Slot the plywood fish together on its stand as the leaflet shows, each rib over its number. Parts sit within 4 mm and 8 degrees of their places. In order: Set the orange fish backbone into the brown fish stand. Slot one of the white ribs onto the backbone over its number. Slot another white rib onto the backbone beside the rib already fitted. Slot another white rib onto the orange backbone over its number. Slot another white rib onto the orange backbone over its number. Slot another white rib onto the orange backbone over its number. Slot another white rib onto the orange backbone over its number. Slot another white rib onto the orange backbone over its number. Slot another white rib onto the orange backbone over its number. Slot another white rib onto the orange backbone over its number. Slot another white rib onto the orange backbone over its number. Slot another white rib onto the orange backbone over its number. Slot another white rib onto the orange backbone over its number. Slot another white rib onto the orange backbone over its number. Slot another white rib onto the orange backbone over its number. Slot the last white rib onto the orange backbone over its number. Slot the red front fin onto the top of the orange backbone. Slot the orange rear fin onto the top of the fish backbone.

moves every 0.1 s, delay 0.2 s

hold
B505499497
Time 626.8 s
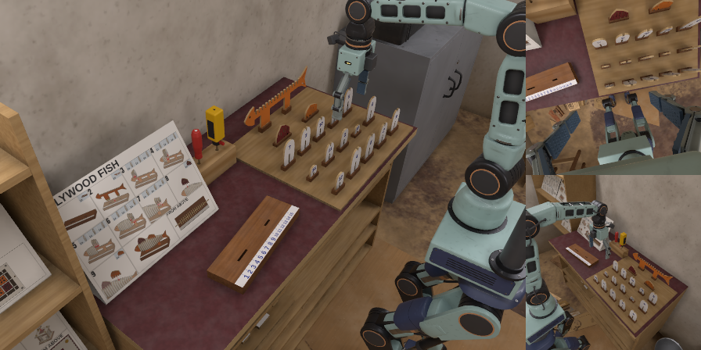C542 R560686528500600500554500584138e633607479

B517496490
B529493483
B532492482
B522494487
hold
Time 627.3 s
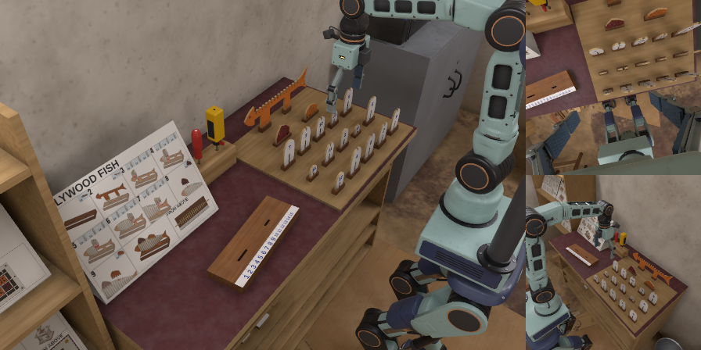C542 R556686537500600500557500582138e629607484

hold
hold
hold
hold
hold
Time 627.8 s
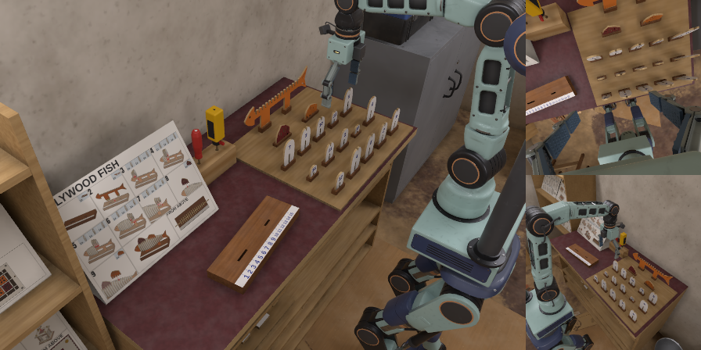C542 R555686541500600500558500581138e625607489

R494505507501500502460
R487512516503500504460
R480520525504500506460
R475525532506500507460
R472528536507501508460
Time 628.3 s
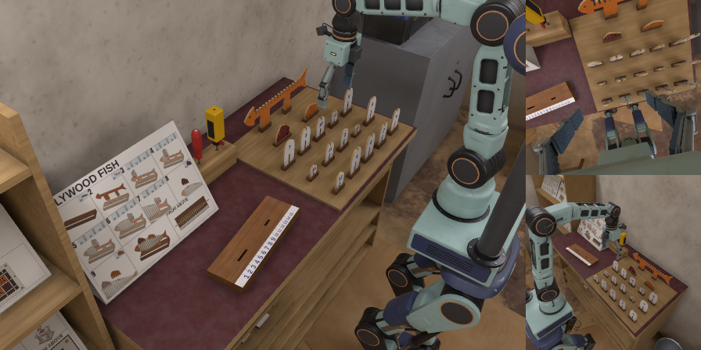C542 R551690546496600502558501581122e624607491

R470529537507501509467
R471528536507500510500
R471528537507500510500
R470528537507500509500
R470528536508500509500
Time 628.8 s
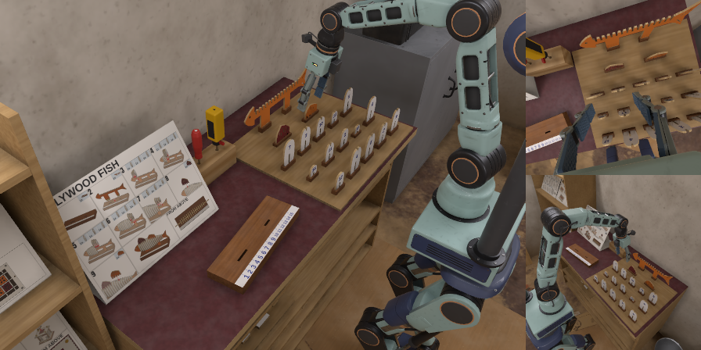C542 R535705565481597513559500581078e615611501

R470528536508500510500
R471527535507500510500
R473525534507500509500
R477521529506500507500
R485514519504501505500
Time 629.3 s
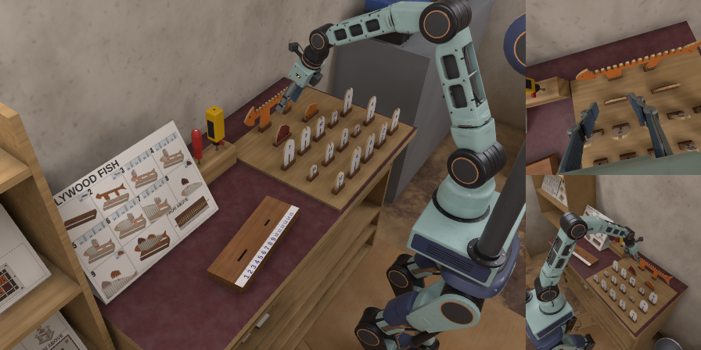C542 R519721584466591525559500581068e605618514

R491509512503501504500
R495504505
hold
hold
hold
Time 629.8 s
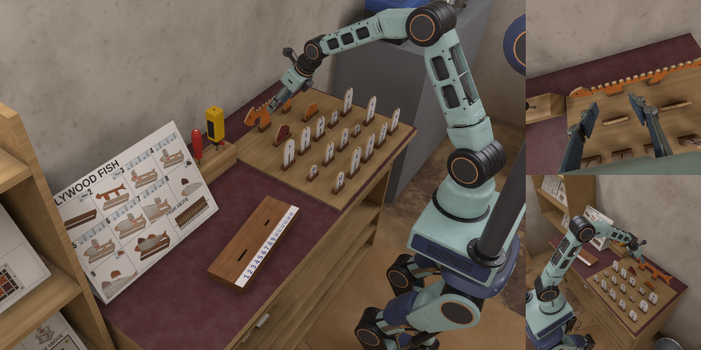C542 R513727592460587530560500580068e600623521

hold
R496508505
R492517510
R487528513
R484533513500499500500
R483534512
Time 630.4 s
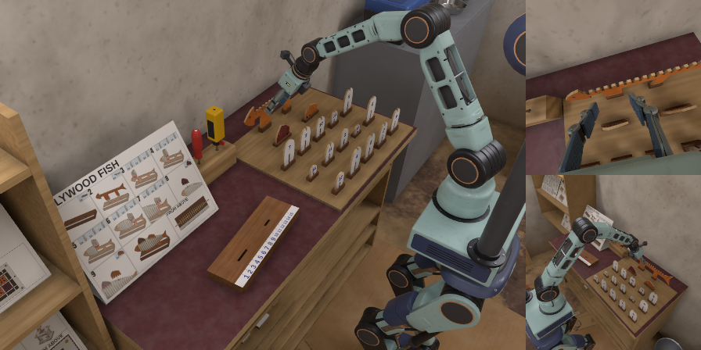C542 R511732595460587530560500580068e598626523

R485531510
R489525508
R493516505
R496507503
hold
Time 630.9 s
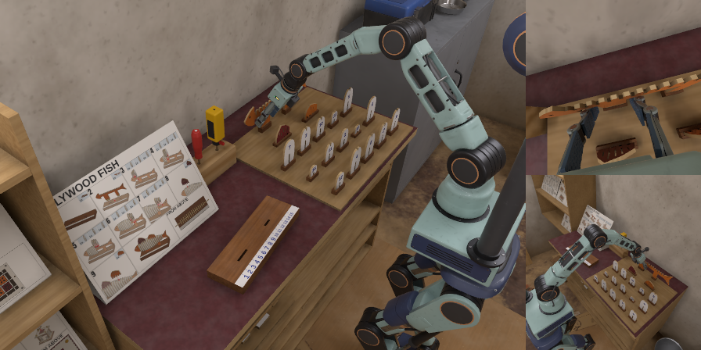C542 R503748600460587529559500581068e589638532

hold
R501500500500500500472
hold
hold
hold
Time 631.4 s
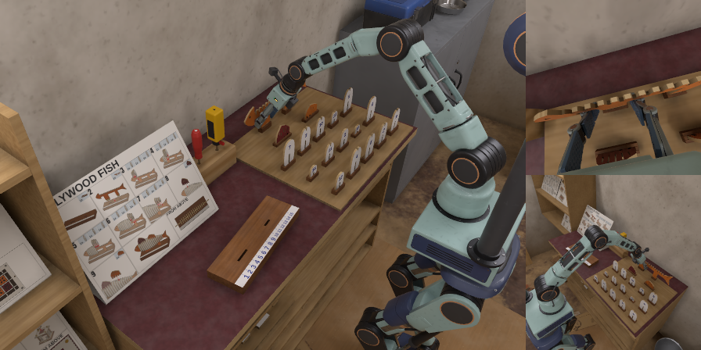C542 R503749601460587530559500580064e588640533

hold
hold
hold
hold
R500490500
R500479500
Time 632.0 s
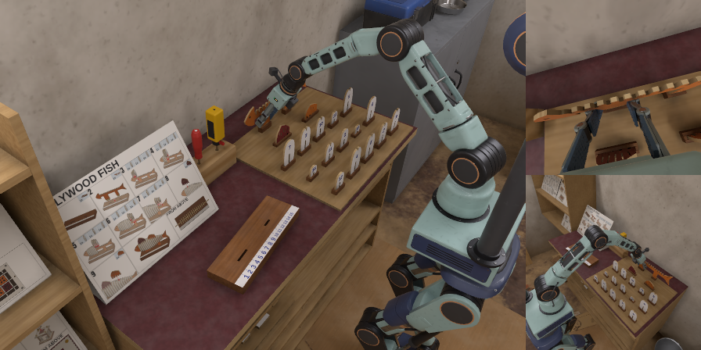C542 R503749601460587529559500581051e588640533

R502470499
R505466496
R512461490
R518457483
R519461472
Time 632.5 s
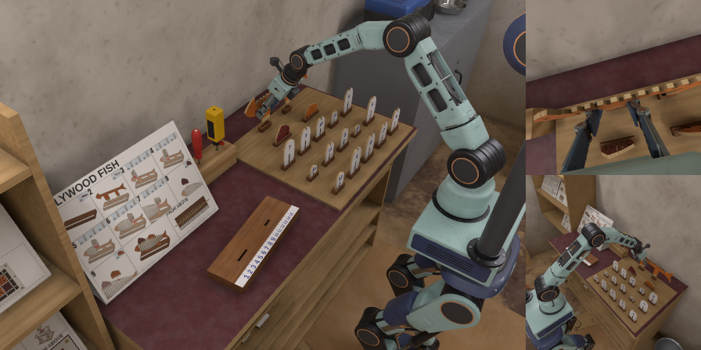C542 R504738600460587529559500580051e591634529

R516469462
R510483453499499499500
R505494447499498499500
R502500446500498500500
R502501444500498500500
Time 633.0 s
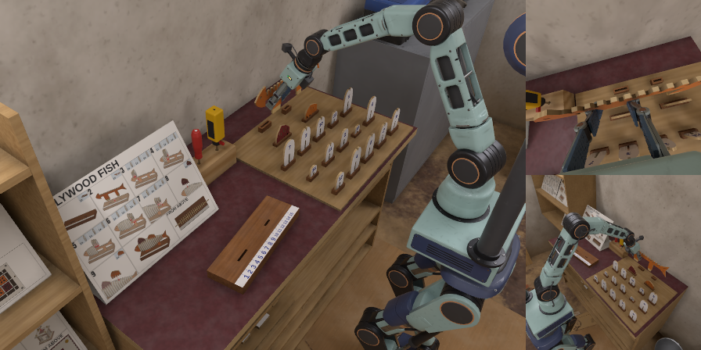C542 R512719583459586529559500581051e603619514

R501500445500498499500
R499500445500498499500
R497500446499498500500
R494500445499497500500
R491500446500497500500
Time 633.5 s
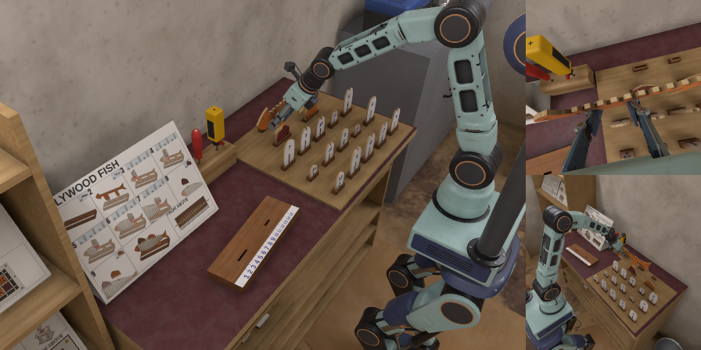C542 R513719553459586529556499583051e608612497

R489501447500497500500
R487501447500497500500
R486501447500497499500
R485504448500497500500
R484507447500497500500
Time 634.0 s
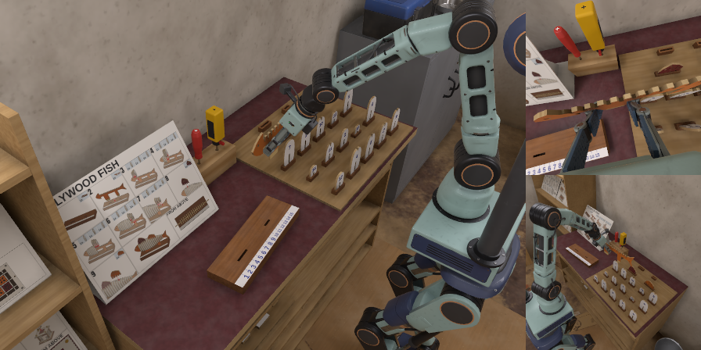C542 R508719523457586526552500586051e610610487

R485511448
R486513449
R486516449499499501500
R486517451
R485517451
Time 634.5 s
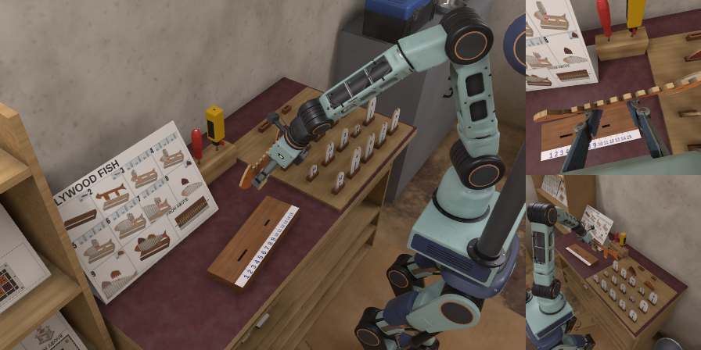C542 R500724495457586525549499587051e603612479

R486518451
R486518451
R486516452
R488514458
R491512467
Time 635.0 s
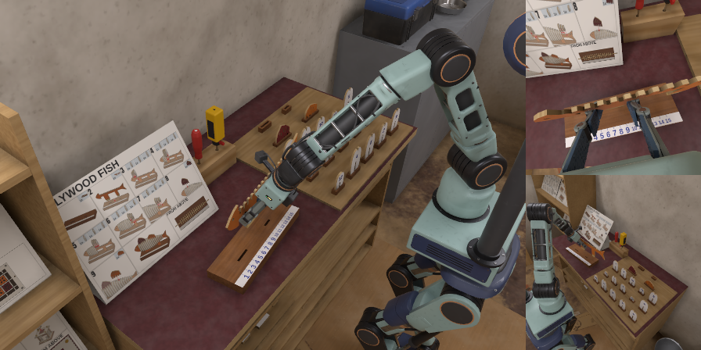C542 R493734468456586525548500588051e591619467

R494508479
R496504487
R499501494
hold
hold
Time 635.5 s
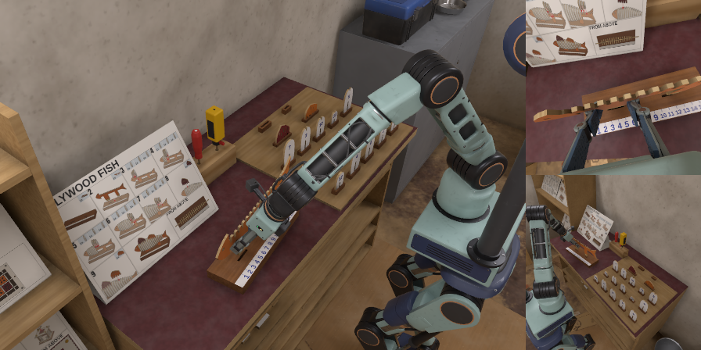C542 R488740452456586524548500588051e585625459

hold
hold
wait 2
R499506502501500499500
R499512503
R499514502
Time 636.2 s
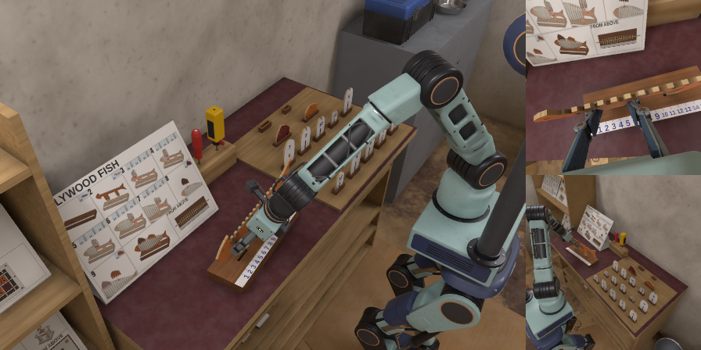C542 R489740451456586524548500588051e585625459

R501513500
R501513499
R501517500
R500520500
R500522500
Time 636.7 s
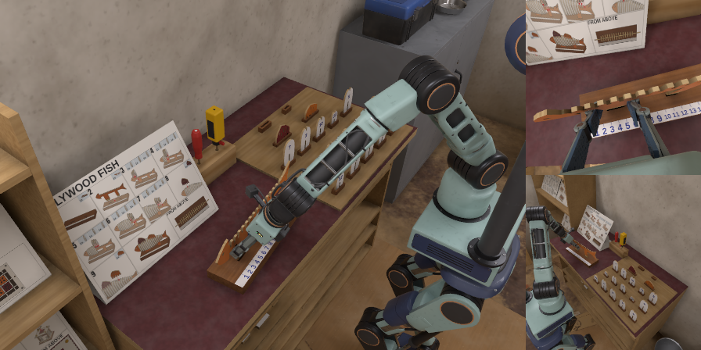C542 R488744452455586525548500588051e583627457

hold
hold
hold
R501506499
R501496499
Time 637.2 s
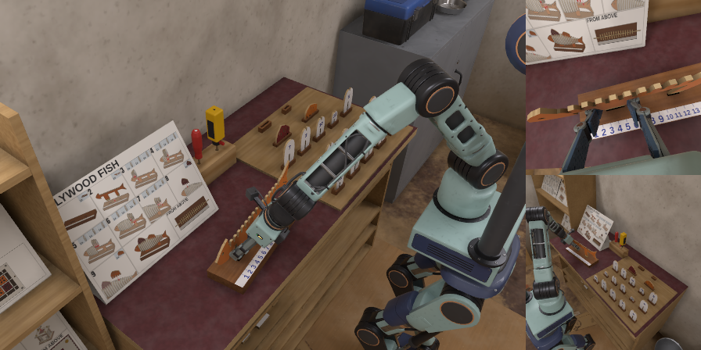C542 R488746452455586525548500588051e582628456

R501488499
R500481500
R501487501
hold
hold
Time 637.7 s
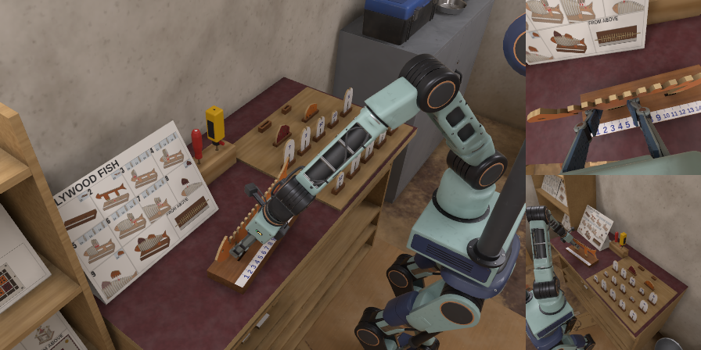C542 R488742452457587525548499588051e584626458

hold
hold
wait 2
R500507499
R500515499500501501500
R499517500
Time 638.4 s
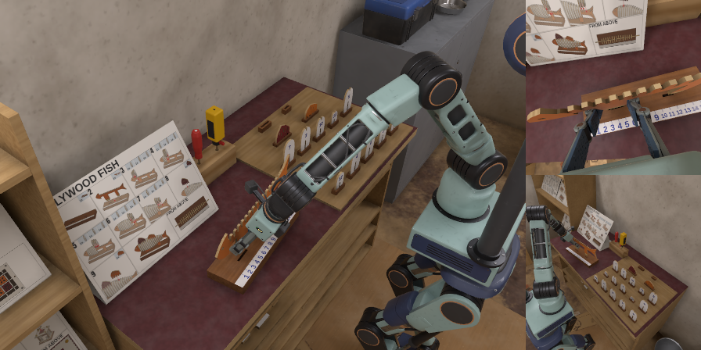C542 R488741452457587525548499588051e584625459

R500515500501500501500
R500512499
R500512500
R500510500
R500507500
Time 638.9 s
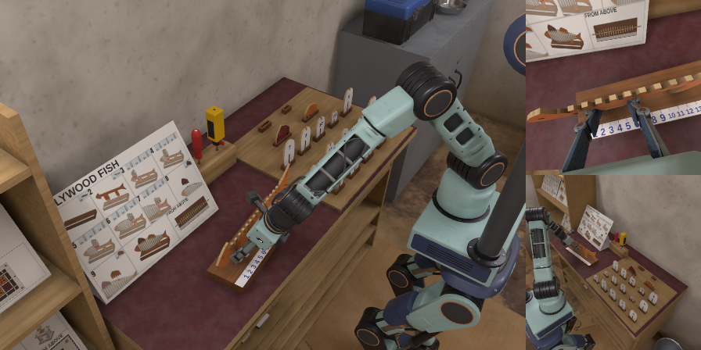C542 R488749452456586526549499587051e581629455

hold
R500507500
hold
hold
R499501500500500500500
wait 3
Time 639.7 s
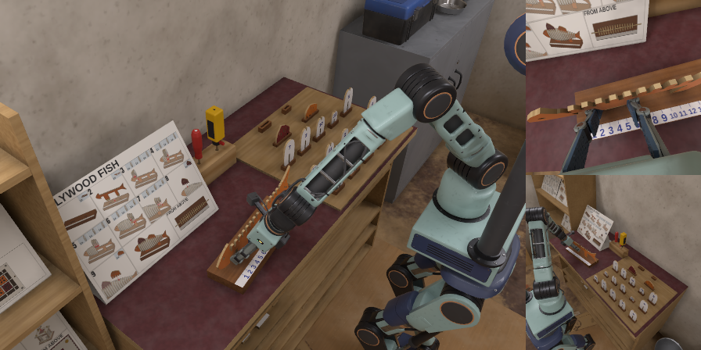C542 R489750452455586525549500587051e581629454

R500500500
hold
hold
hold
R500500500500500500515
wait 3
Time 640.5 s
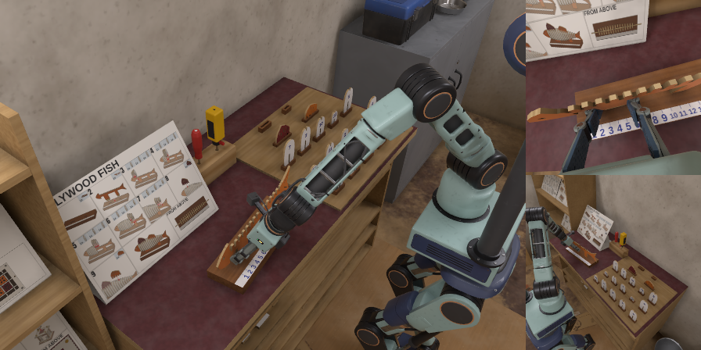C542 R488750452455586525549500587054e581629454

R501499500
R505494497500500499500
R510486494
R517472491
R522461488
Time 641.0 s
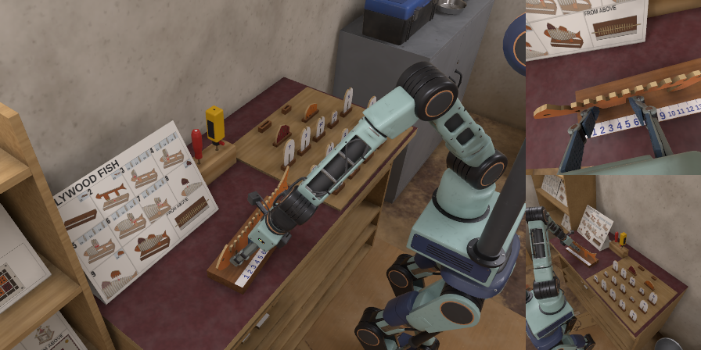C542 R490748451456586525549500587066e582628454

R524454486
R525455489500500499500
R528460500499501498500
R529469514498501497500
R528483531498501496500
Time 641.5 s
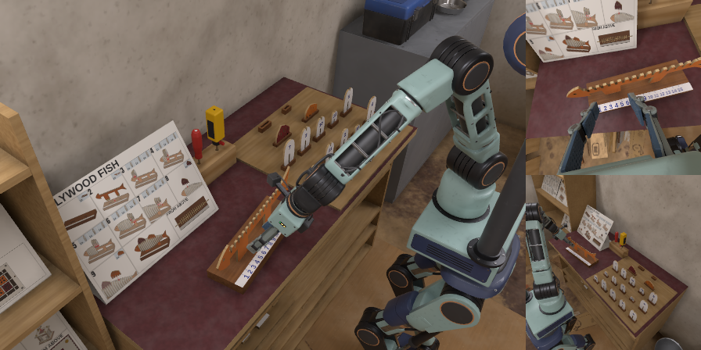C542 R502726445456586525548500588066e597617460

R526496543498501495500
R524502548497502494500
R524503548497502494500
R524504548497502495500
R524504548497502495500
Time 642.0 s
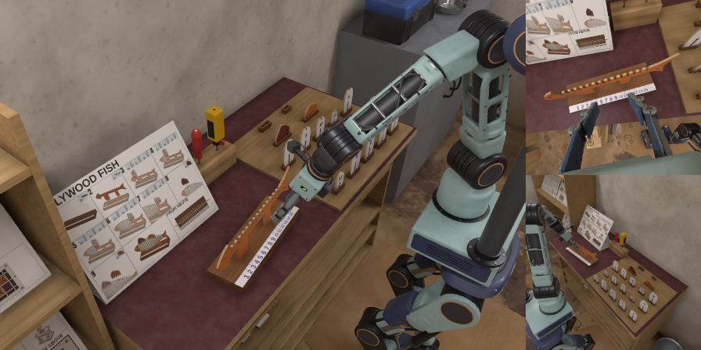C542 R517720465463590521550500586066e612609472

R524504548497502495500
R523504548497501495500
R523503547497501495500
R523503547498502495500
R523503547498502494500
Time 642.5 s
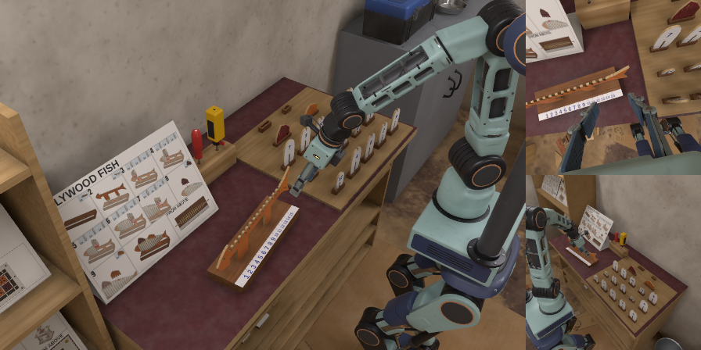C542 R529722491471594516552502585066e622607480

R523504547497501494500
R523504547497501495500
R524503548498501495500
R523503547498501495500
R523503547498502495500
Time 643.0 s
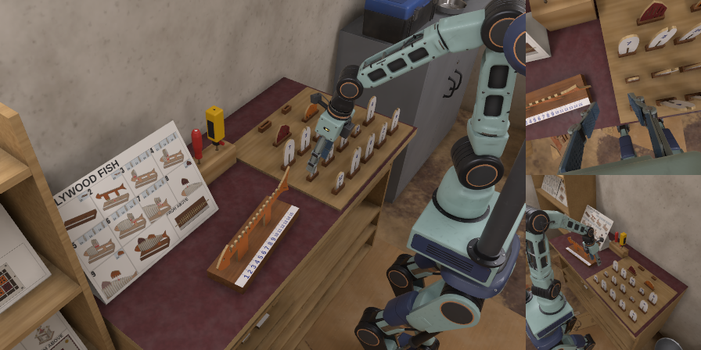C542 R542724517480597511555502584066e625607483

R523503547498502495500
R523503548497501495497
R523504547497501495500
R523503548498502495500
R523503548498502495500
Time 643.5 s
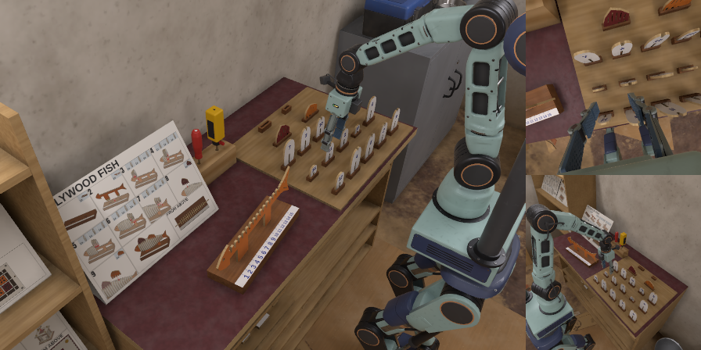C542 R555726544490599505557501582064e618608489

R523503547498501495500
R521503543498501496500
R517502535499501496500
R512501525499501497500
R507501515
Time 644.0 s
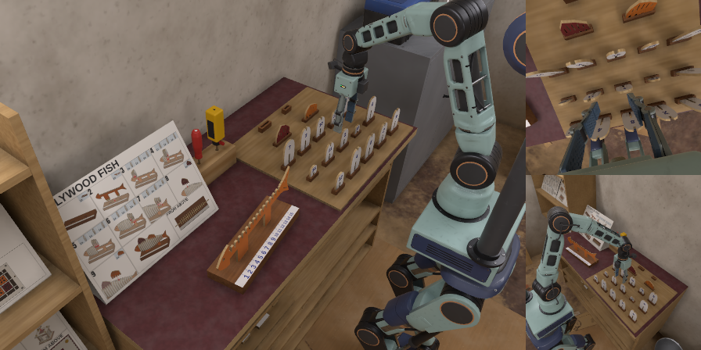C542 R566727568498600500559501581063e608613501

R503500507
hold
R500500500
hold
hold
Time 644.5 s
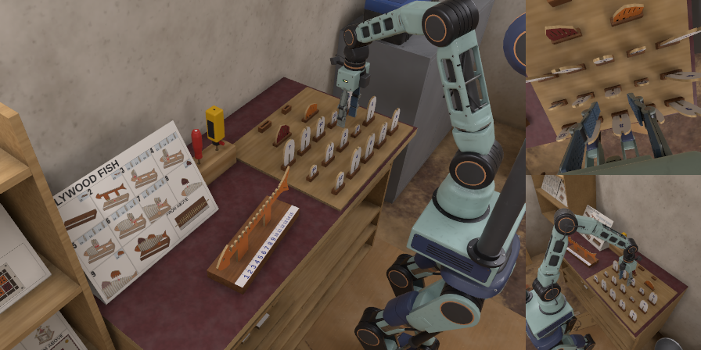C542 R569727574500600500560500580063e605615505

R500501499
R500509499
R500518500
R500528500
R500535500e483511509
R500536500e483512510
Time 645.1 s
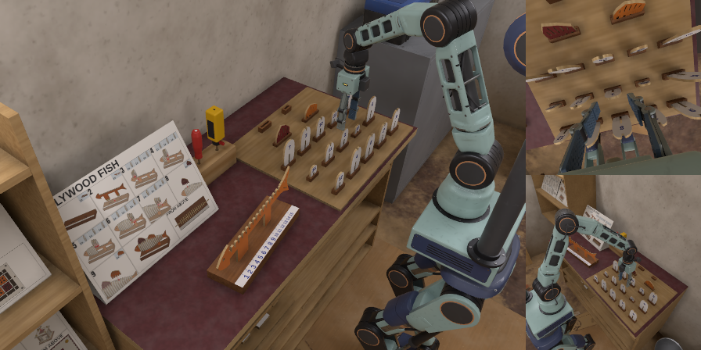C542 R569731574500600500560500580063e604616506

R500532499500500499500e486510511
R501523500
R500516500
R500508500
hold
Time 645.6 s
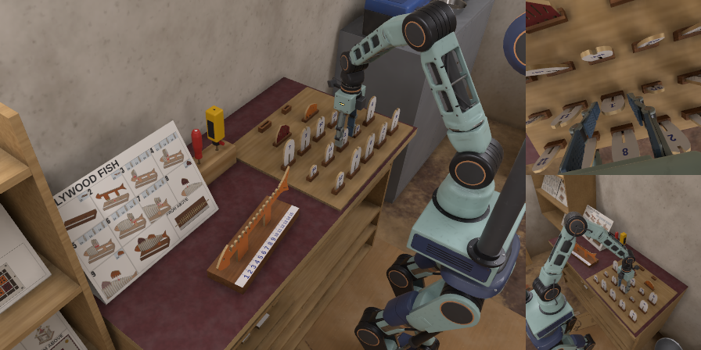C542 R569749574501600499560500580063e596621512

hold
R500500500501500500472
hold
R500500499500500500500
hold
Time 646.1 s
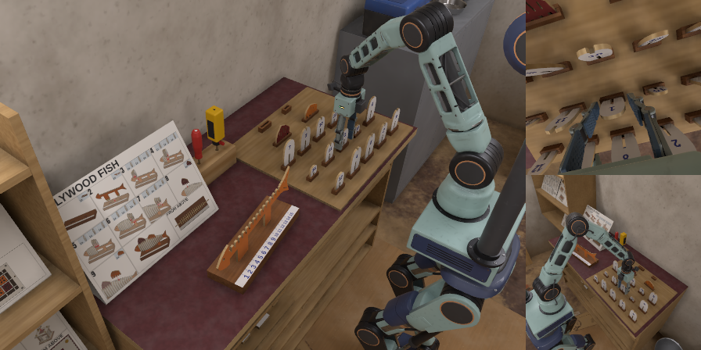C542 R569751574501600500560500580062e595622513

hold
hold
hold
hold
R500491500
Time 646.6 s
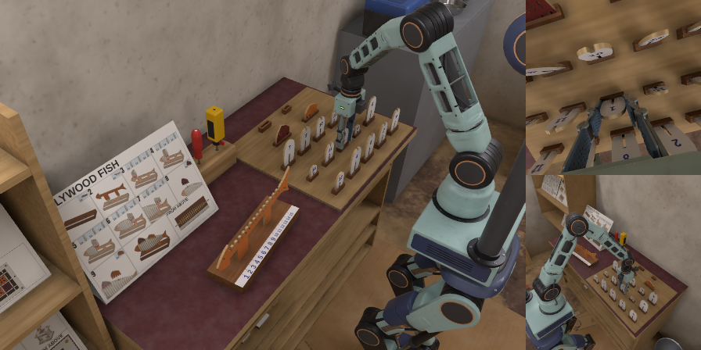C542 R569751574501600500560500580045e595622513

R500480500500499500500
R500469500500495500500
R500462500500491500500
R498454497499488500500
R495452492499485500500
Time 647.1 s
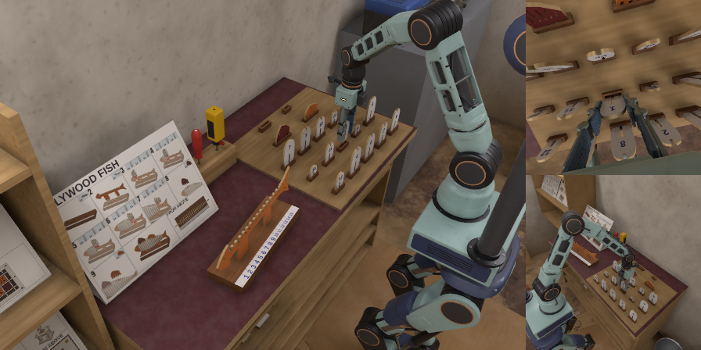C542 R569741574501600500556499583045e599619510

R487460481500484500500
R479472469500483500500
R474484461499484499500
R471491457499485499500
R470495456499486500500
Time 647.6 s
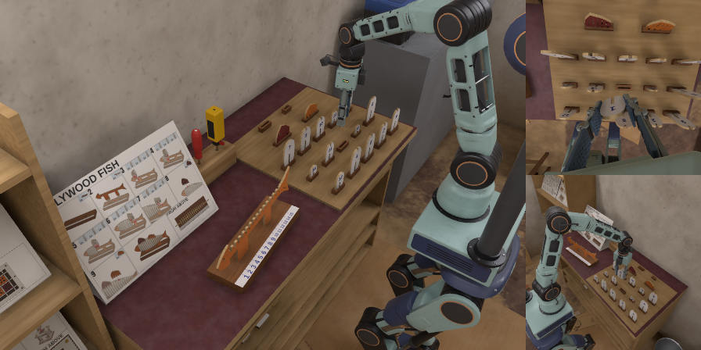C542 R563720563500600500529500596045e609612500

R470495456499486501500
R471494457499486500500
R471494457499486500500
R470494456500486500500
R471495457500486501500
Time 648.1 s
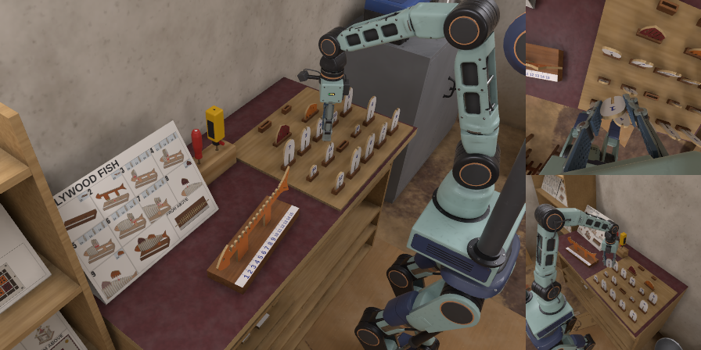C542 R546716539501600500502500600045e611610492

R470495457499486501500
R470495456499486500500
R471497457499486500500
R471498457499486501500
R470498457499486501500
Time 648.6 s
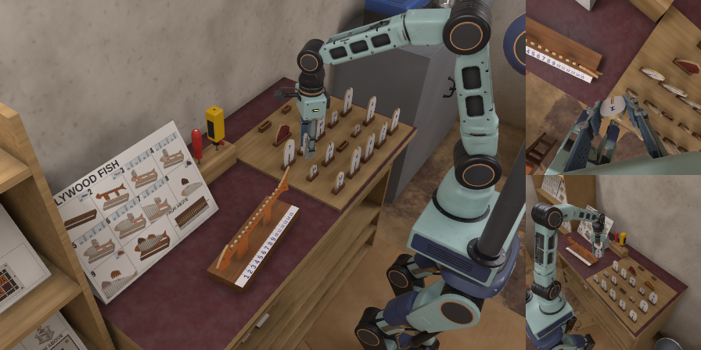C542 R530714515501600500476500597045e608610488

R469499456500486500500e481507489
R470500457500486500500e479509488
R471501457500486501500
R471502457499486501500
R470502457499486500500
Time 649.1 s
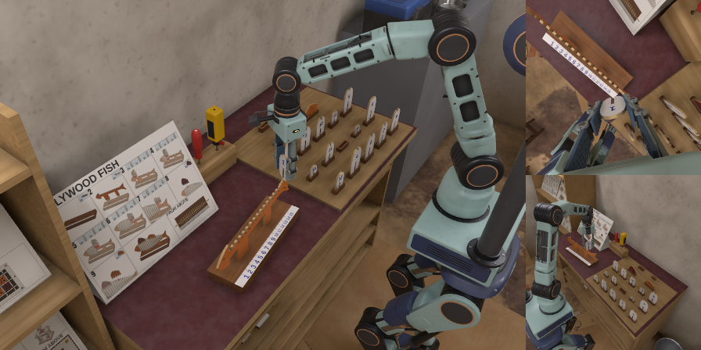C542 R514713491501600500451501587045e598614483

R469502456500486500500
R471503456500486501500
R471503456499486501500
R470502457499486501500
R471503457500487501500
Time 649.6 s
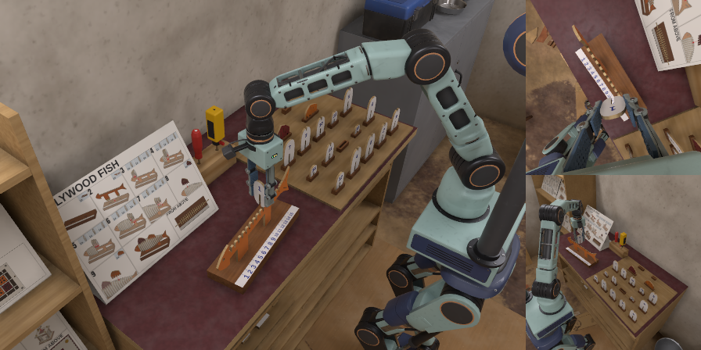C542 R498714467501600500430501571045e584622477

R472503458500487501500
R476502464499488501500
R481502472499491500500
R488501482500494500500
R492501489500496501500
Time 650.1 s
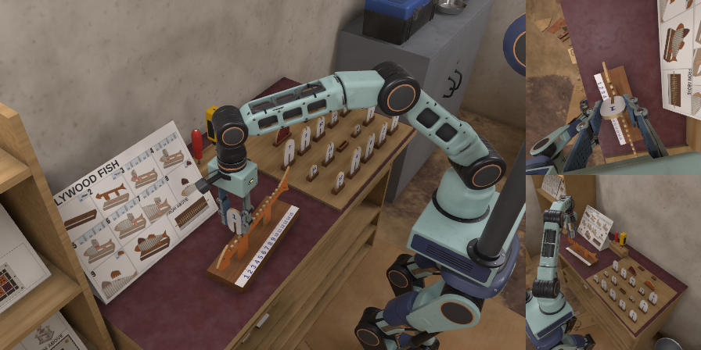C542 R484716445501600499415501552045e569636469

R496500495
hold
hold
hold
hold
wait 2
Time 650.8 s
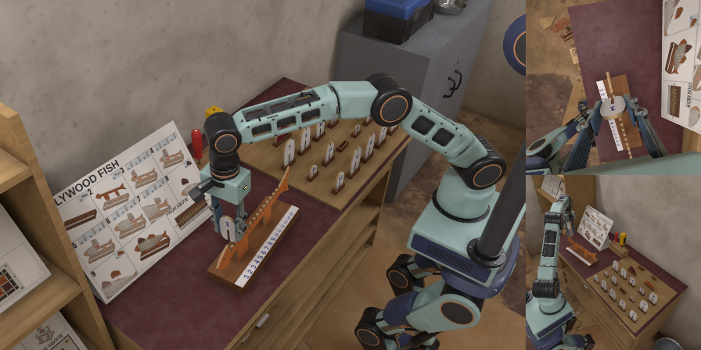C542 R481716441500600499412501548045e566641466

R500509499
R501518499501501501500
R501521499
R500518500
R500516501
R500515500
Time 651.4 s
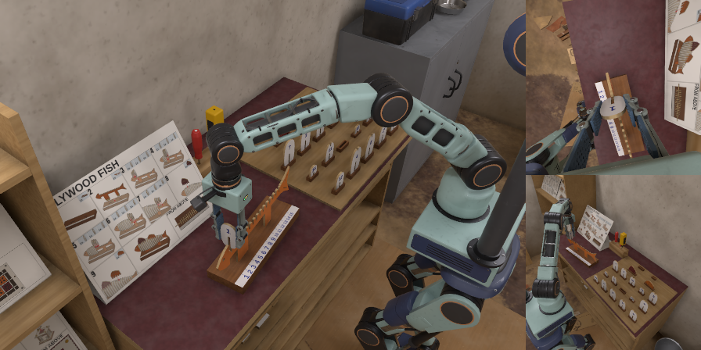C542 R481723441499600500413499549045e566641466

R500514500
R500513500
R500507500
R500502500
hold
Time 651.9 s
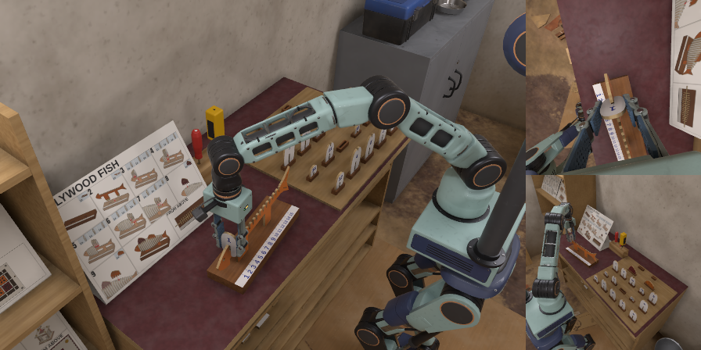C542 R481731441500600500413500549045e565642466

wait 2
R500504500
R500508500
R500513500
R500514500
R500511500
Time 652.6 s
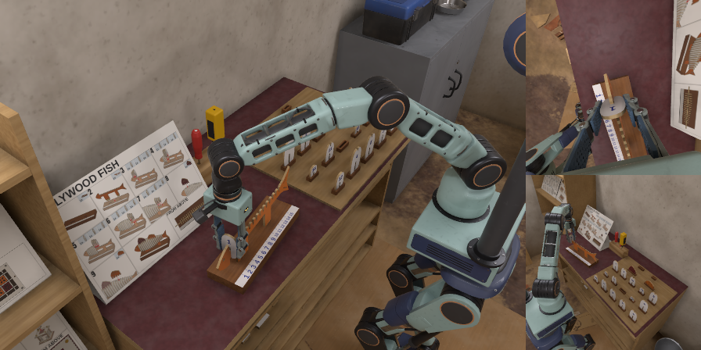C542 R481732441500600500413500549045e564643466

R500508500
hold
hold
R500501500
hold
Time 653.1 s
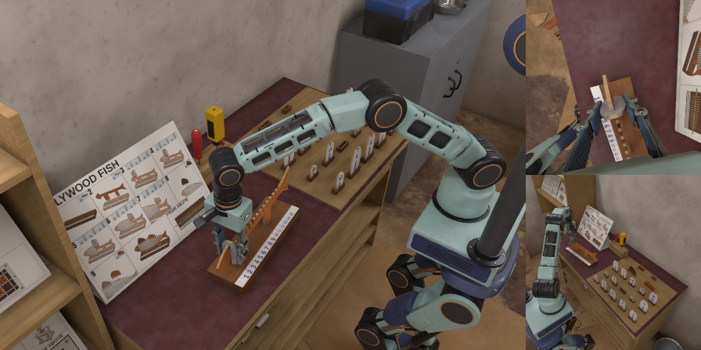C542 R481738441500600500413500549045e563644466

R500501500500500499515
hold
hold
hold
R500498500
R500489500
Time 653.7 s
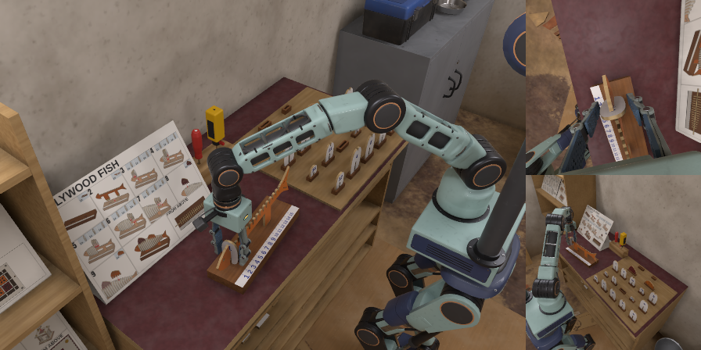C542 R481738441500600500413500549060e563645466

R501477501
R504463504500501501500
R509456510500504500500
R520465522500508500500e524471509
R530482534500512500500e531465513
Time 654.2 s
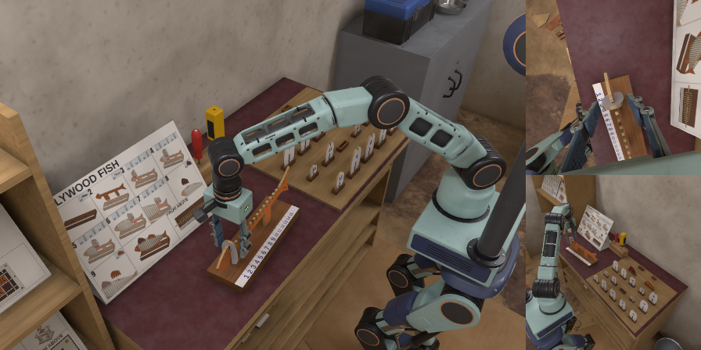C542 R482729442500600500413500550060e565641466

R536493540500514500500
R536498541499514499500
R536501541500515499500
R536501541500515499500
R537501540500514499500
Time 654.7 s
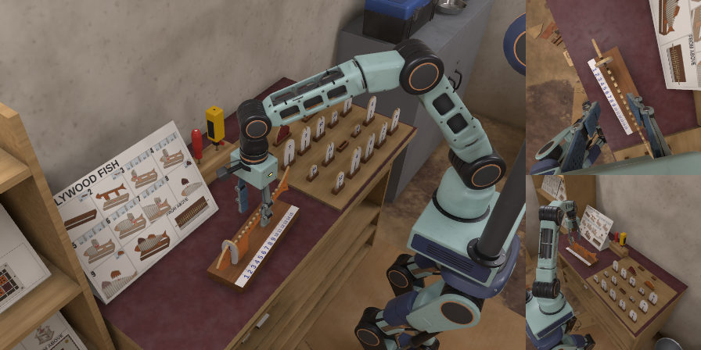C542 R497718459499600500426500567060e582624474

R536501541500514499500
R536501541500515499500
R537500541500515499500
R537500540501514499500
R537501540501514499500
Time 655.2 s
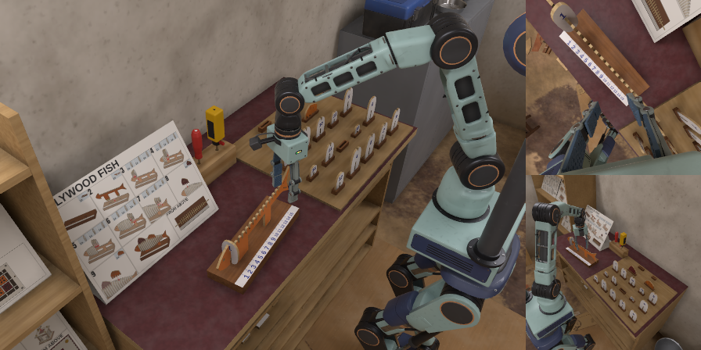C542 R517719482499600499448500585060e599614481

R536502540500514499500
R537502542500515499507
R536502540500515500500
R537503540501515500500
R536504540501514499500
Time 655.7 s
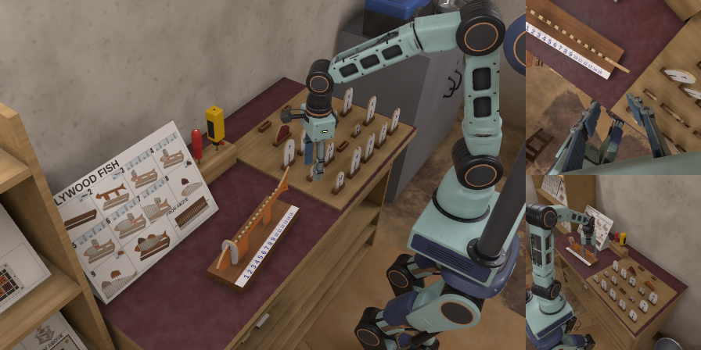C542 R537720504500600499473501596061e614609485

R536504541500514499500
R536505541500515499500
R536505540500514499500
R536505541501514499500
R536505540501515499500
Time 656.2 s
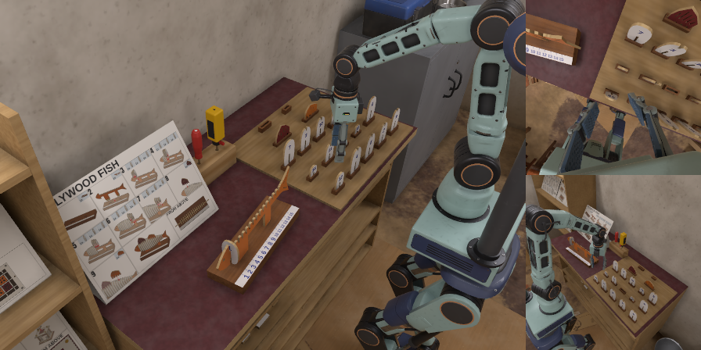C542 R557722527500600499500501600067e622607487

R536505540501515500500
R536505541501514500500
R536505541500514499500
R536505541500514499500
R536506541501515499500
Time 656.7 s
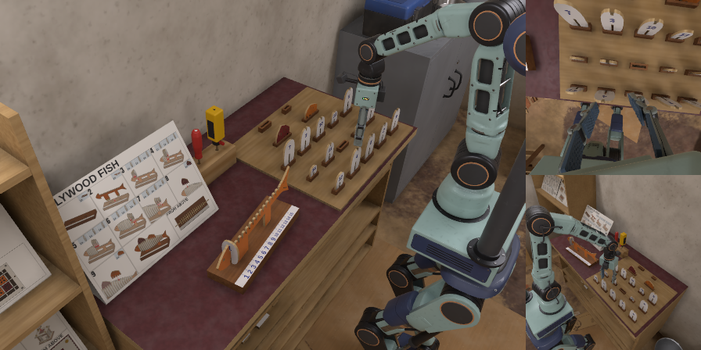C542 R577724549499600500528501596067e624607491

R535505540501514499500e487505516
R532504536501513500500e487506517
R528504532501511500500
R520503523501508499500
R513502515501505499500
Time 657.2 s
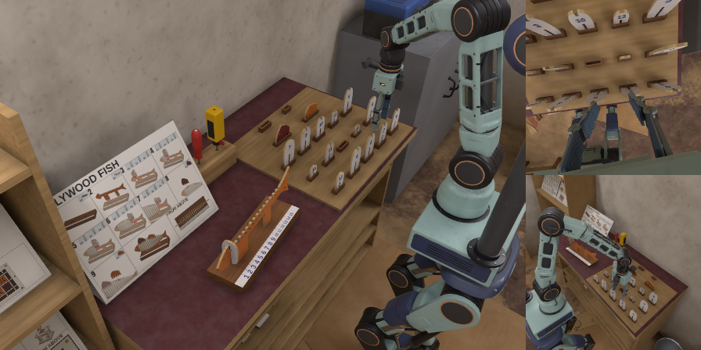C542 R596727571500600499552501585067e617610500

R505501506
R502500501500501500500
hold
hold
R499500500
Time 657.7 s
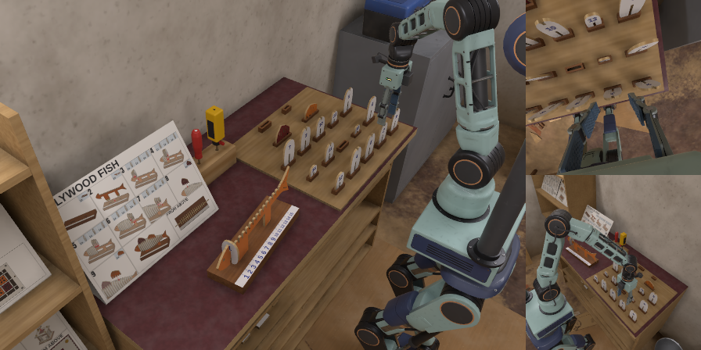C542 R603728579500600499560500580067e615612505

hold
hold
hold
R500507500
R500516500
R500526500
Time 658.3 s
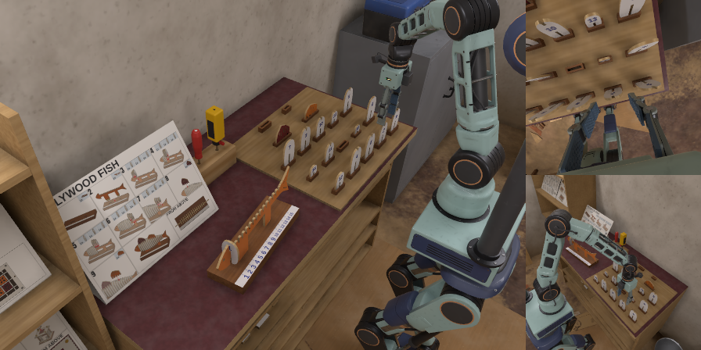C542 R603728579500600500560500580067e615612505

R500532500501500500500
R500531500
R500528500
R500521500
R500514500
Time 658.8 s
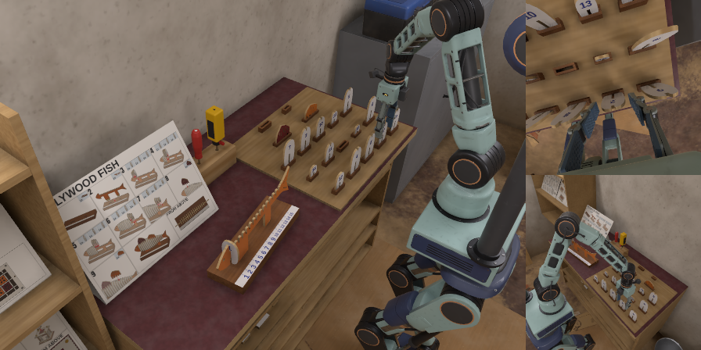C542 R603743579500600500560500580067e610615511

R500507500
hold
hold
R500499499500500500472
hold
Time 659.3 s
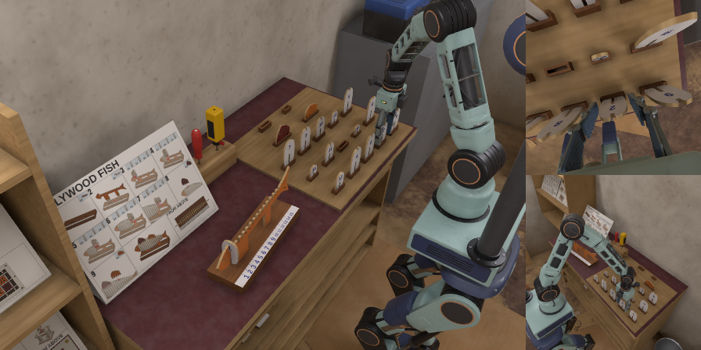C542 R603749579500600500560500580067e608617515

R500500500
hold
hold
hold
hold
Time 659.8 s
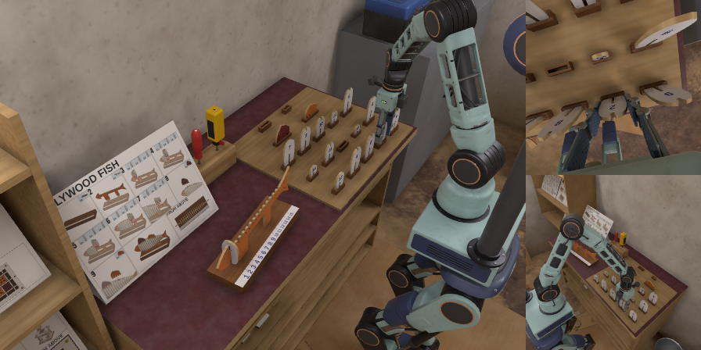C542 R603748578500600500560500580050e608617515

hold
R500491500
R500480500500499500500
R500467500500495500500
R500459499500490500500
R497453496499486500500
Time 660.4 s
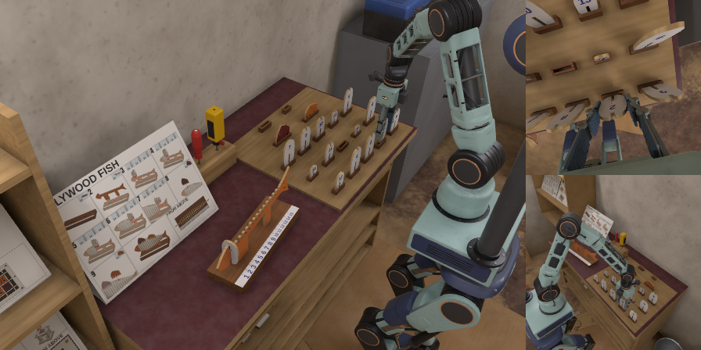C542 R603743578500600500558500581050e610616512

R492453490499484499500
R481464479500484499500
R471479468500484500500
R465490462499485500500
R463496460499487500500
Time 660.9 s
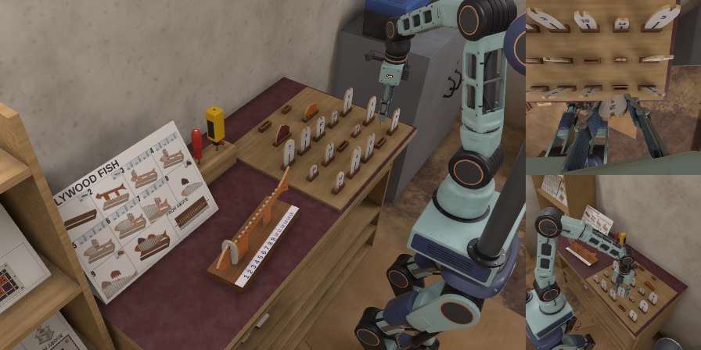C542 R597720572500600501534499594050e621609499

R463499459499487500500
R464499460499487500500
R463499459499487501500
R463498459499487501500
R464498460499487500500
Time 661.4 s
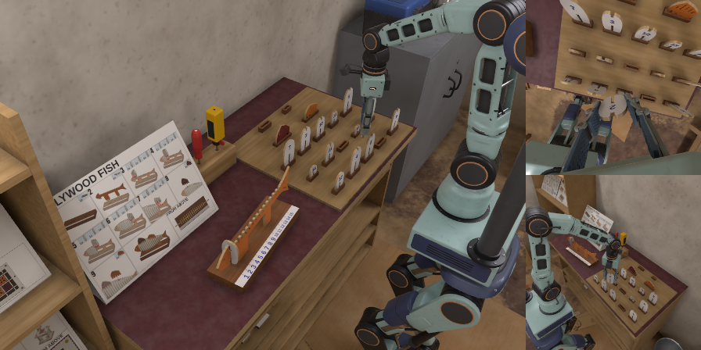C542 R577718550501600501509499600050e626607490

R464498461499487500500
R463499460499488501500
R463499459499487501500
R464498460499487501500
R463498460500487500500
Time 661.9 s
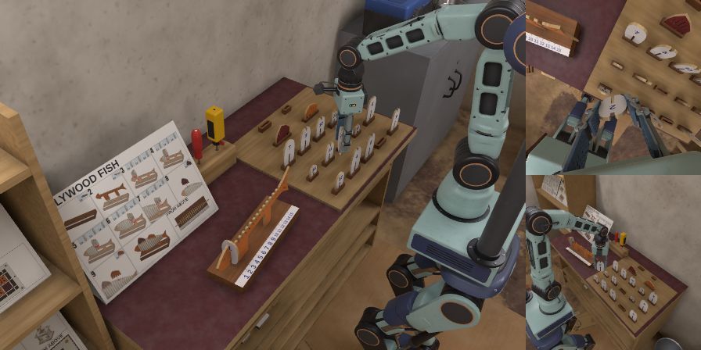C542 R557717527501600500485500599050e624607486

R463498460500487500500
R463498459499487501500
R464498460499487501500
R464498461500488501500
R463499460500487500500e474508492
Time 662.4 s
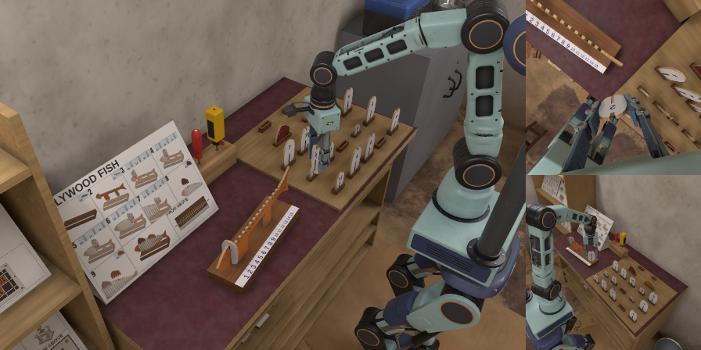C542 R537716505501600500461500592050e615608485

R463498459499487500500
R463498459499487501500
R464498461500487501500
R463498460500487501500
R463499460499487501500
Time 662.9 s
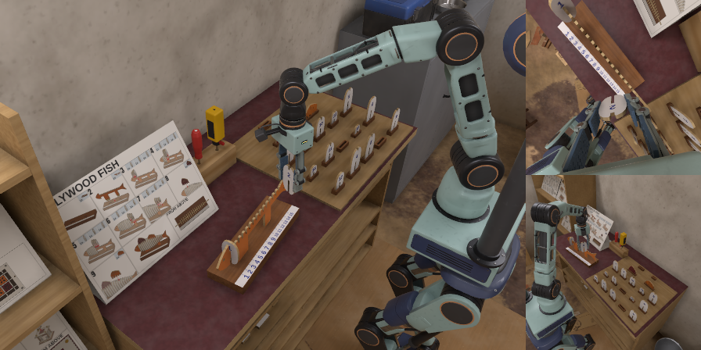C542 R517715482501600500440501580050e601613482

R464499460499488501500
R464498460500488501500
R463498460500487500500
R464498461500487500500
R470499466499489501500
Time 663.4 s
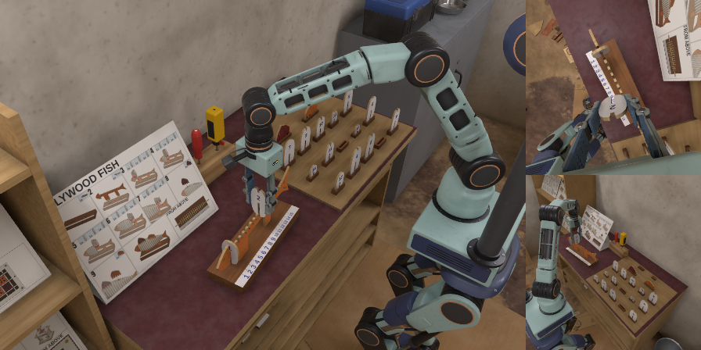C542 R497714460501600500422501563050e583623476

R476499473499492502500
R483498482500494501500
R490499490500497500500
R496500495
hold
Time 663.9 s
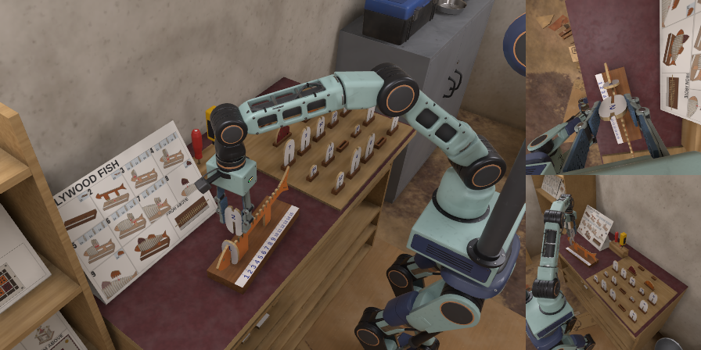C542 R484714445501600500413501549050e569636469

hold
hold
hold
R500510500500499501500
R500519500
R500522500
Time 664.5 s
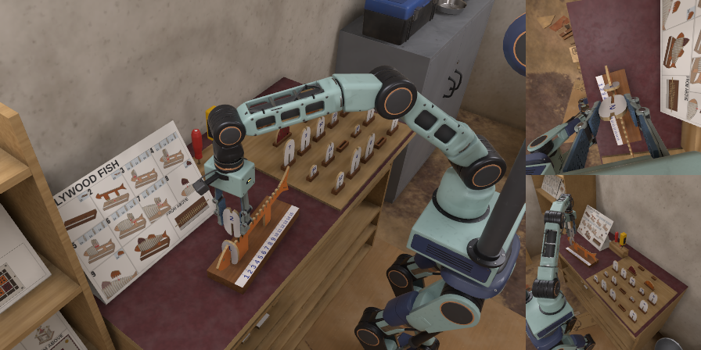C542 R483714445501600500413501549050e568638468

R500520500
R500517500
R500515500
R500514500
R500515500
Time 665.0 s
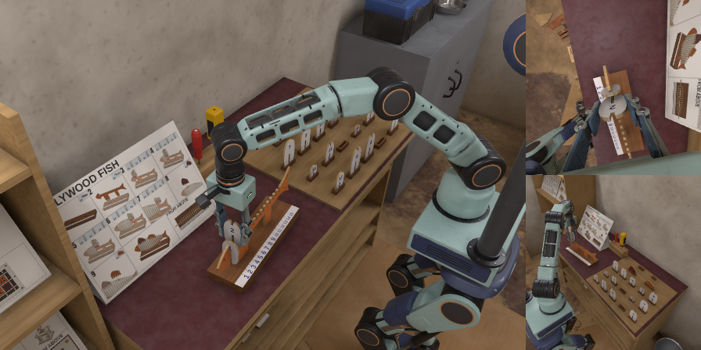C542 R483725445500600500412500548050e567639468

R500515500
R500515500e498502497
R500515500e498502497
R500514499e498503498
R500511500e498503499
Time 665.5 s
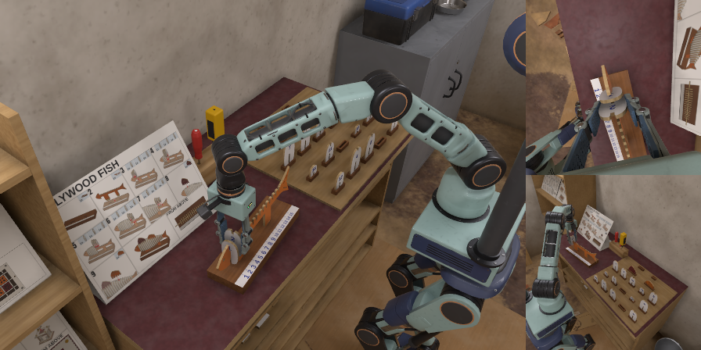C542 R483733445500600500413500548050e566640468

R500508500
hold
hold
hold
R500500500
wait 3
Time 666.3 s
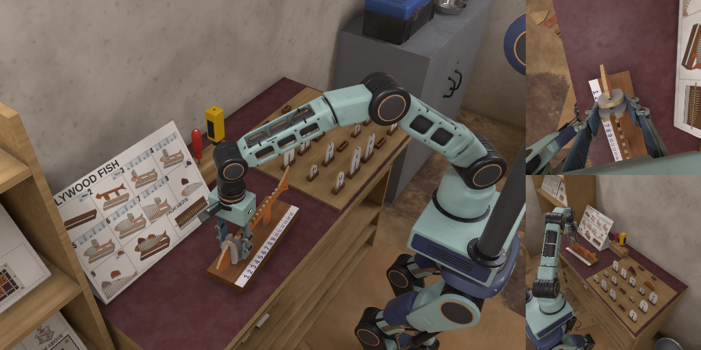C542 R483737445500600500413500548050e565641467

R500501500500500500515
hold
R500500500
hold
R500496500
R500487500
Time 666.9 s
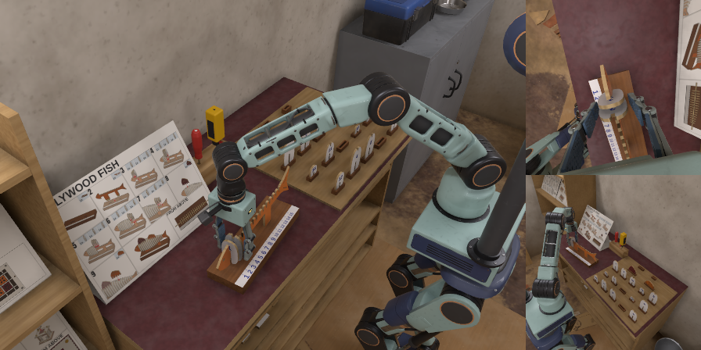C542 R483737445500600500413500548065e565641467

R501475500
R502462503500501500500
R505458512500504500500
R511467527500510500500
R517481540500516500500
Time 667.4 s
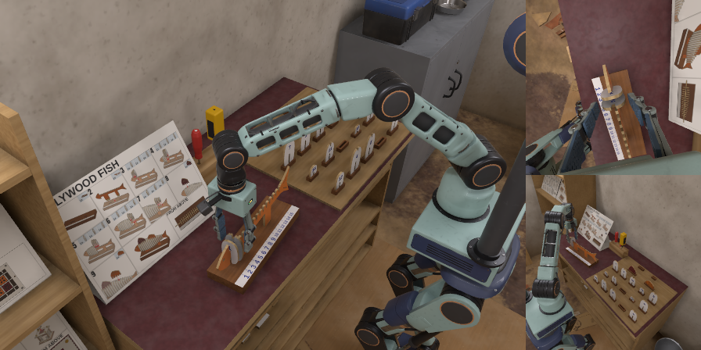C542 R484727445500600500413500549065e567638468

R519493545499518499500
R520499546500518499500
R520502547500518500500
R521502547500519500500
R521501547500519499500
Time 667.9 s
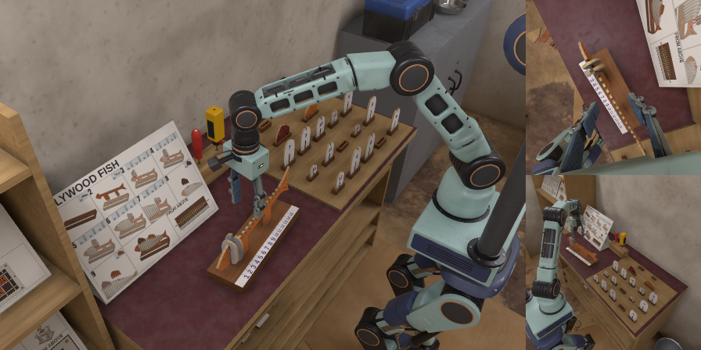C542 R492717465500600499429500571065e578627476

R520501547501519499500
R520501547501518500500
R520501546500518500500
R521502547500519499500
R520502547500518499500
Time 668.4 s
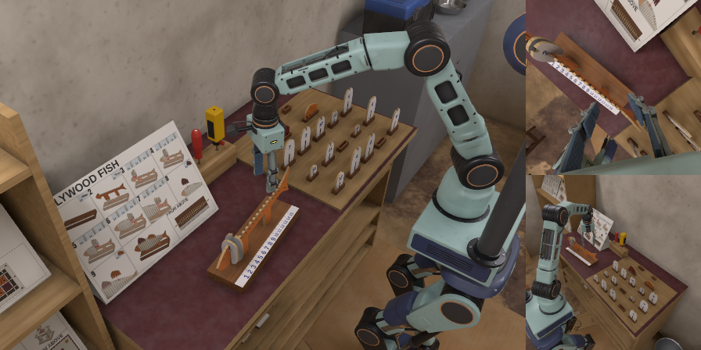C542 R503718491499600500458500591065e587620484

R520502547500518500500
R520502546501518500500
R520503546501518500500
R520504546500518500506e502500508
R520505546500519499500
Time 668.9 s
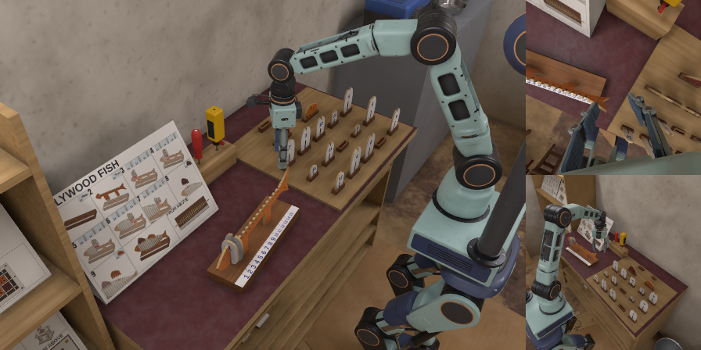C542 R514719517500600500492500600065e593617490

R520506546501519499500
R520507546501518500500
R520508546500518500500
R520509546500518500500
R519509546501518500500
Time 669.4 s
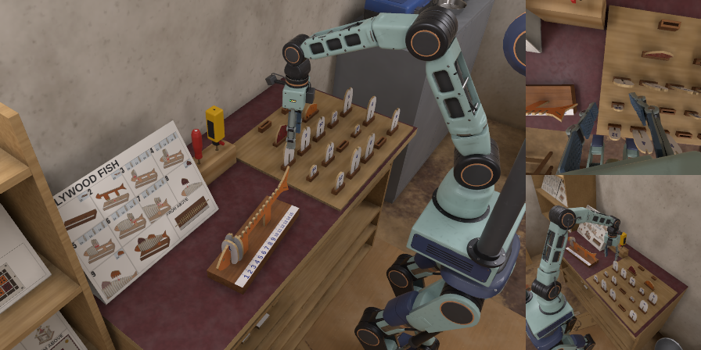C542 R525722543500600500528500596071e593618497

R517508540501516500500
R514507533501513500500
R510505523501509500500
R506503512500505500500
R502501505
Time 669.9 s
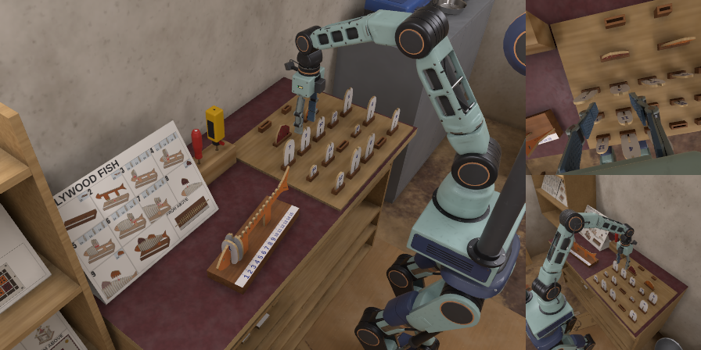C542 R535727565500600500556500583071e590622506

hold
hold
hold
hold
R500508500
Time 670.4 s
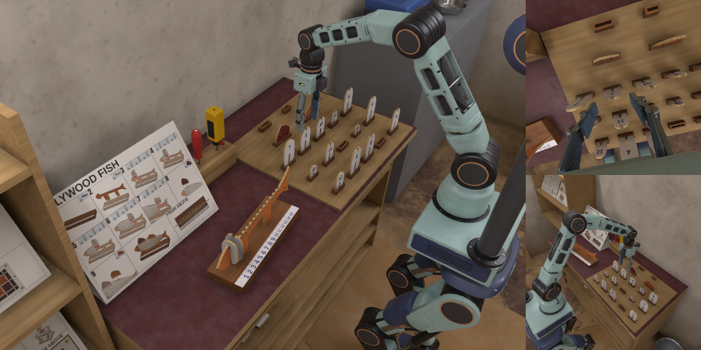C542 R536727569500600500559500580071e590623507

R500517500
R499527500
R499533500
R499534500
R500529500
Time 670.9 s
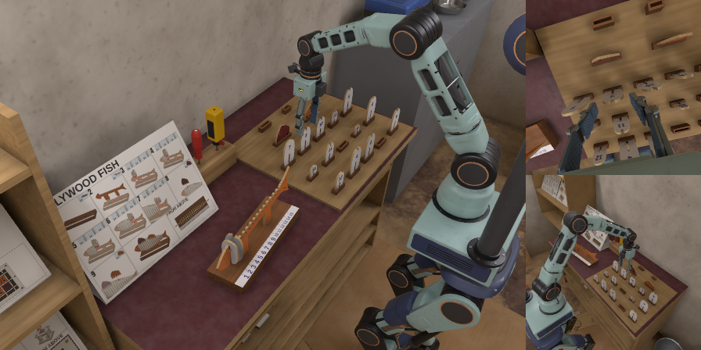C542 R536734569500600500559500580071e588625509

R500522500
R500515500
R500507500
hold
hold
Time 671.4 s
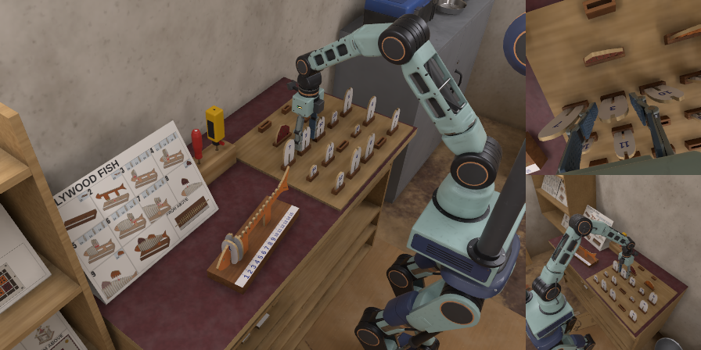C542 R536748569500600500559500580071e583630512

R500500500500500499472
hold
hold
hold
hold
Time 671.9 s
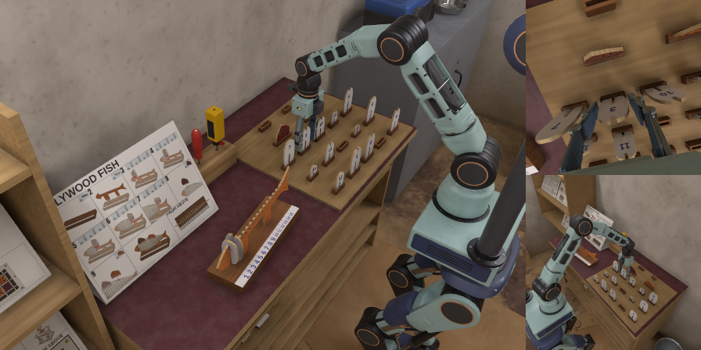C542 R536749569501600500559500580060e583630512

hold
hold
hold
R500490500
R500479500500499500500
R500467500500495500500
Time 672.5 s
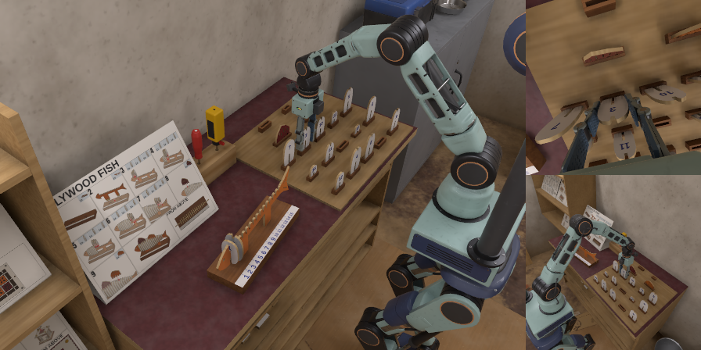C542 R536749569501600500559500580052e583630512

R500459499500490500500
R499453496500486500500
R496451490500484500500
R491459478500483500500
R485471465499482500500
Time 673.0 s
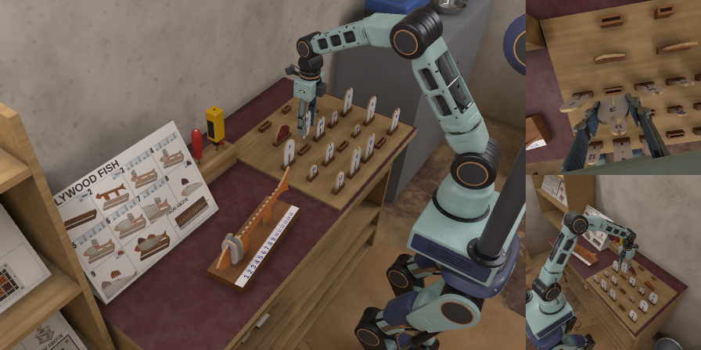C542 R536730568500600500548500588052e590623508

R481481456499481499500
R479488452500482499500
R479491450500482500500
R479493450499482500500e500496482
R479494450499483500500
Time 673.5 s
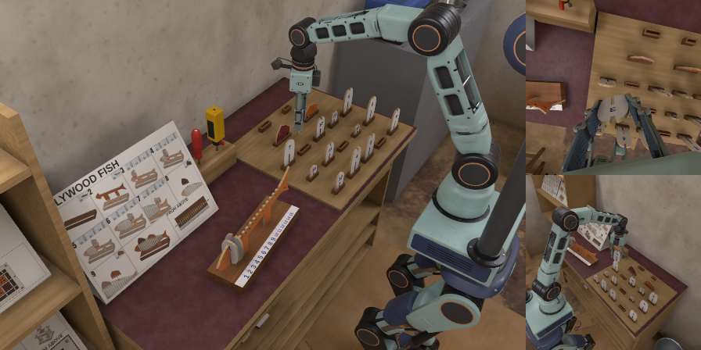C542 R527714549500600501516499599052e596617499

R477496449499483500500
R478497449500482500500
R478499449500482500500
R478500449499482500500
R478500450499482500500
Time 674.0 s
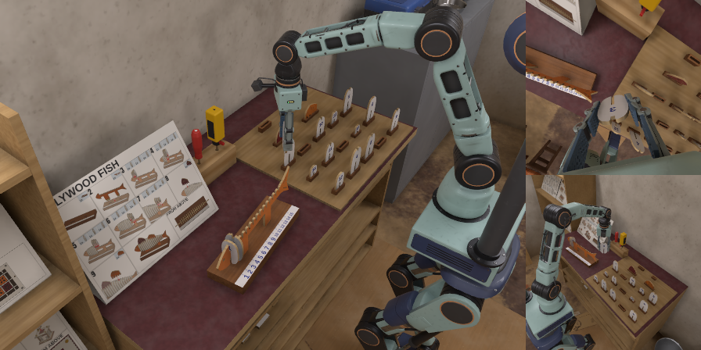C542 R516711521500600501482499598052e595616491

R479500451499482501500
R479499450500483501500
R479500450500483500500
R478500449499482500500
R478501450499482501500
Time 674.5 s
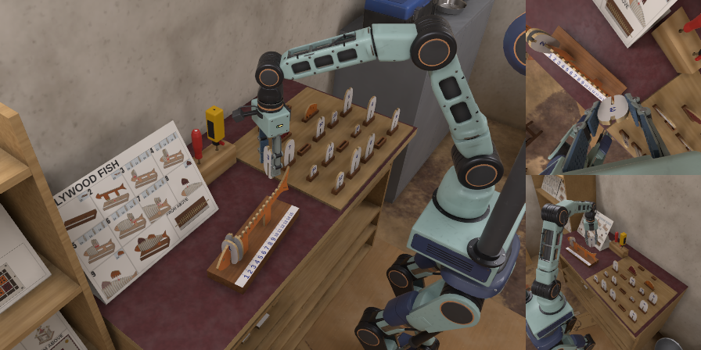C542 R504711493500600500450500587052e589619485

R478500450500483501500
R478500449500483501500
R479500451500483500500
R482500458499485500500
R485500467499488501500
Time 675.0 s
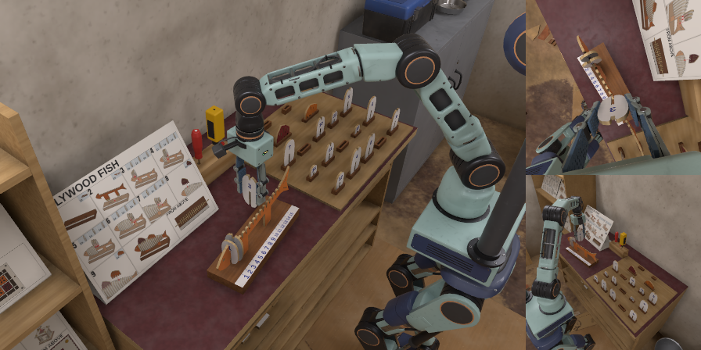C542 R492711465500600500424500565052e579626477

R490500477499492501500
R495500487500495500500
R498500495
R499500499
hold
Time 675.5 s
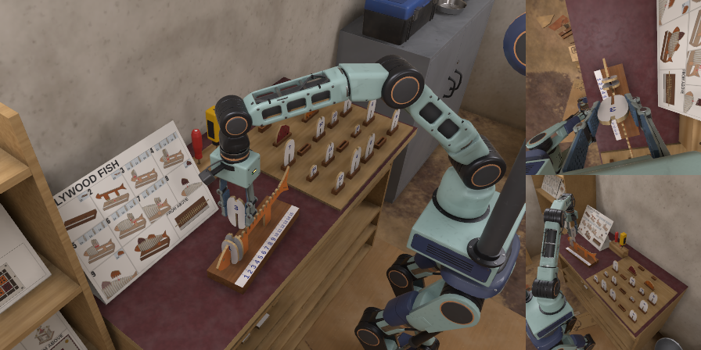C542 R486711449500600500413500549052e571633471

hold
hold
R500509500
R500518500
R500523500
R500523500500500501500
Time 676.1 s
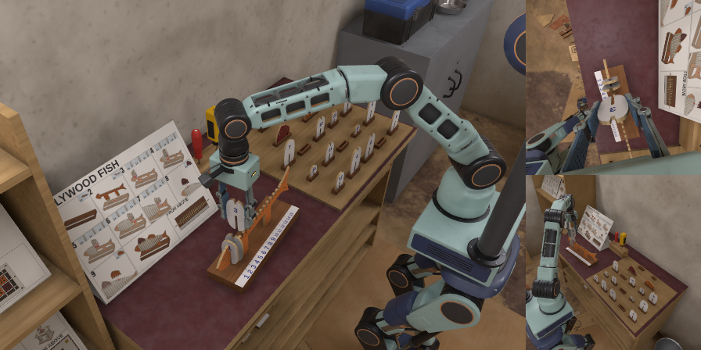C542 R486714449500600500412500548052e571634471

R500520500e500501496
R500516500
R500514500
R500514500
R500514500
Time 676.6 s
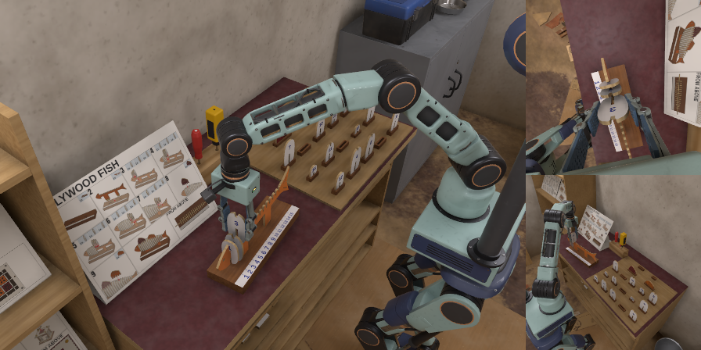C542 R485725448499600500412500548052e570635470

R500515500
R501515500
R500513500
R500513500
R500513500
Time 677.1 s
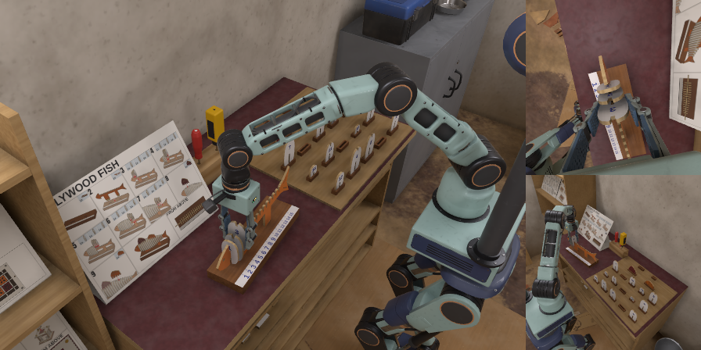C542 R486733449499600500412500548052e568637470

R500510500
R500507500
hold
R500501500
hold
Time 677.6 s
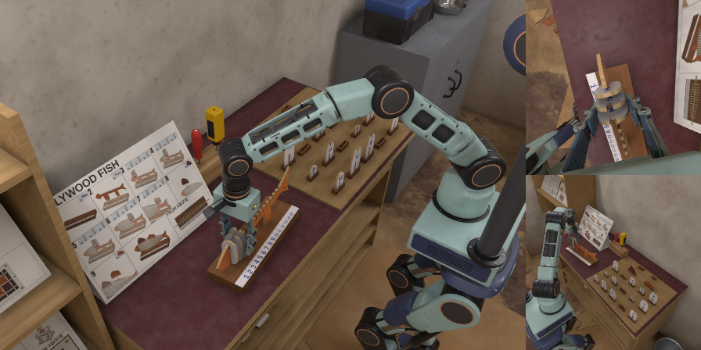C542 R486738449499600500412499548052e567638470

hold
R500501500500500500515
hold
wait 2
R500494500
R500484500
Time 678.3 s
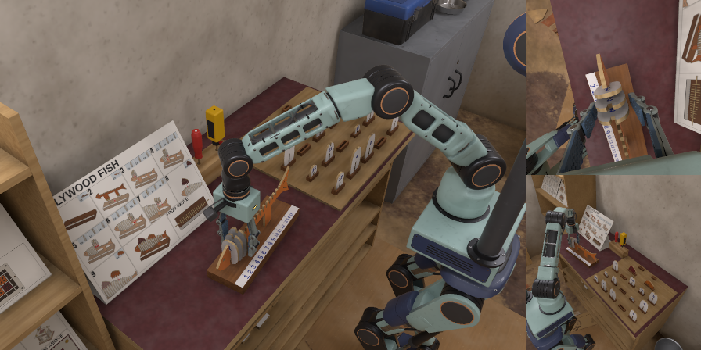C542 R486738449499600500412499548068e567638470

R501470500
R502457502500501500500
R509456509500505500500
R520468521500511499500
R529483530500516499500
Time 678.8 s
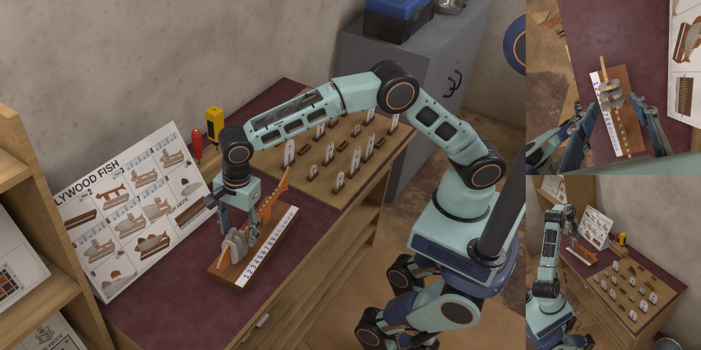C542 R486726449499600500413499549068e570635470

R533496534500518500500
R534503534500518500500
R534505535500519499500
R533505535500519499500
R534505535500519499500
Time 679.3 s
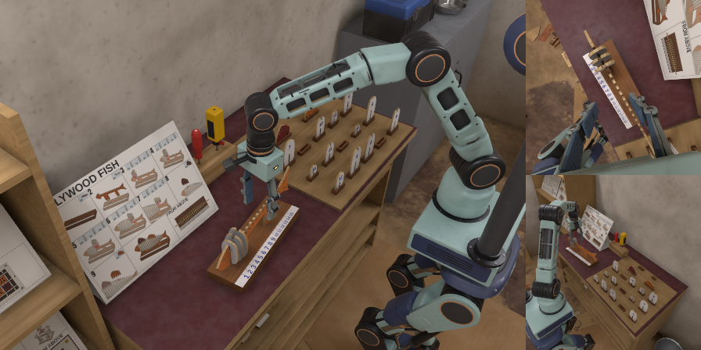C542 R501718464499600500430499571068e585621476

R535505535500518499500
R534505534500518499500
R533505534500519499500
R534504535500519500500
R533504534501518500500
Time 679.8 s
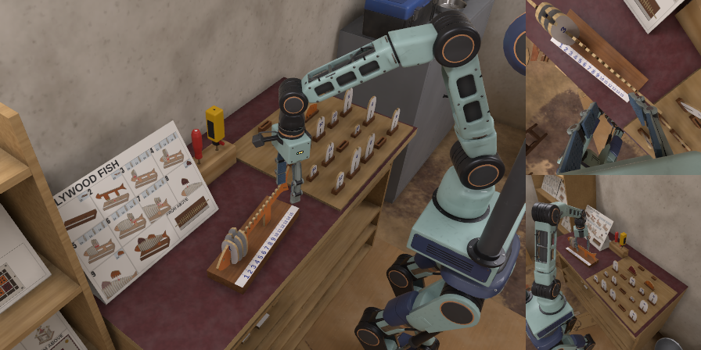C542 R519720483499600500459500591068e600613481

R534505535501518499500
R533505534500518499500
R534505535500519499500
R535505535500519499500
R534505534500518500500
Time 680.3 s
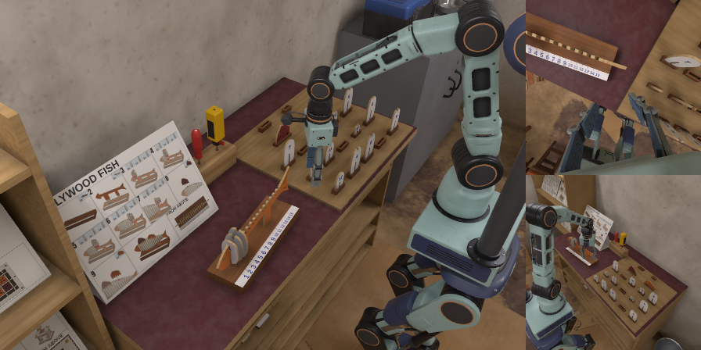C542 R537723502499600500493500600068e613609484

R533505534501518500500
R533504534501518499500
R533504534500519499505
R533505534500519499500
R531505532501517499500
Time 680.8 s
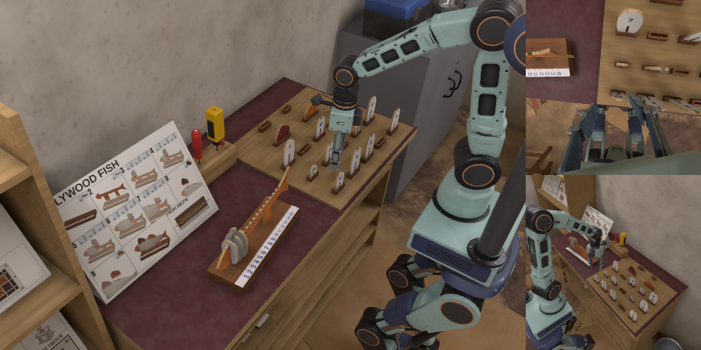C542 R556725522499600500529500596068e622607486

R528504529501515500500
R523503523500512500500
R515502515500508499500
R507502508501505499500
R502500503
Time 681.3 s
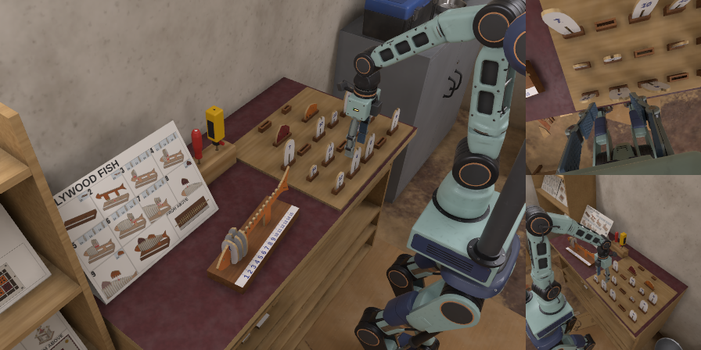C542 R572728538499600500556501583073e625607488

hold
R500500500
hold
hold
hold
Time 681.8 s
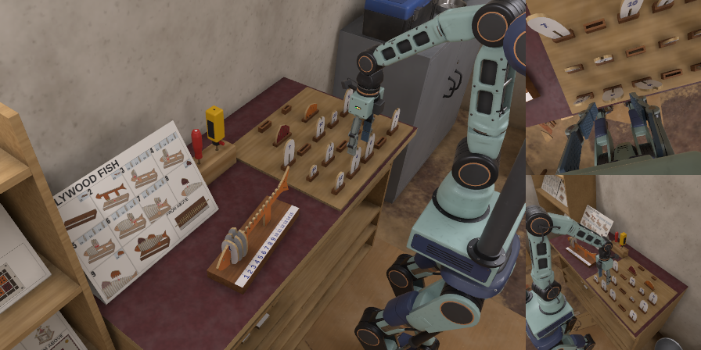C542 R574728540500600501560499580073e625607488

R500507500
R500515500
R500524500
R499530500499500500500
R499530501
R500526500e478506507
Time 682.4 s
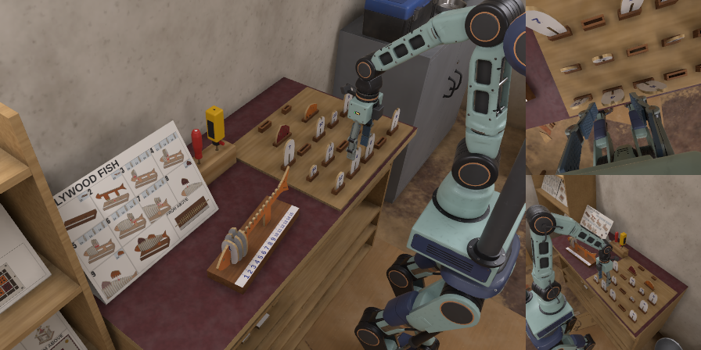C542 R574734540500600501560499580073e621608490

R500519500
R500513500
hold
hold
R500500500
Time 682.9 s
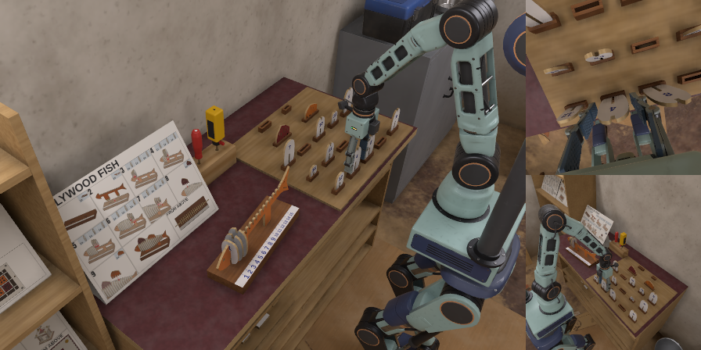C542 R574747541500600500560500580073e610611495

R500500500500500500472
hold
hold
hold
hold
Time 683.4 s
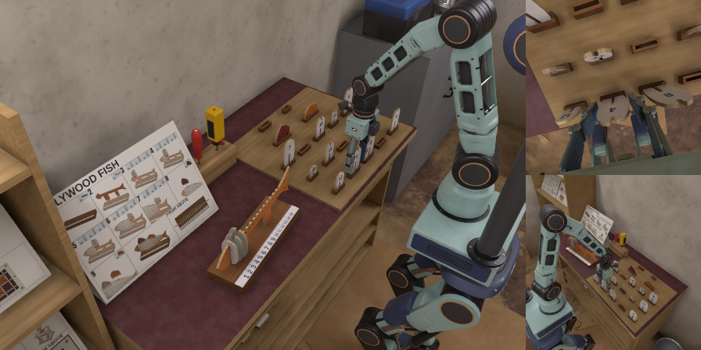C542 R574747541500600500560500580060e610611495

hold
hold
hold
R500491500
R500481500500499500500
R500469500500495500500
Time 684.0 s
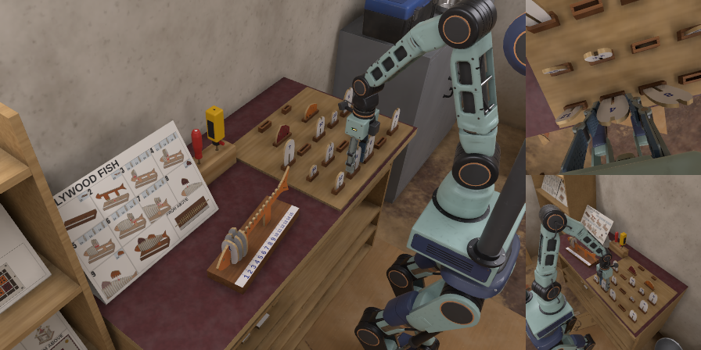C542 R574747541500600500560500580055e610611495

R500461499500491500500
R498454497500487500500
R494453494500484499500
R486461486500483499500
R477472477499482499500
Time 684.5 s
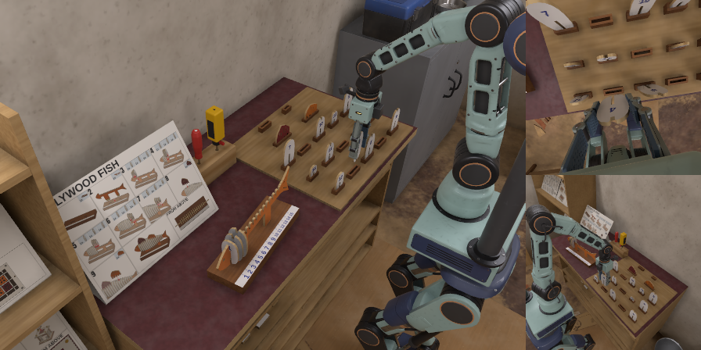C542 R574729540500600500549500587055e624607489

R468482469499481500500
R464491465499481500500
R463495463500482500500
R463494463500482501500
R463494463499482501500
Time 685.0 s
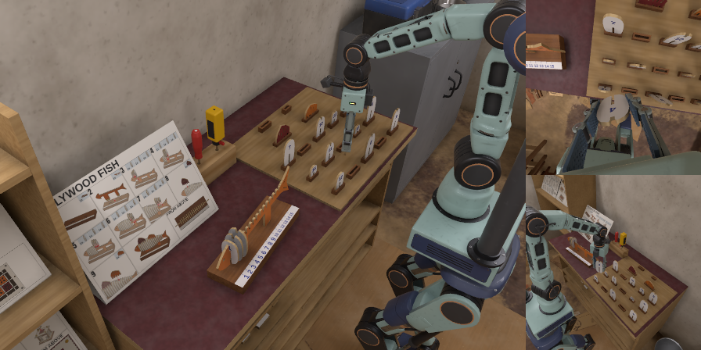C542 R560715527501600500517500599055e627606485

R463494463499482501500
R463495463499482500500
R463495462499482500500
R463496463500482501500
R463496463500482501500
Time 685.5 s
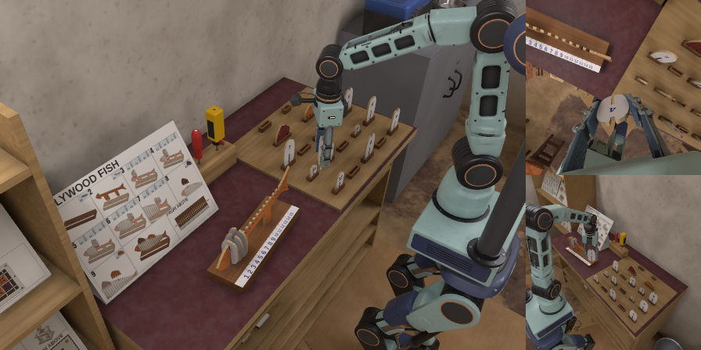C542 R540712506501600500483500598055e618608484

R463497463499483501500
R462498463499482500500
R462498463500482501500
R463498463500482501500
R463498463499482501500e469515489
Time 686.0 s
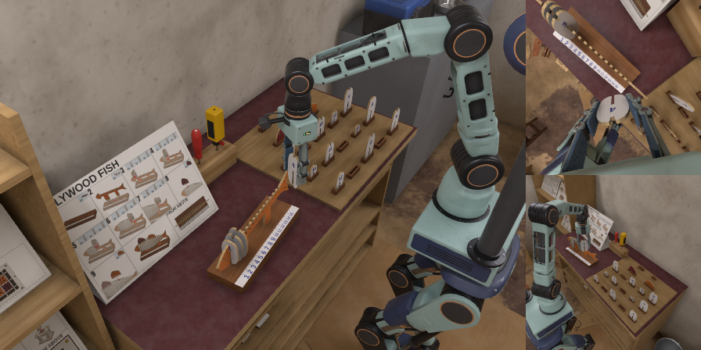C542 R520710485501600500450501587055e603612482

R462499462499482501500
R463499463500482501500
R465499465500483501500
R469499469500485500500
R476500476500488500500
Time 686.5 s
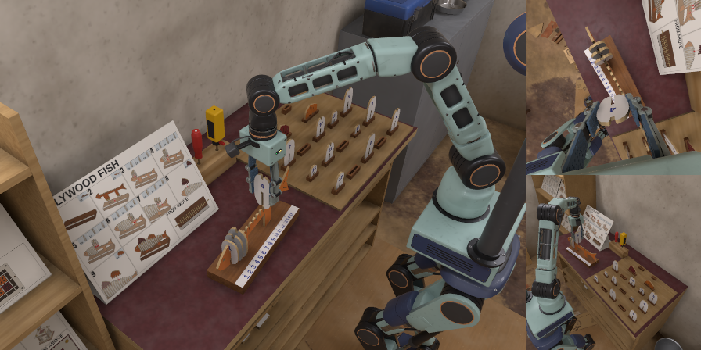C542 R499709465501600500424501565055e585621476

R484499484499492501500
R491499491499496501500
R496499496
R499500498
hold
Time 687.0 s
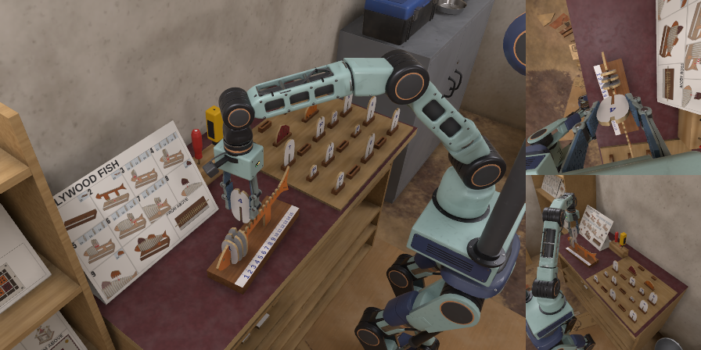C542 R488709453501600499413501549055e573631472

hold
hold
R500510500500499500500
R500521500
R500526500
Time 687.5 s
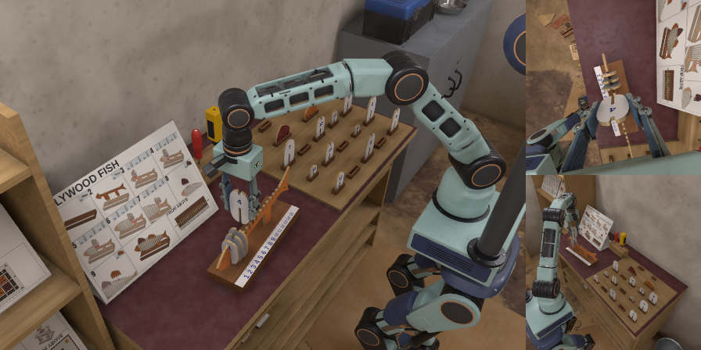C542 R488709452501600499413501549055e573631472

R500525500
R500521500500500501500
R500517500
R500514500
R500515500
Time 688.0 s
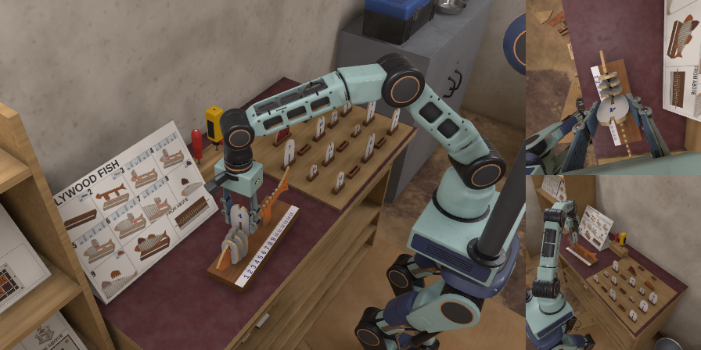C542 R488722452500600499412501548055e572633472

R500515500
R501515500
R500515500
R500515500
R500514500
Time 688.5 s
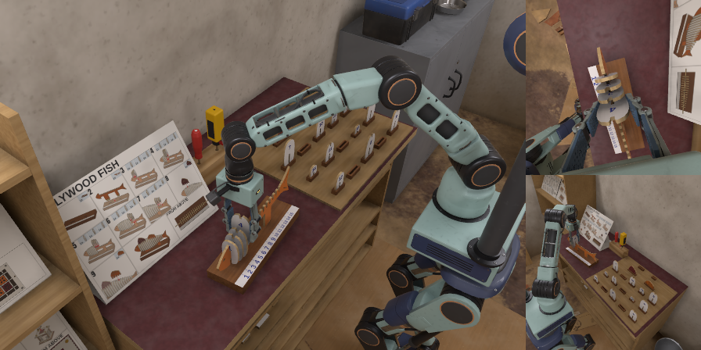C542 R488731452500600499412500548055e570634472

R500513500
R500511500
R500508500
hold
hold
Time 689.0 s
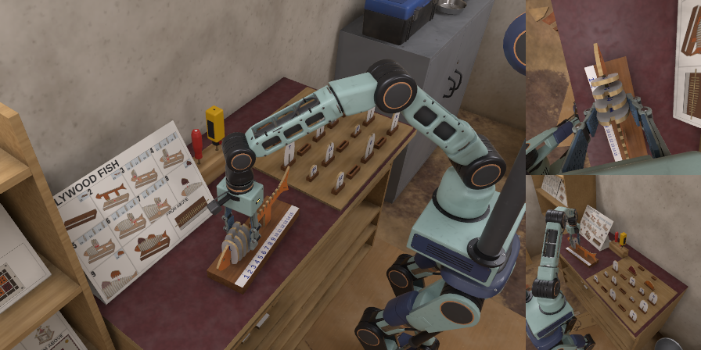C542 R488737452500600499412500548055e569636472

R500500500
hold
hold
hold
R500500500500500500515
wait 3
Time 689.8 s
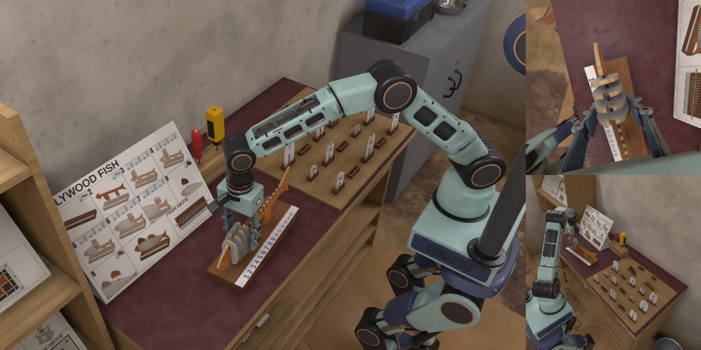C542 R488738452500600499412500548062e568636472

R500496500
R500488500
R500475500
R501462501
R505456508500502499500
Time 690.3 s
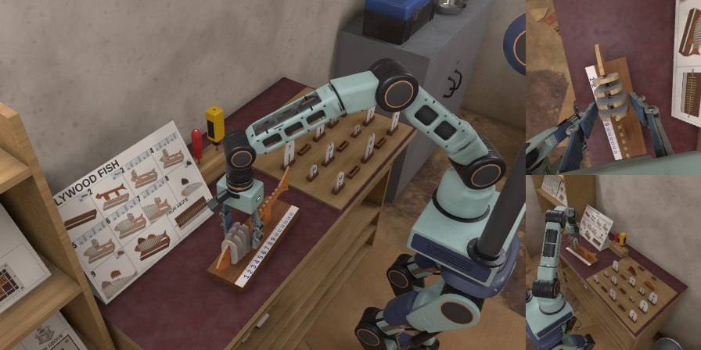C542 R488734452500600499412500548070e569635472

R512462522500506499500
R518475535500510500500
R523489543500512500500
R525499545500513500500
R524504546500513499500
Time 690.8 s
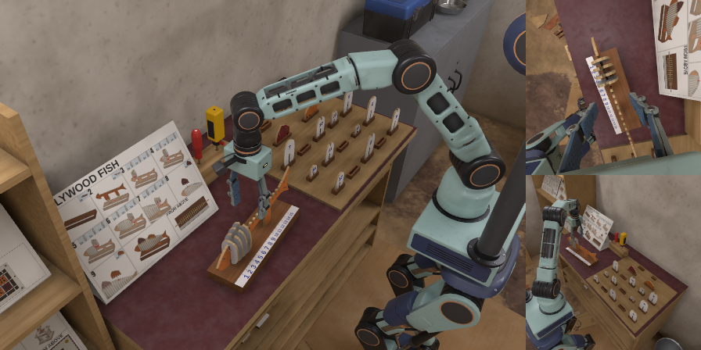C542 R494716463500600499418500557070e578627476

R524504547500513499500
R525503547500513499500
R525503547500514500500
R525503546501514500500
R525503547501513499500
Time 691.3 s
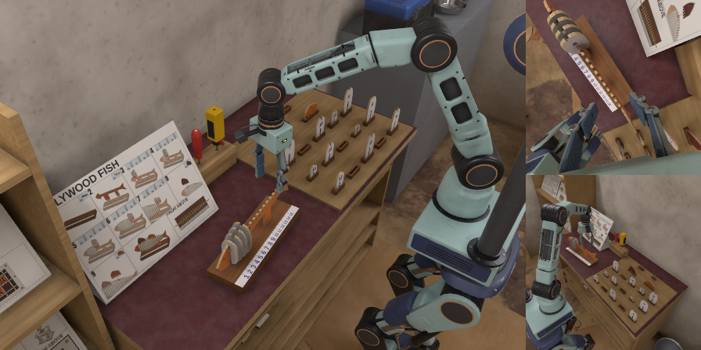C542 R507717489500600499435501576070e589618484

R524503546500513499500
R525503547500513500500
R525503546500513500500
R525503547501513499500
R524503547501513499500
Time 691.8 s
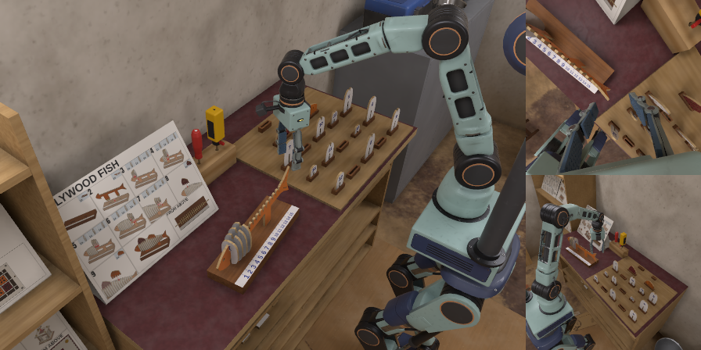C542 R521719515500600499456501590070e598614490

R524503546500513500500
R525503546500513500500
R525503547501513500500e500502509
R524503546501513500500
R524503546500513500500
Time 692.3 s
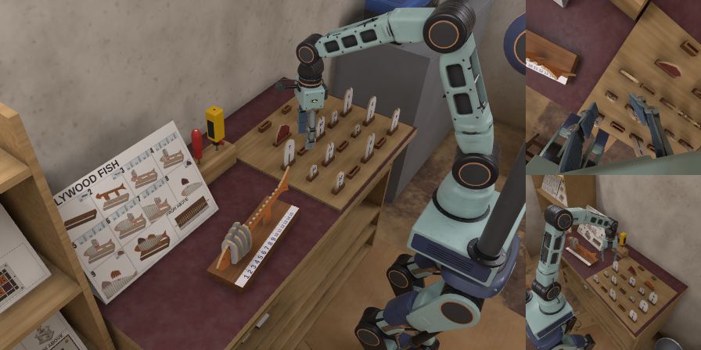C542 R534721541500600499480501598070e602614496

R525503548500514499500
R525503546501513499500
R524503546501513500500
R524503546501513500500
R525503548501514500500
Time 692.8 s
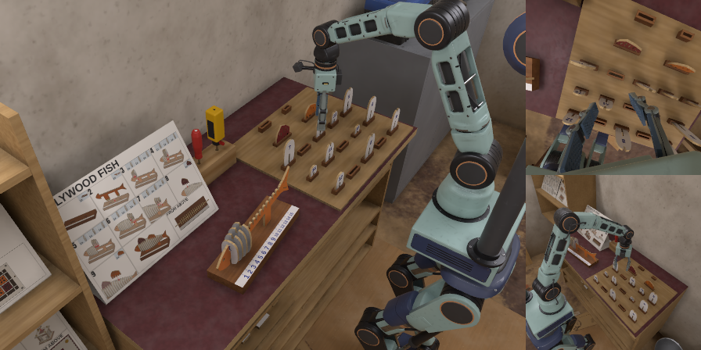C542 R547722566500600499505501600070e600616504

R524503546501513500500
R525503547501513500500
R525504547500513500504
R524504547500513500500
R525504547501513500500
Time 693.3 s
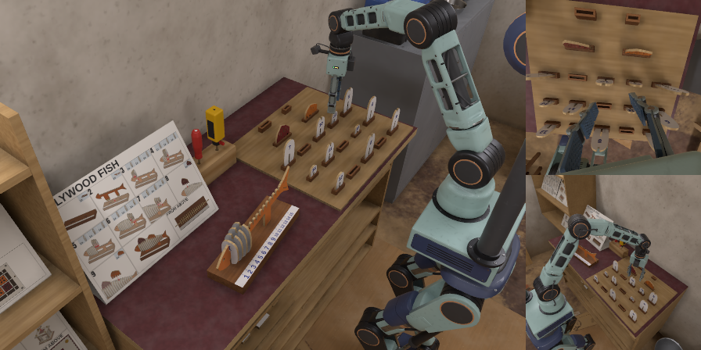C542 R561724592500600500530500595070e598622517

R524503546501513500500
R523503544501513500500
R521504540501512500500
R517503533501509500500
R512501523501506500500
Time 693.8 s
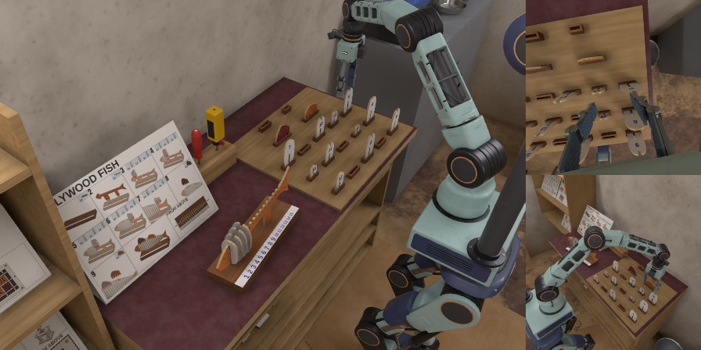C542 R574726617500600499552501585074e598633534

R506501512501504500500
R503500505
hold
R500500500
hold
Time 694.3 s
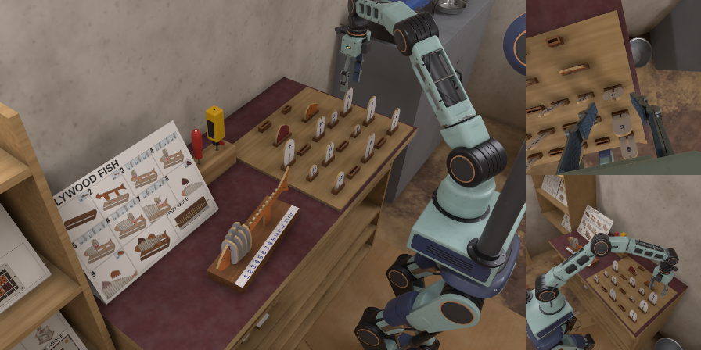C542 R579727626500600500560500580074e600640542

hold
hold
R500508500
R500517500e494505502
R500527500
R500532500
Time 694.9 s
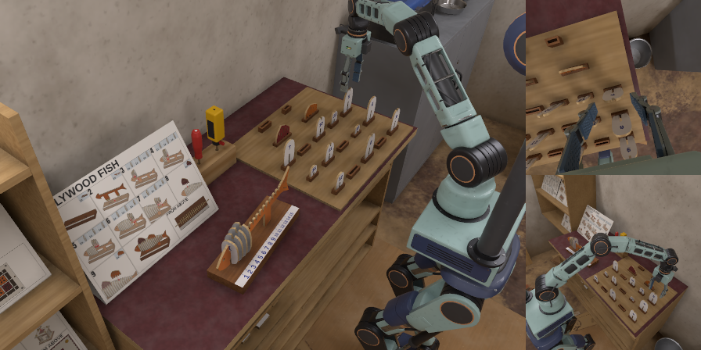C542 R579728626500600500560500580074e600640542

R500533500
R500529500
R500522500
R500514499
R500507499
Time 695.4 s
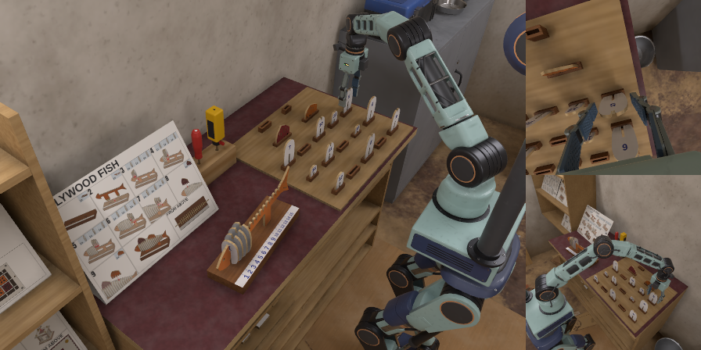C542 R579744626500600500560500580074e597645544

hold
hold
R500500500499500500472
hold
R500500501500500500500
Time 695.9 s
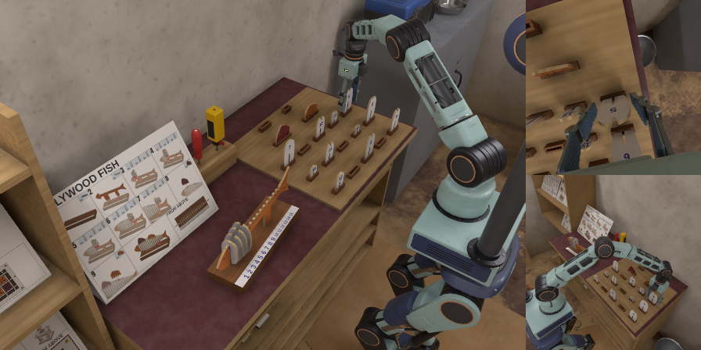C542 R579748626500600500560500580074e596646545

hold
hold
hold
hold
hold
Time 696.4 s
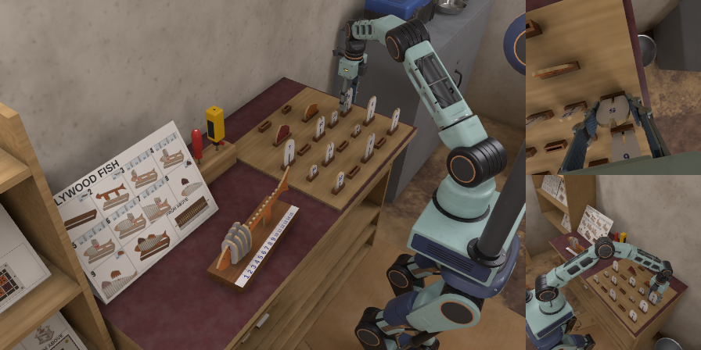C542 R579748626500600500560500580056e597647545

R500490500
R500479499500499500500
R500467499500495500500
R500459499500490500500
R498451497500486500500
R496450491499484500500
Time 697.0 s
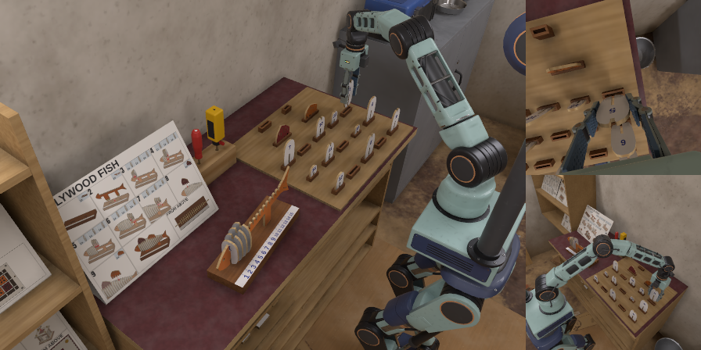C542 R578737626500600500555500583056e598643544

R489459477499484500500
R481471464500485500500
R476483454500486499500
R475492453499487499500
R474496452499488500500
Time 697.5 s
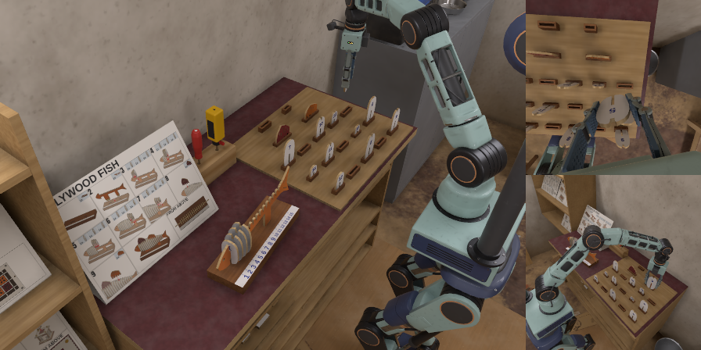C542 R572716614500600501529499596056e601631533

R474496451499488500500e500482467
R475496451499488500500e500484469
R474497452499488500500
R475497452499488500500
R475498452499488500500
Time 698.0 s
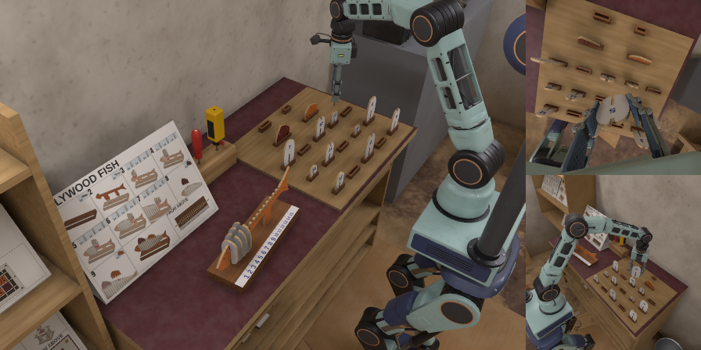C542 R558713587500600500506500600056e601620515

R474498451499488500500
R474498452500488500500
R474498451500488500500
R475498452499488500500
R474499453499488500500
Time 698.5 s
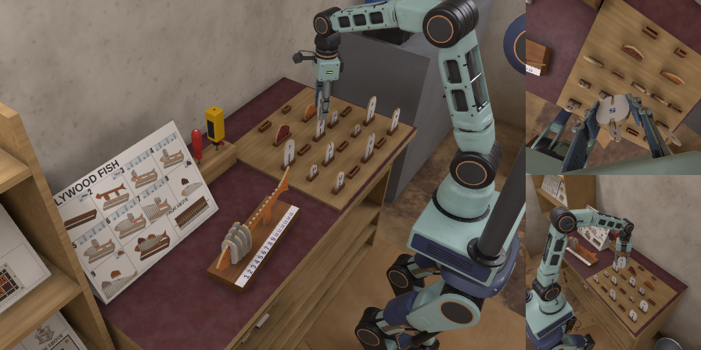C542 R544712560500600501483499598056e604614502

R473498451499488500500
R475498452500488500500
R475499452500488500500
R474499451499488500500
R473498451499488500500
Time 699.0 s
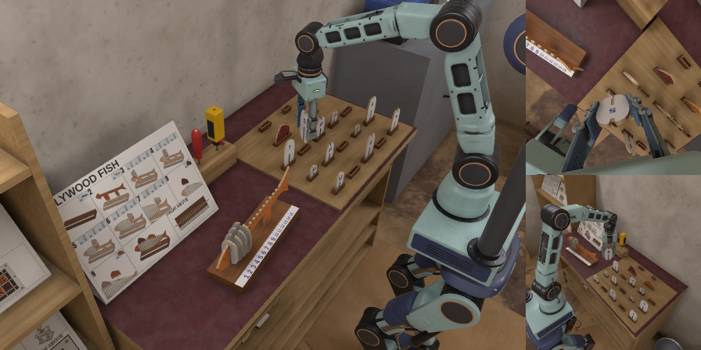C542 R531711534500600501461500592056e604612495

R474498452499488501500
R474498452499488501500
R474498451500488500500
R474498451500488500500
R474499452500488501500
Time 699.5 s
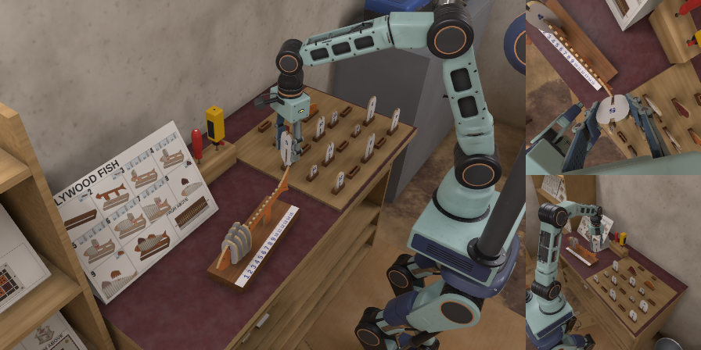C542 R516710507500600500441500581056e600613489

R474498452499488501500
R474498452499488500500e480511486
R474499452500488500500
R474499452500488501500
R475498454500489501500
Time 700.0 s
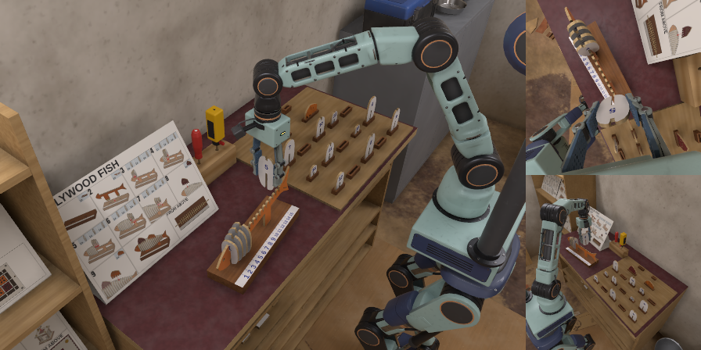C542 R502709480501600500424500565056e589618483

R479498460499490500500
R483499468499492500500
R488499479500494501500
R493499487
R498500494
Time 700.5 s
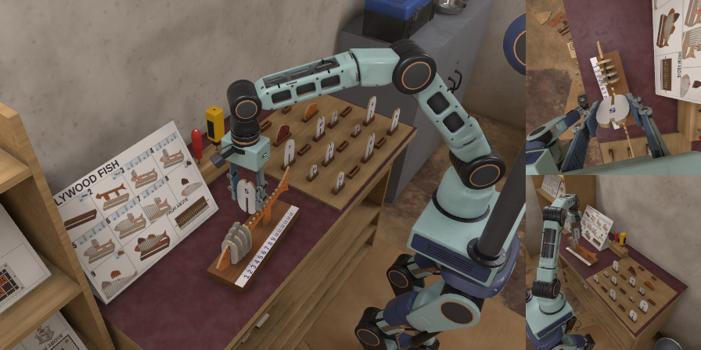C542 R491708459501600500413501550056e577627476

R499500498499499500500
hold
hold
hold
R500510500
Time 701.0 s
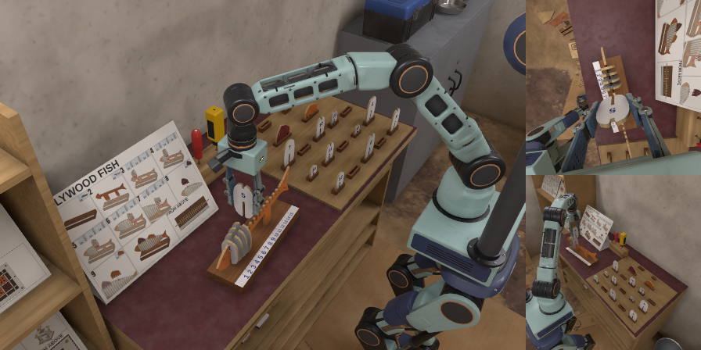C542 R490708456500600500412500548056e576628475

R500521500499500499500
R500528500
R500528500
R500523500
R500518500
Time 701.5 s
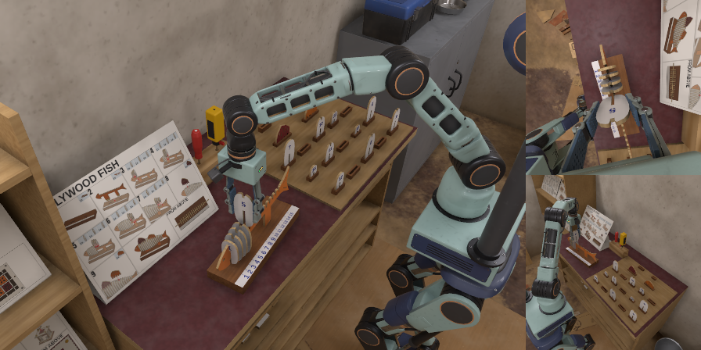C542 R490718456501600499412502548056e574630475

R500515501
R500515500
R500516500
R500516500
R500515500
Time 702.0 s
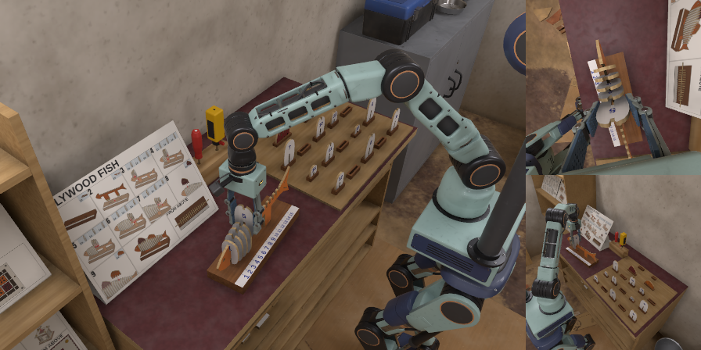C542 R490727456501600499412502548056e572632475

R500515500
R500515500
R500514500
R500511500
R500508500
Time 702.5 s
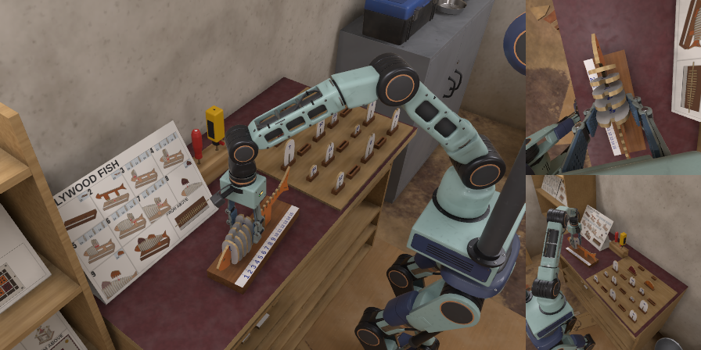C542 R490736456501600499412501548056e570634475

hold
hold
R500502500500500500515
hold
hold
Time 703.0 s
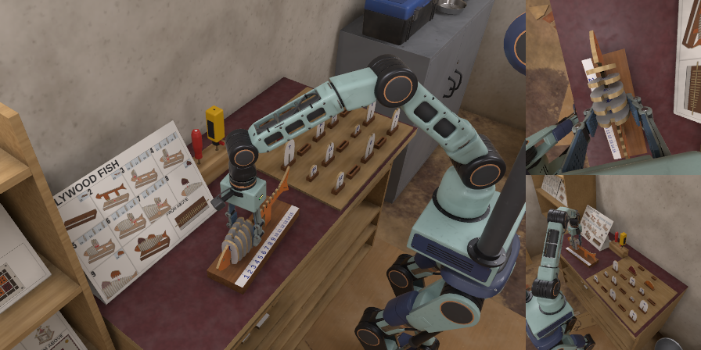C542 R490738456501600499412501548056e569635475

hold
R500498500
R500489500
R500477500
R501462501
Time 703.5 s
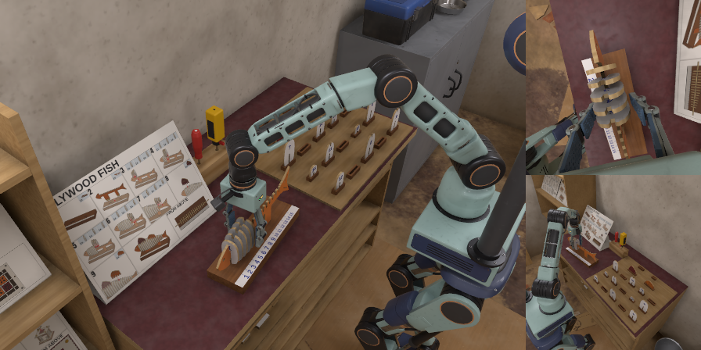C542 R490738456501600499412501548071e569635475

R503454504500501499500
R512458516500505499500
R521470529500509500500
R528486539500512500500
R530498543500514499500
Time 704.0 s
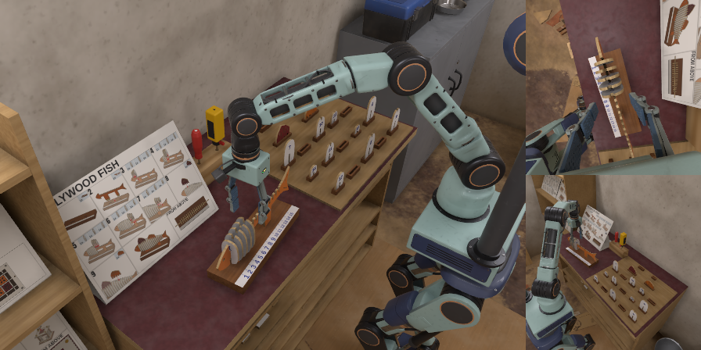C542 R493718461501600499415501552071e576628477

R530504544500514499500
R531504544500514500500e526485507
R532503545501514500500
R531503544501514499500
R531504545500514499500
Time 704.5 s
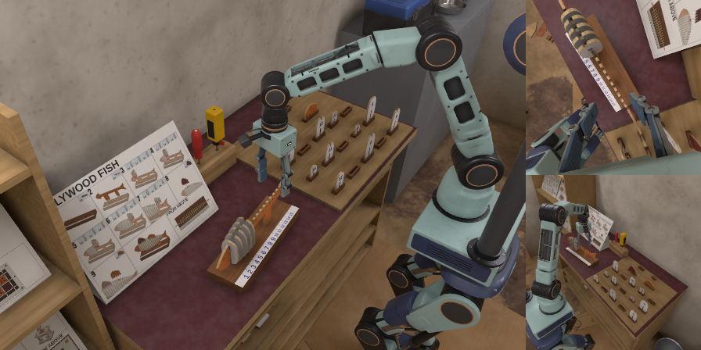C542 R510717485500600498431501572071e591617483

R531504544500514499500
R532503544501514499500
R531503544501514500500
R531504545500514500500
R531504545500514499500
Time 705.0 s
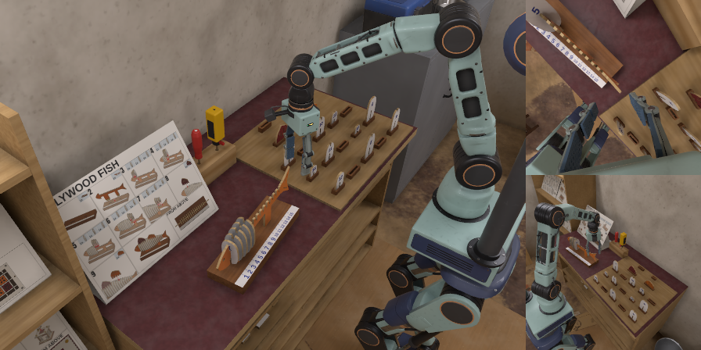C542 R527719509500600499453501588071e603612488

R531504544501514499500
R532503544501514499500
R532503544501514500500
R530504544501514500500
R530504544500514499500
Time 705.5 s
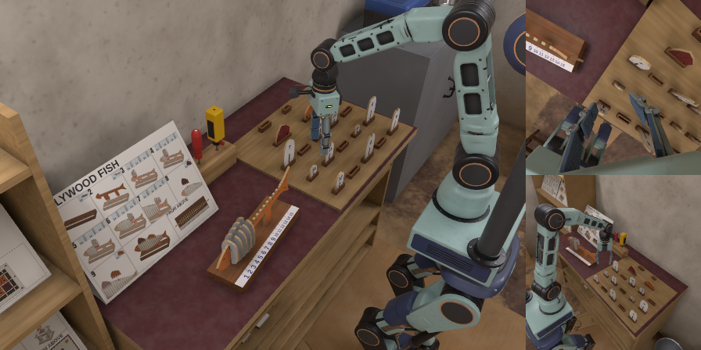C542 R544721534500600499478501598071e610610492

R531503544500514499500
R531503544501514500500
R531504544501514500500
R531504545501515500500
R531504545501514500500
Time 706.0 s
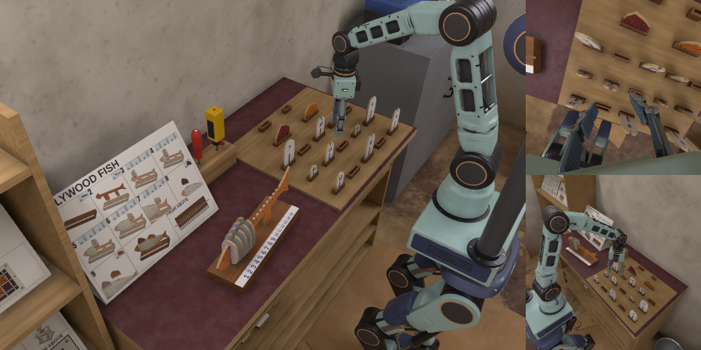C542 R561723558500600499505501600071e611611498

R531504544501514499500
R531504544501514499503
R530504545501514500500
R531504544501514500500e492512524
R531504545501514500500
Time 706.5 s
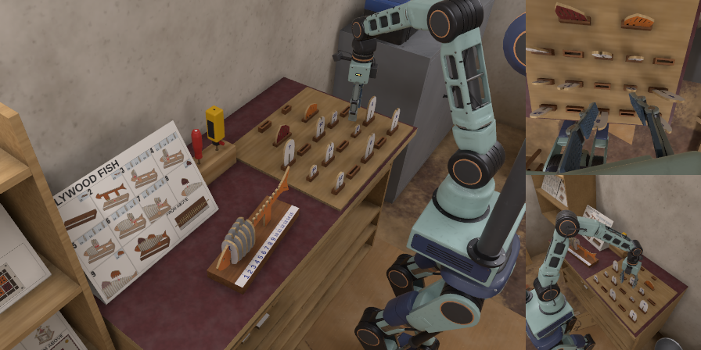C542 R577725583500600499531500595073e609615509

R530504544501514500500
R529504541501513500500
R525504535501511500500
R516502524501508500500
R510501514501505499500
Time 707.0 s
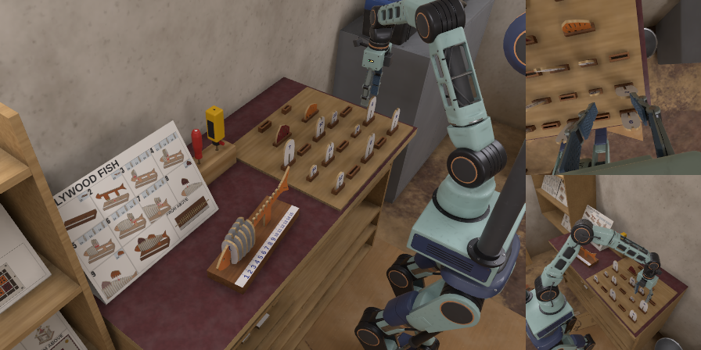C542 R594727606500600500555500584074e606623524

R504501507
R501500502
hold
hold
hold
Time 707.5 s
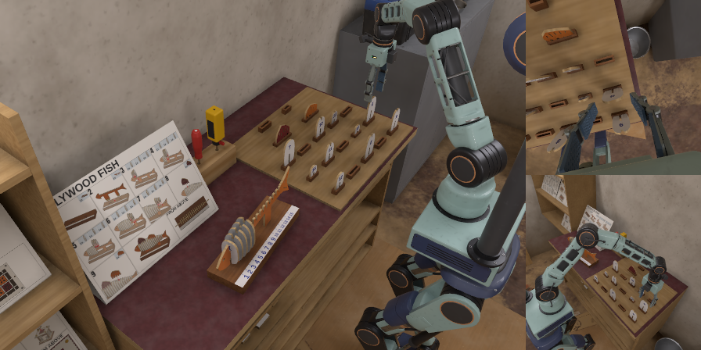C542 R598728612501600500560499580074e606626530

R500507500
R500516500
R500525500
R500531500
R500531499
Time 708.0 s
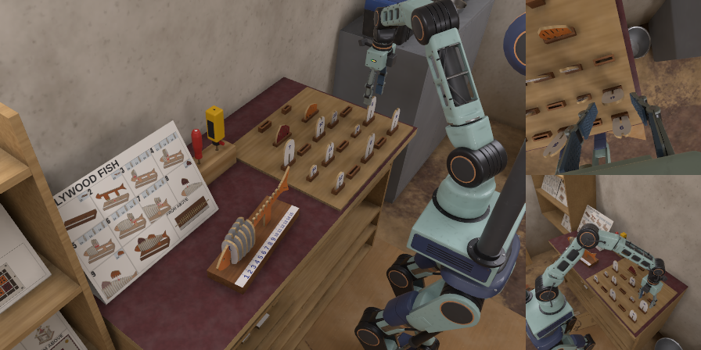C542 R598732612501600500560499580074e606627530

R500527499
R500520500
R500513501500500501500
R500507500
R500502500500500500500
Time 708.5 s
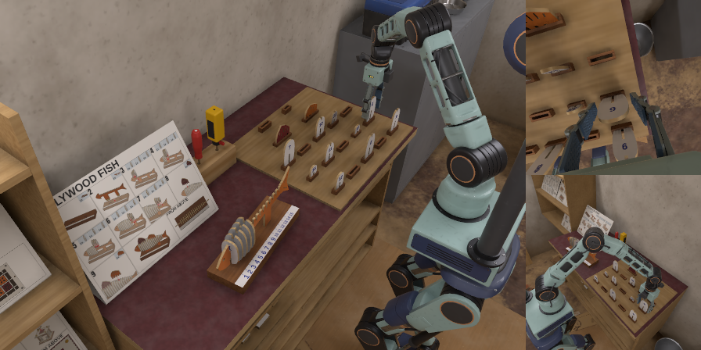C542 R598746612501600500560500580074e604632535

hold
R500499500500500500472
hold
hold
hold
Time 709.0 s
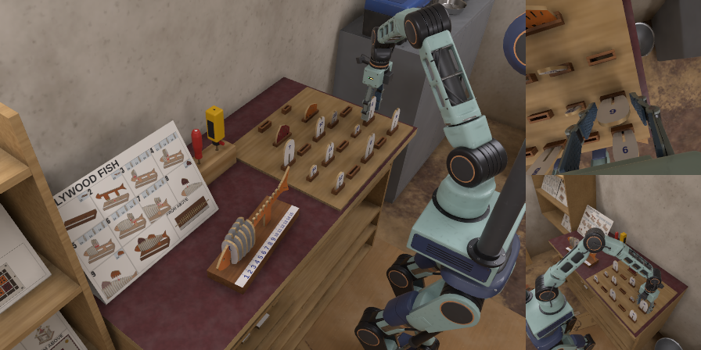C542 R598747612500600500560500580069e604632536

hold
hold
hold
hold
R500491500
R500481500500499500500
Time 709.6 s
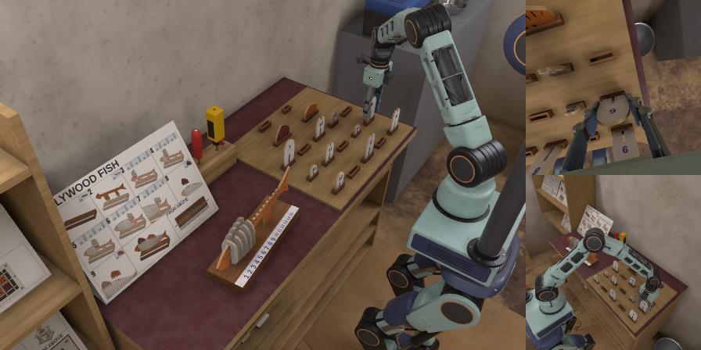C542 R598747612500600500560500580056e604632536

R500469500500495500500
R500461499499491500500
R498454495499488500500
R493453490500485500500
R485462478500484500500
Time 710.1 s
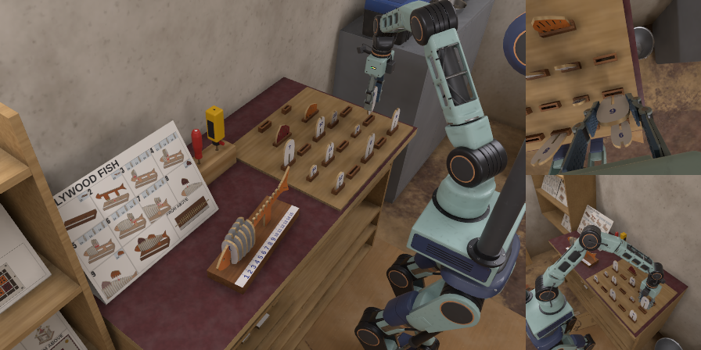C542 R598735612500600500554500584056e607628532

R477474467499485499500e500482470
R471485460499487499500
R469490457499487500500
R470493457499488500500
R470493457499488500500
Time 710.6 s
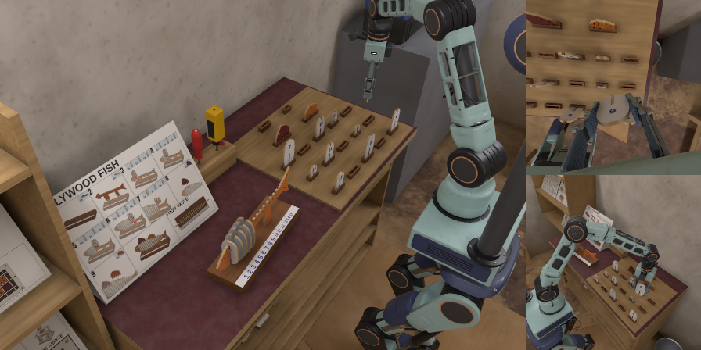C542 R588717598501600500529500596056e609618517

R469494457499488500500
R470495457499488501500
R470497458499488500500
R469498457499487500500
R469498457499487500500
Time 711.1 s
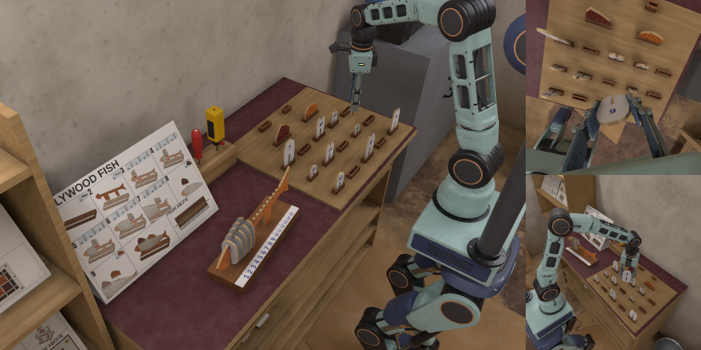C542 R572713574500600500506500600056e613611503

R470498457499488500500
R470498457500488500500
R470498458500488501500
R470498457499488501500
R469498456499487500500
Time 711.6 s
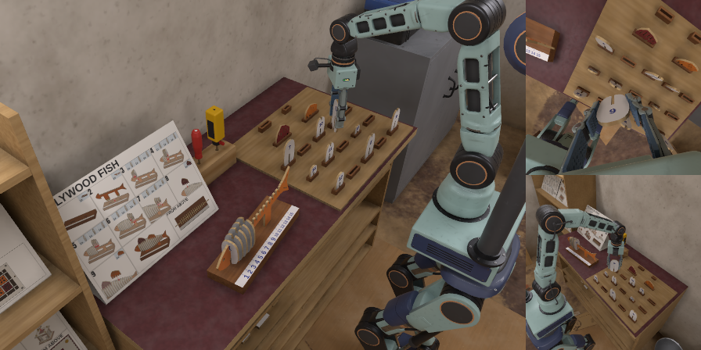C542 R555712550501600500482500598056e615609495

R469498457499488500500
R469498457499488500500
R470498458500488500500
R469498457500487501500
R469498457499487501500
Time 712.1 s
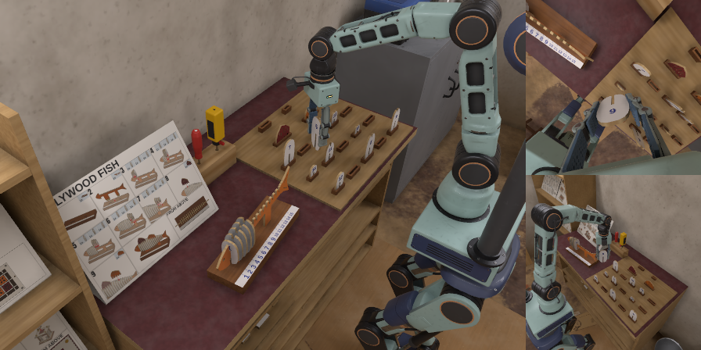C542 R538711527501600500460501591056e612609491

R469498457499488500500
R469498457499488500500
R469498457500488501500
R469498457500487501500
R469498456499487500500e476510489
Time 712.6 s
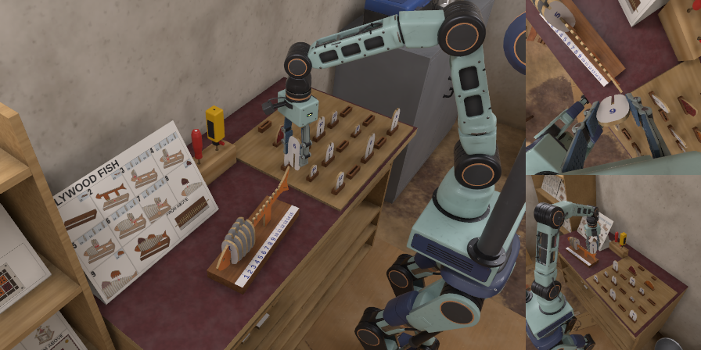C542 R521710503501600500439501579056e603612488

R469499457499488500500e475512488
R469498456500488501500
R470498457500488501500
R472498460500488501500
R475499466499490501500
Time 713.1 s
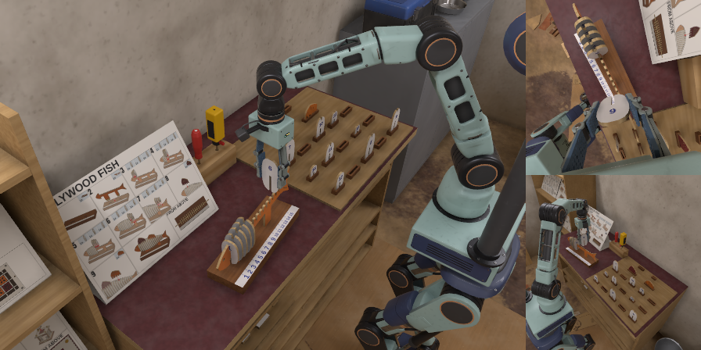C542 R505709479501600500422501563056e590618483

R480499472499492501500
R487499481500495500500
R492499489500497500500
R496500495
hold
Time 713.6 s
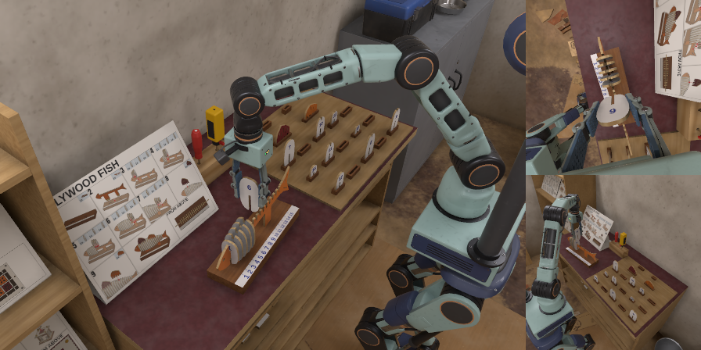C542 R493708462501600500413501549056e578626477

hold
hold
hold
R501510500500500501500
R501521500500501501500
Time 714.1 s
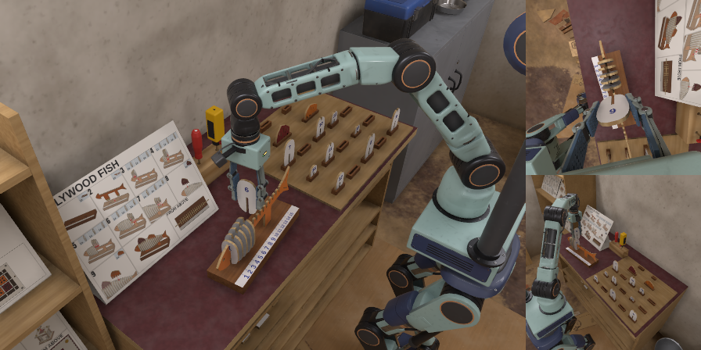C542 R492708460501600499412501548056e577627477

R501527501
R500527501
R500523500
R500518500
R500515500
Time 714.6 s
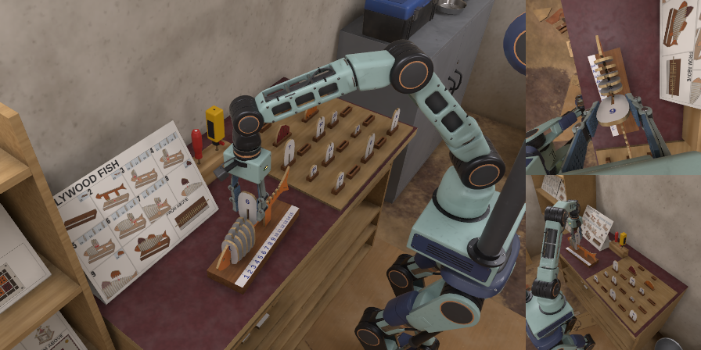C542 R492720460500600499413501548056e576628477

R500514500
R500515500
R500515500
R500516500
R500515500
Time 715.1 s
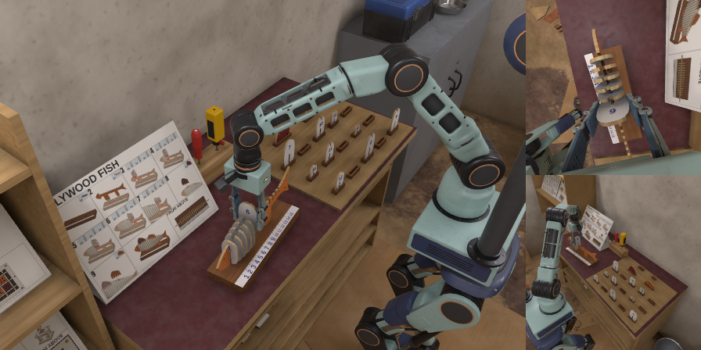C542 R492728460500600499413500549056e574629477

R500514500
R500513500
R500511500
R500508500
R500504500
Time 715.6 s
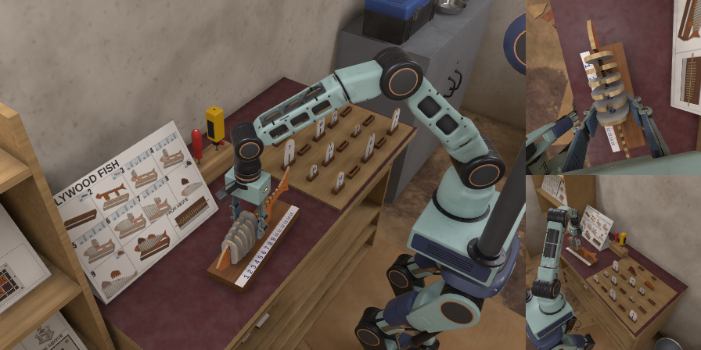C542 R492736460500600499413500549056e572632477

hold
hold
R500502500500500500515
hold
hold
hold
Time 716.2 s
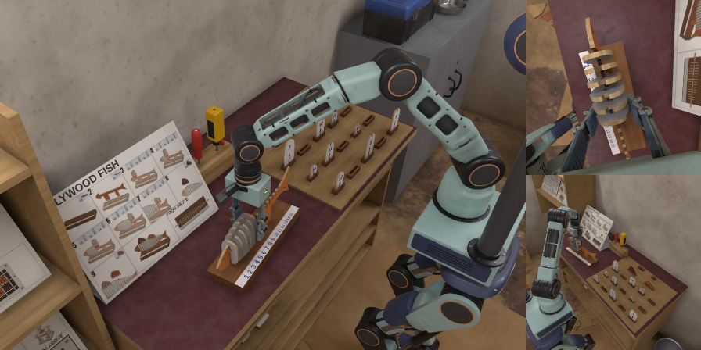C542 R492738460500600499413500549058e572632477

R500493500
R500483500
R500470500
R501457501500501500500
R503455508500505500500
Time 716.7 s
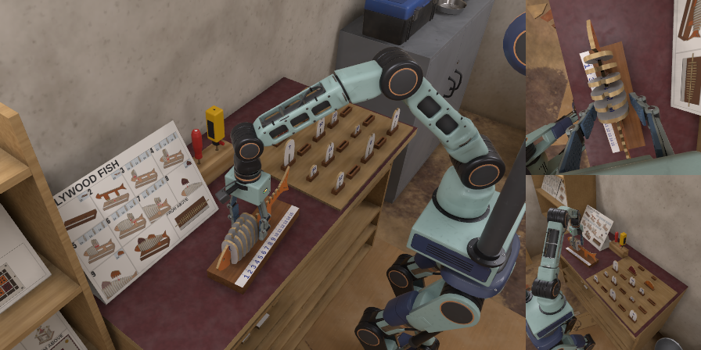C542 R492735460500600499413500549071e573631477

R507464519500511500500
R510478529500515499500
R512492533499517499500
R511501534500518500500
R511503534500519500500
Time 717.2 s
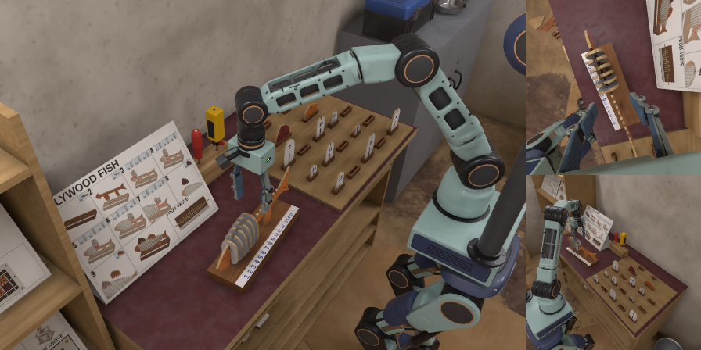C542 R495715468500600500420500561071e580624480

R512502533500519500500
R512502535500519500500
R511502533500518499500
R511503534500518499500
R512503534501519500500
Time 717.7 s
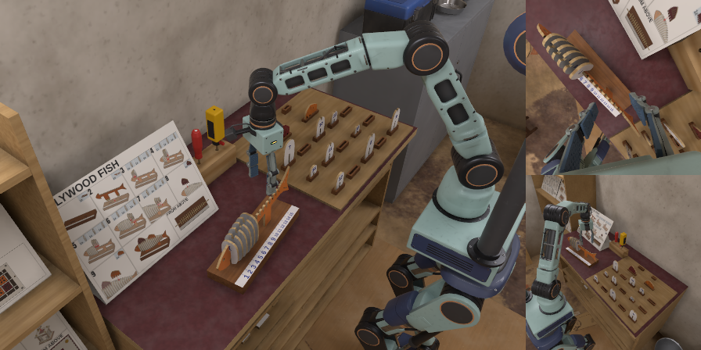C542 R501716486499600499447500585071e586620485

R512502534501519500500
R512502533500518500500
R511503535500519500500
R512502534500518500500
R512502534500518500500e501500504
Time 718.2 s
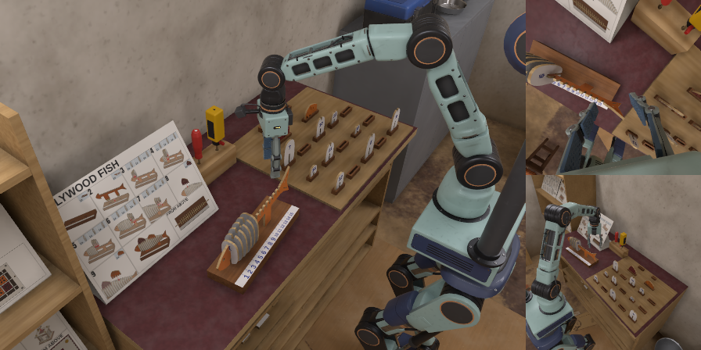C542 R507717505499600499480500598071e590619489

R511503533500518499500
R511505533501519499500
R512507534501519500500
R512509534500519500500
R512510534500518500503
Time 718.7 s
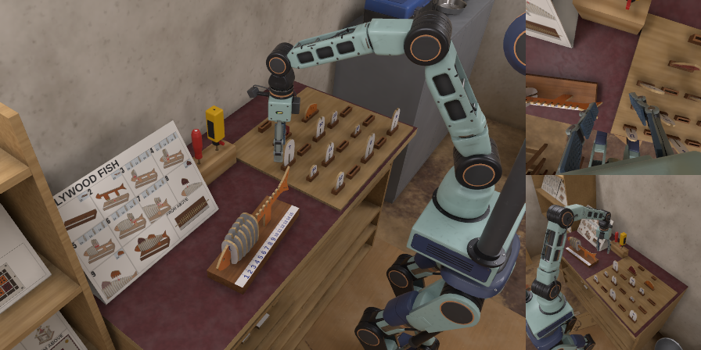C542 R513719524500600500515500599071e590619492

R511512534501518500500
R511512531501517500500
R510512529500516500500
R507510523500512500500
R505507515501508500500
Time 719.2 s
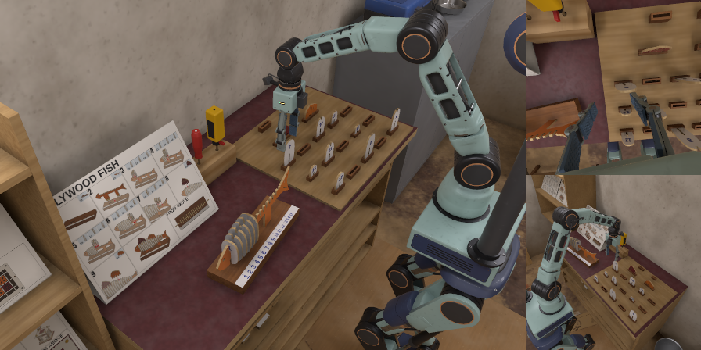C542 R520725542500600500548500588074e588621498

R503504507501505500500
R501501502
hold
hold
hold
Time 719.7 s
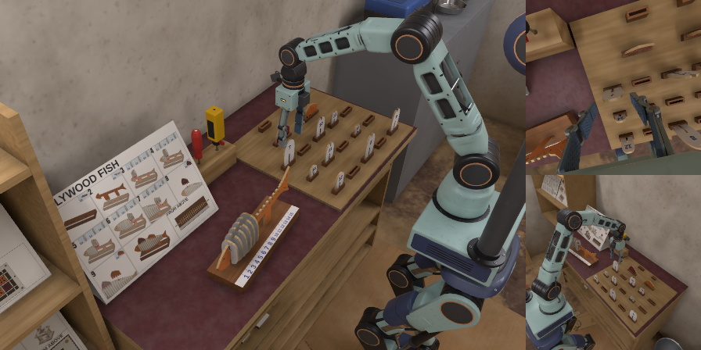C542 R522728550500600500560500580074e587623501

hold
R500507500
R500515500
R499525500
R498530500
R499530501499499500500
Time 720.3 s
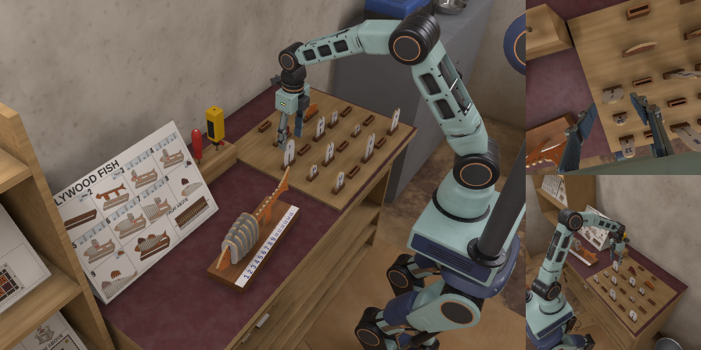C542 R522733550500600500560500580074e586623501

R499526501
R500519501500500500500
R500513500
R500506500
hold
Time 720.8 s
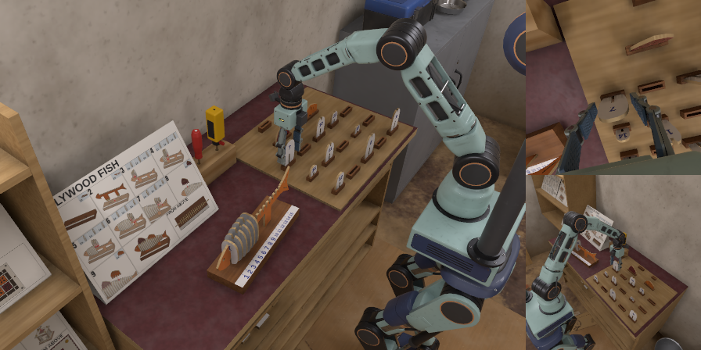C542 R522747550501600499559500581074e580628504

hold
R500500500500500500471
hold
hold
hold
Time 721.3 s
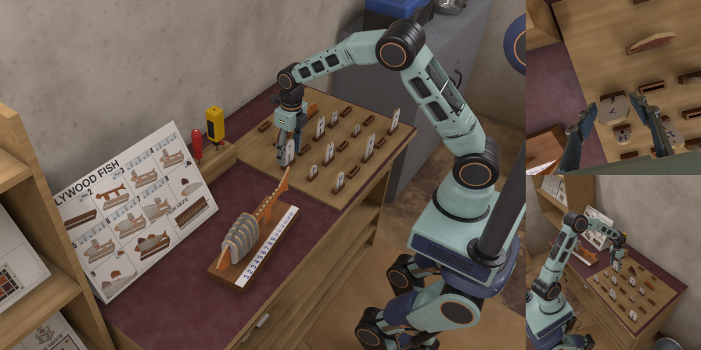C542 R522748550500600500559500581068e580629504

hold
hold
hold
hold
R500491500
R500481500
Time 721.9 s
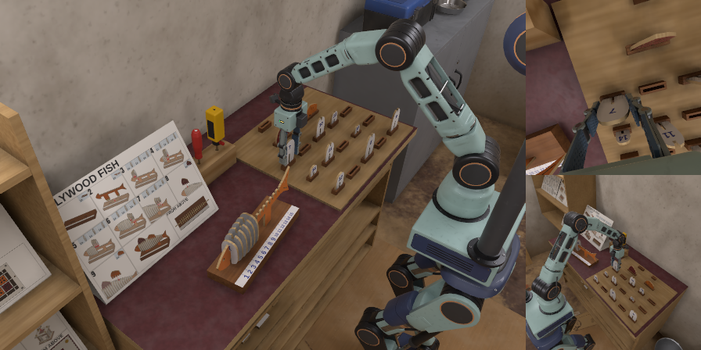C542 R522748550500600500559500581055e580629504

R500469500500496500500
R500462498500491500500
R498458492500487500500
R495458485500484500500
R492465476500482499500
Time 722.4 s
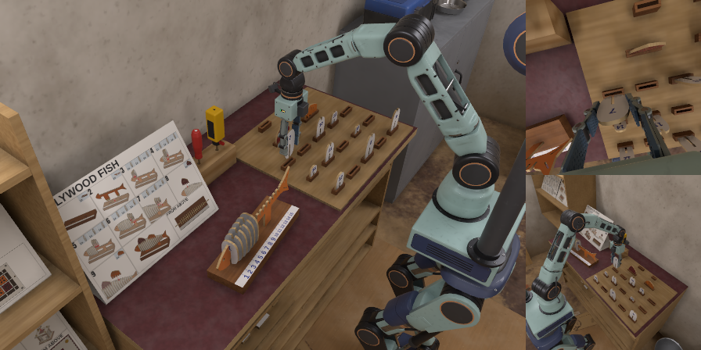C542 R522735549500600500554500584055e585625503

R490472469500482499500
R488476465500482500500
R489478465499482500500
R489481465499481500500
R488484465499482500500
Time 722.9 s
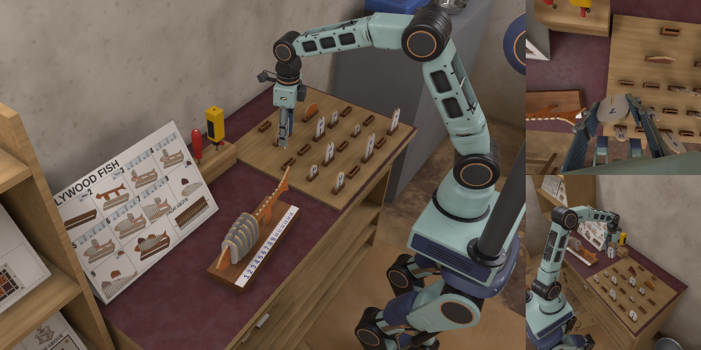C542 R517717536500600500524500597055e591619496

R489488465500482500500
R489492466500482500500
R489495466500482500500
R488498466499482500500
R488499466499482500500
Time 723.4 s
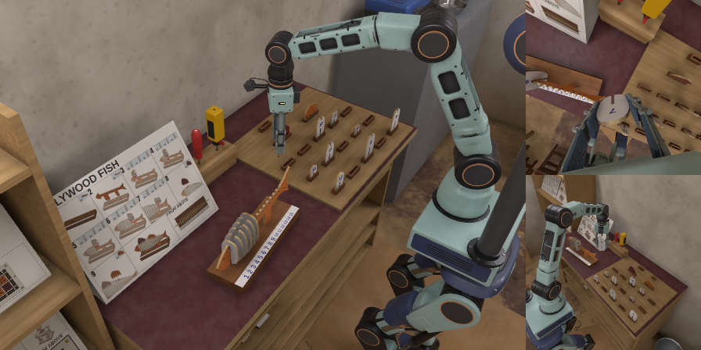C542 R511709517500600500489500599055e593617491

R488500466500482500500
R489500465500482500500
R489501465500482500500
R488500466499482500500e492504489
R488500466499482500500e491505489
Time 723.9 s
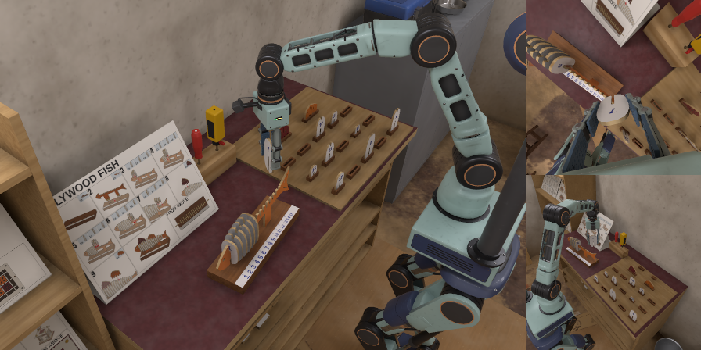C542 R505708498500600500456500590055e590618487

R488500465500482501500
R489500466500482501500
R489500467500483500500
R489500468500483500500
R491500472500485500500
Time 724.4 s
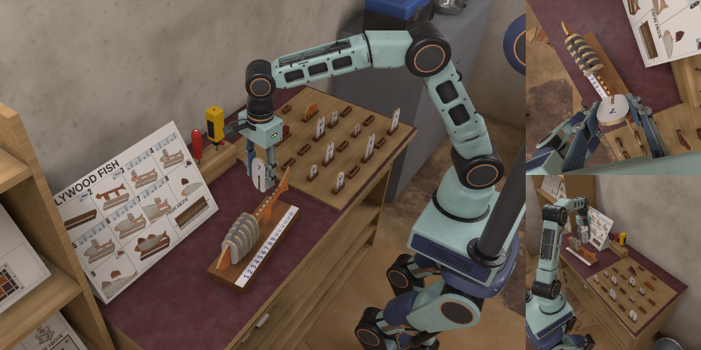C542 R499708479500600500428500570055e586621482

R494500478499489500500
R495500485499492501500
R497500491500495501500
R499500497500498500500
hold
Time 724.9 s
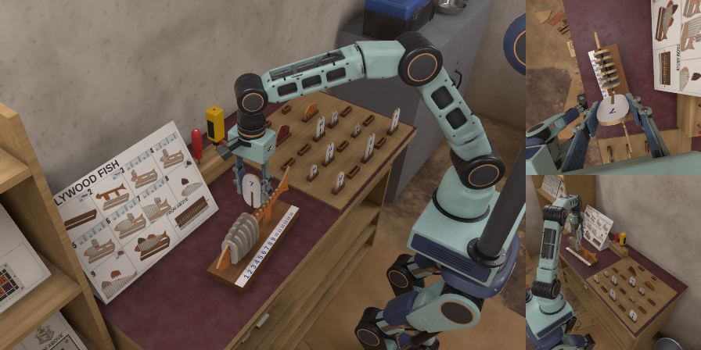C542 R494708465500600499413500550055e581624479

hold
R500500500
hold
hold
R500510500
R500521500
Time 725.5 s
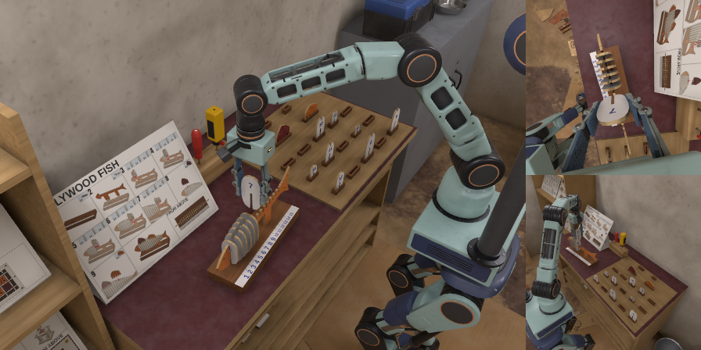C542 R494708464500600499412500548055e580624479

R500527500
R500527500
R500523500
R500518501
R500515501
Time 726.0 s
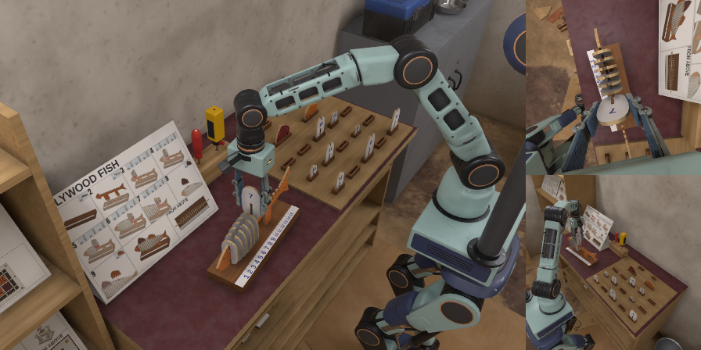C542 R494719464500600499412501548055e578626479

R500515500
R500515500
R500515500
R500515500
R500515500
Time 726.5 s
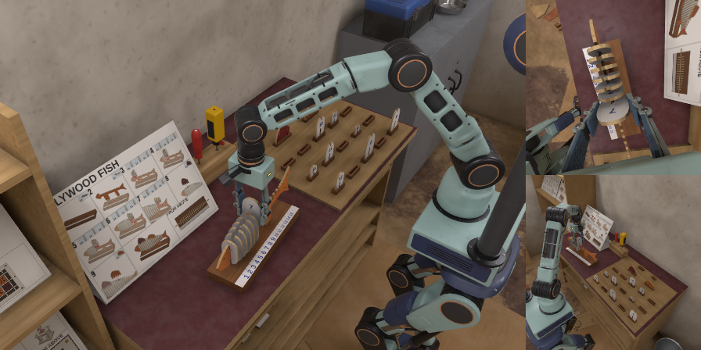C542 R494728464500600499412501548055e576628479

R500514500
R500513500
R500511500
R500508500
R500504500
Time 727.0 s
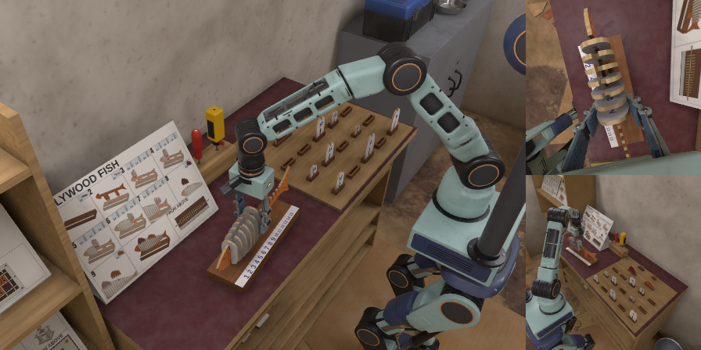C542 R494736464500600499412501548055e574630479

hold
hold
R500500500
hold
hold
hold
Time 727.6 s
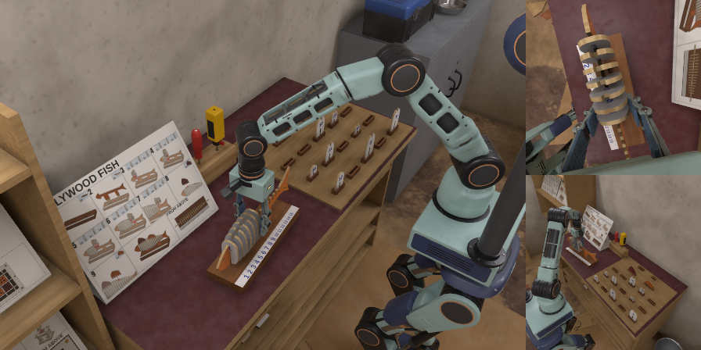C542 R494737464500600499412500548055e573630479

R499500500500500500515
hold
R500500500
hold
hold
R500492500
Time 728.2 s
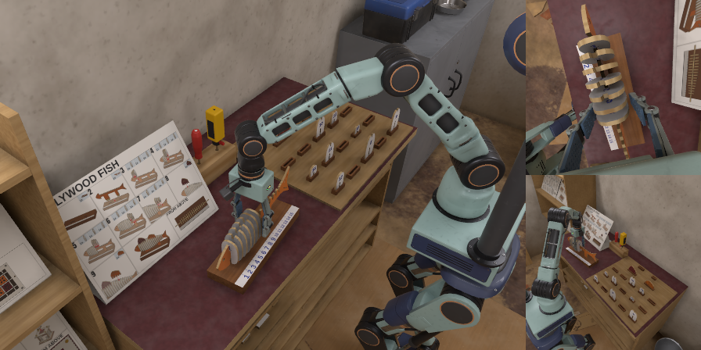C542 R494738464500600499412501548070e573630479

R500482500
R501466501
R503455502500501499500
R512458511500506499500
R523468522500512500500
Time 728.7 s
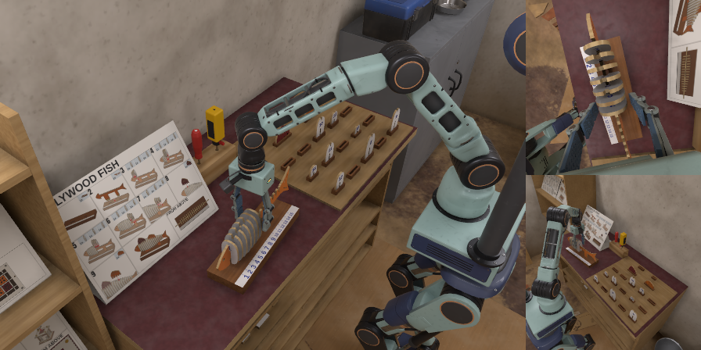C542 R494729464500600499412500548070e576628479

R532484532500516500500
R535497535500518499500
R536505536500519499500
R537505537500519499500
R537504536500519499500
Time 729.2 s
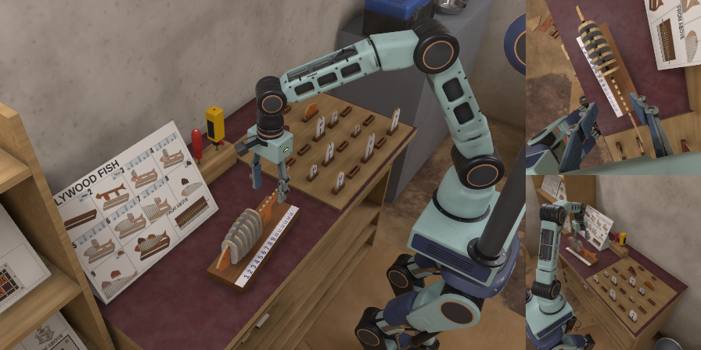C542 R507716477500600499425500567070e591618483

R535504535500518499500
R535504535501518500500
R537504537501519500500
R537504536500519499500
R535504536500518499500
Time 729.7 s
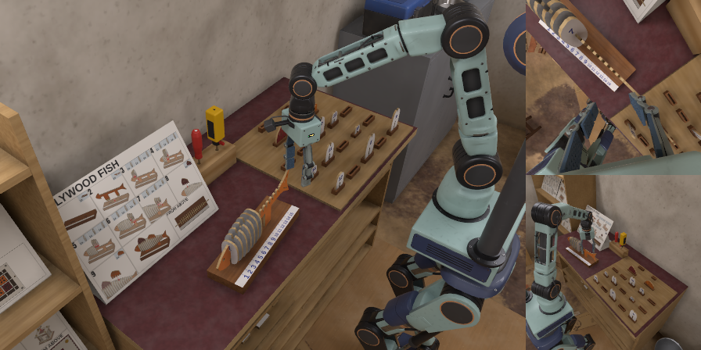C542 R526718497500600499454500589070e606611486

R535504536500518499500
R537504536500519499500
R536505536501519499500
R536505536501519499500
R536505535501518500500
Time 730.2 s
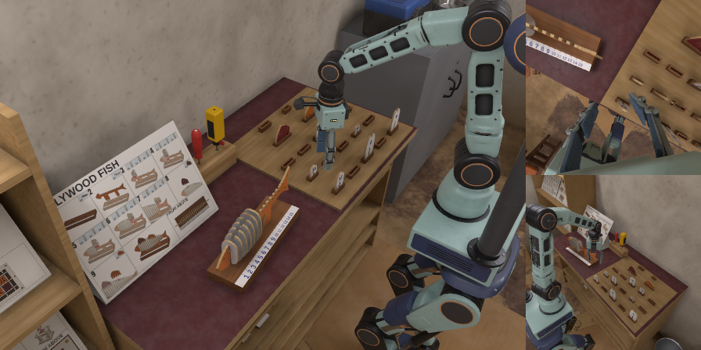C542 R546720517500600499488501599070e618608487

R536505536501518500500
R536506536500519499500
R535507536500519499500
R535508536501519499500
R536508536501519500500
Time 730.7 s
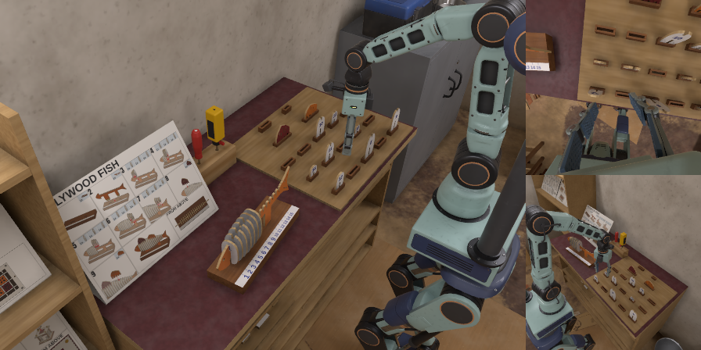C542 R566723537500600499524501597070e624607489

R533508533500517500500
R529508529500515499500
R521506522501511499500
R513504513501507499500
R507502506
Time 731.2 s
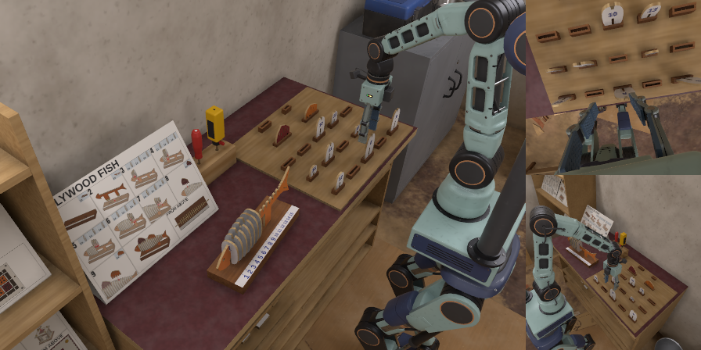C542 R584728556500600499554501584070e623608494

R502500502501501500500
hold
hold
hold
hold
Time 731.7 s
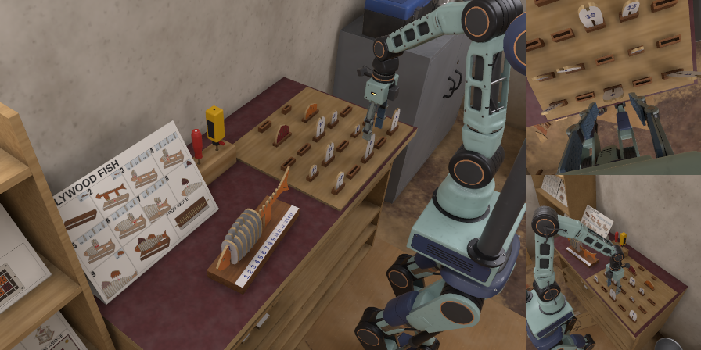C542 R588729559500600500560500580070e622608495

R500511500
R500524500
R500534500
R500536500
R500530500500500500500
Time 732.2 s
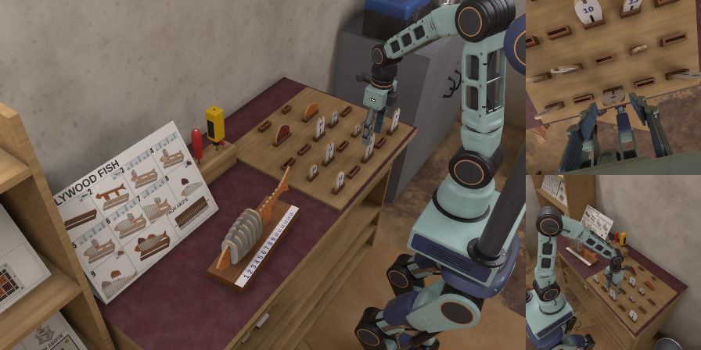C542 R588736559500600500560500580070e619609497

R500520500e485506509
R500509500
R500503500
hold
R500500500500500500473
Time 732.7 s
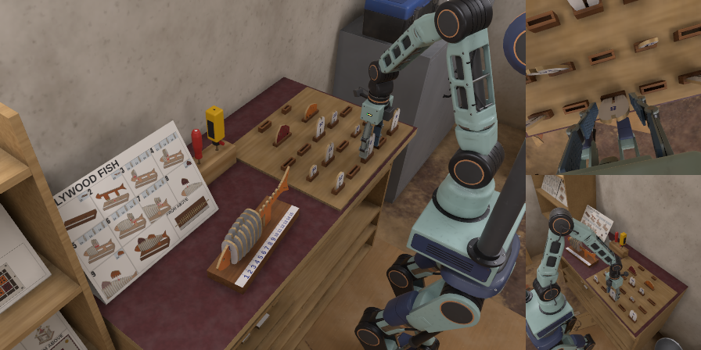C542 R588747559500600500560500580070e611612504

hold
hold
hold
hold
hold
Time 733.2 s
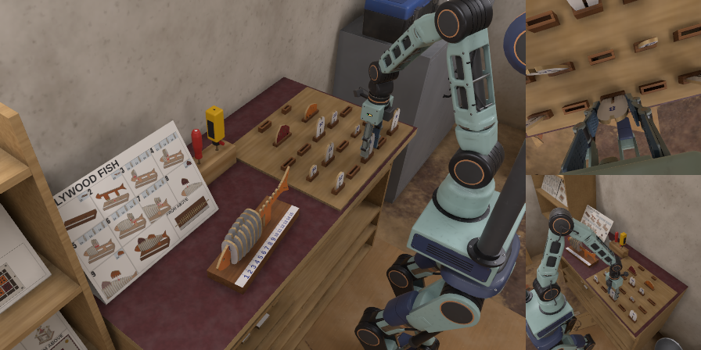C542 R588747559500600500560500580054e611612504

hold
hold
R500490500
R499480499500499500500
R494472493500494500500
R486470486500488500500
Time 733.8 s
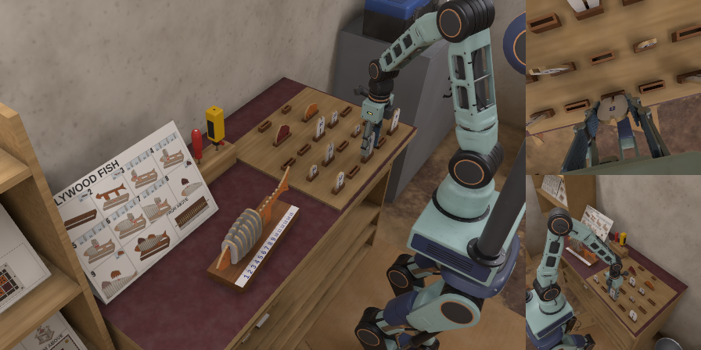C542 R588744559500600500560500580053e612612503

R475473476500484499500
R468479468499482499500
R463481463499480500500
R462482463499480501500
R463482464499481500500
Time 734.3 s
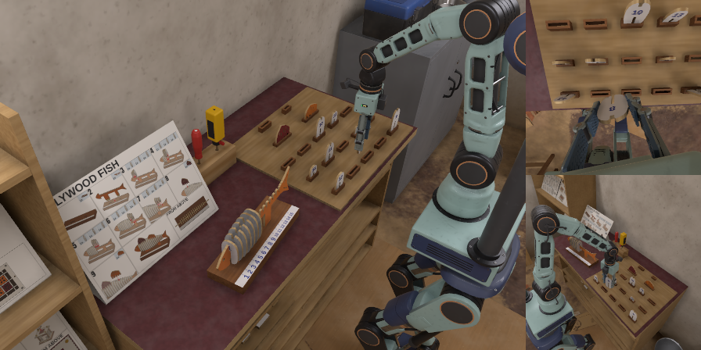C542 R576730547501600500536499593053e620608493

R462481463499481500500
R462482463499481501500
R463482464499481501500
R462482464499481500500
R462483463500481500500
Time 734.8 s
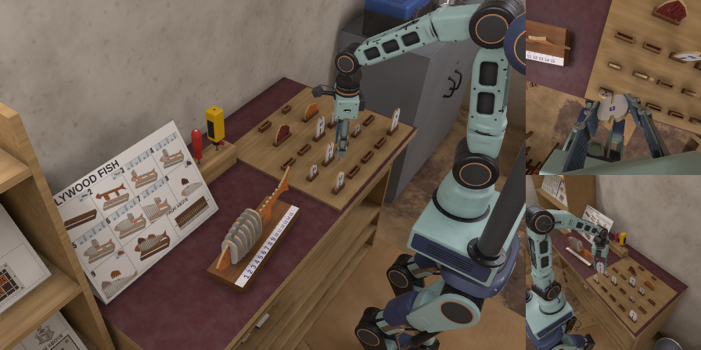C542 R556720527501600500500500600053e622607488

R463485464500481501500
R463487464499481501500
R462489463499480500500
R462492464499481500500
R463493464499481501500
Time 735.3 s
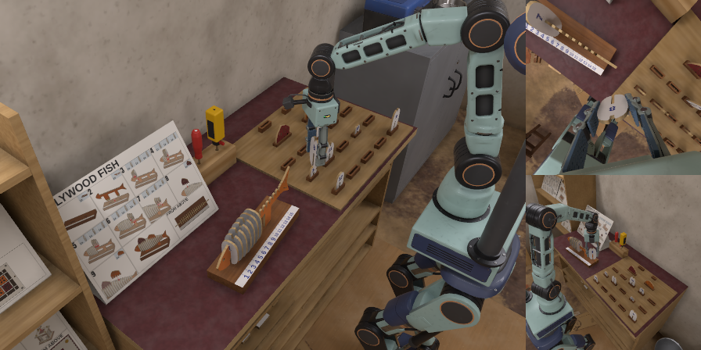C542 R535712506501600500464500593053e615608486

R463495464500481501500
R462497464500481501500
R462499463500481500500
R463499463499481500500
R464500465499481501500
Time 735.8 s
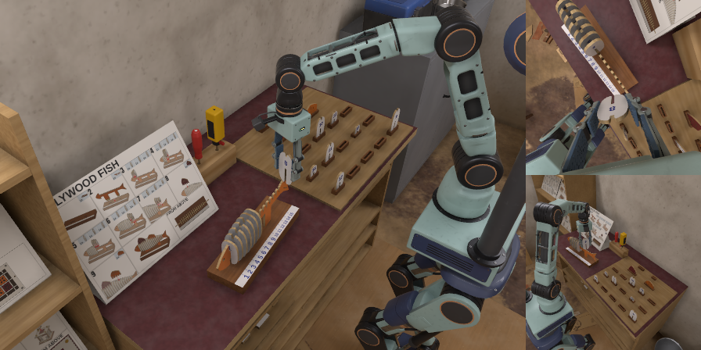C542 R515709486501600500433501574053e601613485

R468500470500484501500
R474500475500487501500
R483500483500491501500
R491500491499495501500
R496499496
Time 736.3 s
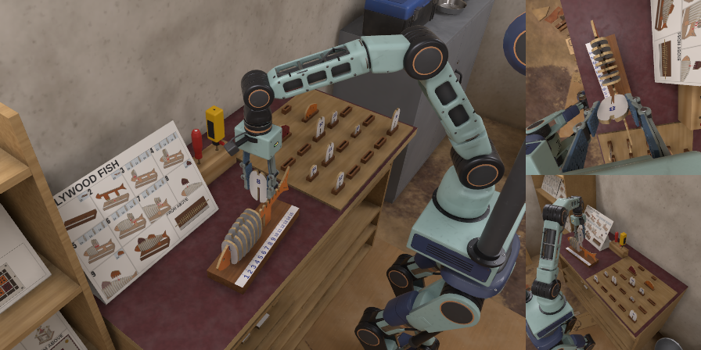C542 R498709470501600500414501551053e584622481

hold
R500500500
hold
hold
R500510500
R500520500500500499500e495504497
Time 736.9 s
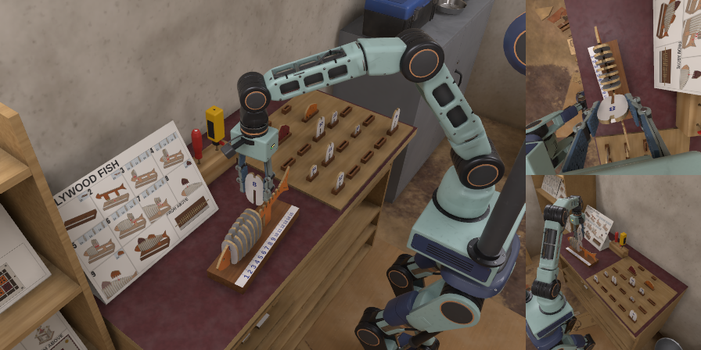C542 R496709468501600499413501549053e582623481

R500527500e494505497
R500527500e494505499
R500523501
R500517501
R500515500
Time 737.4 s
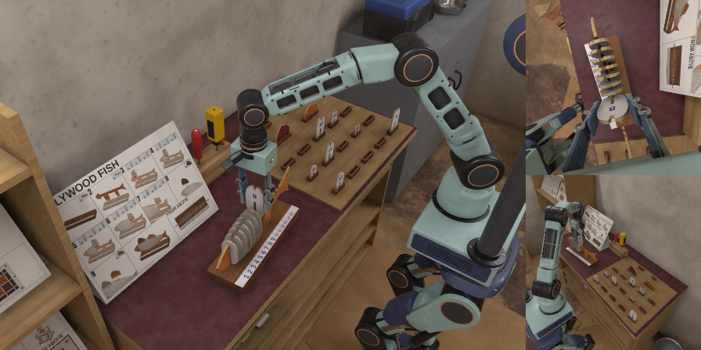C542 R496720468502600499413502549053e580625480

R500515500
R500515500
R500515500
R500514500
R500514500
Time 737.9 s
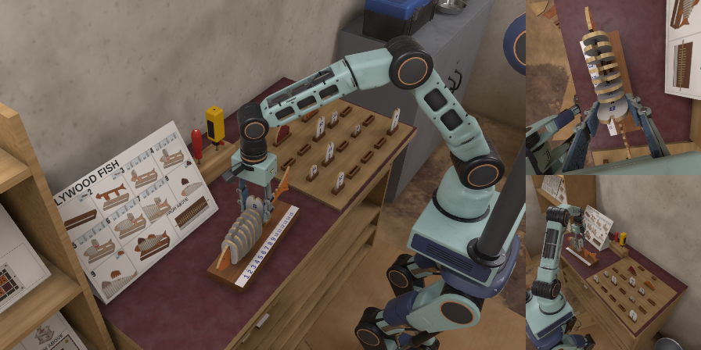C542 R496729468502600499413502549053e577627480

R500514500
R500513500
R500511500
R500508500
R500504500
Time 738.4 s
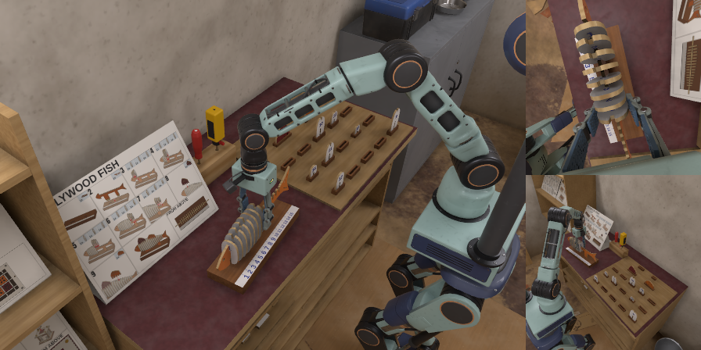C542 R496736468501600499413502549053e575629480

hold
hold
R499501500
hold
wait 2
R500500500
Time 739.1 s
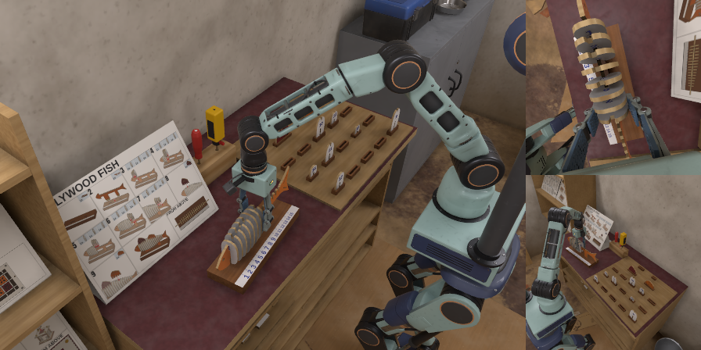C542 R496737468501600499413502549053e574629480

hold
hold
hold
hold
R500500500500500500514
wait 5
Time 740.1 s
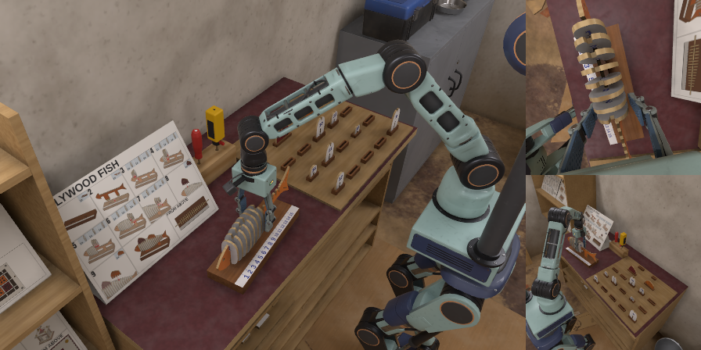C542 R496737468501600499413502549068e575629481

R500495500
R500486500
R501473500
R502459501
R509456509500503500500
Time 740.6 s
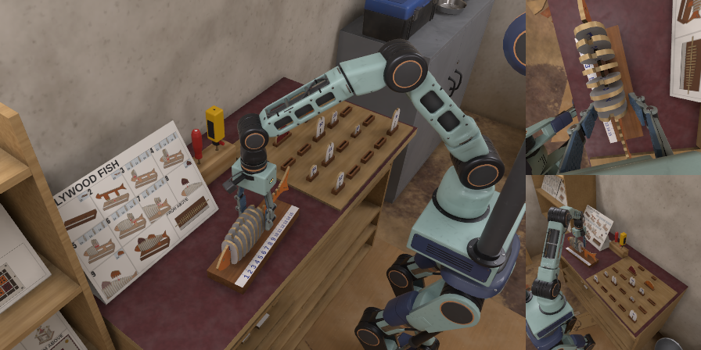C542 R496734468501600499413502549068e575629481

R520465521500508500500
R530480531500512500500
R535494537500514499500
R537502539500515499500
R537505539500515499500
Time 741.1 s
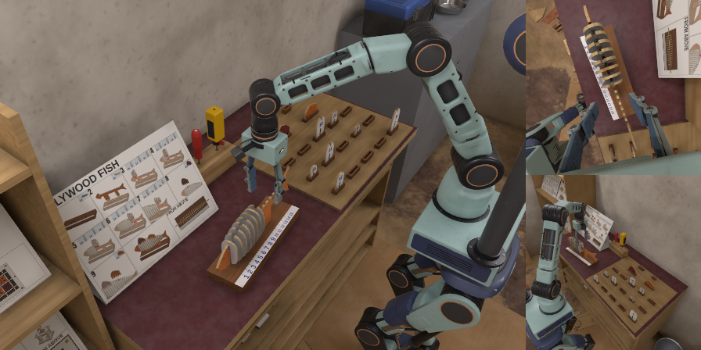C542 R504716476501600499418501558068e588619483

R537505540500515500500
R536505539500515500500
R537505539501515499500
R537504539501515499500
R537504539500515499500
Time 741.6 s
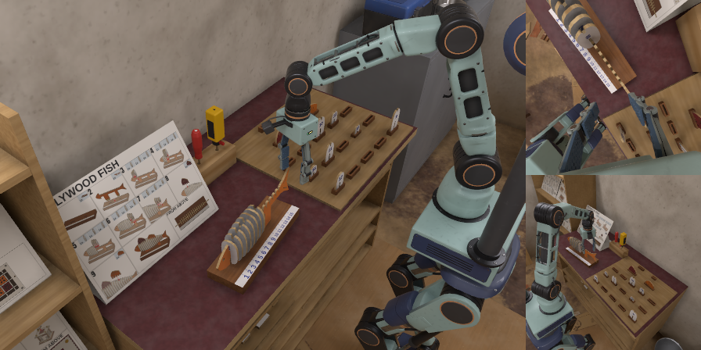C542 R524718498500600499438501578068e604612487

R537505539500515499500
R536505539500514500500
R537504538501514500500
R537504538501515499500
R536505539501515499500
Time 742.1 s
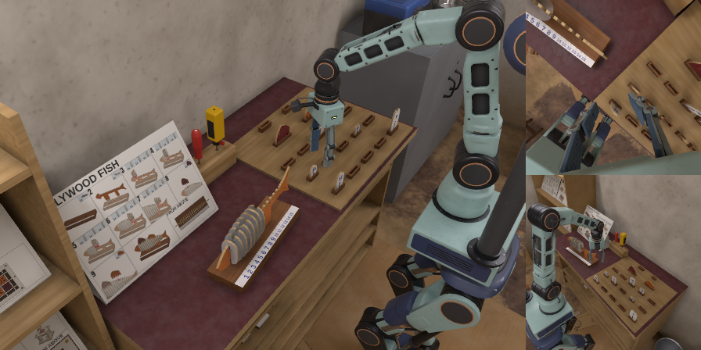C542 R544721520500600498462501593068e615608489

R536505539500515499500
R537504539500515499500
R537504539501515500500
R536505539501515500500
R536505539501515499500
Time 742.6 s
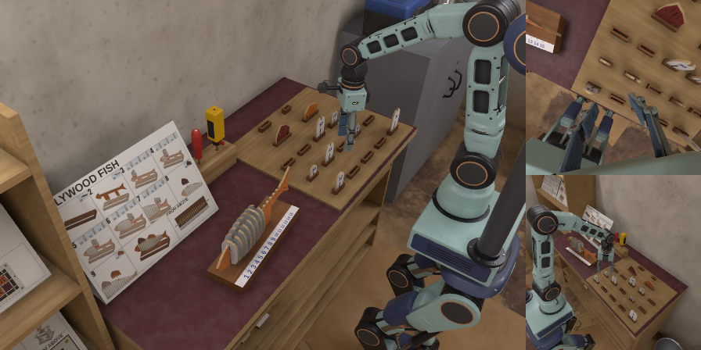C542 R565723541500600499490502600068e621608491

R536505539501514499500
R537504539501514499500
R538504540501515500500
R536504539501515500500
R537504540501515499500
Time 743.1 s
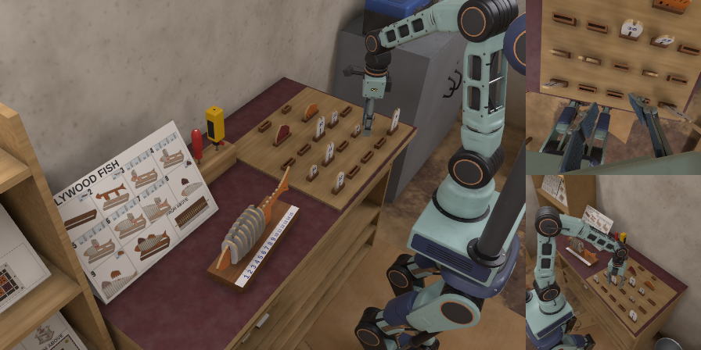C542 R585725563500600499518501598068e620609498

R536504539501515499500
R537505539501515500500e491510525
R535504537501514500500
R531503533501512499500
R525503526501510499500
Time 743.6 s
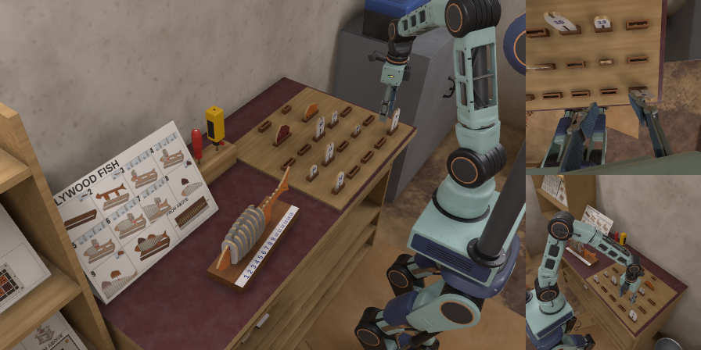C542 R605728585500600499546501589068e617613510

R516502517501507500500
R508501509501504500500
R503500504
hold
hold
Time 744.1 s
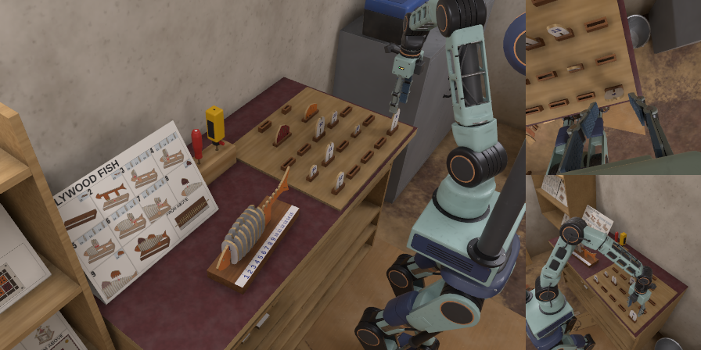C542 R617729597500600500559500580068e616617519

hold
hold
R500507500
R500515500
R500525500
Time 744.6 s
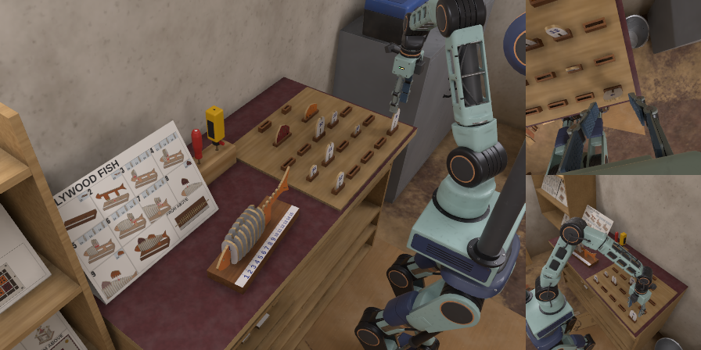C542 R617729598500600500560499580068e615617519

R500530501
R500530500
R500526500500500500500
R500519500
R500513500
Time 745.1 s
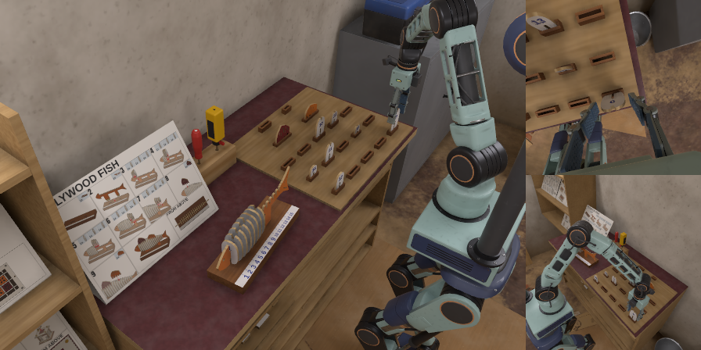C542 R617742598500600500560500580068e613621525

R500506500
hold
hold
R500500500500500500473
hold
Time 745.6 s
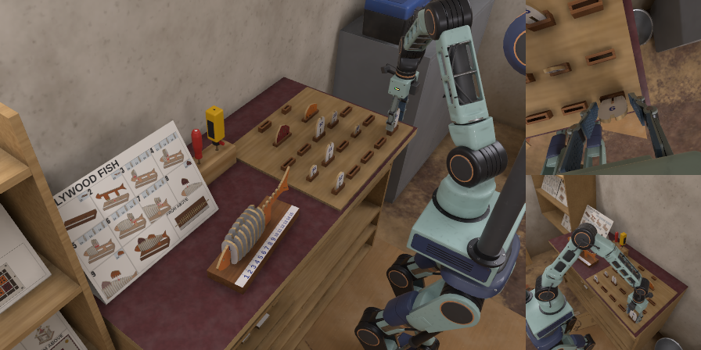C542 R617749598500600500560500580068e612623529

hold
hold
hold
hold
hold
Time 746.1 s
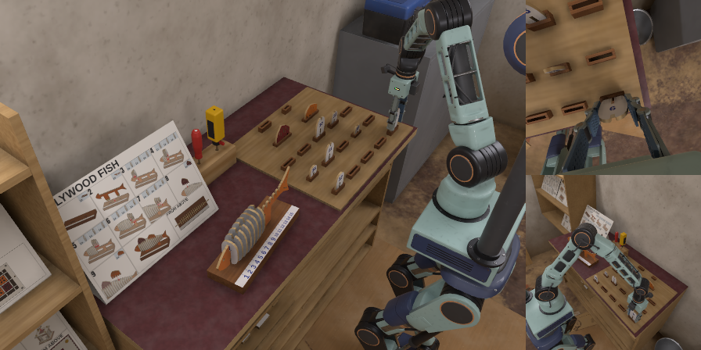C542 R617749598500600500560500580051e612623529

hold
R500491500
R499481499500499500500
R494474494500495500500
R488472487499491500500
R478477477499488500500
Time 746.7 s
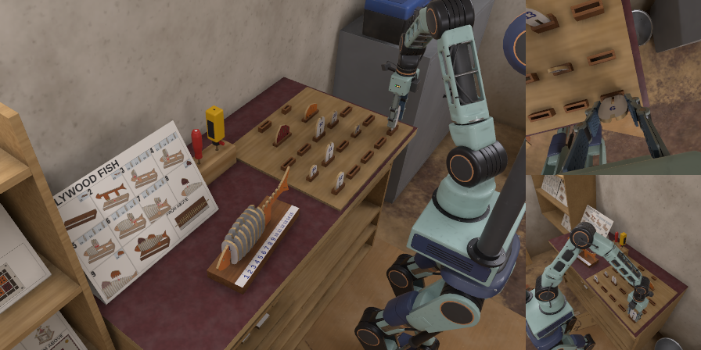C542 R617745597500600500559500581051e613622526

R469484467500486500500
R465488463500486500500
R465487463499486500500
R465487463499486500500
R465488462499486500500
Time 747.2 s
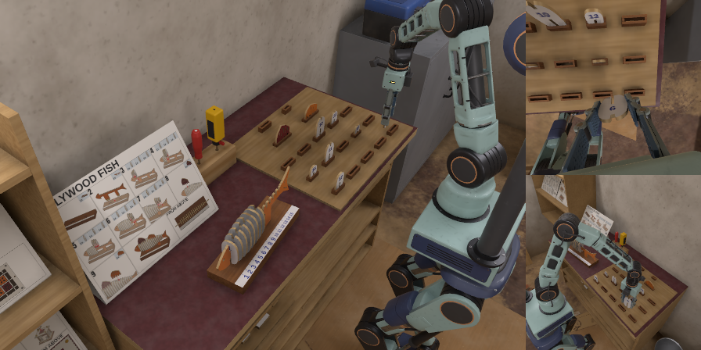C542 R604733584500600501540499592051e616614511

R465488462499486500500
R465487463499486500500
R464487463499486500500
R465487463499486501500
R465487464499485501500
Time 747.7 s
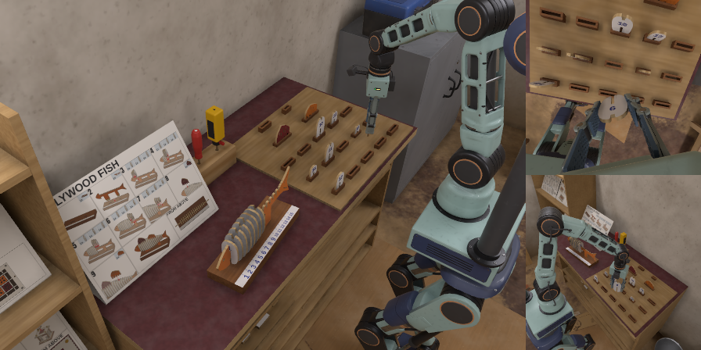C542 R585726563501600501514499599051e620609497

R465487464499486500500
R464488464499486500500
R464488463499486500500
R465488463499486501500
R465489463499486501500
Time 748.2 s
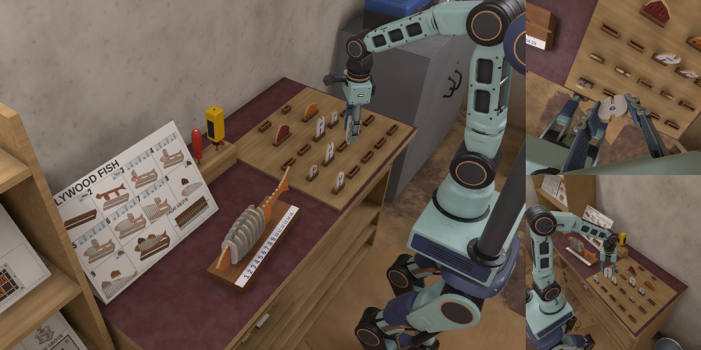C542 R565719543501600500486500599051e622607490

R464491463500486501500
R464492463500486500500
R464493463499486500500
R464494462499485500500
R464495462499485501500
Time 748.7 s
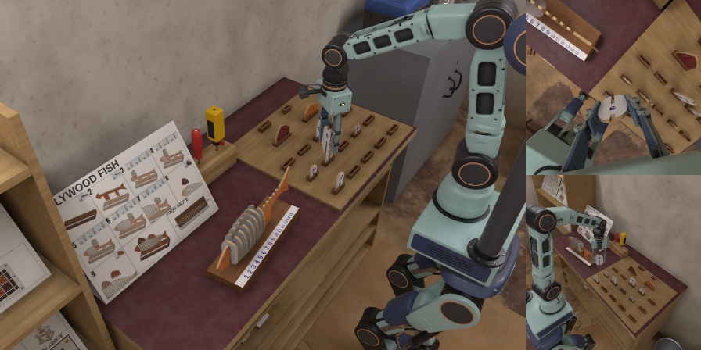C542 R546713522501600500461500592051e619608488

R464496462500486501500
R464497463500486501500
R463498462500485501500e474508494
R463498462499486500500
R463498462499486500500
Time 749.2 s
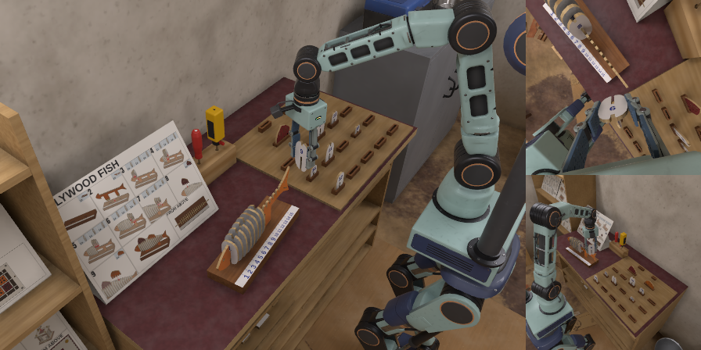C542 R526711501501600500437500578051e608611487

R464499463500485501500
R466499465500486501500
R470498468500488501500
R476499475499491501500
R485499484499494501500
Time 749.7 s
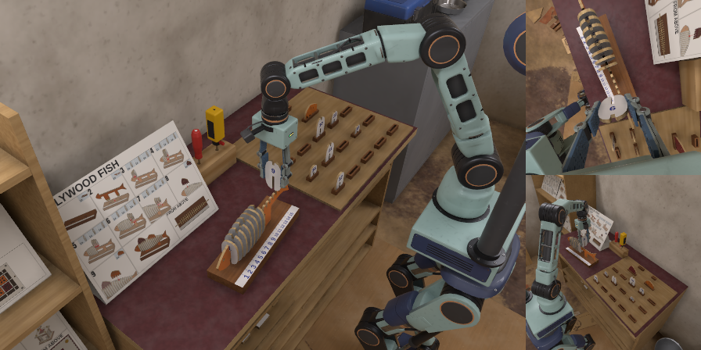C542 R506710480501600500418501558051e591617484

R491499491500496501500
hold
R499500499
hold
hold
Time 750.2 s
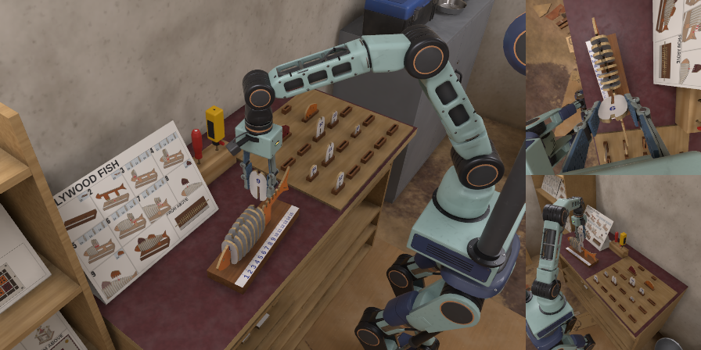C542 R499710472500600500412500548051e585621482

hold
R500509500
R500519500
R500525500
R500527501
R500523501
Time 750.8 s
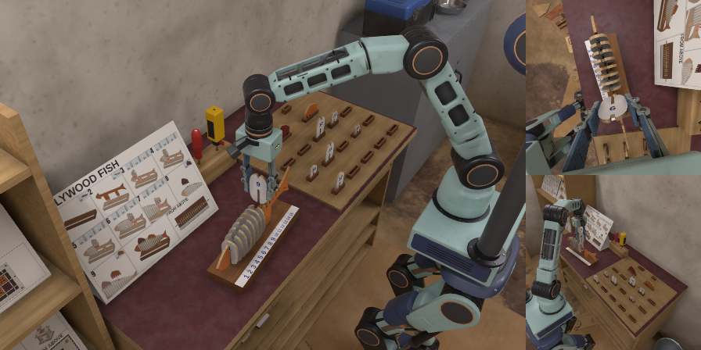C542 R499713472500600500413500548051e584622482

R500517500500500501500
R500514500
R500514500
R500515500
R500514500
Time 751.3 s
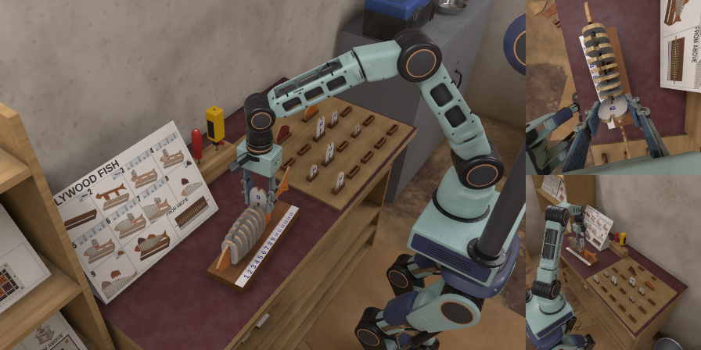C542 R499725472499600500413500548051e581624482

R500514500
R500514500
R500514500
R500513500
R500510500
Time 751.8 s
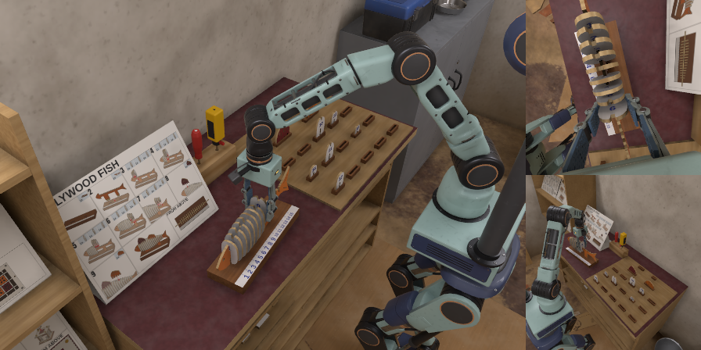C542 R499733472500600500413500549051e579626482

R500507500
hold
hold
R500502500
hold
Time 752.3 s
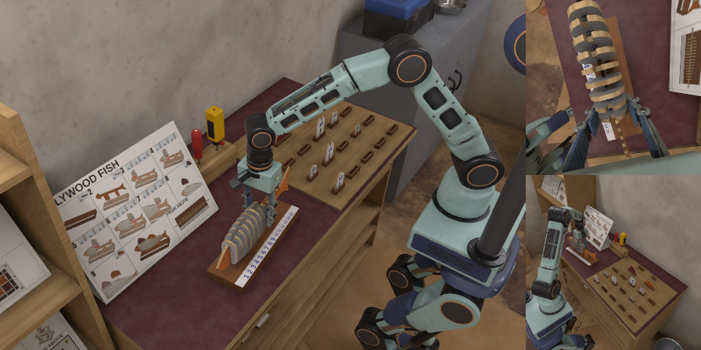C542 R499737472499600500413499549051e577627482

R500500500
hold
hold
hold
R500500500500500500515
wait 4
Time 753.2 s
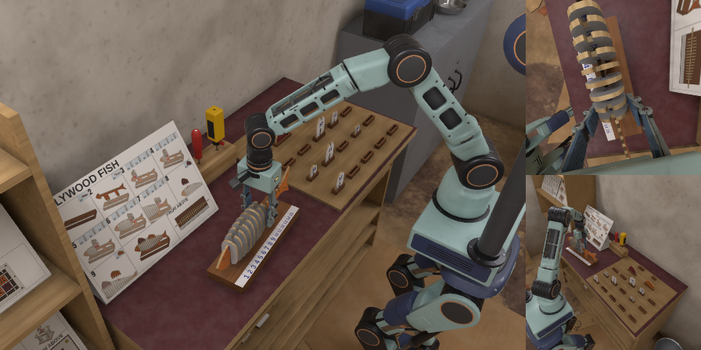C542 R499737472499600500413500549062e577627483

R500492500
R500482500
R501467501
R502455503500501500500
R507457514500506499500
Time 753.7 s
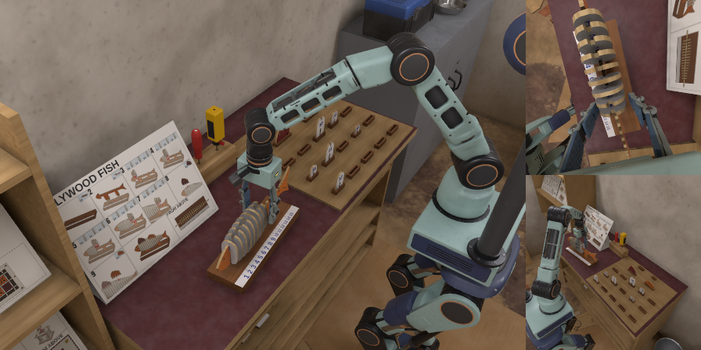C542 R499732472499600500413500549066e579626483

R513468528500512499500
R517485539500517500500
R519497542500518500500
R520503544500519499500
R520504544500519499500
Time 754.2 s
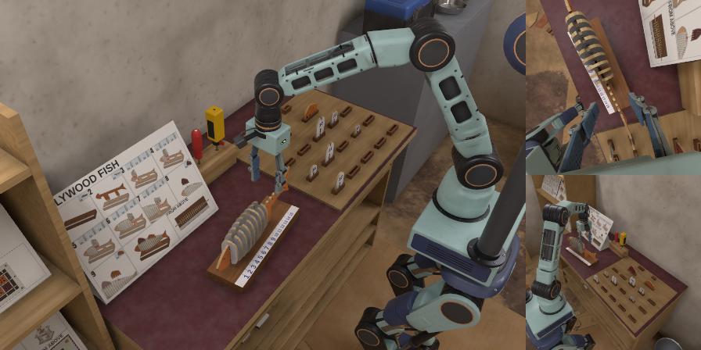C542 R505715485499600500424499565066e589619485

R520504544500518500500
R520503543500518500500
R521504544500519500500
R520504544500519500500
R520504544500519500500
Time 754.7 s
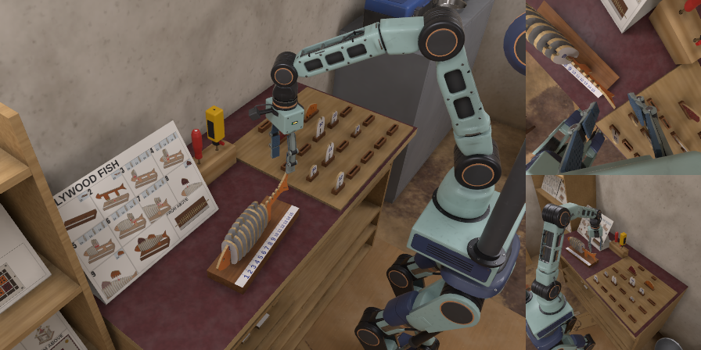C542 R516717510500600500451500587066e596616491

R519504544500518499500
R520504545501518499500
R520504544501519500500
R520505543500519500500
R520506544500519500500
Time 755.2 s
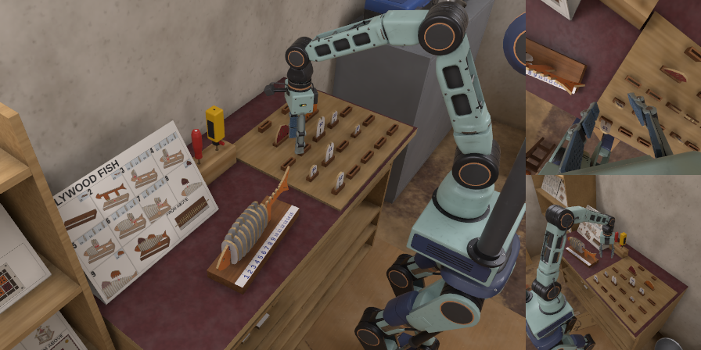C542 R526720534500600500484500599066e599615496

R520508543501518500500
R520508544501518500500
R520509544500518500500
R519510544500519500500
R520512543500519500500e490511517
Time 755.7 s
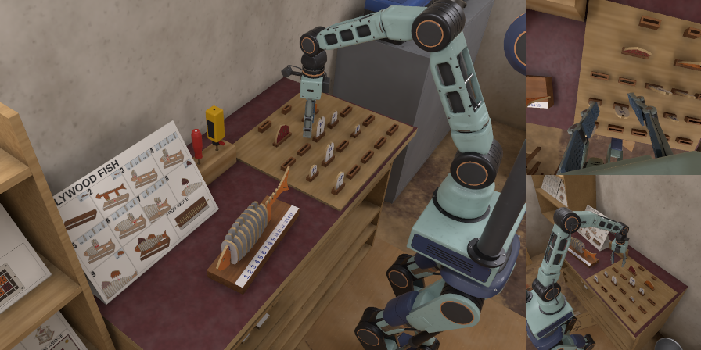C542 R537723558500600500520500598066e598617504

R520513543501518500500e490512518
R518512540501517500500
R516511537501515500500
R512509527501511500500
R507505516501507500500
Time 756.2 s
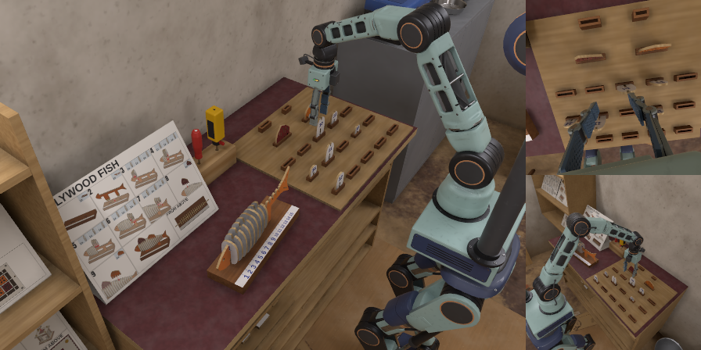C542 R548730581500600499552501585066e594623514

R503502507
R502501502500501500500
hold
hold
hold
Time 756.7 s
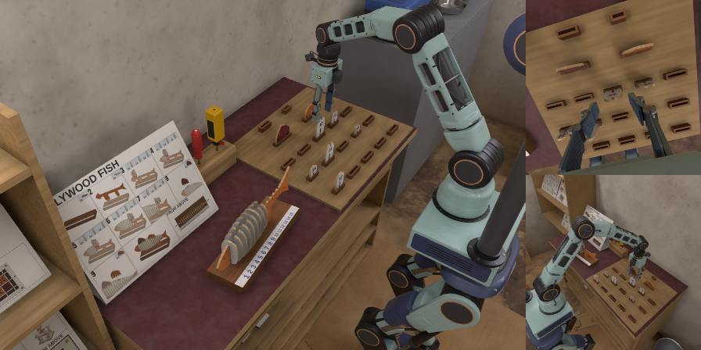C542 R551732588500600500560501580066e593626519

R499510500
R499522500
R499532501500500499500
R500534500
R500529500
R500519500
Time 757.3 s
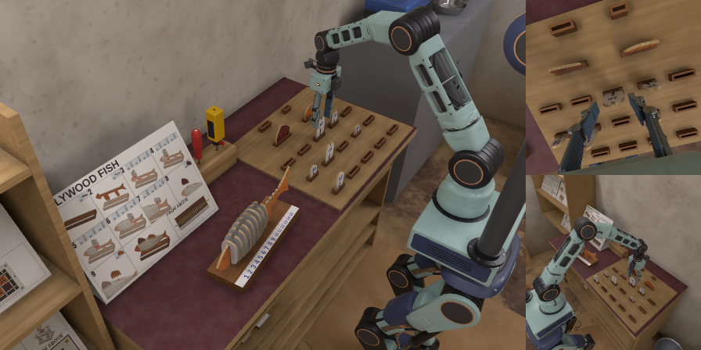C542 R550741588500600500560500580066e591629521

R500509500
hold
hold
R500500500500501500472
R500500500
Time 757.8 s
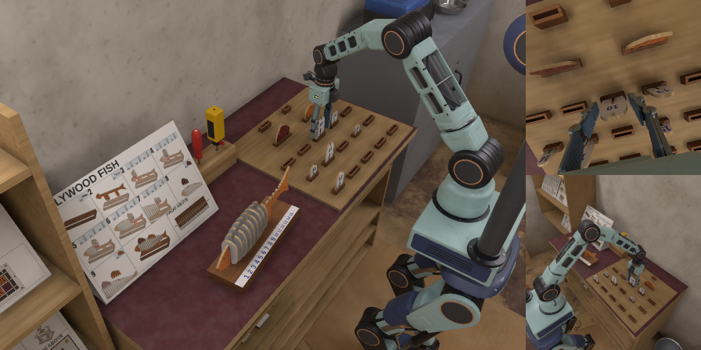C542 R550750588501600500560500580066e588632524

hold
hold
hold
hold
hold
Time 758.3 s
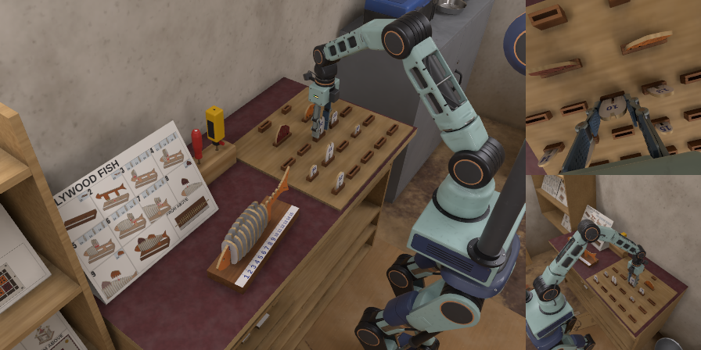C542 R550750588501600500560500580048e588632524

hold
R500491500
R500480500500499500500
R500469499500495500500
R499463497500491500500
R495462488500487500500
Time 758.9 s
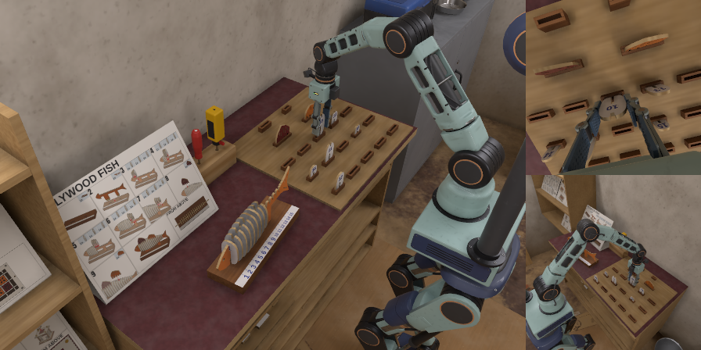C542 R550746588501600500560500580048e589631522

R490466476500483500500
R485475465500482500500
R481482459499482500500
R479485455499482499500
R480486455500482499500
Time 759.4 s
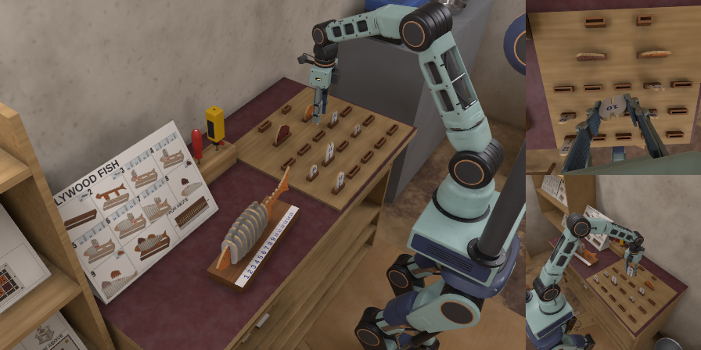C542 R546727578500600501537500593048e596622514

R480486456500482500500
R480485457499482500500
R480486455499482500500
R480487455499482500500
R480488455499482500500
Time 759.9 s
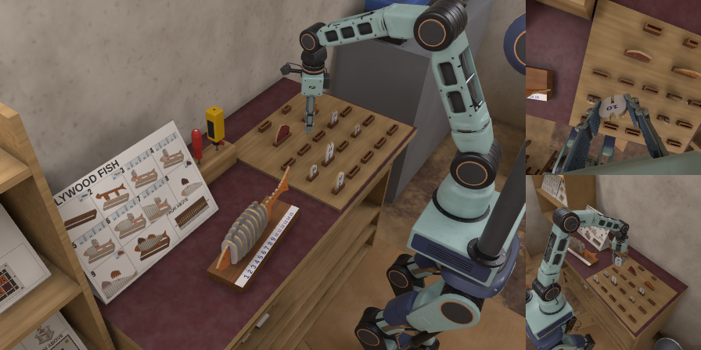C542 R535719554500600501503499600048e600616502

R480490456499482500500
R480492457500482500500
R480493456500482500500
R480495455499482500500
R479496455499482501500
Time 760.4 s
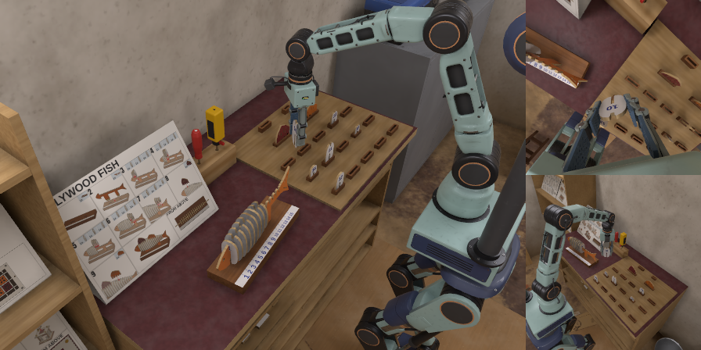C542 R524713529500600500469500595048e601614495

R479497456500482501500
R480498456500482500500
R480499455499482500500
R480499456499482500500e486506488
R480499457500482501500e486506488
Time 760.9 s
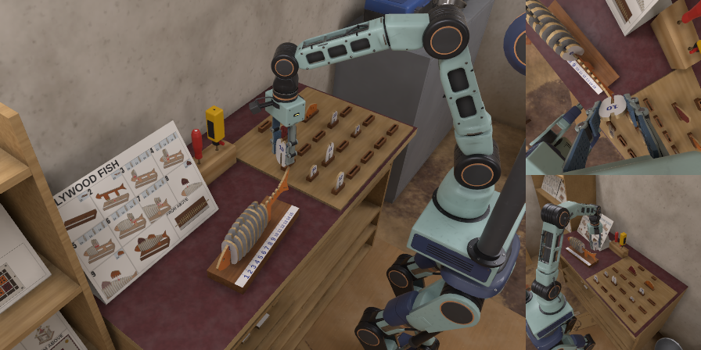C542 R513711504500600500439500579048e597615490

R480499457500483501500
R484499465500486500500
R487499472500489500500
R491500481499492501500
R495500489499495501500
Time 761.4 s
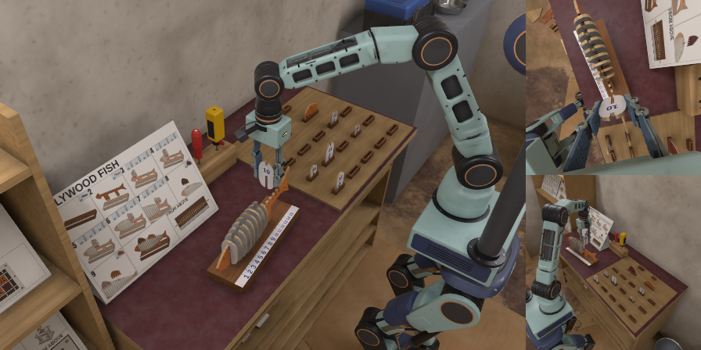C542 R503710482500600500417500556048e589619485

R498499495
hold
R500500500
hold
hold
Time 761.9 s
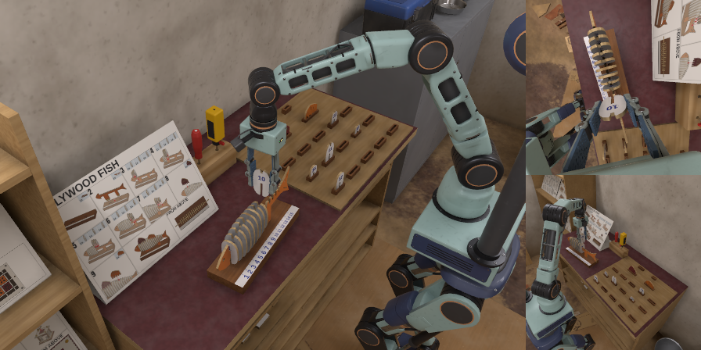C542 R501710476499600499413500549048e587620484

hold
R500509501501500499500
R501518502
R500526501500500499500
R501527501
R500523500
R500517500
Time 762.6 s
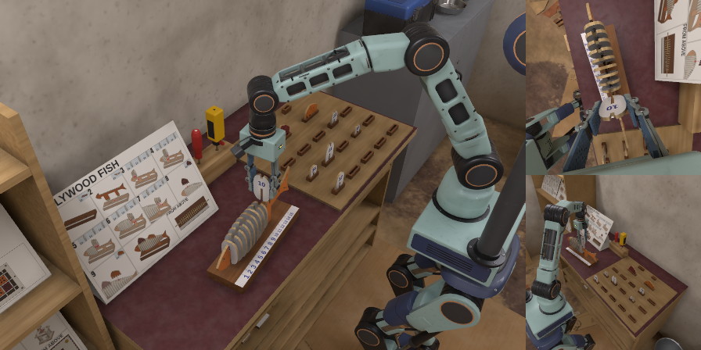C542 R501717476500600500413500549048e585621484

R500514500
R500514500
R500514500
R500514500
R500514500
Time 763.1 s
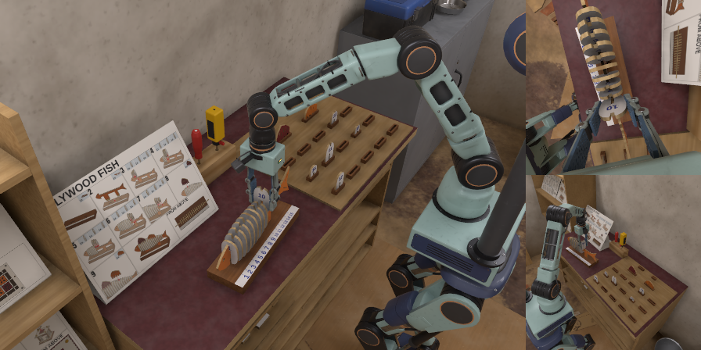C542 R501727476501600500413501549048e582623484

R500514500
R500513500
R500511500
R500509500
R500507500
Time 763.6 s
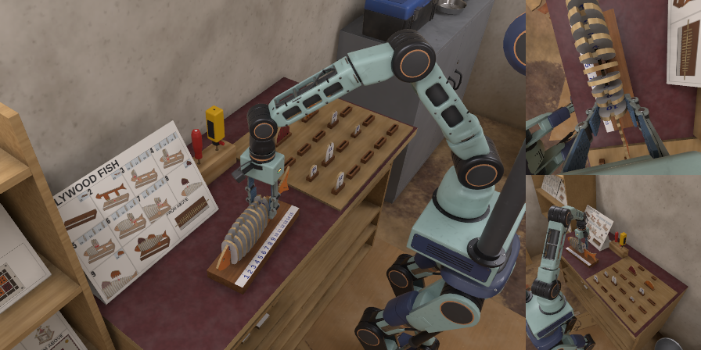C542 R501735476501600500413501549048e579625485

R500504500
hold
hold
R500502500500500500515
hold
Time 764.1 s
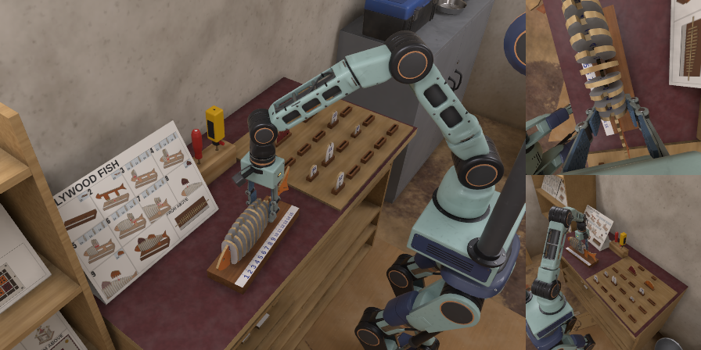C542 R501737476500600500413500549048e578626485

hold
hold
R500494500
R500484500
R501470501500501500500
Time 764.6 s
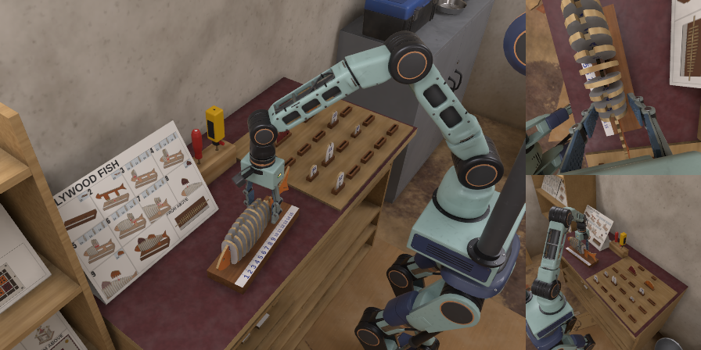C542 R501738476500600500413500549063e578626485

R501457501
R505455507500504500500
R512464517500511499500
R518479525500516499500
R520493528500518500500
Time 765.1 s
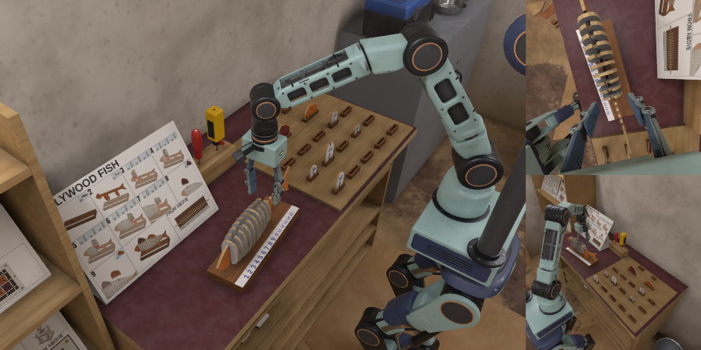C542 R502719478500600500415500553063e585621485

R521500529500518500500
R521502530500518499500
R521503530500519499500
R521503531500519500500
R521502529500518500500
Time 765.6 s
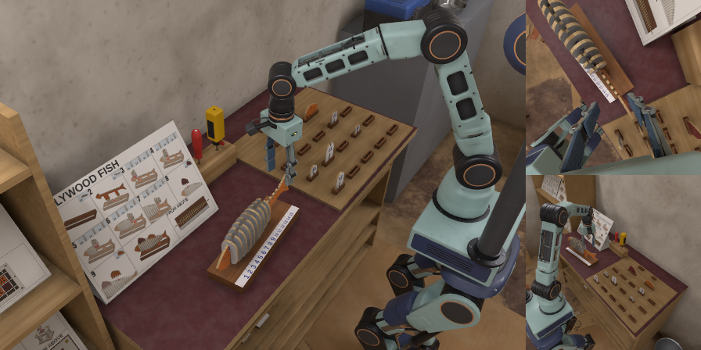C542 R513716494501600500438501579063e595616487

R521502529500518500500
R521503529500518500500
R521503530501519500500
R521504530501519499500
R520506528500518499500
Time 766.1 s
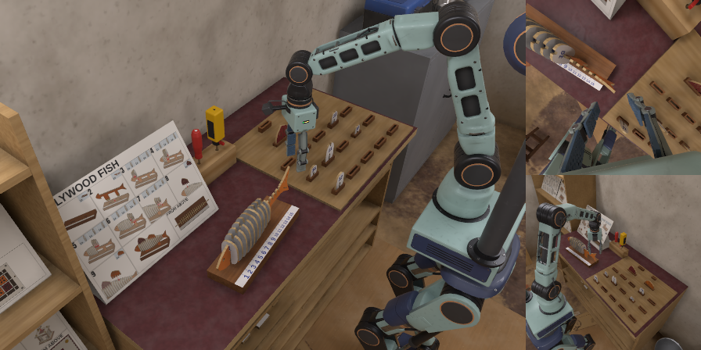C542 R525717511500600499469501595063e603612490

R520508529500518500500
R521509529500518500500
R522509530500519500500
R521511530501519500500
R520513529501518500500
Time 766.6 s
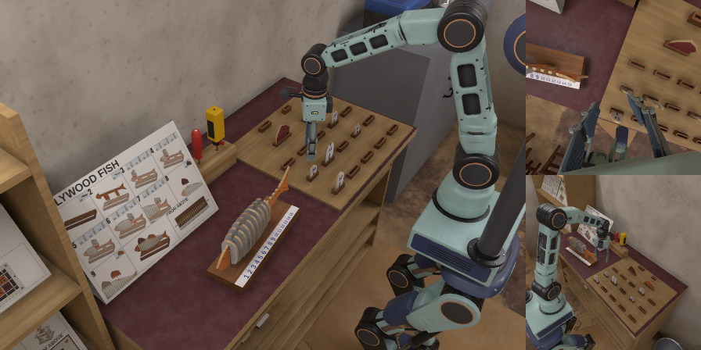C542 R536721527500600499504501600063e607611492

R520514529500518500500
R521515529500518499500
R521515530500518499500
R520515528500518500500e493504507
R517513525501516500500
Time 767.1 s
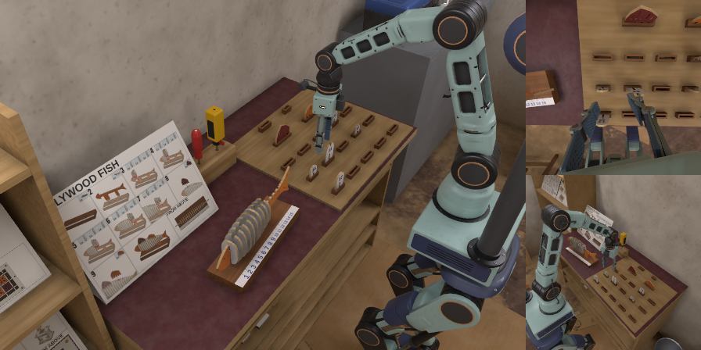C542 R548729543501600499539500592063e607612496

R513510518501512500500
R509506513501508500500
R505504507500504500500
R502502502
hold
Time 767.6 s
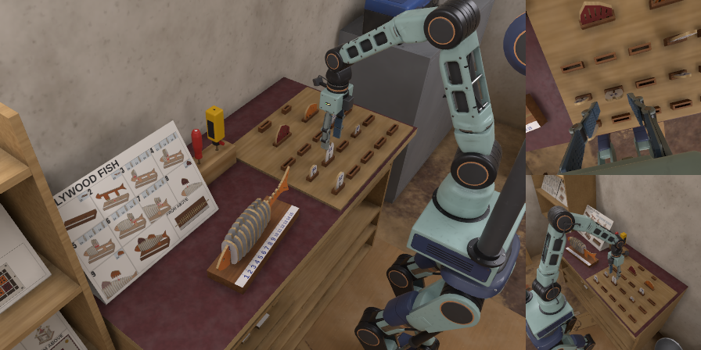C542 R555734554500600500559500581063e604614500

R500499500501500500500
hold
hold
hold
R500510500
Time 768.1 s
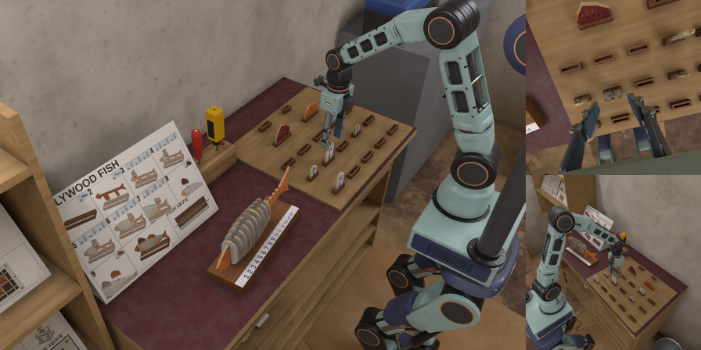C542 R555734554500600500560500580063e604614500

R499520500
R498529501
R498531502500501500500
R499526501
R500518500500500500500
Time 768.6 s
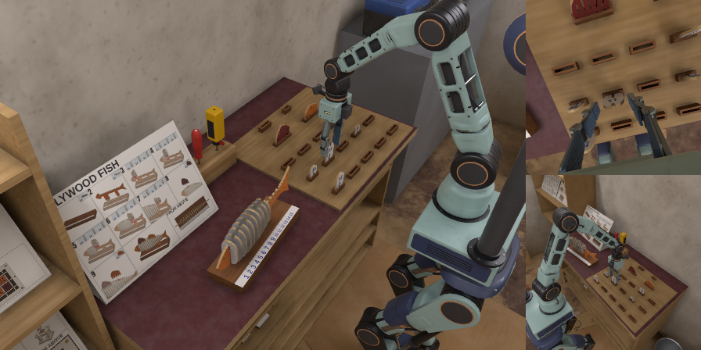C542 R555744555500600500560500580063e600616503

R501509499
hold
R500500500
R499500501500500500472
hold
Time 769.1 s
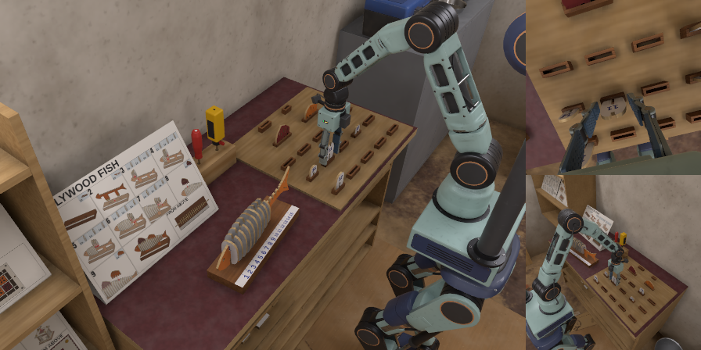C542 R555751554500600500560500580063e596619506

R500500500
hold
hold
hold
hold
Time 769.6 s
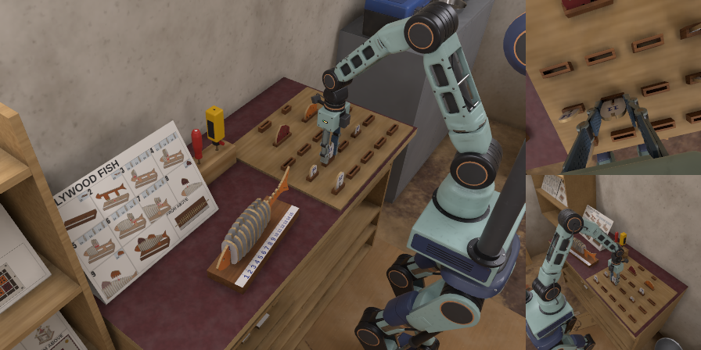C542 R555751555501600500560500580045e596619506

hold
R500491500
R500480500500499500500
R500469499500495500500
R499463497500491500500
R493464489500487500500
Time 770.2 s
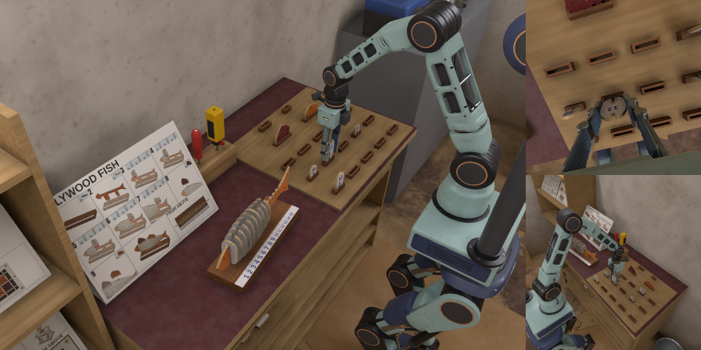C542 R555747555500600500559500580045e598618505

R486469480499484499500
R481475474500482499500
R479478472500482500500
R480479471499482500500
R480479470499482500500
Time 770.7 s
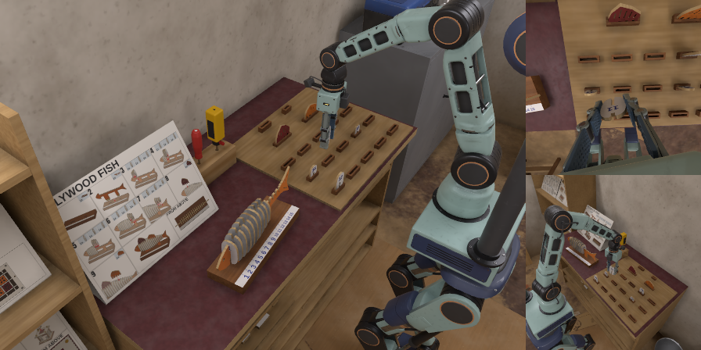C542 R549729547501600500537500593045e606612497

R480481471500482500500
R479482471500482500500
R479485471499482500500
R479488471499482500500
R480490471499482500500
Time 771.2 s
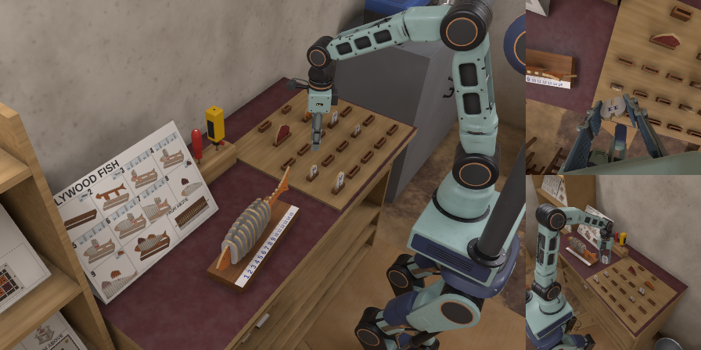C542 R538718531501600501503499600045e609611492

R479492470500482500500
R479494471500482500500
R479496471499482500500
R480498472499482500500
R480500471500482501500
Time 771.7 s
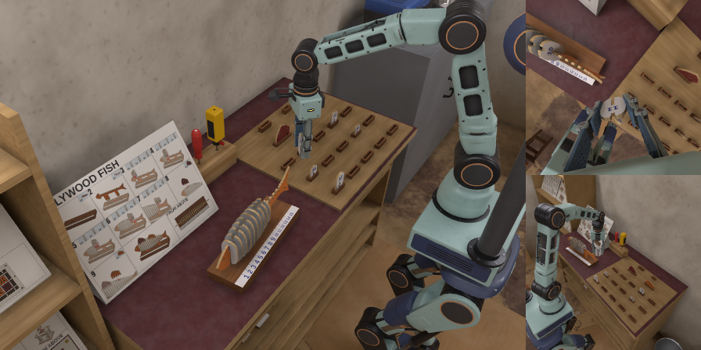C542 R527712515501600500469500595045e606611490

R479500471500482501500
R479499471500482500500
R479499471499482500500
R480499471499482500500
R480499472500483501500
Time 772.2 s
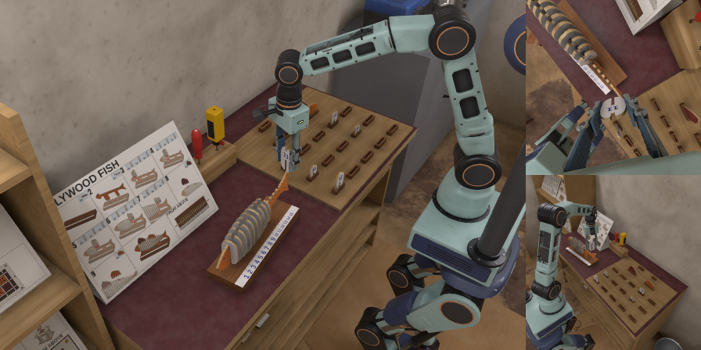C542 R516712499501600500439501579045e599614488

R481500473500484501500
R483500476500485500500
R487500481500488500500
R492500488499492500500
R495499493499496501500
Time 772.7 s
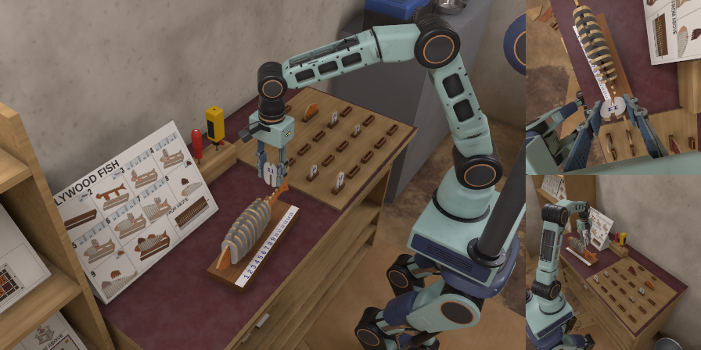C542 R505711484501600500417501556045e590618486

hold
R499500499
R500500500500500500500
hold
hold
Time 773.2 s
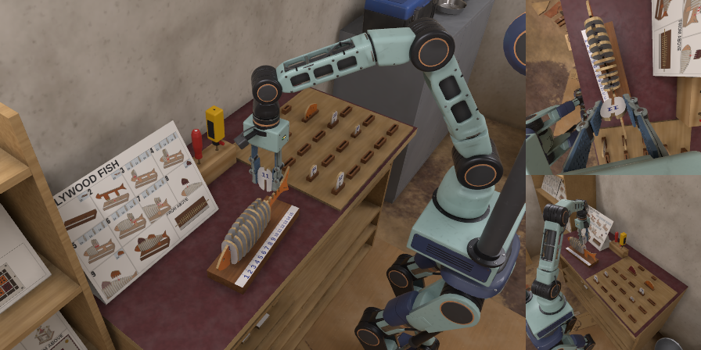C542 R503711480500600499413501549045e588619486

R500511500
R499521499
R499527499
R500527500
R500524500
R500518500
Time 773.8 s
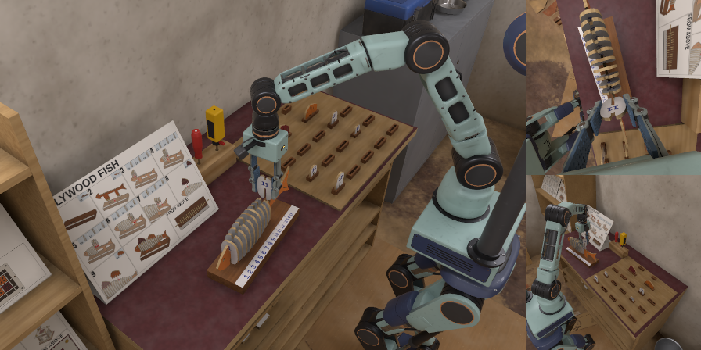C542 R503721479501600499413501549045e586621486

R500515500
R500515500501500500500
R500515500e495503496
R500515500e495503496
R500514500
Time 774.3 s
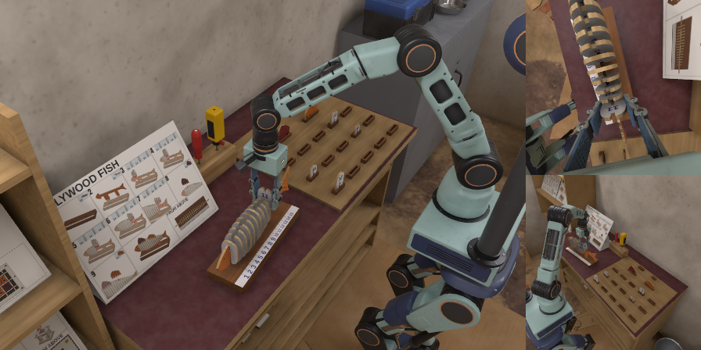C542 R503730480501600500413500549045e583623486

R500514500
R500511500
R500508500
R500504500
hold
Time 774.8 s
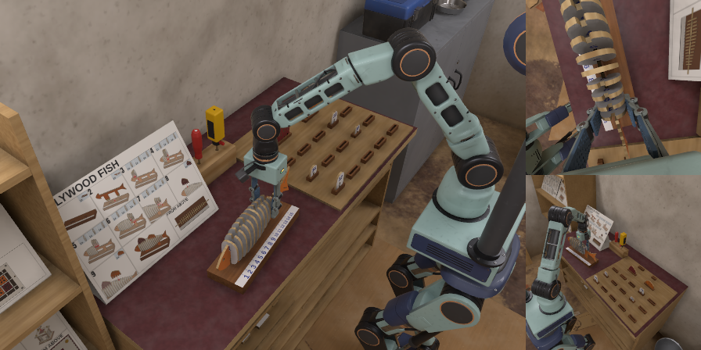C542 R503737480501600500413500549045e580625485

hold
R500500500
hold
hold
hold
R499500500500500500515
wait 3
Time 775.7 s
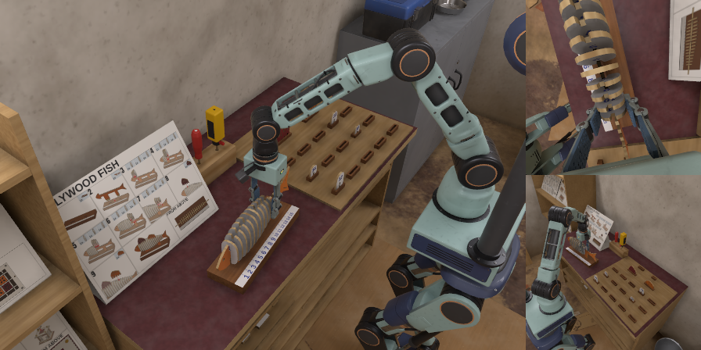C542 R503738480500600500413500549050e580625485

R501497500
R501488500
R501475500
R501460500
R504455503500503500500
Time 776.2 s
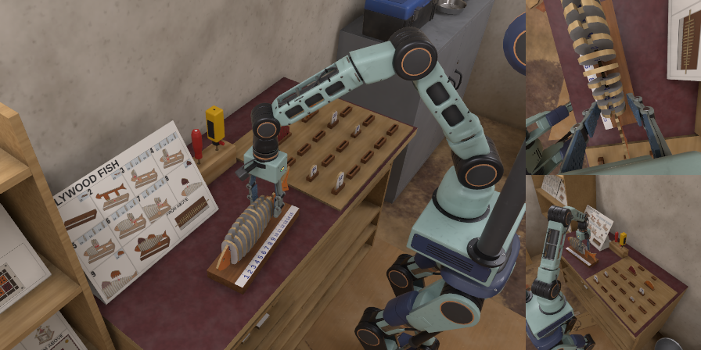C542 R503734480500600500413500549060e581624485

R511461508500509500500
R517475513500515500500
R521489515499518499500
R522499516499519499500
R521503515500518500500
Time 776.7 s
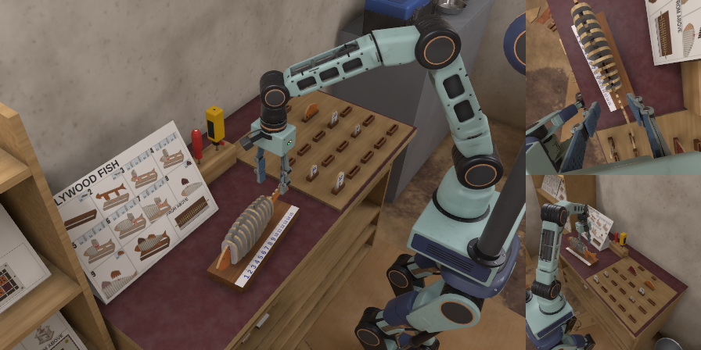C542 R508715484500600500422500562060e591618485

R522502516501519500500
R522502516500519499500
R522502516500518499500
R522502516500518500500
R522502515500519500500
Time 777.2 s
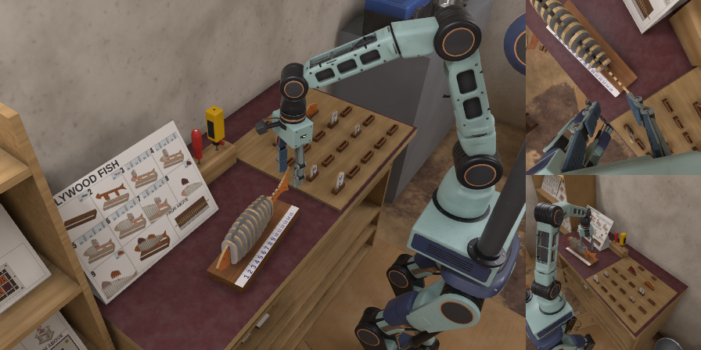C542 R520716492500600500449500586060e601613486

R522503516500518500500
R521505516500518500500
R522506516500519499500
R522508515500519499500
R522510516500518500500
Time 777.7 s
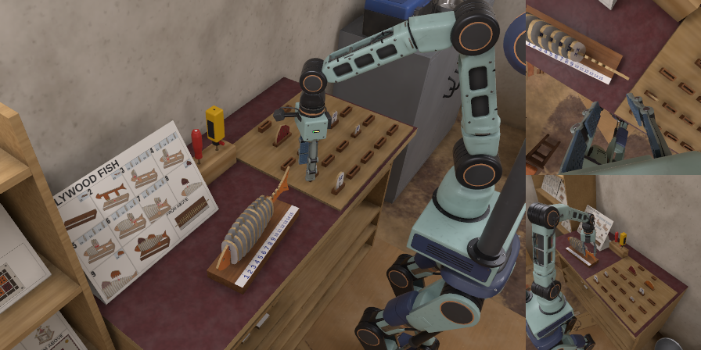C542 R532718501500600500481500598060e610610486

R522511515500518500500
R522512516500519500500
R521514516500519499500
R522516516500518499500
R521517515501518500500
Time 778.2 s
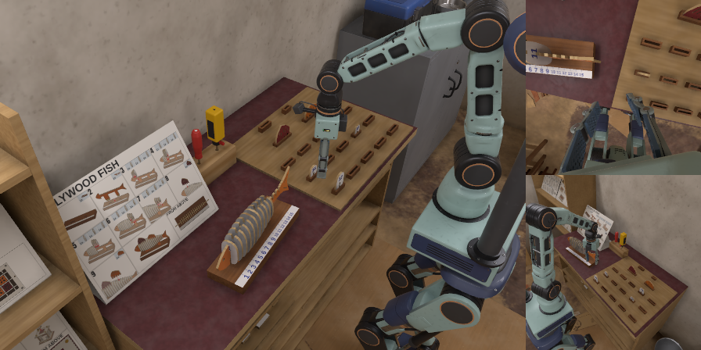C542 R544724510500600499517501598060e616608486

R522517515501519500500
R521517515500517500500
R519516514500516500500
R516513511500513499500
R510508507500509499500
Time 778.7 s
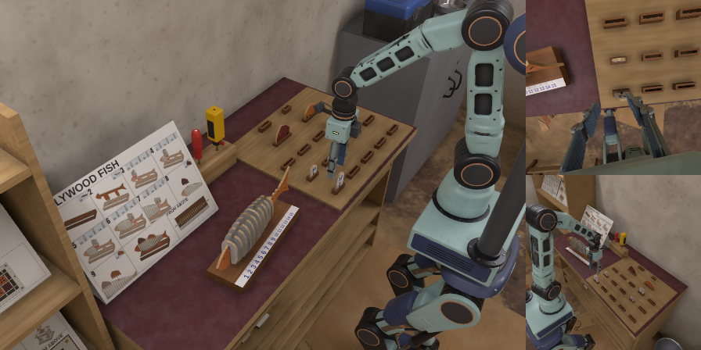C542 R556733518500600499549500587060e617608487

R505505504500505500500
R502502502
hold
hold
hold
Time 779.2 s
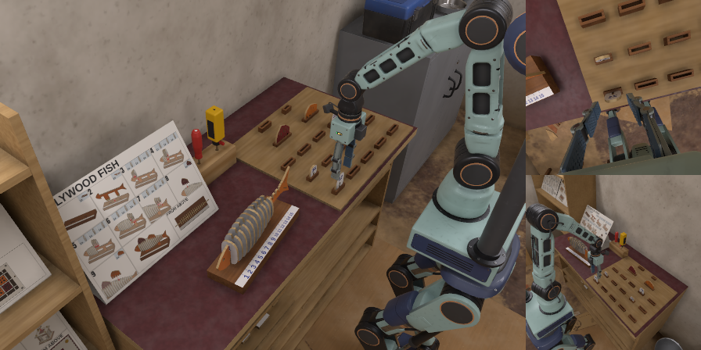C542 R560737521500600499559500580060e617608489

hold
R500509500
R500518500
R500525499
R500528499501501500500
R500524500
R500516500500500500500
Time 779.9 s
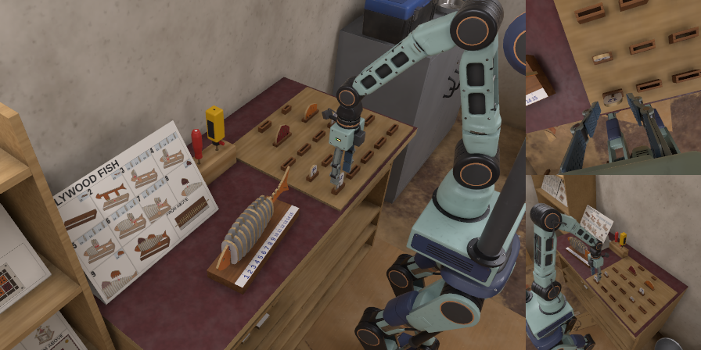C542 R560743521500600499559500581060e612609490

R500508500
R500502500
hold
R500500500500500500471
R500500500
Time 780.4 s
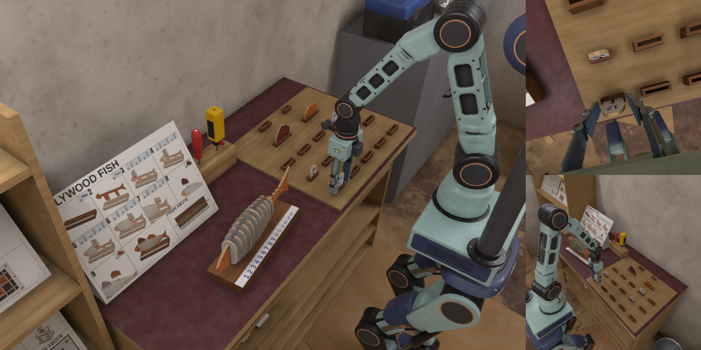C542 R560751521501600500560500580060e606612493

hold
hold
hold
hold
hold
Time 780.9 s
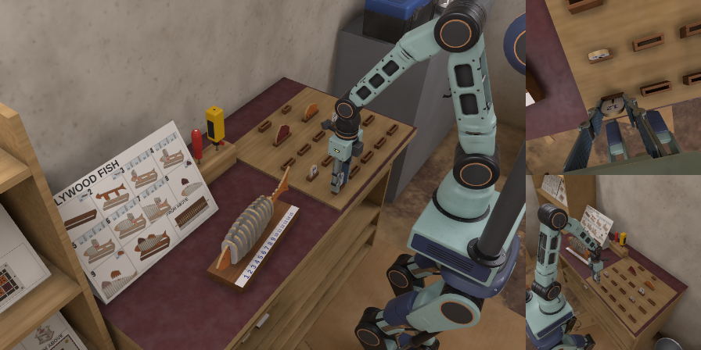C542 R560751521501600500560500580041e606612493

hold
R500491500
R500481500500499500500
R500470500500495500500
R499464499500491500500
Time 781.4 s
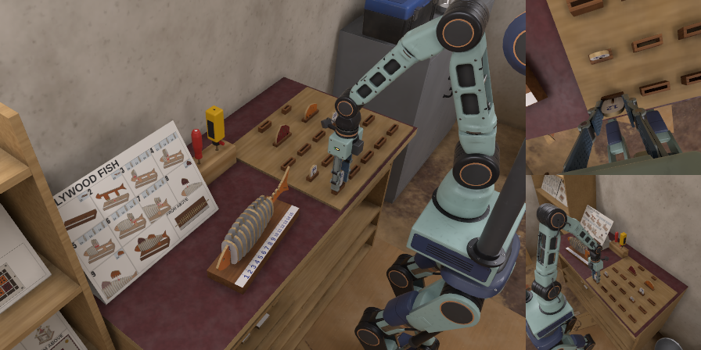C542 R560748521501600500560500580041e607611492

R495463496500487500500
R488467492500484500500
R482475488500482499500
R479481486500482499500
R478484485499482500500
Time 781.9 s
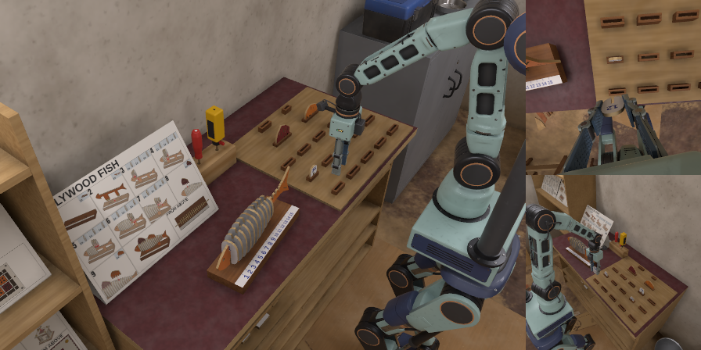C542 R556730519500600500540500592041e620607487

R478484485499482500500
R478484485500482500500
R478485485500482500500
R478486485499482500500
R478486486499482500500
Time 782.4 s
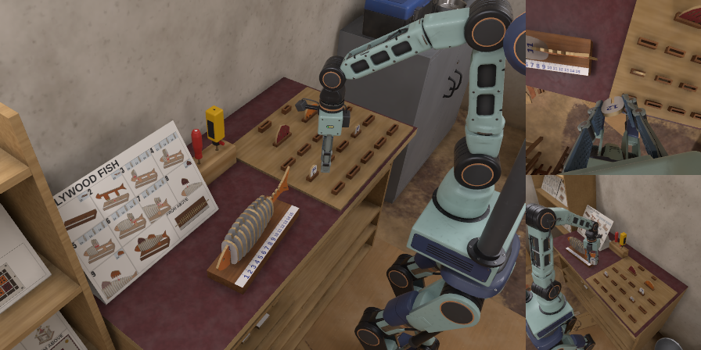C542 R544721510501600500507500600041e617608486

R478488486500482501500
R478490485500482501500
R478492485500482500500
R479494485500482500500
R478495485500482501500
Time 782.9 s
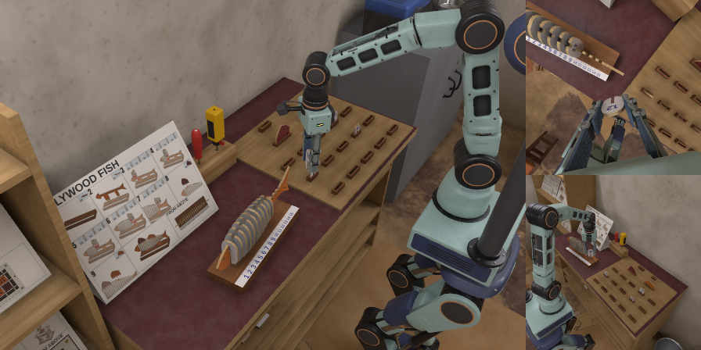C542 R532714502501600500473500596041e612609486

R478496486500482500500
R478498486500482500500
R478500485499482500500
R478500485499482501500
R478501486500482501500e483507497
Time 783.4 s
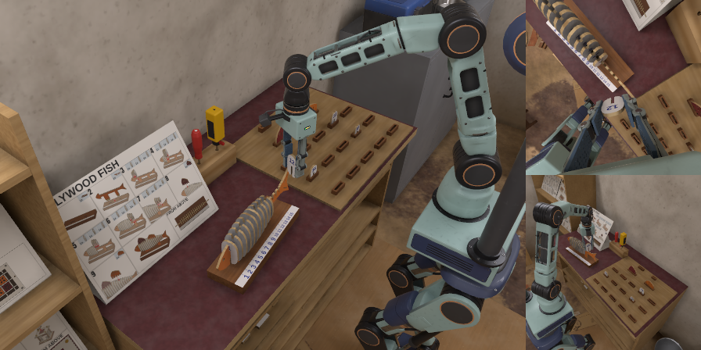C542 R520712494501600500441501581041e604612486

R479501486500483500500
R480500486500484500500
R482500488500485501500
R486500491500488501500
R491500494500492501500
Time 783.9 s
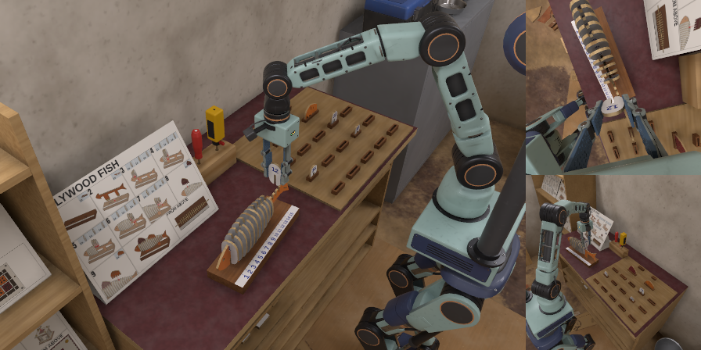C542 R509712486501600500418501558041e594616486

R495500497500496500500
R497500499
R499500499
hold
hold
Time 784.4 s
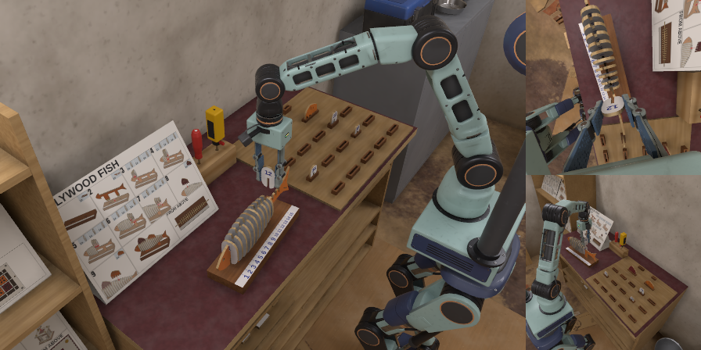C542 R505713484501600500413501549041e590618486

hold
R500509501
R501519501
R501525501
R500526501
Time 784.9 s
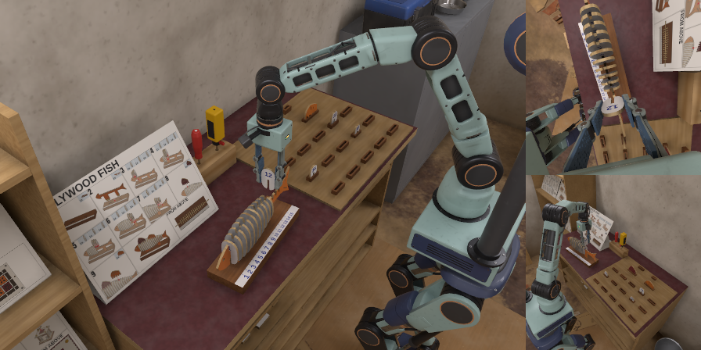C542 R505715484501600500413501549041e589618486

R500523500
R500517500
R500514500
R500514500
R500514500
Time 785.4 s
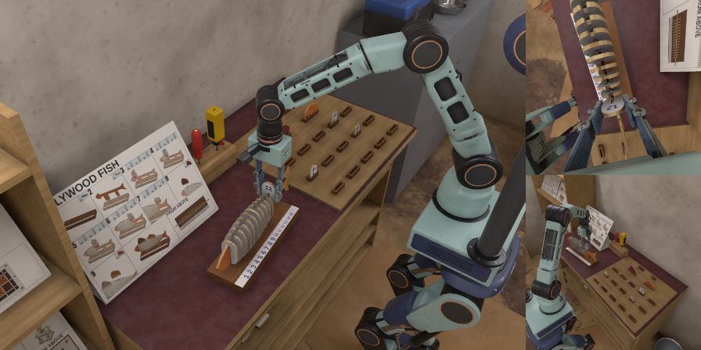C542 R505727484501600500413501549041e586621486

R500514500
R500514500
R500513500
R500510500
R500507500
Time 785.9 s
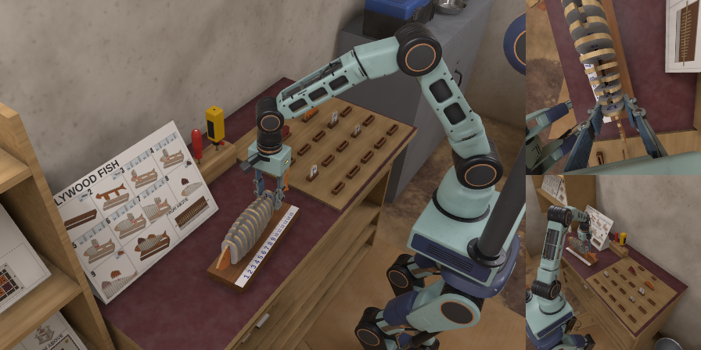C542 R505735484501600500413501549041e583623487

R500504500
hold
hold
R500500500
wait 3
R500500500500500500515
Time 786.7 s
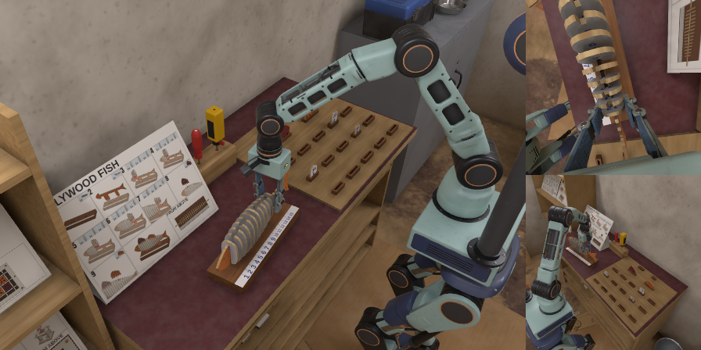C542 R505737484500600500413501549041e582623487

hold
hold
hold
R500497500
R500488500
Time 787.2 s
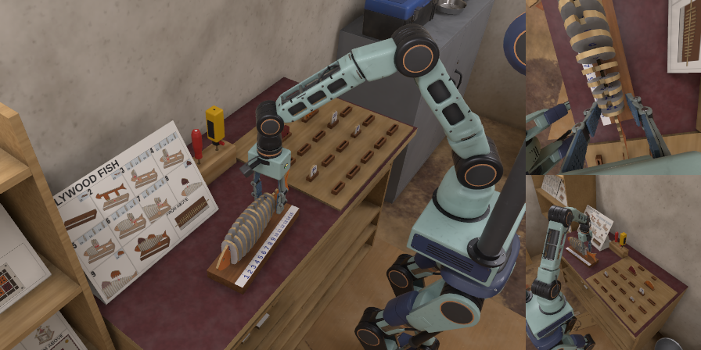C542 R505737484500600500413501549056e582623487

R501475500
R502461503
R505457510500504500500
R512466525500510500500
R519480538500515500500
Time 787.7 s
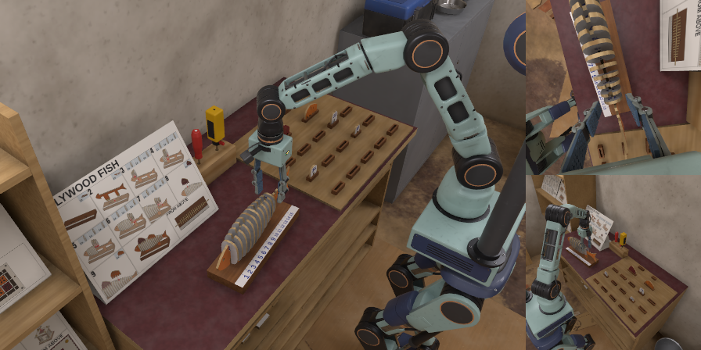C542 R506724485500600500413500550056e586620487

R522493545500518500500
R522501546500519500500
R522504546500518499500
R523503547500519499500
R523503546500519500500
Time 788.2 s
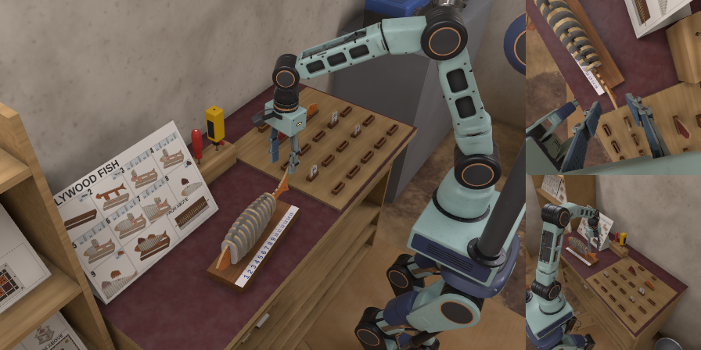C542 R516717507500600500432500573056e597615490

R523504546500518500500
R522504546501518500500
R522505547501519500500
R523506546500519500500
R523508546500518499500
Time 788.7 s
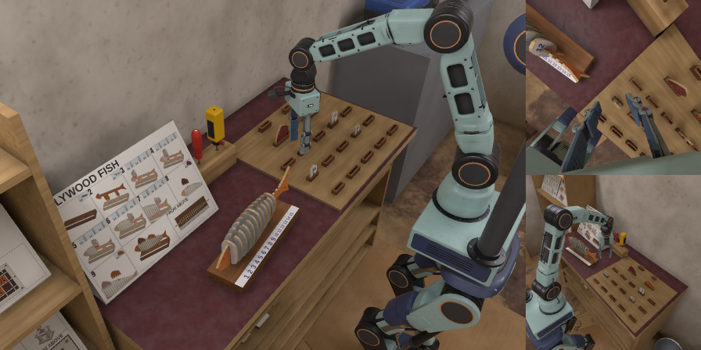C542 R528719532500600500462500592056e601614496

R522509546501518499500
R522510546501518500500
R523511547501519500500
R522512547500518500500
R522513545500518500500
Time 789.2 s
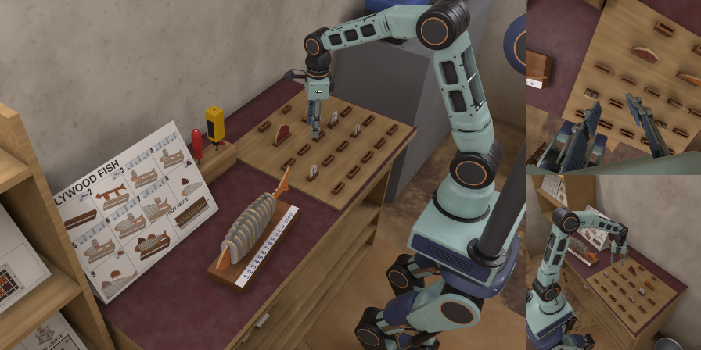C542 R541724558500600500496500600056e601616504

R523514547501519500500
R522514546501519500500e491513521
R522514546501518500500e491515522
R522514546501518500500
R522513545501517500500
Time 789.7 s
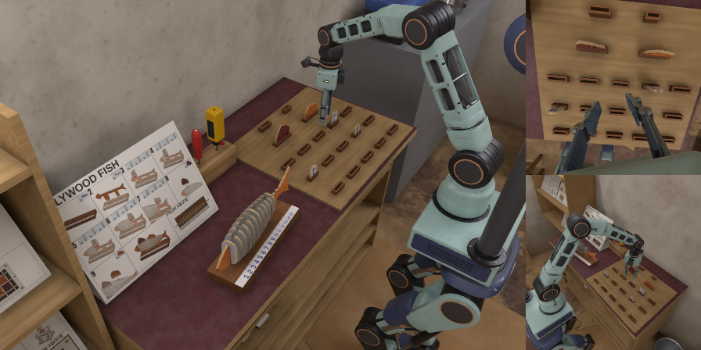C542 R553731583500600499531500595056e597622516

R520512541501516500500
R516510532501513500500
R511506522501509500500
R506503513501505500500
R502501505
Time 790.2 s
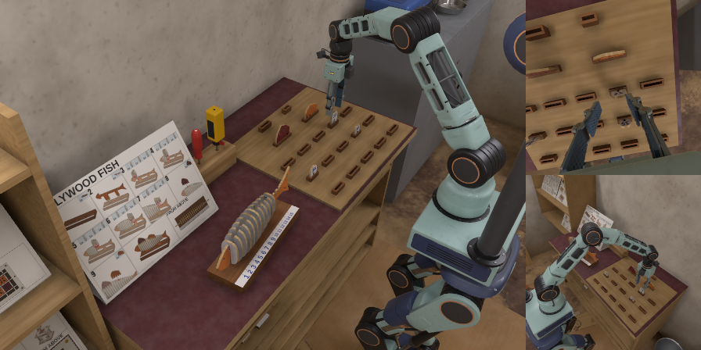C542 R563738605500600500557500582056e595632529

hold
hold
R500500500
hold
hold
R500508500
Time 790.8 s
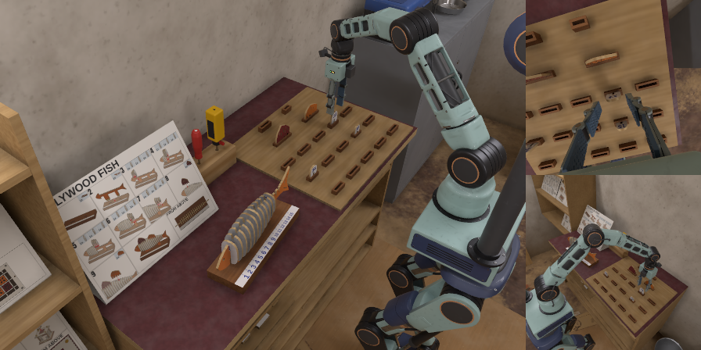C542 R564738607500600500559499581056e595633531

R500516500
R501523500
R501525500500501500500
R501521500
R500515500
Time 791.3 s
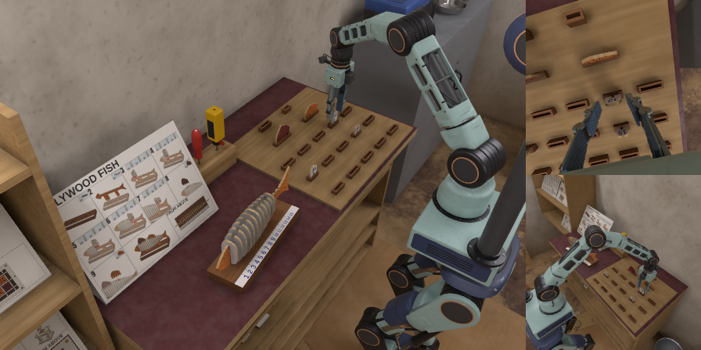C542 R565746607501600500559500580056e594635533

R500508500
hold
hold
R500499500500500501471
hold
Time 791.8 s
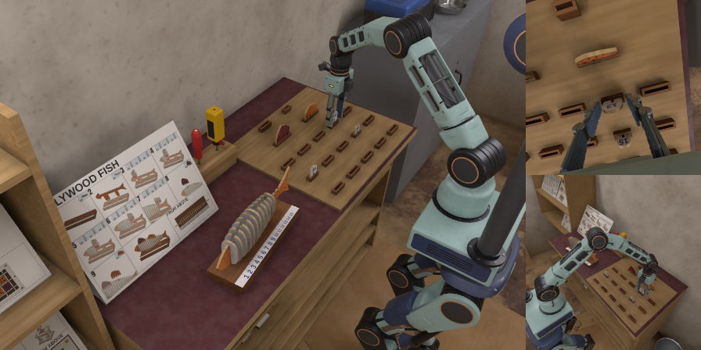C542 R565752607500600500560500580056e592638535

hold
hold
hold
R500500500
hold
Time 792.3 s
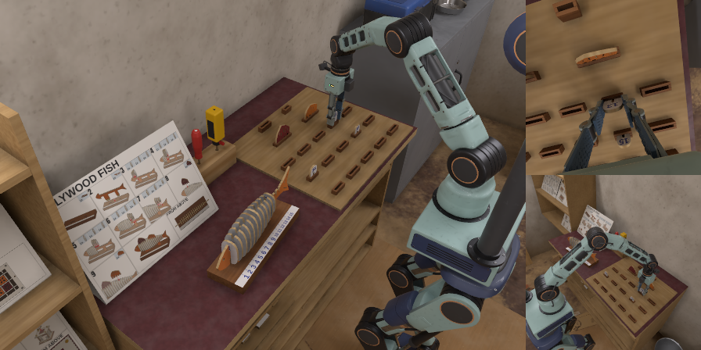C542 R565751607500600500560500580038e593638535

hold
R500491500
R500480500500499500500
R500469499500495500500
R498463497500491499500
R493464486499486499500
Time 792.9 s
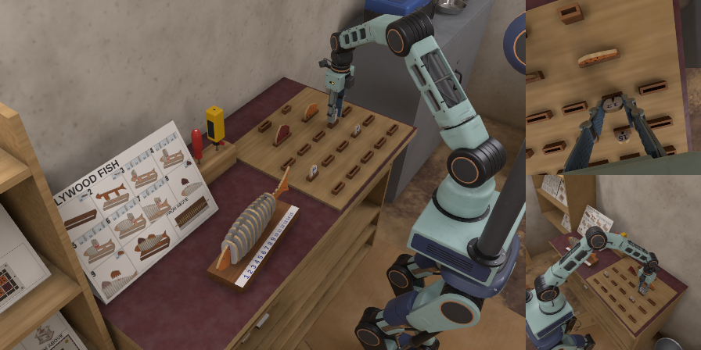C542 R565747607500600500559500580037e594636534

R487471472499483500500
R481479461500482500500
R478486455500482500500
R477490454499482499500
R478490454499482499500
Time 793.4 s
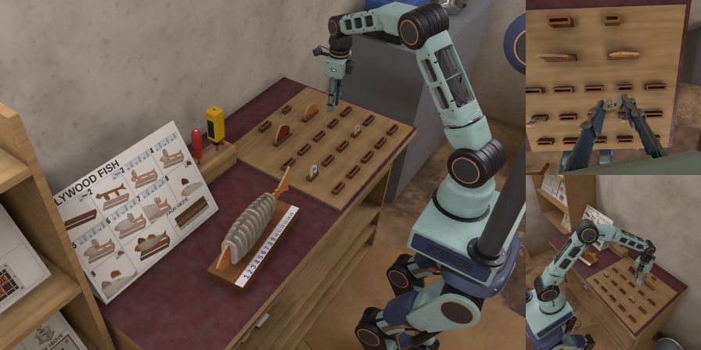C542 R559730596500600500537500593037e598626524

R477489453499482500500
R477489453499483500500
R477490454499483500500
R478490454499482500500
R478490453499482500500
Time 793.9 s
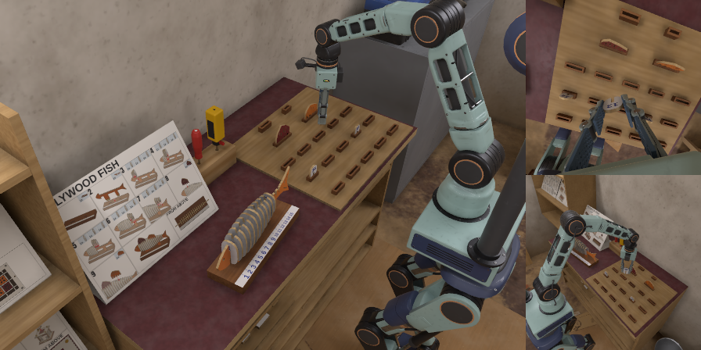C542 R547724570500600500503500600037e601618510

R478490454500482500500
R476490453500482500500
R477490453499483500500
R477491453499482500500
R477492453499482500500e496499486
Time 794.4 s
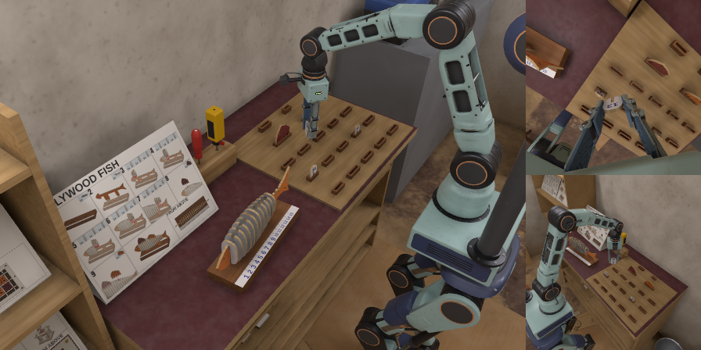C542 R535719545500600501469499595037e603614500

R477493453499482500500
R477494453499482500500
R477495453500482500500
R477497454500482500500
R477498454499482500500
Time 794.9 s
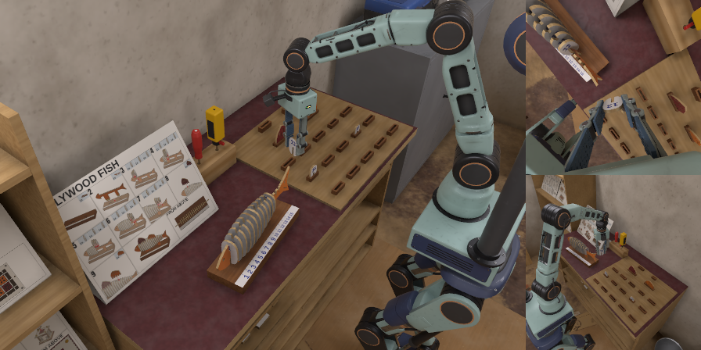C542 R522714518500600500439501579037e601614493

R477498455499483501500
R481498461500486501500
R485499469500489500500
R490500480499492500500
R494500489499495500500
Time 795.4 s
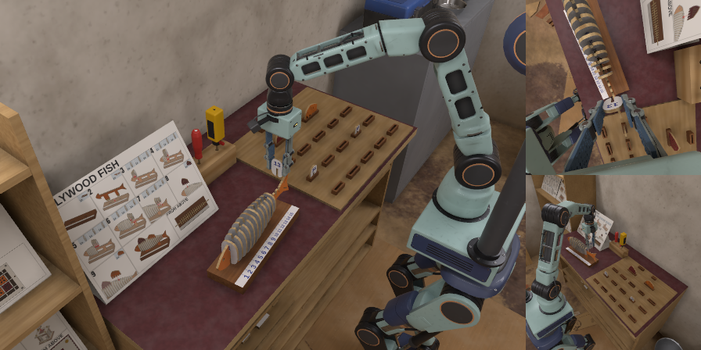C542 R510713494500600500417500556037e594616489

R498499495
hold
hold
hold
hold
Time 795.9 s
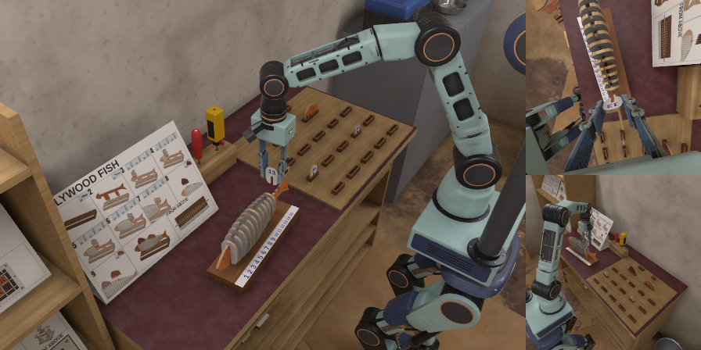C542 R507713488501600499413501549037e592617488

R500511501
R500521501500500501500
R499526501
R500525500
R500522500
R500518500
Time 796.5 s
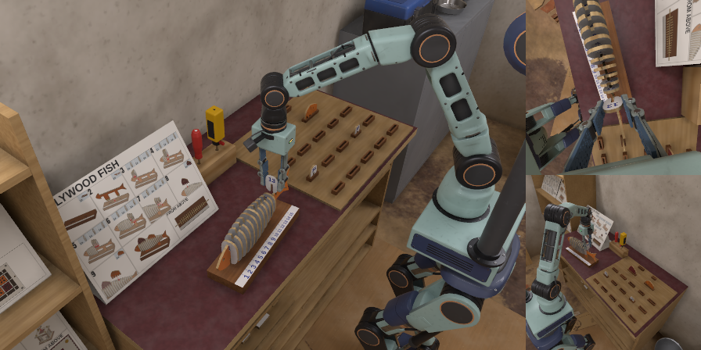C542 R507722488500600499413500549037e590618488

R500515500
R500515500
R500515500
R500514500
R500511500
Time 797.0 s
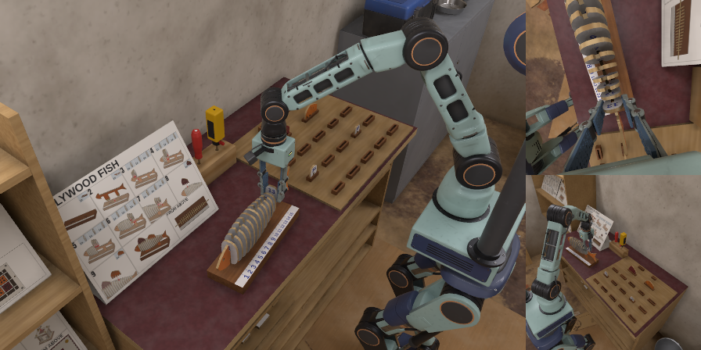C542 R507731488500600499413500549037e587620489

R500508500
R500504500
R500502500
hold
hold
R500500500
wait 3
R500500500500500500515
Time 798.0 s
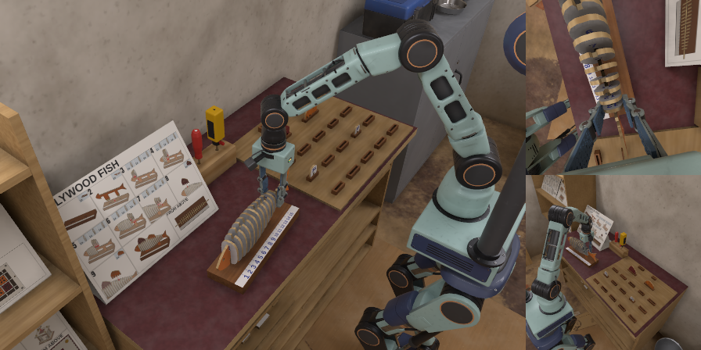C542 R507735488500600499413500549037e585622489

hold
hold
hold
R500497500
R500488500
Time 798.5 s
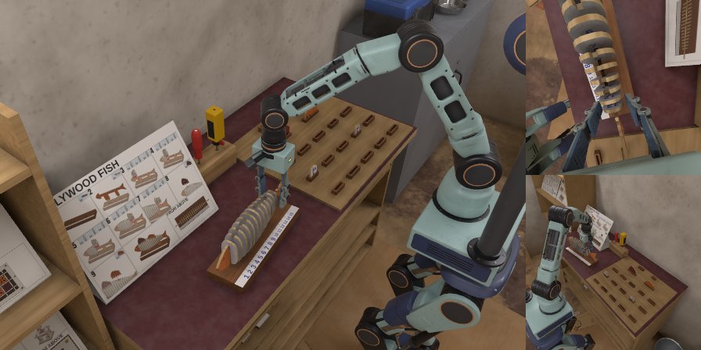C542 R507735488500600499413500549053e585622489

R500476501
R502462502500502500500
R505458505500507500500
R509470511500513500500
R511485517499517499500
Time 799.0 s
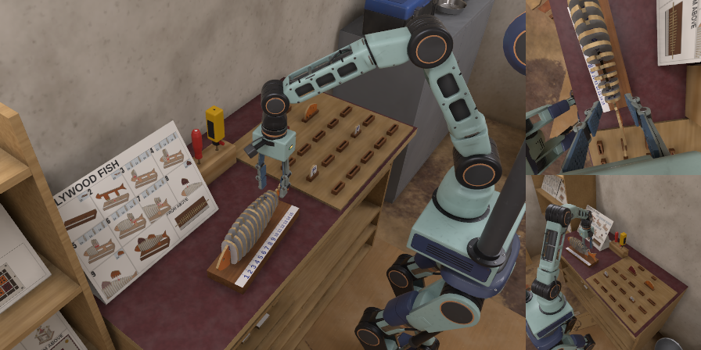C542 R508723489499600499414500551053e589619489

R512494519499518499500
R513498518500518500500
R514500517501518500500
R513500517500518500500
R512500518500518499500
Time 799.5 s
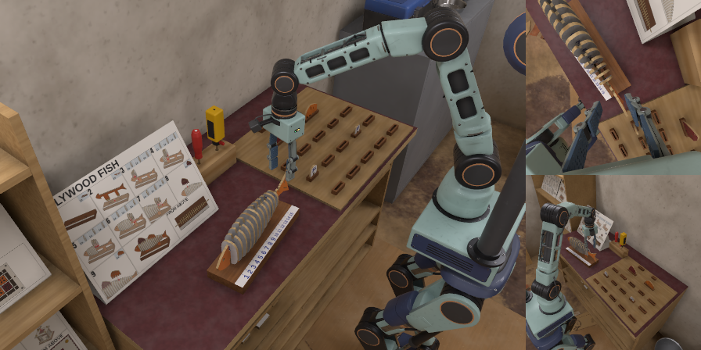C542 R514716497499600499434500575053e596615489

R513499518500518499500
R513500518500518500500
R512500517500518500500
R513500518500518500500
R512500518500518500500
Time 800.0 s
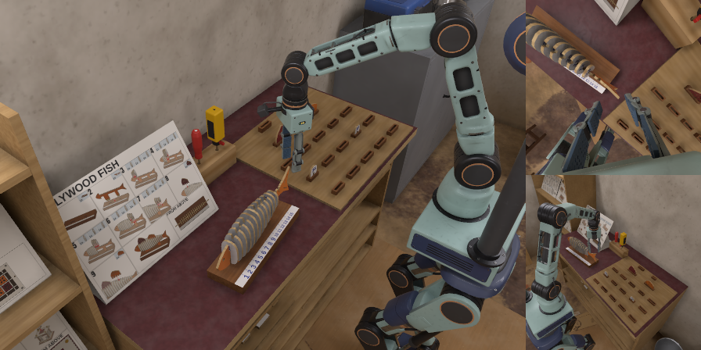C542 R521716507499600499464501593053e601613490

R513501518501518499500
R512504517501518499500
R512507517500518500500
R513511518500518500500
R513514518500518500500
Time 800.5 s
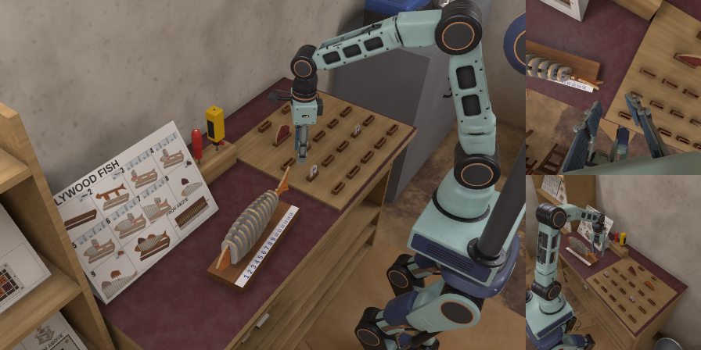C542 R528717517500600500498500600053e604612490

R513518517500518500500
R512521518500518500500
R513524518500518500500
R513527518501518500500
R512528516501517500500
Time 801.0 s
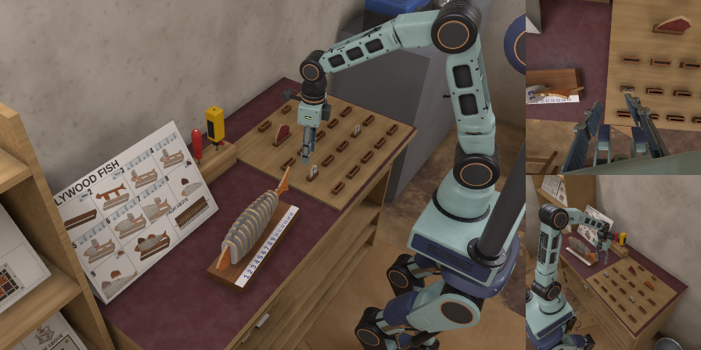C542 R535727527500600499532501595053e604612493

R511527515500516499500
R509522513500513500500
R506515509500508500500
R503508504501504500500
R501503501501502500500
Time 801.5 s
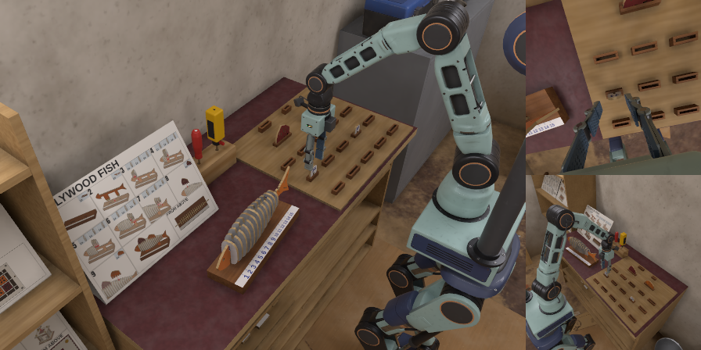C542 R541741535500600500557500582053e599615497

hold
hold
hold
hold
R499510500
R499520500499500500500
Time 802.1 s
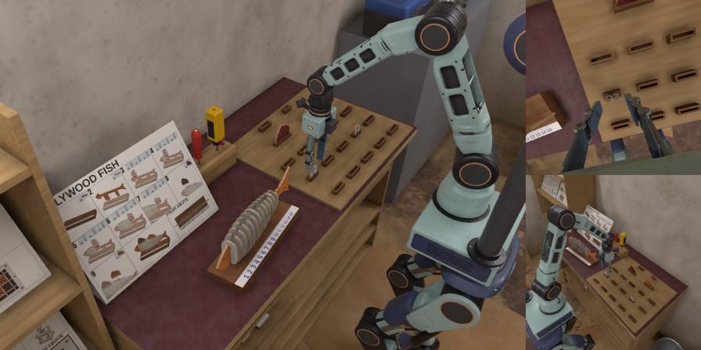C542 R541742536500600501560499580053e598616497

R499523499
R499518499
R500510500
hold
hold
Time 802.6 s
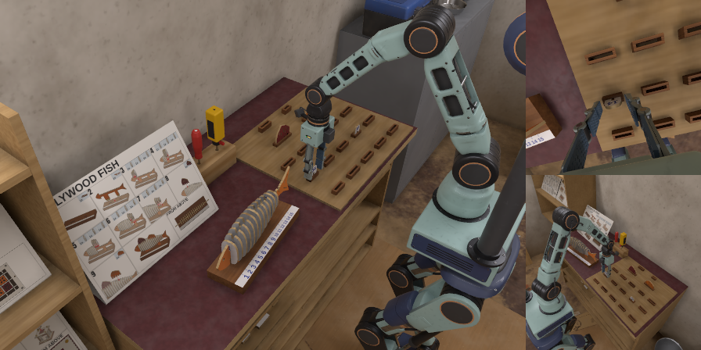C542 R541751535500600499560500580053e593619500

R500500500500500500470
hold
hold
hold
hold
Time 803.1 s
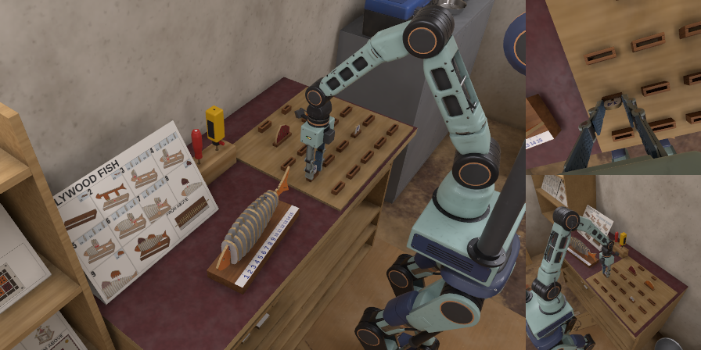C542 R541751535500600499560500580035e593619500

hold
hold
hold
R500491500
R500480500500499500500
R500469500500496500500
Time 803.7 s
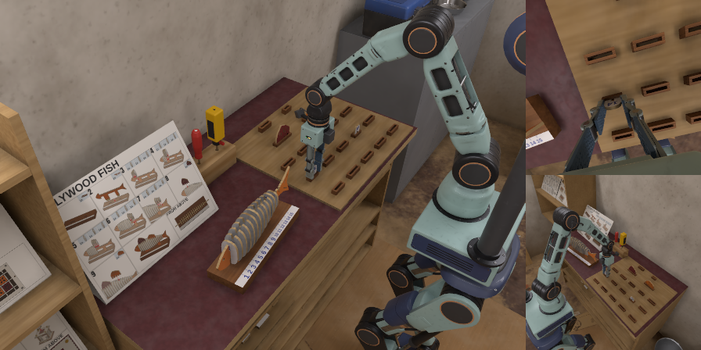C542 R541751535500600499560500580034e593619500

R500462500500492500500
R499456498500487500500
R497454496500484500500
R494462491500483499500
R490472487500482499500
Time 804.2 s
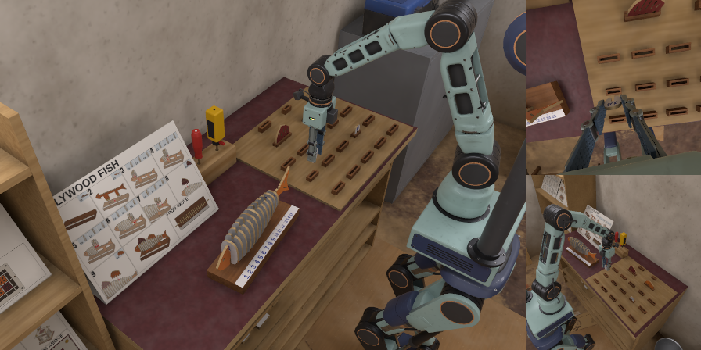C542 R540731535500600500547500588034e602613496

R488481484500482499500
R487485482499482500500
R486487481499482500500
R487489481500481500500
R487492482500481500500
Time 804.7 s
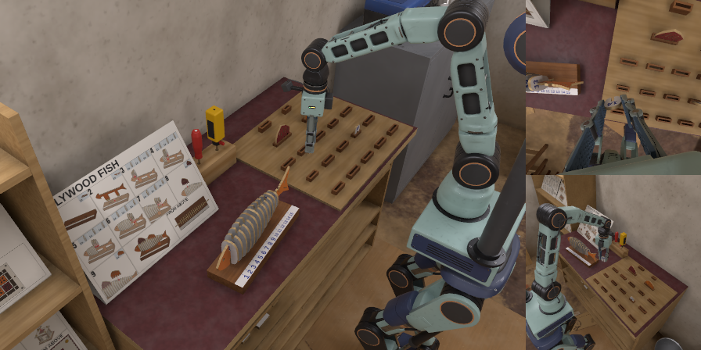C542 R535718527500600500515500599034e607611492

R487494482500482500500
R486496482500483500500
R486498481499482500500
R487499482499482500500
R487500482500482501500
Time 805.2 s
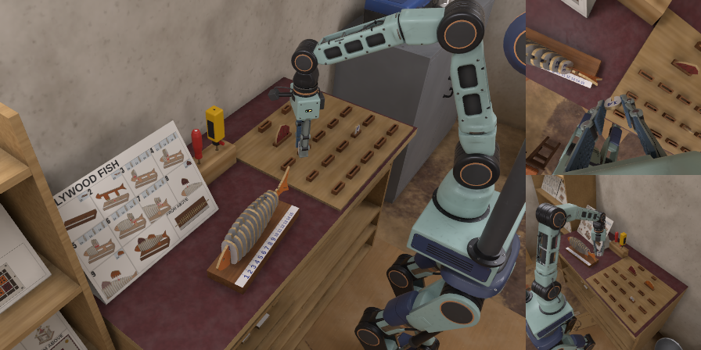C542 R527714517501600500480500598034e606611491

R487500481500482501500
R487499482500482500500
R486500482500482500500
R486501482499482500500
R487500482499482500500
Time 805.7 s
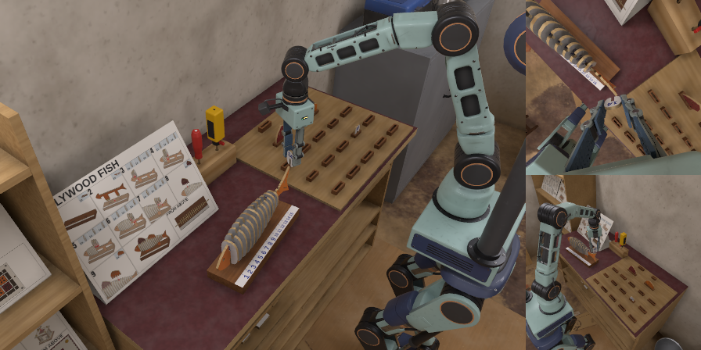C542 R520714507500600500447500585034e602613490

R487500482500482500500
R487500482500482501500
R487500482500483501500
R490500485500486500500e492503495
R492500489500489500500
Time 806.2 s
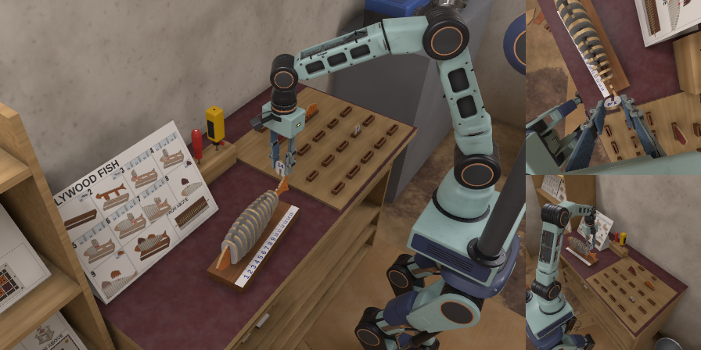C542 R513714497500600499422500562034e597615490

R494499492500492500500
R497500495500495500500
R498500498
hold
hold
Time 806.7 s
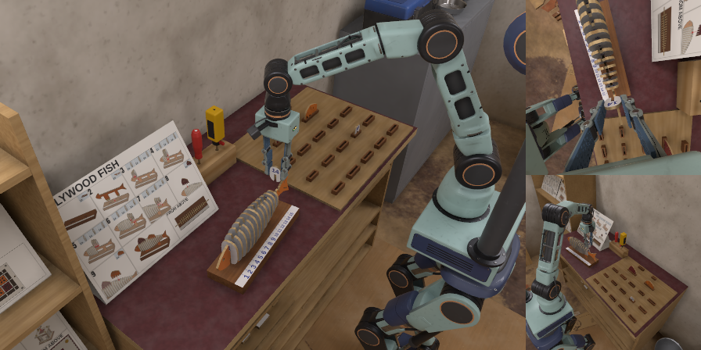C542 R510714492500600500413501549034e594616489

hold
hold
R500509500
R500519501
R500524501
R500524501
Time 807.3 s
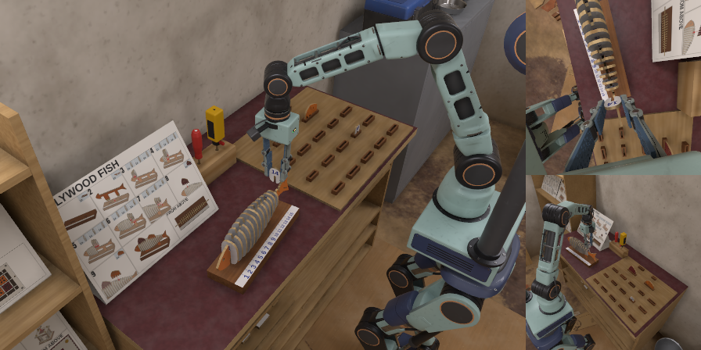C542 R510716492500600500413501549034e593616489

R500520500500500500500
R500516500
R500514500
R500514500
R500514500
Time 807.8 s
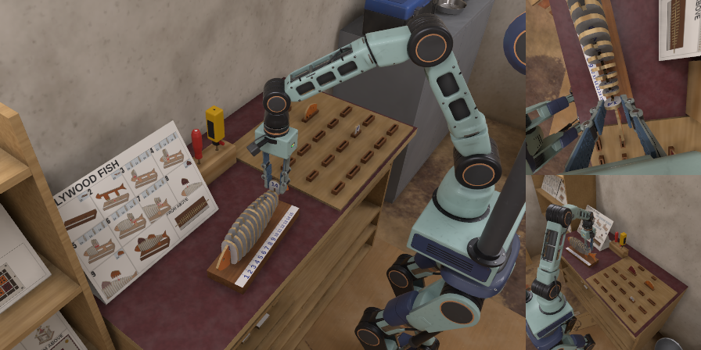C542 R510727492501600500413501549034e589619490

R500513500
R500510500
R500507500
R500504500
hold
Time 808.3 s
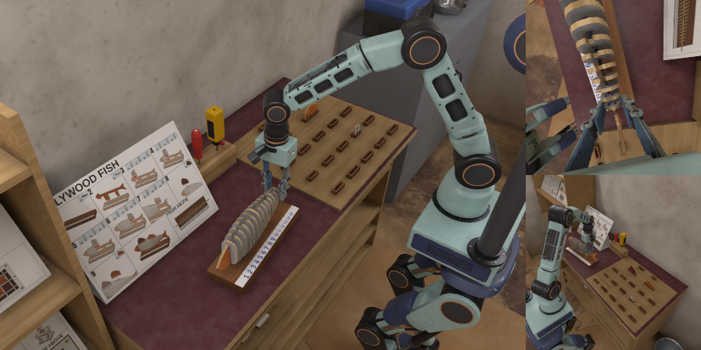C542 R510734492501600499413501549034e587621490

hold
R500500500
hold
hold
hold
R500500500500500500515
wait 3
R500497500
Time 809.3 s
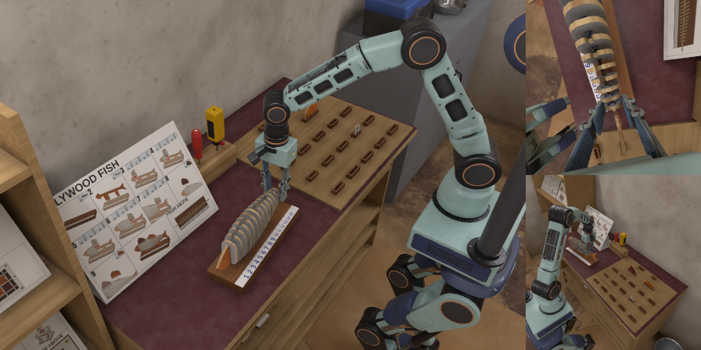C542 R510734492501600499413501549042e586621490

R500488500
R502477502500501500500
R506465507500503500500
R512463516500507500500
R520475527500513500500
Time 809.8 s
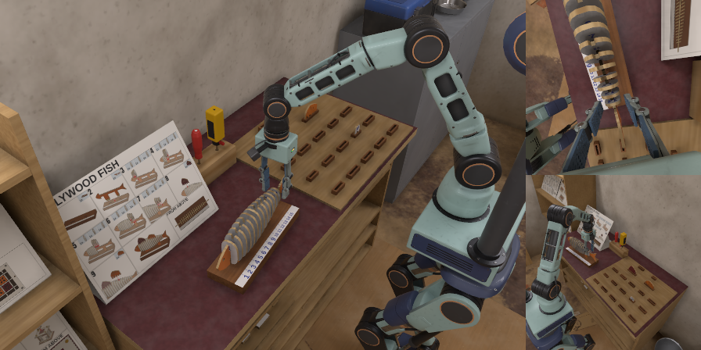C542 R510729492501600500413501549049e589619490

R526490535500517500500
R528498537500519499500
R527501537500518499500
R527503537500518500500
R527504536500518500500
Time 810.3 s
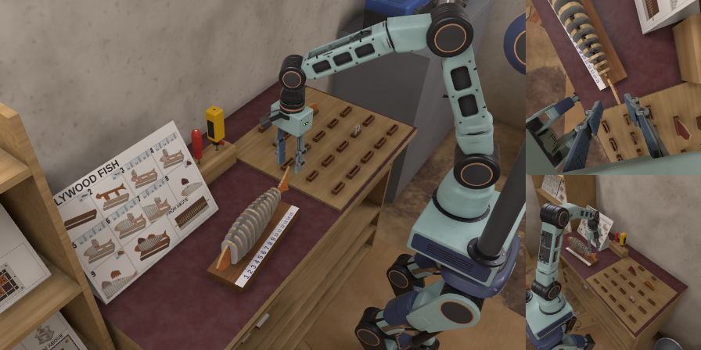C542 R521718507500600499428500569049e600613491

R528506537500518500500
R527508537500518499500
R528510537500518499500
R527511536501518500500
R527511537501518500500
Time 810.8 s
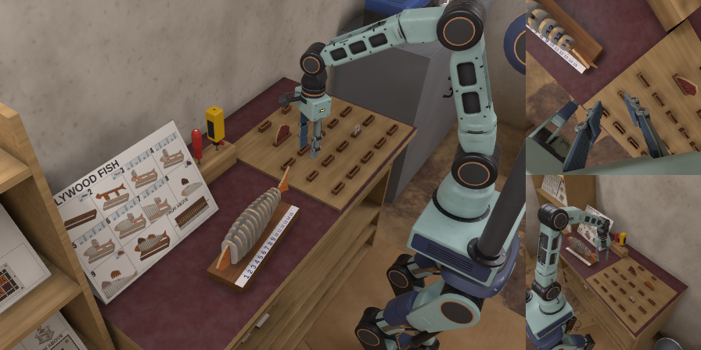C542 R535721527500600499455501589049e607611494

R527512536500517500500
R527513536500518499500
R527513537501518499500
R527513537501518500500
R528513536501518500500
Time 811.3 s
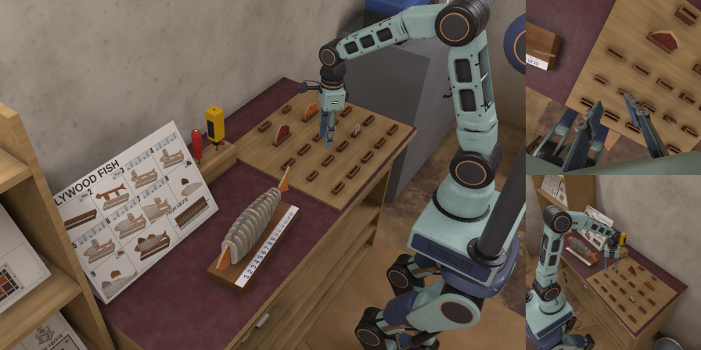C542 R550727548500600499488501599049e609612500

R528513537501518500500
R527512537500518500500
R527513537500518500500
R527513537501518500500
R527512537501517500500
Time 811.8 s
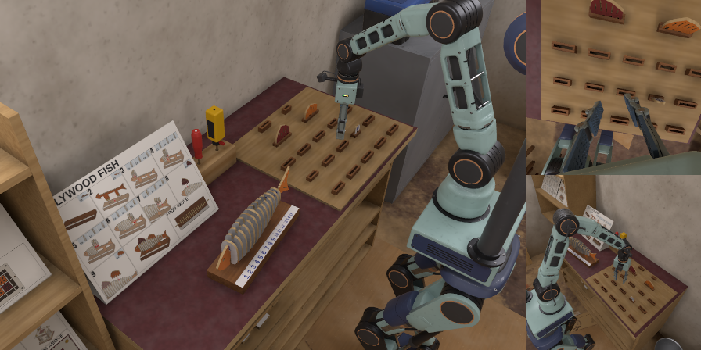C542 R565734568500600499522501598049e607615508

R527512536501517500500
R524511532501516499500
R518509525501513499500
R513506517501508500500e495507510
R508503509500504500500
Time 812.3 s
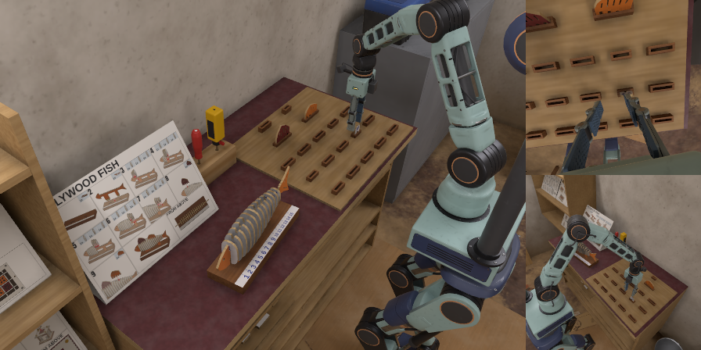C542 R580741587500600500552500585049e605620520

R502501504500502500500
hold
R500500500501500500500
hold
hold
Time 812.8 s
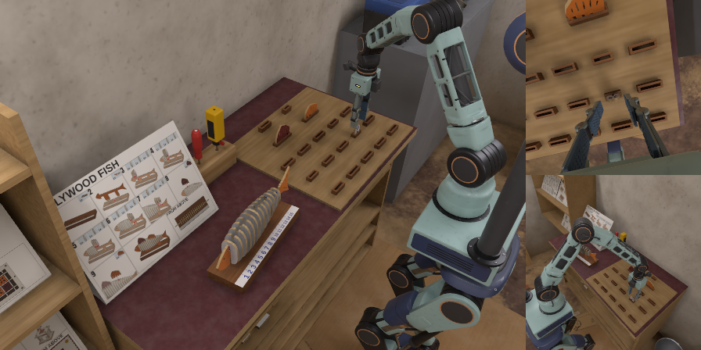C542 R583743593500600499560500580049e604623523

hold
R500509499
R500518499
R500520500
R501516500
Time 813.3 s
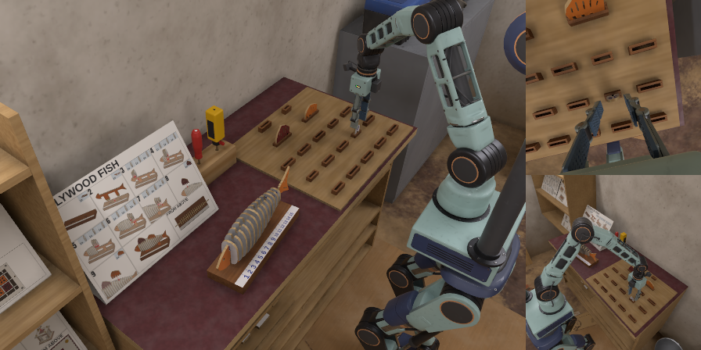C542 R584744592500600500560500580049e604623523

R501508500
hold
R500500500
R500500500500500500471
hold
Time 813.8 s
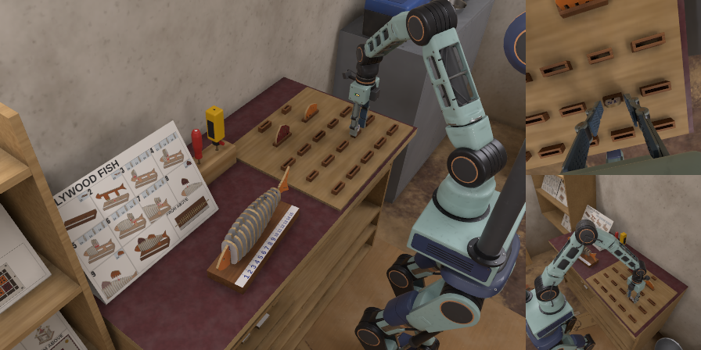C542 R584751592500600500560500580049e602625526

hold
hold
hold
hold
hold
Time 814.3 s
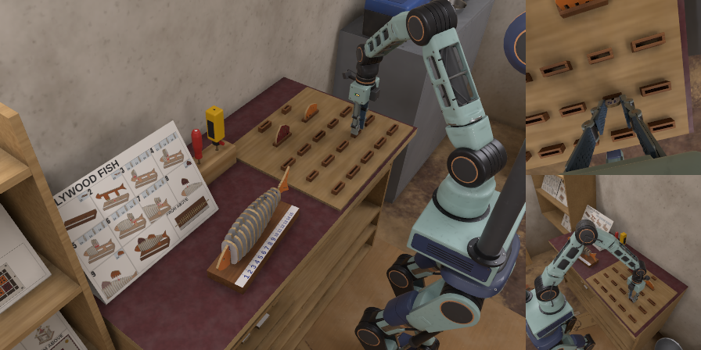C542 R584751592500600500560500580031e602625526

hold
R500491500
R499480499500499500500
R495473493500494500500
R489471485500488500500
R481476474499484499500
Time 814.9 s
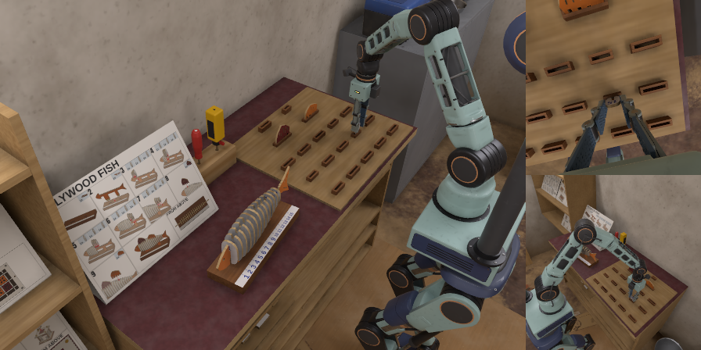C542 R584747592500600500559500581031e603624524

R474482465499482499500
R470485461499481500500
R470484460500481500500
R471484461499481500500
R471485461499480500500
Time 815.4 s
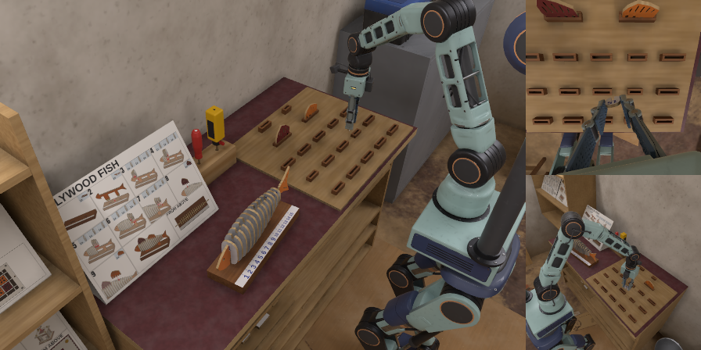C542 R572735578500600500533500594031e607616512

R471485462499480500500
R470484461499481500500
R470485460499481500500
R470485462499481501500
R471485462499481500500
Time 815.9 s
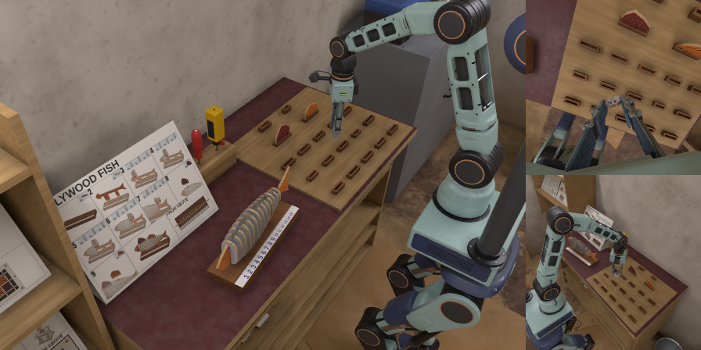C542 R556726556501600500496500600031e610612501

R471486461500481500500
R471488461500481500500
R470489461499481500500
R470491461499481500500
R470493461499481500500
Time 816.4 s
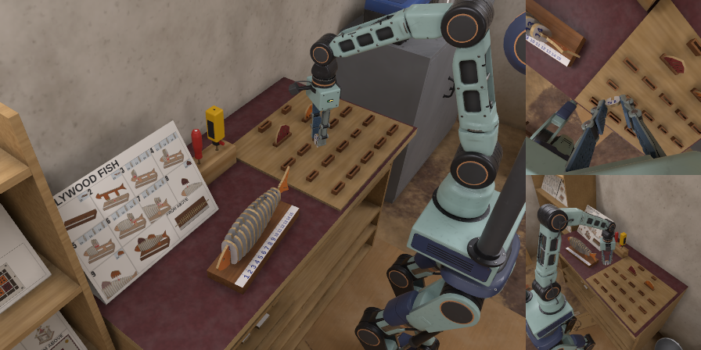C542 R541718534501600500461500592031e610610495

R471494462499481501500
R471496462500481501500
R471498462500481500500
R471500463500481500500
R476501468499484500500
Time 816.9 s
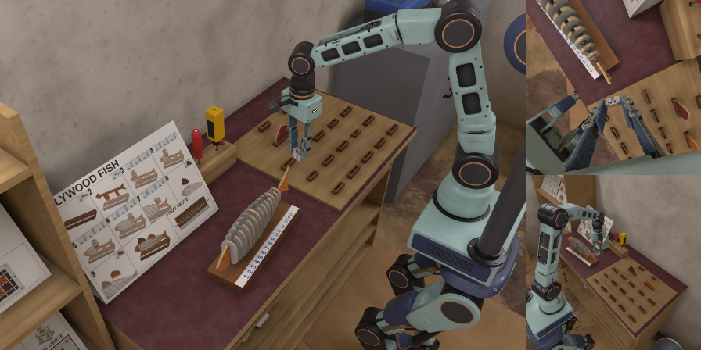C542 R524714513501600500431501572031e604612492

R481501474499487501500
R487500483499492501500
R492500490500495501500
hold
hold
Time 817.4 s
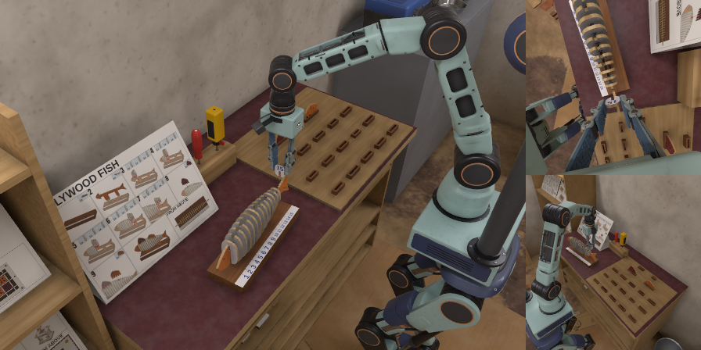C542 R513714497501600500414501550031e595615491

R500500500
hold
hold
R500511500
R500521501
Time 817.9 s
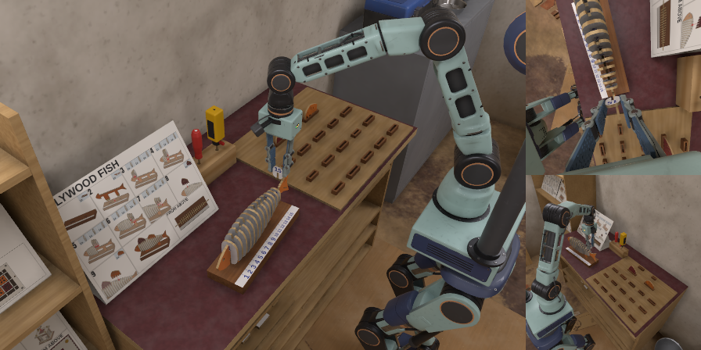C542 R512714496500600500413500549031e595616491

R500525501
R500522501
R500519500
R500517500
R500516500e494504498
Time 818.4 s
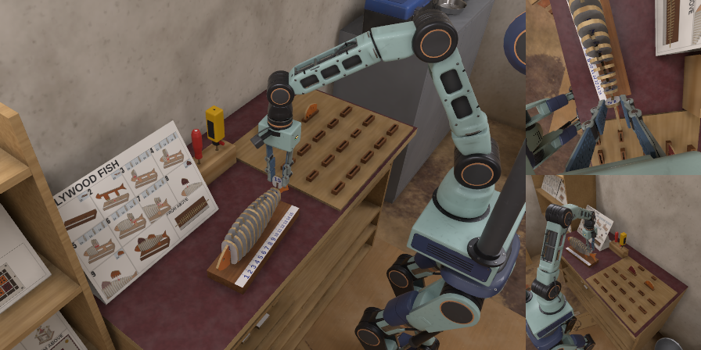C542 R512725496500600500413500549031e592617492

R500514500e494504498
R500512500e495503500
R500509500e496502501
R500505500
hold
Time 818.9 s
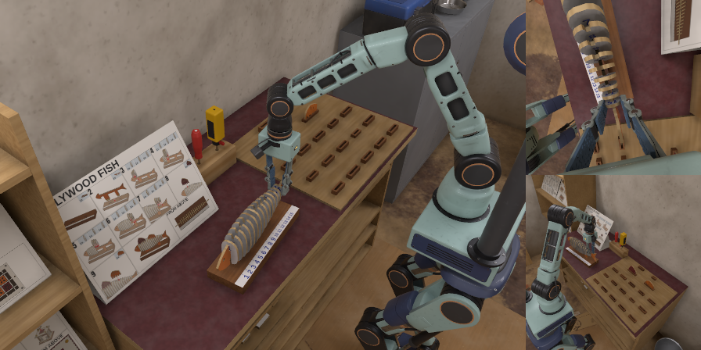C542 R512733496500600500413500549031e589619491

hold
R500500500
hold
hold
hold
R500500500500500500515
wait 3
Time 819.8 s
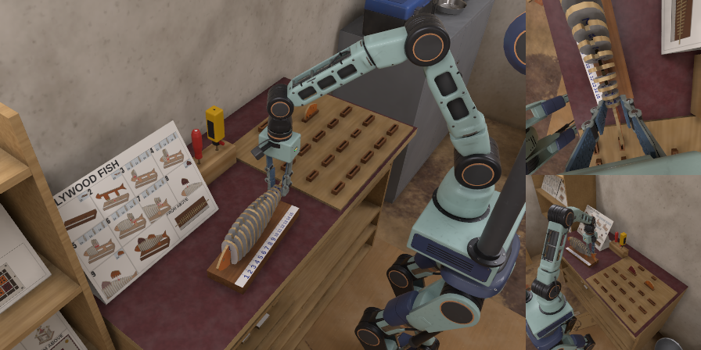C542 R512733496500600500413500549033e589619492

R500496500
R500487500
R500475503
R501465513
R502465526500501499500
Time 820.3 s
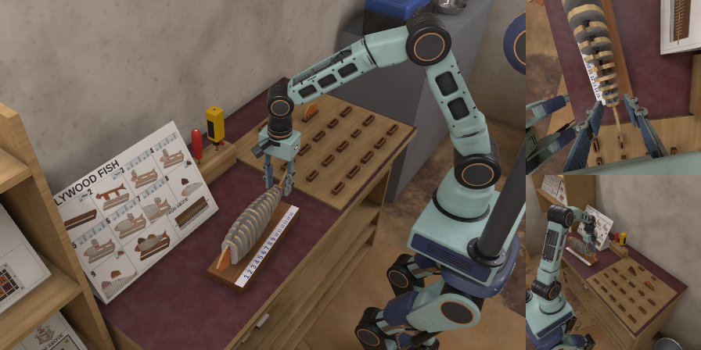C542 R512730496500600500413500549046e590619491

R503480541499502499500
R503495551500502500500
R503504555500502500500
R504506555500503500482
R504509555500503500500
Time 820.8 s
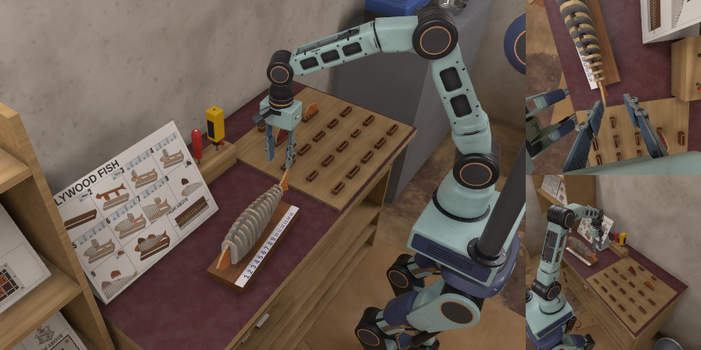C542 R513718513500600499414501551046e594617496

R503511554501502500500
R503514553501502500500
R503515552501502500500
R504516553501502500500
R503517551501502501500
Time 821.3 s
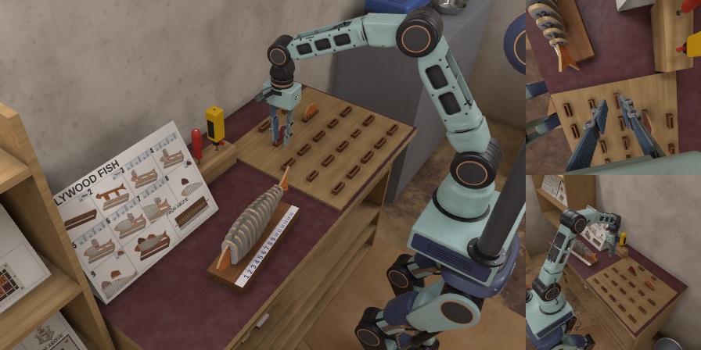C542 R514723542501600499416501554028e589623508

R503517551501503501500
R503516550
R503515545500502500500
R502513537
R501509526501501500500
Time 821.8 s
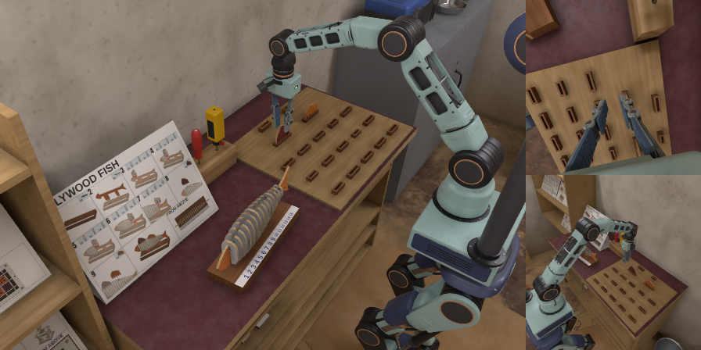C542 R516732571500600499418501558028e584634523

R500504514
R500501506
hold
hold
hold
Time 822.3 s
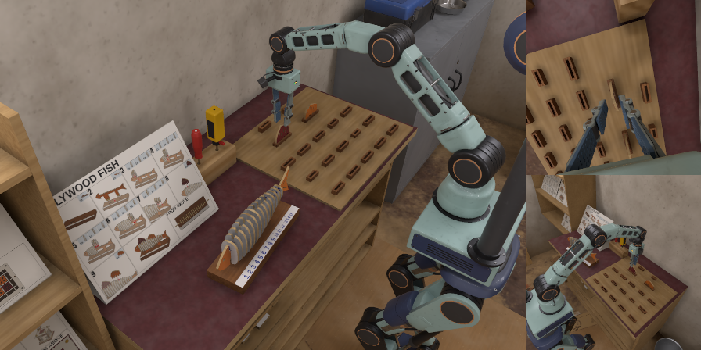C542 R517736583501600500419501559028e582642530

hold
R500507500
R500515500
R500522500
R500523500
R500519500
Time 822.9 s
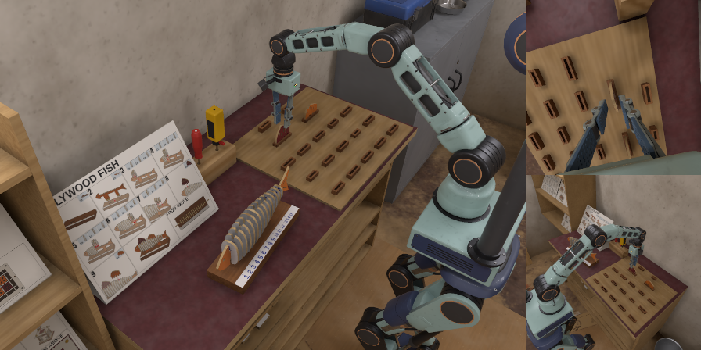C542 R517739583501600500419501559028e582643530

R500514500
R500506500
R500502500
hold
R500500500500501500472
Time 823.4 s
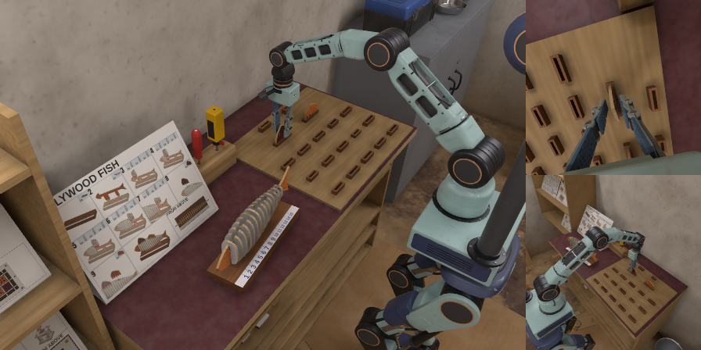C542 R517748583501600500420501559028e580646531

hold
hold
hold
hold
hold
hold
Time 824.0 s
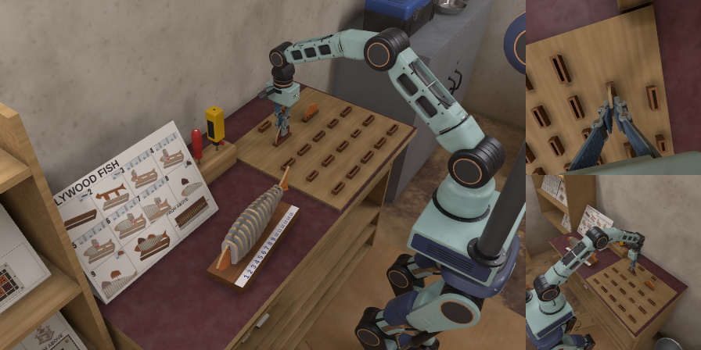C542 R517748583501600500420501560006e580646531

hold
R500491500
R500481499500499500500
R498472492500497501500
R496471483500496500500
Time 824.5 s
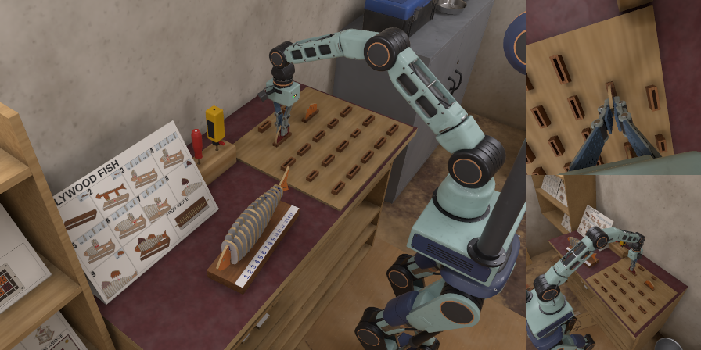C542 R517747583501600500420501560005e580645531

R493476469500497500500
R490482457
R488484450500499499500
R488484450500499499500e499483472
R489485451499499500500e501484473
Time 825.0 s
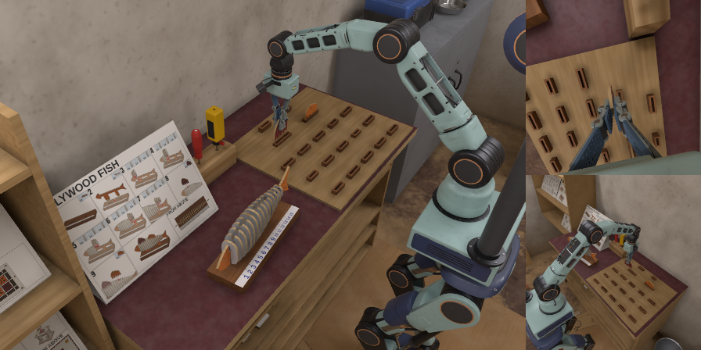C542 R514734571499600500417499556005e583635523

R489485450499499500500
R488485451
R488485451500499500500
R488484450
R489484451499499500500
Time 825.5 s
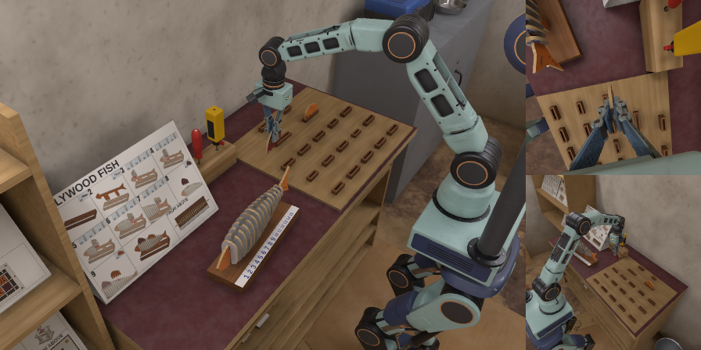C542 R507725543500600500416500555005e584627509

R488484450
R488485451500499500500
R488486450500498500500
R488487451
R488488451
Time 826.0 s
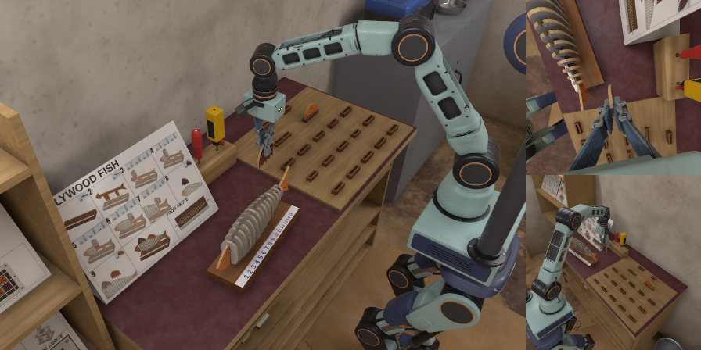C542 R501716516500600500415500553005e585623497

R488489450499499500500
R488492449
R487494449500499500500
R487496448500499500500
R488497449
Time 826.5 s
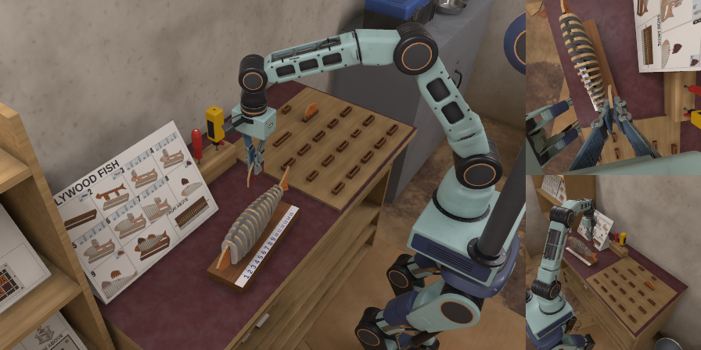C542 R495710488500600500414500551005e582624488

R488499449499499500500
R488500451
R490501458500499501500
R492500467500499501500
R494500477
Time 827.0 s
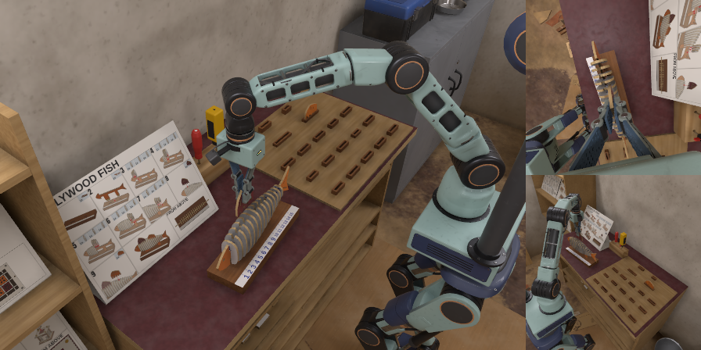C542 R488709460501600500413501550005e574630478

R497501487
R499500495
hold
hold
hold
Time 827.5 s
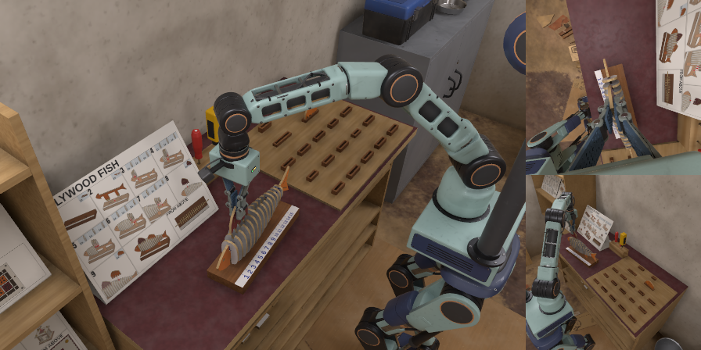C542 R486709449500600500413500549005e571633472

R500500500
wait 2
R500506500
R499511500500499499500
R499513500
R500513500
R500513500
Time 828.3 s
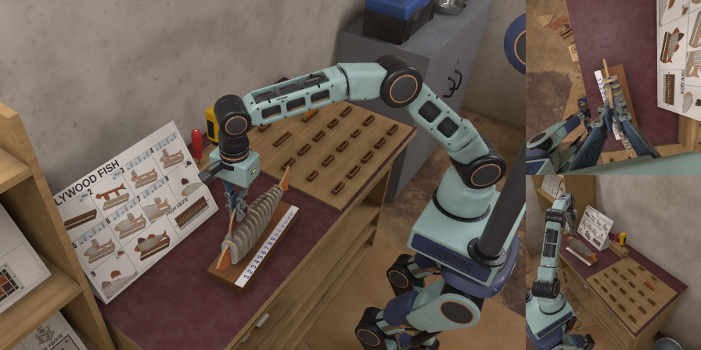C542 R486711449500600500413500549005e570634472

R500512500
R500510500
R500508500
hold
hold
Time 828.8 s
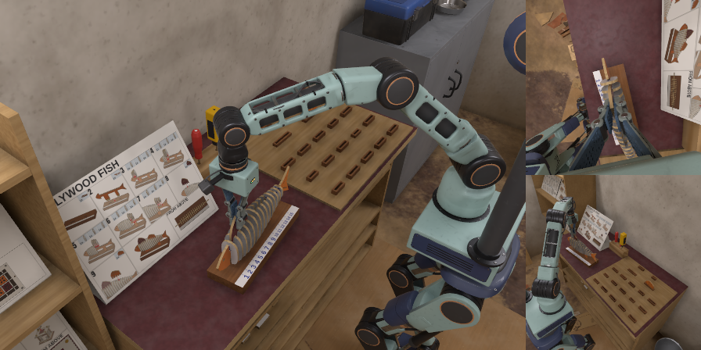C542 R485718449501600500413501548005e569635473

R499501500
hold
hold
hold
R500500500
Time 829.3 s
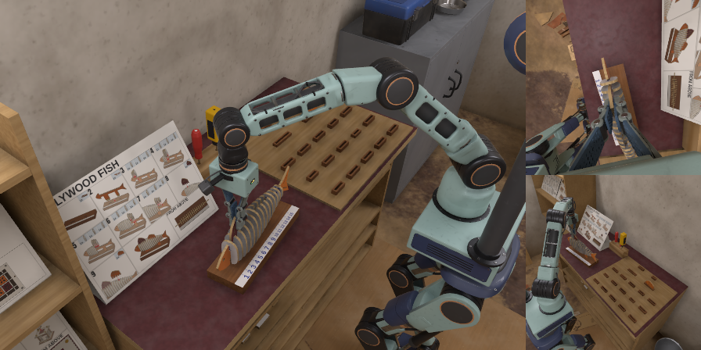C542 R485718449501600500413501549005e569635473

hold
hold
hold
R500500500500500500518
hold
hold
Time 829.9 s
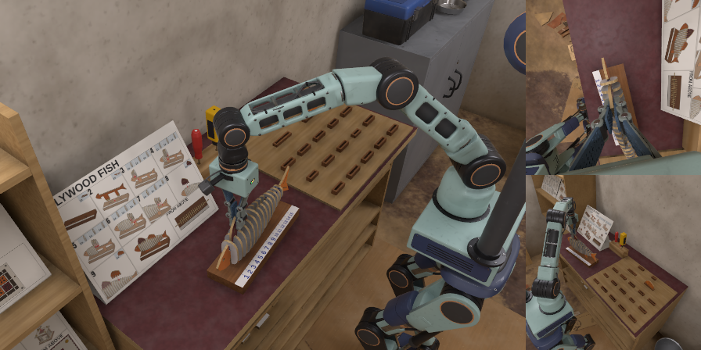C542 R485718449501600500413501549005e569635473

hold
hold
R500494500
R500486500
R504476507
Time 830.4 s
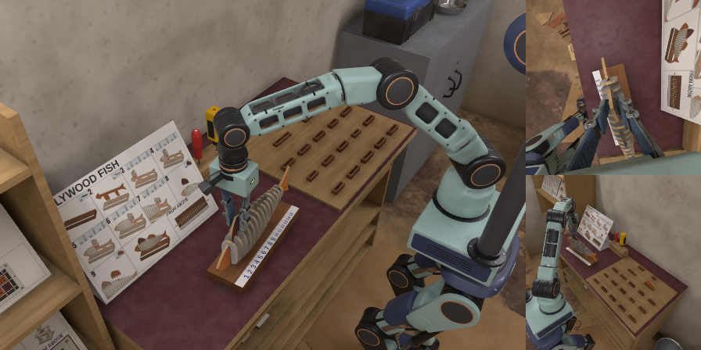C542 R485718449501600500413501549024e569635473

R508469519
R512476534500501500500
R515494544
R516506549500501500500
R517509550500502500500
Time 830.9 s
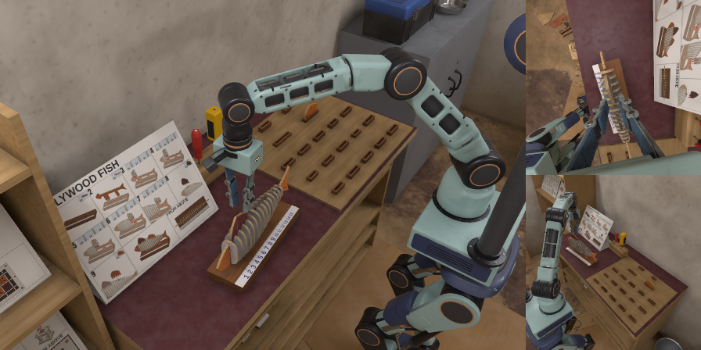C542 R488706457500600500413500549024e574630477

R518509550
R518509550
R517509549501501500500
R517510550
R517510550500501499500
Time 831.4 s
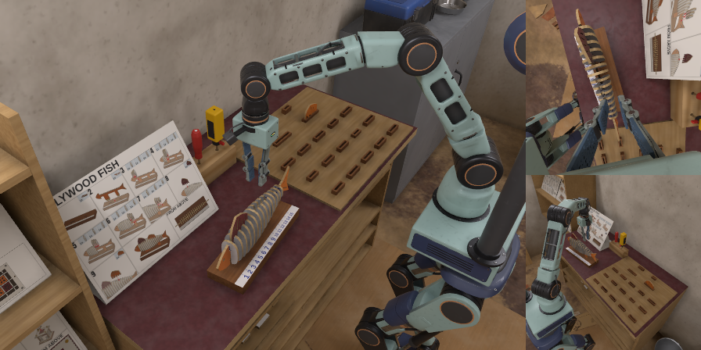C542 R497711484500600500414500551024e584622487

R517509549500501499500
R517509549
R518509550501502500500
R517509549
R517509549500501500500
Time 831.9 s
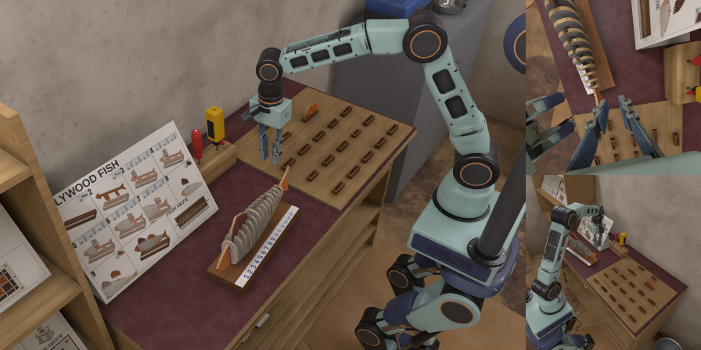C542 R507716512500600500415500552024e590620496

R518510550500501500500
R517509550
R517509550501501500500
R517510549
R517510550500501500500
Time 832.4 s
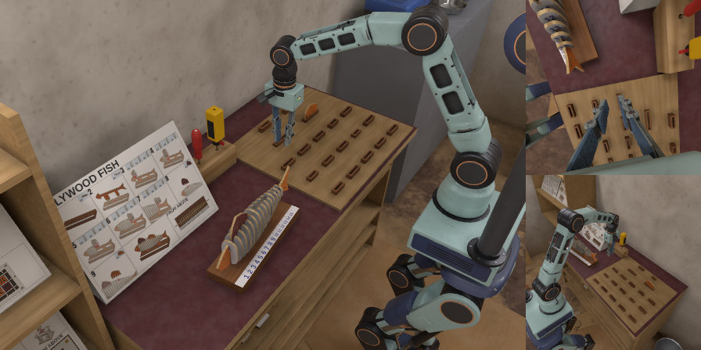C542 R516721539500600500416500554024e592621506

R517509550500502500500
R517509549
R517510548501501500500
R517511549
R517511550501501500504
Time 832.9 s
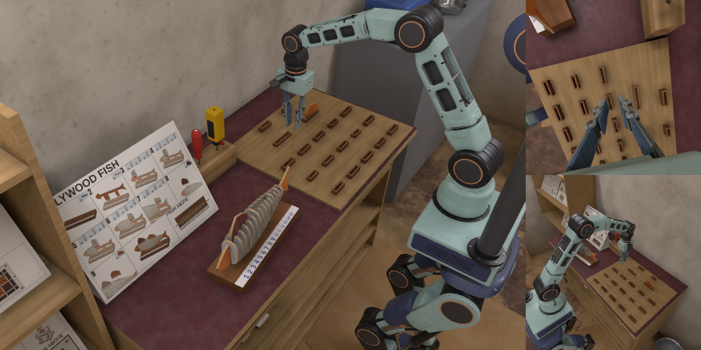C542 R525726567500600500417500556024e593626518

R517511550
R517511550500501500500
R517512549500501500500
R517513550501502500500
R515512545
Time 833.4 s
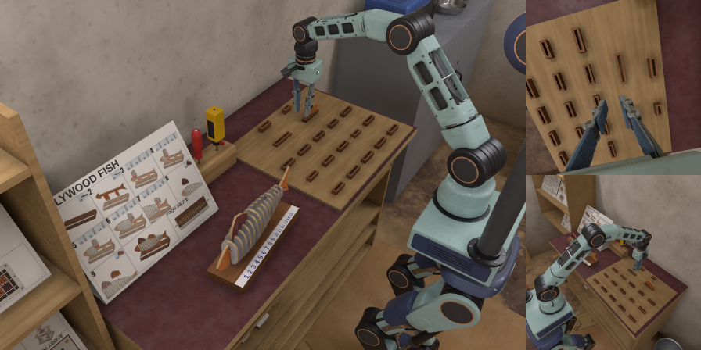C542 R535732594500600499418500558028e593636533

R514511540
R511509531
R506506520
R503502510
R501501504
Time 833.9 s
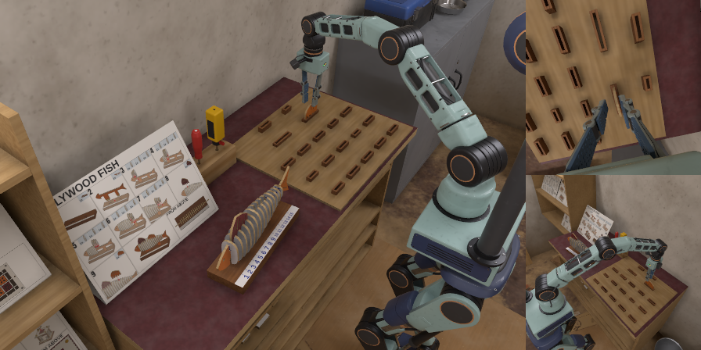C542 R543739617500600500419500559028e593651546

hold
hold
hold
R500509500500501500500
R500519500
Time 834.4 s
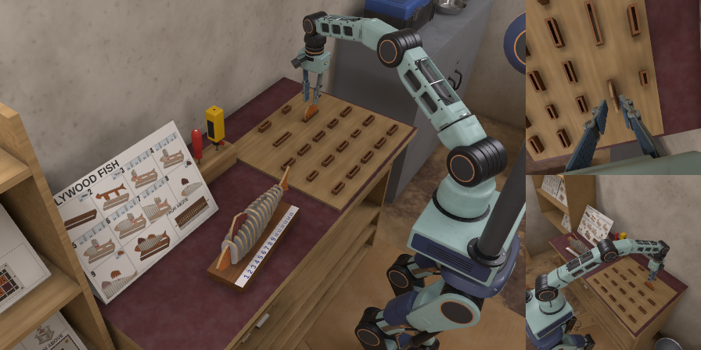C542 R544739620500600500419500559028e593653548

R500521500
R500517501
R501509500e496502499
hold
hold
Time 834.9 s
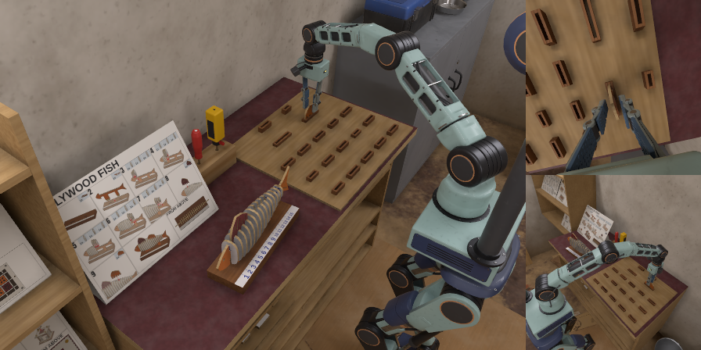C542 R544748620500600500420500560028e592656549

R500500500500500500472
hold
hold
hold
hold
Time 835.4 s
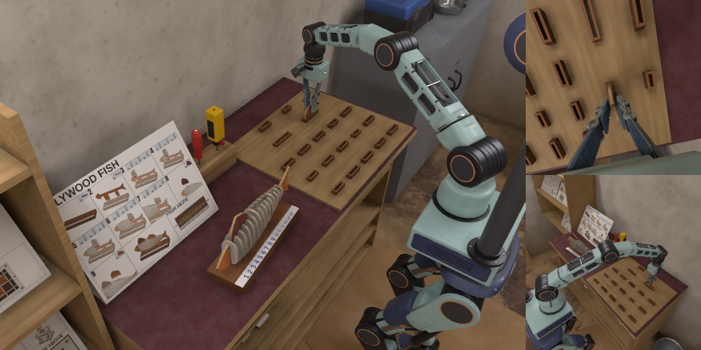C542 R544748620500600500420500560011e591656549

hold
hold
hold
R500490500
R500480499
R498471492500498500500
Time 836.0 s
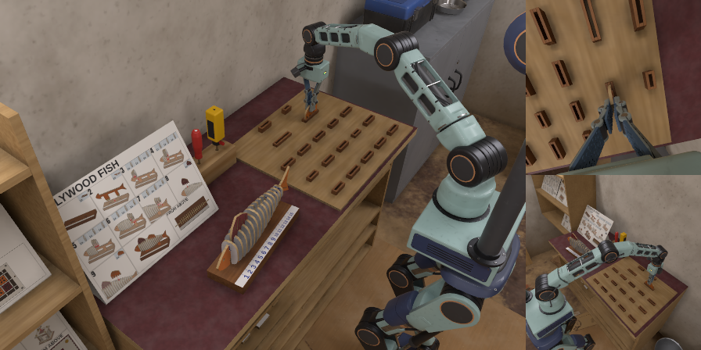C542 R544748620500600500420500560005e591656549

R495469482500496500500
R490472468500496500500
R486477456
R484480451
R485482451500499500500
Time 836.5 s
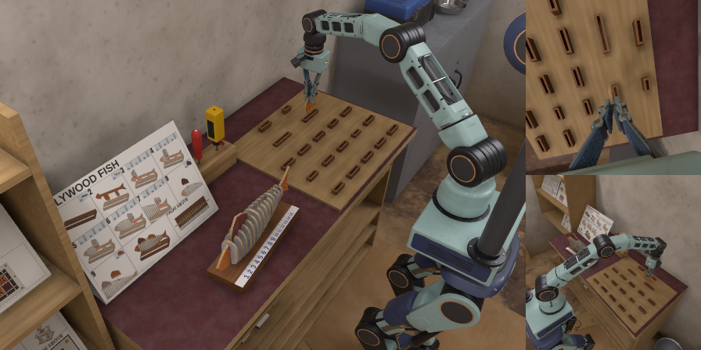C542 R542734612500600501417499556005e593645542

R485483450
R485485450499499500500
R484487450499499499500
R484488449499499499500
R484489449499499500500
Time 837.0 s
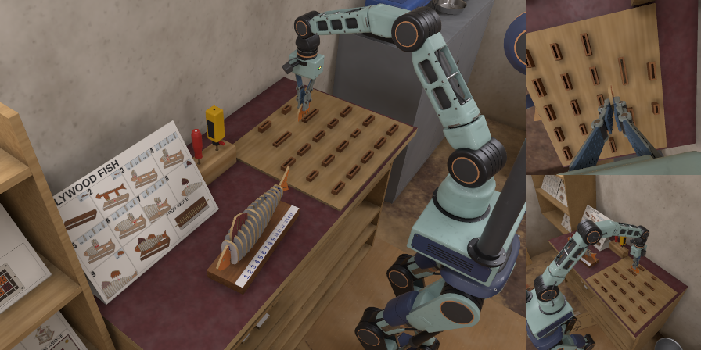C542 R533724585499600501416499555005e594629525

R484489449499499500500
R484490450
R484490449499499500500
R484490449
R484490449500499500500
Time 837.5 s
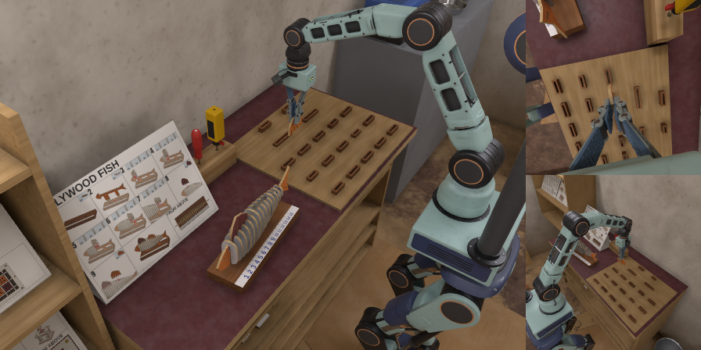C542 R524718557500600501416500554005e596621511

R484490449
R484490449500499500500
R484490449499499500500
R484490450499499500500
R484489450499499500500
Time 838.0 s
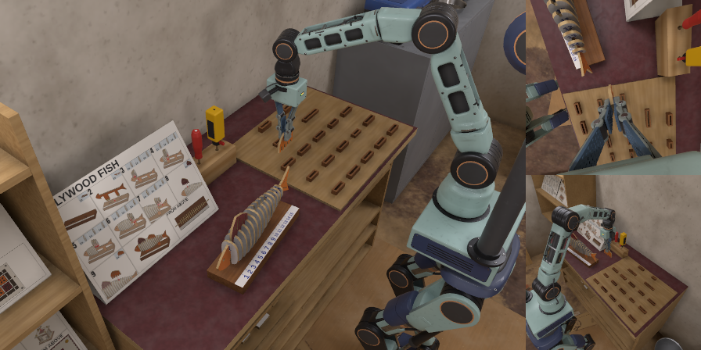C542 R516713528500600501415499552005e596617500

R484489449
R484490449500499500500
R483490449
R483490449500499500500
R485491452499498501500
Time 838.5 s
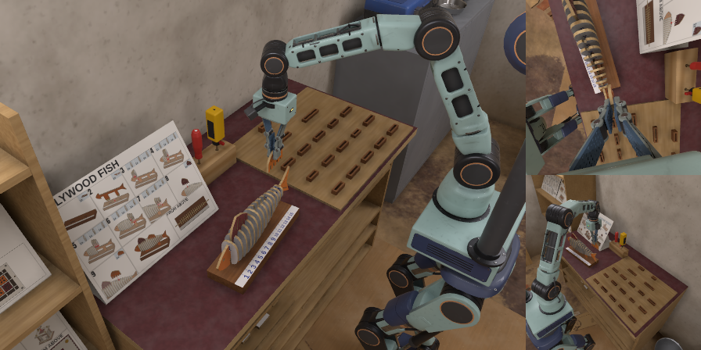C542 R507707500500600501414500550005e593617492

R487492458
R489493467
R492495477
R496497487
R499499494
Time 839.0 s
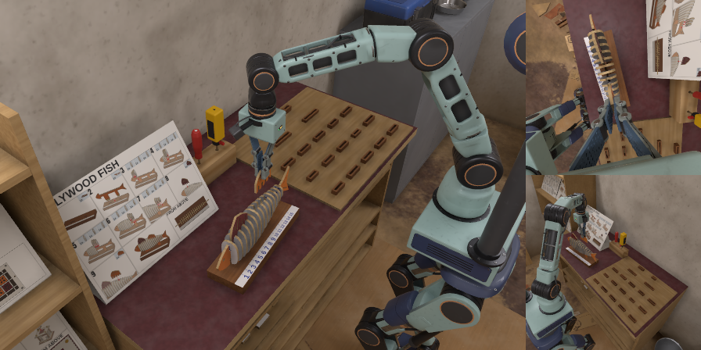C542 R500702476500600501413500549005e587620485

hold
hold
hold
R500500501
hold
hold
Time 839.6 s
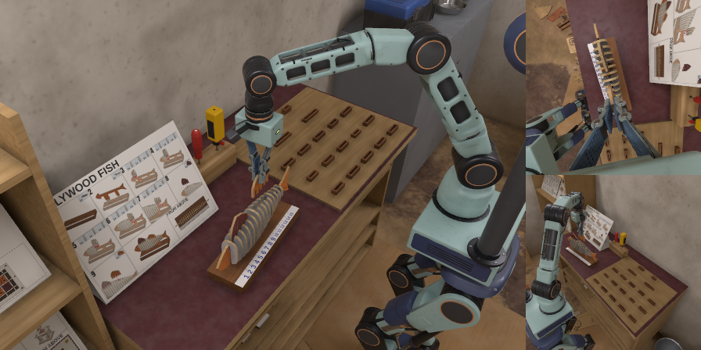C542 R499701472500600500413500549005e586620484

R500509500500500499500
R500519501
R500525501
R500525500
R500521500e496503497
R500517500
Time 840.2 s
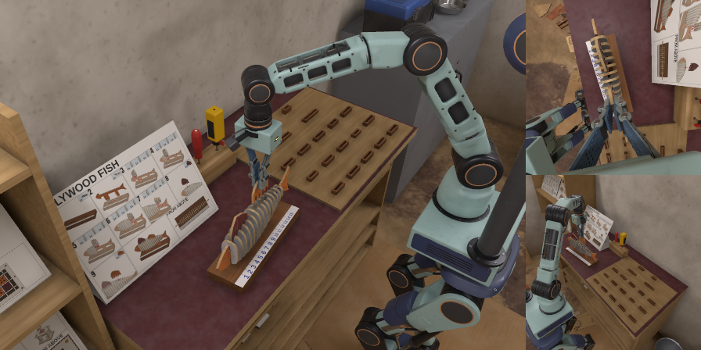C542 R499708473501600500413501549005e584621485

R500514500500499500500
R500513500
R500511500
R500508500
R500504500
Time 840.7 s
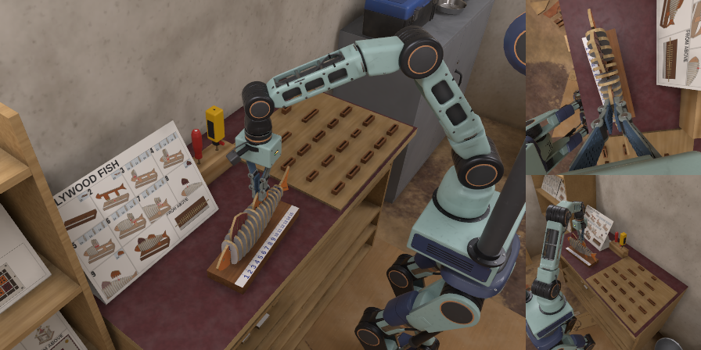C542 R499718473501600500412501548005e582623484

hold
hold
R499500500
hold
hold
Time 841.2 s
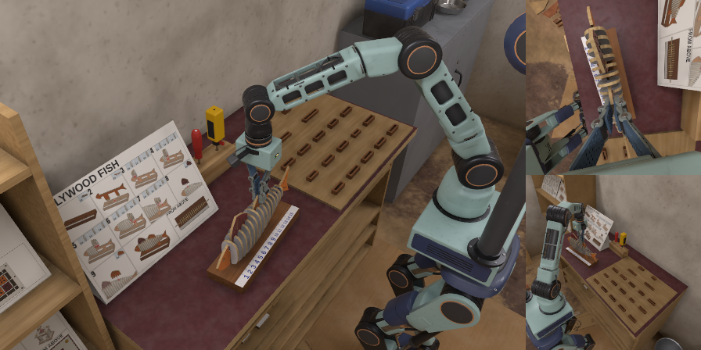C542 R499719473500600500412500548005e582623484

hold
hold
R500501500500500500524
hold
hold
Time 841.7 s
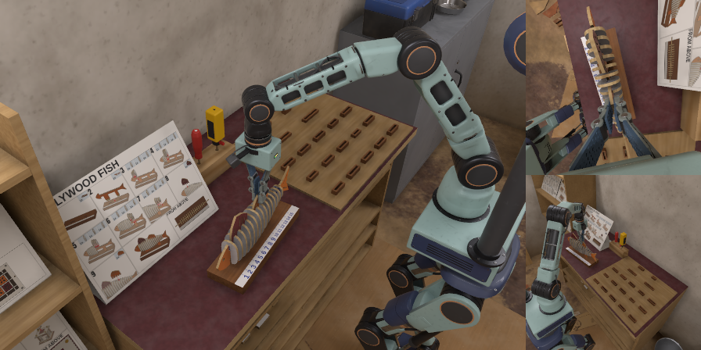C542 R498719473501600500412500548005e582623484

hold
hold
hold
R500494500
R501485500
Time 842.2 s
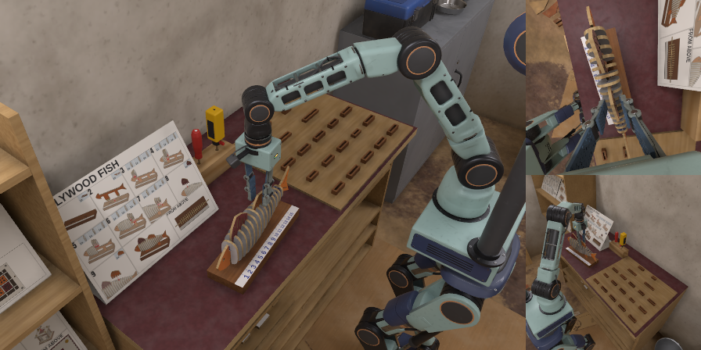C542 R498720473501600500412501548030e582623484

R503472500
R507459500
R518458500500500500540
R534471500500501500540
R539484501500501499540
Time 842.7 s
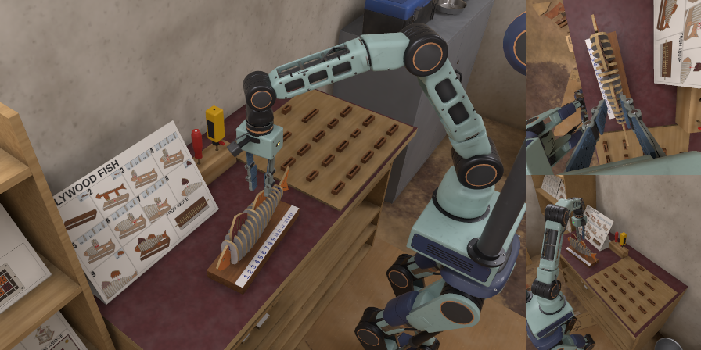C542 R500708473500600500412500548030e586621484

R533492501500500499540
R520498500500500499540
R507500500500500499540
R501500500500500499540
R499500500500500499540
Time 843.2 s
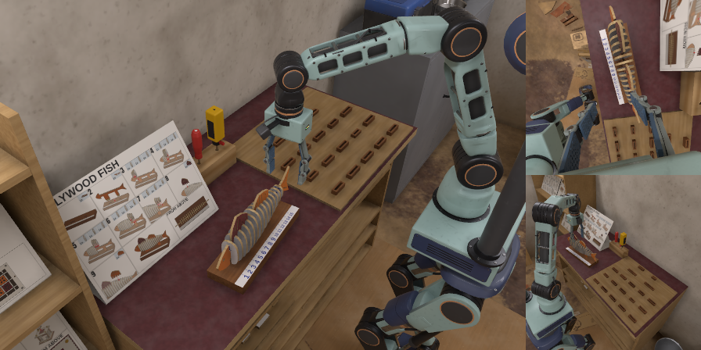C542 R516699473500600500413500549082e602612483

R500500500500500500528
hold
hold
hold
hold
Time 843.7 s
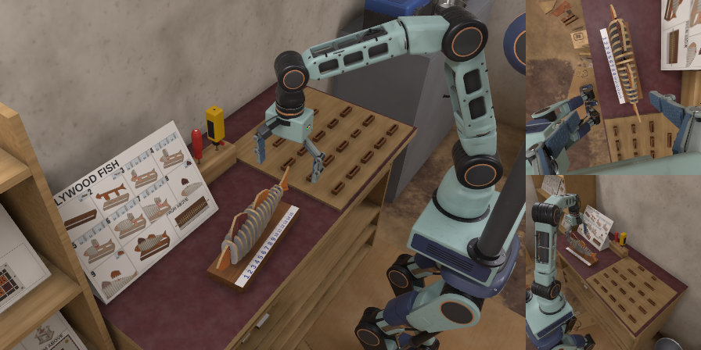C542 R516699473501600500413500549138e602612483

hold
hold
hold
hold
hold
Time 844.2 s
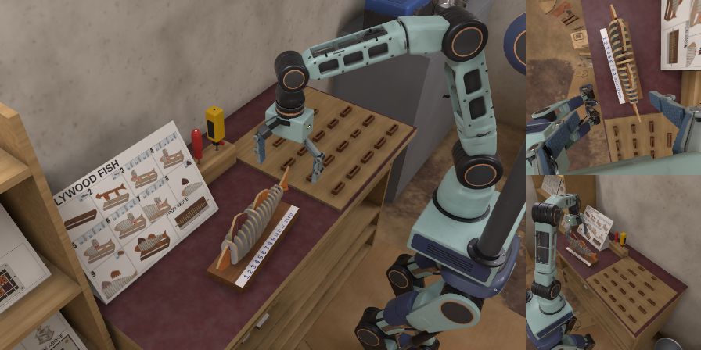C542 R516699473501600500413500549138e602612483

hold
hold
hold
hold
hold
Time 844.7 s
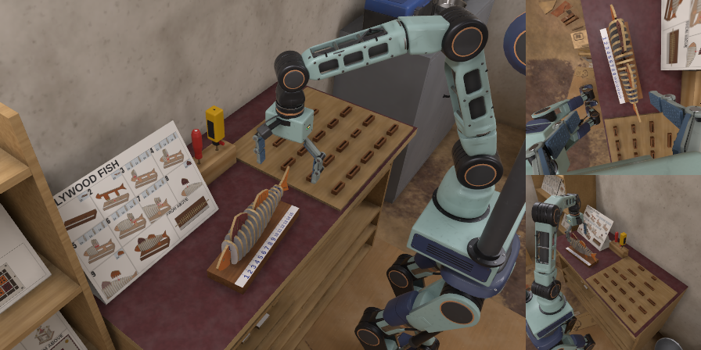C542 R516699473501600500413500549138e602612483

done
